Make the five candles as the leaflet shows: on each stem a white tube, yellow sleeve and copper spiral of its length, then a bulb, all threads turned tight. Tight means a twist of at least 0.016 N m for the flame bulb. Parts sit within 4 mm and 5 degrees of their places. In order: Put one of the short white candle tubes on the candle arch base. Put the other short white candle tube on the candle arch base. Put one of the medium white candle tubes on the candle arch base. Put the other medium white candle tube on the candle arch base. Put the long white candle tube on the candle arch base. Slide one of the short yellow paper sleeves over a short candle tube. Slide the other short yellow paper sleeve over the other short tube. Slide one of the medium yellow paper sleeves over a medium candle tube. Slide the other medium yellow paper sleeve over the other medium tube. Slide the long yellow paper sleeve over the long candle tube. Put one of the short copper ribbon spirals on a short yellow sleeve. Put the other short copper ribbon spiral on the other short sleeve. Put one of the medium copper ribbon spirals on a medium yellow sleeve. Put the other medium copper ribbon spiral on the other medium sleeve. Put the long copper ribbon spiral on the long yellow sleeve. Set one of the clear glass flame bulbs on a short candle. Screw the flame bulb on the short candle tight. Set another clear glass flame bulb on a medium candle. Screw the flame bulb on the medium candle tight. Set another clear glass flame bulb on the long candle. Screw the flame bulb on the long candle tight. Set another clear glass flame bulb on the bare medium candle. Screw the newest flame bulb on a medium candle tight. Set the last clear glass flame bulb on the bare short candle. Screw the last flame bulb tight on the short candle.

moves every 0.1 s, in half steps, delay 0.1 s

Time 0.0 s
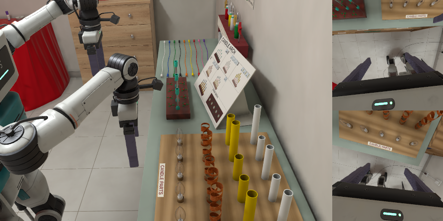C532 R467649422500600500507500400128e421597365 L433623496500600500507500400128e396569561

hold
R500490500
R500476500
R500456500e499462502
R500442500e501446504
R500442500e496448501
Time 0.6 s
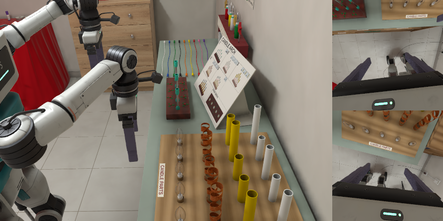C532 R467642422500600500507500400128e421593365 L433623496500600500507500400128e396570561

R499456502e497460503
R500476500
R500488500
hold
R500500500
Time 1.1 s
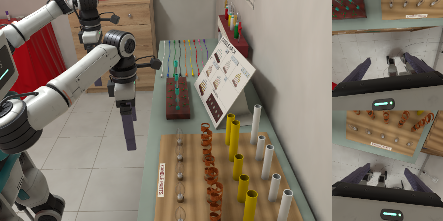C532 R467634422500600500507500400128e420585366 L433623496500600500507500400128e396569561

hold
B500500503
B500500511
B500500522
L499500502 B500500533
R501500502 B500500543
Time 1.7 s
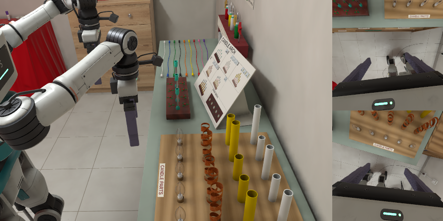C532 R468634428500600500512500401128e423585369 L431623501500600500512500401128e393569563

L499500502 B500500552
R499500502 L499500502 B500500560
R499500502 B500500567
B500500572
R499500502 B500500576
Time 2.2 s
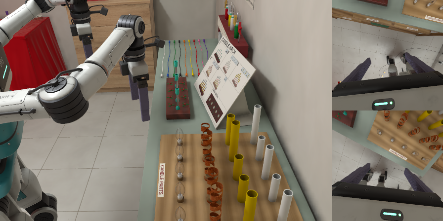C532 R471634459500600500533500406128e438585390 L418623522500600500533500406128e369569573

B500500578
B500500579
B500500577
B500500575
B500500571
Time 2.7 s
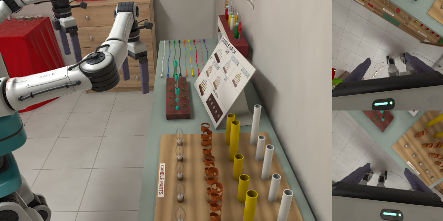C532 R462634500500600500559500420128e452585424 L394623544500600500559500420128e332569579

B500500565
B500500558
R501500498 B500500550
B500500541
R502500499 B500500531
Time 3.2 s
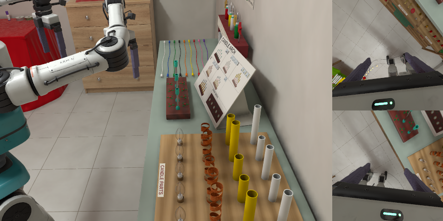C532 R449634528500600500576500435128e456585453 L372623556500600500576500435128e302569575

R502500499 B500500520
B500500509
R501500498 L502500499
R501500498
hold
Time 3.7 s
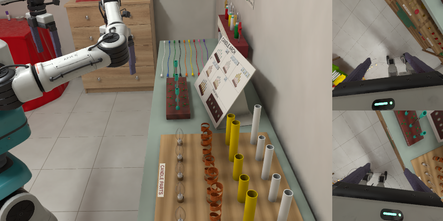C532 R445634533500600500579500439128e455585461 L367623557500600500579500439128e294569573

hold
hold
B504500500
B512500501
B522500501
B532500502
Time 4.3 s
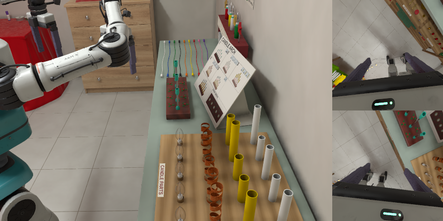C532 R446633534500600500579500439128e457585463 L368623558500600500579500439128e296569575

B541500502
B549500503
B555500503
B560500504
B564500504
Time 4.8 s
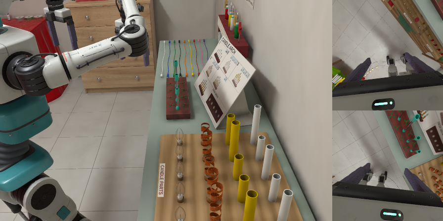C532 R460634554500600500580500440128e471585482 L381623578500600500580500440128e309569593

B567501504
B568501504
B568500504
B566500504
B562500503
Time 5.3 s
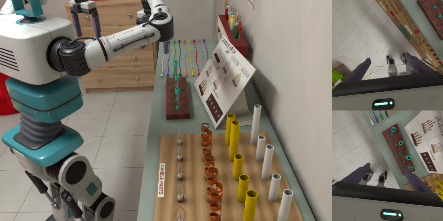C532 R480634585500600500581500441128e492585513 L401623608500600500581500441128e329569621

B557500503
B550500503
B543500503
B535500502
B526500501
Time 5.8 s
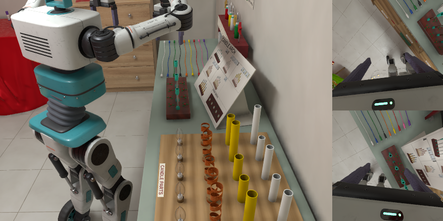C532 R497634611500600500581500442128e510585539 L418623632500600500581500442128e345569645

B516500501
B506500500
B501500491
B499500475
R503500497 L502500499 B500500458
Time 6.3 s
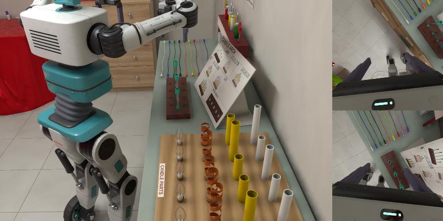C532 R502634616500600500581500441128e514585545 L423623638500600500581500441128e350569651

L504500499 B500500445
B501500437
R501500498 B501500435
L500500500 B500500439
B500500448
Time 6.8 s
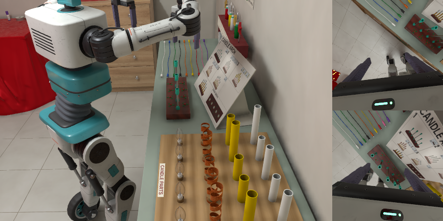C532 R517634591500600500567500426128e514585519 L444623629500600500567500426128e376569657

B500500461
R499500504 B500500478
R499500504
R497500503 L498500501
L498500501
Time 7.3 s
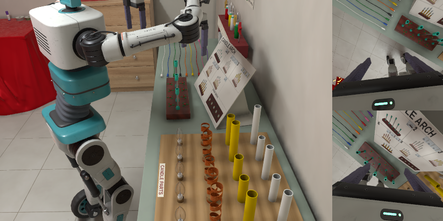C532 R523634575500600500558500418128e512585503 L456623622500600500558500418128e391569658

hold
hold
R503486488e500486487 L481500507
R508474473500502500460e500472473 L459500517
R515478448501508496460e503478449 L435498529
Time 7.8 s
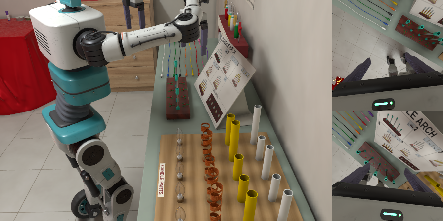C532 R523633575500600500558500418128e512584503 L454623623500600500558500418128e389569659

R522492425500514494460 L417500534
R529506408500518492500 L407500539
R531512401500518492460 L402500542
R530516398500518492460 L400500542
R530516398500518494500 L400498542
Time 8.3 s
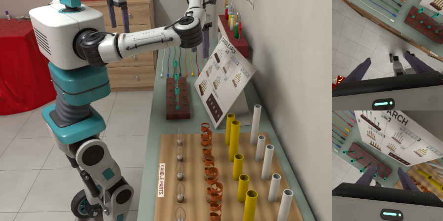C532 R530632555506600501547498412068e512583482 L431623632501600500558500418128e366575664

R532516397500518494500 L404498543
R532518397500518494500 L412500539
R532518397500518492500 L431500530
R532516397498518491500 L453500519
R532516397498518491500 L476500510
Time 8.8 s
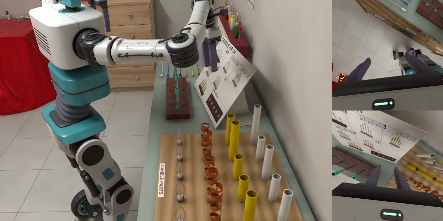C532 R538636527514599500531496405048e506588457 L407623642501600500558499418128e340585661

R532518397500518494500 L493500504
R530518396500518494500 L499500502
R530516396500518492500
R532516399500516492500
R532516397500516492500
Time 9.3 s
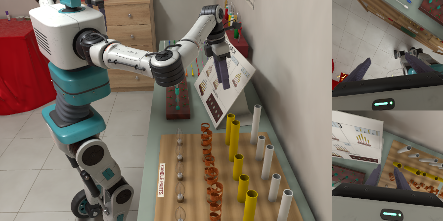C532 R547641498521598498514495401048e493592438 L404623643500600500558500418128e338586661

R532516397498518491500
R530516396498518491500
R530516398500518492500
R530516396500518492500
R530516396500518492500e463510477 Le500498500
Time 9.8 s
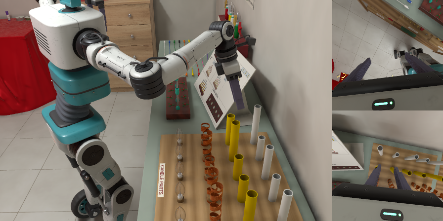C532 R556645470527596495498495400048e480595427 L404623643500600500558500418128e338586661

R532516397500518492500e466510480
R532516397501518490500e473506486
R531518394498518491500e476506489
R530516396500518492500
R530516398501520490500
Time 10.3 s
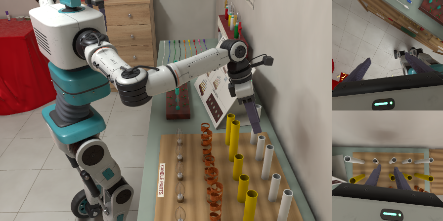C532 R565650442533594490480497402048e472596422 L404623643500600500558500418128e338585661

R529522402500522487500
R527528408500524487500
R524542419500516492500
R520556433
R514554460
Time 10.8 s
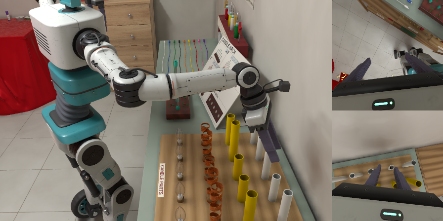C532 R572657416539591485463500407048e471596421 L404623643500600500558500418128e338585661

R507544483
R503524497
hold
hold
hold
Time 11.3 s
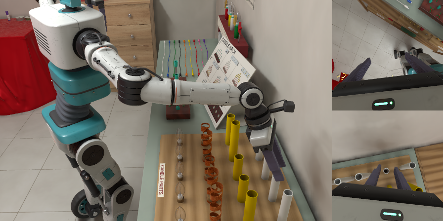C532 R574667410539591485463500407048e473596422 L404623643500600500558500418128e338585661

hold
hold
R501500502
hold
hold
R499500502
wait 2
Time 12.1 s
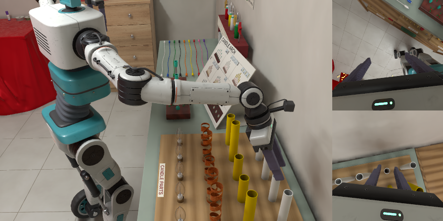C532 R574667411539591485463500407048e473596422 L404623643500600500558500418128e338585661

R500514500
R502528501
R500540500498502501500
R500546500
R500540500500500500500
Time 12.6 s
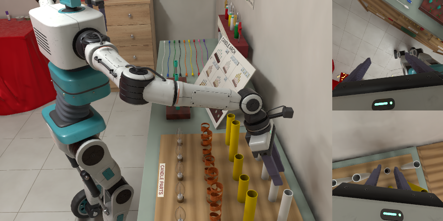C532 R574673411539591483462499408048e474596423 L404623643500600500558500418128e338585661

R500530500
R500516500
hold
hold
R498498499500500500471
hold
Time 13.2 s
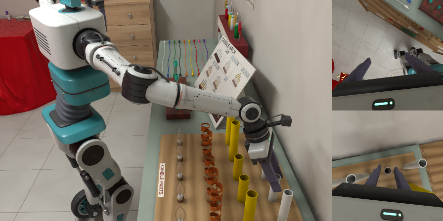C532 R574679411539591484462500407048e476596424 L404623643500600500558500418128e338585661

R500500500
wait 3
R500500500500500500494
hold
hold
R500484500e492504498
R500464500e488506497
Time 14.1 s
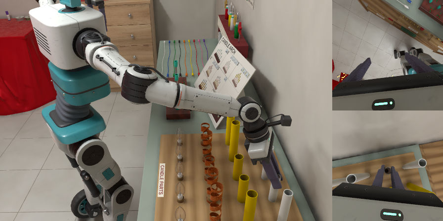C532 R574679411539591484462500407023e476596424 L404623643500600500558500418128e338585661

R500448500
R502440501
R499422502
R496406505
R495398509
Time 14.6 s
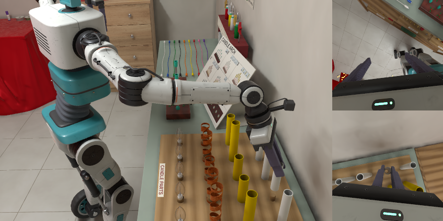C532 R574664411539591484462500407023e473597422 L404623643500600500558500418128e338585661

R494396515
R488400528e503502503
R481408538e505504504
R471424556
R464446575
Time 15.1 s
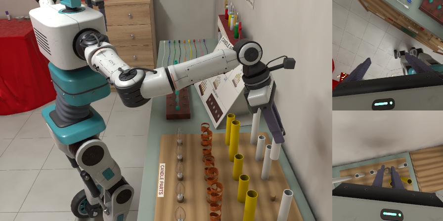C532 R571636417539591484462500407023e472596422 L404623643500600500558500418128e338586661

R456474587
R452496594
R451506596501498502500e490504497
R450508598e496506499
R450508598e502504501
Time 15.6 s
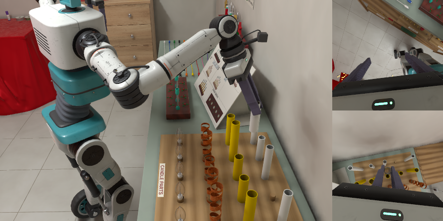C532 R559629439540590483462499407023e470597421 L404623643500600500558500418128e338586661

R449508597e511500505
R448508599501498502500
R450508600
R450508598
R450508598
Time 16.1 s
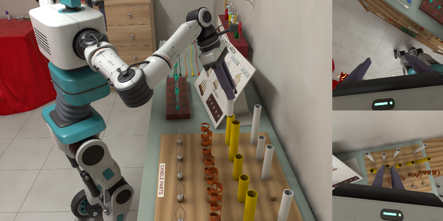C532 R545630465540590483463499407023e473596422 L404623643500600500558500418128e338585661

R449508597
R449506597502498501500
R449506597
R451506596
R451506596e566478567
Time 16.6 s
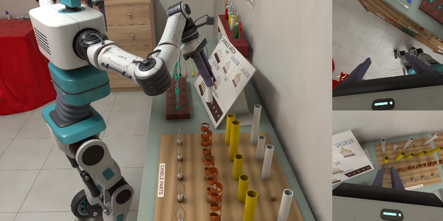C532 R531632491540590484464500407023e487593432 L404623643500600500558500418128e338585661

R451506596
R450504594
R449506596501498502500e554466593
R449506596e542446598
R450504594e529432600
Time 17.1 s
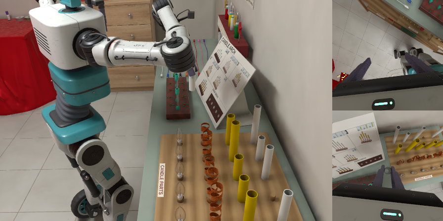C532 R518633517540590484464500407023e504586455 L404623643500600500558500418128e338585661

R453506590e517430599
R457508583e504430593
R468514559e497448568
R481520536e495468540
R491514516e495484517
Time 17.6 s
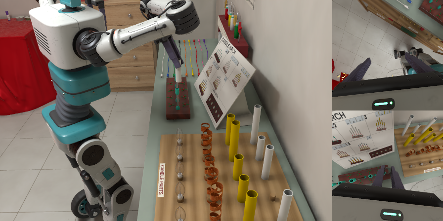C532 R506635539540590484464499407023e508568481 L404623643500600500558500418128e338585661

hold
R500500500
hold
R500504500
R500518500
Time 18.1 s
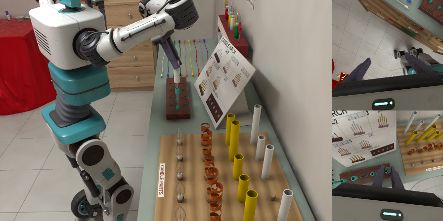C532 R505637541539591485464500407023e508566483 L404623643500600500558500418128e338585661

R500532500
R500534500500498500500
R500528500
R500524500
R500520500
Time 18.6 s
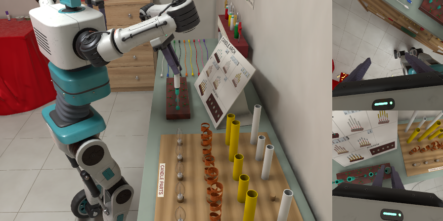C532 R505644541539591485465500406023e509569484 L404623643500600500558500418128e338585661

R500512500
hold
hold
hold
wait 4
R500520500
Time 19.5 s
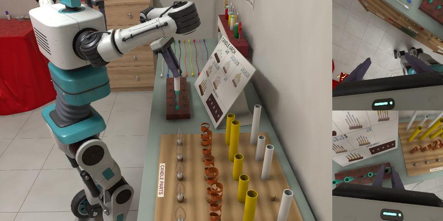C532 R505647541539591485465500406023e509571484 L404623643500600500558500418128e338585661

R500544500
R500568500
R500580500e509532519
R500578500
R500566500
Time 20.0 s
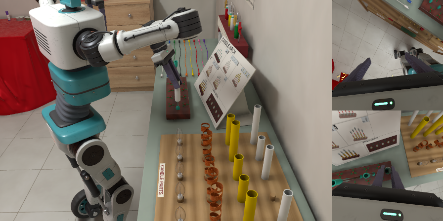C532 R505662541539591485465499406023e511577488 L404623643500600500558500418128e338586661

R498550499
R500534500500500500513
R500516500
hold
hold
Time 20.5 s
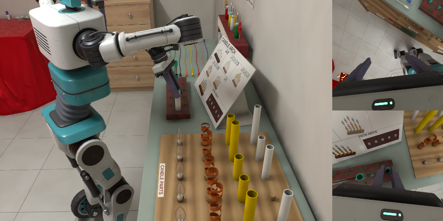C532 R505672541540591485465499406029e513583491 L404623643500600500558500418128e338586661

hold
hold
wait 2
R500482500
R500458500
R501432498
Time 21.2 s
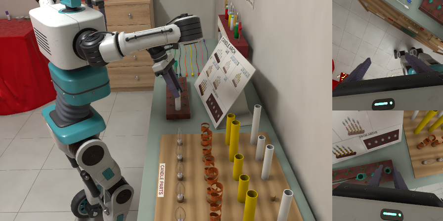C532 R504670541539591485465500406036e512582490 L404623643500600500558500418128e338586661

R506418493500500500512
R525426472500498500500
R545446446500494500500
R561468428500492500500e475502386
R566482424498492499500
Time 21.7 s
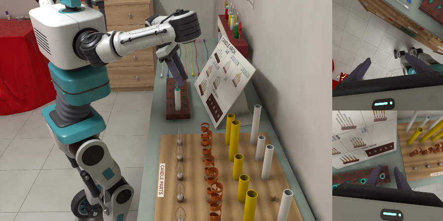C532 R511652533540591487468500405048e509575476 L404623643500600500558500418128e338586661

R568488424498492499500
R569490422498492499500
R567490420499492498500
R567488420499492498500
R567488422498492499500
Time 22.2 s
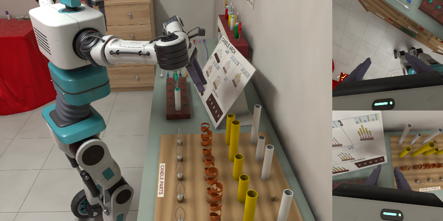C532 R530649512541591490476500403048e498583446 L404623643500600500558500418128e337585661

R569490422498490499500
R569490422499490498500
R567488422501492498500
R567488422501492498500
R566490424498492499500
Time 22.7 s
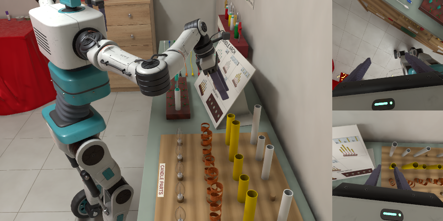C532 R548646490541591494484501401048e485594431 L404623643500600500558500418128e338585661

R567490422498492499500
R569490422499492498500
R566496424499490498500e490510497
R564508425498490499500e494508498
R556534435499492498500e498508499
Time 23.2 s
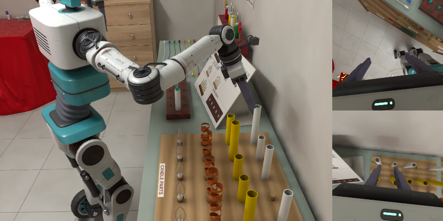C532 R567644469542591497493500400048e480598427 L404623643500600500558500418128e338585661

R546562449499494498500
R530582467
R518586482
R506570493
R502548501
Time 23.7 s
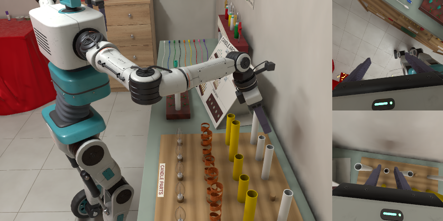C532 R576662459542591498496500400048e480598427 L404623643500600500558500418128e338586661

R499524502
R499510502
hold
hold
R499512502
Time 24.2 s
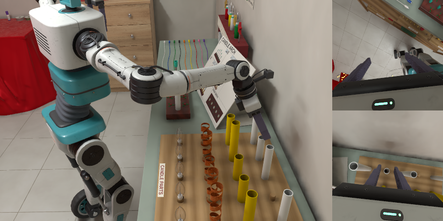C532 R576667459542591498496500400048e480598427 L404623643500600500558500418128e338586661

R499526502
R500540500
R500546500
R500542500
R500530500
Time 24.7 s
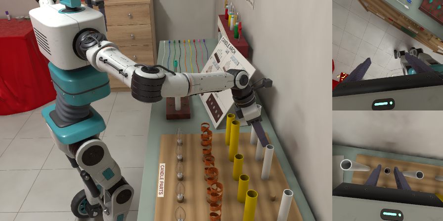C532 R576676459542591498496499400048e482598428 L404623643500600500558500418128e338586661

R498516499
hold
hold
R500500500502500501471
hold
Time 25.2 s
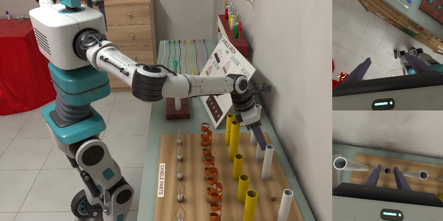C532 R576679459542591498496500400048e482598428 L404623643500600500558500418128e338586661

R500500500500500500500
hold
hold
hold
R500500500500500500493
R500500500500500500504
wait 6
R500482500
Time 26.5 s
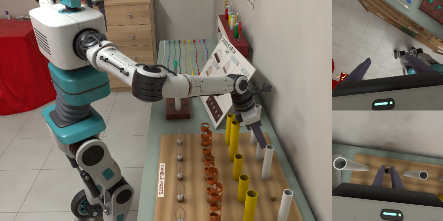C532 R576679459542591499496500400024e482598428 L404623643500600500558500418128e338586661

R500462500
R500448500
R502438501
R499422504
R498406506
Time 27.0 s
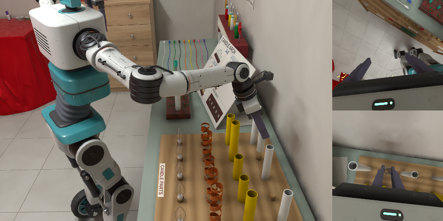C532 R576666459543590499496500400024e480598427 L404623643500600500558500418128e338586661

R495398511
R492396519
R487400530
R481406542
R474424561
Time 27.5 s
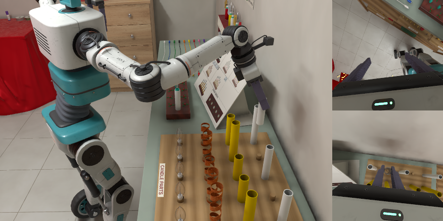C532 R573639464543590499497500400024e481596428 L404623643500600500558500418128e338586661

R467444578
R461470589
R459490596499498502500
R457500598e526476526
R457502598e527470529
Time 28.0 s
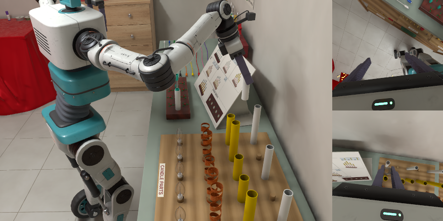C532 R563628487542591498497499400024e488591433 L404623643500600500558500418128e338586661

R457502598e530470534
R455502597e534472541
R455502597502498501500e534468547
R457502598
R457500598
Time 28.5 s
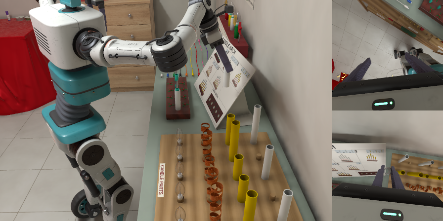C532 R551629514543590498497499400024e497583444 L404623643500600500558500418128e338585661

R457500598
R457500598
R457502598e528466583
R457502598
R457500598
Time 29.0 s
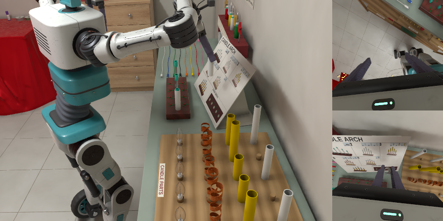C532 R539629540543590498497499400024e506574464 L404623643500600500558500418128e338585661

R457500598
R457500598
R455500597502498501500
R455500597e493482596
R457502598
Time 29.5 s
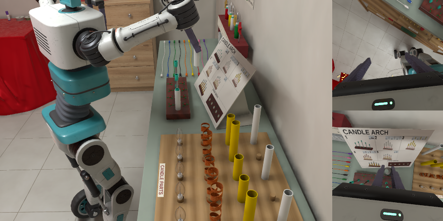C532 R527629567542591499498500400024e509569491 L404623643500600500558500418128e338585661

R457500598500498500500
R457500598
R457502598
R457502598502498499500
R457504596
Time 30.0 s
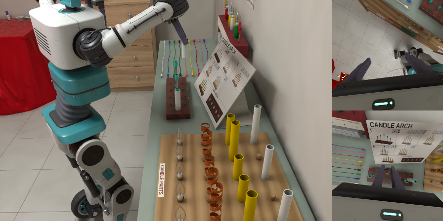C532 R515630593542591498498499400024e503567518 L404623643500600500558500418128e338585661

R459514590
R464526579
R478532554
R490534526
R499520510
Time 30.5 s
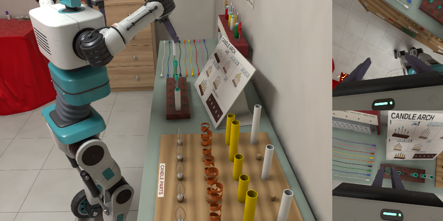C532 R505635613542591499499499400024e491571540 L404623643500600500558500418128e338585661

hold
R500500500
hold
R501504498
R501518498
R500532500
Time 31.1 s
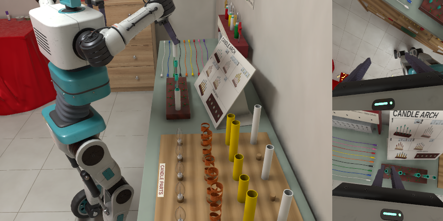C532 R505637614542591500499500400024e491573540 L404623643500600500558500418128e338586661

R500534500
R500528500
R500524500
R500520500
R500512500
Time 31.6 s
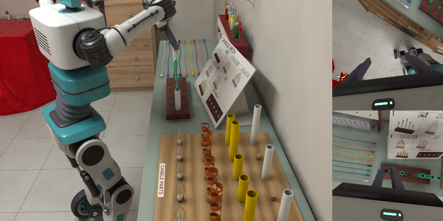C532 R505645614542591500499500400024e492577541 L404623643500600500558500418128e338586661

hold
hold
R500522500
R500546500
R500568500
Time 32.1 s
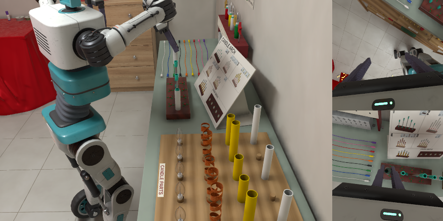C532 R505649614542591500499500400024e492578541 L404623643500600500558500418128e338586661

R500580500
R500578500
R500566500
R500548500
R500532500500498500512
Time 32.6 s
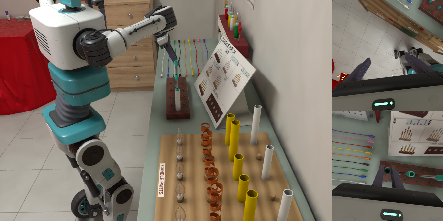C532 R505668614542591499499500400024e493588543 L404623643500600500558500418128e338586661

R500516500
hold
hold
hold
hold
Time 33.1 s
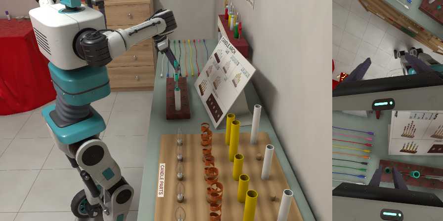C532 R505672614543591500500500400036e493591544 L404623643500600500558500418128e338586661

R500478500
R500454500
R501426498
R502408494
R511402478
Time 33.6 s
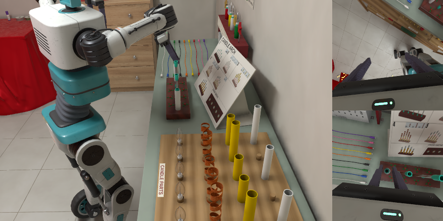C532 R505660613543591500500500400036e493585542 L404623643500600500558500418128e338586661

R523410457500502500512
R535436431500506500500
R543464410498510499500
R548486401498512499500
R548500400498510499500e536486413
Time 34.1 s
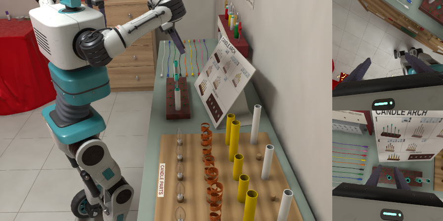C532 R514643597543590498495500400048e501573528 L404623643500600500558500418128e338586661

R549506398498510499500
R545506396498508499500
R543504396498508499500
R541504395498508499500
R539504395498508499500
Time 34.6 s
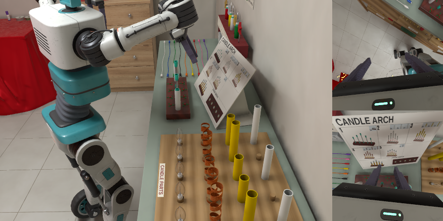C532 R526644569543590495488500401048e509572502 L404623643500600500558500418128e338586661

R539504397498508499500
R537504396498506499500e494508400
R535506394498506499500e487510402
R535504394498508499500
R533504393498510499500
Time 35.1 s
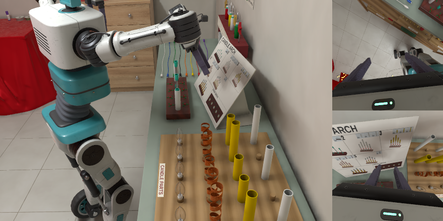C532 R537645540544590492482500402048e509575474 L404623643500600500558500418128e338585661

R532504393498512499500
R532504393499512498500
R530504392499512498500
R528504391498512499500
R528504391496510499500
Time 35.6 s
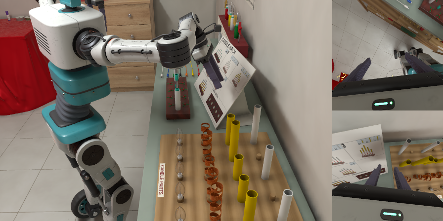C532 R545646511543589487472500404048e500583448 L404623643500600500558500418128e338585661

R528502391497510497500
R525502393499510498500
R525504393499510498500
R526504391499510498500
R524504390498510499500
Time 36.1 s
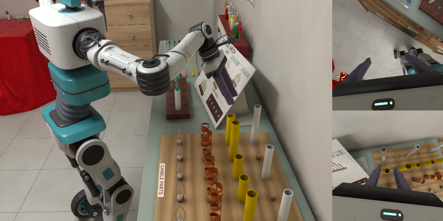C532 R553647481543588482463500407048e485594431 L404623643500600500558500418128e338585661

R524504390498510499500e452536471
R524504390499510498500e457540477
R523504392499510498500
R521504392498508499500
R521502392499508498500
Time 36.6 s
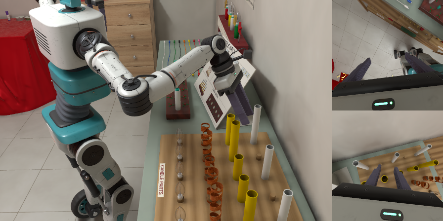C532 R559648451542588479455500411048e472604423 L404623643500600500558500418128e338586661

R522502390499510498500e476516491
R524504390499510498500e485514495
R525504393499510498500e490508497
R523504392499510498500e498504499
R523502392499508498500e504500501
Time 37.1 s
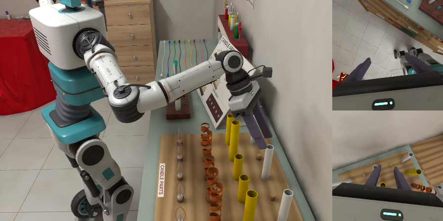C532 R566649421541588475448500415048e467607420 L404623643500600500558500418128e338585661

R524502390497510497500e512492503
R523506392497512497500e519486506
R523514399499510498500e522486509
R522524411499506498500e524490511
R516532440
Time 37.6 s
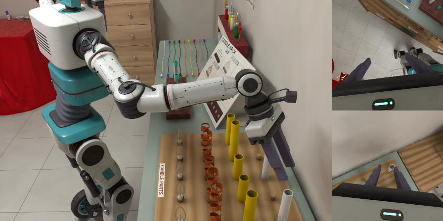C532 R572652392540587471441500419048e470605422 L404623643500600500558500418128e338586661

R509532469
R503520488
R502506499
hold
hold
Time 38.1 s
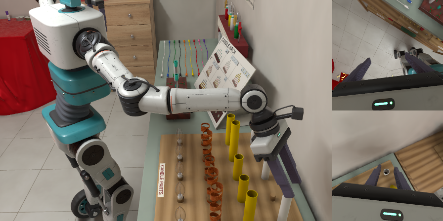C532 R573658386540587470440500420048e473604423 L404623643500600500558500418128e338585661

hold
hold
R502500501
hold
R501500502
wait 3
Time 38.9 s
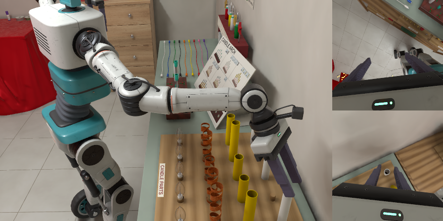C532 R573658387540587470440500420048e473604423 L404623643500600500558500418128e338585661

R500518500
R501538498
R501556498
R500564500
R500556500
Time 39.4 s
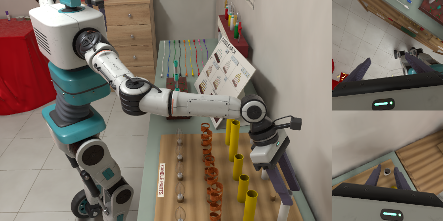C532 R574667386540587470440500420048e473604423 L404623643500600500558500418128e338585661

R498542499
R499522502500500500500
hold
hold
R500498500500500500471
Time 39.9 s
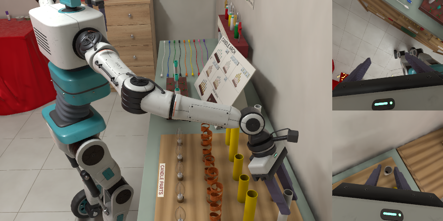C532 R574675386540586470440500420048e474603424 L404623643500600500558500418128e338585661

hold
hold
hold
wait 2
R498500499500500500493
R498500499500500500504
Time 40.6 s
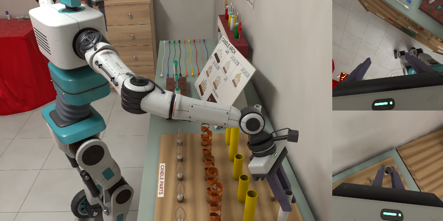C532 R573674386540586470440500420024e474603424 L404623643500600500558500418128e338585661

R500500500
hold
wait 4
R500482500
R500462500
R500446500
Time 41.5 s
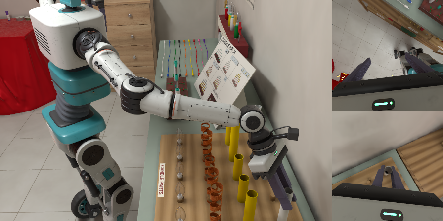C532 R574672386540586470440500420024e474603423 L404623643500600500558500418128e338585661

R500436500
R498418506
R495402509
R492394519
R489396530e508496502
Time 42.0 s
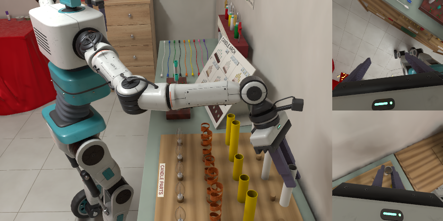C532 R573650388540587470440500420024e472602422 L404623643500600500558500418128e338585661

R484406547499498502500e503504503
R477418564499496502500
R470442581500492500500
R464466596500488500500
R461484603501488502500
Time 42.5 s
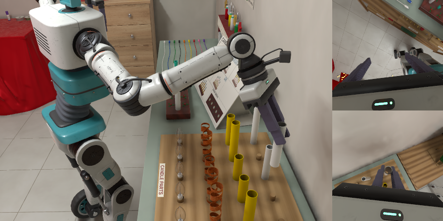C532 R566628404542586471444500417024e471603422 L404623643500600500558500418128e338585661

R460494607501490502500e487514496
R460498607501490502500e490512497
R460500607502490501500e494506498
R460500607503490503500e502502501
R460498609503488503500e511500505
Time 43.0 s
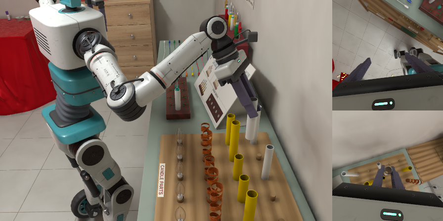C532 R555626432545586475452499413024e467606420 L404623643500600500558500418128e338586661

R460498609501488502500
R460498609502490501500
R460500609501490502500
R460500609501490502500
R460498609501490502500
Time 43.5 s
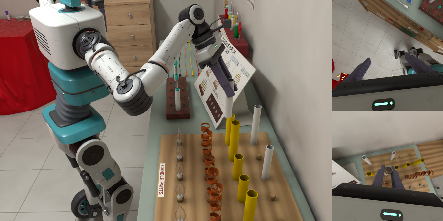C532 R544625461546586479460499408024e471603422 L404623643500600500558500418128e338585661

R460498609501490502500
R458498607501490502500
R458498607502490501500
R458500609502488501500
R458498609501488502500e558444559
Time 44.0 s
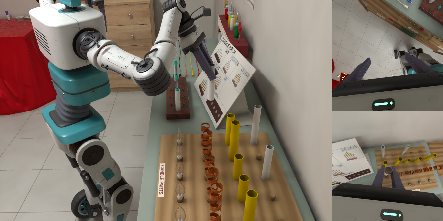C532 R533624489548586483468500405024e484593430 L404623643500600500558500418128e338585661

R458498609501490502500
R458496607501490502500
R458500607501490502500
R458498607502490501500
R458498607502490501500e531436601
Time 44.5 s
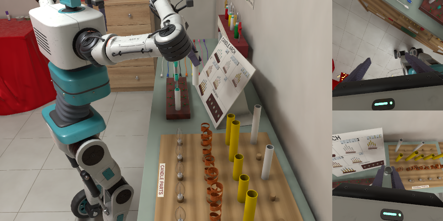C532 R522623518549586488477499403024e500577450 L404623643500600500558500418128e338585661

R458496607501490502500e515424598
R459496605501490502500e504428601
R459496603502490501500e501446602
R462498601502488501500e500466600
R464502594502488501500e498480593
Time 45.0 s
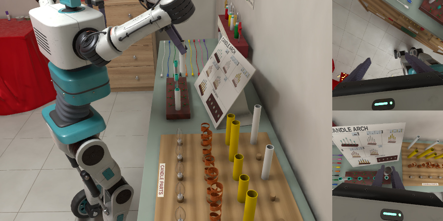C532 R511622546550586492486499401024e504560479 L404623643500600500558500418128e338585661

R473512571502492501500e498490570
R483516543
R492512519
hold
hold
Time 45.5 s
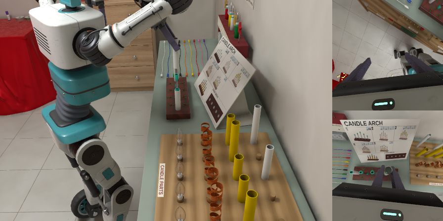C532 R505624560550587495490500400024e504557495 L404623643500600500558500418128e338585661

hold
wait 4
R500516500
R500534500
R500536500
R500528500
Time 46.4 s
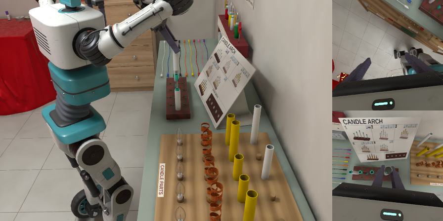C532 R505628560550586495490500400024e504559496 L404623643500600500558500418128e338585661

R500522500
R498520499
R500512500
R500504500
hold
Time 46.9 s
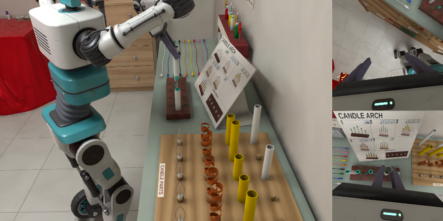C532 R505634560550586495490500400024e506561497 L404623643500600500558500418128e338585661

hold
R500520500
R500544500
R500566500
R500580500
R500588500
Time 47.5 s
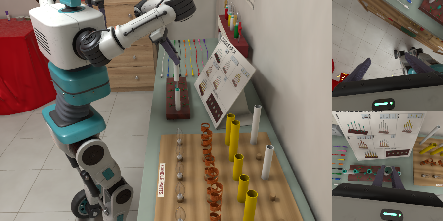C532 R505642559550586495490500400024e507566499 L404623643500600500558500418128e338585661

R500586500e508538523
R500576500
R500560500
R500546500
R498532499500500500512
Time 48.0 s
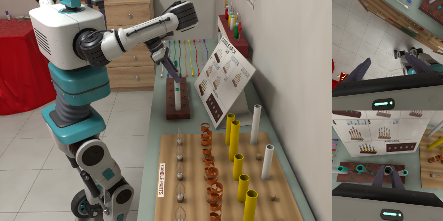C532 R505664559550586495490500400024e510576505 L404623643500600500558500418128e338586661

R498516499
hold
hold
hold
hold
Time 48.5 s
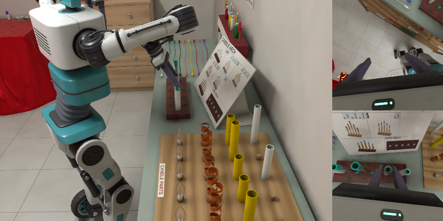C532 R505668559550586495490500400036e510579506 L404623643500600500558500418128e338586661

R502480501
R502456501
R500430500
R500410500
R504402493
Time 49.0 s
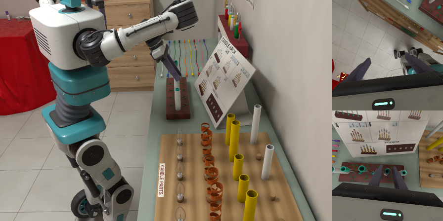C532 R505657559550586495491500400036e509574504 L404623643500600500558500418128e338586661

R511408478500500500512
R528440448e494474421
R545476419499502502500e497498395
R552498407499504502500e497520382
R553506405499504502500e489532382
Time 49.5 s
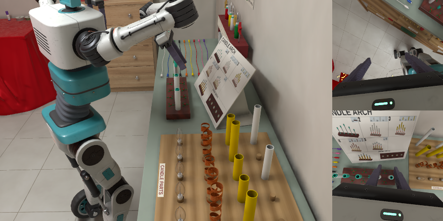C532 R513640546549587496490501401048e508566485 L404623643500600500558500418128e338585661

R552508407499504502500e480538384
R550510406e471544387
R553510405498504501500e463548391
R553508405e456554402
R552508407499504502500e449558410
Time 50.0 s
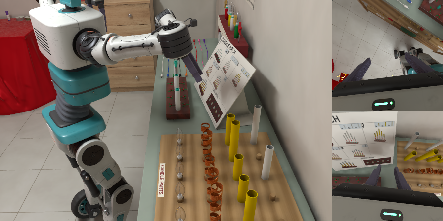C532 R527643521547588494487500401048e501577452 L404623643500600500558500418128e338586661

R550508406e443558419
R551508404
R552508407498504499500
R552508407498504501500
R552508407499504502500
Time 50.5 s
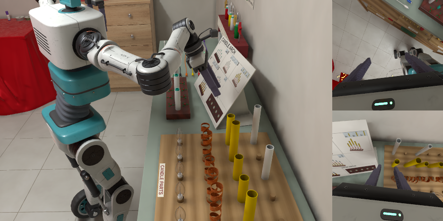C532 R541645495546589493485500401048e486593431 L404623643500600500558500418128e338585661

R553508405
R553508405498502499500
R552508407498502501500e471528485
R550508406499504502500e481522492
R552508407e483516493
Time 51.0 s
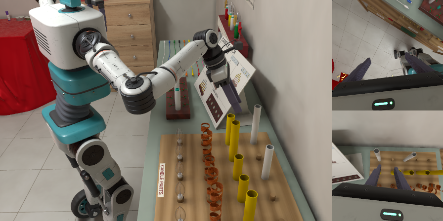C532 R556647470543590493483500401048e474603424 L404623643500600500558500418128e338585661

R551510404500502500500e489506495
R552508407500504500500e498502499
R552510409498504501500e509498505
R548518414
R543530425498502499500
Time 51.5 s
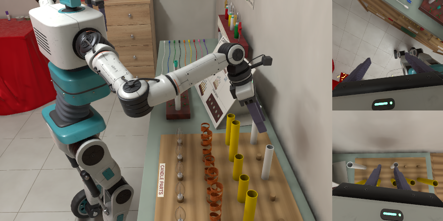C532 R570650444541591492480500402048e473605423 L404623643500600500558500418128e338585661

R529536450
R515534477
R506522495
hold
hold
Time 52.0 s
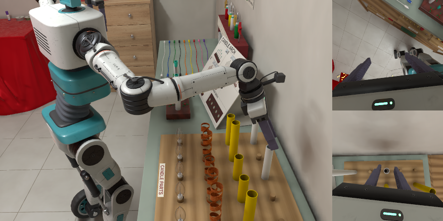C532 R575658435541591491480500402048e474603424 L404623643500600500558500418128e338585661

hold
R500516500
R500536500
R500556500
R500566500
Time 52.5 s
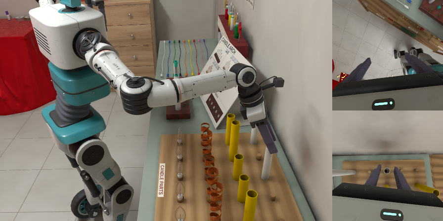C532 R575663435541591491479500402048e474603423 L404623643500600500558500418128e338585661

R500558500
R500542500
R500522500502500501500
hold
hold
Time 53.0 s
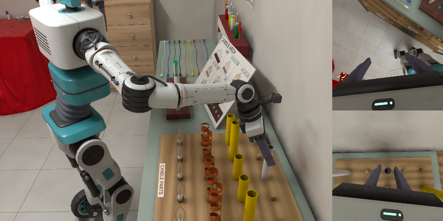C532 R575675435541591491479500402048e475602424 L404623643500600500558500418128e338585661

R500500500500500500471
hold
hold
hold
hold
hold
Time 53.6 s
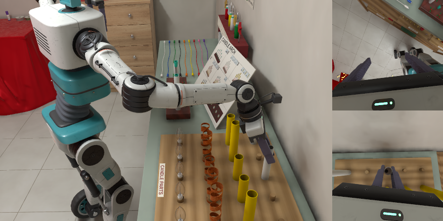C532 R575675435541591491479500402024e475602424 L404623643500600500558500418128e338585661

R500500500500500500493
R500500500500500500504
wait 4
R500480500
R500460500
R499446502
R499436504
R497418512
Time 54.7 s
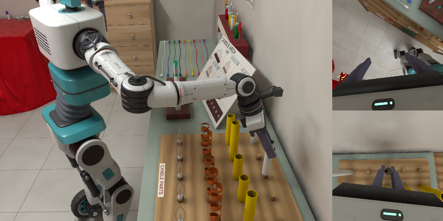C532 R575668435541591492479500402023e474602423 L404623643500600500558500418128e338585661

R493406523
R489406545
R485416564
R480438584
R474458597
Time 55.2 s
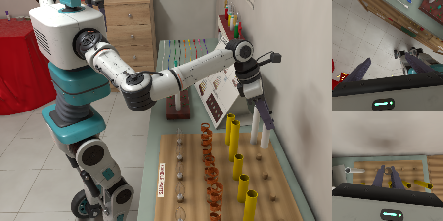C532 R573644444542591491479500402023e476600424 L404623643500600500558500418128e338585661

R472472602
R472478604
R469482606
R467484605
R467482605500498500500
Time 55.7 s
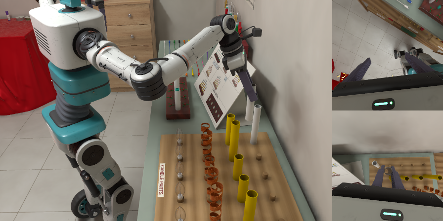C532 R565636471542591491479500402023e483595429 L404623643500600500558500418128e338585661

R465482604e539468538
R464482602e538460540
R464480602
R462482601501498502500
R460484601
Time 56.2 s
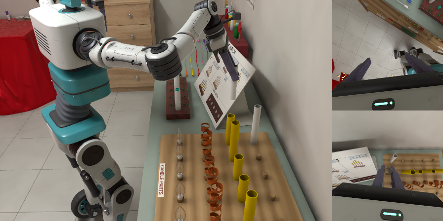C532 R555631499542590491480500402023e494585440 L404623643500600500558500418128e338585661

R460482601
R458482600
R456482600e529456577
R454482599e524456582
R454480599e519460585
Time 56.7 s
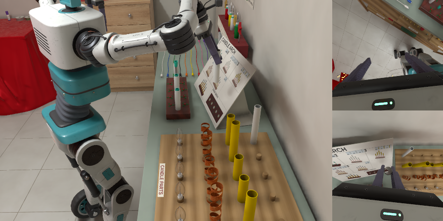C532 R543626527541591491480499402023e504574459 L404623643500600500558500418128e338585661

R452482599e516466588
R451482596e509468590
R451482596e502470592
R449482596
R447482597502498501500
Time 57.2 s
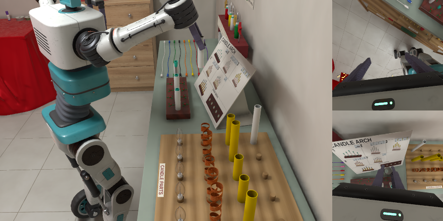C532 R530621553541591491480499402023e507564485 L404623643500600500558500418128e338586661

R447482595
R446482592
R443486594501498498500
R444492592
R449512587
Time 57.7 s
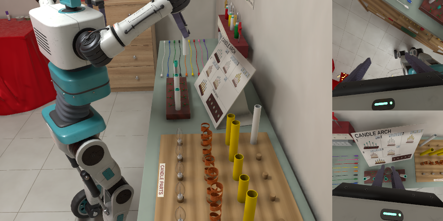C532 R515616579541591491481499402023e502560511 L404623643500600500558500418128e338585661

R457532575502498501500
R474542547e483512543
R488540519
R496522505
hold
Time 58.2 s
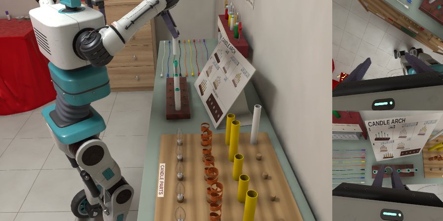C532 R505624595542591492482500402023e495562528 L404623643500600500558500418128e338586661

R500500500
hold
R500504500
R500518500
R500532500
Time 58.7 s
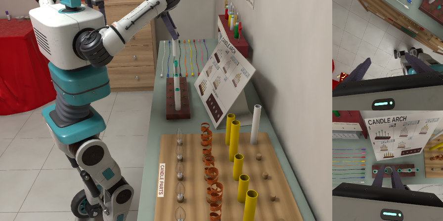C532 R505625595541591492482500402023e496562528 L404623643500600500558500418128e338586661

R500534500
R500528500
R500524500
R501520498
R500512500
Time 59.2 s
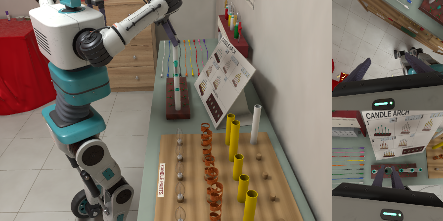C532 R505633595541591492482500402023e497566528 L404623643500600500558500418128e338586661

hold
hold
hold
R500520500
R500542500
R500566500
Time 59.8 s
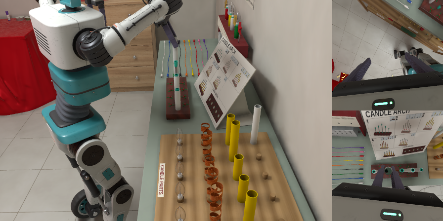C532 R505636595541591492482500402023e498567529 L404623643500600500558500418128e338586661

R500580500
R500588500
R500586500
R500576500
R500564500
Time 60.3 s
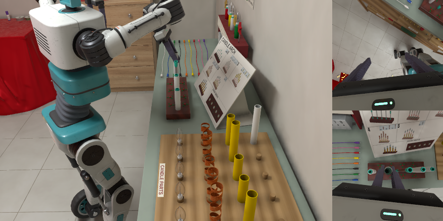C532 R505657595541591492482500402023e500578531 L404623643500600500558500418128e338586661

R500546500
R500532500500500500512
R500516500
hold
hold
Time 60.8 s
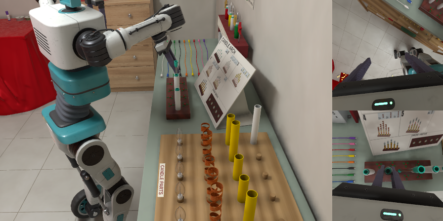C532 R505668595542591492482500402023e500584533 L404623643500600500558500418128e338586661

hold
hold
R500478500
R500454500
R500426500
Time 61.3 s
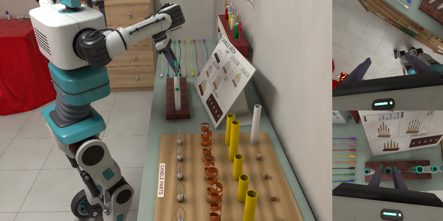C532 R505665596541591492482500402035e500583533 L404623643500600500558500418128e338586661

R501408498
R507400490
R516406475500500500512
R532436447500498500500
R551468419
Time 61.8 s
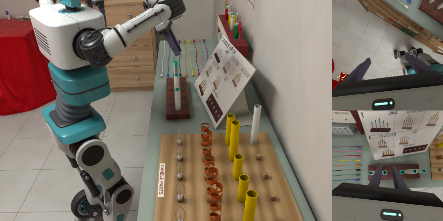C532 R508641592542591493482501402035e500571527 L404623643500600500558500418128e338586661

R559490407500496500500e533488401
R559498407e526492397
R559500407498498501500
R559498407498496501500
R559498405
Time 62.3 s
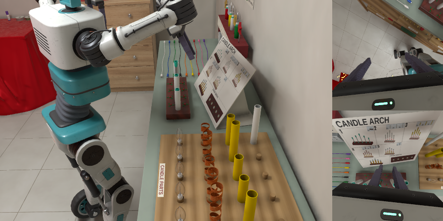C532 R523639567541591494486500401046e508568500 L404623643500600500558500418128e338586661

R559498405498498499500
R559498407498498499500
R559498407498496499500
R559500407e481520407
R559498407500498500500e475520414
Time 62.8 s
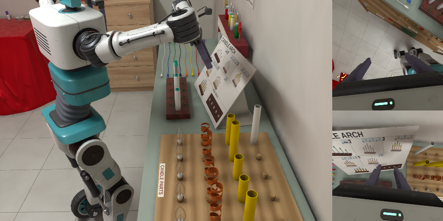C532 R540638541542591496489500401047e508574472 L404623643500600500558500418128e338586661

R559498407500498500500e472524419
R559498407499496498500
R559498407
R559498405498498499500
R559498407500498500500
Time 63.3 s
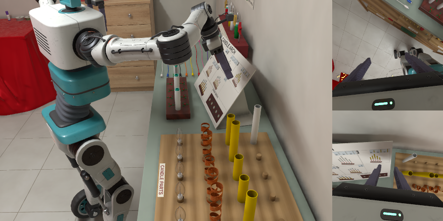C532 R556638516542591497492500400047e500581450 L404623643500600500558500418128e338586661

R559498407500496500500
R559502407498496499500
R558508409499496498500
R551528417
R541546431
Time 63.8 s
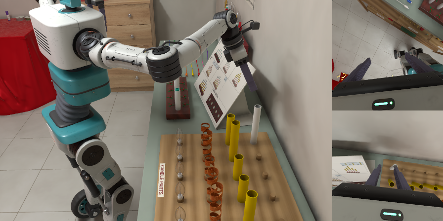C532 R572639491542591499496500400047e493588438 L404623643500600500558500418128e338586661

R527550458
R511542482
R503524497500500500500
R500508500
hold
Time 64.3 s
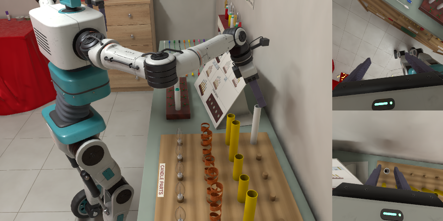C532 R577649483542591499496500400047e491592436 L404623643500600500558500418128e338586661

hold
R499516502
R499536502
R500558500
R500572500e501502504
R500578500e505500506
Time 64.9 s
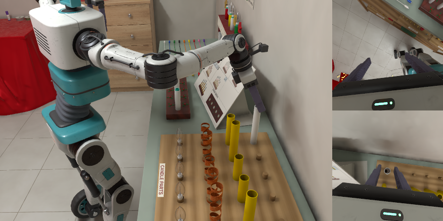C532 R577657483542591498496500400047e491593436 L404623643500600500558500418128e338586661

R500572500
R498560499
R500542500
R500520500
hold
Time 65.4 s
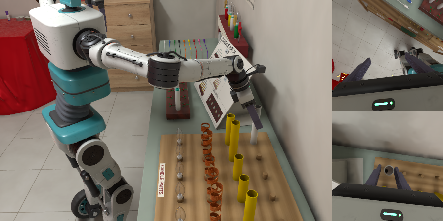C532 R577674483542591498496500400047e493593438 L404623643500600500558500418128e338585661

R500500500
R500500500500498500471
hold
hold
hold
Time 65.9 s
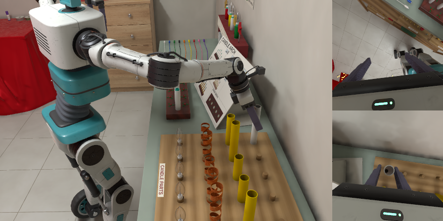C532 R577675483542591499497500400047e492593437 L404623643500600500558500418128e338585661

hold
hold
hold
R500500500500500500493
R500500500500500500504
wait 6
R500482500
R500462500
R500444500
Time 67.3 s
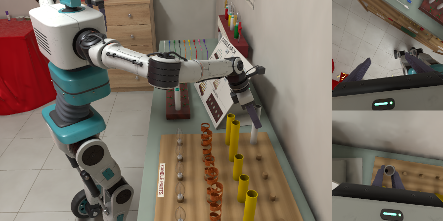C532 R577673483542591499497500400024e492593437 L404623643500600500558500418128e338585661

R497434503
R489420509
R480408519
R461410534
R444424550
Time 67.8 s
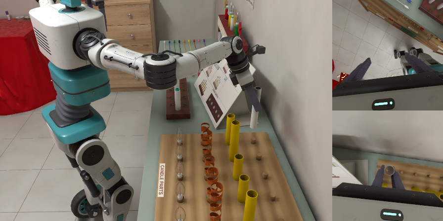C532 R574654485542591499497500400024e490592435 L404623643500600500558500418128e338585661

R432444561
R425460570
R424468574e514478517
R423472577e520468525
R426472581499498502500
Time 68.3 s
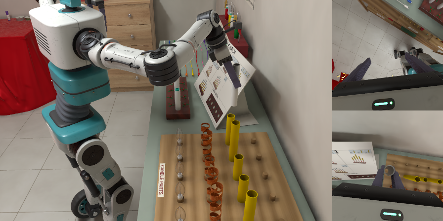C532 R556639501543590499497500400024e492589437 L404623643500600500558500418128e338585661

R428472581
R432472582
R433472585
R435470587e531448572
R437470588e526444581
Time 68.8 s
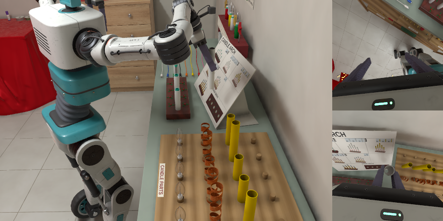C532 R537631523542591499498500400024e500578450 L404623643500600500558500418128e338585661

R441470589e521446583
R443470589502498501500e515450590
R446470592
R448470593
R450472594
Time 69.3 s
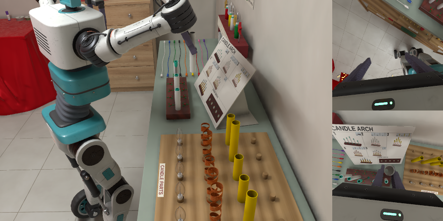C532 R521622547543590499498500400024e505564474 L404623643500600500558500418128e338585661

R452472594
R454472593502498501500e481466594
R460476586
R471492564
R481506542500498500500
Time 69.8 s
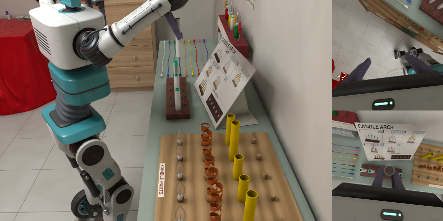C532 R507615572542591499498500400024e501555501 L404623643500600500558500418128e338585661

R492508521
hold
hold
hold
R500518500
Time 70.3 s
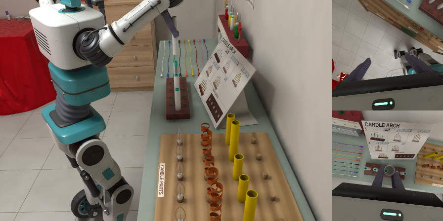C532 R505616578542591499499500400024e500555507 L404623643500600500558500418128e338585661

R500534500
R501536498
R501528498
R500522500
R500520500
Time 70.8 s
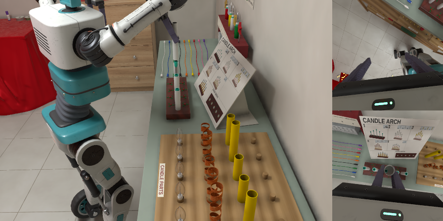C532 R505623578542591499499500400024e502557508 L404623643500600500558500418128e338585661

hold
R500504500
hold
hold
R500520500
R500542500
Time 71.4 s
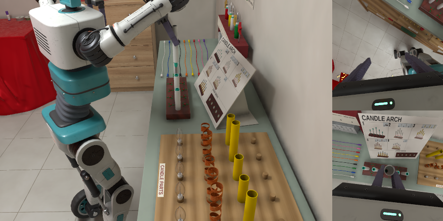C532 R505625578542591499499500400024e502559508 L404623643500600500558500418128e338585661

R500564500
R500578500e511528512
R498586499e511532514
R498586499e510536515
R500588500
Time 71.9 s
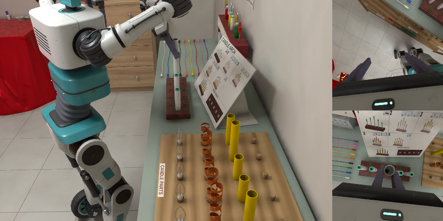C532 R505643578542591499499499400024e505566511 L404623643500600500558500418128e338585661

R500584500
R500574500
R500560500
R500544500
R498530499500500500512
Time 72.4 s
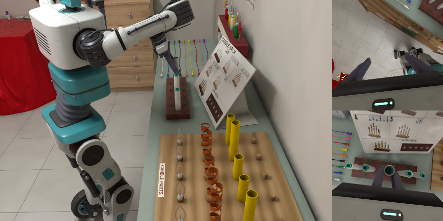C532 R505664578542591499499499400024e507576515 L404623643500600500558500418128e338586661

R498516499
hold
hold
hold
hold
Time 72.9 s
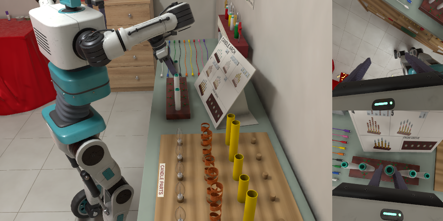C532 R505668578542591499499499400036e507579516 L404623643500600500558500418128e338586661

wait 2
R502480501
R502454501
R500426500
R500406500
R500394500
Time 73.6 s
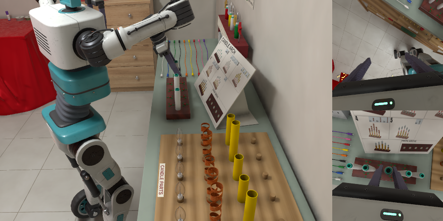C532 R505659578542591499499500400036e507574514 L404623643500600500558500418128e338586661

R502396494500500500517e486446475
R514418467500502500500
R529444436500504500500
R540476412500506500500
R544500400500506500500
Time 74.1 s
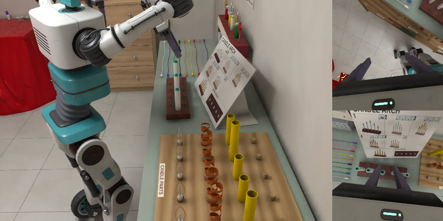C532 R508635571542591499498500400053e506563501 L404623643500600500558500418128e338585661

R543510396498506499500
R541512397498506499500e496520394
R539512397498506501500
R539512397498506499500
R539512395498506499500
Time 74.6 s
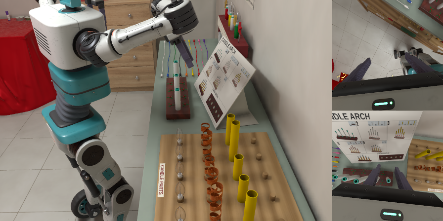C532 R519637543542591498493500400053e506568471 L404623643500600500558500418128e338586661

R537512394498506499500
R535510396498506499500
R535510396498506499500
R533512395498506499500
R532512393500506500500
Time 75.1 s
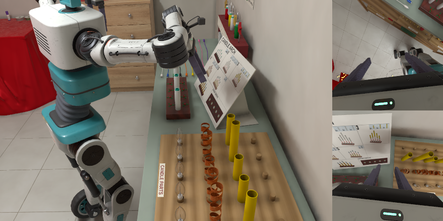C532 R530640515542591495489500401053e496583443 L404623643500600500558500418128e338586661

R532510393500506500500
R530512392498506499500
R527512393498508499500e432560455
R525510393498508499500e437560467
R525510393498506499500
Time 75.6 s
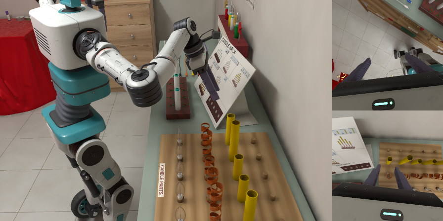C532 R538643485541591494483501401053e477601425 L404623643500600500558500418128e338586661

R523512392498506499500
R521512392499506498500e442538483
R522512390499506498500e451536490
R520510389498506499500e457528491
R518510391498506499500e464520494
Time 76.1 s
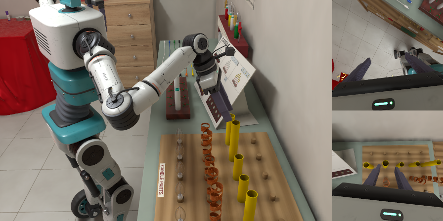C532 R544647456541591491478501402053e461613419 L404623643500600500558500418128e338585661

R515512392498506499500e470516495
R513514391498506499500e476512497
R514522394498508499500e480510498
R513536400498508499500e482510499
R512558418e481514501
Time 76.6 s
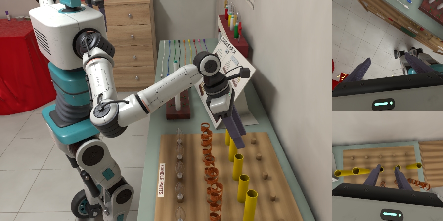C532 R549651426540591489473500404053e453617418 L404623643500600500558500418128e338585661

R507572440e483514501
R504564466e485514502
R501548488
R502526499
hold
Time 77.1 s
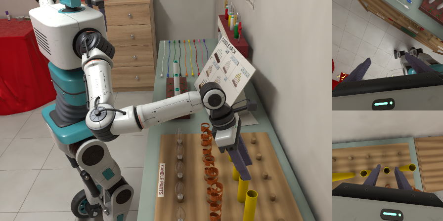C532 R550666412540591488471500404053e450621419 L404623643500600500558500418128e338585661

hold
hold
hold
R500512500
R500526500
R500538500e493512504
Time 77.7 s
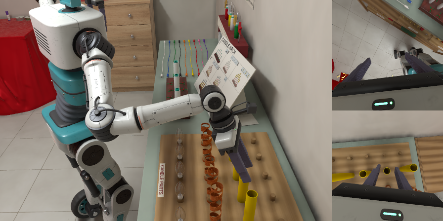C532 R550668412540591487471500404053e449621419 L404623643500600500558500418128e338585661

R500542500501500498500e494516505
R500538500
R498528499
R500514500
hold
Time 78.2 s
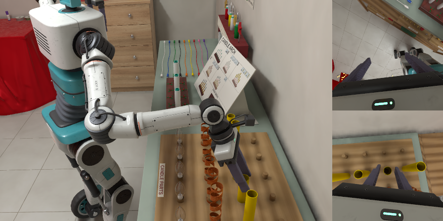C532 R550678412541591488471500404053e448623419 L404623643500600500558500418128e338585661

hold
R499500502500500500471
hold
hold
hold
hold
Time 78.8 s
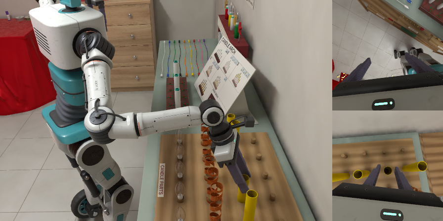C532 R550679412541590488471500404045e448623419 L404623643500600500558500418128e338585661

hold
hold
R500500500500500500495
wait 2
R500482500
R500462500e504494499
R500448500e509492498
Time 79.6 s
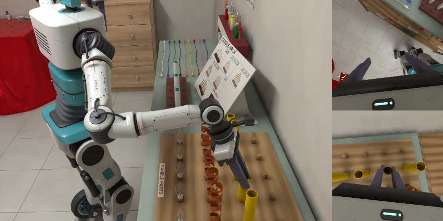C532 R550676412541590488471500404027e448623419 L404623643500600500558500418128e338585661

R502438501e511488497
R501420502e516482496
R498404506e520476495
R497398512e526474497
R497396518e532474499
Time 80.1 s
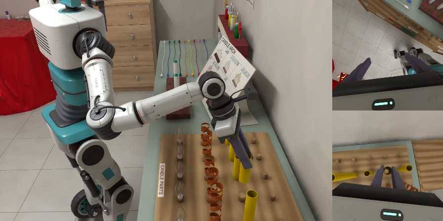C532 R550655413541590488471500404027e451619418 L404623643500600500558500418128e338585661

R498398529e532462497
R493406544e524450495
R491426566e518452495
R487452586e514460496
R484478597e516474501
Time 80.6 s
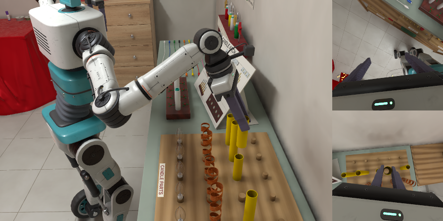C532 R548631425541590487471500404027e457609417 L404623643500600500558500418128e338585661

R482496603
R479504606502498501500
R477508606
R475506605
R473506605
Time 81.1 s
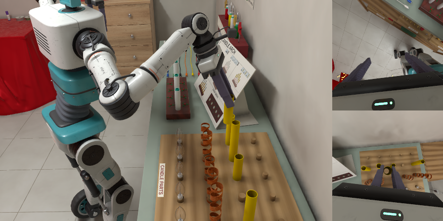C532 R542630454541590487471499404027e463603418 L404623643500600500558500418128e338585661

R470506604e548486520
R468506603
R466504603502498501500
R464506602
R462504601
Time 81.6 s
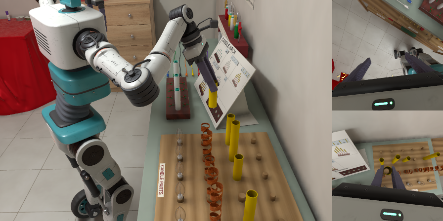C532 R533631482541590488472500404027e476597424 L404623643500600500558500418128e338585661

R460504601
R459506598e568462566
R457506598e567458576
R455504597502498501500e563460583
R453504597e558460594
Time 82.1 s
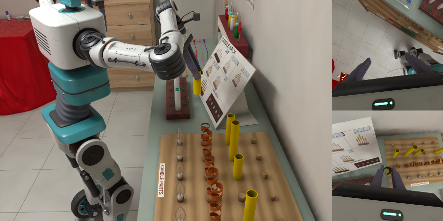C532 R522633509541590488472500404027e495587441 L404623643500600500558500418128e338585661

R450504598e552458601
R449506596e539448607
R450506592e524436603
R455508583502498501500e513446598
R468516559
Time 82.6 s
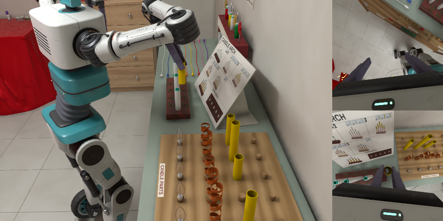C532 R508634534542590488473500404027e507573470 L404623643500600500558500418128e338585661

R481520536
R491514516
hold
hold
R500500500
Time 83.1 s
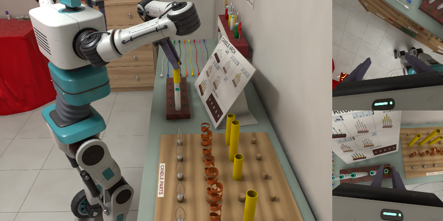C532 R504637541541590489473500404027e509570481 L404623643500600500558500418128e338585661

R500502500
R500514500
R500528500
R502532501
R502530501
R500526500
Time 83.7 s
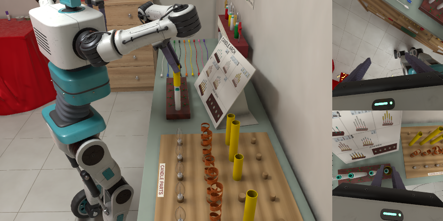C532 R505642541541590489473500404027e510573482 L404623643500600500558500418128e338585661

R500520500
R500518500
R500516500
hold
hold
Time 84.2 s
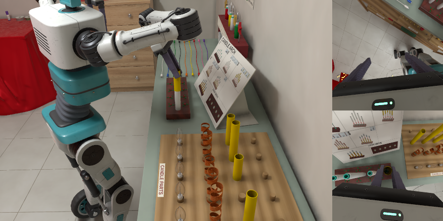C532 R505648541541590489473500404027e511576482 L404623643500600500558500418128e338585661

hold
R500520500
R500544500
R500566500e506526514
R500578500
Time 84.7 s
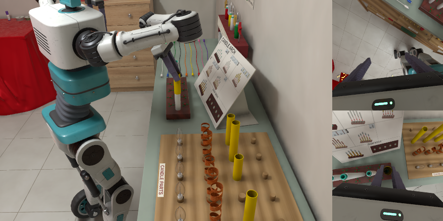C532 R505653541541590489473500404027e511578483 L404623643500600500558500418128e338585661

R500572500
R498560499
R498546501
R500532500500500500514
R500516500
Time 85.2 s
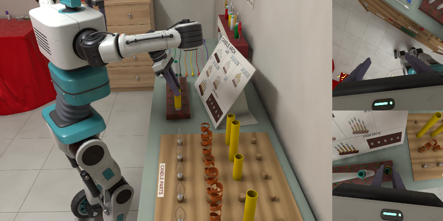C532 R505670541541590489473500404027e513587487 L404623643500600500558500418128e338586661

hold
hold
hold
hold
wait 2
R502480501
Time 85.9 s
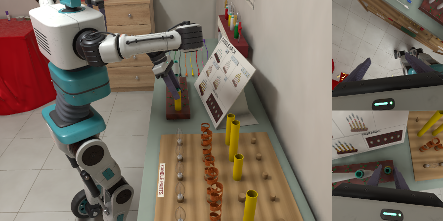C532 R505672541541590489473500404041e513588487 L404623643500600500558500418128e338586661

R502456501
R501428498
R505414491500500500512
R525426464500498500500e484464435
R548450435
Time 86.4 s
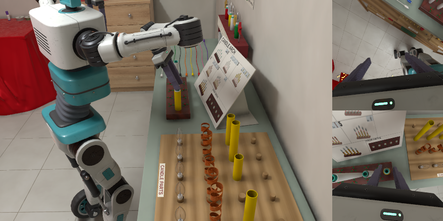C532 R505658540541590489473501404041e512581483 L404623643500600500558500418128e338586661

R560472417499496502500
R561486412
R558490409498496499500
R558490409
R557490406499496498500
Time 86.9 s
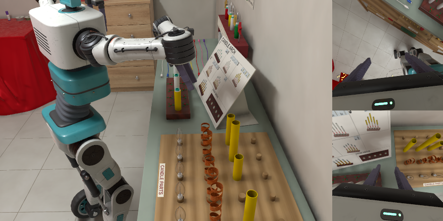C532 R520650519541591491477500403053e502584451 L404623643500600500558500418128e338585661

R553490405
R549490404498496499500
R547490403498496499500
R546490401498496499500
R542490400e436544462
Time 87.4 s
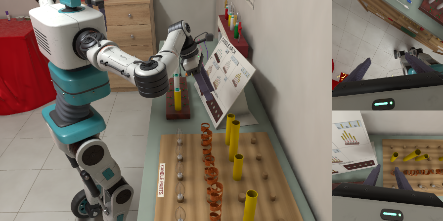C532 R534647493541591492481500402053e482596428 L404623643500600500558500418128e338585661

R538490399498496499500
R536490400
R530490396499496498500
R528490396499496498500e454530486
R525496395498496499500e461526491
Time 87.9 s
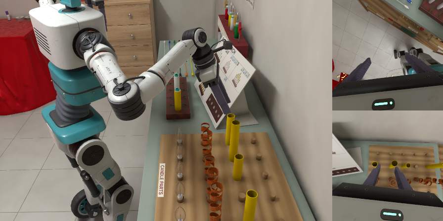C532 R545645466542591494484501401053e465606420 L404623643500600500558500418128e338585661

R522504398498496499500e465520492
R519532408e463516491
R516560423498498499500e466518494
R511582449e468514495
R506588473e476512497
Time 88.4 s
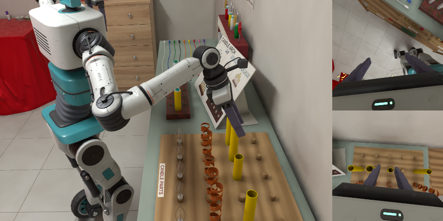C532 R550651440542591495488500401053e455612417 L404623643500600500558500418128e338585661

R502574486e484512499
R501550496
R500526500
hold
hold
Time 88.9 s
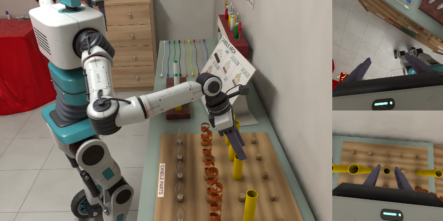C532 R551668436542591495488500401053e452614417 L404623643500600500558500418128e338585661

hold
R499512502
R499526502
R500538500
R501544498e498508501
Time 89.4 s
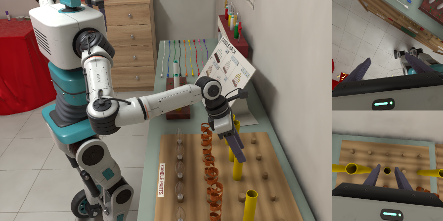C532 R551671436542591495488500401053e452614417 L404623643500600500558500418128e338585661

R502538501
R500526500
R500514500
hold
hold
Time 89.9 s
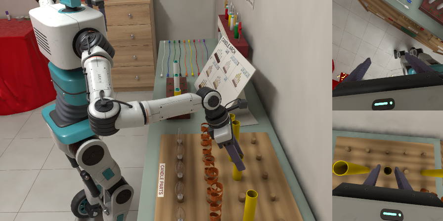C532 R551679436542591495488500401053e451614417 L404623643500600500558500418128e338585661

R500498500500500500471
hold
hold
hold
hold
hold
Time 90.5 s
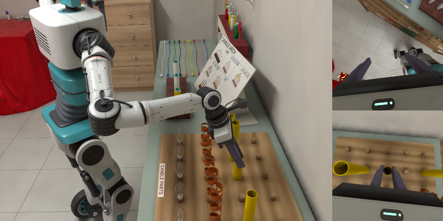C532 R551679436542591495488500401028e452614417 L404623643500600500558500418128e338585661

hold
R500500500500500500494
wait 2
R500482500
R500462500
R499448502e500500500
R499436502e504500501
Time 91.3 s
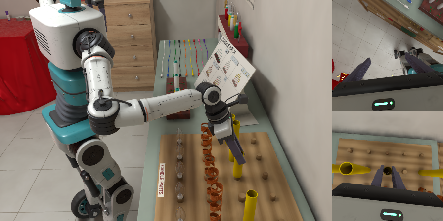C532 R551673436542591495488500401028e451614417 L404623643500600500558500418128e338585661

R499418502e510494501
R500404506e518488501
R498396514e525482501
R498394520e532482503
R495398530e541482508
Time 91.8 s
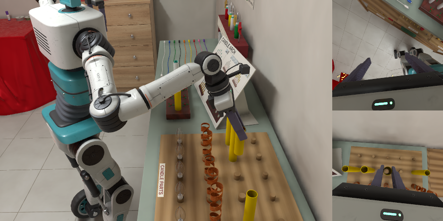C532 R551649438542590495488500401028e455612417 L404623643500600500558500418128e338585661

R496402543e545474509
R492416562e550470513
R489434580e550472515
R487458594e545472515
R485482602e543472517
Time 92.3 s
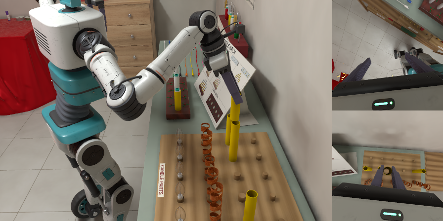C532 R549626454542590494488500401028e467605420 L404623643500600500558500418128e338585661

R483496608502498501500e542472519
R483502608
R485504608
R484504610
R482504609
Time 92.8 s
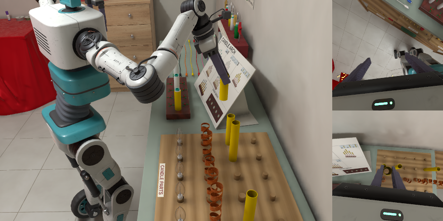C532 R544625483542590495488500401028e480596427 L404623643500600500558500418128e338585661

R483504608
R483504608
R481504609502498501500e556456571
R481504609e551452575
R481502607e547460581
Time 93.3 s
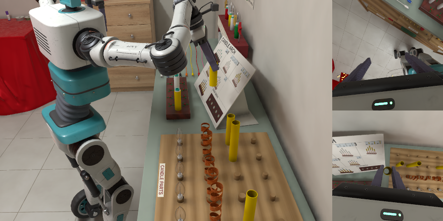C532 R539626513542591495489500401028e496585443 L404623643500600500558500418128e338585661

R479502606e544466590
R477504606
R475504605500498500500
R475504607
R475502607
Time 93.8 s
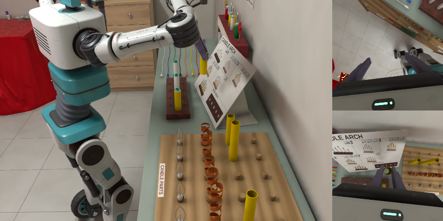C532 R532627542542591494489499401028e508575468 L404623643500600500558500418128e338585661

R473502605
R470502604502498499500e500482598
R467504605e494484600
R467504605e487490600
R465504604502498501500
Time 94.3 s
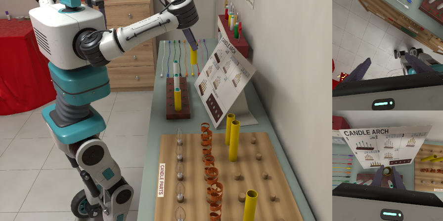C532 R524628571542591495489499401028e509570497 L404623643500600500558500418128e338585661

R464504602
R460502601
R456502600
R454504599
R456516593
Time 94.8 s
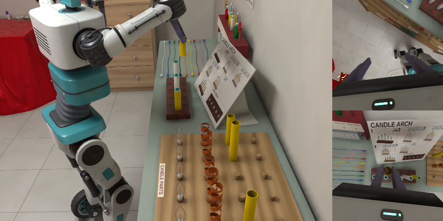C532 R513629598542591495490499401028e501570525 L404623643500600500558500418128e338585661

R462526581
R476534553
R490534526
R498524508
hold
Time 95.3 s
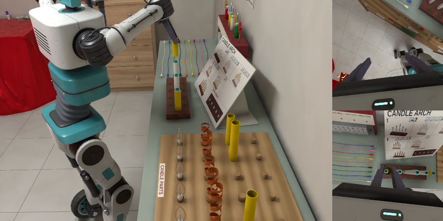C532 R505637614542591496490500400028e490575542 L404623643500600500558500418128e338585661

hold
hold
R500514500
R502528501
R502534501
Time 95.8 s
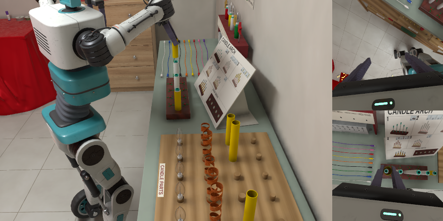C532 R505639614542591496490500400028e491576542 L404623643500600500558500418128e338585661

R500530500
R498524499
R500520500
R500518500
R500516500
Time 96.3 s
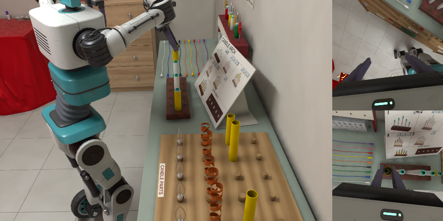C532 R505646614542591496490500400028e491580543 L404623643500600500558500418128e338585661

R500510500
hold
hold
hold
R500520500
R500542500
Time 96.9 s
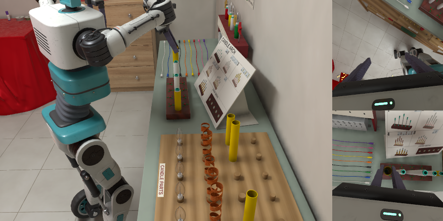C532 R505648614542591496490500400028e492581543 L404623643500600500558500418128e338585661

R500566500
R500578500
R500574500
R500562500
R500546500
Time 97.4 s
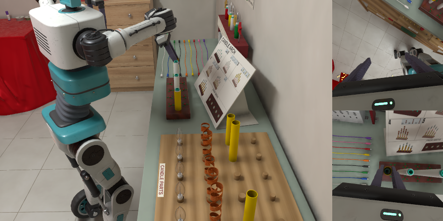C532 R506666614542591496490500400028e492590544 L404623643500600500558500418128e338585661

R500532500500498500513
R500516500
hold
hold
R500500500
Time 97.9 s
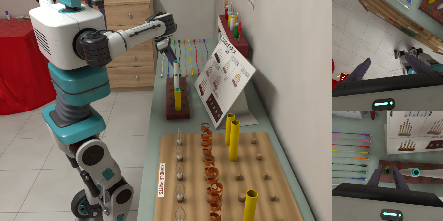C532 R506672613542591496491500400041e492594545 L404623643500600500558500418128e338585661

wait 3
R500480500
R500456500
R501428498
R501408496
R504400480
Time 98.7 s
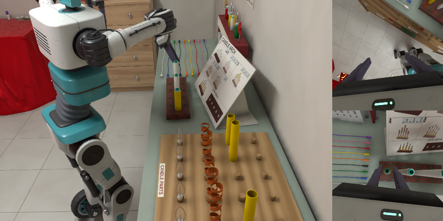C532 R505663613542591496491500400041e492589544 L404623643500600500558500418128e338585661

R507404462500502500512
R512422437500504500500
R517444415
R520470402498506501500
R521488394498510501500
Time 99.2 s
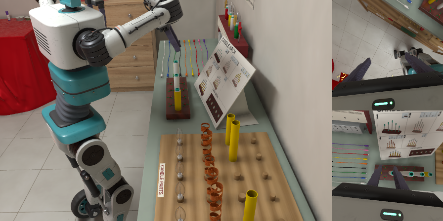C532 R508641600542591496490501401046e499575531 L404623643500600500558500418128e338585661

R521500392498510499500
R519506391498508499500
R519510391498508501500
R522510390499508502500
R522510390499508502500
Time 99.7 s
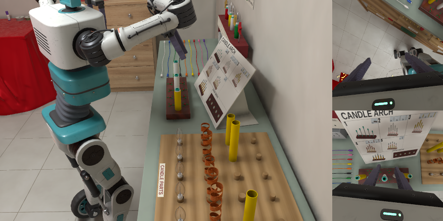C532 R514640572542590493483501402053e509574505 L404623643500600500558500418128e338586661

R521508392498508501500
R519508391498508501500
R519508391498508499500
R521508392498506499500e479514394
R521508392498506501500
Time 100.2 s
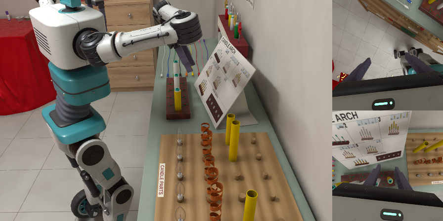C532 R519642542541591491476501403053e510578475 L404623643500600500558500418128e338586661

R519508393498508501500
R519508393498508499500
R521506392498508499500
R521506392498506499500
R519506393498506499500
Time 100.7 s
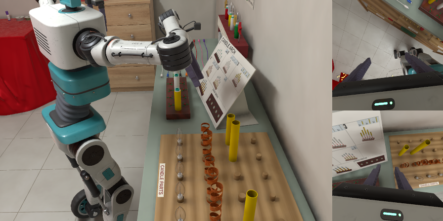C532 R525644513540591488470501404053e499586446 L404623643500600500558500418128e338586661

R519506393498508499500
R521506394498508499500
R521506392500508500500
R521506392500508500500e419546455
R521506394498506499500
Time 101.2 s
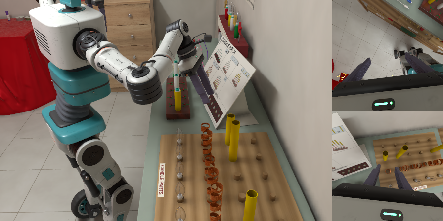C532 R531645483539591486465501406053e476598424 L404623643500600500558500418128e338586661

R520508395498506499500
R519508393498506499500
R519506391498508499500e442526485
R521504394498508499500e453524490
R521506394498506499500e457518491
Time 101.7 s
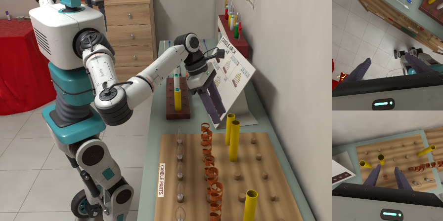C532 R536647454538591483459500409053e457608417 L404623643500600500558500418128e338585661

R519506393498506499500e462510493
R519506393498508499500e474510497
R521506394500508500500e485508500
R521506394500506500500e490504499
R521506394499506498500e496498499
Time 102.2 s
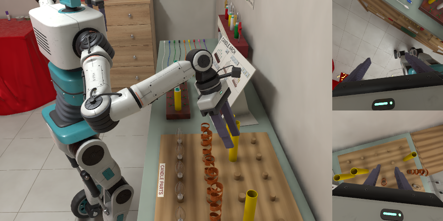C532 R542649425537591481454500411053e449611416 L404623643500600500558500418128e338585661

R521506394499508498500e504496499
R521508394498510499500e510494501
R521518400498508499500e516496503
R519528414e516496503
R513534441e508500502
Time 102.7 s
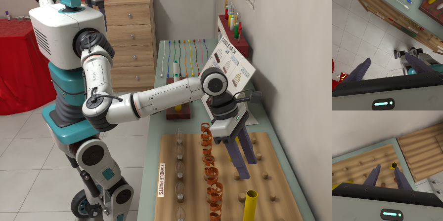C532 R547652396535591479448501415053e451610416 L404623643500600500558500418128e338585661

R508534471496502499500e504502501
R505520491
R502506499
hold
hold
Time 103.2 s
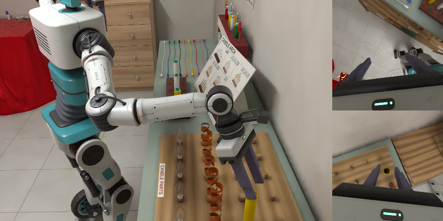C532 R549659387536591477447500415053e452610416 L404623643500600500558500418128e338585661

R501516502
R501536502
R500554500e493514502
R500564500e495516503
R500556500502500499500e495514503
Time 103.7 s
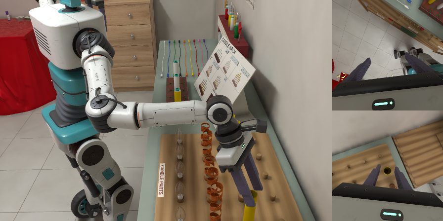C532 R549668388536591477447499415053e452611416 L404623643500600500558500418128e338585661

R498538499e498510501
R500520500
hold
hold
R499498502500500500471
hold
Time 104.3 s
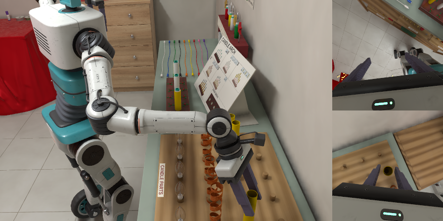C532 R550675388536591478447500415053e451613417 L404623643500600500558500418128e338585661

hold
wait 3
R500502500500500500494
hold
hold
R501482498
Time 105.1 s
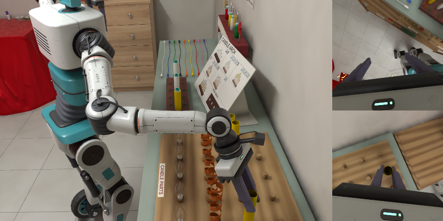C532 R549675388536591478447500415028e451613417 L404623643500600500558500418128e338585661

R501462498
R501446502
R499434502e504490499
R498416506e506490500
R498402514e511484499
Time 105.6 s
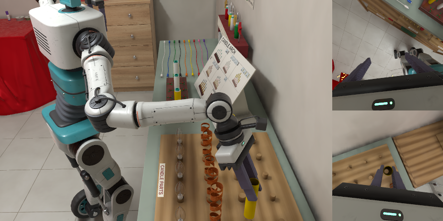C532 R549661388536591478447501415028e452611416 L404623643500600500558500418128e338585661

R495398530e517480499
R493402544e516482501
R492416564499496502500e510486501
R490434585500492500500e508492500
R488458599500488500500e504500501
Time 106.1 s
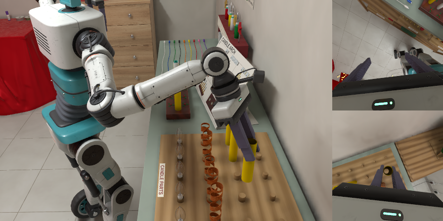C532 R547636400537590479449500414028e454607416 L404623643500600500558500418128e338585661

R486476606499486502500e504500501
R484488610501488502500e508498502
R483494614502490501500e504486499
R483494614502490501500
R483496614501488502500
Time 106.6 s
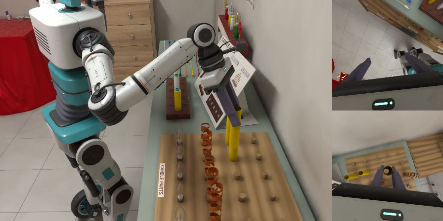C532 R543630429539590481458499409028e455606416 L404623643500600500558500418128e338585661

R483494614504488501500
R481494613502490501500
R481494613502488501500e547488516
R481496613501488502500e556486521
R479494613501488502500e556480521
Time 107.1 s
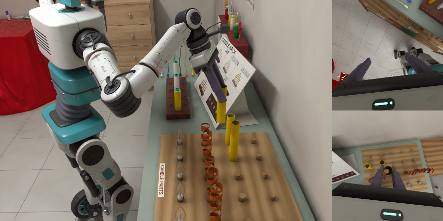C532 R538628459541590486468500405028e464601418 L404623643500600500558500418128e338585661

R478494612502488501500e559476528
R476494612502486501500
R476494610502486501500
R474494609501486502500
R472492609501488502500
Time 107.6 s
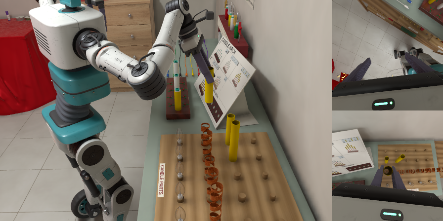C532 R532626489542590491479500402028e481594427 L404623643500600500558500418128e338585661

R470492608500490500500e568458568
R470492608500492500500e567458578
R468492607502492501500e561462584
R465494606502492501500e553462590
R463492606502492501500e543454596
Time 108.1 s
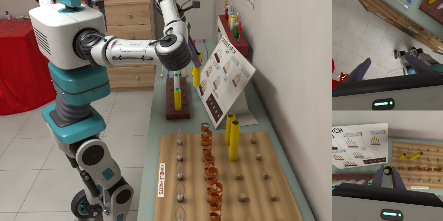C532 R523624519542591494487500401028e500584448 L404623643500600500558500418128e338585661

R461492605502492501500e529440594
R457494604502490501500e514430594
R456492602502490501500e507438596
R455494597502490501500e505458595
R455498589502488501500e503476588
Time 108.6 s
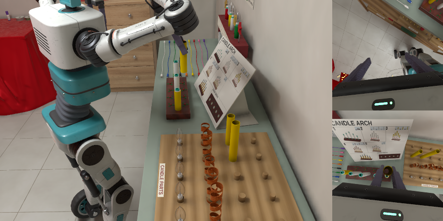C532 R511622547542591497495499400028e507568475 L404623643500600500558500418128e338585661

R466508565e501490567
R480516540e500496542
R491512518e501500519
R496504505
R500500500
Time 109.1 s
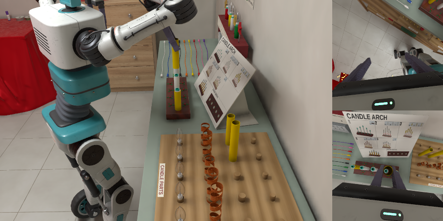C532 R505624560542591500499500400028e507564491 L404623643500600500558500418128e338585661

hold
R500502500
R500514500
R501528498
R501532498
R500530500
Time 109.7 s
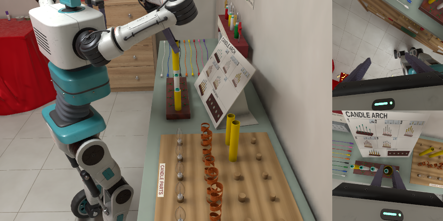C532 R505627560542591500499500400028e508566492 L404623643500600500558500418128e338585661

R500524500
R500520500
R500518500
R500516500
R500510500
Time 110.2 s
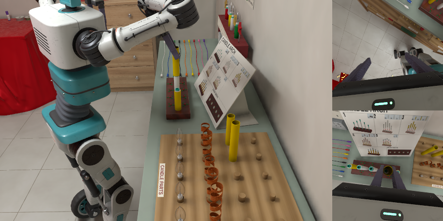C532 R505634560542591500499500400028e509569492 L404623643500600500558500418128e338585661

hold
hold
R500518500
R500542500
R500564500
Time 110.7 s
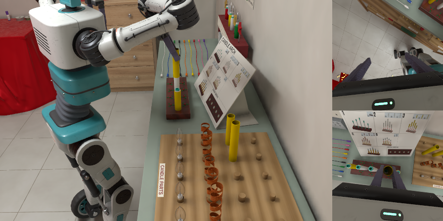C532 R505637560542591500499500400028e509570492 L404623643500600500558500418128e338585661

R500578500
R500584500
R500584500e506534514
R500572500
R498558501
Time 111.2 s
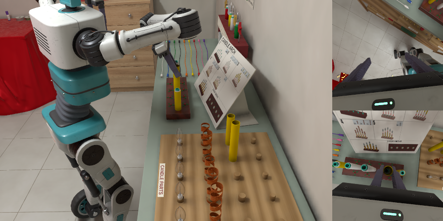C532 R505657560542591499499500400028e512580496 L404623643500600500558500418128e338585661

R498544499
R500532500500500500513
R500516500
hold
hold
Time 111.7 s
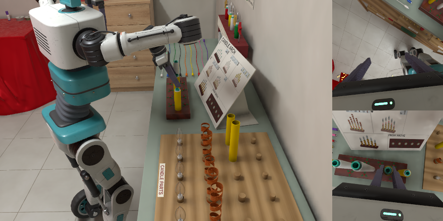C532 R505668560542591500499500400038e513585498 L404623643500600500558500418128e338585661

hold
hold
R500480500
R500458500
R502434501
R502416501
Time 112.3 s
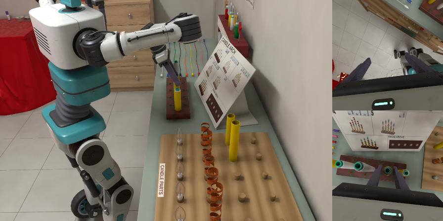C532 R505664560542591500499500400041e512583497 L404623643500600500558500418128e338585661

R503404497
R510408488498500499512
R537440467
R562478445
R575504430500502500500e493516402
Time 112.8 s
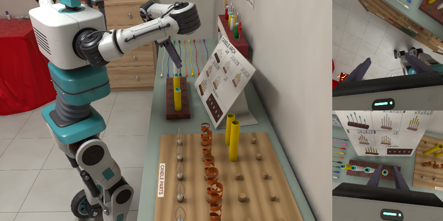C532 R508642556542591500499500400047e510573488 L404623643500600500558500418128e338585661

R574514426e487522402
R568518426e482526405
R566520424
R563518419
R558518415500502500500
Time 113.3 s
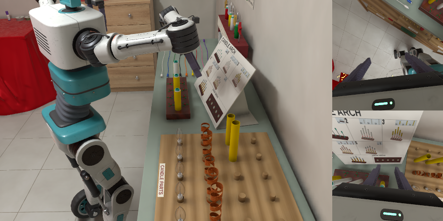C532 R528645537542591500499500400053e507580462 L404623643500600500558500418128e338586661

R553518413
R551520413
R547518410499502498500
R543518409
R540518407
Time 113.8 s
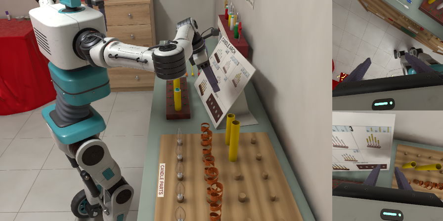C532 R542650513542591499498500400053e495590441 L404623643500600500558500418128e338586661

R536518406
R531518409500502500500
R524520417
R517524441
R513524464
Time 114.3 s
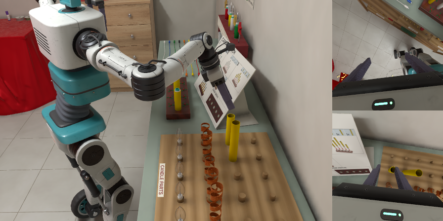C532 R552656488542591499497500400053e481597427 L404623643500600500558500418128e338586661

R505514485
hold
R500500500
hold
R500504500
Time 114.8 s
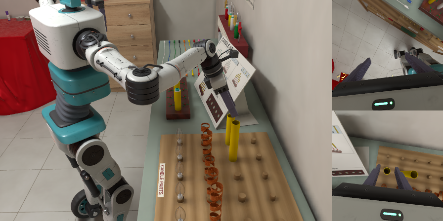C532 R553659484542591499497500400053e478598425 L404623643500600500558500418128e338585661

R500516500
R500534500
R500552500
R500562500
R499556502
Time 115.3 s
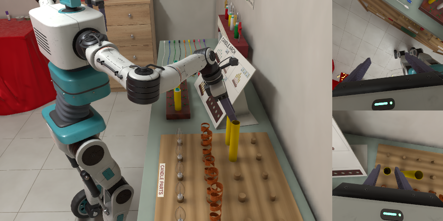C532 R553668483542591499497500400053e478597426 L404623643500600500558500418128e338585661

R499540502
R500520500
hold
hold
R500498500500500500471
hold
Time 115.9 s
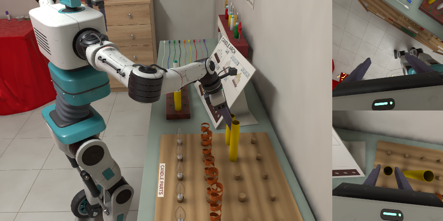C532 R553675484542591499497500400053e480597427 L404623643500600500558500418128e338585661

R500500500
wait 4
R500500500500500500494
hold
hold
R500484500
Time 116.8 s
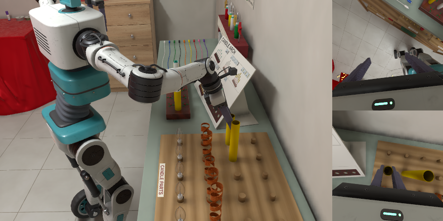C532 R553675484542591499497500400028e480597427 L404623643500600500558500418128e338585661

R500464500
R499450502
R498442506e498504501
R495434526e512500510
R488428549
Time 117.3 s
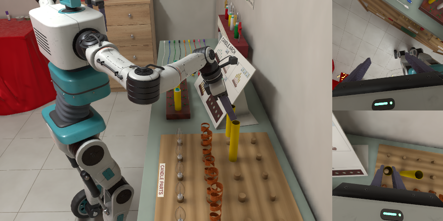C532 R553663485542591499497500400028e479598426 L404623643500600500558500418128e338586661

R481434572
R477448585
R477458593e556466552
R476462595e558460559
R476464595500498500500e554458564
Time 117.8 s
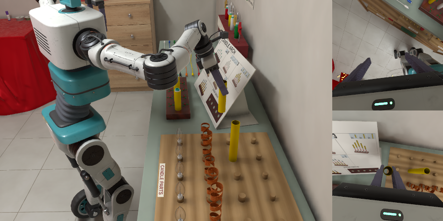C532 R547648506543590498497500400028e490592435 L404623643500600500558500418128e338586661

R474468597e551460569
R474466595e546460576
R472466594e541458581
R470466595
R470464595
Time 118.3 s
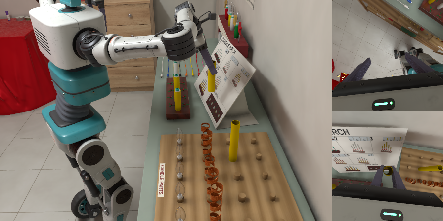C532 R540638532542591498497499400028e504581456 L404623643500600500558500418128e338585661

R469466593
R469466593502498501500
R467466592
R462464593e500464592
R461464591e492464591
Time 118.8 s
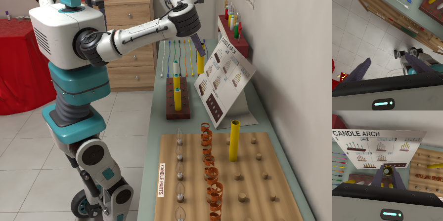C532 R531629557542591499498500400028e509572481 L404623643500600500558500418128e338585661

R459464590501498498500
R456466587
R451466583
R443466581
R440474578
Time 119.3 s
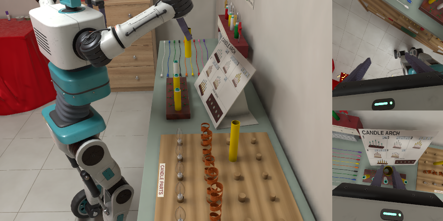C532 R518619581542591499498500400028e505563506 L404623643500600500558500418128e338586661

R442498570502498501500
R450526558
R469540535
R488538513
R498522501
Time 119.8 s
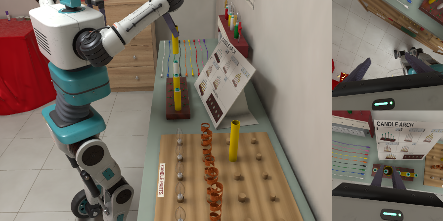C532 R505623596542591500499500400028e498563524 L404623643500600500558500418128e338586661

R500506500
hold
hold
R500516500
R500530500
R500534500
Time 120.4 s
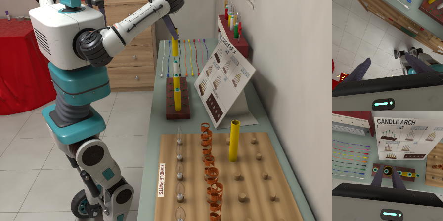C532 R505626596542591500499500400028e499565524 L404623643500600500558500418128e338586661

R501530498
R501524498
R500520500
R500518500
R500516500
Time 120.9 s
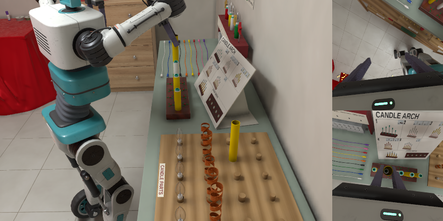C532 R505633596542591500499500400028e500568525 L404623643500600500558500418128e338586661

hold
R500502500
hold
hold
R500520500
R500542500e502512507
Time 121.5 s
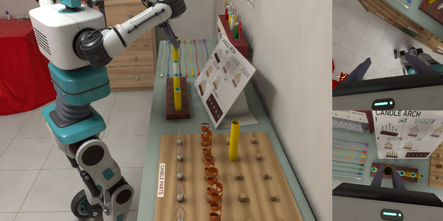C532 R505635596542591500499500400028e501569525 L404623643500600500558500418128e338586661

R500564500
R500576500
R500586500
R500584500
R500574500
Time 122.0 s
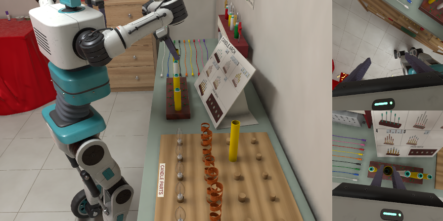C532 R505653596542591500499500400028e502577527 L404623643500600500558500418128e338585661

R500560500
R500544500
R499530502500500500513
R500516500
hold
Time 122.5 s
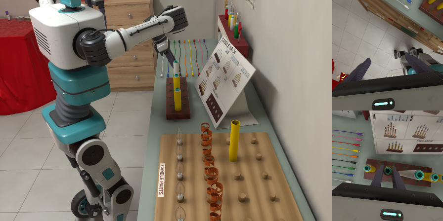C532 R505668596542591500499500400028e503585529 L404623643500600500558500418128e338585661

hold
hold
hold
hold
hold
R500478500
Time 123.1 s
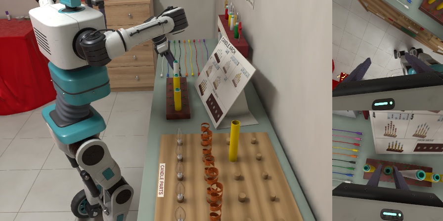C532 R505669596542591500499500400041e503585529 L404623643500600500558500418128e338585661

R500456500
R500430500
R500410500
R506400493
R514404479498500499512
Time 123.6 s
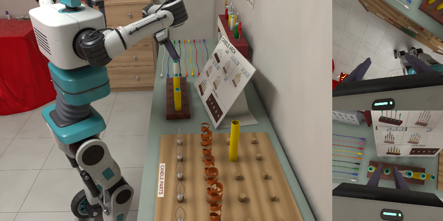C532 R505651596542591500499500400041e502578527 L404623643500600500558500418128e338585661

R532430453
R550462429
R556488414
R556502408500502500500
R551506404
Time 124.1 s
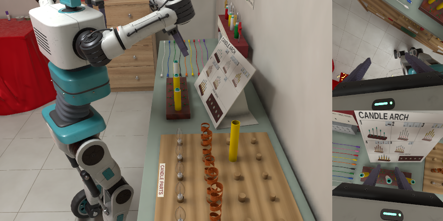C532 R517639579542591500499500400053e507570510 L404623643500600500558500418128e338585661

R547506403e511506399
R543508402e503506399
R539508401
R536508398
R534508397
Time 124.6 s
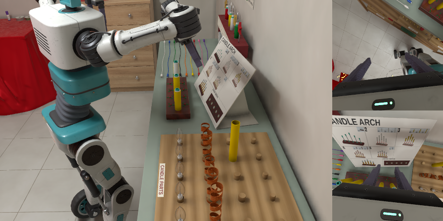C532 R529641552543590500499501400053e510573481 L404623643500600500558500418128e338586661

R532508397
R530508396
R530506398498502499500
R528506398
R527506395
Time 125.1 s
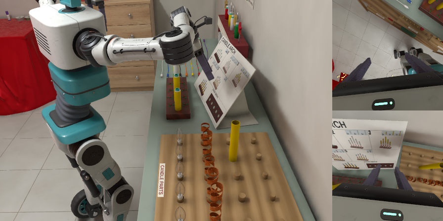C532 R538643524543590500499500400053e502582452 L404623643500600500558500418128e338586661

R527508395500502500500
R527508395
R524508397
R522508396498502501500
R522506396
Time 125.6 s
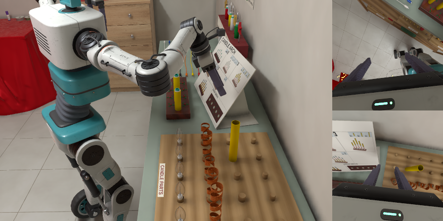C532 R545645496542591500498501400053e485594431 L404623643500600500558500418128e338586661

R523506394498502499500e438540463
R522508396e442544470
R521510400
R519512408
R514518431
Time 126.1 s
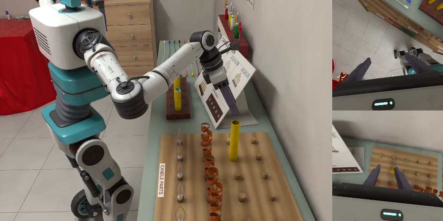C532 R551647468542591499497500400053e469605421 L404623643500600500558500418128e338585661

R508520459
R503512482
R502504494
hold
hold
R499516502
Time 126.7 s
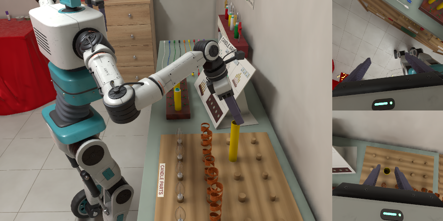C532 R552650460542591499497500400053e464607419 L404623643500600500558500418128e338585661

R499536502e492506498
R500556500e494510500
R500568500e488508497
R501574498e492502498
R500572500e496500499
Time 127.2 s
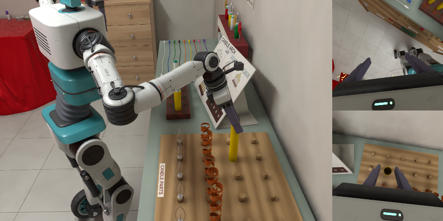C532 R552661460542591498497500400053e462608419 L404623643500600500558500418128e338585661

R499558502e498500499
R500540500
R500520500
hold
hold
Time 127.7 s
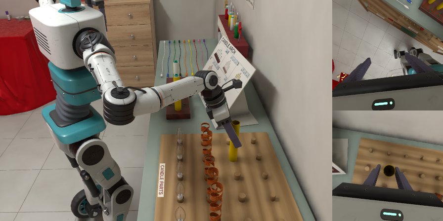C532 R552675460542591498497500400053e462608419 L404623643500600500558500418128e338585661

R498498499500500500471
hold
R500500500
hold
hold
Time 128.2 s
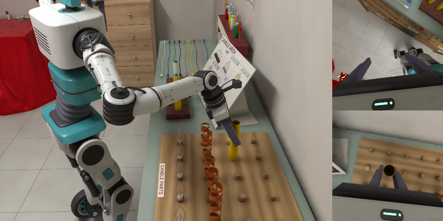C532 R552675460542591498497500400029e462608419 L404623643500600500558500418128e338585661

hold
hold
R500500500500500500494
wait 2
R500482500
R500462500
R499446502
R498438508e504502501
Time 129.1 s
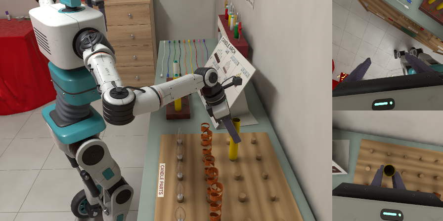C532 R552671460543590499497500400028e462607418 L404623643500600500558500418128e338585661

R493434538e519498506
R488436569e542484514
R484446591e556472521
R481456601
R478462604
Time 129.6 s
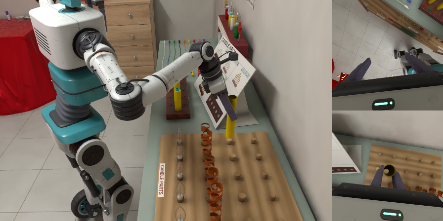C532 R550654473543590498497499400028e469604421 L404623643500600500558500418128e338585661

R477464601
R475462601502498501500
R472462602
R468462601
R466464601e560444566
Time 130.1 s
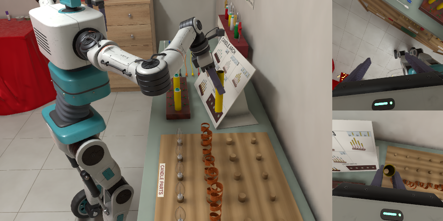C532 R543643501543590499497500400028e487593432 L404623643500600500558500418128e338585661

R464462600e555438575
R463460598e549440581
R461462597e542444585
R459464596e534446589
R457462596502498501500e525448591
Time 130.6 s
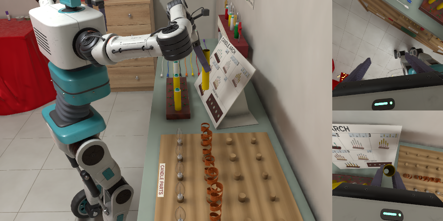C532 R533633528543590498497500400028e502577454 L404623643500600500558500418128e338585661

R455462595
R452462594500498500500
R450464592500498500500
R450462592
R448462591e487460594
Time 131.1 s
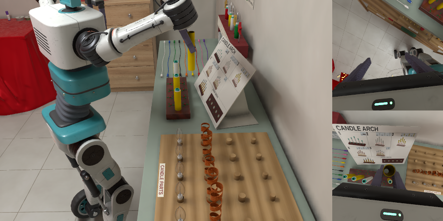C532 R520623554543590499498499400028e506564481 L404623643500600500558500418128e338585661

R447466587e479462592
R449470581
R461486562502498501500
R476502539
R491506518
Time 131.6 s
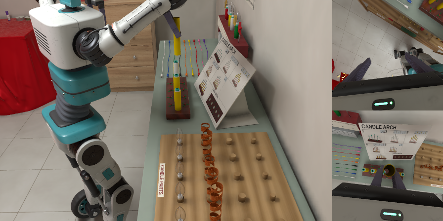C532 R506615575542591499499499400028e501555505 L404623643500600500558500418128e338585661

hold
hold
hold
R500516500
R500530500
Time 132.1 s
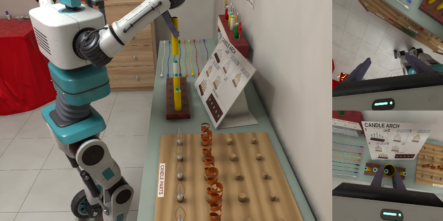C532 R505616578542591500499500400028e501556507 L404623643500600500558500418128e338585661

R500534500
R500528500
R498524499
R500520500
R500518500
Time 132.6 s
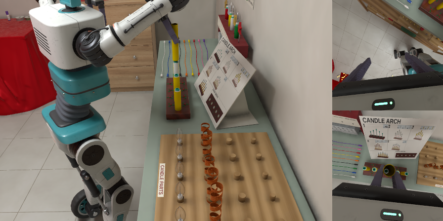C532 R505623578542591500499500400028e502559508 L404623643500600500558500418128e338585661

R500516500
R500510500
hold
hold
hold
R500518500
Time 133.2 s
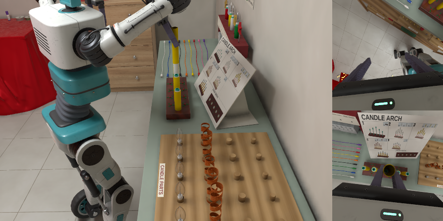C532 R505627578542591500499500400028e503560508 L404623643500600500558500418128e338585661

R500540500
R500562500
R500576500e509528511
R500584500e509530513
R500586500
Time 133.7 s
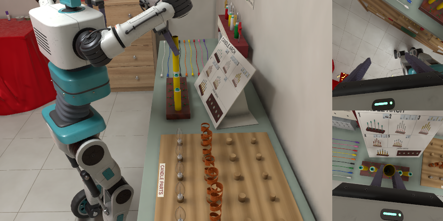C532 R505639578542591499499500400028e505565510 L404623643500600500558500418128e338585661

R500586500
R500582500
R498570499
R498558499
R500542500
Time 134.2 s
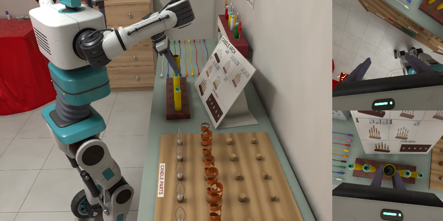C532 R505661578542591499499500400028e507576514 L404623643500600500558500418128e338585661

R500530500500500500513
R500516500
hold
hold
hold
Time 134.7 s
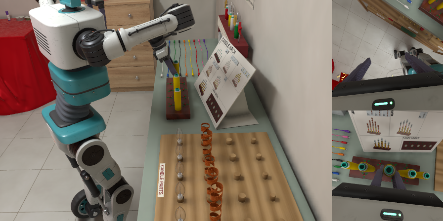C532 R505668578542591499499500400034e508580516 L404623643500600500558500418128e338585661

hold
hold
hold
R500480500
R500456500
R500428500
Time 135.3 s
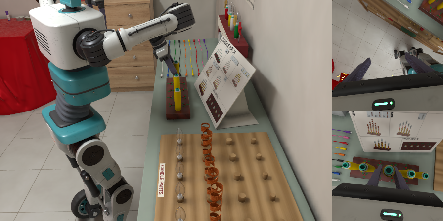C532 R505665578542591499499500400041e508579515 L404623643500600500558500418128e338585661

R499410502
R500398500
R504400493500500500518
R518424466500504500500e495460453
R536454433500508500500
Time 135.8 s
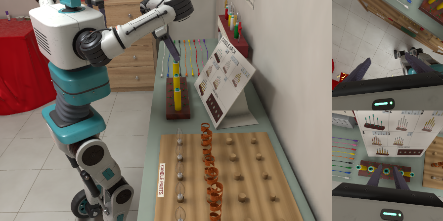C532 R506641576542591500499501400041e506567509 L404623643500600500558500418128e338585661

R546486414500510500500
R548506406498512499500
R547516403498512499500
R545516403498512499500
R542516400500512500500e491520402
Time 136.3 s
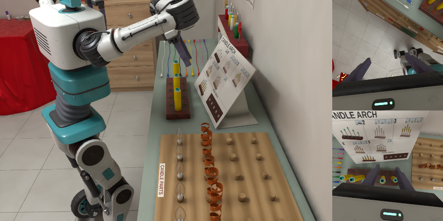C532 R518639552542591496489501401059e508568486 L404623643500600500558500418128e338586661

R538516399498512499500
R534516397498512499500
R532516397498514499500
R528514398500514500500
R524516397500512500500
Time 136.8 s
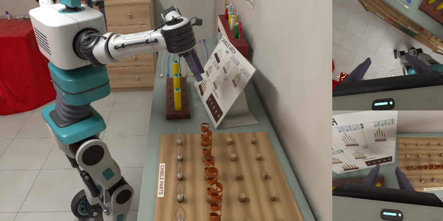C532 R528644525541591491478501402059e504576458 L404623643500600500558500418128e338585661

R521516394498512499500
R517516392498512499500
R513516393498512499500
R508516394498512499500
R504516393498512499500
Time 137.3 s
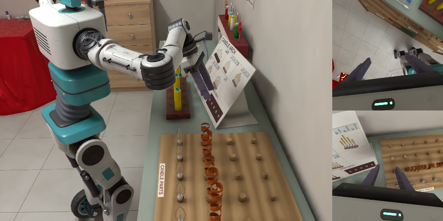C532 R533648495540591487468501405059e489591434 L404623643500600500558500418128e338586661

R500516392498514499500e419564449
R498516393498514499500e418566459
R494516394498512499500
R490516393498512501500
R485516394498512501500
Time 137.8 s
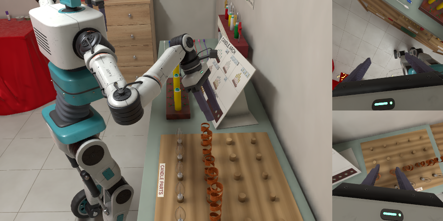C532 R532652466538591482457501410059e466609420 L404623643500600500558500418128e338585661

R483520395500516500500e416542488
R482528399500518500500e421538493
R484542412e428528498
R487556430498504499500e435520500
R491556458e456514502
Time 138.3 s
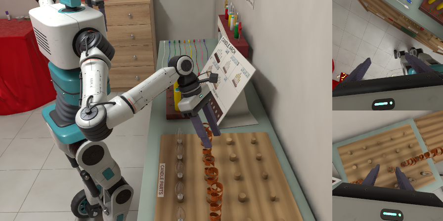C532 R528661440536591478447500415059e444619417 L404623643500600500558500418128e338585661

R497544482498500499500e477508501
R499524496
hold
hold
hold
R500520500
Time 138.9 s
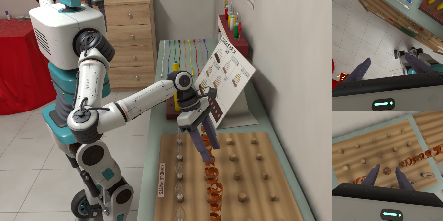C532 R527669436536591478447500415059e437621417 L404623643500600500558500418128e338585661

R500540500
R500548500
R499542502
R500524500
hold
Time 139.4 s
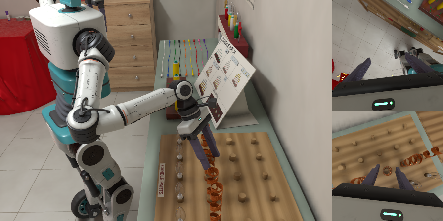C532 R527678436536591477447500415059e436620417 L404623643500600500558500418128e338585661

R500500500
R500500500500500500471
hold
hold
hold
hold
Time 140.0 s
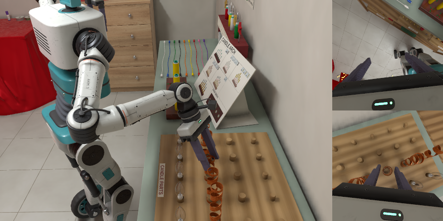C532 R527679436536591478447500415041e436620417 L404623643500600500558500418128e338585661

hold
hold
R500500500500500500494
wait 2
R500482500
R500462500
R498448501e505494497
R499438502e509496498
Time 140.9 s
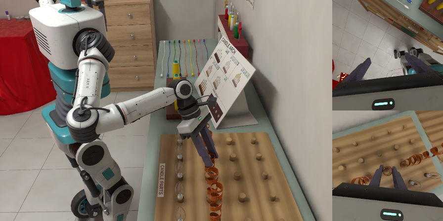C532 R527675436536591478447500415034e436619417 L404623643500600500558500418128e338585661

R503418505e521492498
R504402509e535482496
R505398520e545472495
R509400534e561468497
R515414555500494500500
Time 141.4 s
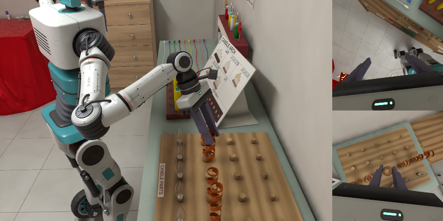C532 R528652438536591478447500415034e443616416 L404623643500600500558500418128e338585661

R519434577500486500500
R521460594500484500500
R522484604500484500500
R516496609500484500500
R509498611502484501500
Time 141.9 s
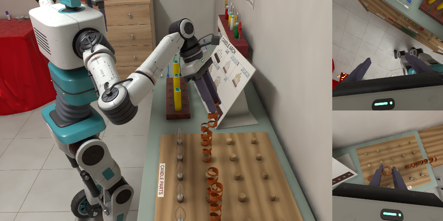C532 R532637460538590481457500410034e463605419 L404623643500600500558500418128e338585661

R501498611502484501500
R493498610502482501500
R484498610502482501500
R479496608502484501500
R471496606502484501500
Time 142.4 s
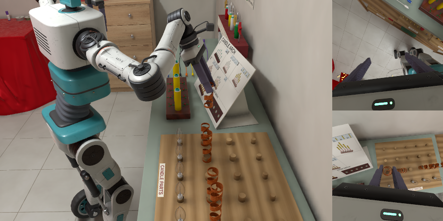C532 R532636490540591487471500404034e483594429 L404623643500600500558500418128e338585661

R463496604500484500500e561456564
R458496602500484500500e556450571
R452496600502484501500e551454575
R447498597502484501500e547460582
R444498592502484501500e539460587
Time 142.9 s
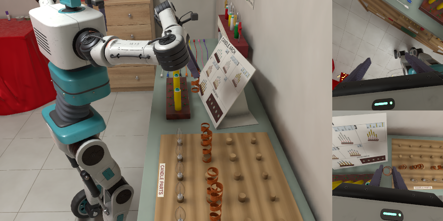C532 R521635518542590493485499401034e500582448 L404623643500600500558500418128e338585661

R441500587502482501500
R443502579501482502500
R458510559
R475518536
R489514516
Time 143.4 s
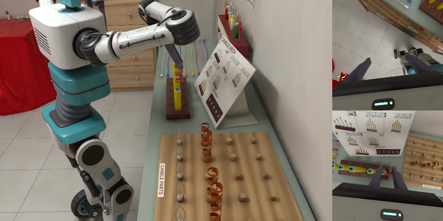C532 R506636540542591499499499400034e508574471 L404623643500600500558500418128e338585661

R497504503
R498500499500498500500
R500500500
hold
R500502500
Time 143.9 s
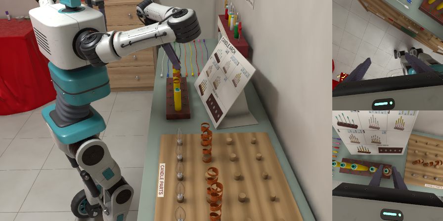C532 R505637542542591500500500400034e509574474 L404623643500600500558500418128e338585661

R500516500
R500530500
R500534500
R500532500502500501500
R500526500
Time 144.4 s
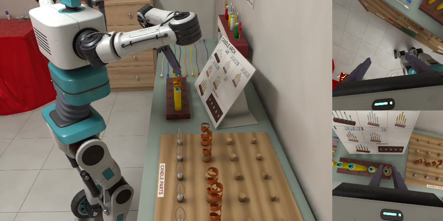C532 R505643542542591500499500400034e510576475 L404623643500600500558500418128e338585661

R500522500
R500518500
R500516500
hold
hold
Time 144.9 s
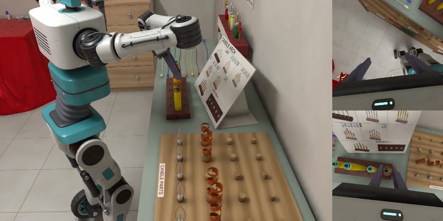C532 R505649542542591500499500400034e510579475 L404623643500600500558500418128e338585661

R500500500
Re498492501
hold
hold
R500520500
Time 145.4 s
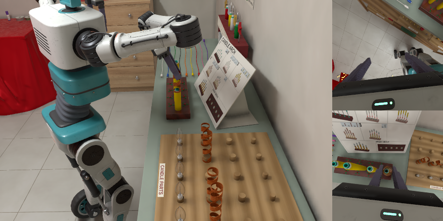C532 R505649542542591500499500400034e510579475 L404623643500600500558500418128e338586661

R500542500
R500564500
R500574500
R500570500
R500560500
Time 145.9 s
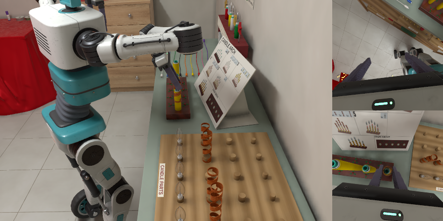C532 R505663542542591500499500400034e512585477 L404623643500600500558500418128e338585661

R500544500
R498530499500500500513
R498516499
hold
hold
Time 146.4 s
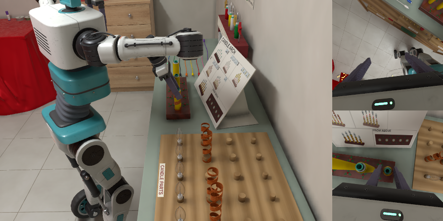C532 R505672542542591500499500400047e513591479 L404623643500600500558500418128e338585661

hold
hold
R500482500
R502460501
R502436501e495460490
R504422495500500500512
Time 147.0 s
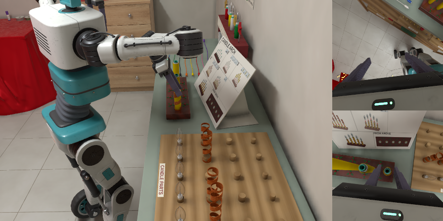C532 R505667542542591500499500400047e512589478 L404623643500600500558500418128e338585661

R524436474
R548464450499502504500
R561492433
R563510427499502504500
R557520421
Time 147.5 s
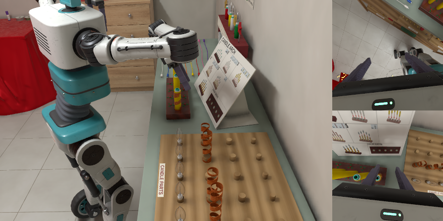C532 R515656530540592500499500400059e507584461 L404623643500600500558500418128e338585661

R550522415499500502500
R541522410501500504500
R531520407499502504500
R524520405499502502500
R515522405499502502500
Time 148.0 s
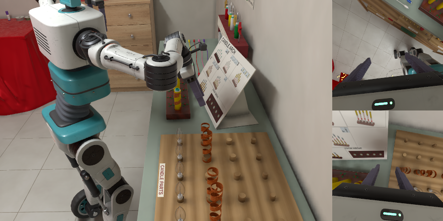C532 R527661507537593500498500400059e490593435 L404623643500600500558500418128e337585661

R509522407499502504500e416532444
R504522416499502504500
R500524442
R500524465
R501516484
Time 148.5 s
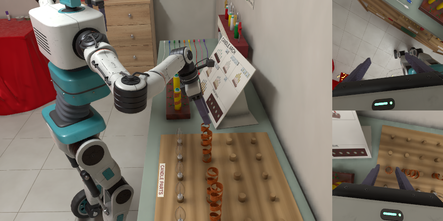C532 R529668486534594499497501400059e470601421 L404623643500600500558500418128e338585661

hold
hold
hold
R499518502
R500540500
R500546500
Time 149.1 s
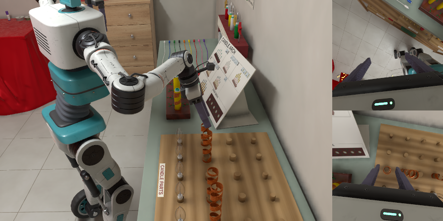C532 R529671484534594499496500400059e469601420 L404623643500600500558500418128e338585661

R500540500
R498524499
R500508500
hold
R500500500500500500471
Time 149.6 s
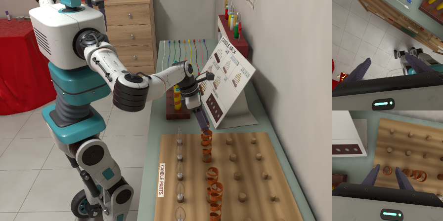C532 R529679484534594499497500400059e470600421 L404623643500600500558500418128e338585661

hold
hold
hold
hold
hold
R500482500500500500494
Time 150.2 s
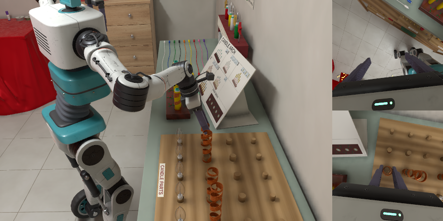C532 R529679484534594499497500400034e470600421 L404623643500600500558500418128e338585661

R499462502
R501448504
R503442511
R509442542
R514448575
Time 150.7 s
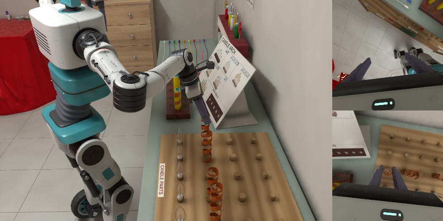C532 R529667487534594499497500400034e469600421 L404623643500600500558500418128e338585661

R518458595
R518466601
R516470603
R511470605e577458587
R507470604
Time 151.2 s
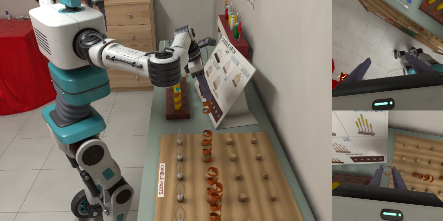C532 R533656513534594498496500400034e493592438 L404623643500600500558500418128e338585661

R505468604502498499500
R501470604
R496470605
R492470606500498500500
R488470605e522468602
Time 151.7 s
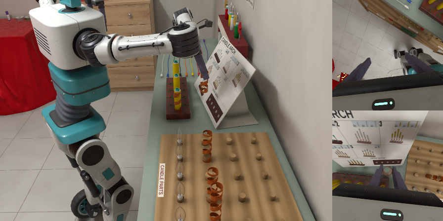C532 R533648541534594499497500400034e508582464 L404623643500600500558500418128e338585661

R484468604e513468598
R479468600e505474595
R475468601e499478598
R471468600
R466468601502498499500
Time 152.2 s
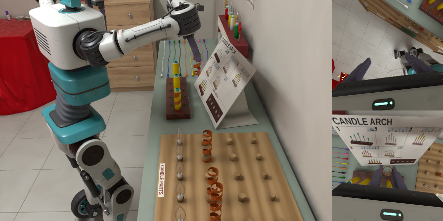C532 R528640569534594499497499400034e511575493 L404623643500600500558500418128e338586661

R463470598
R459470596
R454472593500498500500
R450474592
R448478591
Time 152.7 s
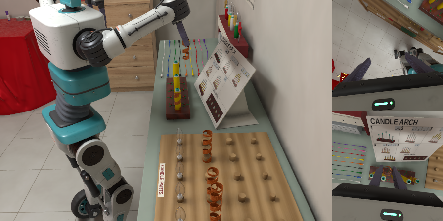C532 R516631596534594499499499400034e504571519 L404623643500600500558500418128e338585661

R450500585
R456524573502498499500
R474538547
R490540520
R499526504
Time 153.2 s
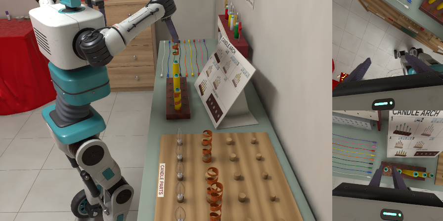C532 R505635614534594499499500400034e492573539 L404623643500600500558500418128e338585661

hold
hold
hold
R500514500
R500530500
R500536500
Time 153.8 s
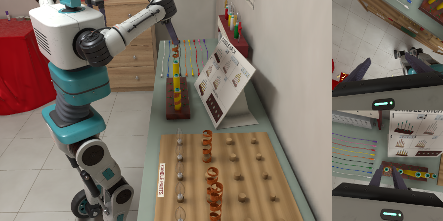C532 R505638614534594500499500400034e493575539 L404623643500600500558500418128e338586661

R502534501
R500528500
R500522500
R500518500
R500516500
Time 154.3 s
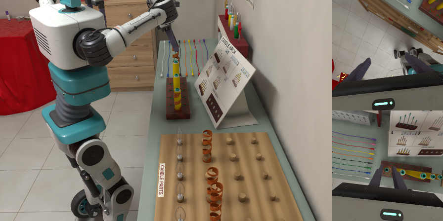C532 R505647614535594500499500400034e494579540 L404623643500600500558500418128e338586661

hold
R500502500
hold
hold
R500520500
R500542500
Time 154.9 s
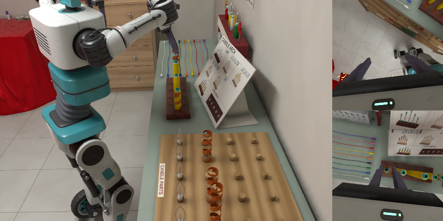C532 R505649614534594500499500400034e494580540 L404623643500600500558500418128e338586661

R500564500
R500576500
R500572500502500501500
R500560500
R500544500
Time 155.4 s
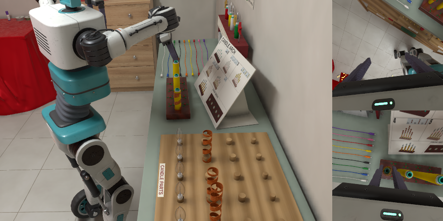C532 R505665614534594500499500400034e495588541 L404623643500600500558500418128e338586661

R498530499500500500513
R500514500
hold
hold
R500500500
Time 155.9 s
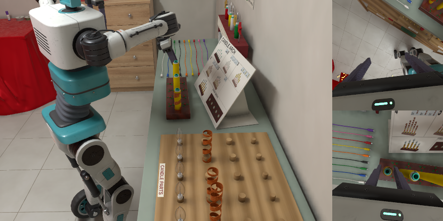C532 R505672614534594500499500400047e495592541 L404623643500600500558500418128e338586661

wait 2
R500480500
R500456500
R500430500
R501410496
R504400487
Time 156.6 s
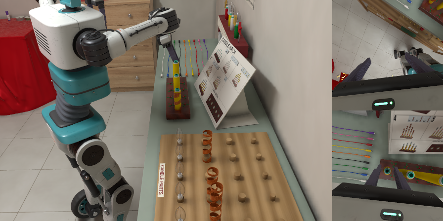C532 R505664614534594500499501400047e495587541 L404623643500600500558500418128e338586661

R508402471500502500512
R518420447498506499500
R524442424498512499500
R529472407498516499500e535470425
R532496399498518499500
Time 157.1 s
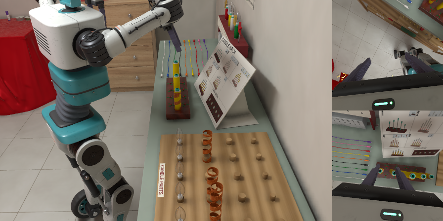C532 R509641603535594499495501400059e500575530 L404623643500600500558500418128e338586661

R529508394498516499500
R525512393498514499500
R523512392498514499500
R523512392498514499500
R521512394498512501500
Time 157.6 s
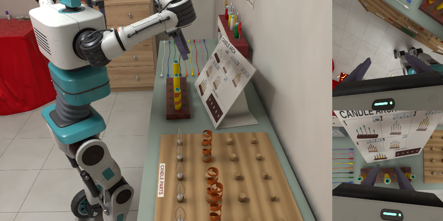C532 R516641575535593494481501402059e509573505 L404623643500600500558500418128e338586661

R517512392498512501500
R515512392496510499500
R513512391496510499500
R513510391498516499500e486512406
R511510393498520499500e480512405
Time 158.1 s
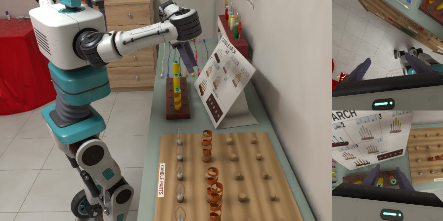C532 R521644545535593490472500404059e510576478 L404623643500600500558500418128e338586661

R509510392498520499500
R509510392496520499500
R507510392496520499500
R505510391498518499500
R503510390498518499500
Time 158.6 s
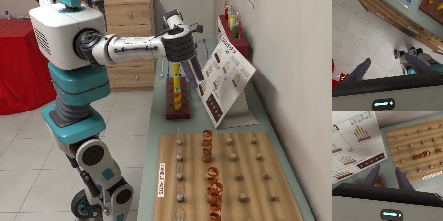C532 R524647516534593483455500411059e502582452 L404623643500600500558500418128e338585661

R505510391496518499500
R504510393496518499500
R502510392498516499500
R501510390499516498500
R501510390499516498500e413552447
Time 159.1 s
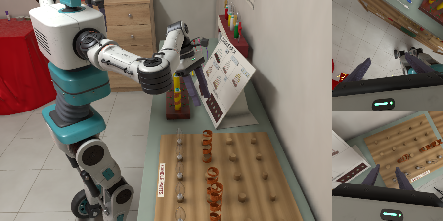C532 R525650486531592477441499419059e484595430 L404623643500600500558500418128e338585661

R500510392496516499500e417552457
R500512394498516499500e418536466
R500512394498516499500e418510468
R500508392496516499500e422500473
R500508392497514497500
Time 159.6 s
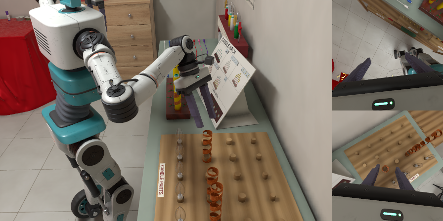C532 R525653456528592472430500429059e460605418 L404623643500600500558500418128e338586661

R500510392499514498500
R500510392499516498500e442508491
R502508394498516499500e456510495
R500510400496516499500e467510499
R501514413497516497500e473504498
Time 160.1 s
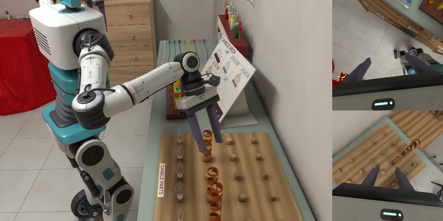C532 R526656427525591467420500440059e444607414 L404623643500600500558500418128e338586661

R498520435e479504500
R499520460
R501514482
hold
R500500500
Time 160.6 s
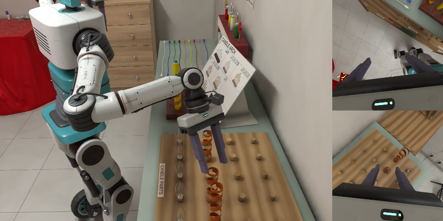C532 R526660411523591465416500445059e438608414 L404623643500600500558500418128e338585661

hold
R500502500
R500516500
R500532500
R500548500e499508502
R500558500e501510502
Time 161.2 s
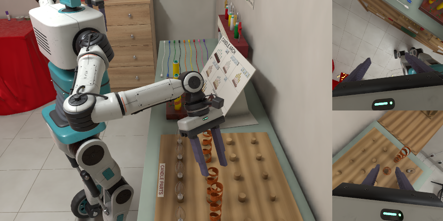C532 R526664411523590464416500445059e438608414 L404623643500600500558500418128e338585661

R500550500e499508502
R500536500500500500500e502502501
R499518502e502502501
hold
hold
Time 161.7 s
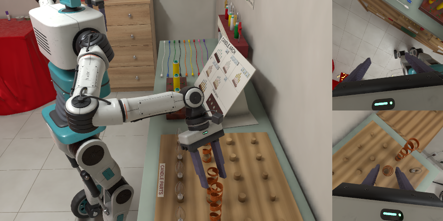C532 R526675411523590464416500446059e438610414 L404623643500600500558500418128e338586661

R500500500500500500471
hold
hold
hold
hold
hold
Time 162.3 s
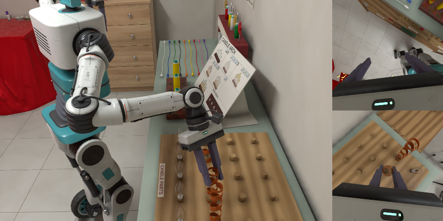C532 R526675411523590464416500446034e438610414 L404623643500600500558500418128e338585661

hold
R500500500500500500494
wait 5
R500482500
R500462500
R500446500e498498499
R499436502e506496500
R500418506e511494499
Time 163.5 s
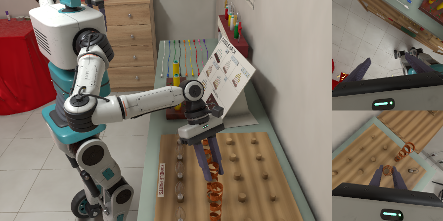C532 R526667411523590464416500445034e438609414 L404623643500600500558500418128e338585661

R504404516e523488499
R507400531e536472498
R509406548499498502500e542450498
R513426568500488500500e534438497
R519450585500476500500e531440501 Le502504501
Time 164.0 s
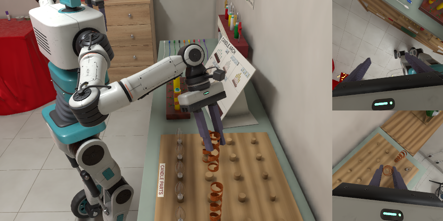C532 R527643418523591465417500445034e445603414 L404623643500600500558500418128e338585661

R521470600500472500500e540458507
R520484610502476501500
R515490611502478501500
R512488610500478500500
R507488610500476500500
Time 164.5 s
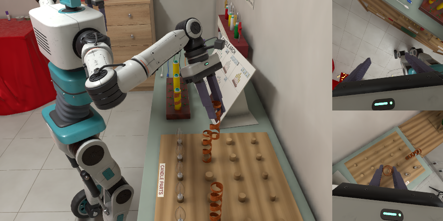C532 R531634445531590470431500428034e457593416 L404623643500600500558500418128e338586661

R505490612502476501500
R498490612502478501500
R496488612500478500500
R493488610500476500500
R486488611502476501500
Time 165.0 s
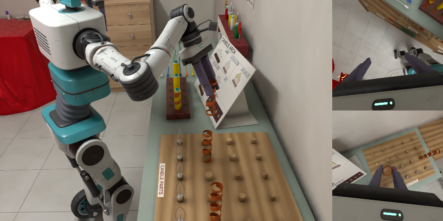C532 R532631475536590477448500415034e478593425 L404623643500600500558500418128e338586661

R482488609502476501500e571496564
R480488611500476500500e568488572
R476488610500476500500e565482577
R473488607500478500500e558478580
R468490607501478502500e549468581
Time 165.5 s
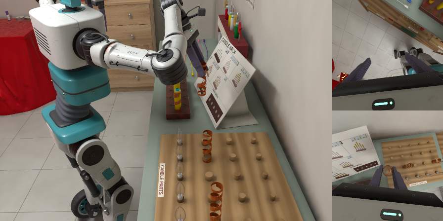C532 R527627506541590486468500405034e498591444 L404623643500600500558500418128e338586661

R467488607502476501500e538454578
R463488606502476501500e527442579
R459488605502478501500e519434578
R455488604502478501500e508428579
R454488601502476501500e498428579
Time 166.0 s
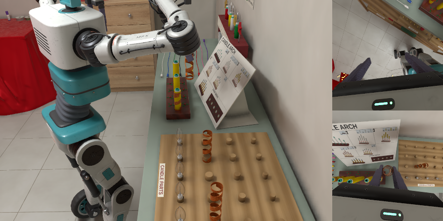C532 R517624535543590494488499401034e508577467 L404623643500600500558500418128e338586661

R457492591502476501500e497448574
R462496581502478501500e499472566
R472506561502486501500e501490552
R480514540
R491510518502498501500
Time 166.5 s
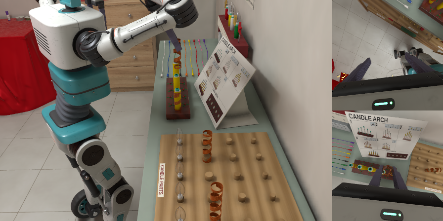C532 R506623557543590502507499400034e508565487 L404623643500600500558500418128e338586661

R496504505
hold
hold
R500516500
R501530498
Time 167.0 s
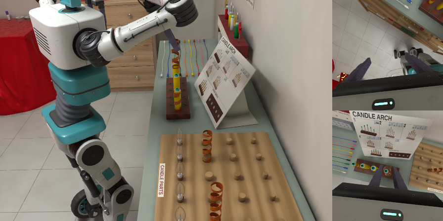C532 R504624560543590504508500400034e508566489 L404623643500600500558500418128e338586661

R501536498
R500532500499500502500
R500528500
R500522500
R500518500
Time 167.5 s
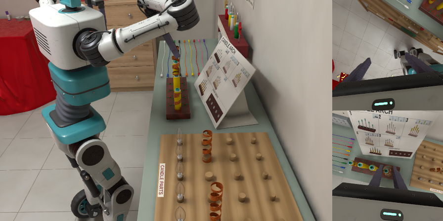C532 R505633560542591503508500400034e509570490 L404623643500600500558500418128e338586661

R500516500
hold
R500502500
hold
hold
R500518500
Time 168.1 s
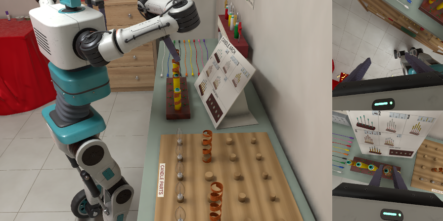C532 R505636560542591503508500400034e510571490 L404623643500600500558500418128e338586661

R500540500
R500564500
R500578500e507528510
R500584500e509536511
R500580500e507538512
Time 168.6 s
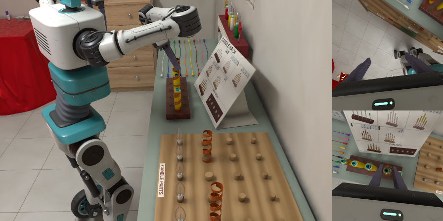C532 R505649560542591503508500400034e511576492 L404623643500600500558500418128e338586661

R498572499 Le496498499
R498558499
R500542500
R500530500500500500513
R500514500
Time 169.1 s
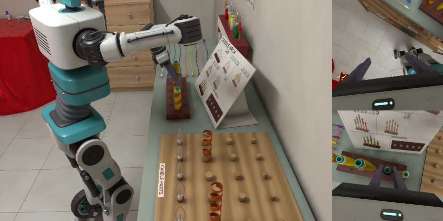C532 R505666560542591503508500400034e513585495 L404623643500600500558500418128e337585660

R500504500
hold
hold
hold
R500480500
R500456500
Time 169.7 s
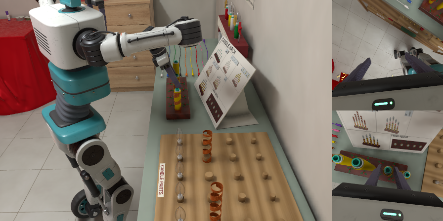C532 R505668560542591503508500400047e513586496 L404623643500600500558500418128e337585660

R500430500
R500414500
R506404495
R513408483500500500512
R536442456500502500500
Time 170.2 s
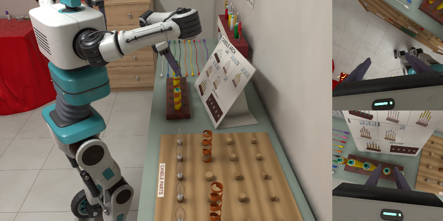C532 R505649559542591503508500400047e511577491 L404623643500600500558500418128e337585660

R556480431
R566506417498504499500
R563516414
R557518412500504500500e470528397
R552518409500504500500
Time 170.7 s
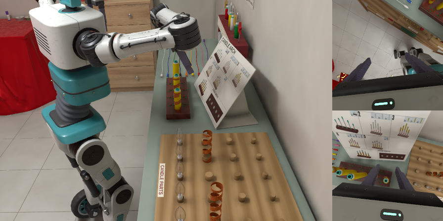C532 R519643542542591503506500400059e508579467 L405623643500600500558500418128e337585660

R545516405501504498500
R537518401498504499500
R531518401498504499500
R525518399498504499500
R518518397498504499500
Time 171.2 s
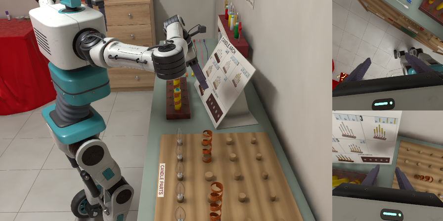C532 R531648516542591502503500400059e494590440 L404623643500600500558500418128e337585660

R509518396500504500500
R503518397500504500500
R497516395498504499500e403544447
R491516395498504499500e398546456
R486518398500504500500e399540468
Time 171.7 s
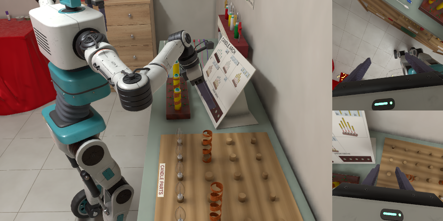C532 R533653487542591500500500400059e470601421 L404623643500600500558500418128e337585660

R483520401498506499500e401532475
R483520409e409526484
R486522435e433518493
R490522462
R497516482
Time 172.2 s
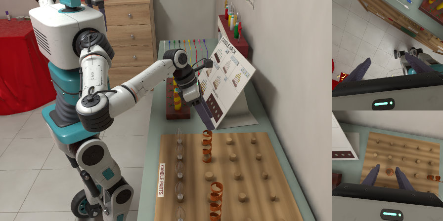C532 R529658463542591499497500400059e445610415 L404623643500600500558500418128e337585660

hold
hold
hold
R499514502
R499532502
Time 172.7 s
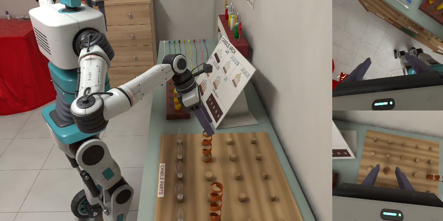C532 R529660461542591498497500400059e442610415 L404623643500600500558500418128e337585660

R500550500e494506500
R501558498
R500550500
R499536502
R500518500
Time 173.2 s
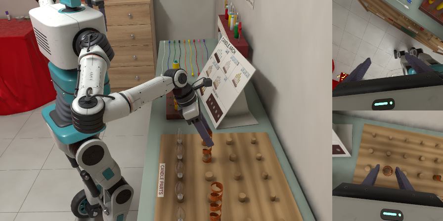C532 R528673461542591498497499400059e442610415 L404623643500600500558500418128e337585660

hold
hold
R500500500502500501471
hold
hold
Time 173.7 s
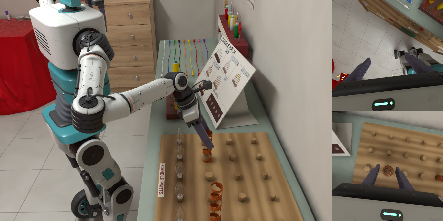C532 R529675461542591499497500400059e442610415 L404623643500600500558500418128e337585660

hold
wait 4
R500500500500500500494
hold
hold
R500482500
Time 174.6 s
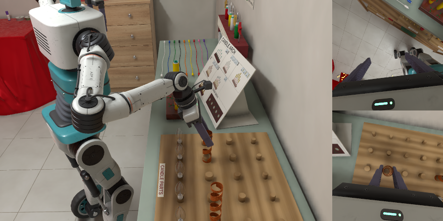C532 R529675461542591499497500400034e442610415 L404623643500600500558500418128e337585660

R499464502e500502500
R499450504e504504501
R502442509e514500502
R506440537e541492502
R509442567e573486507
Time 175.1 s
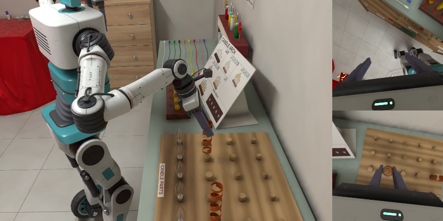C532 R529663462542591499497500400034e442610415 L404623643500600500558500418128e337585661

R510450586
R509458596
R504464599
R500464600
R495462601
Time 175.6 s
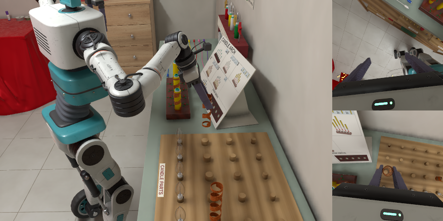C532 R530650487542591498496500400034e467602420 L404623643500600500558500418128e338585660

R492462600
R490462599500498500500
R488462599
R483462599e572442588
R481462599e560438588
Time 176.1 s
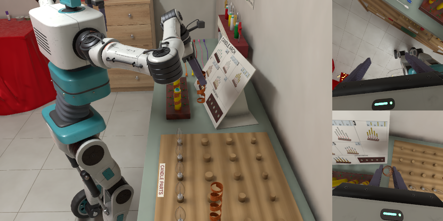C532 R527640514542591498497499400034e493589439 L404623643500600500558500418128e338585661

R480462598
R480464598502498501500
R478462598
R478462598
R476462597
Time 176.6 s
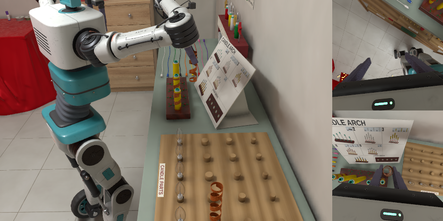C532 R521629541542591498497500400034e506574466 L404623643500600500558500418128e338585661

R474462597e504460599
R474462597e497460597
R474462595e491468595
R472464594502498501500e483472593
R472466596
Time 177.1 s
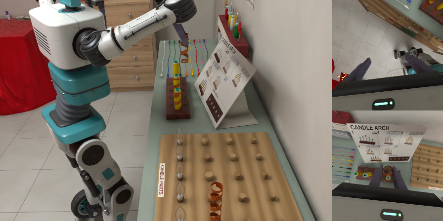C532 R514619567542591498497499400034e507564494 L404623643500600500558500418128e338585661

R471470600
R471484598501498498500
R475516586
R480542569502498499500
R490550541
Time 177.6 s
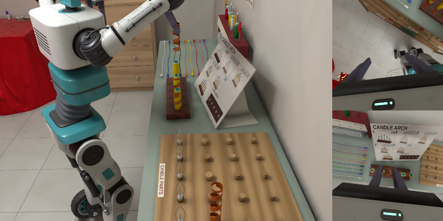C532 R506617592542591498498499400034e499561519 L404623643500600500558500418128e338585661

R497542516
R499526502
hold
hold
hold
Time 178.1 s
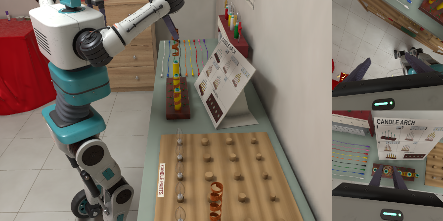C532 R505624596542591500499500400034e499565524 L404623643500600500558500418128e338585661

R500516500
R500532500
R500536500
R500532500
R501528498
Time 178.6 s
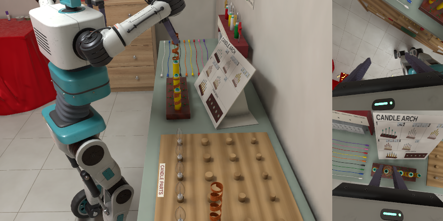C532 R505630596542591500499500400034e500567525 L404623643500600500558500418128e338585661

R500522500
R500518500
R500516500
R500510500
hold
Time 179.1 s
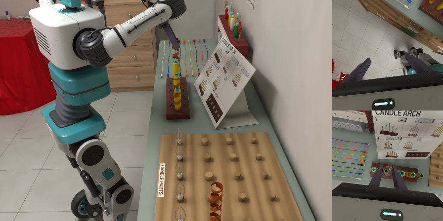C532 R505636596542591500499500400034e501570525 L404623643500600500558500418128e338585661

hold
hold
R500518500
R500540500
R500562500
R500576500
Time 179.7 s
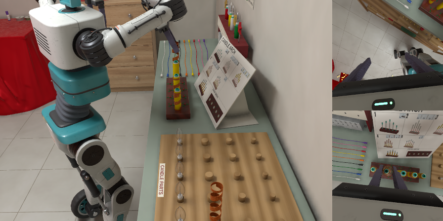C532 R505642596542591500499500400034e501572525 L404623643500600500558500418128e338585661

R500584500
R500582500
R500572500
R500558500
R500542500
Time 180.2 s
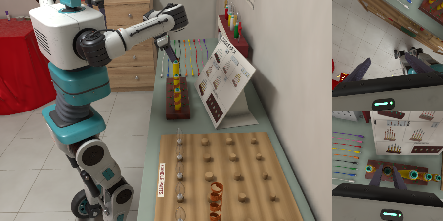C532 R505663596542591499499500400034e503582528 L404623643500600500558500418128e338585661

R500530500500500500513
R500516500
hold
hold
hold
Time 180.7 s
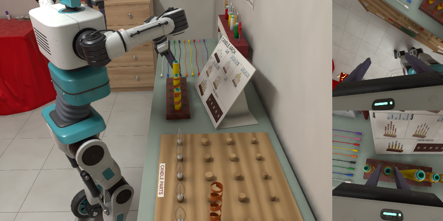C532 R505668596542591499499500400047e503586529 L404623643500600500558500418128e338585661

hold
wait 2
R500478500
R500454500
R500428500
R501408498
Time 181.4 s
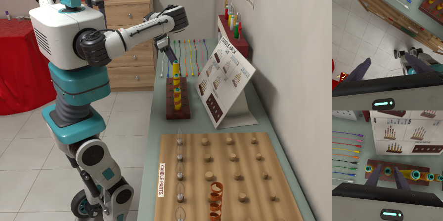C532 R505662596542591500499500400047e503584528 L404623643500600500558500418128e338585661

R502396492e495442482
R504400480500500500512e498444472
R511426449500506500500e509456448
R519454414500512500500
R525480395498516499500
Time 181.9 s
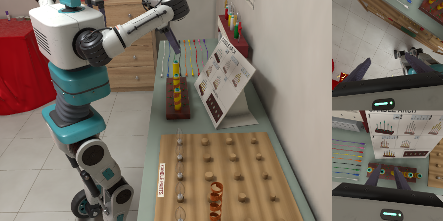C532 R507638588542591499496501400047e503570520 L404623643500600500558500418128e337585660

R524496390498520501500
R524504390498520501500
R524508390498518499500
R522510388498518499500
R522508388498518499500
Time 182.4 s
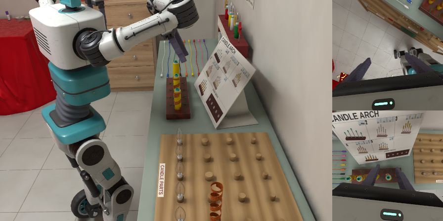C532 R514637558541591492480501402059e509569495 L404623643500600500558500418128e337585660

R520508389499518502500
R518508389499518502500e486518400
R518508389498518499500e479520402
R518508391498516499500e471526400
R516508390498516499500
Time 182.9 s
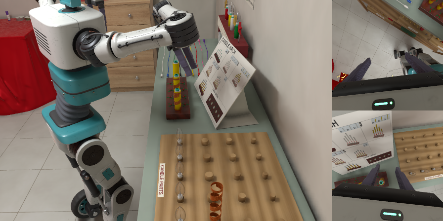C532 R519639528539591486465501406059e507575466 L404623643500600500558500418128e337585660

R514508389498518501500
R514508389498518501500
R512508389498518499500
R510506388498516499500
R510506388498516499500
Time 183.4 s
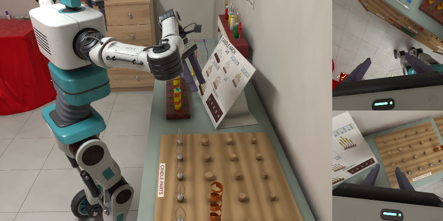C532 R523641498536591480451501413059e494587439 L404623643500600500558500418128e337585660

R510506388498518499500
R509506390498518499500
R507508390498516499500
R505508389498516499500
R504508388498518499500e418516468
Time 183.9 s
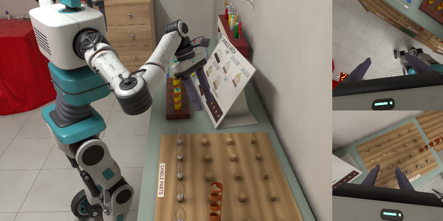C532 R525643467533591475438500421059e472602422 L404623643500600500558500418128e337585660

R504506388498518499500e417490469
R504506388498518499500e424476476
R504506388498516499500e428480481
R502504388498516499500e439492488
R499504389498516499500e450502494
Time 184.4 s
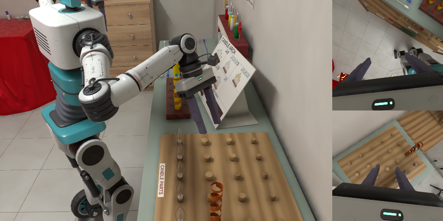C532 R526645437528591469426500432059e450602414 L404623643500600500558500418128e337585660

R497506391498516499500e457504496
R497508391499518498500e463504498
R497508389499518498500e473500498
R497506391498516499500e484498499
R495508396498516499500e494500500
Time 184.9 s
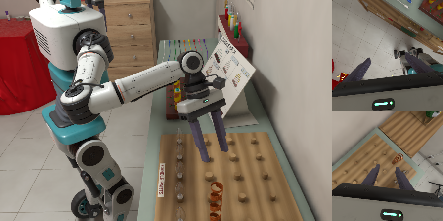C532 R525647407523591465416500445059e439602413 L404623643500600500558500418128e338586661

R495512409500516500500e496504501
R497518432498512499500
R502520459
R501514482
hold
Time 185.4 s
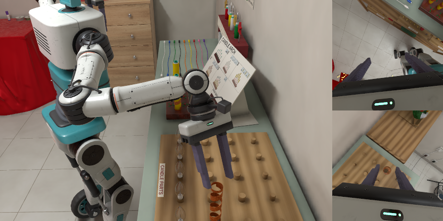C532 R525651388519591463412500453059e438602413 L404623643500600500558500418128e337585660

R500500500
hold
R500502500
R500516500
R502532501
R500552500e498514501
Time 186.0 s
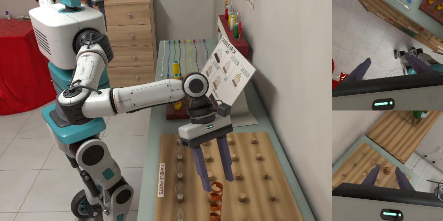C532 R525654387520590462412500453059e437602413 L404623643500600500558500418128e337585660

R500566500e493520502
R499570502
R500568500
R500554500
R500538500e499512502
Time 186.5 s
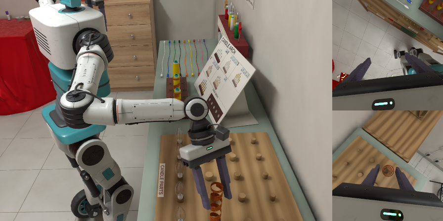C532 R525671387519590462411499454059e437605414 L404623643500600500558500418128e337585660

R499520502
hold
hold
R500498500502500501471
hold
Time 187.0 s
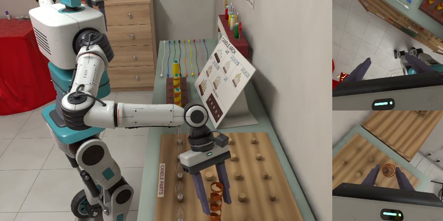C532 R525675388520591462412500453059e437607414 L404623643500600500558500418128e337585660

hold
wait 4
R500500500500500500494
hold
hold
R500482500
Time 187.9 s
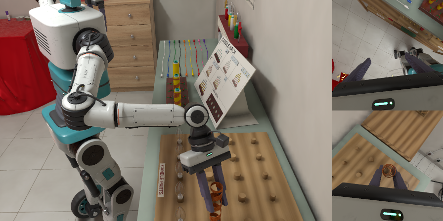C532 R525675388519591463412500453034e437607414 L404623643500600500558500418128e337585660

R500462500
R499446502e496492499
R501440511e496492499
R503440540500496500500e502490499
R504444572500490500500e502490499
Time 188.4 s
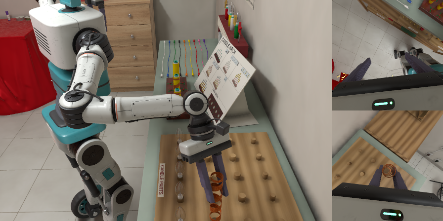C532 R525664389520591463412500453034e436605414 L404623643500600500558500418128e337585660

R504456593500484500500e506494500
R503468605499480502500e513494500
R503472609500480500500e518498501
R503474609502482501500e527500502
R503476609502482501500e537496502
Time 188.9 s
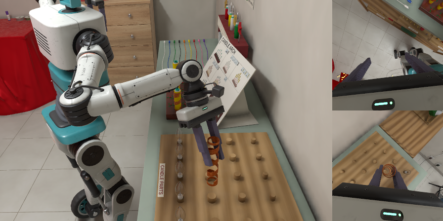C532 R525652413525590465419500441034e438603413 L404623643500600500558500418128e338585661

R503476611502482501500
R501474611502482501500
R499474610501482502500
R497476610499482502500e568474511
R497476610500482500500e572478517
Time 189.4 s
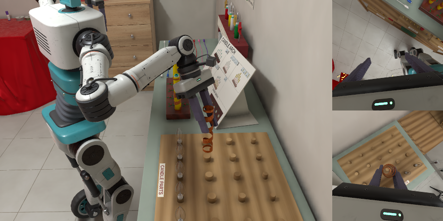C532 R525645443530591470430500428034e450601414 L404623643500600500558500418128e338585661

R495476611502482501500e579486523
R495474611502482501500e589486532
R493474608502482501500e592486542
R493474608502482501500
R491474610502482501500
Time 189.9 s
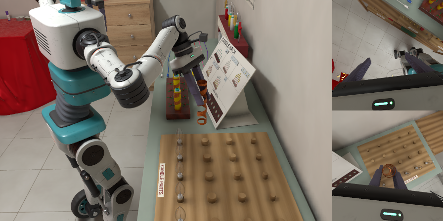C532 R524638473535591476443500418034e473596422 L404623643500600500558500418128e338585661

R489474609500482500500
R489474609500482500500e585470581
R487474609501482502500
R485474608502482501500
R483476608502482501500e555458591
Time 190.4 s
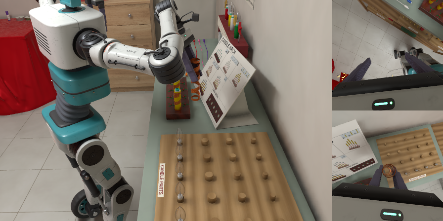C532 R521631503538591482458499409034e497589443 L404623643500600500558500418128e338585660

R482474609502482501500e541440589
R482474609502482501500e526428589
R481474609502482501500e514424587
R479474606502482501500e500418585
R477474606502482501500e490420585
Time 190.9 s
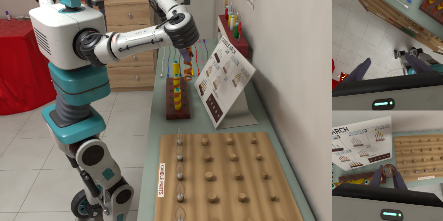C532 R515624533540591488473499404034e507572468 L404623643500600500558500418128e338585661

R477474608502482501500e489440588
R477474608502482501500e490462591
R475476605502480501500
R477478600502480499500
R480482590502480499500
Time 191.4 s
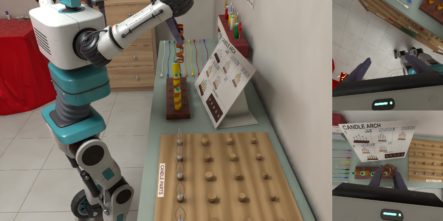C532 R509617561541591495490499401034e504558493 L404623643500600500558500418128e338585661

R484496568502486501500
R489508545
R496508522
hold
R500500500
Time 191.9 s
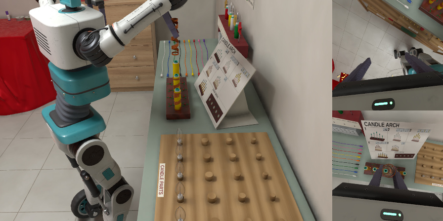C532 R505616578541591499499500400034e501557507 L404623643500600500558500418128e338585660

hold
R500502500
R500516500
R500530500
R501534498
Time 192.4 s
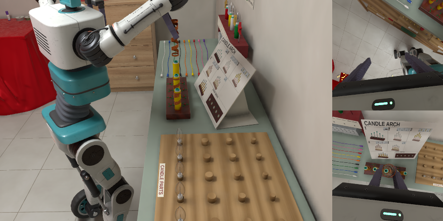C532 R505618578541591500499500400034e502557507 L404623643500600500558500418128e338585661

R501532498
R498528499
R500522500
R500518500
R500516500
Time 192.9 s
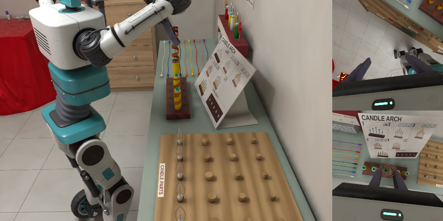C532 R505625577541591500499500400034e504561507 L404623643500600500558500418128e338585660

R500510500
hold
hold
R500518500e499500504
R500540500
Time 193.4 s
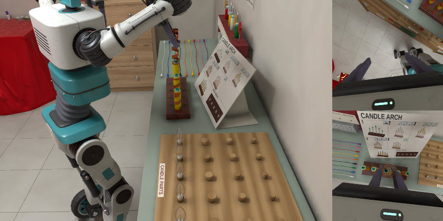C532 R505628577541591500499500400034e504562508 L404623643500600500558500418128e338585661

R500560500
R500576500
R500582500
R500584500
R498584499
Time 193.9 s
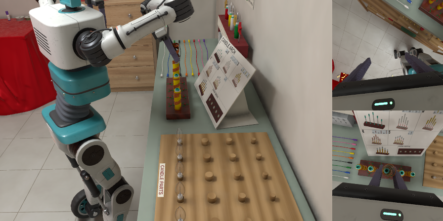C532 R505646577541591499499500400034e506569510 L404623643500600500558500418128e338585661

R498582499
R500570500
R500556500
R500540500
R500528500500500500513
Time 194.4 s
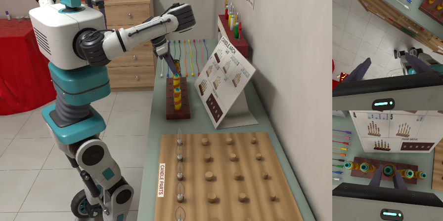C532 R505666577541591500499500400034e508579514 L404623643500600500558500418128e337585660

R500516500
R500506500
hold
hold
hold
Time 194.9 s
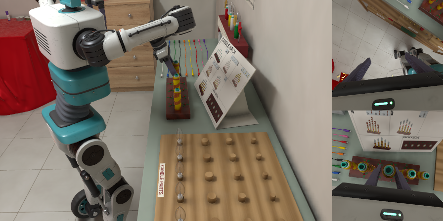C532 R505668577541591500499500400047e508581515 L404623643500600500558500418128e337585660

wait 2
R500480500
R500458500e495470494
R500432500
R500414500
R500402500
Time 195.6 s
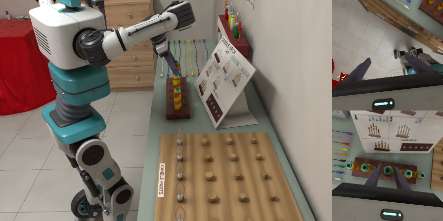C532 R505660577541591500499500400047e508576513 L404623643500600500558500418128e337585660

R501400496500500500509
R507418475499500502500
R513446448498502506500
R518488424499502510500
R520522410500502513500
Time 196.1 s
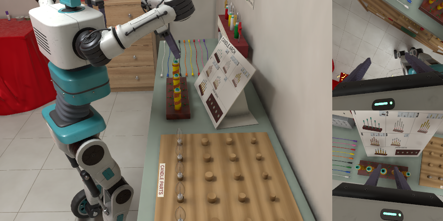C532 R506637572539592500499500400047e507566503 L404623643500600500558500418128e337585660

R517538405500500515500
R515540405499500512500e502532394
R512538403499502512500e491530395
R508538402499502512500
R501538402500502515500
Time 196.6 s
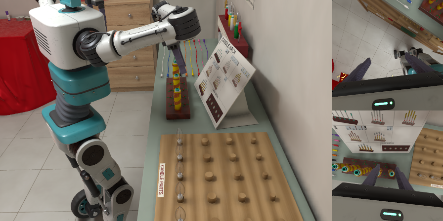C532 R511646546528596500499500400056e509574474 L404623643500600500558500418128e337585660

R497540403500502515500
R495538403499502512500
R491538402499502512500
R487538402498500514500
R484538404498500514500
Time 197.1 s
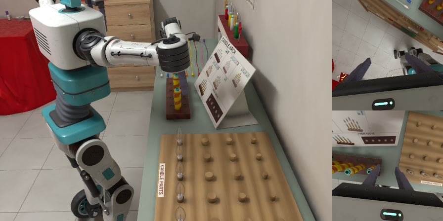C532 R510656520516599500497501400056e498587444 L404623643500600500558500418128e337585660

R480538405499502512500
R476538405499502512500
R474536411498502514500
R476536420498502514500e421538456
R483534443500500508500e439530472
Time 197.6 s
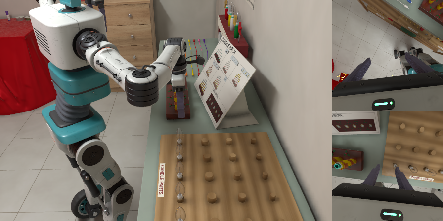C532 R504666494504600500497500400056e475599424 L404623643500600500558500418128e337585660

R491530468e465510485
R496518484e485500494
hold
hold
hold
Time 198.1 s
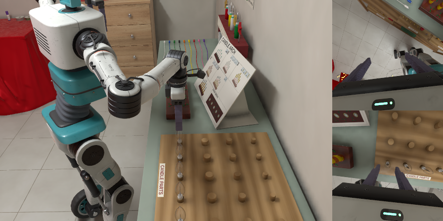C532 R502673485500600500497500400056e466603419 L404623643500600500558500418128e337585661

R500518500
R500540500
R498560499
R500568500
R500560500
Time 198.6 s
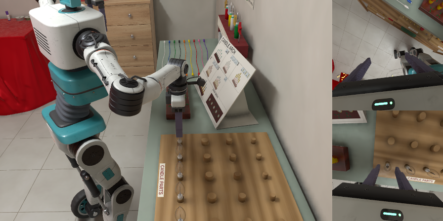C532 R502682485500600500497500400056e467602420 L404623643500600500558500418128e338585661

R500542500
R500522500
hold
hold
R498500499500500500471
hold
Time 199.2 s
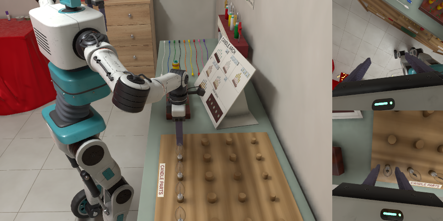C532 R502690485500600500497500400056e470600421 L404623643500600500558500418128e338585661

R500500500
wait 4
R500500500500500500495
hold
hold
R500480500
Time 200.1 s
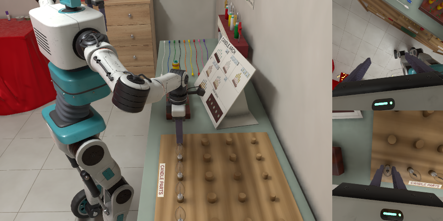C532 R502690485500600500497500400031e470600421 L404623643500600500558500418128e338585661

R499460502
R501446502
R504438509
R516438538
R532446570
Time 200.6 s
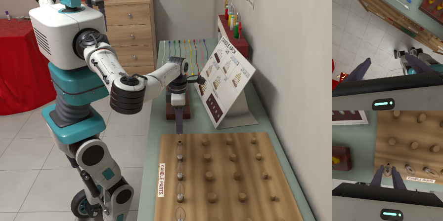C532 R503677487500600500496500400031e468601420 L404623643500600500558500418128e338585661

R540458591
R542468598
R544472600
R543474602e580460590
R539476603
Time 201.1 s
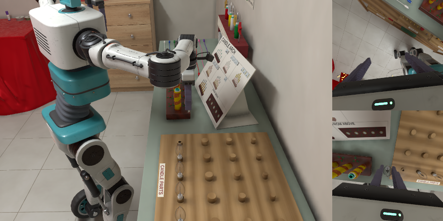C532 R514667512499600499497499400031e493593438 L404623643500600500558500418128e338585660

R539474603501498498500
R535474602
R532474603
R528474604
R525472605502498499500e523478600
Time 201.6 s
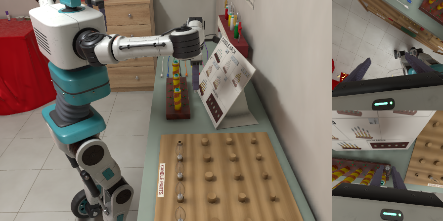C532 R523660541500600499497499400031e509584465 L404623643500600500558500418128e337585661

R518472608e514478600
R515472606e508482602
R508472609
R500474608
R489474607
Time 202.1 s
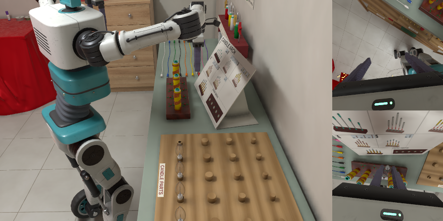C532 R526652570499600499498499400031e512580494 L404623643500600500558500418128e338585660

R480474605
R466474601
R455476597
R442480591502498499500
R433486585
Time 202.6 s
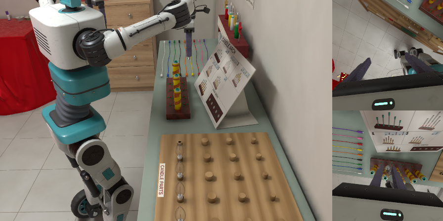C532 R517646598500600499498499400031e505578522 L404623643500600500558500418128e338585661

R434508575
R442532562500500500500
R463544539
R485542516
R497526503
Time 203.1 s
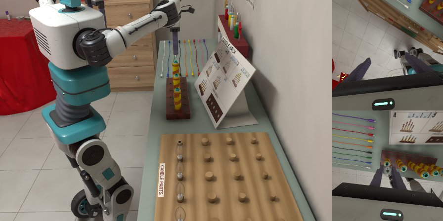C532 R503651614500600499499499400031e495582539 L404623643500600500558500418128e338585660

hold
R500500500
hold
R500502500
R500510500
R500518500
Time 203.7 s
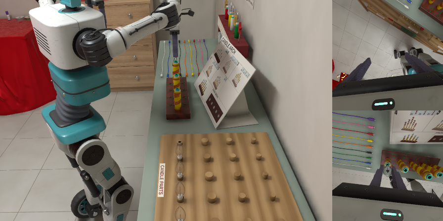C532 R503654614500600500499500400031e495583539 L404623643500600500558500418128e337585661

R498520499
R500518500
R500510500
hold
hold
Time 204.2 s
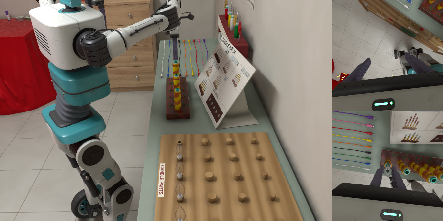C532 R503658614500600500499500400031e496585539 L404623643500600500558500418128e337585660

R500502500
R502504501500506500500e498494501
R502504501500544500500
R500504500500586500500
R500504500500606500500
R500504500500610500500
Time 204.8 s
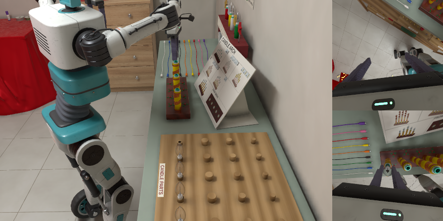C532 R503658614500600500467500406031e495584540 L404623643500600500558500418128e337585660

R500504500500608500500
R500504500500608500500
R500504500500610500500
R500504500500610500500
R500504500500608500500
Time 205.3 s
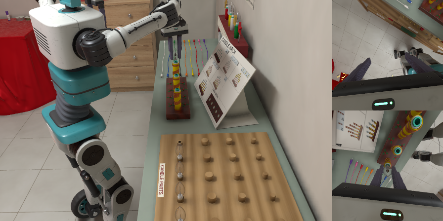C532 R503659614500600500402500479031e495583540 L404623643500600500558500418128e338585661

R500504500500608500500e495486503
R500504500500610500500
R500504500500610500500
R500504500500608500500
R500504500500608500500
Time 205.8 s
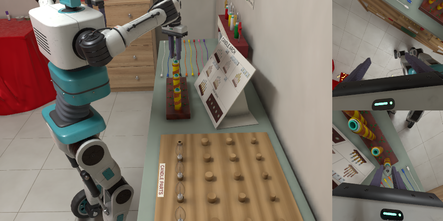C532 R503659614500600500432500573031e494580540 L404623643500600500558500418128e337585660

R500504500500610500500
R500504500499610502500
R500504500499608502500
R500504500500608500500
R500504500498608499500
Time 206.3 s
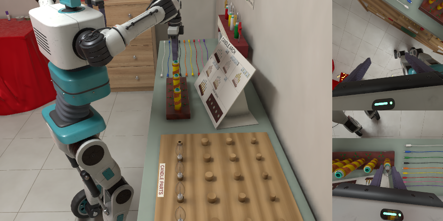C532 R503659614500600500527500596031e493578541 L404623643500600500558500418128e337585660

R500504500498610499500e488486507
R500504500500610500500
R500504500500602500500
R500504500500562500500
R500502500500522500500
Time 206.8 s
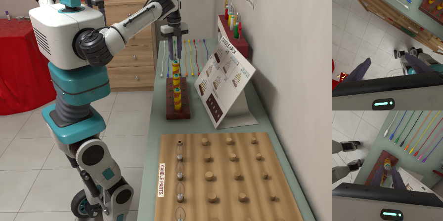C532 R503659614500600500596500529031e490574542 L404623643500600500558500418128e337585660

hold
hold
R500502500500498500510
R500502500500500500509
hold
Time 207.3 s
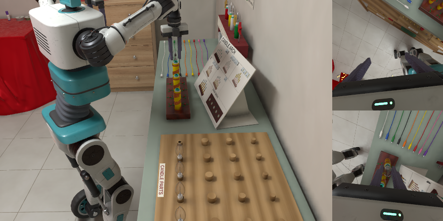C532 R503659614500600500598500520031e490574542 L404623643500600500558500418128e337585660

hold
R500502500500492500500
R500500500500454500500
R502500501500414500500
R502500501500394500500
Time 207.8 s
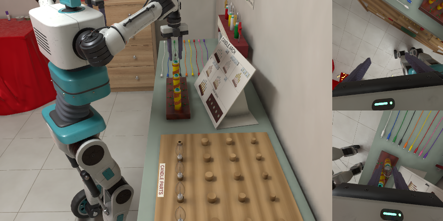C532 R503659614500600500594500533040e491574542 L404623643500600500558500418128e337585660

R500500500500390500500
R498500499500392500500
R500500500500392500500
R500500500500392500500
R500500500500392500500
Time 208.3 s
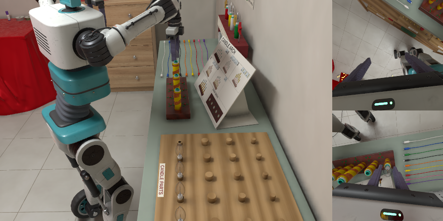C532 R503659614500600500522500598040e493578541 L404623643500600500558500418128e337585660

R500500500500390500500
R500500500500390500500
R500500500502392501500e504504499
R500500500502392501500
R500500500500392500500
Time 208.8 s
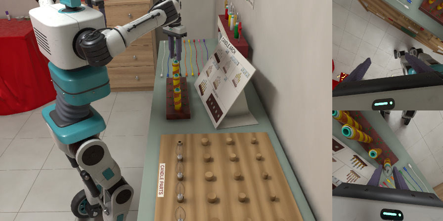C532 R503659614500600500428500569040e494581540 L404623643500600500558500418128e337585660

R499500502500390500500
R499500502500390500500
R500500500500392500500
R501500498500392500500
R500500500500392500500
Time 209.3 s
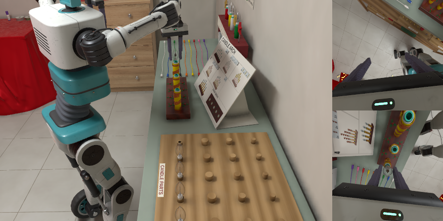C532 R503659614500600500403500474040e495583540 L404623643500600500558500418128e337585660

R500502500500392500500
R500500500500392500500
R500500500500390500500
R500500500500390500500
R500500500500392500500e499500502
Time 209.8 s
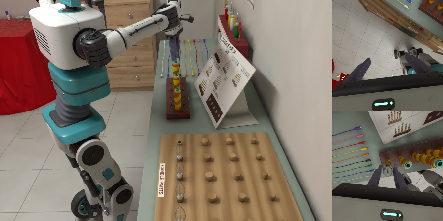C532 R503659614500600500472500404040e496585539 L404623643500600500558500418128e337585660

R500500500500392500500
R500500500500392500500
R500500500500390500500
R500500500500390500500
R500500500500400500500
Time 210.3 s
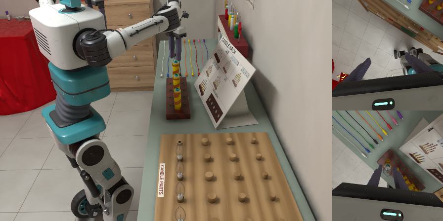C532 R503659614500600500568500426040e496587539 L404623643500600500558500418128e338585660

R500500500500438500500
R500500500500478500500
hold
R500500500499500498489
hold
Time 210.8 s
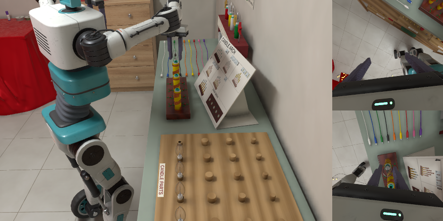C532 R503659614500600500594501467040e496588539 L404623643500600500558500418128e338585660

R500500500500500500500
hold
R500500500500508500500
R500500500500546500500
R500500500500588500500
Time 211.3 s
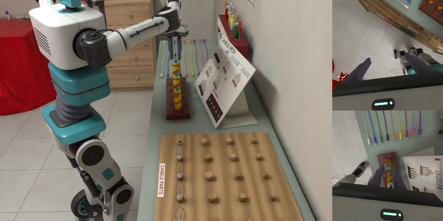C532 R503659614500600500594500465031e496587539 L404623643500600500558500418128e338585660

R500500500500608500500
R500500500500610500500
R500500500500610500500e498490501
R500500500500610500500
R500500500500610500500
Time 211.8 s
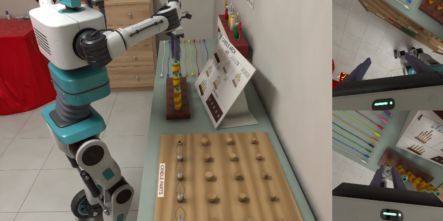C532 R503659614500600500527500404031e495586540 L404623643500600500558500418128e338585660

R500500500500610500500
R500500500500610500500
R500500500500612500500
R500500500500612500500
R500500500500610500500e496484499
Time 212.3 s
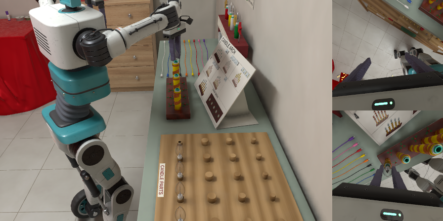C532 R503659614500600500430500428031e495585540 L404623643500600500558500418128e337585660

R500500500500610500500
R500500500500610500500
R500500500500610500500
R500500500500610500500
R500500500500610500500
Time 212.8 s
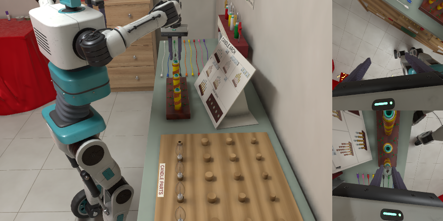C532 R503659614499600500403499524031e494582540 L404623643500600500558500418128e338585661

R500500500498610499500
R500500500498610499500
R500500500500610500500
R500500500501610498500
R500500500500612500500
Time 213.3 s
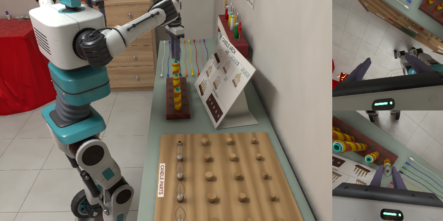C532 R503660614500600500471500596031e494580540 L404623643500600500558500418128e338585661

R500500500500612500500
R500500500500610500500
R500500500498610499500e488484507
R500500500500610500500
R500500500500610500500
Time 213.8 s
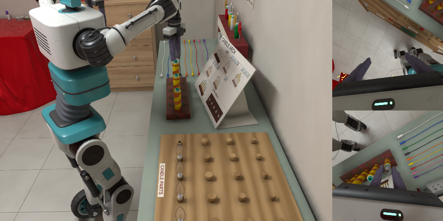C532 R503660614500600500569500573031e492577541 L404623643500600500558500418128e338585661

R500500500500602500500
R500500500500564500500
hold
R500500500500504500500
hold
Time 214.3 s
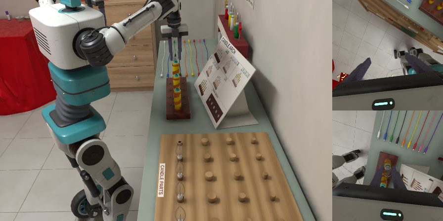C532 R503660614500600500599500511031e490574542 L404623643500600500558500418128e337585660

hold
R500500500500498500509
hold
hold
hold
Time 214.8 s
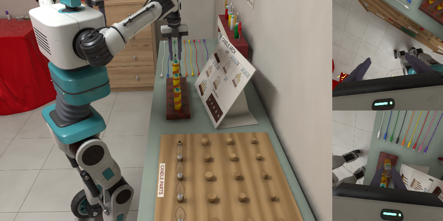C532 R503660614500600500599500511031e490574542 L404623643500600500558500418128e337585660

hold
hold
R500500500500494500500
R500500500500454500500
R501500498500412500500
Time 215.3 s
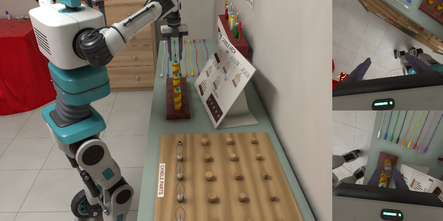C532 R503660614500600500599500513040e490574542 L404623643500600500558500418128e337585660

R500500500500394500500
R500500500500390500500
R500500500498388499500
R502500501500390500500
R500500500500390500500
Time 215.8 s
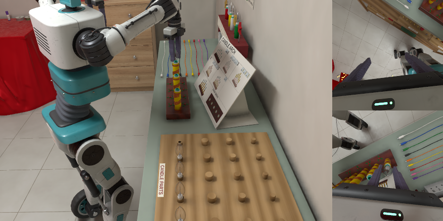C532 R503660614500600500547500588040e492578541 L404623643500600500558500418128e337585660

R500500500500390500500
R499500502500390500500
R500500500500390500500
R500500500500388500500
R500500500502388501500e503500497
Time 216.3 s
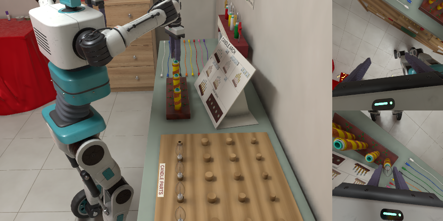C532 R503660614500600500448500586040e494581540 L404623643500600500558500418128e337585660

R500500500502390501500
R500500500500390500500
R500502500500390500500
R500502500500390500500
R500500500500390500500
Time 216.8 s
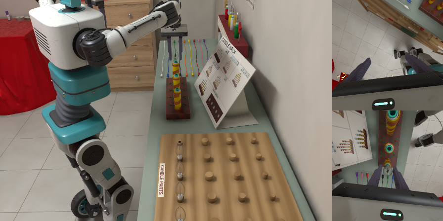C532 R503660614500600500400500498040e495583540 L404623643500600500558500418128e337585660

R500500500500390500500
R500500500500390500500
R500500500500390500500
R500500500500388500500
R500500500500388500500
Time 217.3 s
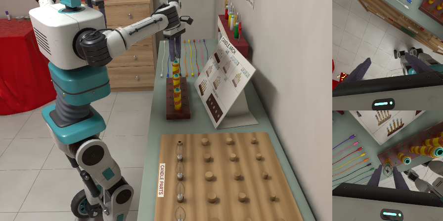C532 R503660614500600500451500413040e495585539 L404623643500600500558500418128e337585660

R500500500500390500500
R500500500500390500500
R500500500500390500500
R500500500500390500500
R500500500500390500500
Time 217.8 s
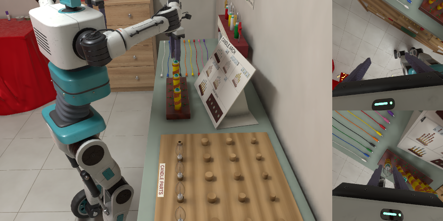C532 R503660614500600500551500414040e496587539 L404623643500600500558500418128e337585660

R500500500500396500500
R500500500501436498500e499494502
R500500500501478498500
hold
R500500500500500500489
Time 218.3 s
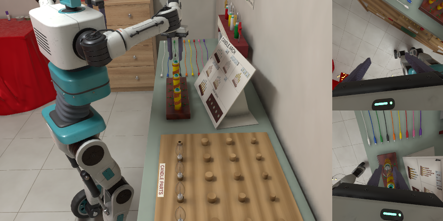C532 R503660614500600500594500467040e496587539 L404623643500600500558500418128e338585661

hold
hold
hold
R500500500500508500500
R500500500500546500500
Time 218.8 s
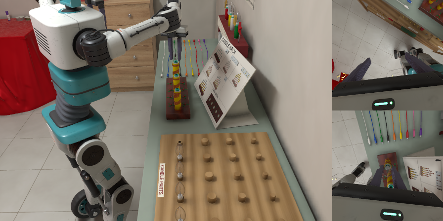C532 R503660614500600500594500467031e496587539 L404623643500600500558500418128e338585661

R500500500500588500500
R500500500500606500500
R500500500500610500500
R500500500500612500500
R500500500500610500500
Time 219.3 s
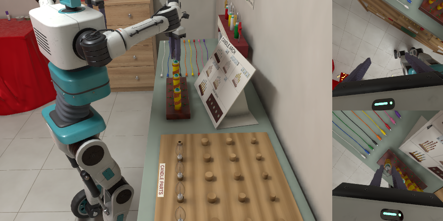C532 R503660614500600500547500411031e496587539 L404623643500600500558500418128e338585660

R500500500500610500500
R500500500500610500500
R500500500500610500500
R500500500500610500500e496486501
R500500500502612501500
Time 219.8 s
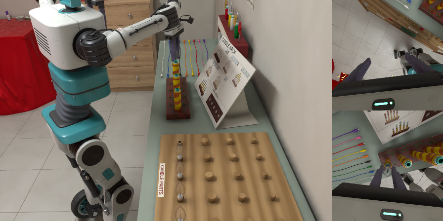C532 R503660614500600500447500415031e495585540 L404623643500600500558500418128e338585660

R500500500502612501500
R500500500500610500500
R500500500500610500500
R500500500500610500500
R500500500500610500500
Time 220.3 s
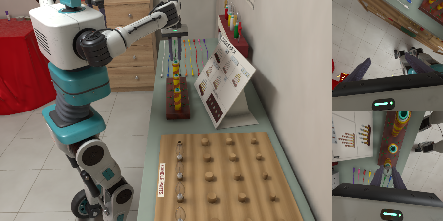C532 R503660614500600500400500503031e495583540 L404623643500600500558500418128e338585661

R500500500500610500500
R500500500500610500500
R500500500500610500500
R500500500500610500500
R500500500500610500500e493484504
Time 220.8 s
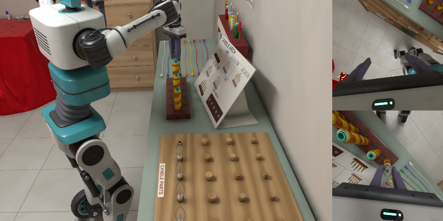C532 R503660614500600500452500588031e494581540 L404623643500600500558500418128e338585661

R500500500500610500500
R500500500500612500500
R500500500500612500500
R500500500500610500500
R500500500500610500500
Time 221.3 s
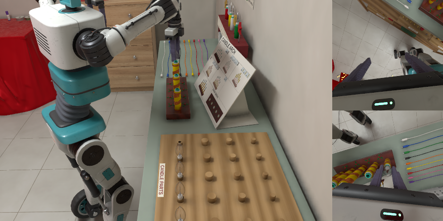C532 R503660614500600500552500585031e492577541 L404623643500600500558500418128e338585660

R500500500498610499500
R500500500498602499500
R500500500500564500500
hold
hold
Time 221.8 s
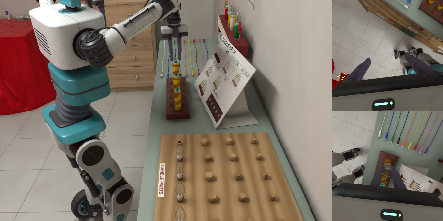C532 R503660614500600500599500513031e490575542 L404623643500600500558500418128e338585660

R500500500500500500500
hold
hold
R500500500500500500509
hold
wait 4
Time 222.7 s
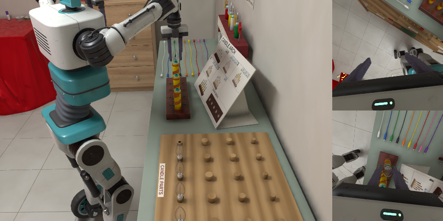C532 R503660614500600500599500512040e491575542 L404623643500600500558500418128e338585660

R500500500500492500500
R500500500500454500500
R500500500500412500500
R500500500500394500500
R500502500500390500500
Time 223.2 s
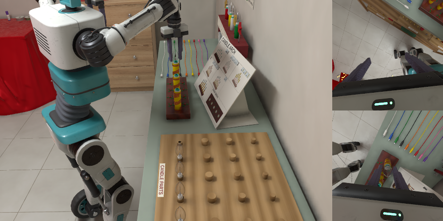C532 R503660614500600500590500544040e491576541 L404623643500600500558500418128e338585660

R500500500500390500500
R500500500500390500500
R500500500500390500500
R502500501500390500500
R502500501500390500500e502506499
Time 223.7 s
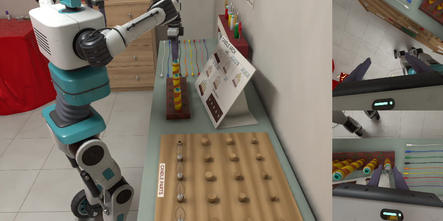C532 R503660614500600500508500600040e493580541 L404623643500600500558500418128e338585660

R500502500500390500500
R500500500500388500500
R500500500500388500500
R500500500500390500500
R498500499500390500500
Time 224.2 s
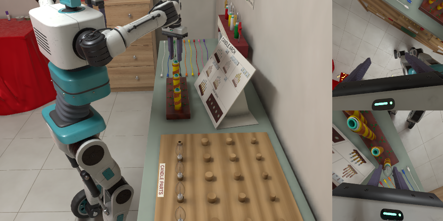C532 R503660614500600500418500557040e494582540 L404623643500600500558500418128e337585660

R500500500500390500500
R500500500500390500500
R500500500500390500500
R500500500500390500500
R500500500499390502500
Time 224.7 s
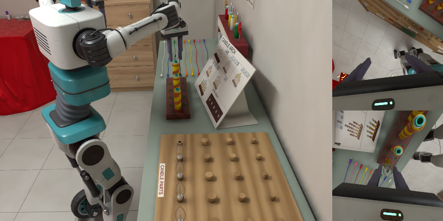C532 R503660614501600500409500458040e495585540 L404623643500600500558500418128e337585660

R500500500499390502500e499504502
R500500500500390500500
R500500500500390500500
R500500500500390500500
R500502500500390500500
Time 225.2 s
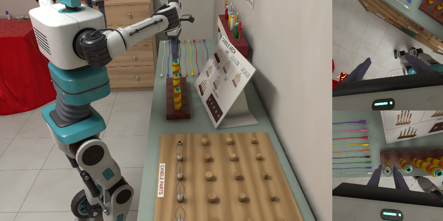C532 R503660614500600500490500400040e496586539 L404623643500600500558500418128e337585660

R500500500500390500500
R500500500500388500500
R500500500500388500500
R500500500500398500500
R500500500500436500500
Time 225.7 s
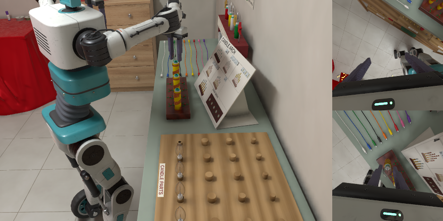C532 R503660614500600500581500442040e496588539 L404623643500600500558500418128e337585660

hold
hold
R500500500500500500489
hold
hold
hold
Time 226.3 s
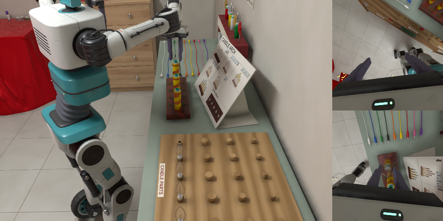C532 R503660614500600500594500467040e496589539 L404623643500600500558500418128e337585660

hold
hold
R500500500501508498500
R500500500501546498500
R500500500500588500500e498488501
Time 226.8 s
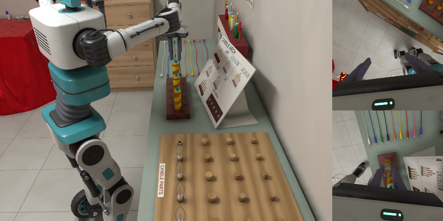C532 R503660614500600500594500465031e496589539 L404623643500600500558500418128e337585660

R500500500499608502500
R500500500500610500500
R500500500500610500500
R500500500500610500500
R500500500500610500500
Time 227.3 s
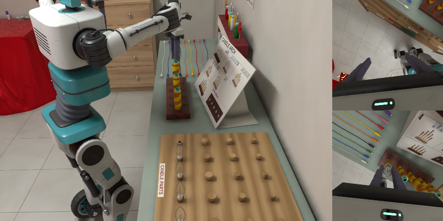C532 R503660614500600500527500404031e496586539 L404623643500600500558500418128e337585661

R500500500500610500500
R500500500500610500500
R500500500500612500500
R500500500500612500500
R500500500500610500500
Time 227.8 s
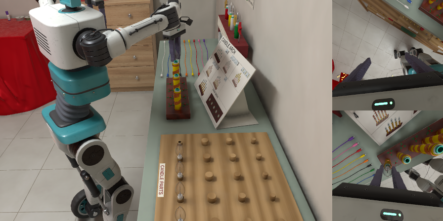C532 R503661614500600500430500428031e495585540 L404623643500600500558500418128e338585661

R500500500500610500500e496486501
R500500500500610500500
R500500500500610500500
R500500500500610500500
R500500500500610500500
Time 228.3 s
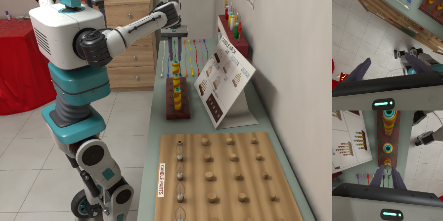C532 R503661614500600500403500524031e494583540 L404623643500600500558500418128e338585661

R500500500500610500500
R500500500501610498500
R500500500501610498500
R500500500500610500500
R500500500500612500500
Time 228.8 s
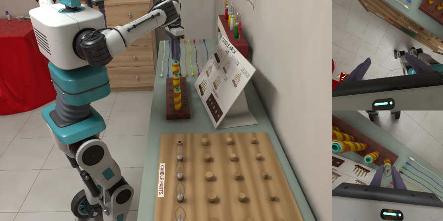C532 R503661614500600500471500596031e494581540 L404623643500600500558500418128e337585661

R500500500500612500500e493484504
R500500500500610500500
R500500500500610500500
R500500500500610500500
R500500500500610500500
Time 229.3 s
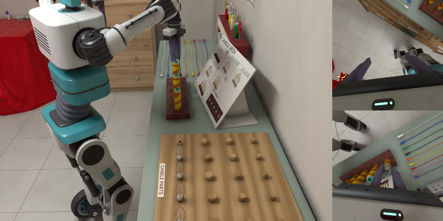C532 R503661614500600500568500573031e492577541 L404623643500600500558500418128e337585660

R500500500500602500500
R500500500500564500500
R500500500500524500500
hold
hold
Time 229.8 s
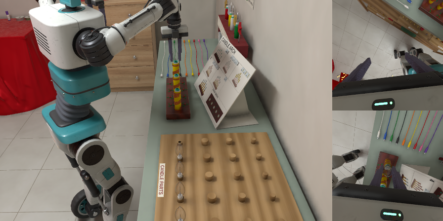C532 R503661614500600500599500511031e491576542 L404623643500600500558500418128e337585660

R500500500500498500509
hold
hold
hold
R500500500500492500500
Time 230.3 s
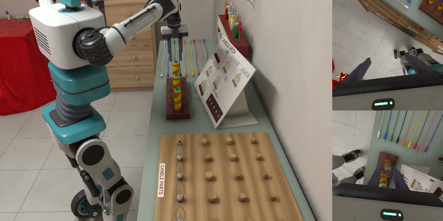C532 R503661614500600500599500511040e491576542 L404623643500600500558500418128e337585660

R500500500500454500500
R500500500500414500500
R500500500500396500500
R500500500500392500500
R500500500500392500500
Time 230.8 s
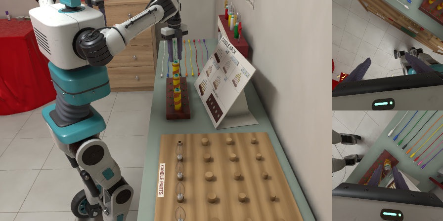C532 R503661614500600500580500561040e492577541 L404623643500600500558500418128e337585660

R502500501500392500500
R502500501500390500500
R500500500500390500500
R500500500500392500500
R500500500501392498500e502504499
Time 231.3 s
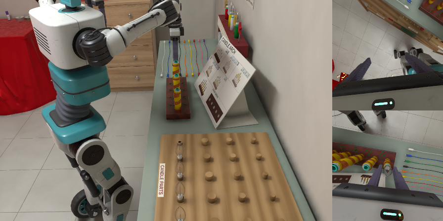C532 R503661614500600500489500599040e494581541 L404623643500600500558500418128e337585660

R500500500500392500500
R500500500500392500500
R500502500500392500500
R500502500500390500500
R500500500500390500500
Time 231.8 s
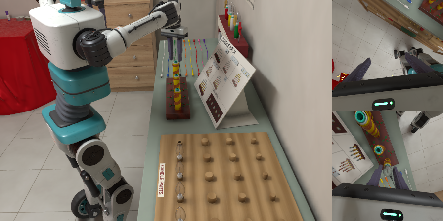C532 R503661614500600500410500543040e494583540 L404623643500600500558500418128e337585660

R500500500500392500500
R498500499499392502500
R500500500500392500500
R500500500500392500500
R500500500500390500500e500500500
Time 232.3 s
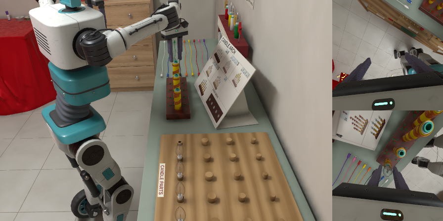C532 R503661614500600500417500445040e495586540 L404623643500600500558500418128e337585660

R500500500500390500500
R500500500500392500500
R500500500500392500500
R500500500500392500500
R500500500498392499500
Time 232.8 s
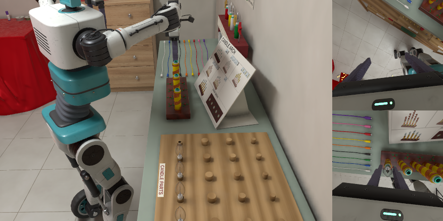C532 R503661614500600500504500400040e496587539 L404623643500600500558500418128e337585660

R500500500500390500500
R500500500500390500500
R500500500500400500500
R499500502500438500500
R500500500500478500500
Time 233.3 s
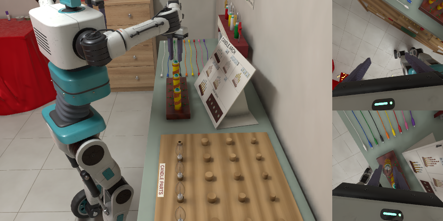C532 R503661614500600500586500450040e496588539 L404623643500600500558500418128e337585660

hold
R500500500500500500497
R500500500500500500496
hold
hold
R500500500500500500497
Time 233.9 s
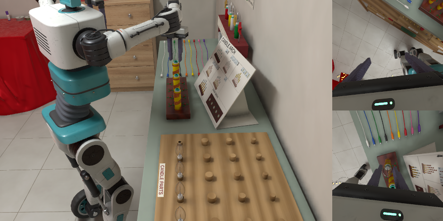C532 R503661614500600500591500459036e496589539 L404623643500600500558500418128e337585660

hold
R500500500500500500497
hold
R500500500500508500497
R500500500498542499500
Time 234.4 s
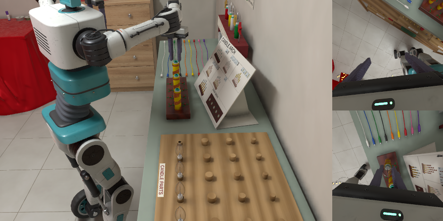C532 R503661614500600500591500459031e496589539 L404623643500600500558500418128e337585660

R500500500498580499500
R500500500500598500500
R500500500500600500500e498488499
R500500500500600500500
R500500500500600500500
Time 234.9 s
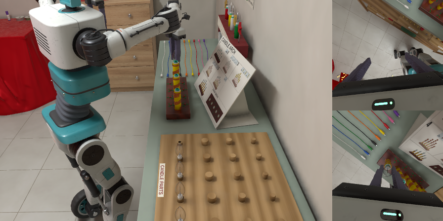C532 R503661614500600500544500410031e496587540 L404623643500600500558500418128e337585660

R500500500500602500500
R500500500500602500500
R500500500500600500500
R500500500500600500500
R500500500500602500500
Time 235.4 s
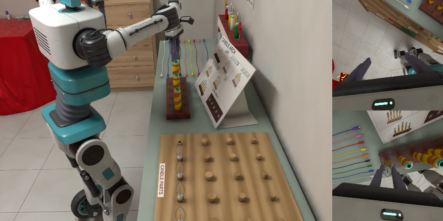C532 R503661614500600500452500412031e495586540 L404623643500600500558500418128e337585660

R500500500500602500500
R500500500500600500500
R500500500500600500500
R500500500500600500500
R500500500500600500500e495484503
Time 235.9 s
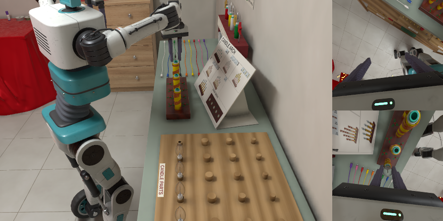C532 R503661614500600500401500488031e495585540 L404623643500600500558500418128e337585660

R500500500500602500500
R500500500500602500500
R500500500500600500508
R500500500500600500500
R500500500498602499500
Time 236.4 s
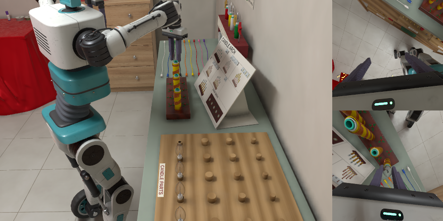C532 R503661614500600500432499573031e494582540 L404623643500600500558500418128e337585660

R500500500498596499512
R500500500500560500500
hold
R500500500500504500500
hold
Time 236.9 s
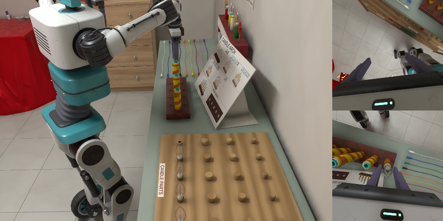C532 R503661614500600500490500599044e494580540 L404623643500600500558500418128e337585660

hold
R500500500500476500500
R500500500500456500500
R500500500500466500500
hold
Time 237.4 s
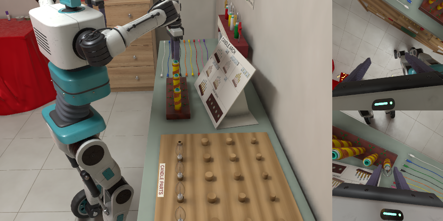C532 R503661614500600500471500596044e494581540 L404623643500600500558500418128e337585660

hold
R500482500
R500458500
R502430501
R501412498
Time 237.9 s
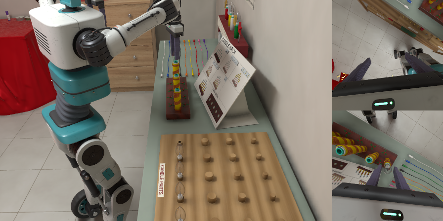C532 R503655614500600500469500595044e494579540 L404623643500600500558500418128e337585660

R499400498
R501402490500500500512
R503428461500492500500
R508458429500482500500
R510488415499460502500
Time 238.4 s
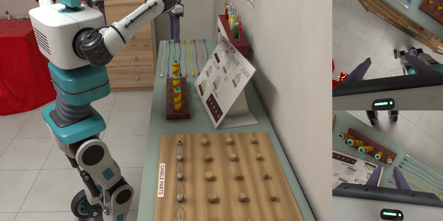C532 R503632608500600501465500594055e493567535 L404623643500600500558500418128e337585660

R509506413498438501500e540488414
R509520407498434499500
R508526400498442499500
R509530396499446502500
R511530397499446502500
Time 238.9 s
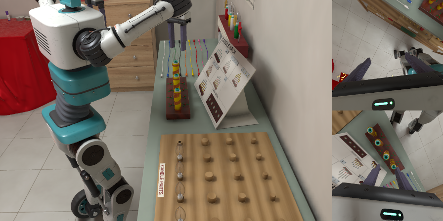C532 R506635583501600501423500564056e504564510 L404623643500600500558500418128e337585660

R509530398498444501500
R507530398498444501500
R507530398498442501500
R507530398498440501500e497526405
R505528397498438499500e487526400
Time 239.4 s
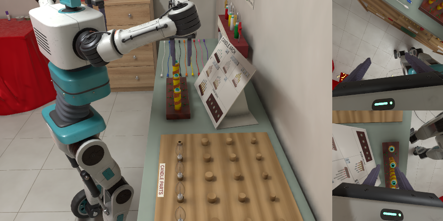C532 R509643555500600501401500515056e509571482 L404623643500600500558500418128e337585660

R505528397498436499500e481532401
R503528397498434501500e474538403
R501530396498432501500e465542404
R501530398498430499500e457544406
R498528399498434499500e449544412
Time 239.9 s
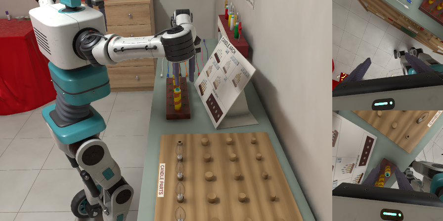C532 R510651527500600501411500454056e503581454 L404623643500600500558500418128e337585660

R496528399498446501500
R494528398498458501500
R493528396498462499500
R491528397498462499500
R488528399498460499500
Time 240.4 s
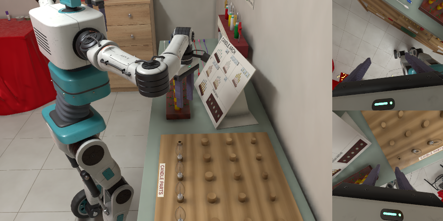C532 R509659499500600501441501420056e485595430 L404623643500600500558500418128e337585660

R486528400498458499500e400550450
R482528399498456501500e397550459
R479528402498452501500
R480526413498450499500
R482526426498454499500
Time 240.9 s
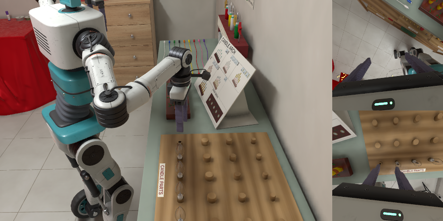C532 R504667472500600501479501402056e457608417 L404623643500600500558500418128e337585660

R486526448498470499500e445512494
R491526466e467510499
R496518484
hold
hold
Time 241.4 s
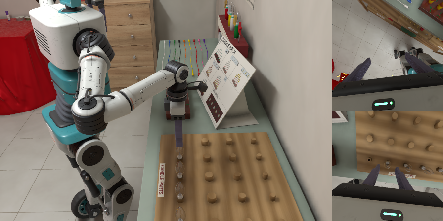C532 R501673462500600500496500400056e442611415 L404623643500600500558500418128e338585660

hold
R500518500
R500538500
R500558500e499504502
R499568502e503506503
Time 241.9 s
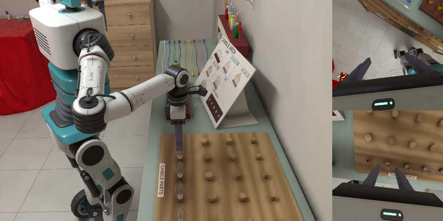C532 R501678462500600500496500400056e442611415 L404623643500600500558500418128e338585660

R499560502e504502501
R500544500e504502501
R500522500
hold
hold
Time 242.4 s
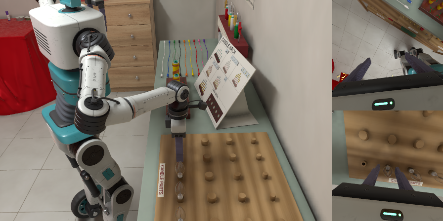C532 R501690462500600500496500400056e443611415 L404623643500600500558500418128e337585660

R500500500500500500471
hold
hold
hold
hold
hold
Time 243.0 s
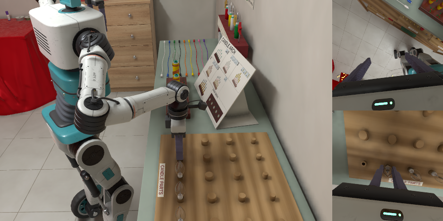C532 R501690462500600500496500400031e443611415 L404623643500600500558500418128e338585661

hold
R500500500500500500495
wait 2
R500482500
R500462500
R501448502e498498499
R501442511e508504502
R508440538
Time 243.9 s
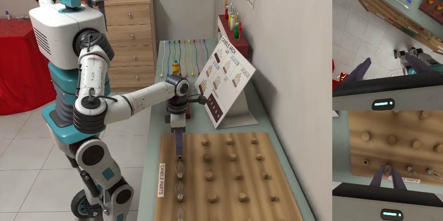C532 R501683462500600500496500400031e443611415 L404623643500600500558500418128e338585661

R516442567
R518450587
R517458597
R519460599502498501500
R516462601
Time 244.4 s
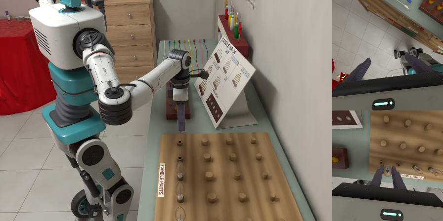C532 R505669480500600499496499400031e463606418 L404623643500600500558500418128e338585661

R514462600
R514462600
R512462601
R510462601e576442576
R508462600
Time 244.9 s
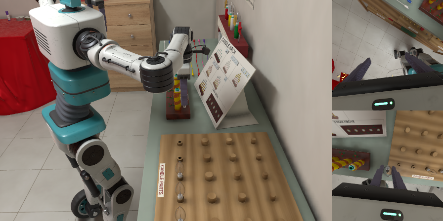C532 R508658507500600499497499400031e490592435 L404623643500600500558500418128e338585661

R506460600502498501500
R502462601
R502462601
R500462600e530456596
R498460599e521456594
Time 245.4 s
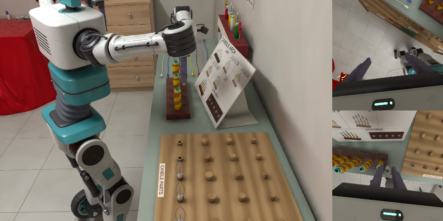C532 R510647535500600500498499400031e505578460 L404623643500600500558500418128e338585660

R495460601
R494462600501498498500
R492464600
R492462600
R488462599
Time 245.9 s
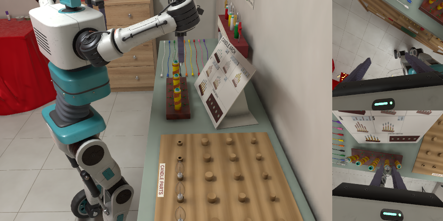C532 R508637562500600499499499400031e509568488 L404623643500600500558500418128e338585661

R485466600e481478594
R485482600e476488595
R486504598e475504591
R488542576502498501500e486524569
R492568548e496532541
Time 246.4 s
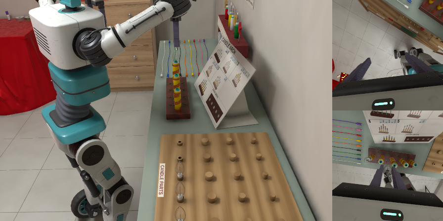C532 R504631589500600499499499400031e503565515 L404623643500600500558500418128e338585661

R498568520
R500550506
R500528500
hold
hold
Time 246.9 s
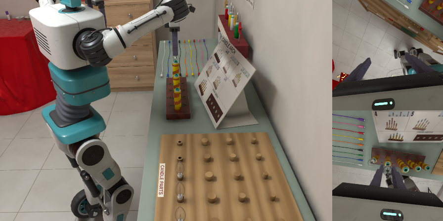C532 R503645596500600500499500400031e503572521 L404623643500600500558500418128e338585661

hold
R500508500
R500518500
R500522500
R500518500
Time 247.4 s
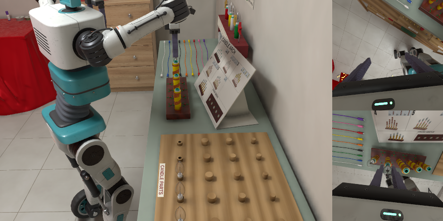C532 R503647596500600500499500400031e504573521 L404623643500600500558500418128e338585661

R500510500
hold
hold
R501504498
R501506498500508500500
R502504501500544500500
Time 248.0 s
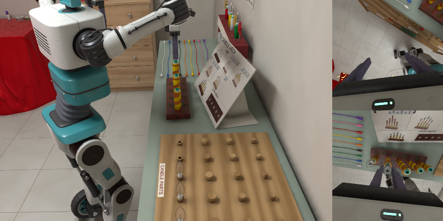C532 R503649596500600500499500400031e504574521 L404623643500600500558500418128e338585661

R502502501500584500500
R502502501500604500500e493482502
R502502499500606500500
R501502498498606499500
R501502498498606499500
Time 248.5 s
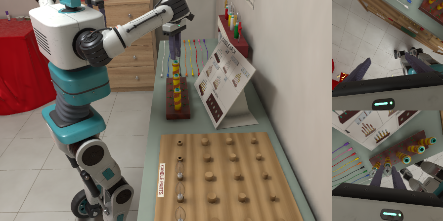C532 R503650596499600500433500426031e503571521 L404623643500600500558500418128e338585661

R501502498500606500500
R501502498500606500500e491480504
R501502498500606500500
R501502498498606499500
R501502498498606499500
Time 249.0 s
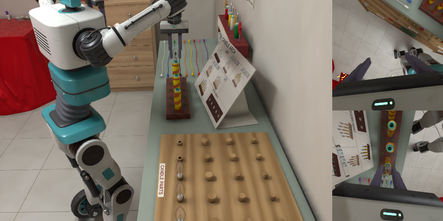C532 R503650596500600501401500516031e501566522 L404623643500600500558500418128e338585661

R501502498500606500500
R500502500500606500500e486478506
R500502500498606499500
R500502500498606499500
R501502498500606500500
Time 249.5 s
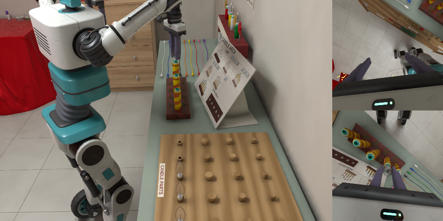C532 R503650596500600500461500592031e497561524 L404623643500600500558500418128e338585660

R500502500500606500500e493490504
R500502500498606499500e499502502
R500502500498606499500e500502500
R500502500500606500500
R500502500500606500500
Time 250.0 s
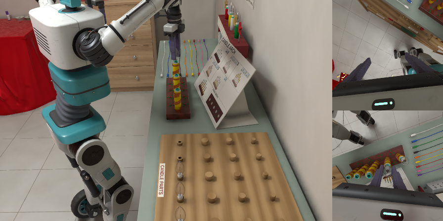C532 R503650596500600500556500583031e496559525 L404623643500600500558500418128e338585661

R500502500500598500500
R500502500500560500500
R500502500500522500500
hold
hold
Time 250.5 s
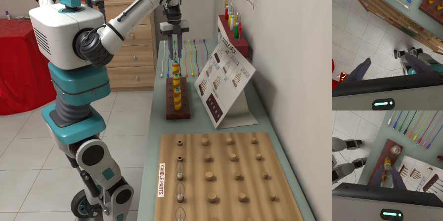C532 R503650596500600500596500529031e493556526 L404623643500600500558500418128e337585661

R500502500500498500510
R500502500500498500509
hold
hold
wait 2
R500500500500492500500
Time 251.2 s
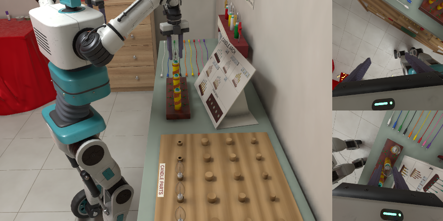C532 R503650596500600500596500529040e493556526 L404623643500600500558500418128e337585660

R500500500500454500500
R500500500500414500500
R502500501500396500500
R500500500500394500500
R500500500500394500500
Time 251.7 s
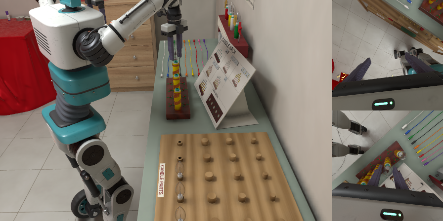C532 R503650596500600500567500574040e496559525 L404623643500600500558500418128e337585660

R500500500500392500500
R502500501500392500500
R500500500500392500500
R500500500500392500500e507512496
R500500500501394498500
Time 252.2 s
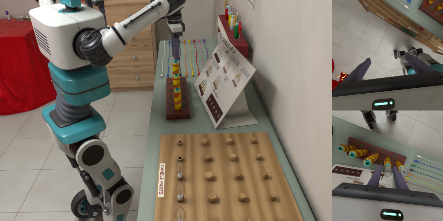C532 R503650596500600500473500596040e500566523 L404623643500600500558500418128e337585660

R500500500500394500500
R500500500500392500500
R502500501500392500500
R500502500500394500500
R500500500500394500500
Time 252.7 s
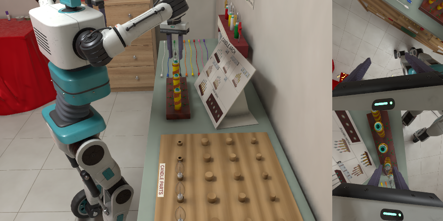C532 R503650596500600500404500528040e502570522 L404623643500600500558500418128e337585660

R500500500500392500500e505512497
R500500500500392500500
R498500499500392500500
R498500499499392502500
R500500500500394500500
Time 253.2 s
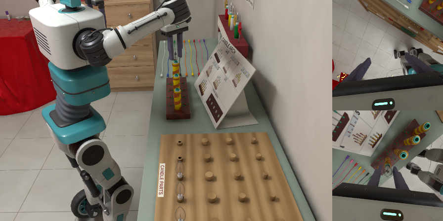C532 R503650596500600500426500433040e504574521 L404623643500600500558500418128e337585660

R500502500500394500500e502508501
R500500500500392500500
R499498502500392500500
R500500500500392500500
R500502500500392500500
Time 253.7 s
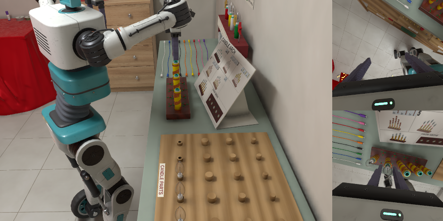C532 R503650596500600500517500401040e505578521 L404623643500600500558500418128e338585661

R500500500500394500500
R500500500498394499500e499504502
R502500501501400498500
R500500500500436500500
hold
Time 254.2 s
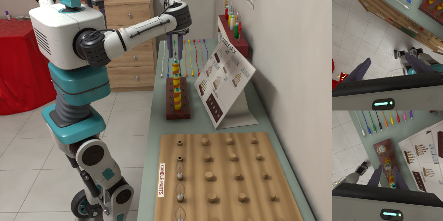C532 R503650596500600500592500460040e506580521 L404623643500600500558500418128e338585661

hold
R500500500501500498489
hold
hold
hold
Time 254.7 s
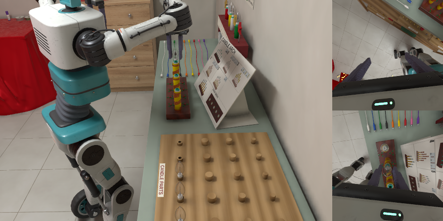C532 R503650596500600500595500470040e506580521 L404623643500600500558500418128e338585661

hold
hold
R500500500500508500500
R500500500500546500500
R500500500500588500500
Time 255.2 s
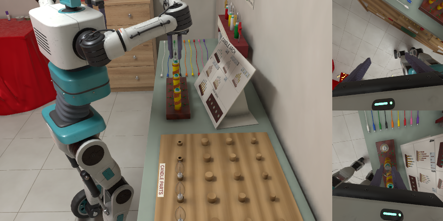C532 R503650596500600500595500468031e506580521 L404623643500600500558500418128e337585661

R502500501500608500500
R502500501500610500500e496484501
R502500501500610500500
R502500501500610500500
R502500501500612500500
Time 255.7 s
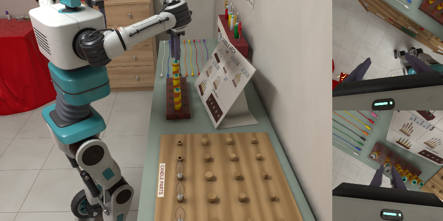C532 R503651596500600500530500405031e505578521 L404623643500600500558500418128e337585660

R502500501500612500500
R502500501500610500500
R502500499500610500500e496484501
R502500499501610498500
R501500498501610498500
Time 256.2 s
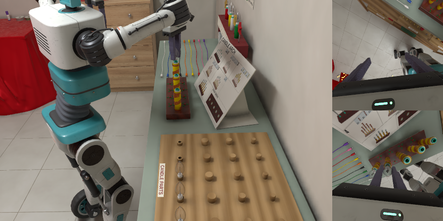C532 R503651596499600500433499426031e504575521 L404623643500600500558500418128e338585661

R501500498500610500500
R501500498500610500500e493482502
R501500498500610500500
R501500498500612500500
R501500498500612500500
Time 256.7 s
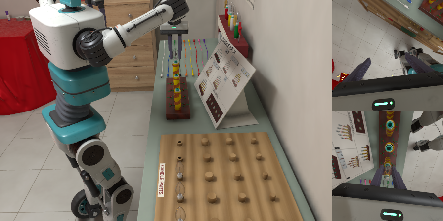C532 R503651596500600500402500521031e503571522 L404623643500600500558500418128e338585661

R501500498500610500500e488476505
R500500500500610500500
R500500500498610499500
R500500500500610500500
R500500500500610500500
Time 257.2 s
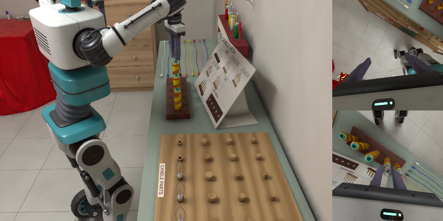C532 R503651596500600500469500595031e500566523 L404623643500600500558500418128e338585661

R500500500500610500500
R500500500498610499500
R500500500498610499500
R500500500500610500500e478474510
R500500500500610500500
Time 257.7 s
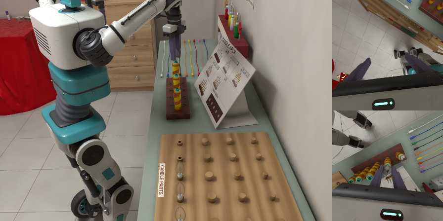C532 R503651596500600500566500575031e497561525 L404623643500600500558500418128e338585661

R500500500500602500500
R500500500500564500500
R500500500500524500500
hold
hold
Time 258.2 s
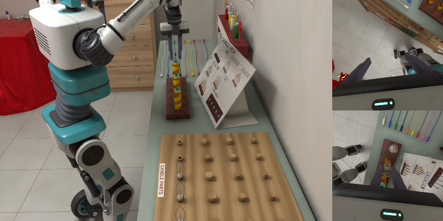C532 R503651596500600500599500514031e493556527 L404623643500600500558500418128e338585661

R500500500500498500509
hold
hold
hold
R500500500500492500500
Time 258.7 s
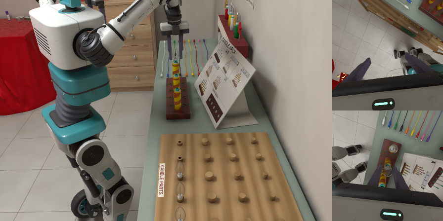C532 R503651596500600500599500514040e493556526 L404623643500600500558500418128e338585661

R500500500500454500500
R500500500500412500500
R500500500500394500500
R500500500500390500500
R500500500500390500500
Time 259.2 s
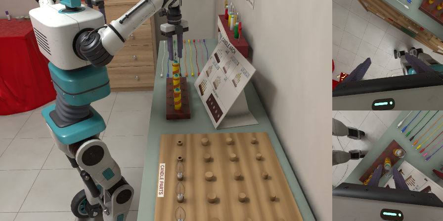C532 R503651596500600500577500564040e496560525 L404623643500600500558500418128e338585660

R502500501500390500500
R502500501500390500500
R500500500500390500500
R500500500500390500500e509512492
R500500500502390501500
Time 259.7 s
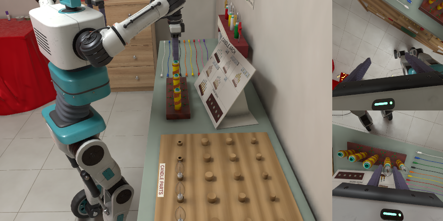C532 R503651596500600500484500599040e500566523 L404623643500600500558500418128e338585661

R500500500500390500500
R500502500500390500500
R500500500500390500500
R500500500500390500500
R500500500500390500500e506512495
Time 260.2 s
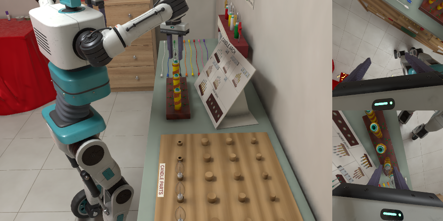C532 R503651596500600500407500536040e503571522 L404623643500600500558500418128e337585660

R500500500502390501500
R500500500500390500500
R500502500500390500500
R500502500500390500500
R500500500500390500500e502508499
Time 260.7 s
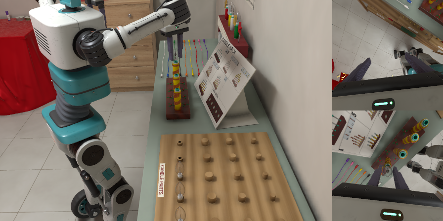C532 R503651596500600500421500438040e504575521 L404623643500600500558500418128e337585660

R498500499500390500500
R500500500500390500500
R500500500498390499500
R500500500498390499500
R500500500500390500500
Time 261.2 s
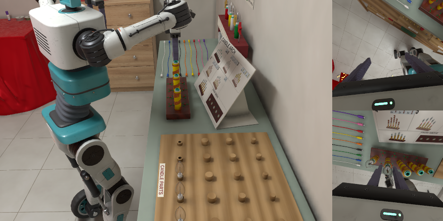C532 R503651596500600500513500401040e505578521 L404623643500600500558500418128e338585661

R500500500500390500500e502506499
R500500500500390500500
R500500500500398500500
R500500500500436500500
R500500500500476500500
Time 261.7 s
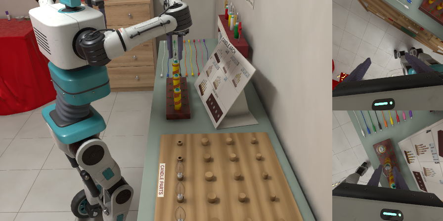C532 R503651596500600500591500459040e506581521 L404623643500600500558500418128e337585660

hold
R500500500500500500489
hold
hold
hold
hold
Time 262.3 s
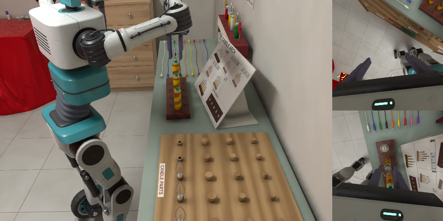C532 R503651596500600500595500469032e506581521 L404623643500600500558500418128e337585660

hold
R500500500500508500500
R500500500500548500500
R500500500500588500500
R500500500500606500500e496484499
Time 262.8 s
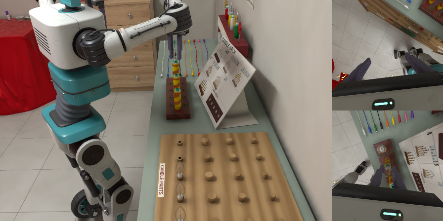C532 R503651596500600500585500447031e506581521 L404623643500600500558500418128e337585660

R500500500500610500500
R500500500500610500500
R500500500500610500500
R500502500500610500500
R500502500500612500500
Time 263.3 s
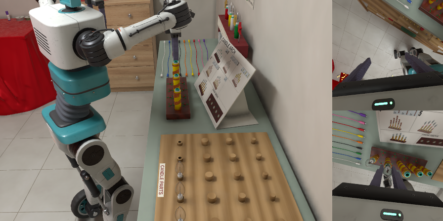C532 R503651596500600500498500400031e505578521 L404623643500600500558500418128e338585661

R500500500500612500500e496484501
R500500500500610500500
R500500500500610500500
R500500500500610500500
R500502500500610500500e494484500
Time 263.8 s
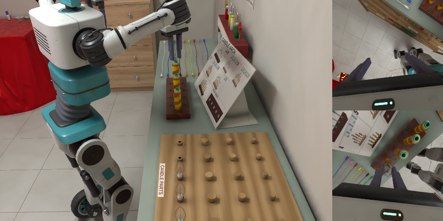C532 R503651596500600500413500452031e504575521 L404623643500600500558500418128e337585660

R500502500500610500500
R500500500500610500500
R500500500500610500500
R500500500500610500500e491480502
R500500500500610500500
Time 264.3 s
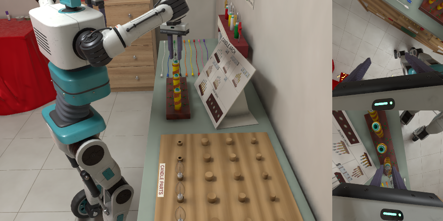C532 R503651596500600500414500551031e503571522 L404623643500600500558500418128e337585661

R500500500500610500500
R500500500500610500500
R500500500500610500500
R500500500498610499500e485476508
R500500500498612499500
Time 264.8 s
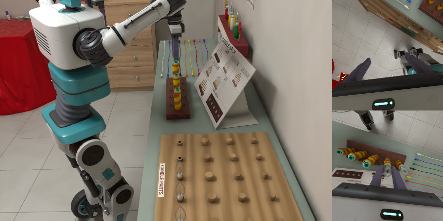C532 R503651596500600500500500600031e500566523 L404623643500600500558500418128e338585661

R500500500500612500500
R500500500500610500500
R500500500500610500500
R500500500498610499500
R500500500498602499500
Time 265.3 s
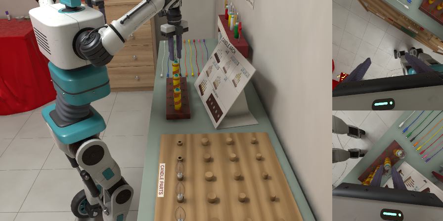C532 R503651596500600500587500550031e496560525 L404623643500600500558500418128e337585660

R500500500500564500500
hold
hold
R500500500500500500500
hold
hold
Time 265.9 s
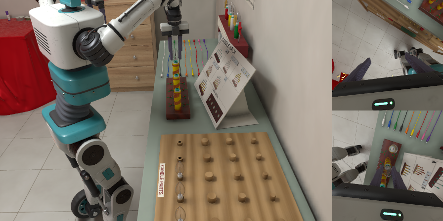C532 R503651596500600500599500513031e494557526 L404623643500600500558500418128e337585660

R500500500500500500509
hold
hold
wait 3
R500500500500492500500
R500500500500456500500
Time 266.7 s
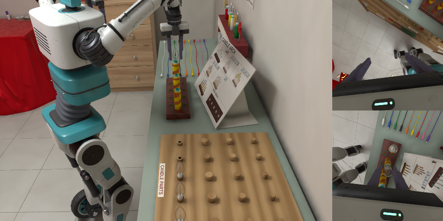C532 R503651596500600500599500513040e494557526 L404623643500600500558500418128e337585660

R500500500500418500500e510512495
R500502500500400500500
R500500500500396500500
R502500501500398500500
R502500501500398500500
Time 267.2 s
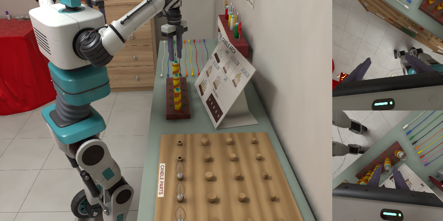C532 R503651596500600500566500575040e497561525 L404623643500600500558500418128e337585660

R500500500501396498500
R501500498501396498500
R500502500500398500500
R500500500500398500500
R500500500500396500500e507512496
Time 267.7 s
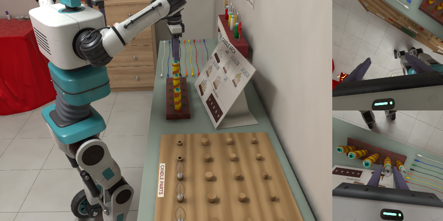C532 R503652596500600500476500597040e501567523 L404623643500600500558500418128e337585660

R500500500500396500500
R500500500500396500500
R500500500500398500500
R500500500500398500500
R498502499500396500500
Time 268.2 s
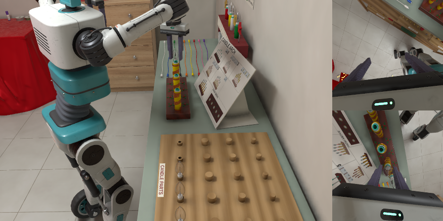C532 R503651596500600500406500534040e503571522 L404623643500600500558500418128e337585660

R500500500500396500500
R500500500500398500500e502508499
R500500500500398500500
R500500500500396500500
R500500500498396499500
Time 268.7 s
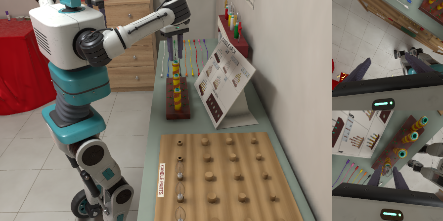C532 R503651596500600500419500442040e504575521 L404623643500600500558500418128e337585660

R500500500498396499500
R499500502500396500500
R500502500499398502500
R501502498500398500500e502506501
R500500500500398500500
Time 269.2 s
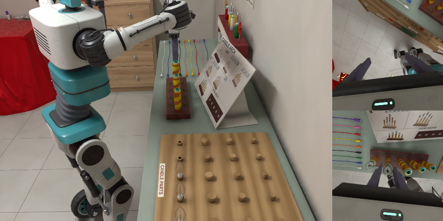C532 R503652596500600500503500400040e505579521 L404623643500600500558500418128e338585661

R500498500500396500500
R500500500500396500500
R500500500500396500500
R500500500500404500500
R500500500500440500500
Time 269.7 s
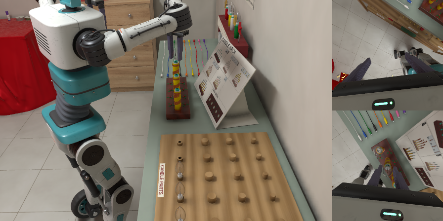C532 R503651596500600500584500446040e506581521 L404623643500600500558500418128e338585661

hold
R500500500
R500500500500500500489
hold
hold
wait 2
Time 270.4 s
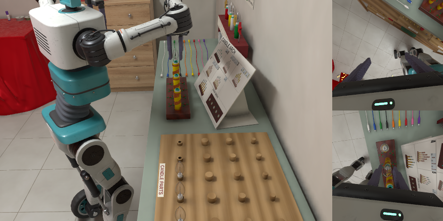C532 R503652596500600500596500471040e506582521 L404623643500600500558500418128e338585661

hold
R500500500501508498500
R500500500501546498500e498488501
R500500500500588500500
R500500500500608500500
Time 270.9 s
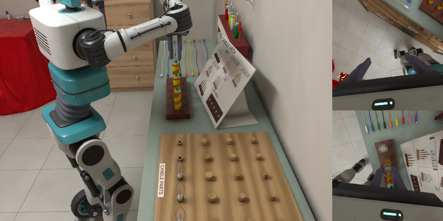C532 R503652596500600500590500457031e506581521 L404623643500600500558500418128e338585661

R500500500500610500500
R500500500500610500500
R500500500499610502500e496484501
R500500500500610500500
R500500500500610500500
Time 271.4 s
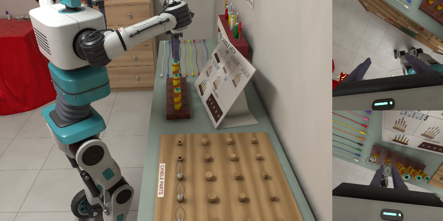C532 R503652596500600500510500401031e505578521 L404623643500600500558500418128e338585660

R500500500500610500500
R500500500500612500500
R500500500500612500500
R500500500500610500500
R500500500500610500500e494482500
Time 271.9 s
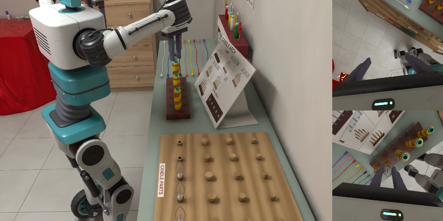C532 R503652596500600500419500441031e504575521 L404623643500600500558500418128e338585661

R501500498500610500500
R501500498500610500500
R500500500500610500500
R500500500500610500500
R500500500500610500500e491478504
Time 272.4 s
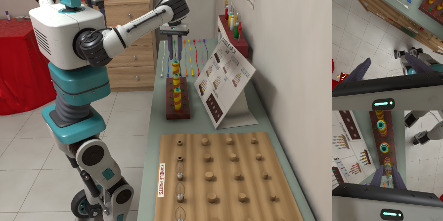C532 R503652596500600500408500540031e503571522 L404623643500600500558500418128e338585661

R500500500500610500500
R500500500498610499500
R500500500498610499500
R500500500500610500500
R500500500500610500500
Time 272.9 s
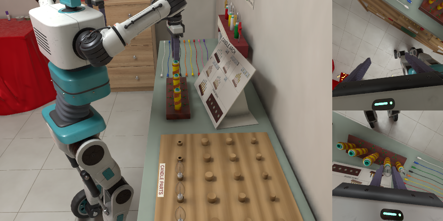C532 R503652596500600500488500599031e500566523 L404623643500600500558500418128e337585660

R500500500500610500500e483474509
R500500500500610500500
R500500500498610499500
R500500500498610499500
R500500500500604500500
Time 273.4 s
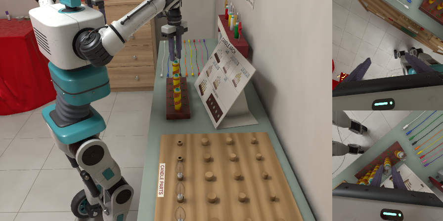C532 R503652596500600500579500561031e496560525 L404623643500600500558500418128e337585660

R500500500500566500500
hold
hold
hold
R500500500500500500509
hold
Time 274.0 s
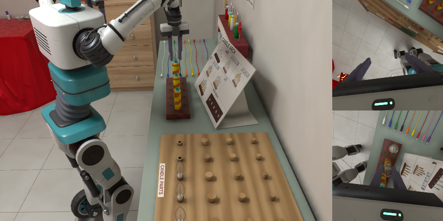C532 R503652596500600500599500515031e494558526 L404623643500600500558500418128e337585660

hold
hold
R500500500500474500500
R500500500500432500500
R500500500500402500500
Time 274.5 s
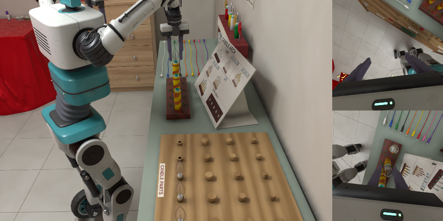C532 R503652596500600500597500522040e494558526 L404623643500600500558500418128e337585660

R502500501500392500500
R500500500500392500500
R500500500500392500500
R500502500500392500500
R500500500500392500500
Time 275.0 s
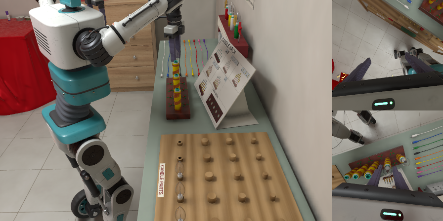C532 R503652596500600500536500593040e499564524 L404623643500600500558500418128e337585660

R500500500500392500500
R500500500502392501500e508512494
R500500500502392501500
R500500500500392500500
R500502500500392500500
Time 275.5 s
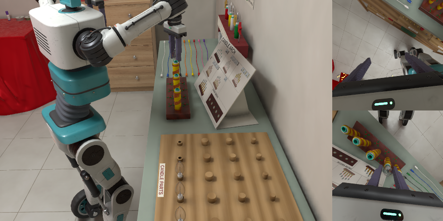C532 R503652596500600500439500580040e502569522 L404623643500600500558500418128e337585660

R500500500500392500500
R500500500500392500500
R500500500500390500500
R500500500500392500500e505512497
R500500500500392500500
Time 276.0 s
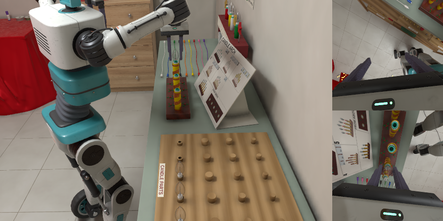C532 R503652596500600500401500489040e504574522 L404623643500600500558500418128e337585660

R500500500500392500500
R500502500500392500500
R500500500500392500500e502508499
R498500499500392500500
R500500500500390500500
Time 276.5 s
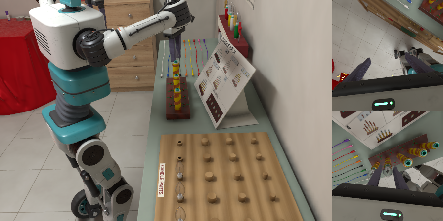C532 R503652596500600500457500410040e505577521 L404623643500600500558500418128e337585660

R500500500500390500500
R500500500500392500500
R500500500500392500500
R500500500498392499500e499504502
R500500500498392499500
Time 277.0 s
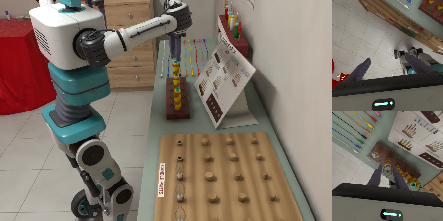C532 R503652596500600501555501416040e506581521 L404623643500600500558500418128e337585660

R500500500500416500500
R500502500500460500500
R500500500500490500500
hold
R500500500500500500497
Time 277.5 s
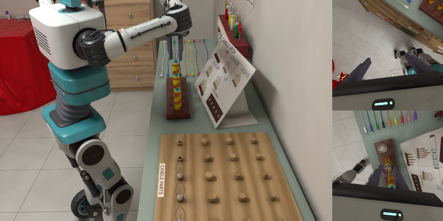C532 R503652596500600500592500461040e506582521 L404623643500600500558500418128e337585660

R502500501500500500496
hold
hold
R498500499500500500497
hold
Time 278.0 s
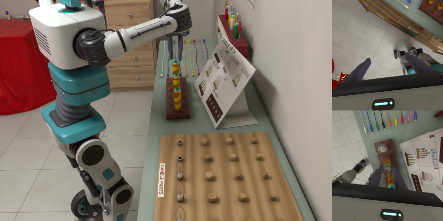C532 R503652596500600500592500461033e506582521 L404623643500600500558500418128e337585660

R500500500500500500497
hold
hold
hold
R500500500500524500500
R500500500501566498500
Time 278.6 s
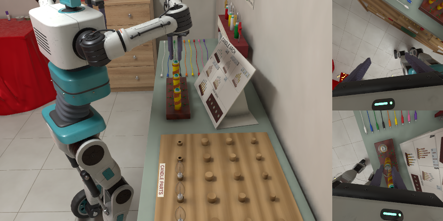C532 R503652596500600500591500459031e506582521 L404623643500600500558500418128e337585660

R500500500501594498500
R500500500500602500500e496484499
R500500500500604500500
R500500500500604500500
R500500500500602500500
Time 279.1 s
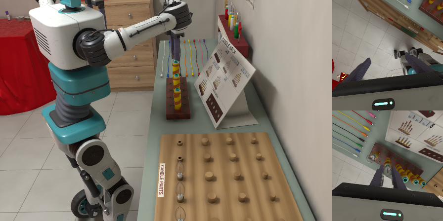C532 R503652596500600500526500403031e505579521 L404623643500600500558500418128e338585661

R500500500500602500500
R500500500500604500500
R500500500500604500500
R500500500500602500500
R500500500500602500500e494480498
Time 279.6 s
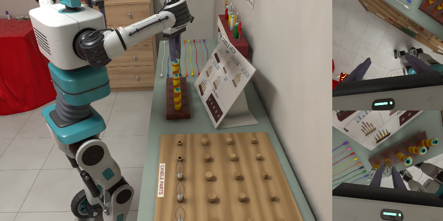C532 R503652596500600500435500424031e505577522 L404623643500600500558500418128e338585661

R500500500500604500500
R500500500500604500500
R501500498500604500500
R500500500500604500500
R500500500501602498500
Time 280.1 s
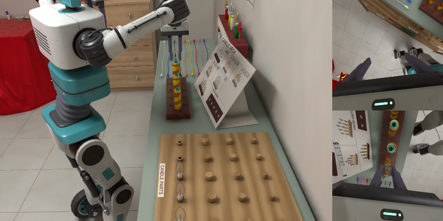C532 R503652596500600500401500511031e504573522 L404623643500600500558500418128e338585661

R500500500501602498500
R500500500500604500500
R500500500500604500500e491480504
R500500500500604500497
R500500500500604500508
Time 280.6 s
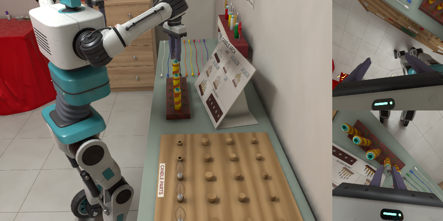C532 R503653596500600500453500588032e502569522 L404623643500600500558500418128e338585661

R500500500500580500512
R500500500500538500500
hold
hold
hold
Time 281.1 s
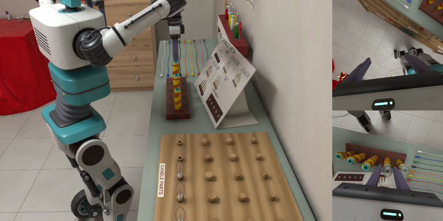C532 R503653596500600500498500600044e501567523 L404623643500600500558500418128e338585661

hold
R500500500500468500500
R500500500500442500500
R502500501500456500500
hold
hold
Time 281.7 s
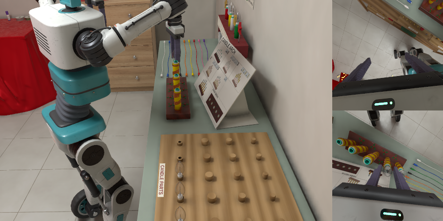C532 R503652596500600500469500595044e501568523 L404623643500600500558500418128e337585661

R501500498500500500500
R501496498
R500480500
R498458501
R500430500
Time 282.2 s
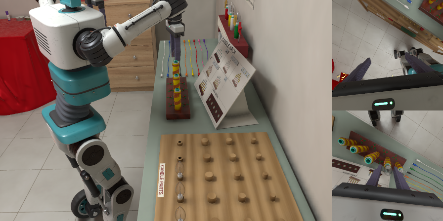C532 R503650596500600500469500595044e501568522 L404623643500600500558500418128e337585660

R501410498e483458493
R502400492e480454490
R502408480498496499512
R506446450500478500500
R510488422500456500500
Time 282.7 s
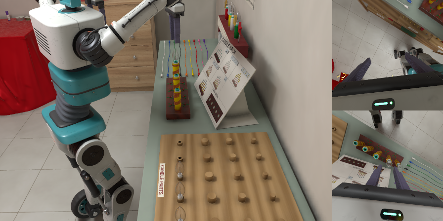C532 R503626593500600500466500594044e498558519 L404623643500600500558500418128e338585660

R514516404500446500500
R513526400499446502500
R511530397498448501500
R509532396498448499500
R509532396498448499500e508526400
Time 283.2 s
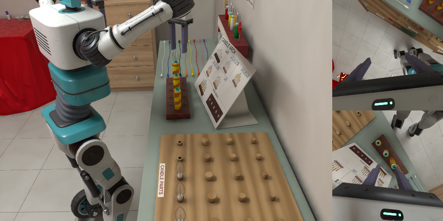C532 R507631566500600501426500567056e505560493 L404623643500600500558500418128e338585660

R508530396498448501500e501530402
R505530397498448501500e494536400
R506532395498448501500e487544400
R503530397498448499500e479546400
R501530396500448500500e470552404
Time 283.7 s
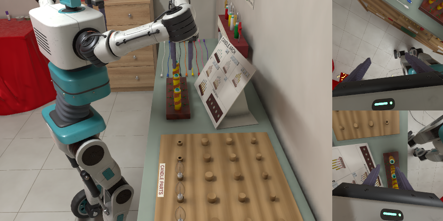C532 R509640538500600501403500523056e505570465 L404623643500600500558500418128e337585660

R501530396498448501500e462556403
R499532398498448501500e454560409
R497532397498446499500e444564415
R496530394498446499500
R495530396498448501500
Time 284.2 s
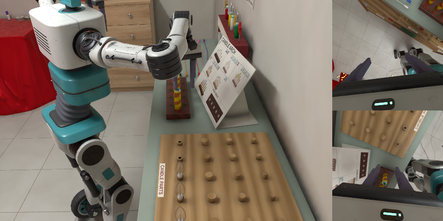C532 R509648510500600501404501473056e493586439 L404623643500600500558500418128e337585660

R495530396498448501500
R493530396498448499500
R491530397498448499500
R489532397498446499500e402542463
R489532397498446499500e403514469
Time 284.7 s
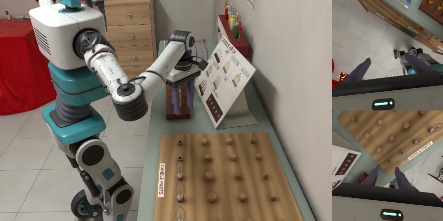C532 R507657482500600502428501431056e469606421 L404623643500600500558500418128e337585660

R489530395496448499500e400490471
R487528394496448499500e404482478
R487528396498448499500e414494489
R486530400498448499500e422504496
R487530411498448499500e435506500
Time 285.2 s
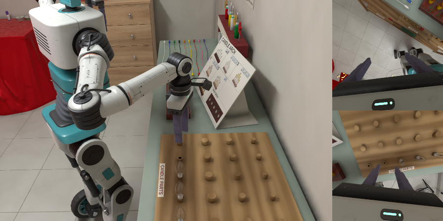C532 R503665454500600501469501405056e442607414 L404623643500600500558500418128e337585660

R486528427498452499500
R490528447498470499500
R494526465
R499516483
hold
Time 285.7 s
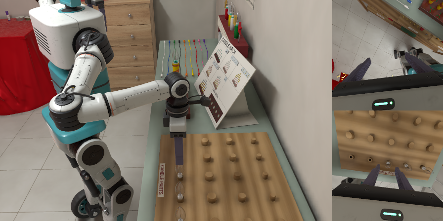C532 R500672438500600500497500400056e429608414 L404623643500600500558500418128e337585660

hold
hold
hold
R500518500
R499538502e498510501
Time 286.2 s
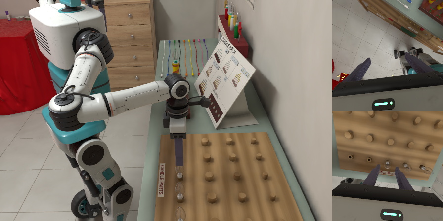C532 R501673438500600500497500400056e429607414 L404623643500600500558500418128e337585660

R498558499e501512502
R500570500e506500500
R500562500e511484497
R500542500e509484496
R500522500
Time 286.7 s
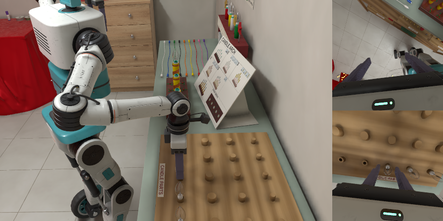C532 R500688438500600500497500400056e430607414 L405623643500600500558500418128e337585660

hold
hold
R500498500500500500471
hold
hold
hold
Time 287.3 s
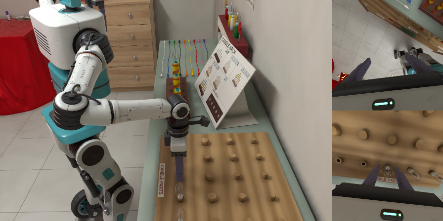C532 R500690438500600500496500400046e431606414 L404623643500600500558500418128e338585660

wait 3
R500500500500500500495
hold
hold
R500482500
R500462500
R499448504e494496500
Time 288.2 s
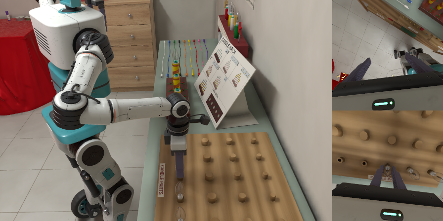C532 R500687438500600500497500400031e431606414 L404623643500600500558500418128e338585660

R502442513e500500500
R509442542
R515446575
R520454595
R520464602e580496503
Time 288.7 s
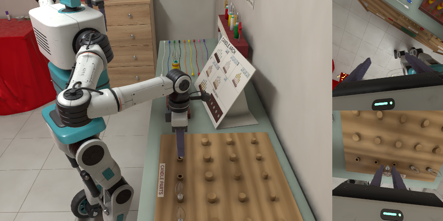C532 R503672450500600500496500400031e435604413 L404623643500600500558500418128e338585660

R518468603e587498509
R515470605502498501500e592494514
R515468605
R513468604
R511468605
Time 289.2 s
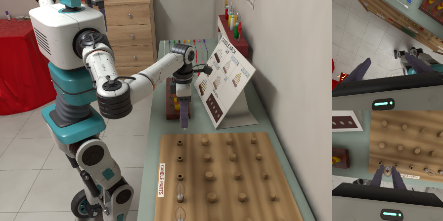C532 R507663478500600499497499400031e460602417 L404623643500600500558500418128e337585660

R508468607
R506468606
R506470606
R504468606
R501468604502498501500
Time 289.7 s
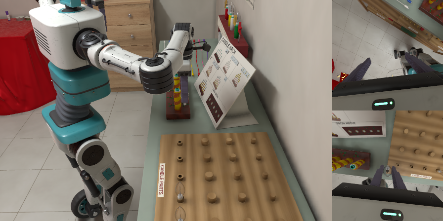C532 R509655507500600499497499400031e487594433 L404623643500600500558500418128e338585661

R498468606e568464589
R498468606e558460592
R496468605e549462596
R494470605
R492468604
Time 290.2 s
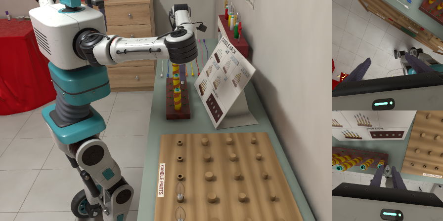C532 R508646536500600499498499400031e506584458 L404623643500600500558500418128e338585660

R492468604
R490468605502498499500
R488470605
R485472600e498472599
R485476594
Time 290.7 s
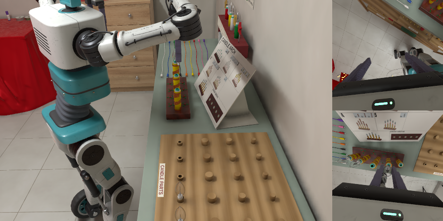C532 R505637564500600499499499400031e511577487 L404623643500600500558500418128e338585661

R489490572
R493506546
R498508520
hold
hold
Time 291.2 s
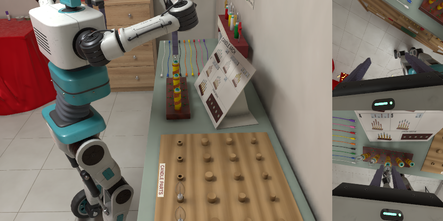C532 R503636578500600500499500400031e510574503 L404623643500600500558500418128e337585661

R501510498
R500518500
R500522500
R500518500
R500510500
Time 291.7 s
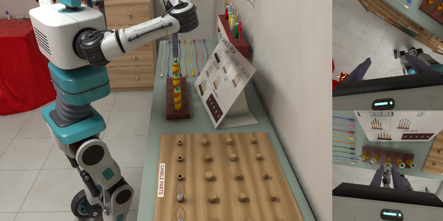C532 R503640578500600500499500400031e510576503 L404623643500600500558500418128e337585660

hold
hold
R500502500
R500504500500506500500
R501504498500542500500
R500502500500582500500
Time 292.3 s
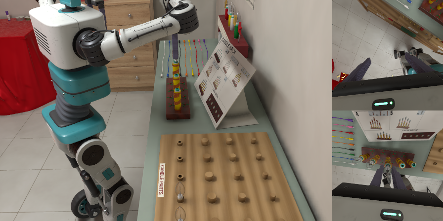C532 R503641578500600500493500400031e510577503 L404623643500600500558500418128e337585660

R500502500500600500500e496486501
R500502500500604500500
R500502500500604500500
R501502498500604500500
R501502498500604500500e496484499
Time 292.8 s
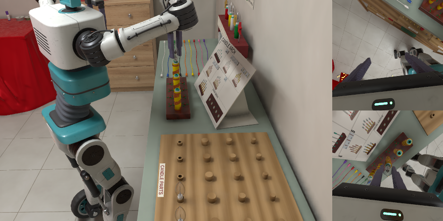C532 R503641578500600500415500447031e509574503 L404623643500600500558500418128e338585661

R500502500500604500500
R500502500500602500500
R500502500500602500500
R500502500500604500500e494482500
R500502500500604500500
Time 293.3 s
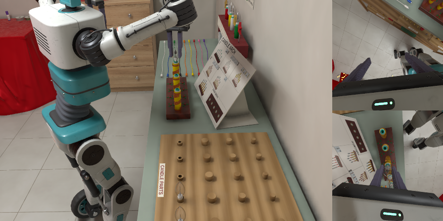C532 R503641578500600500408500540031e508570503 L404623643500600500558500418128e337585660

R500502500500604500500
R500502500500604500500
R500502500500604500500e491480502
R500502500500604500500
R500502500500604500500
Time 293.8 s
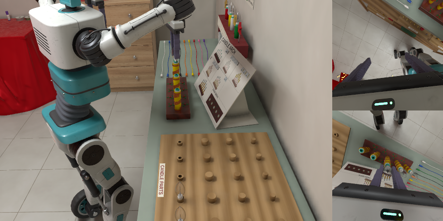C532 R503641578500600500483500599031e507565503 L404623643500600500558500418128e337585660

R500502500500604500500
R500502500500602500500e489478503
R500502500500602500500
R500502500500604500500
R500502500500598500500
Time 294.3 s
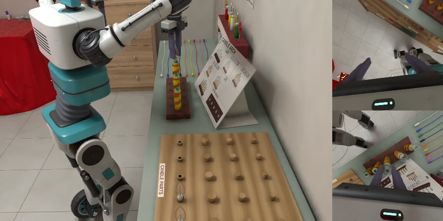C532 R503641578500600500572500570031e504560504 L404623643500600500558500418128e337585660

R500502500500560500500
R500502500500520500500
hold
hold
R500502500500500500510
R500502500500500500509
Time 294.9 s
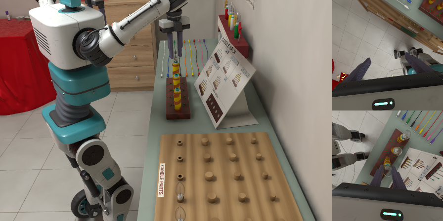C532 R503641578500600500592500538031e502557504 L404623643500600500558500418128e337585660

hold
hold
hold
hold
R500500500500474500500
R500500500500432500500
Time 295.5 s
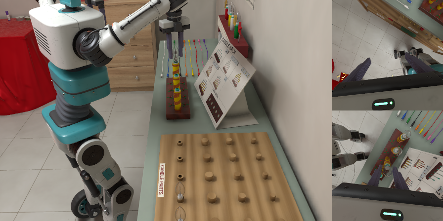C532 R503642578500600500592500538040e502557504 L404623643500600500558500418128e337585660

R502500501500402500500
R502500501500392500500
R500500500500392500500e507514498
R500500500501392498500
R500500500501392498500
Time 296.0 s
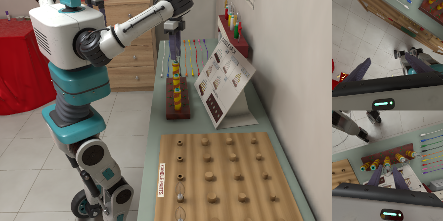C532 R503642578500600500532500595040e505562504 L404623643500600500558500418128e337585660

R500500500500392500500
R500500500500392500500
R500500500500392500500
R498500499500392500500
R500500500500392500500e504512499
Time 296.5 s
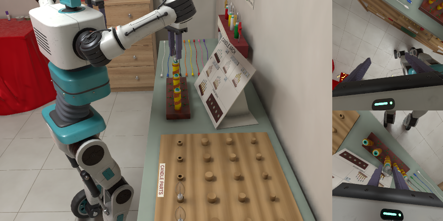C532 R503641578500600500436500577040e508568503 L404623643500600500558500418128e337585660

R500502500500392500500
R500500500500392500500
R500500500500392500500
R500500500500392500500
R500500500500392500500e504512501
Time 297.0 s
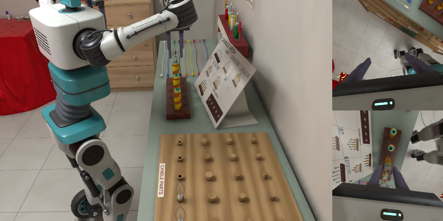C532 R503641578500600500401500486040e509572503 L404623643500600500558500418128e338585661

R500500500500392500500
R500502500500392500500
R500502500500392500500
R500500500498392499500e501506502
R500500500498392499500
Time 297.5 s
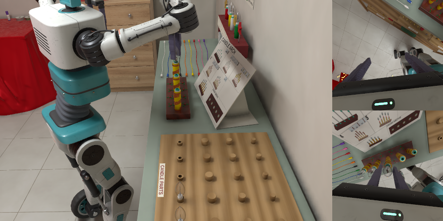C532 R503642578500600500460500408040e510576503 L404623643500600500558500418128e337585660

R500498500500392500500
R500500500500392500500
R500500500500392500500
R500500500500392500500e501508504
R500500500500392500500
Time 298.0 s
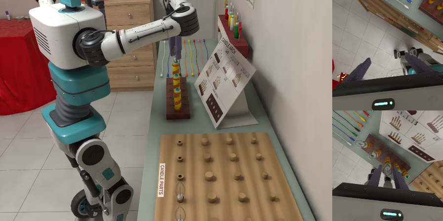C532 R503641578500600500557500418040e511579503 L404623643500600500558500418128e337585660

R500500500500392500500
R500500500500416500500
R500500500500460500500
hold
hold
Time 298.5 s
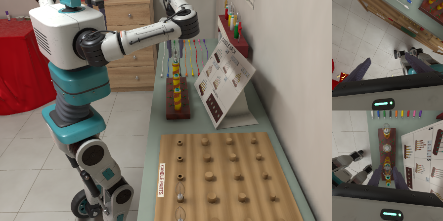C532 R503641578500600500598500482040e511581503 L404623643500600500558500418128e337585660

R500500500500500500490
hold
hold
hold
hold
R500500500501500498497
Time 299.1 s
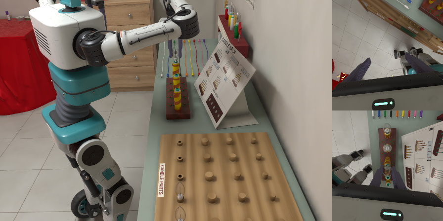C532 R503641578500600500599500483031e511582503 L404623643500600500558500418128e338585661

hold
hold
R500500500500524500500
R500500500500568500500e498488501
R500502500500600500500
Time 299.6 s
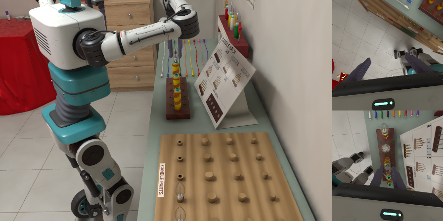C532 R503641578500600500595500469031e511581503 L404623643500600500558500418128e338585661

R500502500500610500500
R500502500499610502500
R500502500499610502500e498488501
R500502500500612500500
R500502500500612500500
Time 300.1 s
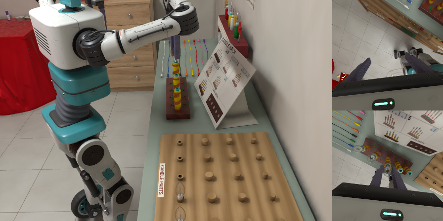C532 R503642578500600500523500403031e511578503 L404623643500600500558500418128e338585661

R500502500500610500500
R500502500500610500500e496484499
R501500498500610500500
R501502498500610500500
R501502498500610500500
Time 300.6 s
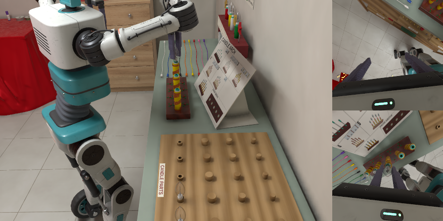C532 R503642578500600500427500431031e510575503 L404623643500600500558500418128e337585660

R500502500500610500500e496486501
R501502498500610500500
R501500498500610500500
R501500498500610500500e494480500
R501502498500612500500
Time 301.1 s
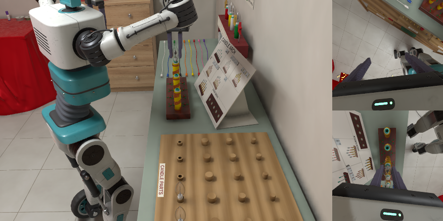C532 R503642578500600500404500528031e509571503 L404623643500600500558500418128e337585660

R500502500500612500500
R500502500500610500500
R500500500500610500500e491480502
R500500500500610500500
R500500500500610500500
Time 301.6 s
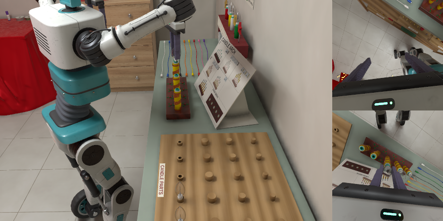C532 R503642578500600500476500597031e507566503 L404623643500600500558500418128e337585660

R500500500500610500500
R500500500500610500500e488476505
R500500500500610500500
R500500500500610500500
R500500500500610500500
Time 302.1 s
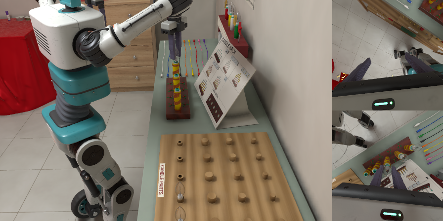C532 R503642578500600500571500570031e504561504 L404623643500600500558500418128e338585661

R500500500500586500500
R500500500500542500500
hold
hold
R500500500500498500509
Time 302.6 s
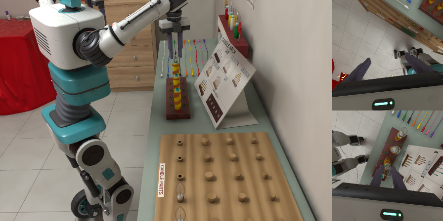C532 R503642578500600500596500527031e502558504 L404623643500600500558500418128e338585661

hold
hold
hold
R500500500500494500500
R500500500500454500500
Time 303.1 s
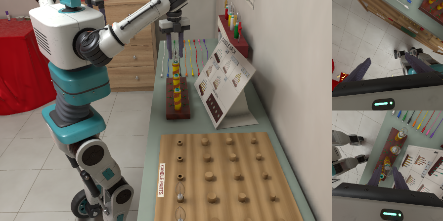C532 R503642578500600500596500529040e502558504 L404623643500600500558500418128e338585661

R500500500500412500500
R501502498500394500500e509518496
R502500501500390500500
R500500500500388500500
R500500500500390500500
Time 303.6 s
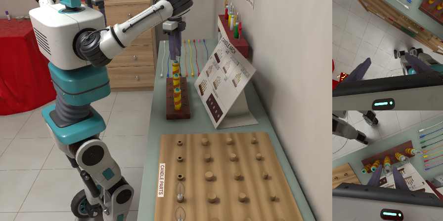C532 R503642578500600500542500591040e505562504 L404623643500600500558500418128e338585661

R500500500500390500500
R500500500500390500500
R500500500500390500500e507514498
R500502500500390500500
R500500500500388500500
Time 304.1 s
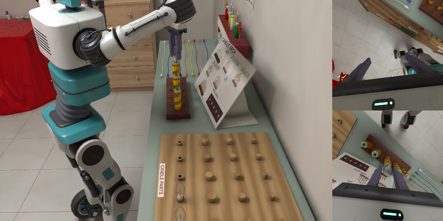C532 R503642578500600500443500582040e507568503 L404623643500600500558500418128e338585661

R500500500500388500500
R500500500502390501500
R500500500502390501500e503510497
R500500500500390500500
R499500502500390500500
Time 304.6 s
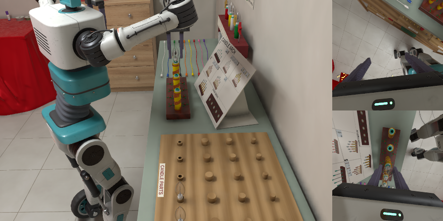C532 R503642578500600500400500491040e509572503 L404623643500600500558500418128e337585660

R500502500500390500500
R501500498500390500500
R500500500500390500500e502506501
R500500500500390500500
R500500500500388500500
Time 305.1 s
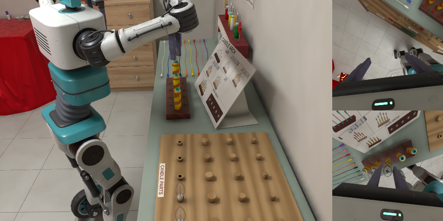C532 R503642578500600500457500410040e510576503 L404623643500600500558500418128e338585660

R500500500500388500500
R500500500500390500500
R500500500500390500500
R500500500500390500500e501506502
R500500500501390498500
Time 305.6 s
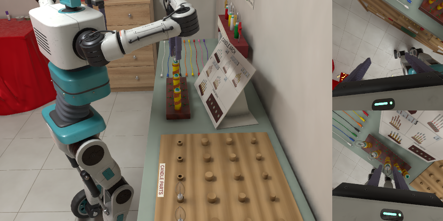C532 R503642578499600500556500417040e511579503 L404623643500600500558500418128e338585661

R500502500501390498500
R500502500500396500500
R500500500500436500500
R500500500498478499500
hold
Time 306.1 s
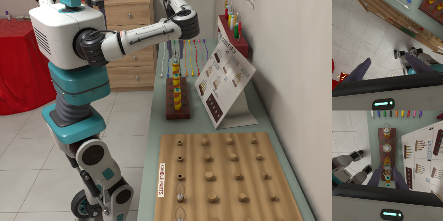C532 R503642578500600500599500483040e511582503 L404623643500600500558500418128e337585660

R500500500500500500489
R500500500
hold
hold
hold
hold
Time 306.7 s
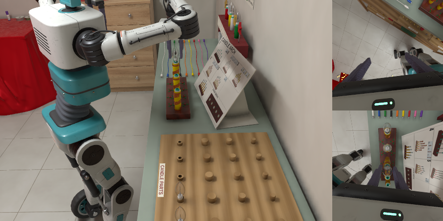C532 R503642578500600500599500484040e511582504 L404623643500600500558500418128e337585660

hold
hold
R500500500500508500500
R500500500500546500500
R500500500500588500500e498490499
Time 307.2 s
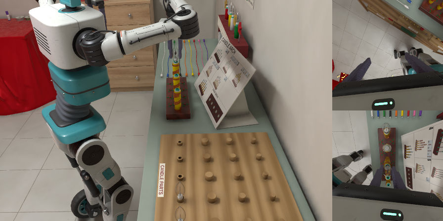C532 R503642578500600500597500477031e511582504 L404623643500600500558500418128e337585660

R500500500500606500500
R500500500500610500500
R500500500500610500500e497484497
R500500500500610500500
R500500500500610500500
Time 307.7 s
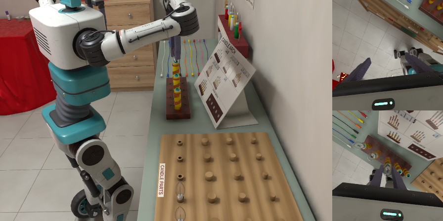C532 R503642578500600500534500406031e511579503 L404623643500600500558500418128e338585661

R500500500500610500500
R500500500500610500500
R500500500500612500500e496484499
R500500500500612500500
R501500498500610500500
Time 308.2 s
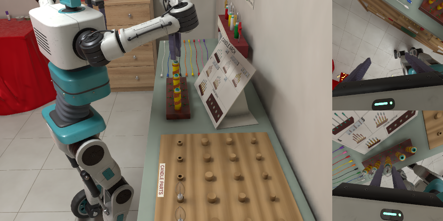C532 R503642578500600500435500424031e510576503 L404623643500600500558500418128e338585661

R501500498500610500500
R500500500500610500500
R500500500500610500500e494480498
R500500500500610500500
R501500498500610500500
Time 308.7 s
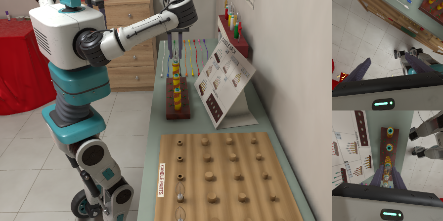C532 R503642578500600500401500517031e509572503 L404623643500600500558500418128e338585661

R501500498500610500500
R500500500500610500500
R500500500500610500500e491478502
R500500500500612500500
R500500500498612499500
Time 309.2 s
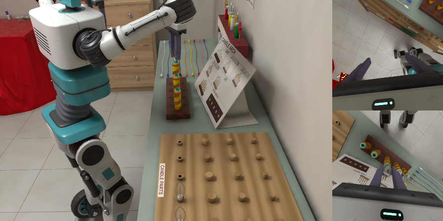C532 R503643578500600501465499594031e507568503 L404623643500600500558500418128e337585660

R500500500498610499500
R500500500500610500500
R500500500500610500500
R500500500500610500500e486474504
R500500500500610500500
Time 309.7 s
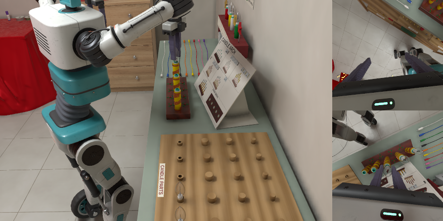C532 R503643578500600500563500578031e505563504 L404623643500600500558500418128e338585661

R500500500500602500500
R500500500500564500500
hold
R500500500498504499500
hold
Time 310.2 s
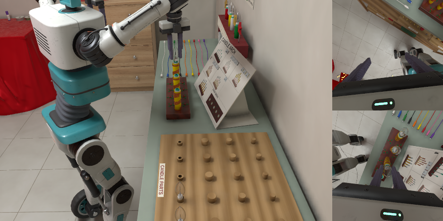C532 R503643578500600500596500529031e503558504 L404623643500600500558500418128e338585660

hold
R500500500500498500509
hold
hold
hold
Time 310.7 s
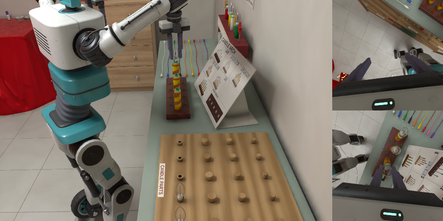C532 R503643578500600500596500529033e503558505 L404623643500600500558500418128e338585660

hold
hold
R500500500500492500500
R500500500500454500500
R500500500500412500500
R500500500500394500500
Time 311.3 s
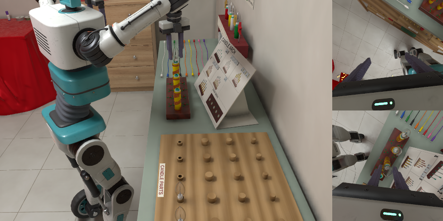C532 R503643578500600500591500542040e503559505 L404623643500600500558500418128e338585660

R501500498500390500500
R500500500500390500500
R500500500500390500500e509516498
R502500501500390500500
R500500500500390500500
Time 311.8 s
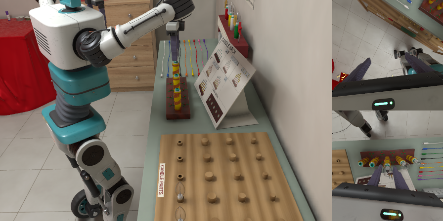C532 R503643578500600500511500599040e506565504 L404623643500600500558500418128e337585660

R500502500500390500500
R500500500500390500500
R500500500500390500500e504512499
R500500500500388500500
R500500500500388500500
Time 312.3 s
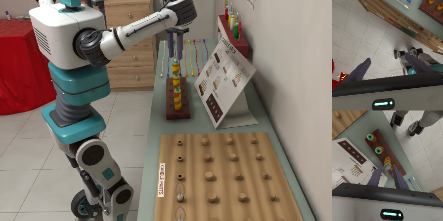C532 R503643578500600500420500560040e508570503 L404623643500600500558500418128e337585660

R500500500500390500500
R500500500500390500500
R500500500500390500500
R500500500500390500500e502508501
R500500500500390500500
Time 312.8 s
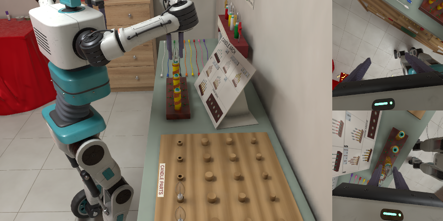C532 R503643578500600500408500461040e510575503 L404623643500600500558500418128e337585660

R500500500500390500500
R500500500500390500500
R500502500498390499500
R500500500498390499500e501506504
R498500499500388500500
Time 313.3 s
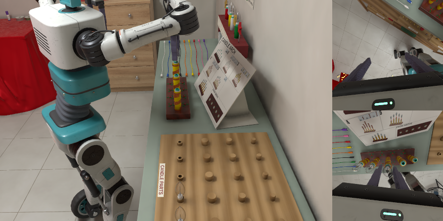C532 R503643578500600500487500401040e511578503 L404623643500600500558500418128e337585661

R500500500500388500500
R500500500500390500500
R499500502500390500500
R500500500500390500500e501506504
R500500500500398500500
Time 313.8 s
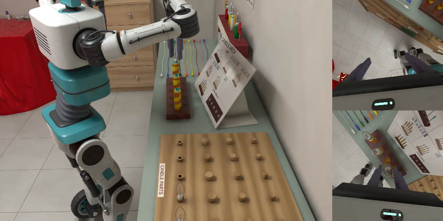C532 R503643578500600500579500439040e511581503 L404623643500600500558500418128e337585660

R500500500500436500500
R500500500500476500500
R500500500
R500500500501502498489
hold
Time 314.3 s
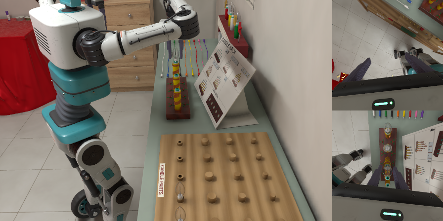C532 R503643578500600500599500485040e511582503 L404623643500600500558500418128e337585660

R500500500500500500500
hold
R500500500500508500500
R500500500500546500500
R500502500500588500500
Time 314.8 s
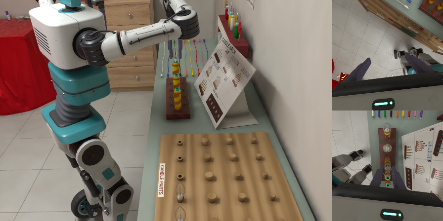C532 R503643578500600500598500482031e511582503 L404623643500600500558500418128e337585660

R500502500500606500500e498488501
R500502500499610502500
R500502500499610502500
R500502500500610500500
R500502500500610500500e496484499
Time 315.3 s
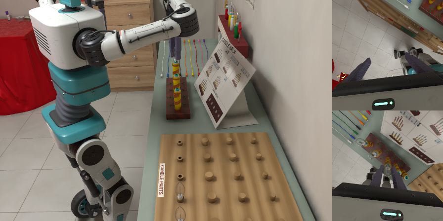C532 R503643578500600500544500410031e511580503 L404623643500600500558500418128e337585660

R500502500500612500500
R500502500500612500500
R500500500500610500500
R500500500500610500500
R501502498500610500500e496484499
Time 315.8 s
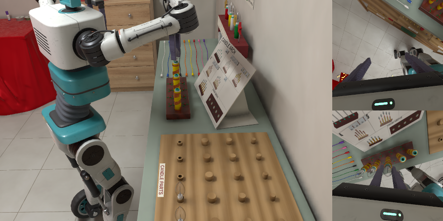C532 R503643578500600500444500417031e510576503 L404623643500600500558500418128e338585660

R501502498500610500500
R500502500500610500500
R500500500500610500500
R500500500500610500500
R500500500500610500500e494482498
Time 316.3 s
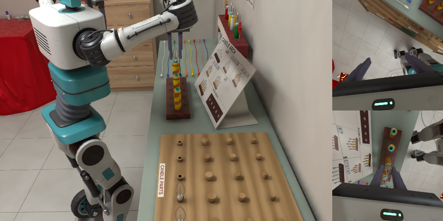C532 R503643578500600500400500506031e509573503 L404623643500600500558500418128e338585661

R500500500500610500500
R500500500500610500500
R500500500500612500500
R500500500500612500500e491478502
R500500500500610500500
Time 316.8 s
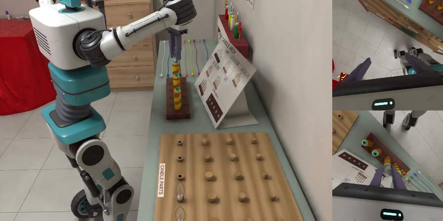C532 R503643578500600500455500589031e508569503 L404623643500600500558500418128e338585661

R500500500500610500500
R500500500498610499500
R500500500498610499500
R500500500500610500500
R500500500500610500500e489476503
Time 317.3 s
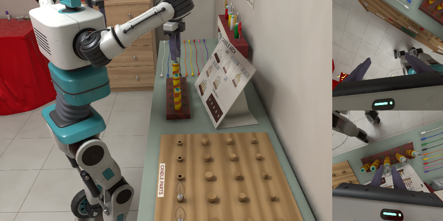C532 R503643578500600500554500584031e505563504 L404623643500600500558500418128e338585660

R500500500500602500500
R500500500500564500500
R500500500500524500500
hold
hold
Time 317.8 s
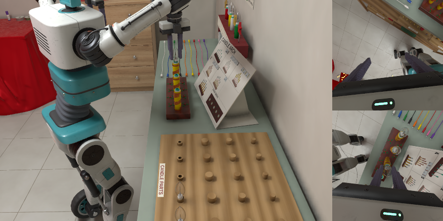C532 R503643578500600500596500529031e503559504 L404623643500600500558500418128e337585661

R500500500500498500509
hold
hold
hold
R500500500500492500500
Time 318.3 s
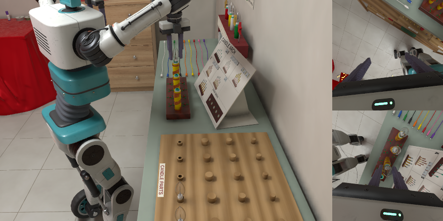C532 R503643578500600500596500529040e503559504 L404623643500600500558500418128e337585660

R500500500500454500500
R500500500500414500500
R502502501500396500500
R500500500500392500500
R500500500500392500500e507514498
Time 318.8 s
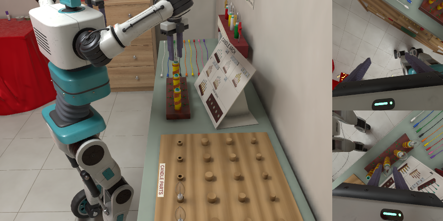C532 R503643578500600500567500574040e505563504 L404623643500600500558500418128e337585660

R500500500501392498500
R500500500501392498500
R500500500500390500500
R500502500500390500500
R500500500500392500500
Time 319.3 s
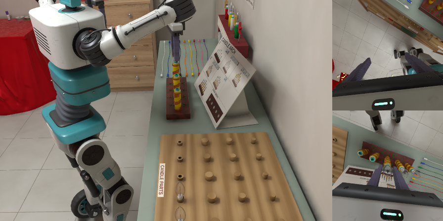C532 R503643578500600500472500596040e507568503 L404623643500600500558500418128e337585660

R500500500500392500500
R500500500500392500500e502508499
R500500500500392500500
R500500500500392500500
R500500500500392500500
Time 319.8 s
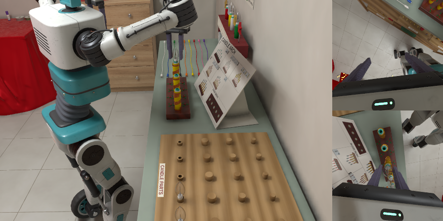C532 R503643578500600500403500526040e509572503 L404623643500600500558500418128e337585660

R500500500500392500500
R500500500500392500500
R500502500500390500500
R500500500500390500500e501506502
R500500500498392499500
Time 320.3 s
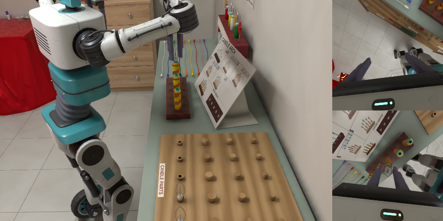C532 R503643578500600500428500431040e510576503 L404623643500600500558500418128e338585661

R500500500500392500500
R500502500500392500500
R500500500500392500500
R498500499500392500500
R500500500500390500500e501506504
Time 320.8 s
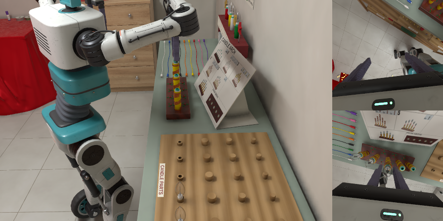C532 R503643578500600500521500402040e511579503 L404623643500600500558500418128e338585661

R500500500500390500500
R500500500500392500500
R500500500500400500500
R500500500501438498500
R500500500501478498500
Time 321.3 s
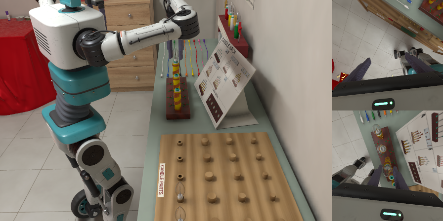C532 R503643578499600500594501465040e511582503 L404623643500600500558500418128e337585660

hold
R500500500498500499497
R500500500498500499496
hold
hold
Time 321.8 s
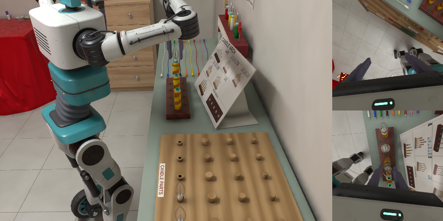C532 R503643578500600500597499475039e511582504 L404623643500600500558500418128e337585660

R500500500502500501497
hold
R500500500500500500497
hold
R500500500500508500500
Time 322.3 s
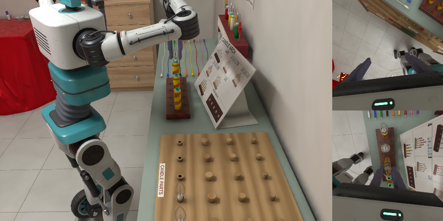C532 R503643578500600500597500475031e511582503 L404623643500600500558500418128e337585660

R500500500500544500500e498490499
R500500500500584500500
R500500500500602500500
R500500500500606500500
R500500500500606500500
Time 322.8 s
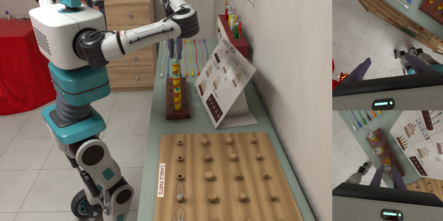C532 R503643578500600500571500430031e511581503 L404623643500600500558500418128e338585661

R500500500500606500500e498488501
R500500500500606500500
R500500500500606500500
R500500500500606500500e497486497
R500500500500606500500
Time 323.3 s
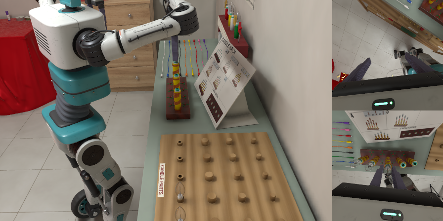C532 R503643578500600500479500402031e511578503 L404623643500600500558500418128e338585661

R500500500500604500500
R501500498500604500500
R501500498502606501500
R501500498500606500500e496484499
R501500498500606500500
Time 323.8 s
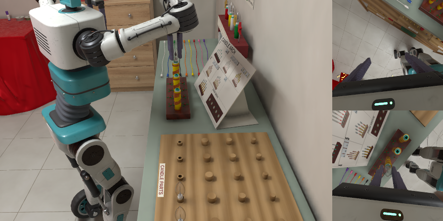C532 R503643578500600500407500464031e510575503 L404623643500600500558500418128e338585661

R500500500500606500500
R500500500500606500500
R500500500500606500500e493480502
R501500498500606500500
R500500500500606500500
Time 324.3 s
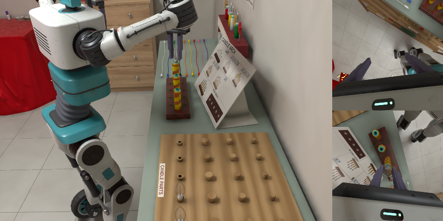C532 R503644578500600500419500559032e509571503 L404623643500600500558500418128e338585660

R502500501498606499500
R502500501498598499512
R500500500500562500500
hold
hold
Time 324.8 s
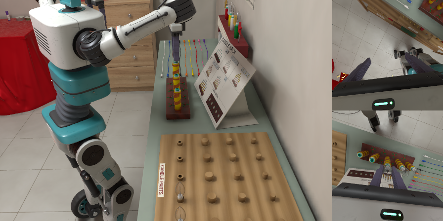C532 R503644578500600500491500600032e507568503 L404623643500600500558500418128e338585661

hold
R500500500
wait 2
R500480500
R500454500
R500424500
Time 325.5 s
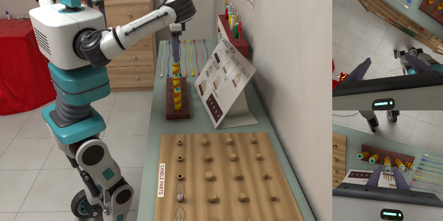C532 R503642578500600500493500600044e507567503 L404623643500600500558500418128e338585661

R501406498e480456496
R500402487
R498412472498496499512
R498452441500476500500
R498498414500452500500
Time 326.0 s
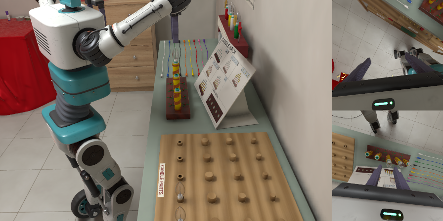C532 R503619575500600500491500600044e503557500 L404623643500600500558500418128e338585661

R499526398500444500500
R497534395498446499500
R497536397498448499500
R497536395498448501500
R498536393498448501500
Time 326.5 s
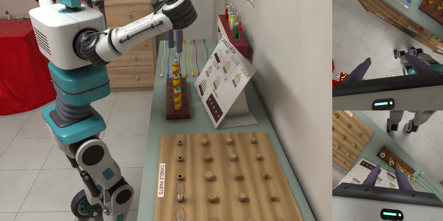C532 R502623549501600501446500584056e506565474 L404623643500600500558500418128e337585660

R498536393499450502500
R496538394498450501500
R497536395498448499500
R497536395498448499500
R497536395498448501500
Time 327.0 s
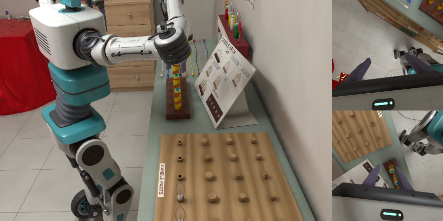C532 R502633520500600501413500549056e498581446 L404623643500600500558500418128e337585660

R497536395498450501500
R497536395498450499500
R498536393498448499500e406570437
R497536395498448501500e403568447
R497536395498448501500e396548455
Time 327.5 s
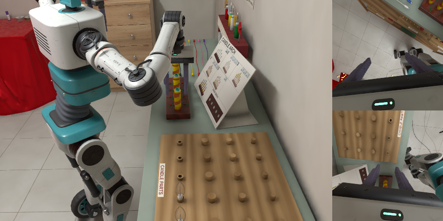C532 R501643491500600501400500503056e475600424 L404623643500600500558500418128e337585660

R498536393498448499500e392520464
R498534393498448499500e387496467
R500536394498448499500e396476478
R500536394498448499500e401460483
R498534393498448499500e415462492
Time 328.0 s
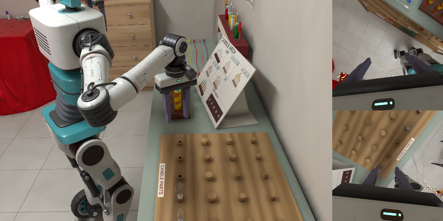C532 R500653462499600501410500456056e446605414 L404623643500600500558500418128e337585660

R498534393498448499500e432486499
R499536396498448499500
R499536396498448499500
R497536395498448499500
R498534408499448498500e476504503
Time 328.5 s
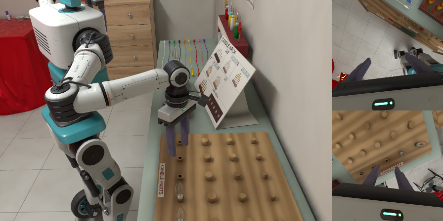C532 R500663434499600500441500419056e428600413 L404623643500600500558500418128e337585660

R498532422499452498500e482510503
R499532446498470499500e498510501
R500530465
R501518484
hold
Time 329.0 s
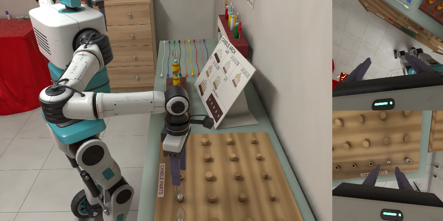C532 R499672415500600500471500404056e425601414 L404623643500600500558500418128e337585660

R500500500
R500500500500500500500
hold
R500502500
R500518500
R500538500
R502558501e504518501
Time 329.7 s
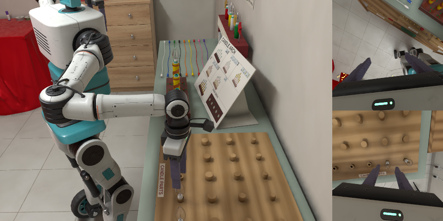C532 R499674414500600500471500404056e425602414 L404623643500600500558500418128e338585661

R502568501e506524502
R502560501
R500542500e504500499
R500522500e502492499
hold
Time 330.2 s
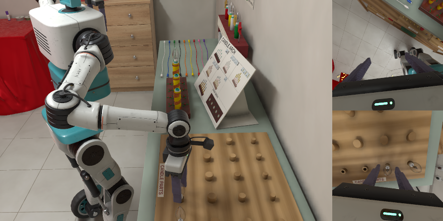C532 R500689414500600500471500404056e427605414 L404623643500600500558500418128e338585661

R500500500
R500500500500500500471
hold
hold
hold
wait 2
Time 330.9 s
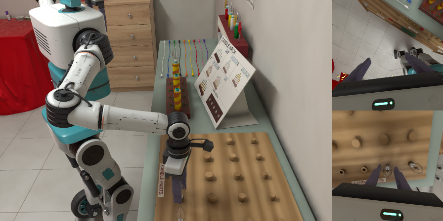C532 R500690414500600500471500404037e427604414 L404623643500600500558500418128e337585660

hold
hold
R500482500500500500496
R500462500
R498450501
R500444506e492488500
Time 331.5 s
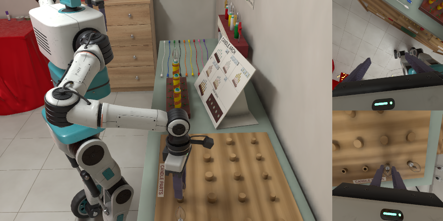C532 R500686414500600500471500404030e426603414 L404623643500600500558500418128e337585660

R501442534e494492500
R502444563
R502456584
R502470599e518498497
R503476603502498501500e532500497
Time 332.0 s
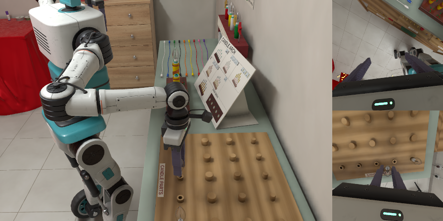C532 R500672426500600499471499404030e426599414 L404623643500600500558500418128e337585660

R503478603e538502497
R503478603
R503478603
R503478603
R503478603e581500507
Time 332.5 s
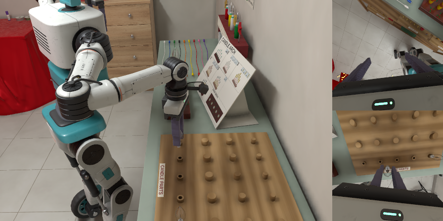C532 R500665454500600499471499404030e438598413 L404623643500600500558500418128e337585660

R503478603e592502514
R503476603502498501500e596500520
R503476603
R503478603
R503478603
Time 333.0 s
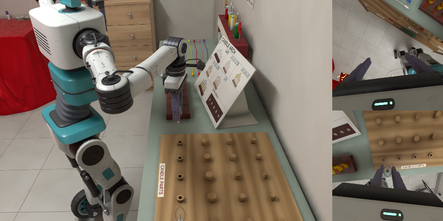C532 R501659482500600499472499404030e463597418 L404623643500600500558500418128e338585661

R503478603
R503478603
R503478603
R503478603
R503478603502498499500e572478590
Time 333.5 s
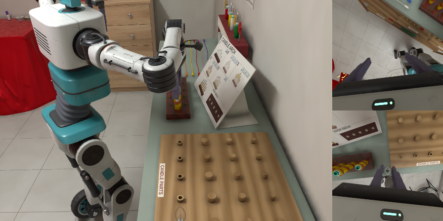C532 R502653510500600499472499404030e492593437 L404623643500600500558500418128e338585660

R503478603e562472595
R503476603e553476597
R501478602
R504478601
R504480599
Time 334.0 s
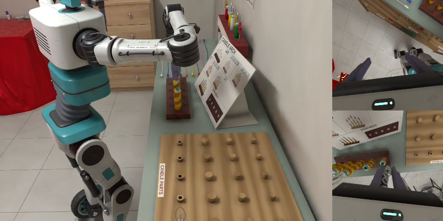C532 R502647538500600499473499404030e509587465 L404623643500600500558500418128e338585660

R503484590502498501500
R501498567
R502508542
R503508518
R501504504
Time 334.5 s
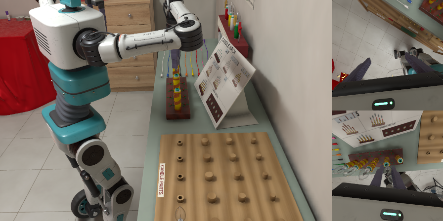C532 R503644559499600500474499404030e513585485 L404623643500600500558500418128e338585661

hold
hold
R500510500
R498518499
R499522498
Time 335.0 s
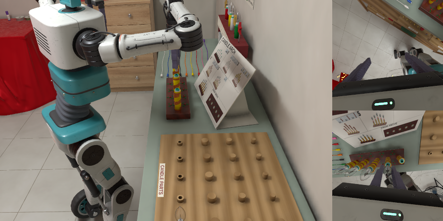C532 R503646560500600500474500404030e513586486 L404623643500600500558500418128e338585661

R501518498
R500510500
R500504500
hold
hold
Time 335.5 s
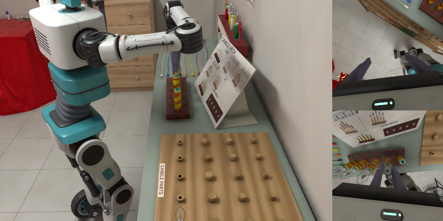C532 R502649560500600500474500404030e513588485 L404623643500600500558500418128e337585661

R500500500
R500502500500508500500
R500504500500544500500
R500504500500584500500e499490498
R500504500500604500500
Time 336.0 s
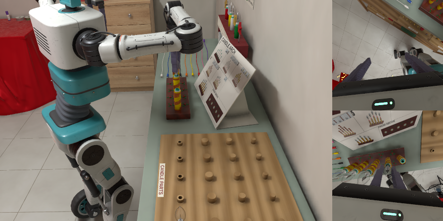C532 R503650560500600500461500408030e513588485 L404623643500600500558500418128e338585661

R500504500498608499500
R500504500500608500500
R500504500500606500500
R500504500500606500500
R500504500500608500500e499488498
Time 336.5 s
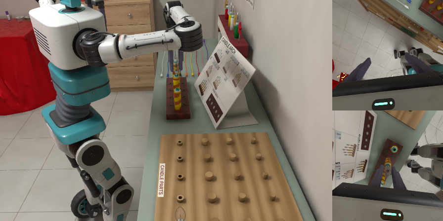C532 R503650560500600500402500482030e513586485 L404623643500600500558500418128e338585660

R500504500500608500500
R500504500500608500500
R500504500500608500500
R500504500500608500500
R500504500500606500500
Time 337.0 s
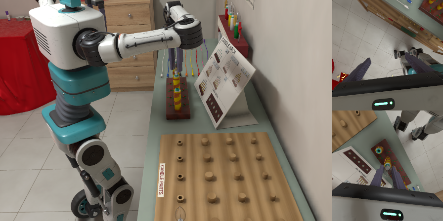C532 R503650560500600500432500574030e513584485 L404623643500600500558500418128e338585661

R500504500500606500500e498488499
R500504500500608500500
R500504500500608500500
R500504500499608502500
R500504500499608502500
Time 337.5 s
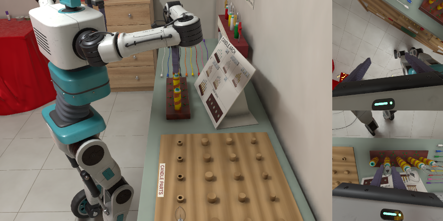C532 R503650560500600500526500597030e512582485 L404623643500600500558500418128e337585661

R500504500500606500500
R500504500500598500500e498488501
R500504500500562500500
R500504500500524500500
hold
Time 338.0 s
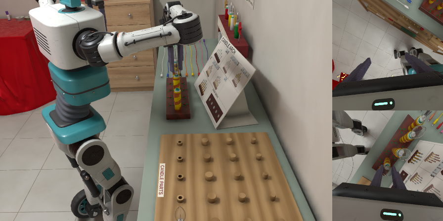C532 R503650560500600500590500544030e512580485 L404623643500600500558500418128e338585661

hold
R500500500
hold
hold
hold
R500500500500500500510
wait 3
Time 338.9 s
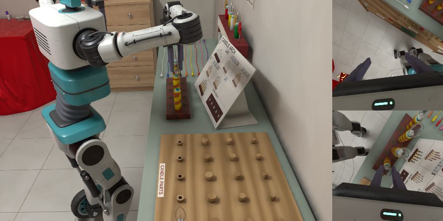C532 R503650560500600500591500542039e512580485 L404623643500600500558500418128e338585661

R500500500500498500500
R500502500500462500500
R500502500500418500500
R500502500500396500500
R500502500500390500500
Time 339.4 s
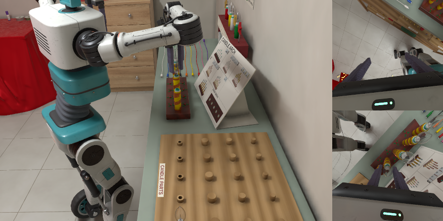C532 R502650560500600500575500567040e512581485 L404623643500600500558500418128e338585661

R500500500500390500500
R500500500500390500500e501504504
R500500500500390500500
R500500500501390498500
R500500500501390498500
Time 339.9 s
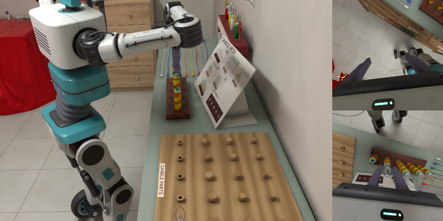C532 R502650560500600500481500598040e512583485 L404623643500600500558500418128e337585660

R500500500500388500500e500502500
R500502500500390500500
R500500500500390500500
R500500500500390500500
R502500501500390500500
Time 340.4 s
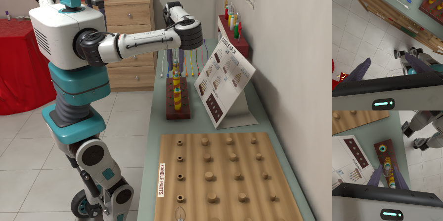C532 R502650560500600500406500533040e513585485 L404623643500600500558500418128e338585661

R500500500500390500500
R500500500500390500500e500502500
R500500500500390500500
R500500500500390500500
R500500500500390500500
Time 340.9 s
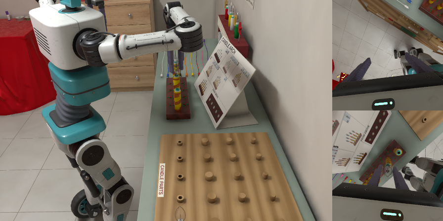C532 R503650560500600500424500436040e513587485 L404623643500600500558500418128e338585660

R500500500500390500500
R500500500498390499500e501502504
R500500500498390499500
R500500500500390500500
R500502500500390500500
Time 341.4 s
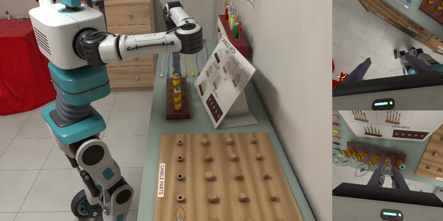C532 R503650560500600500517500401040e513588486 L404623643500600500558500418128e337585660

R500500500500390500500e500502500
R500500500500388500500
R500500500500388500500
R500500500500394500500
R500500500500428500500
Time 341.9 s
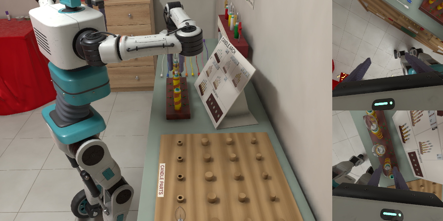C532 R503650560500600500594500465040e513590486 L404623643500600500558500418128e337585660

R500500500500470500500e499494502
hold
R500500500500500500489
hold
R500500500
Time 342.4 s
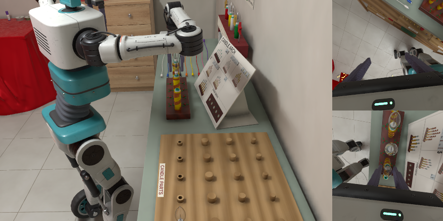C532 R503650560500600500600500497040e513590486 L404623643500600500558500418128e337585661

hold
R500500500500504500500
R500500500500538500500
R500500500500582500500
R500500500500604500500
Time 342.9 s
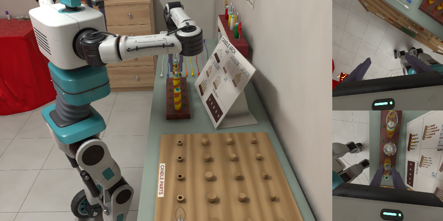C532 R503650560500600500599500486030e513590486 L404623643500600500558500418128e337585660

R500500500500610500500
R500500500500610500500e499492504
R500500500500610500500
R500500500500612500500
R500500500500612500500
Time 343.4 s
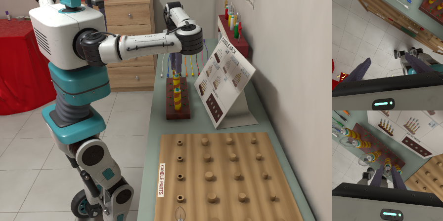C532 R503651560500600500540500408030e513589486 L404623643500600500558500418128e338585661

R500500500500610500500e499490504
R500500500500610500500
R500500500500610500500
R500500500500610500500
R499500502500610500500e499488498
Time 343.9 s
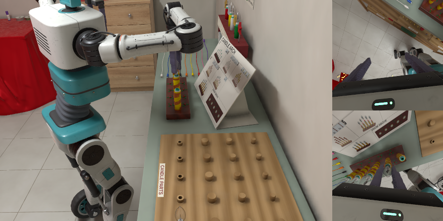C532 R503651560500600500441500419030e513587486 L404623643500600500558500418128e338585661

R499500502500610500500
R499500502500610500500
R500500500500610500500
R500500500502612501500
R500500500500612500500
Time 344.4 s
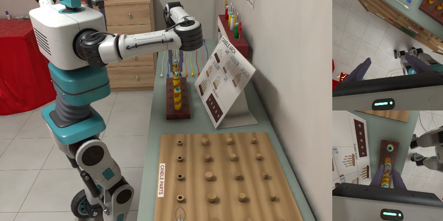C532 R503651560500600499400500510030e513586486 L404623643500600500558500418128e338585661

R500500500500610500500e499488498
R500500500500610500500
R500500500500610500500
R500500500498610499500
R500500500498610499500
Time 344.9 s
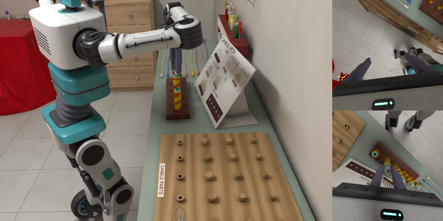C532 R503651560500600500459499591030e513584485 L404623643500600500558500418128e338585661

R500500500500610500500
R500500500500610500500e498488499
R500500500500610500500
R500500500500612500500
R500500500500608500500
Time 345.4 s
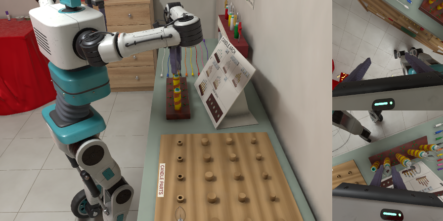C532 R503651560500600500557500582030e512582485 L404623643500600500558500418128e338585661

R500500500498572499500
R500500500498530499500
R500500500500506500500
hold
R500500500500498500509
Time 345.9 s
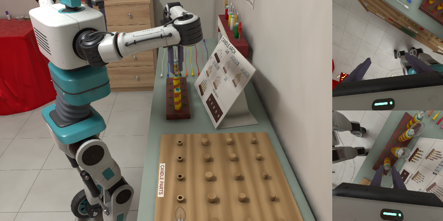C532 R503651560500600500592500540030e512581485 L404623643500600500558500418128e337585661

hold
R500500500500500500500
hold
R500500500500498500500
R500500500500462500500
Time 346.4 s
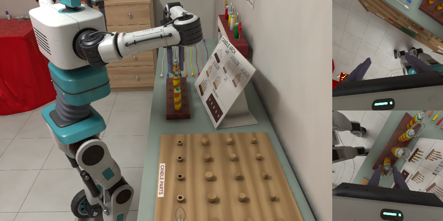C532 R503651560500600500591500541039e512581485 L404623643500600500558500418128e337585661

R500500500500418500500e500500500
R500500500500396500500
R500498500500390500500
R500500500500390500500
R500502500500390500500
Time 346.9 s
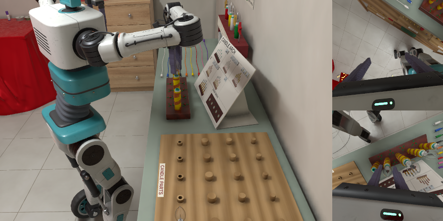C532 R502651560500600500542500591039e512582485 L404623643500600500558500418128e337585660

R500500500500388500500
R500500500500388500500e500502500
R500500500500390500500
R500500500500390500500
R500500500500390500500
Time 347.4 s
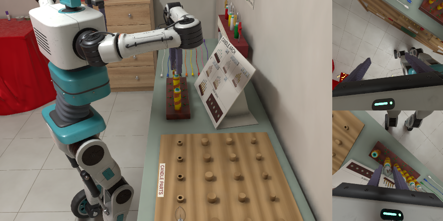C532 R503651560500600500443500582039e513584486 L404623643500600500558500418128e337585660

R500500500500390500500
R500500500500390500500e500502500
R500500500500390500500
R500500500500390500500
R500500500499388502500
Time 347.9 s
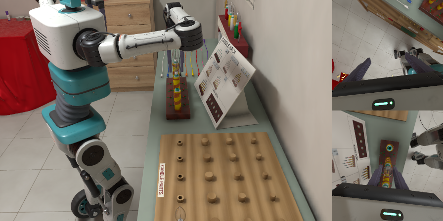C532 R503651560500600500400500493039e513586486 L404623643500600500558500418128e338585660

R500500500499388502500
R500500500500390500500e500500500
R500500500500390500500
R500500500500390500500
R500502500500390500500
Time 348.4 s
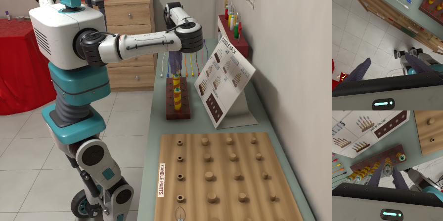C532 R503651560500600500456500410039e513587486 L404623643500600500558500418128e338585661

R500500500500390500500
R500498500500388500500e500500500
R500500500500388500500
R500500500500390500500
R500500500500390500500
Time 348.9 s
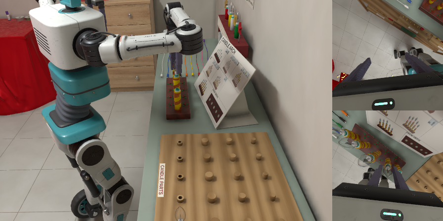C532 R502651560500600500556500417039e513589486 L404623643500600500558500418128e338585661

R500500500500390500500
R500500500500392500500e500498500
R500500500500426500500
hold
R500500500500496500500
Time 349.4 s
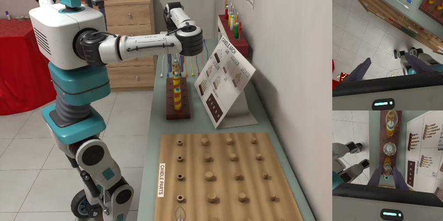C532 R503651560500600500600500495039e513590486 L404623643500600500558500418128e338585661

R500500500500500500490
hold
hold
R500500500500500500497
R500500500501504498500
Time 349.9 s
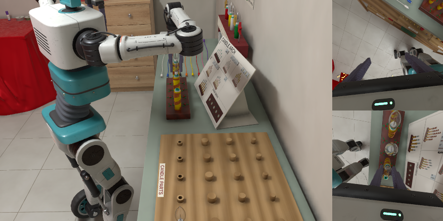C532 R503651560500600500600500497031e513590486 L404623643500600500558500418128e338585661

R500500500501538498500
R500500500500580500500
R500500500500604500500
R500500500500610500500
R500500500500610500500e499494502
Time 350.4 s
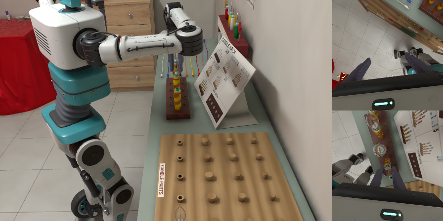C532 R503651560500600500586500450031e513590486 L404623643500600500558500418128e338585661

R500500500500612500500
R500500500500612500500
R500500500500610500500e499490496
R500500500500610500500
R500500500500610500500
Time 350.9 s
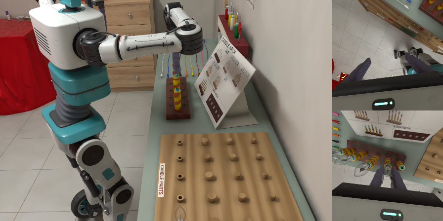C532 R503651560500600500500500400031e513588486 L404623643500600500558500418128e338585661

R500500500500610500500
R500500500500610500500
R499500502500610500500
R499500502500610500500e499488496
R499500502500610500500
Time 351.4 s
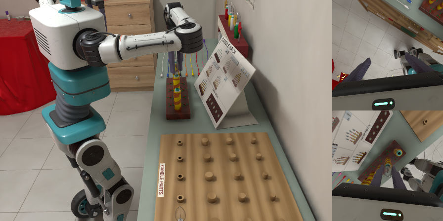C532 R503651560500600500414500449031e513587486 L404623643500600500558500418128e338585661

R499500502500612500500
R500500500500612500500
R500500500500610500500
R499500502500610500500
R499500502501610498500e499488498
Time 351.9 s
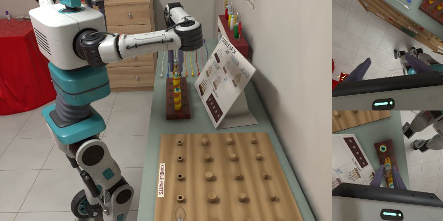C532 R502651560500600500413500549030e513586485 L404623643500600500558500418128e338585661

R500500500501610498500
R500500500500610500500
R500500500500610500500
R500500500500610500500
R500500500500610500500e498486499
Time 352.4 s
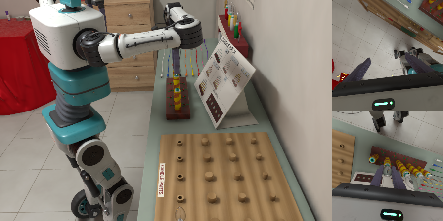C532 R502651560500600500498500600030e513584485 L404623643500600500558500418128e338585661

R500500500500612500500
R500500500500612500500
R500500500499608502500
R500500500500572500500
R500500500500528500500
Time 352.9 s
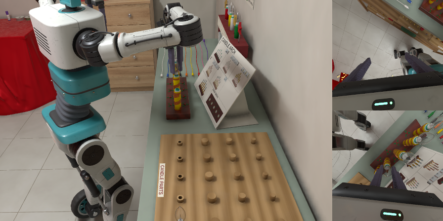C532 R503651560500600500585500553031e512582485 L404623643500600500558500418128e337585661

hold
hold
R500500500500500500509
hold
hold
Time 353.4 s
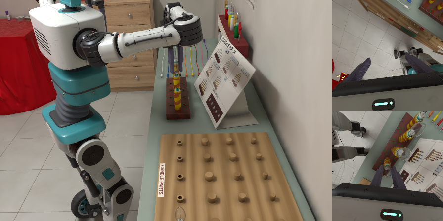C532 R503651560500600500591500541032e512581485 L404623643500600500558500418128e337585660

hold
R500500500500482500500
R500500500500440500500
R500500500500404500500
R500500500500392500500e500502500
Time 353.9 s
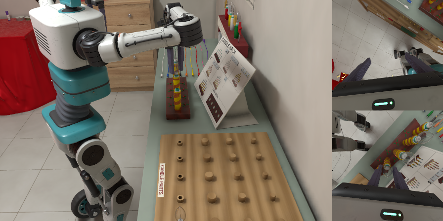C532 R502651560500600500575500566039e512582485 L404623643500600500558500418128e337585660

R500502500500390500500
R500500500500390500500
R500500500500390500500
R500500500500390500500
R500500500500390500500e501502498
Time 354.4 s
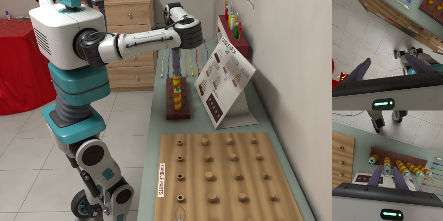C532 R503651560500600500481500598039e513584486 L404623643500600500558500418128e338585661

R500500500500390500500
R500500500500390500500
R500500500500388500500
R500500500502388501500
R500500500500390500500e501502498
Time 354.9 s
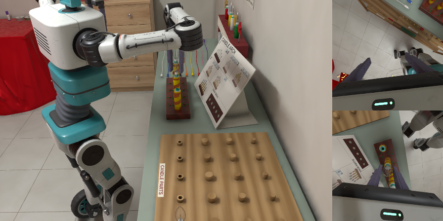C532 R503651560500600500406500533039e513586486 L404623643500600500558500418128e338585661

R500500500500390500500
R500500500500390500500
R501502498500390500500
R500500500500390500500
R500500500500390500500e499498502
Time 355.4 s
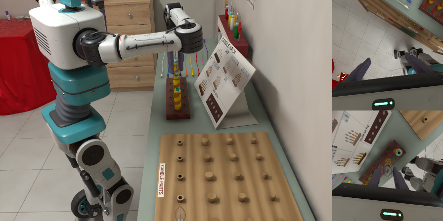C532 R503652560500600500424500435039e513587485 L404623643500600500558500418128e337585660

R500500500500390500500
R500500500500390500500
R500500500500390500500
R500500500500390500500
R500500500500390500500
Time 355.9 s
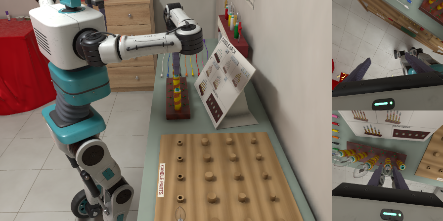C532 R503652560500600500517500401039e513589485 L404623643500600500558500418128e338585661

R500500500498390499500
R500500500498390499500e500496500
R499500502500390500500
R500500500500390500500
R500500500500406500500
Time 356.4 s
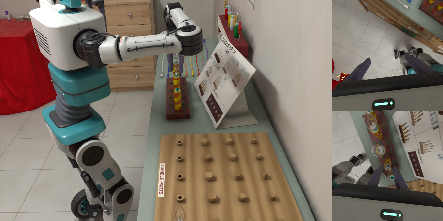C532 R502652560500600500593500464039e513589486 L404623643500600500558500418128e338586661

R500500500500448500500
hold
hold
R500500500500500500490
hold
hold
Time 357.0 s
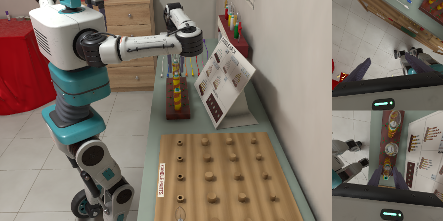C532 R503652560500600500600500497039e513591486 L404623643500600500558500418128e338586661

hold
R500500500500518500497
R500500500500560500500
R500500500500596500500
R500500500500610500500e499490502
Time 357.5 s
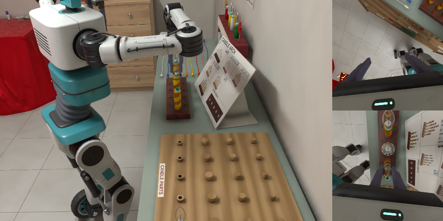C532 R503652560500600500597500477031e513590486 L404623643500600500558500418128e338586661

R500500500500610500500
R500500500500610500500
R500500500500610500500
R500500500500610500500
R500500500500612500500e499488498
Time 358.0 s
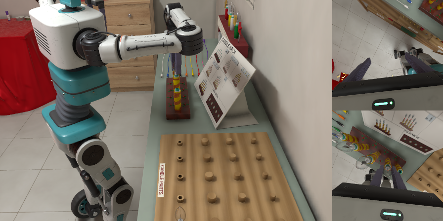C532 R503652560500600500530500405031e513589486 L404623643500600500558500418128e337585660

R500500500500612500500
R500500500500610500500
R500500500500610500500
R499500502500610500500
R499500502500610500500
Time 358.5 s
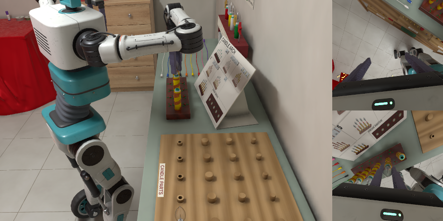C532 R503652560500600500433500426031e513588486 L404623643500600500558500418128e338585661

R499500502500610500500e499492502
R499500502500610500500
R499500502500610500500
R499500502500610500500
R499500502500612500500e499490498
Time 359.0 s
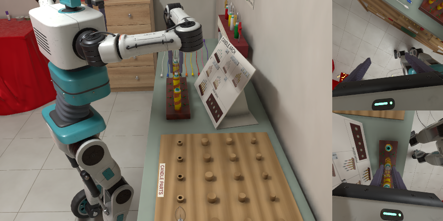C532 R503652560500600500402500520031e513586486 L404623643500600500558500418128e338585661

R499500502500612500500
R499500502500610500500
R500500500501610498500
R500500500501610498500
R500500500500610500500e499488498
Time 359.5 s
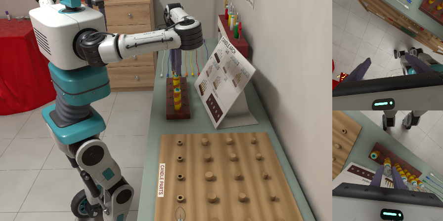C532 R502652560500600500468500595031e513585485 L404623643500600500558500418128e338585660

R500500500500610500500
R500500500500610500500
R500500500500610500500
R500500500500610500500
R500500500500594500500
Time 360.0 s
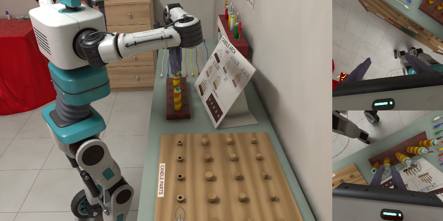C532 R502652560500600500565500576031e512583485 L404623643500600500558500418128e337585661

R500500500500552500500
hold
hold
R500500500500498500509
hold
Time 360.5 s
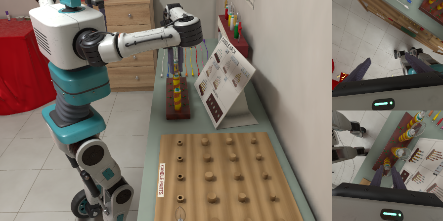C532 R503652560500600500591500541031e512582485 L404623643500600500558500418128e337585661

hold
hold
hold
hold
R500500500500498500500
R500500500500464500500e499498502
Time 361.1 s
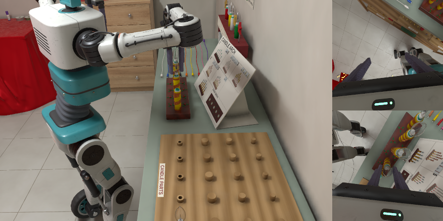C532 R503652560500600500591500541040e512582485 L404623643500600500558500418128e337585661

R500500500500420500500
R500500500500398500500
R500500500500392500500
R500500500500392500500e500502500
R500500500500392500500
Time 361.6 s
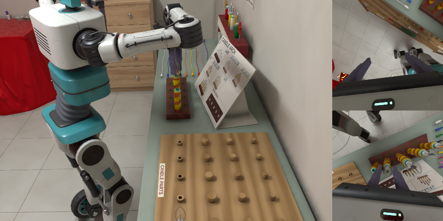C532 R502652560500600500543500590040e513584485 L404623643500600500558500418128e337585661

R500500500500390500500
R502500501500390500500
R502500501500392500500
R500500500500392500500e501502498
R498500499500392500500
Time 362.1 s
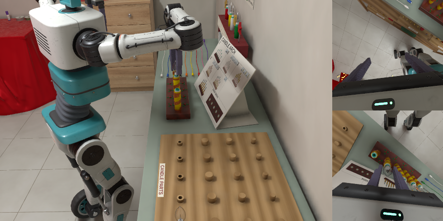C532 R503652560500600500446500584040e513585486 L404623643500600500558500418128e338585660

R500500500500392500500
R500500500500392500500
R500500500500392500500
R500500500500390500500e501502498
R500500500500390500500
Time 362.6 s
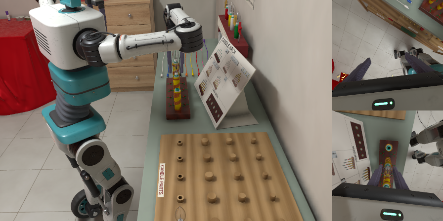C532 R502652560500600500400500497040e513587486 L404623643500600500558500418128e338585661

R500500500500392500500
R500500500500392500500
R500500500500392500500
R500500500500392500500e500502500
R500500500500392500500
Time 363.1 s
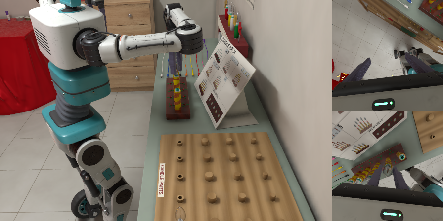C532 R503652560500600500450500413040e513589486 L404623643500600500558500418128e337585660

R500500500500392500500
R500500500500390500500
R500500500498390499500e500498500
R500500500498392499500
R500500500500392500500
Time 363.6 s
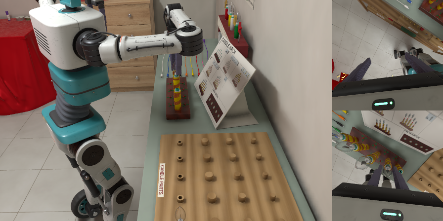C532 R503652560500600500549500413040e513589485 L404623643500600500558500418128e338585661

R500500500500392500500
R501502498500394500500
R500500500500428500500
R500500500500472500500
hold
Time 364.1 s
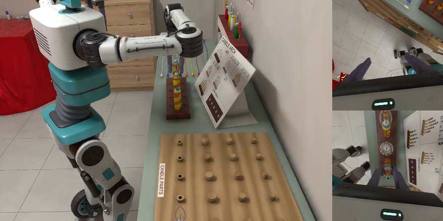C532 R503652560500600500599500485040e513591485 L404623643500600500558500418128e338586661

R500500500500500500497
R500500500500500500496
hold
hold
R500500500500500500497
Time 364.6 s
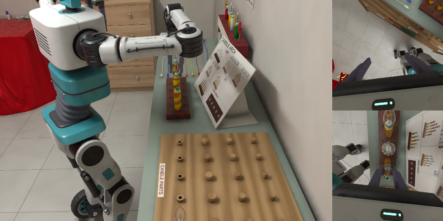C532 R503652560500600500599500488036e513591486 L404623643500600500558500418128e338586661

hold
R500500500500500500497
hold
R500500500500504500500
R500500500500536500500e499490502
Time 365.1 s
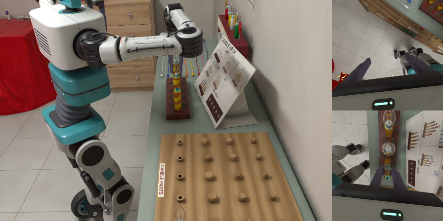C532 R503652560500600500599500487031e513591486 L404623643500600500558500418128e338586661

R500500500500576500500
R500500500500598500500
R500500500500602500500
R500500500500602500500
R500500500500604500500
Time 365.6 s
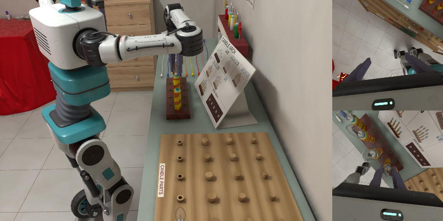C532 R503652560500600500563500422031e513590485 L404623643500600500558500418128e337585660

R500500500500604500500e499490504
R500500500500604500500
R500500500500604500500
R500500500500602500500
R500500500500602500500
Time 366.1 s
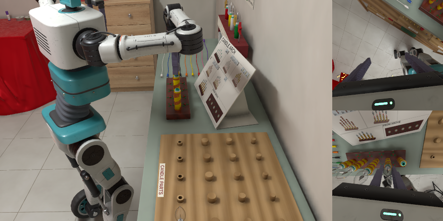C532 R503652560500600500471500404031e513589485 L404623643500600500558500418128e337585661

R500500500500604500500e499488498
R500500500500604500500
R500500500500604500500
R500500500500604500500
R500500500500602500500
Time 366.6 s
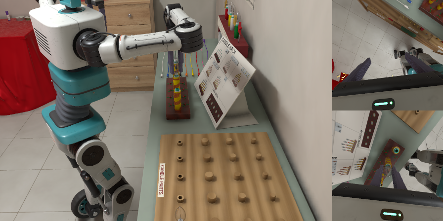C532 R503652560500600500404500471031e513587486 L404623643500600500558500418128e338586661

R500500500500602500500
R500500500500604500500
R500500500500604500500e499490496
R500500500500604500500
R500500500500604500500
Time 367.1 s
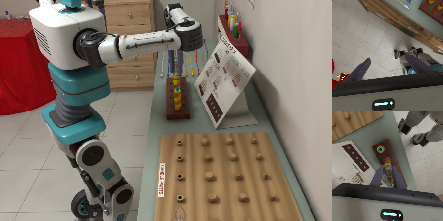C532 R503653560500600500422500562031e513586486 L404623643500600500558500418128e338585661

R500500500500602500500
R500500500500602500500
R500500500501602498512
R500500500499570498500e499492502
R502500501498528499500
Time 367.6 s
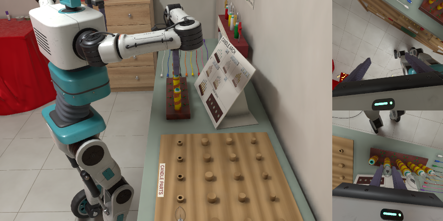C532 R502653560500600501504499600032e513585485 L404623643500600500558500418128e338585660

hold
hold
hold
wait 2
R498480499
R498456499
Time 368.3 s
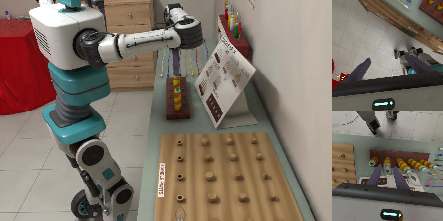C532 R503652560500600500509500600044e513584486 L404623643500600500558500418128e338585661

R500430500
R500412500
R502402494
R503406482500496500512e487456486
R506444450500480500500
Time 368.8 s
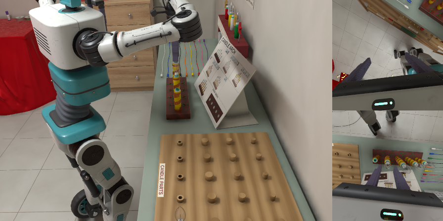C532 R503633559500600500509500600044e511576485 L404623643500600500558500418128e338585661

R510486417500462500500
R511514399499454502500
R511524397499454502500
R511528399498454499500
R509528396498454499500
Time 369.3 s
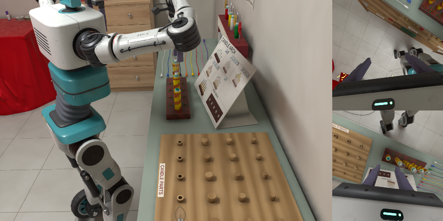C532 R505628538500600501477499597056e507579465 L405623643500600500558500418128e338585660

R508530396498454499500
R507530398498456499500
R505528397498456501500
R505526397499454502500
R503528397500454500500
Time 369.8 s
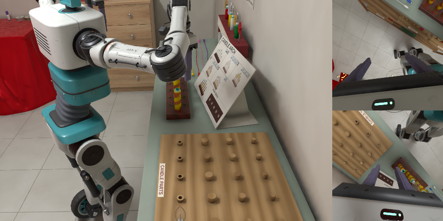C532 R507636510500600500439500579056e494590439 L404623643500600500558500418128e337585660

R501528396498454499500
R501528398498454499500
R499528398498454499500e412534453
R497530397498454499500e408526458
R496530399500454500500e408506467
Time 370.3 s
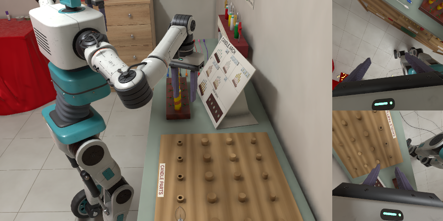C532 R508644482500600501411500546056e470599421 L404623643500600500558500418128e337585661

R497528397498454499500e405482470
R497526397498454499500e411476478
R495526396498454499500e420488487
R492528398498454499500e429502492 Le500498500
R491528397498454499500e438506497
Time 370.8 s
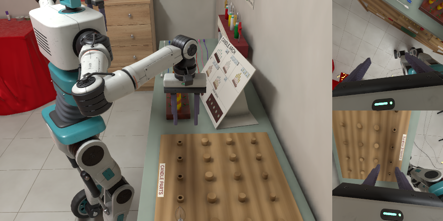C532 R507652454500600501400500505056e445597413 L404623643500600500558500418128e338586661

R490528399498454499500e446506501
R490528399498454499500e454506501
R488530399500454500500e464500502
R486530398500456500500e466506503
R486526398498456499500e474506503
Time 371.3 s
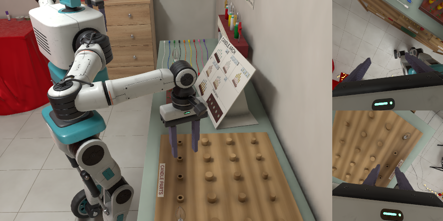C532 R504660426500600501407500463056e431598413 L404623643500600500558500418128e338586661

R484528397498454499500
R483528401498454499500
R487526411498454499500
R487526423498456499500
R491528445498472499500e502510501
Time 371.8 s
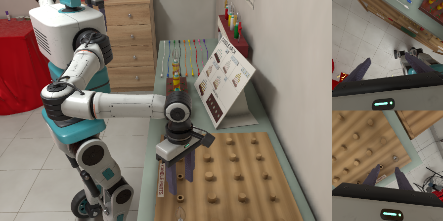C532 R500667399500600501431501428056e427599414 L404623643500600500558500418128e337585660

R495526467e502512501
R500516485e502508501
hold
hold
hold
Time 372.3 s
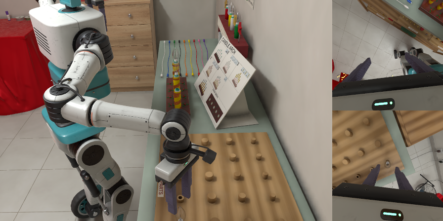C532 R499673390500600500440500420056e427601414 L404623643500600500558500418128e337585660

R500518500
R500538500
R500558500
R502568501e503526503
R500560500e503526503
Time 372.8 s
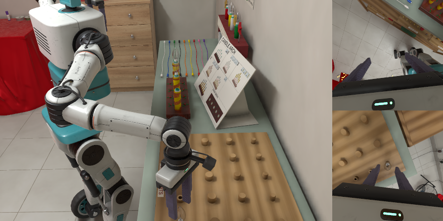C532 R499680391500600500440500420056e428603414 L404623643500600500558500418128e337585660

R500544500e506518502
R500522500
R500506500
hold
R500500500500500500471
hold
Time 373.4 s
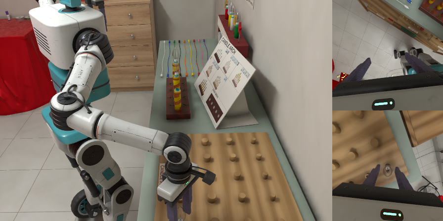C532 R499690391500600500440500420056e429607414 L404623643500600500558500418128e337585661

hold
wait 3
R500500500500500500495
hold
hold
R500482500
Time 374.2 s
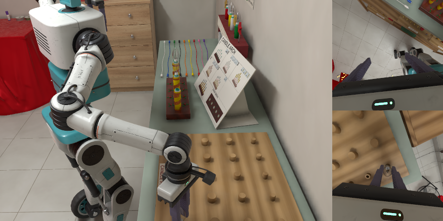C532 R499690391500600500440500420030e429607414 L404623643500600500558500418128e337585661

R500462500
R499448504
R502444513e494484498
R509448542e492488500
R514456573e492486500
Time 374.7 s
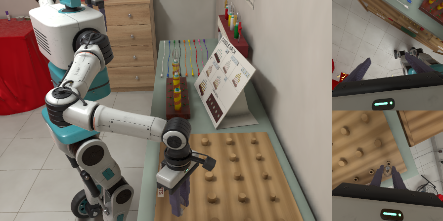C532 R499678393500600500440500420030e428603414 L404623643500600500558500418128e338585661

R518466595e498490499
R520476604e511498499
R520482604e515498498
R517484605e520498497
R515484606502498501500e526498497
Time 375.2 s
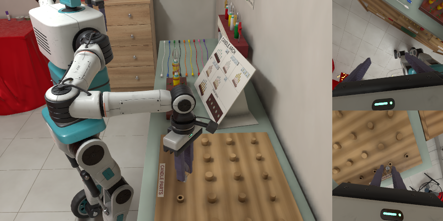C532 R504671419500600499440500420030e428601414 L404623643500600500558500418128e338585661

R513484606e538500499
R513484606e544498498
R511482605e550498500
R509482605e556496502
R508482607e563498504
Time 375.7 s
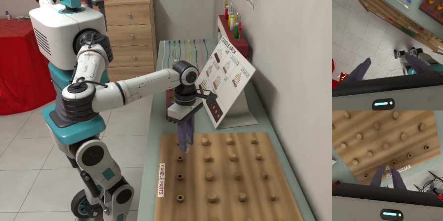C532 R507666448500600499441500420030e439600413 L404623643500600500558500418128e338586661

R504484606e574498511
R504484606e579494515
R502482607502498501500e584492520
R500482606
R500482606
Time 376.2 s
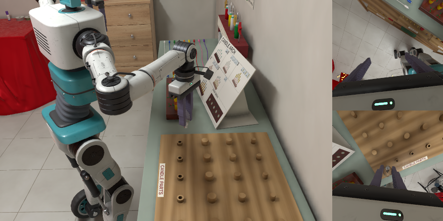C532 R508661477500600499441499419030e460599417 L404623643500600500558500418128e338585660

R498484606
R496484605
R494482607
R494482607
R492484606502498501500
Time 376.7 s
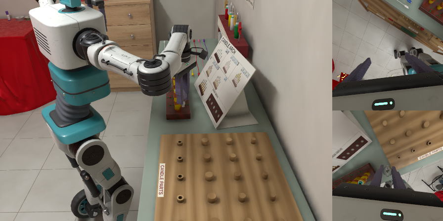C532 R507656506500600499441499419030e486594431 L404623643500600500558500418128e338585661

R490484605e572480588
R489482603e564474596
R487484600
R489490593
R492502571
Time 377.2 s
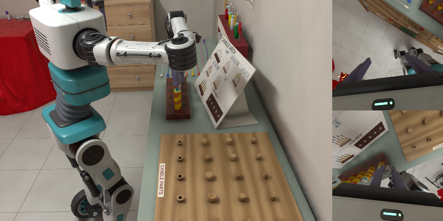C532 R504652534500600499442499419030e505589457 L404623643500600500558500418128e338585661

R493510544
R497510518
hold
R500500500
hold
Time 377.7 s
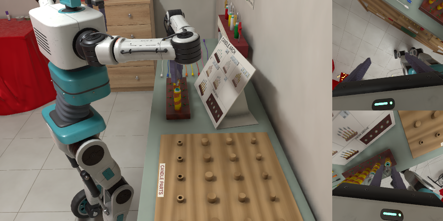C532 R502654542500600500442500419030e510589467 L404623643500600500558500418128e338585661

R500502500
R501510498
R501518498
R500520500
R498518499
R500510500
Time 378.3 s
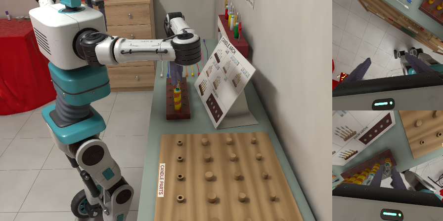C532 R502657542500600500442500419030e510590467 L404623643500600500558500418128e338585661

hold
R500500500
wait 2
R500502500
R500504500498506499500
R500504500498544499500
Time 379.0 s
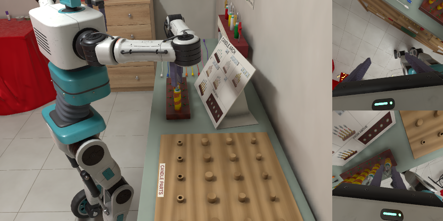C532 R502658542500600500442500419031e510590467 L404623643500600500558500418128e338585661

R500504500500586500500
R500504500500606500500e499494496
R500502500500610500500
R500504500500610500500
R500504500500610500500
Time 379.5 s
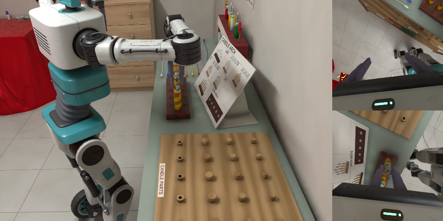C532 R502658542500600500401500489030e510590467 L404623643500600500558500418128e337585661

R500504500500610500500
R500504500500608500500e499494502
R500504500500608500500
R500504500500610500500
R500504500500610500500
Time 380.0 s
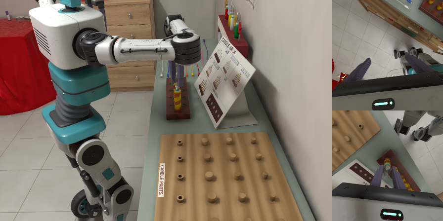C532 R502659542500600500440500580030e510589467 L404623643500600500558500418128e338585661

R500504500500610500500e499496502
R500502500500608500500
R500502500500608500500
R500502500500610500500
R500502500500610500500e499492502
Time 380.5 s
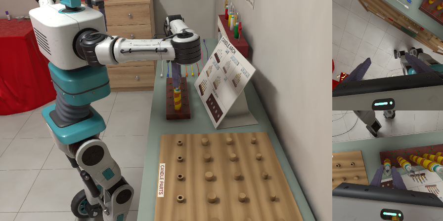C532 R502659542500600500537500593030e510589467 L404623643500600500558500418128e338585661

R500504500500608500500
R500504500500602500500
R500502500500564500500
R500502500500522500500
hold
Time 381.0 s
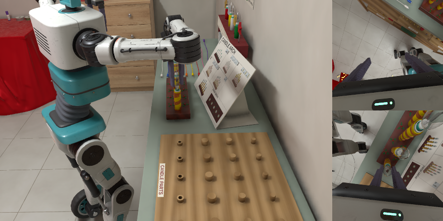C532 R502659542500600500592500538030e510588467 L404623643500600500558500418128e338585661

hold
R500502500500500500510
hold
hold
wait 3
R500500500500474500500
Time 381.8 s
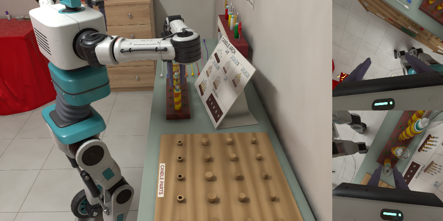C532 R502659542500600500593500538040e510588467 L404623643500600500558500418128e338585661

R500500500500430500500
R500500500500400500500
R500500500500392500500e500498500
R500500500500390500500
R500500500500390500500
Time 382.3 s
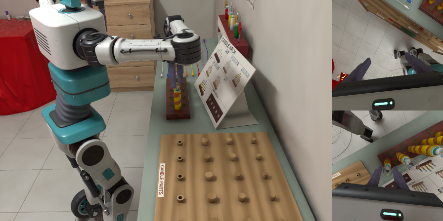C532 R502659542500600500551500586040e510589467 L404623643500600500558500418128e338585661

R500500500500390500500
R500500500500390500500
R500500500500388500500e500500500
R500500500500388500500
R500500500500390500500
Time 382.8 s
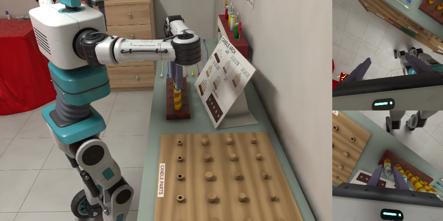C532 R502659542500600500451500587040e510590467 L404623643500600500558500418128e337585660

R500502500500390500500e499496502
R499500502500390500500
R500498500500390500500
R500500500500390500500
R500502500500390500500
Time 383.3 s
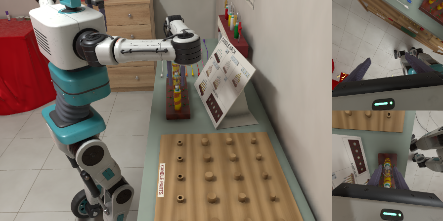C532 R502659542500600500400500502040e510590467 L404623643500600500558500418128e338585661

R500500500499390502500
R500498500500390500500e499494502
R500500500500388500500
R500500500500388500500
R500500500500390500500
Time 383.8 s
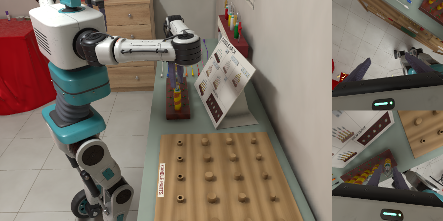C532 R502659542500600500448500415040e510590467 L404623643500600500558500418128e338585661

R500500500500390500500
R501502498500390500500
R502500501500390500500e499494502
R500500500500390500500
R500498500500390500500
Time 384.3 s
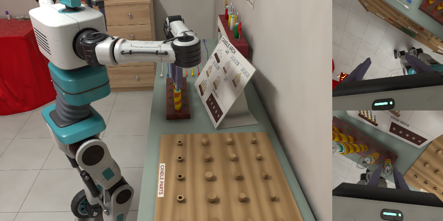C532 R502659542500600500547500412040e510591467 L404623643500600500558500418128e338585661

R500500500500390500500
R500502500500390500500
R500500500500414500500
R500500500501458498500
hold
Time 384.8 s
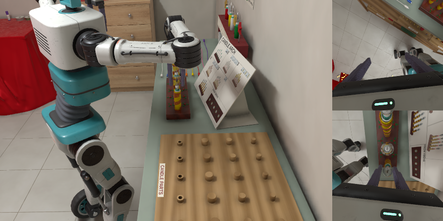C532 R502659542500600500599501489040e510592467 L404623643500600500558500418128e338586661

hold
R500500500498500499489
hold
hold
hold
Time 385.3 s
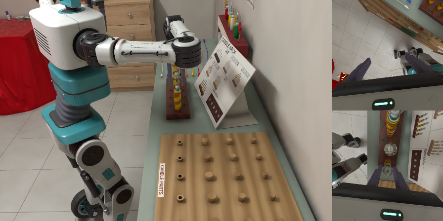C532 R502659542500600500600500494040e510592467 L404623643500600500558500418128e338586661

hold
R500500500502500501497
R500500500502526501500e498490499
R500500500500570500500
R500500500500600500500
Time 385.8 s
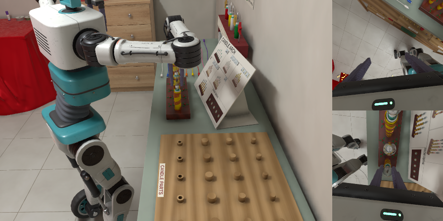C532 R502659542500600501599500486031e510591467 L404623643500600500558500418128e338585661

R500500500499608502500
R500500500499610502500
R500500500500610500500
R500500500500610500500e499492502
R500500500500610500500
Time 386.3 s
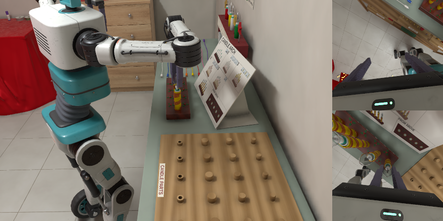C532 R502659542500600500543500410031e510592467 L404623643500600500558500418128e338585661

R500500500500612500500
R500500500500612500500
R500500500500610500500
R500500500500610500500e499494502
R500500500500610500500
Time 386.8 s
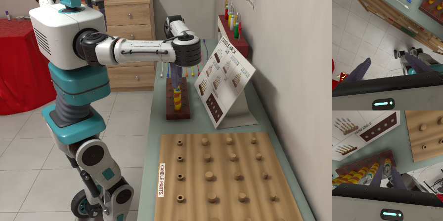C532 R502659542500600500444500417031e510591467 L404623643500600500558500418128e338585661

R500500500500610500500
R499500502500610500500
R499500502500610500500
R499500502500610500500e500496500
R500500500500612500500
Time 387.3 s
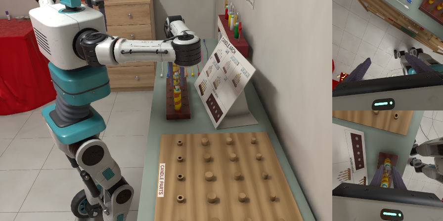C532 R502659542500600500400500507031e510591467 L404623643500600500558500418128e338585660

R500500500500612500500
R500500500500610500500e499494498
R500500500500610500500
R500500500500610500500
R500500500500610500500
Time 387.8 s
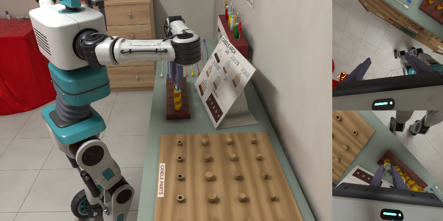C532 R502660542499600500456500590031e510590467 L404623643500600500558500418128e338586661

R500500500498610499500
R500500500498610499500e501490504
R500500500500610500500
R500500500500610500500
R500500500500612500500
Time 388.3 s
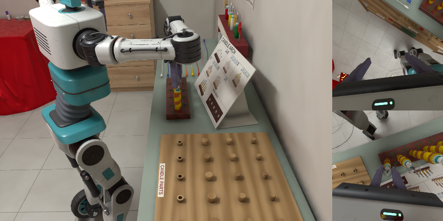C532 R502660542500600500555500584031e510589467 L404623643500600500558500418128e338585661

R500500500500586500500
R500500500500542500500
hold
hold
R500500500500498500509
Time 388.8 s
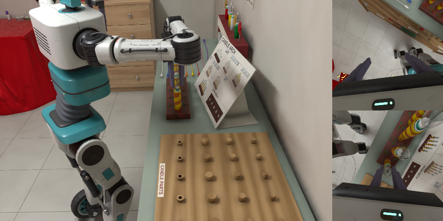C532 R502660542500600500593500537031e510589467 L404623643500600500558500418128e338585661

hold
hold
hold
R500500500500492500500
R500500500500454500500
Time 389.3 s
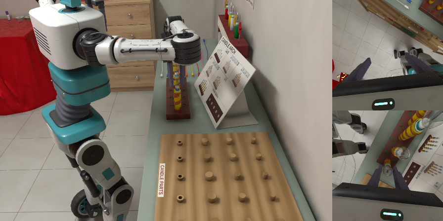C532 R502660542500600500592500538040e510589467 L404623643500600500558500418128e338585661

R500500500500412500500e499494502
R500500500500394500500
R500498500500390500500
R500500500500390500500
R500500500500390500500
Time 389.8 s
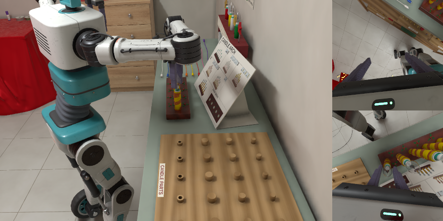C532 R502660542500600500541500591040e510589467 L404623643500600500558500418128e338585661

R500500500500388500500e500496500
R500500500500388500500
R500500500500390500500
R500500500500390500500
R500500500500390500500
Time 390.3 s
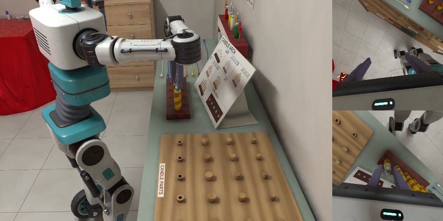C532 R502660542500600500442500582040e510590467 L404623643500600500558500418128e338585661

R500500500500390500500e500500500
R500500500502390501500
R500500500502388501500
R500500500500388500500
R500500500500390500500e500498500
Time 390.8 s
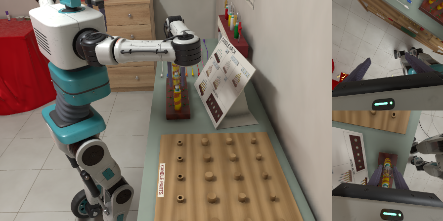C532 R502660542500600500400500491040e510591467 L404623643500600500558500418128e338585661

R500502500500390500500
R500500500500390500500
R500500500500390500500
R500500500500390500500e499496502
R501500498500390500500
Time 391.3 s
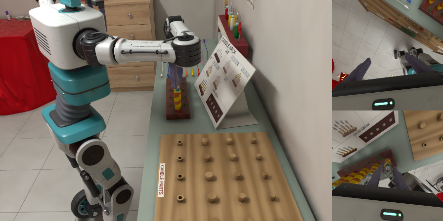C532 R502660542500600500457500410040e510591467 L404623643500600500558500418128e337585660

R500500500500388500500
R500500500500388500500
R500500500500390500500
R500500500500390500500e500494500
R500500500501390498500
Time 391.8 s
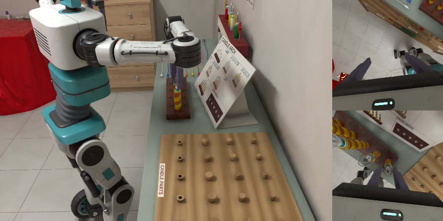C532 R502660542500600500557500418040e510592467 L404623643500600500558500418128e338586661

R500500500501390498500
R500500500498398499500
R502500501500436500500
R500500500500476500500
hold
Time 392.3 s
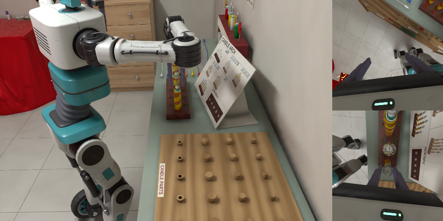C532 R502660542500600500600500493040e510592467 L404623643500600500558500418128e337585661

R500500500500500500489
hold
hold
hold
R500500500500508500500
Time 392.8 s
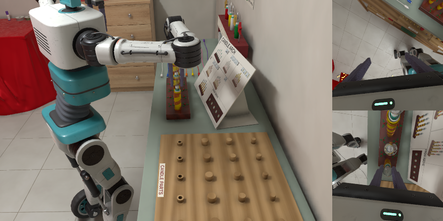C532 R502660542500600500600500495031e510592467 L404623643500600500558500418128e337585661

R500500500500548500500
R500500500500588500500
R500500500500606500500e499490502
R500500500500610500500
R500500500500610500500
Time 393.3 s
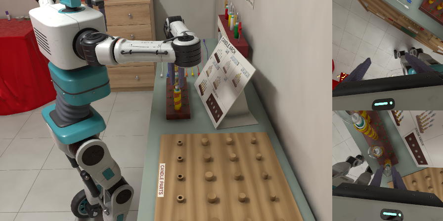C532 R502660542500600500576500435031e510591467 L404623643500600500558500418128e338585661

R500500500500610500500
R500500500500610500500
R500500500500612500500
R500500500500612500500e500494500
R500500500500610500500
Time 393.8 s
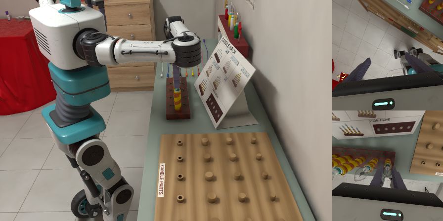C532 R502660542500600500482500402031e510592467 L404623643500600500558500418128e338585661

R500500500500610500500
R500500500500610500500
R500500500500610500500e500494500
R500500500500610500500
R500500500500610500500
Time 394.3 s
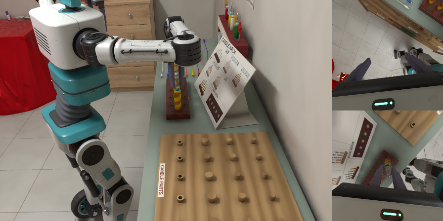C532 R502660542500600499406500465031e510591467 L404623643500600500558500418128e338585661

R500500500500610500500
R500500500500610500500e499494496
R500500500500612500500
R500500500500612500500
R500500500500610500500
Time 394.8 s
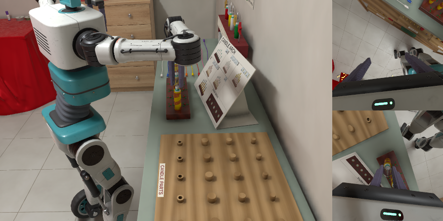C532 R502660542500600500423500564031e510590467 L404623643500600500558500418128e338585661

R500500500500610500500
R500500500500610500500e499496502
R500500500500610500500
R500500500501610498500
R500500500500610500500e499492504
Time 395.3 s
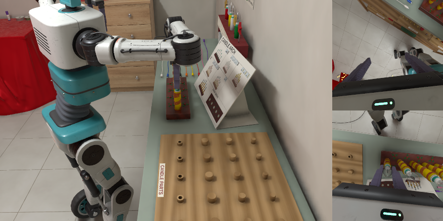C532 R502660542500600500516500599031e510590467 L404623643500600500558500418128e337585661

R500500500500610500500
R500500500500610500500
R500500500500604500500
R500500500500566500500
hold
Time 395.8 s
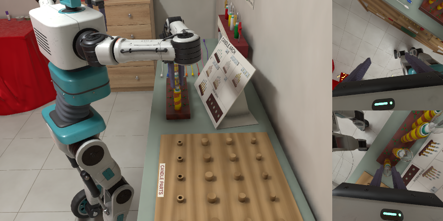C532 R502660542500600500591500542031e510589467 L404623643500600500558500418128e338585661

hold
hold
R500500500500500500509
hold
hold
hold
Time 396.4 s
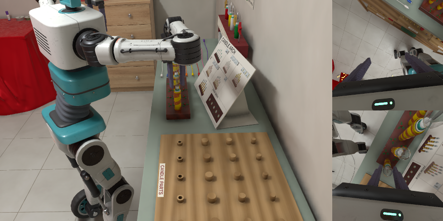C532 R502660542500600500592500539040e510589467 L404623643500600500558500418128e338585661

R500500500500474500500
R500500500500430500500
R500500500500400500500
R500500500500392500500e500498500
R500500500500390500500
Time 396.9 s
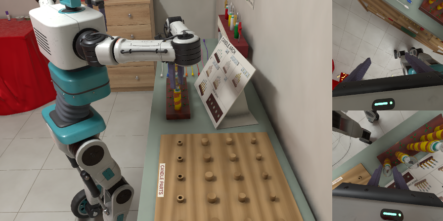C532 R502660542500600500559500581040e510590467 L404623643500600500558500418128e338585661

R500500500500390500500
R500500500500390500500
R500500500500390500500e500498500
R500500500500390500500
R500500500500390500500
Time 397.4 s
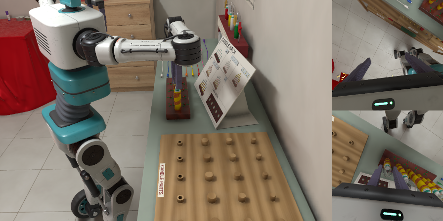C532 R502660542500600500460500592040e510590467 L404623643500600500558500418128e337585660

R500500500500390500500
R500500500500390500500e500496500
R500500500500388500500
R500500500500388500500
R500500500500390500500
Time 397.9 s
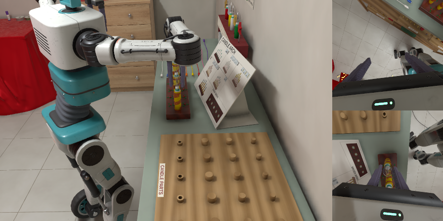C532 R502660542500600499401500511040e510590467 L404623643500600500558500418128e338585661

R500500500500390500500
R500500500500390500500e500498500
R500500500500390500500
R500500500500390500500
R500500500499390502500
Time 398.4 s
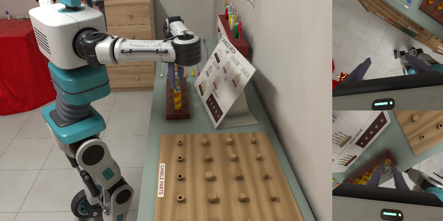C532 R502660542501600500440500420040e510591467 L404623643500600500558500418128e337585660

R500500500499390502500e500500500
R500500500500390500500
R500500500500390500500
R500500500500390500500e499496502
R500500500500390500500
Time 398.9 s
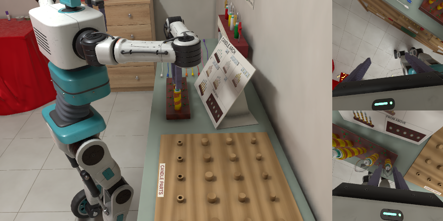C532 R502660542500600500538500407040e510592467 L404623643500600500558500418128e337585660

R500498500500390500500
R500500500500390500500
R500502500500390500500
R500500500500414500500
R500500500500458500500e500496500
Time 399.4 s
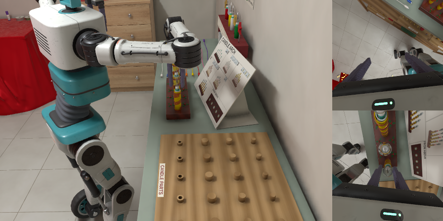C532 R502660542500600500599500484040e510592467 L404623643500600500558500418128e338586661

hold
hold
R500500500500500500489
hold
hold
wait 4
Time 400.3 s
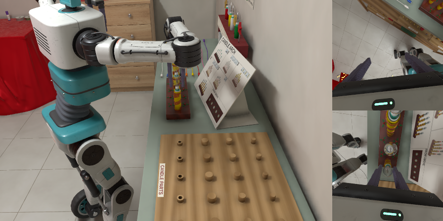C532 R502660542500600500600500494040e510592467 L404623643500600500558500418128e337585660

hold
R500500500
hold
R500500500500526500500
R500500500500570500500
R500500500500600500500
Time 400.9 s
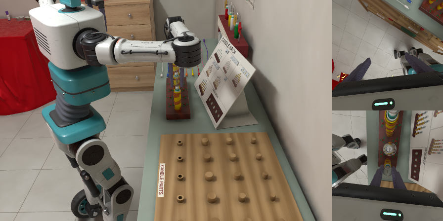C532 R502660542500600500599500487031e510592467 L404623643500600500558500418128e337585660

R500500500500608500500e499492502
R500500500500610500500
R500500500500610500500
R500500500500610500500
R500500500500610500500
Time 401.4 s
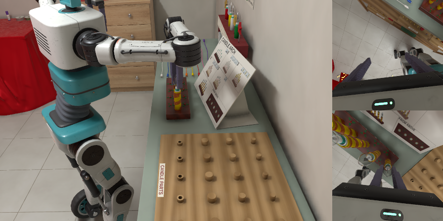C532 R502660542500600500543500410031e510591467 L404623643500600500558500418128e338585661

R500500500500610500500e500498500
R500500500500612500500
R500500500500612500500
R500500500500610500500e499492502
R500500500500610500500
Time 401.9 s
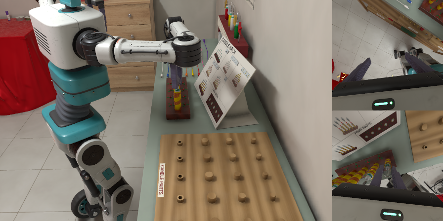C532 R502660542500600500444500417031e510592467 L404623643500600500558500418128e337585660

R500500500500610500500
R500500500500610500500
R500500500500610500500
R500500500500610500500
R500500500500610500500e499492502
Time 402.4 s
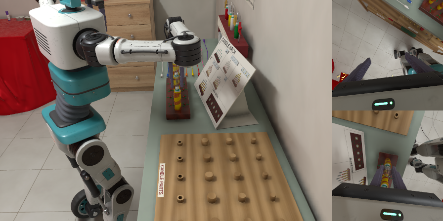C532 R502661542500600500400500506031e510591467 L404623643500600500558500418128e338585661

R500500500500612500500
R500500500500612500500
R500500500500610500500
R500500500500610500500
R500500500500610500500e499496502
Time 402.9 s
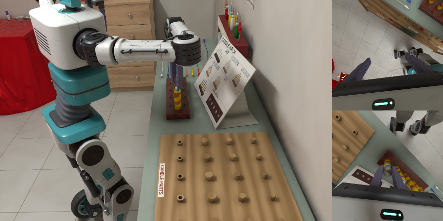C532 R502661542500600500455500590031e510591467 L404623643500600500558500418128e338585661

R500500500500610500500
R500500500500610500500
R500500500500610500500
R500500500500610500500e499492502
R500500500500610500500
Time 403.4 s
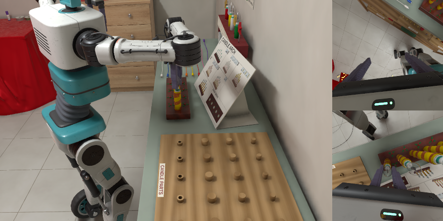C532 R502661542500600500554500584031e510590467 L404623643500600500558500418128e338585661

R500500500500586500500
R500500500500542500500
hold
hold
R500500500500500500509
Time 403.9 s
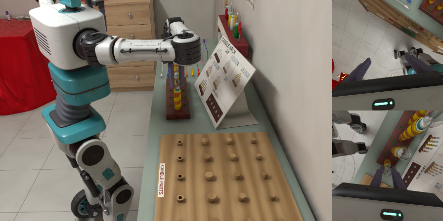C532 R502661542500600501592500538031e510590467 L404623643500600500558500418128e338585661

hold
hold
hold
hold
hold
R500500500500492500500
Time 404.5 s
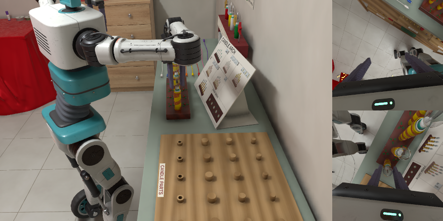C532 R502661542500600501592500538040e510590467 L404623643500600500558500418128e338585661

R500500500500454500500
R500500500498414499500
R500500500500396500500
R500500500500392500500e499494502
R500500500500392500500
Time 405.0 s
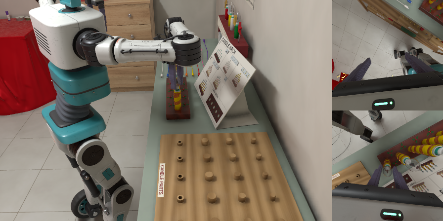C532 R502661542500600500552500586040e510590467 L404623643500600500558500418128e338585661

R500498500500392500500
R500500500500390500500
R500500500500390500500
R500500500500392500500
R500500500500392500500e500496500
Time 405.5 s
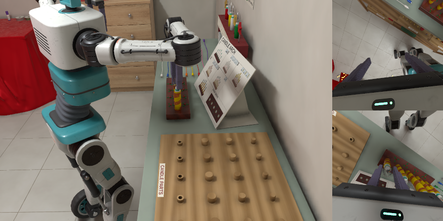C532 R502661542500600500453500588040e510591467 L404623643500600500558500418128e338585661

R500500500500392500500
R500500500500392500500
R500500500500392500500
R500500500500392500500
R500500500500392500500e499496496
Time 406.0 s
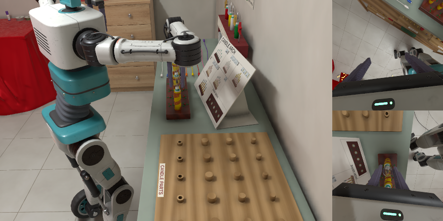C532 R502661542500600500400500507040e510591467 L404623643500600500558500418128e338585661

R500500500500392500500
R500500500500392500500
R500500500499390502500
R500500500499390502500
R500500500500392500500e500498500
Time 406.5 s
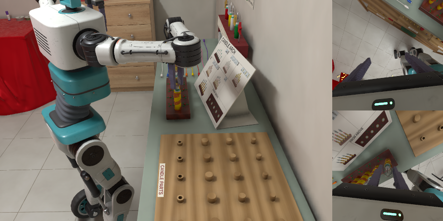C532 R502661542500600500443500418040e510591467 L404623643500600500558500418128e338586661

R500500500500392500500
R500500500500392500500
R500502500500392500500
R500500500500392500500e499494502
R500500500500392500500
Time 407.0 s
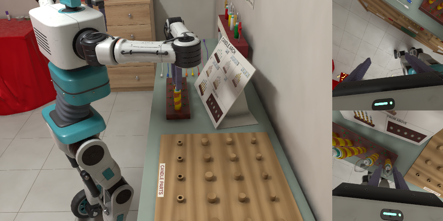C532 R502661542500600500540500408040e510592467 L404623643500600500558500418128e337585661

R500498500500392500500
R501500498500392500500
R500500500500398500500
R500500500500436500500
hold
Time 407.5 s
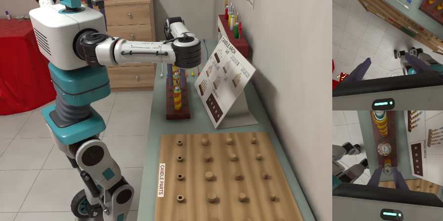C532 R502661542500600500598500480040e510592467 L404623643500600500558500418128e338586661

hold
R500500500500500500497
hold
hold
hold
hold
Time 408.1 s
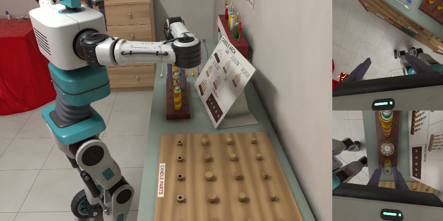C532 R502661542500600500599500484037e510592467 L404623643500600500558500418128e338586661

R500500500500500500497
hold
R500500500500500500497
hold
R500500500500500500497
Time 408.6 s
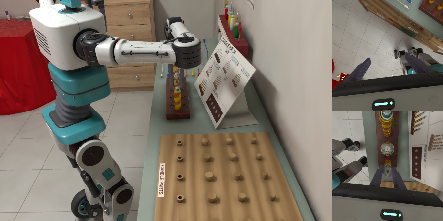C532 R502661542500600500599500484031e510592467 L404623643500600500558500418128e338586661

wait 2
R500500500500508500500
R500500500500546500500e500494500
R500500500500588500500
R500500500500606500500
R500500500500610500500
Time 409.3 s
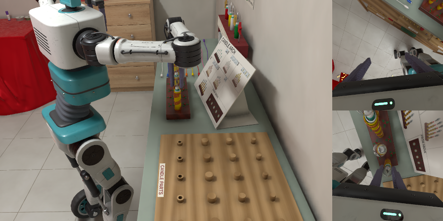C532 R502661542500600500588500452031e510592467 L404623643500600500558500418128e337585661

R500500500500610500500e499494502
R500500500500610500500
R500500500500610500500
R500500500500610500500
R500500500500610500500e500496500
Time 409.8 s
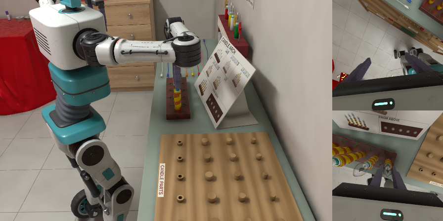C532 R502661542500600500503500400031e510592467 L404623643500600500558500418128e338585661

R500500500500610500500
R500500500500610500500
R500500500500610500500
R500500500500610500500e500496500
R500500500500610500500
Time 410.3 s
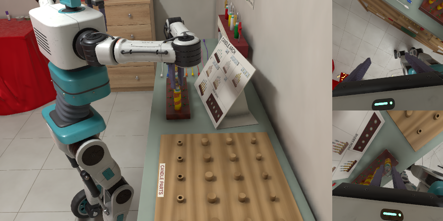C532 R502661542500600500416500446031e510592467 L404623643500600500558500418128e338585661

R500500500500610500500
R500500500500610500500
R500500500500610500500e499492502
R500500500500610500500
R500500500500612500500
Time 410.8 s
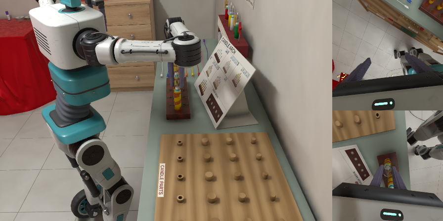C532 R502661542500600500411500545031e510591467 L404623643500600500558500418128e337585661

R500500500500612500500
R500500500500610500500
R500500500500610500500e499494502
R500500500500610500500
R500500500500604500512
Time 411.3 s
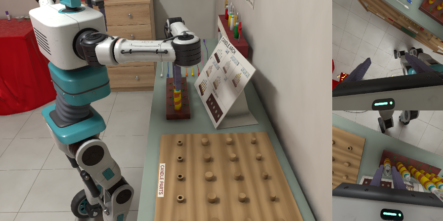C532 R502661542500600500494500600032e510590467 L404623643500600500558500418128e338585660

R500500500500566500500
hold
hold
hold
hold
R500482500
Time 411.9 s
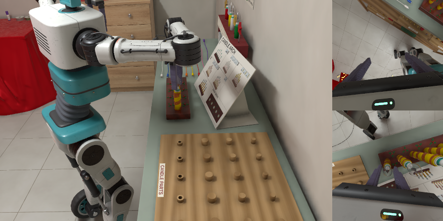C532 R502661542500600500542500591044e510590467 L404623643500600500558500418128e337585661

R500460500
R500436500
R500416500
R499404496e494460498
R499408483500500500526e490460493
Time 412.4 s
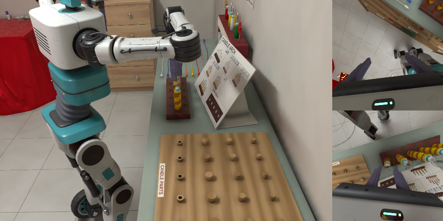C532 R502648542500600501542500591044e509586467 L404623643500600500558500418128e337585661

R500436450
R499470418
R499492404
R499500410
R498510437
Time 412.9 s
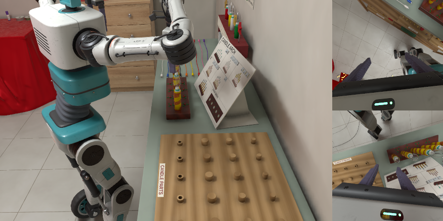C532 R502633526500600501542499591070e503583453 L404623643500600500558500418128e338585661

R498518464
R501516484
hold
hold
hold
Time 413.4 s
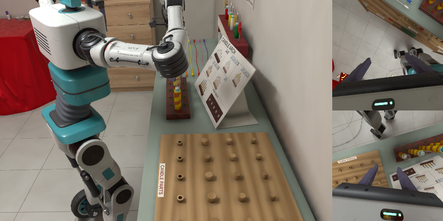C532 R502636517500600501542499591070e497587444 L404623643500600500558500418128e337585661

hold
hold
hold
hold
hold
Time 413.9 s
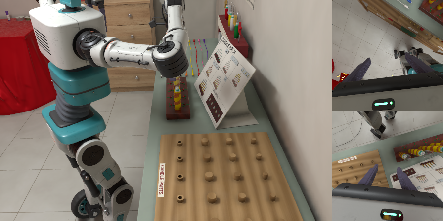C532 R502636517500600501542500591070e497587444 L404623643500600500558500418128e338585661

hold
hold
hold
hold
hold
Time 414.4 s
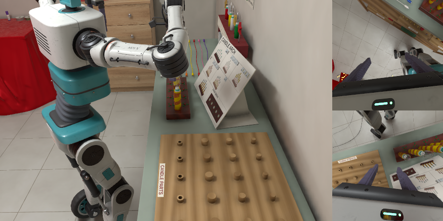C532 R502636517500600501542500591070e497587444 L404623643500600500558500418128e338585661

done
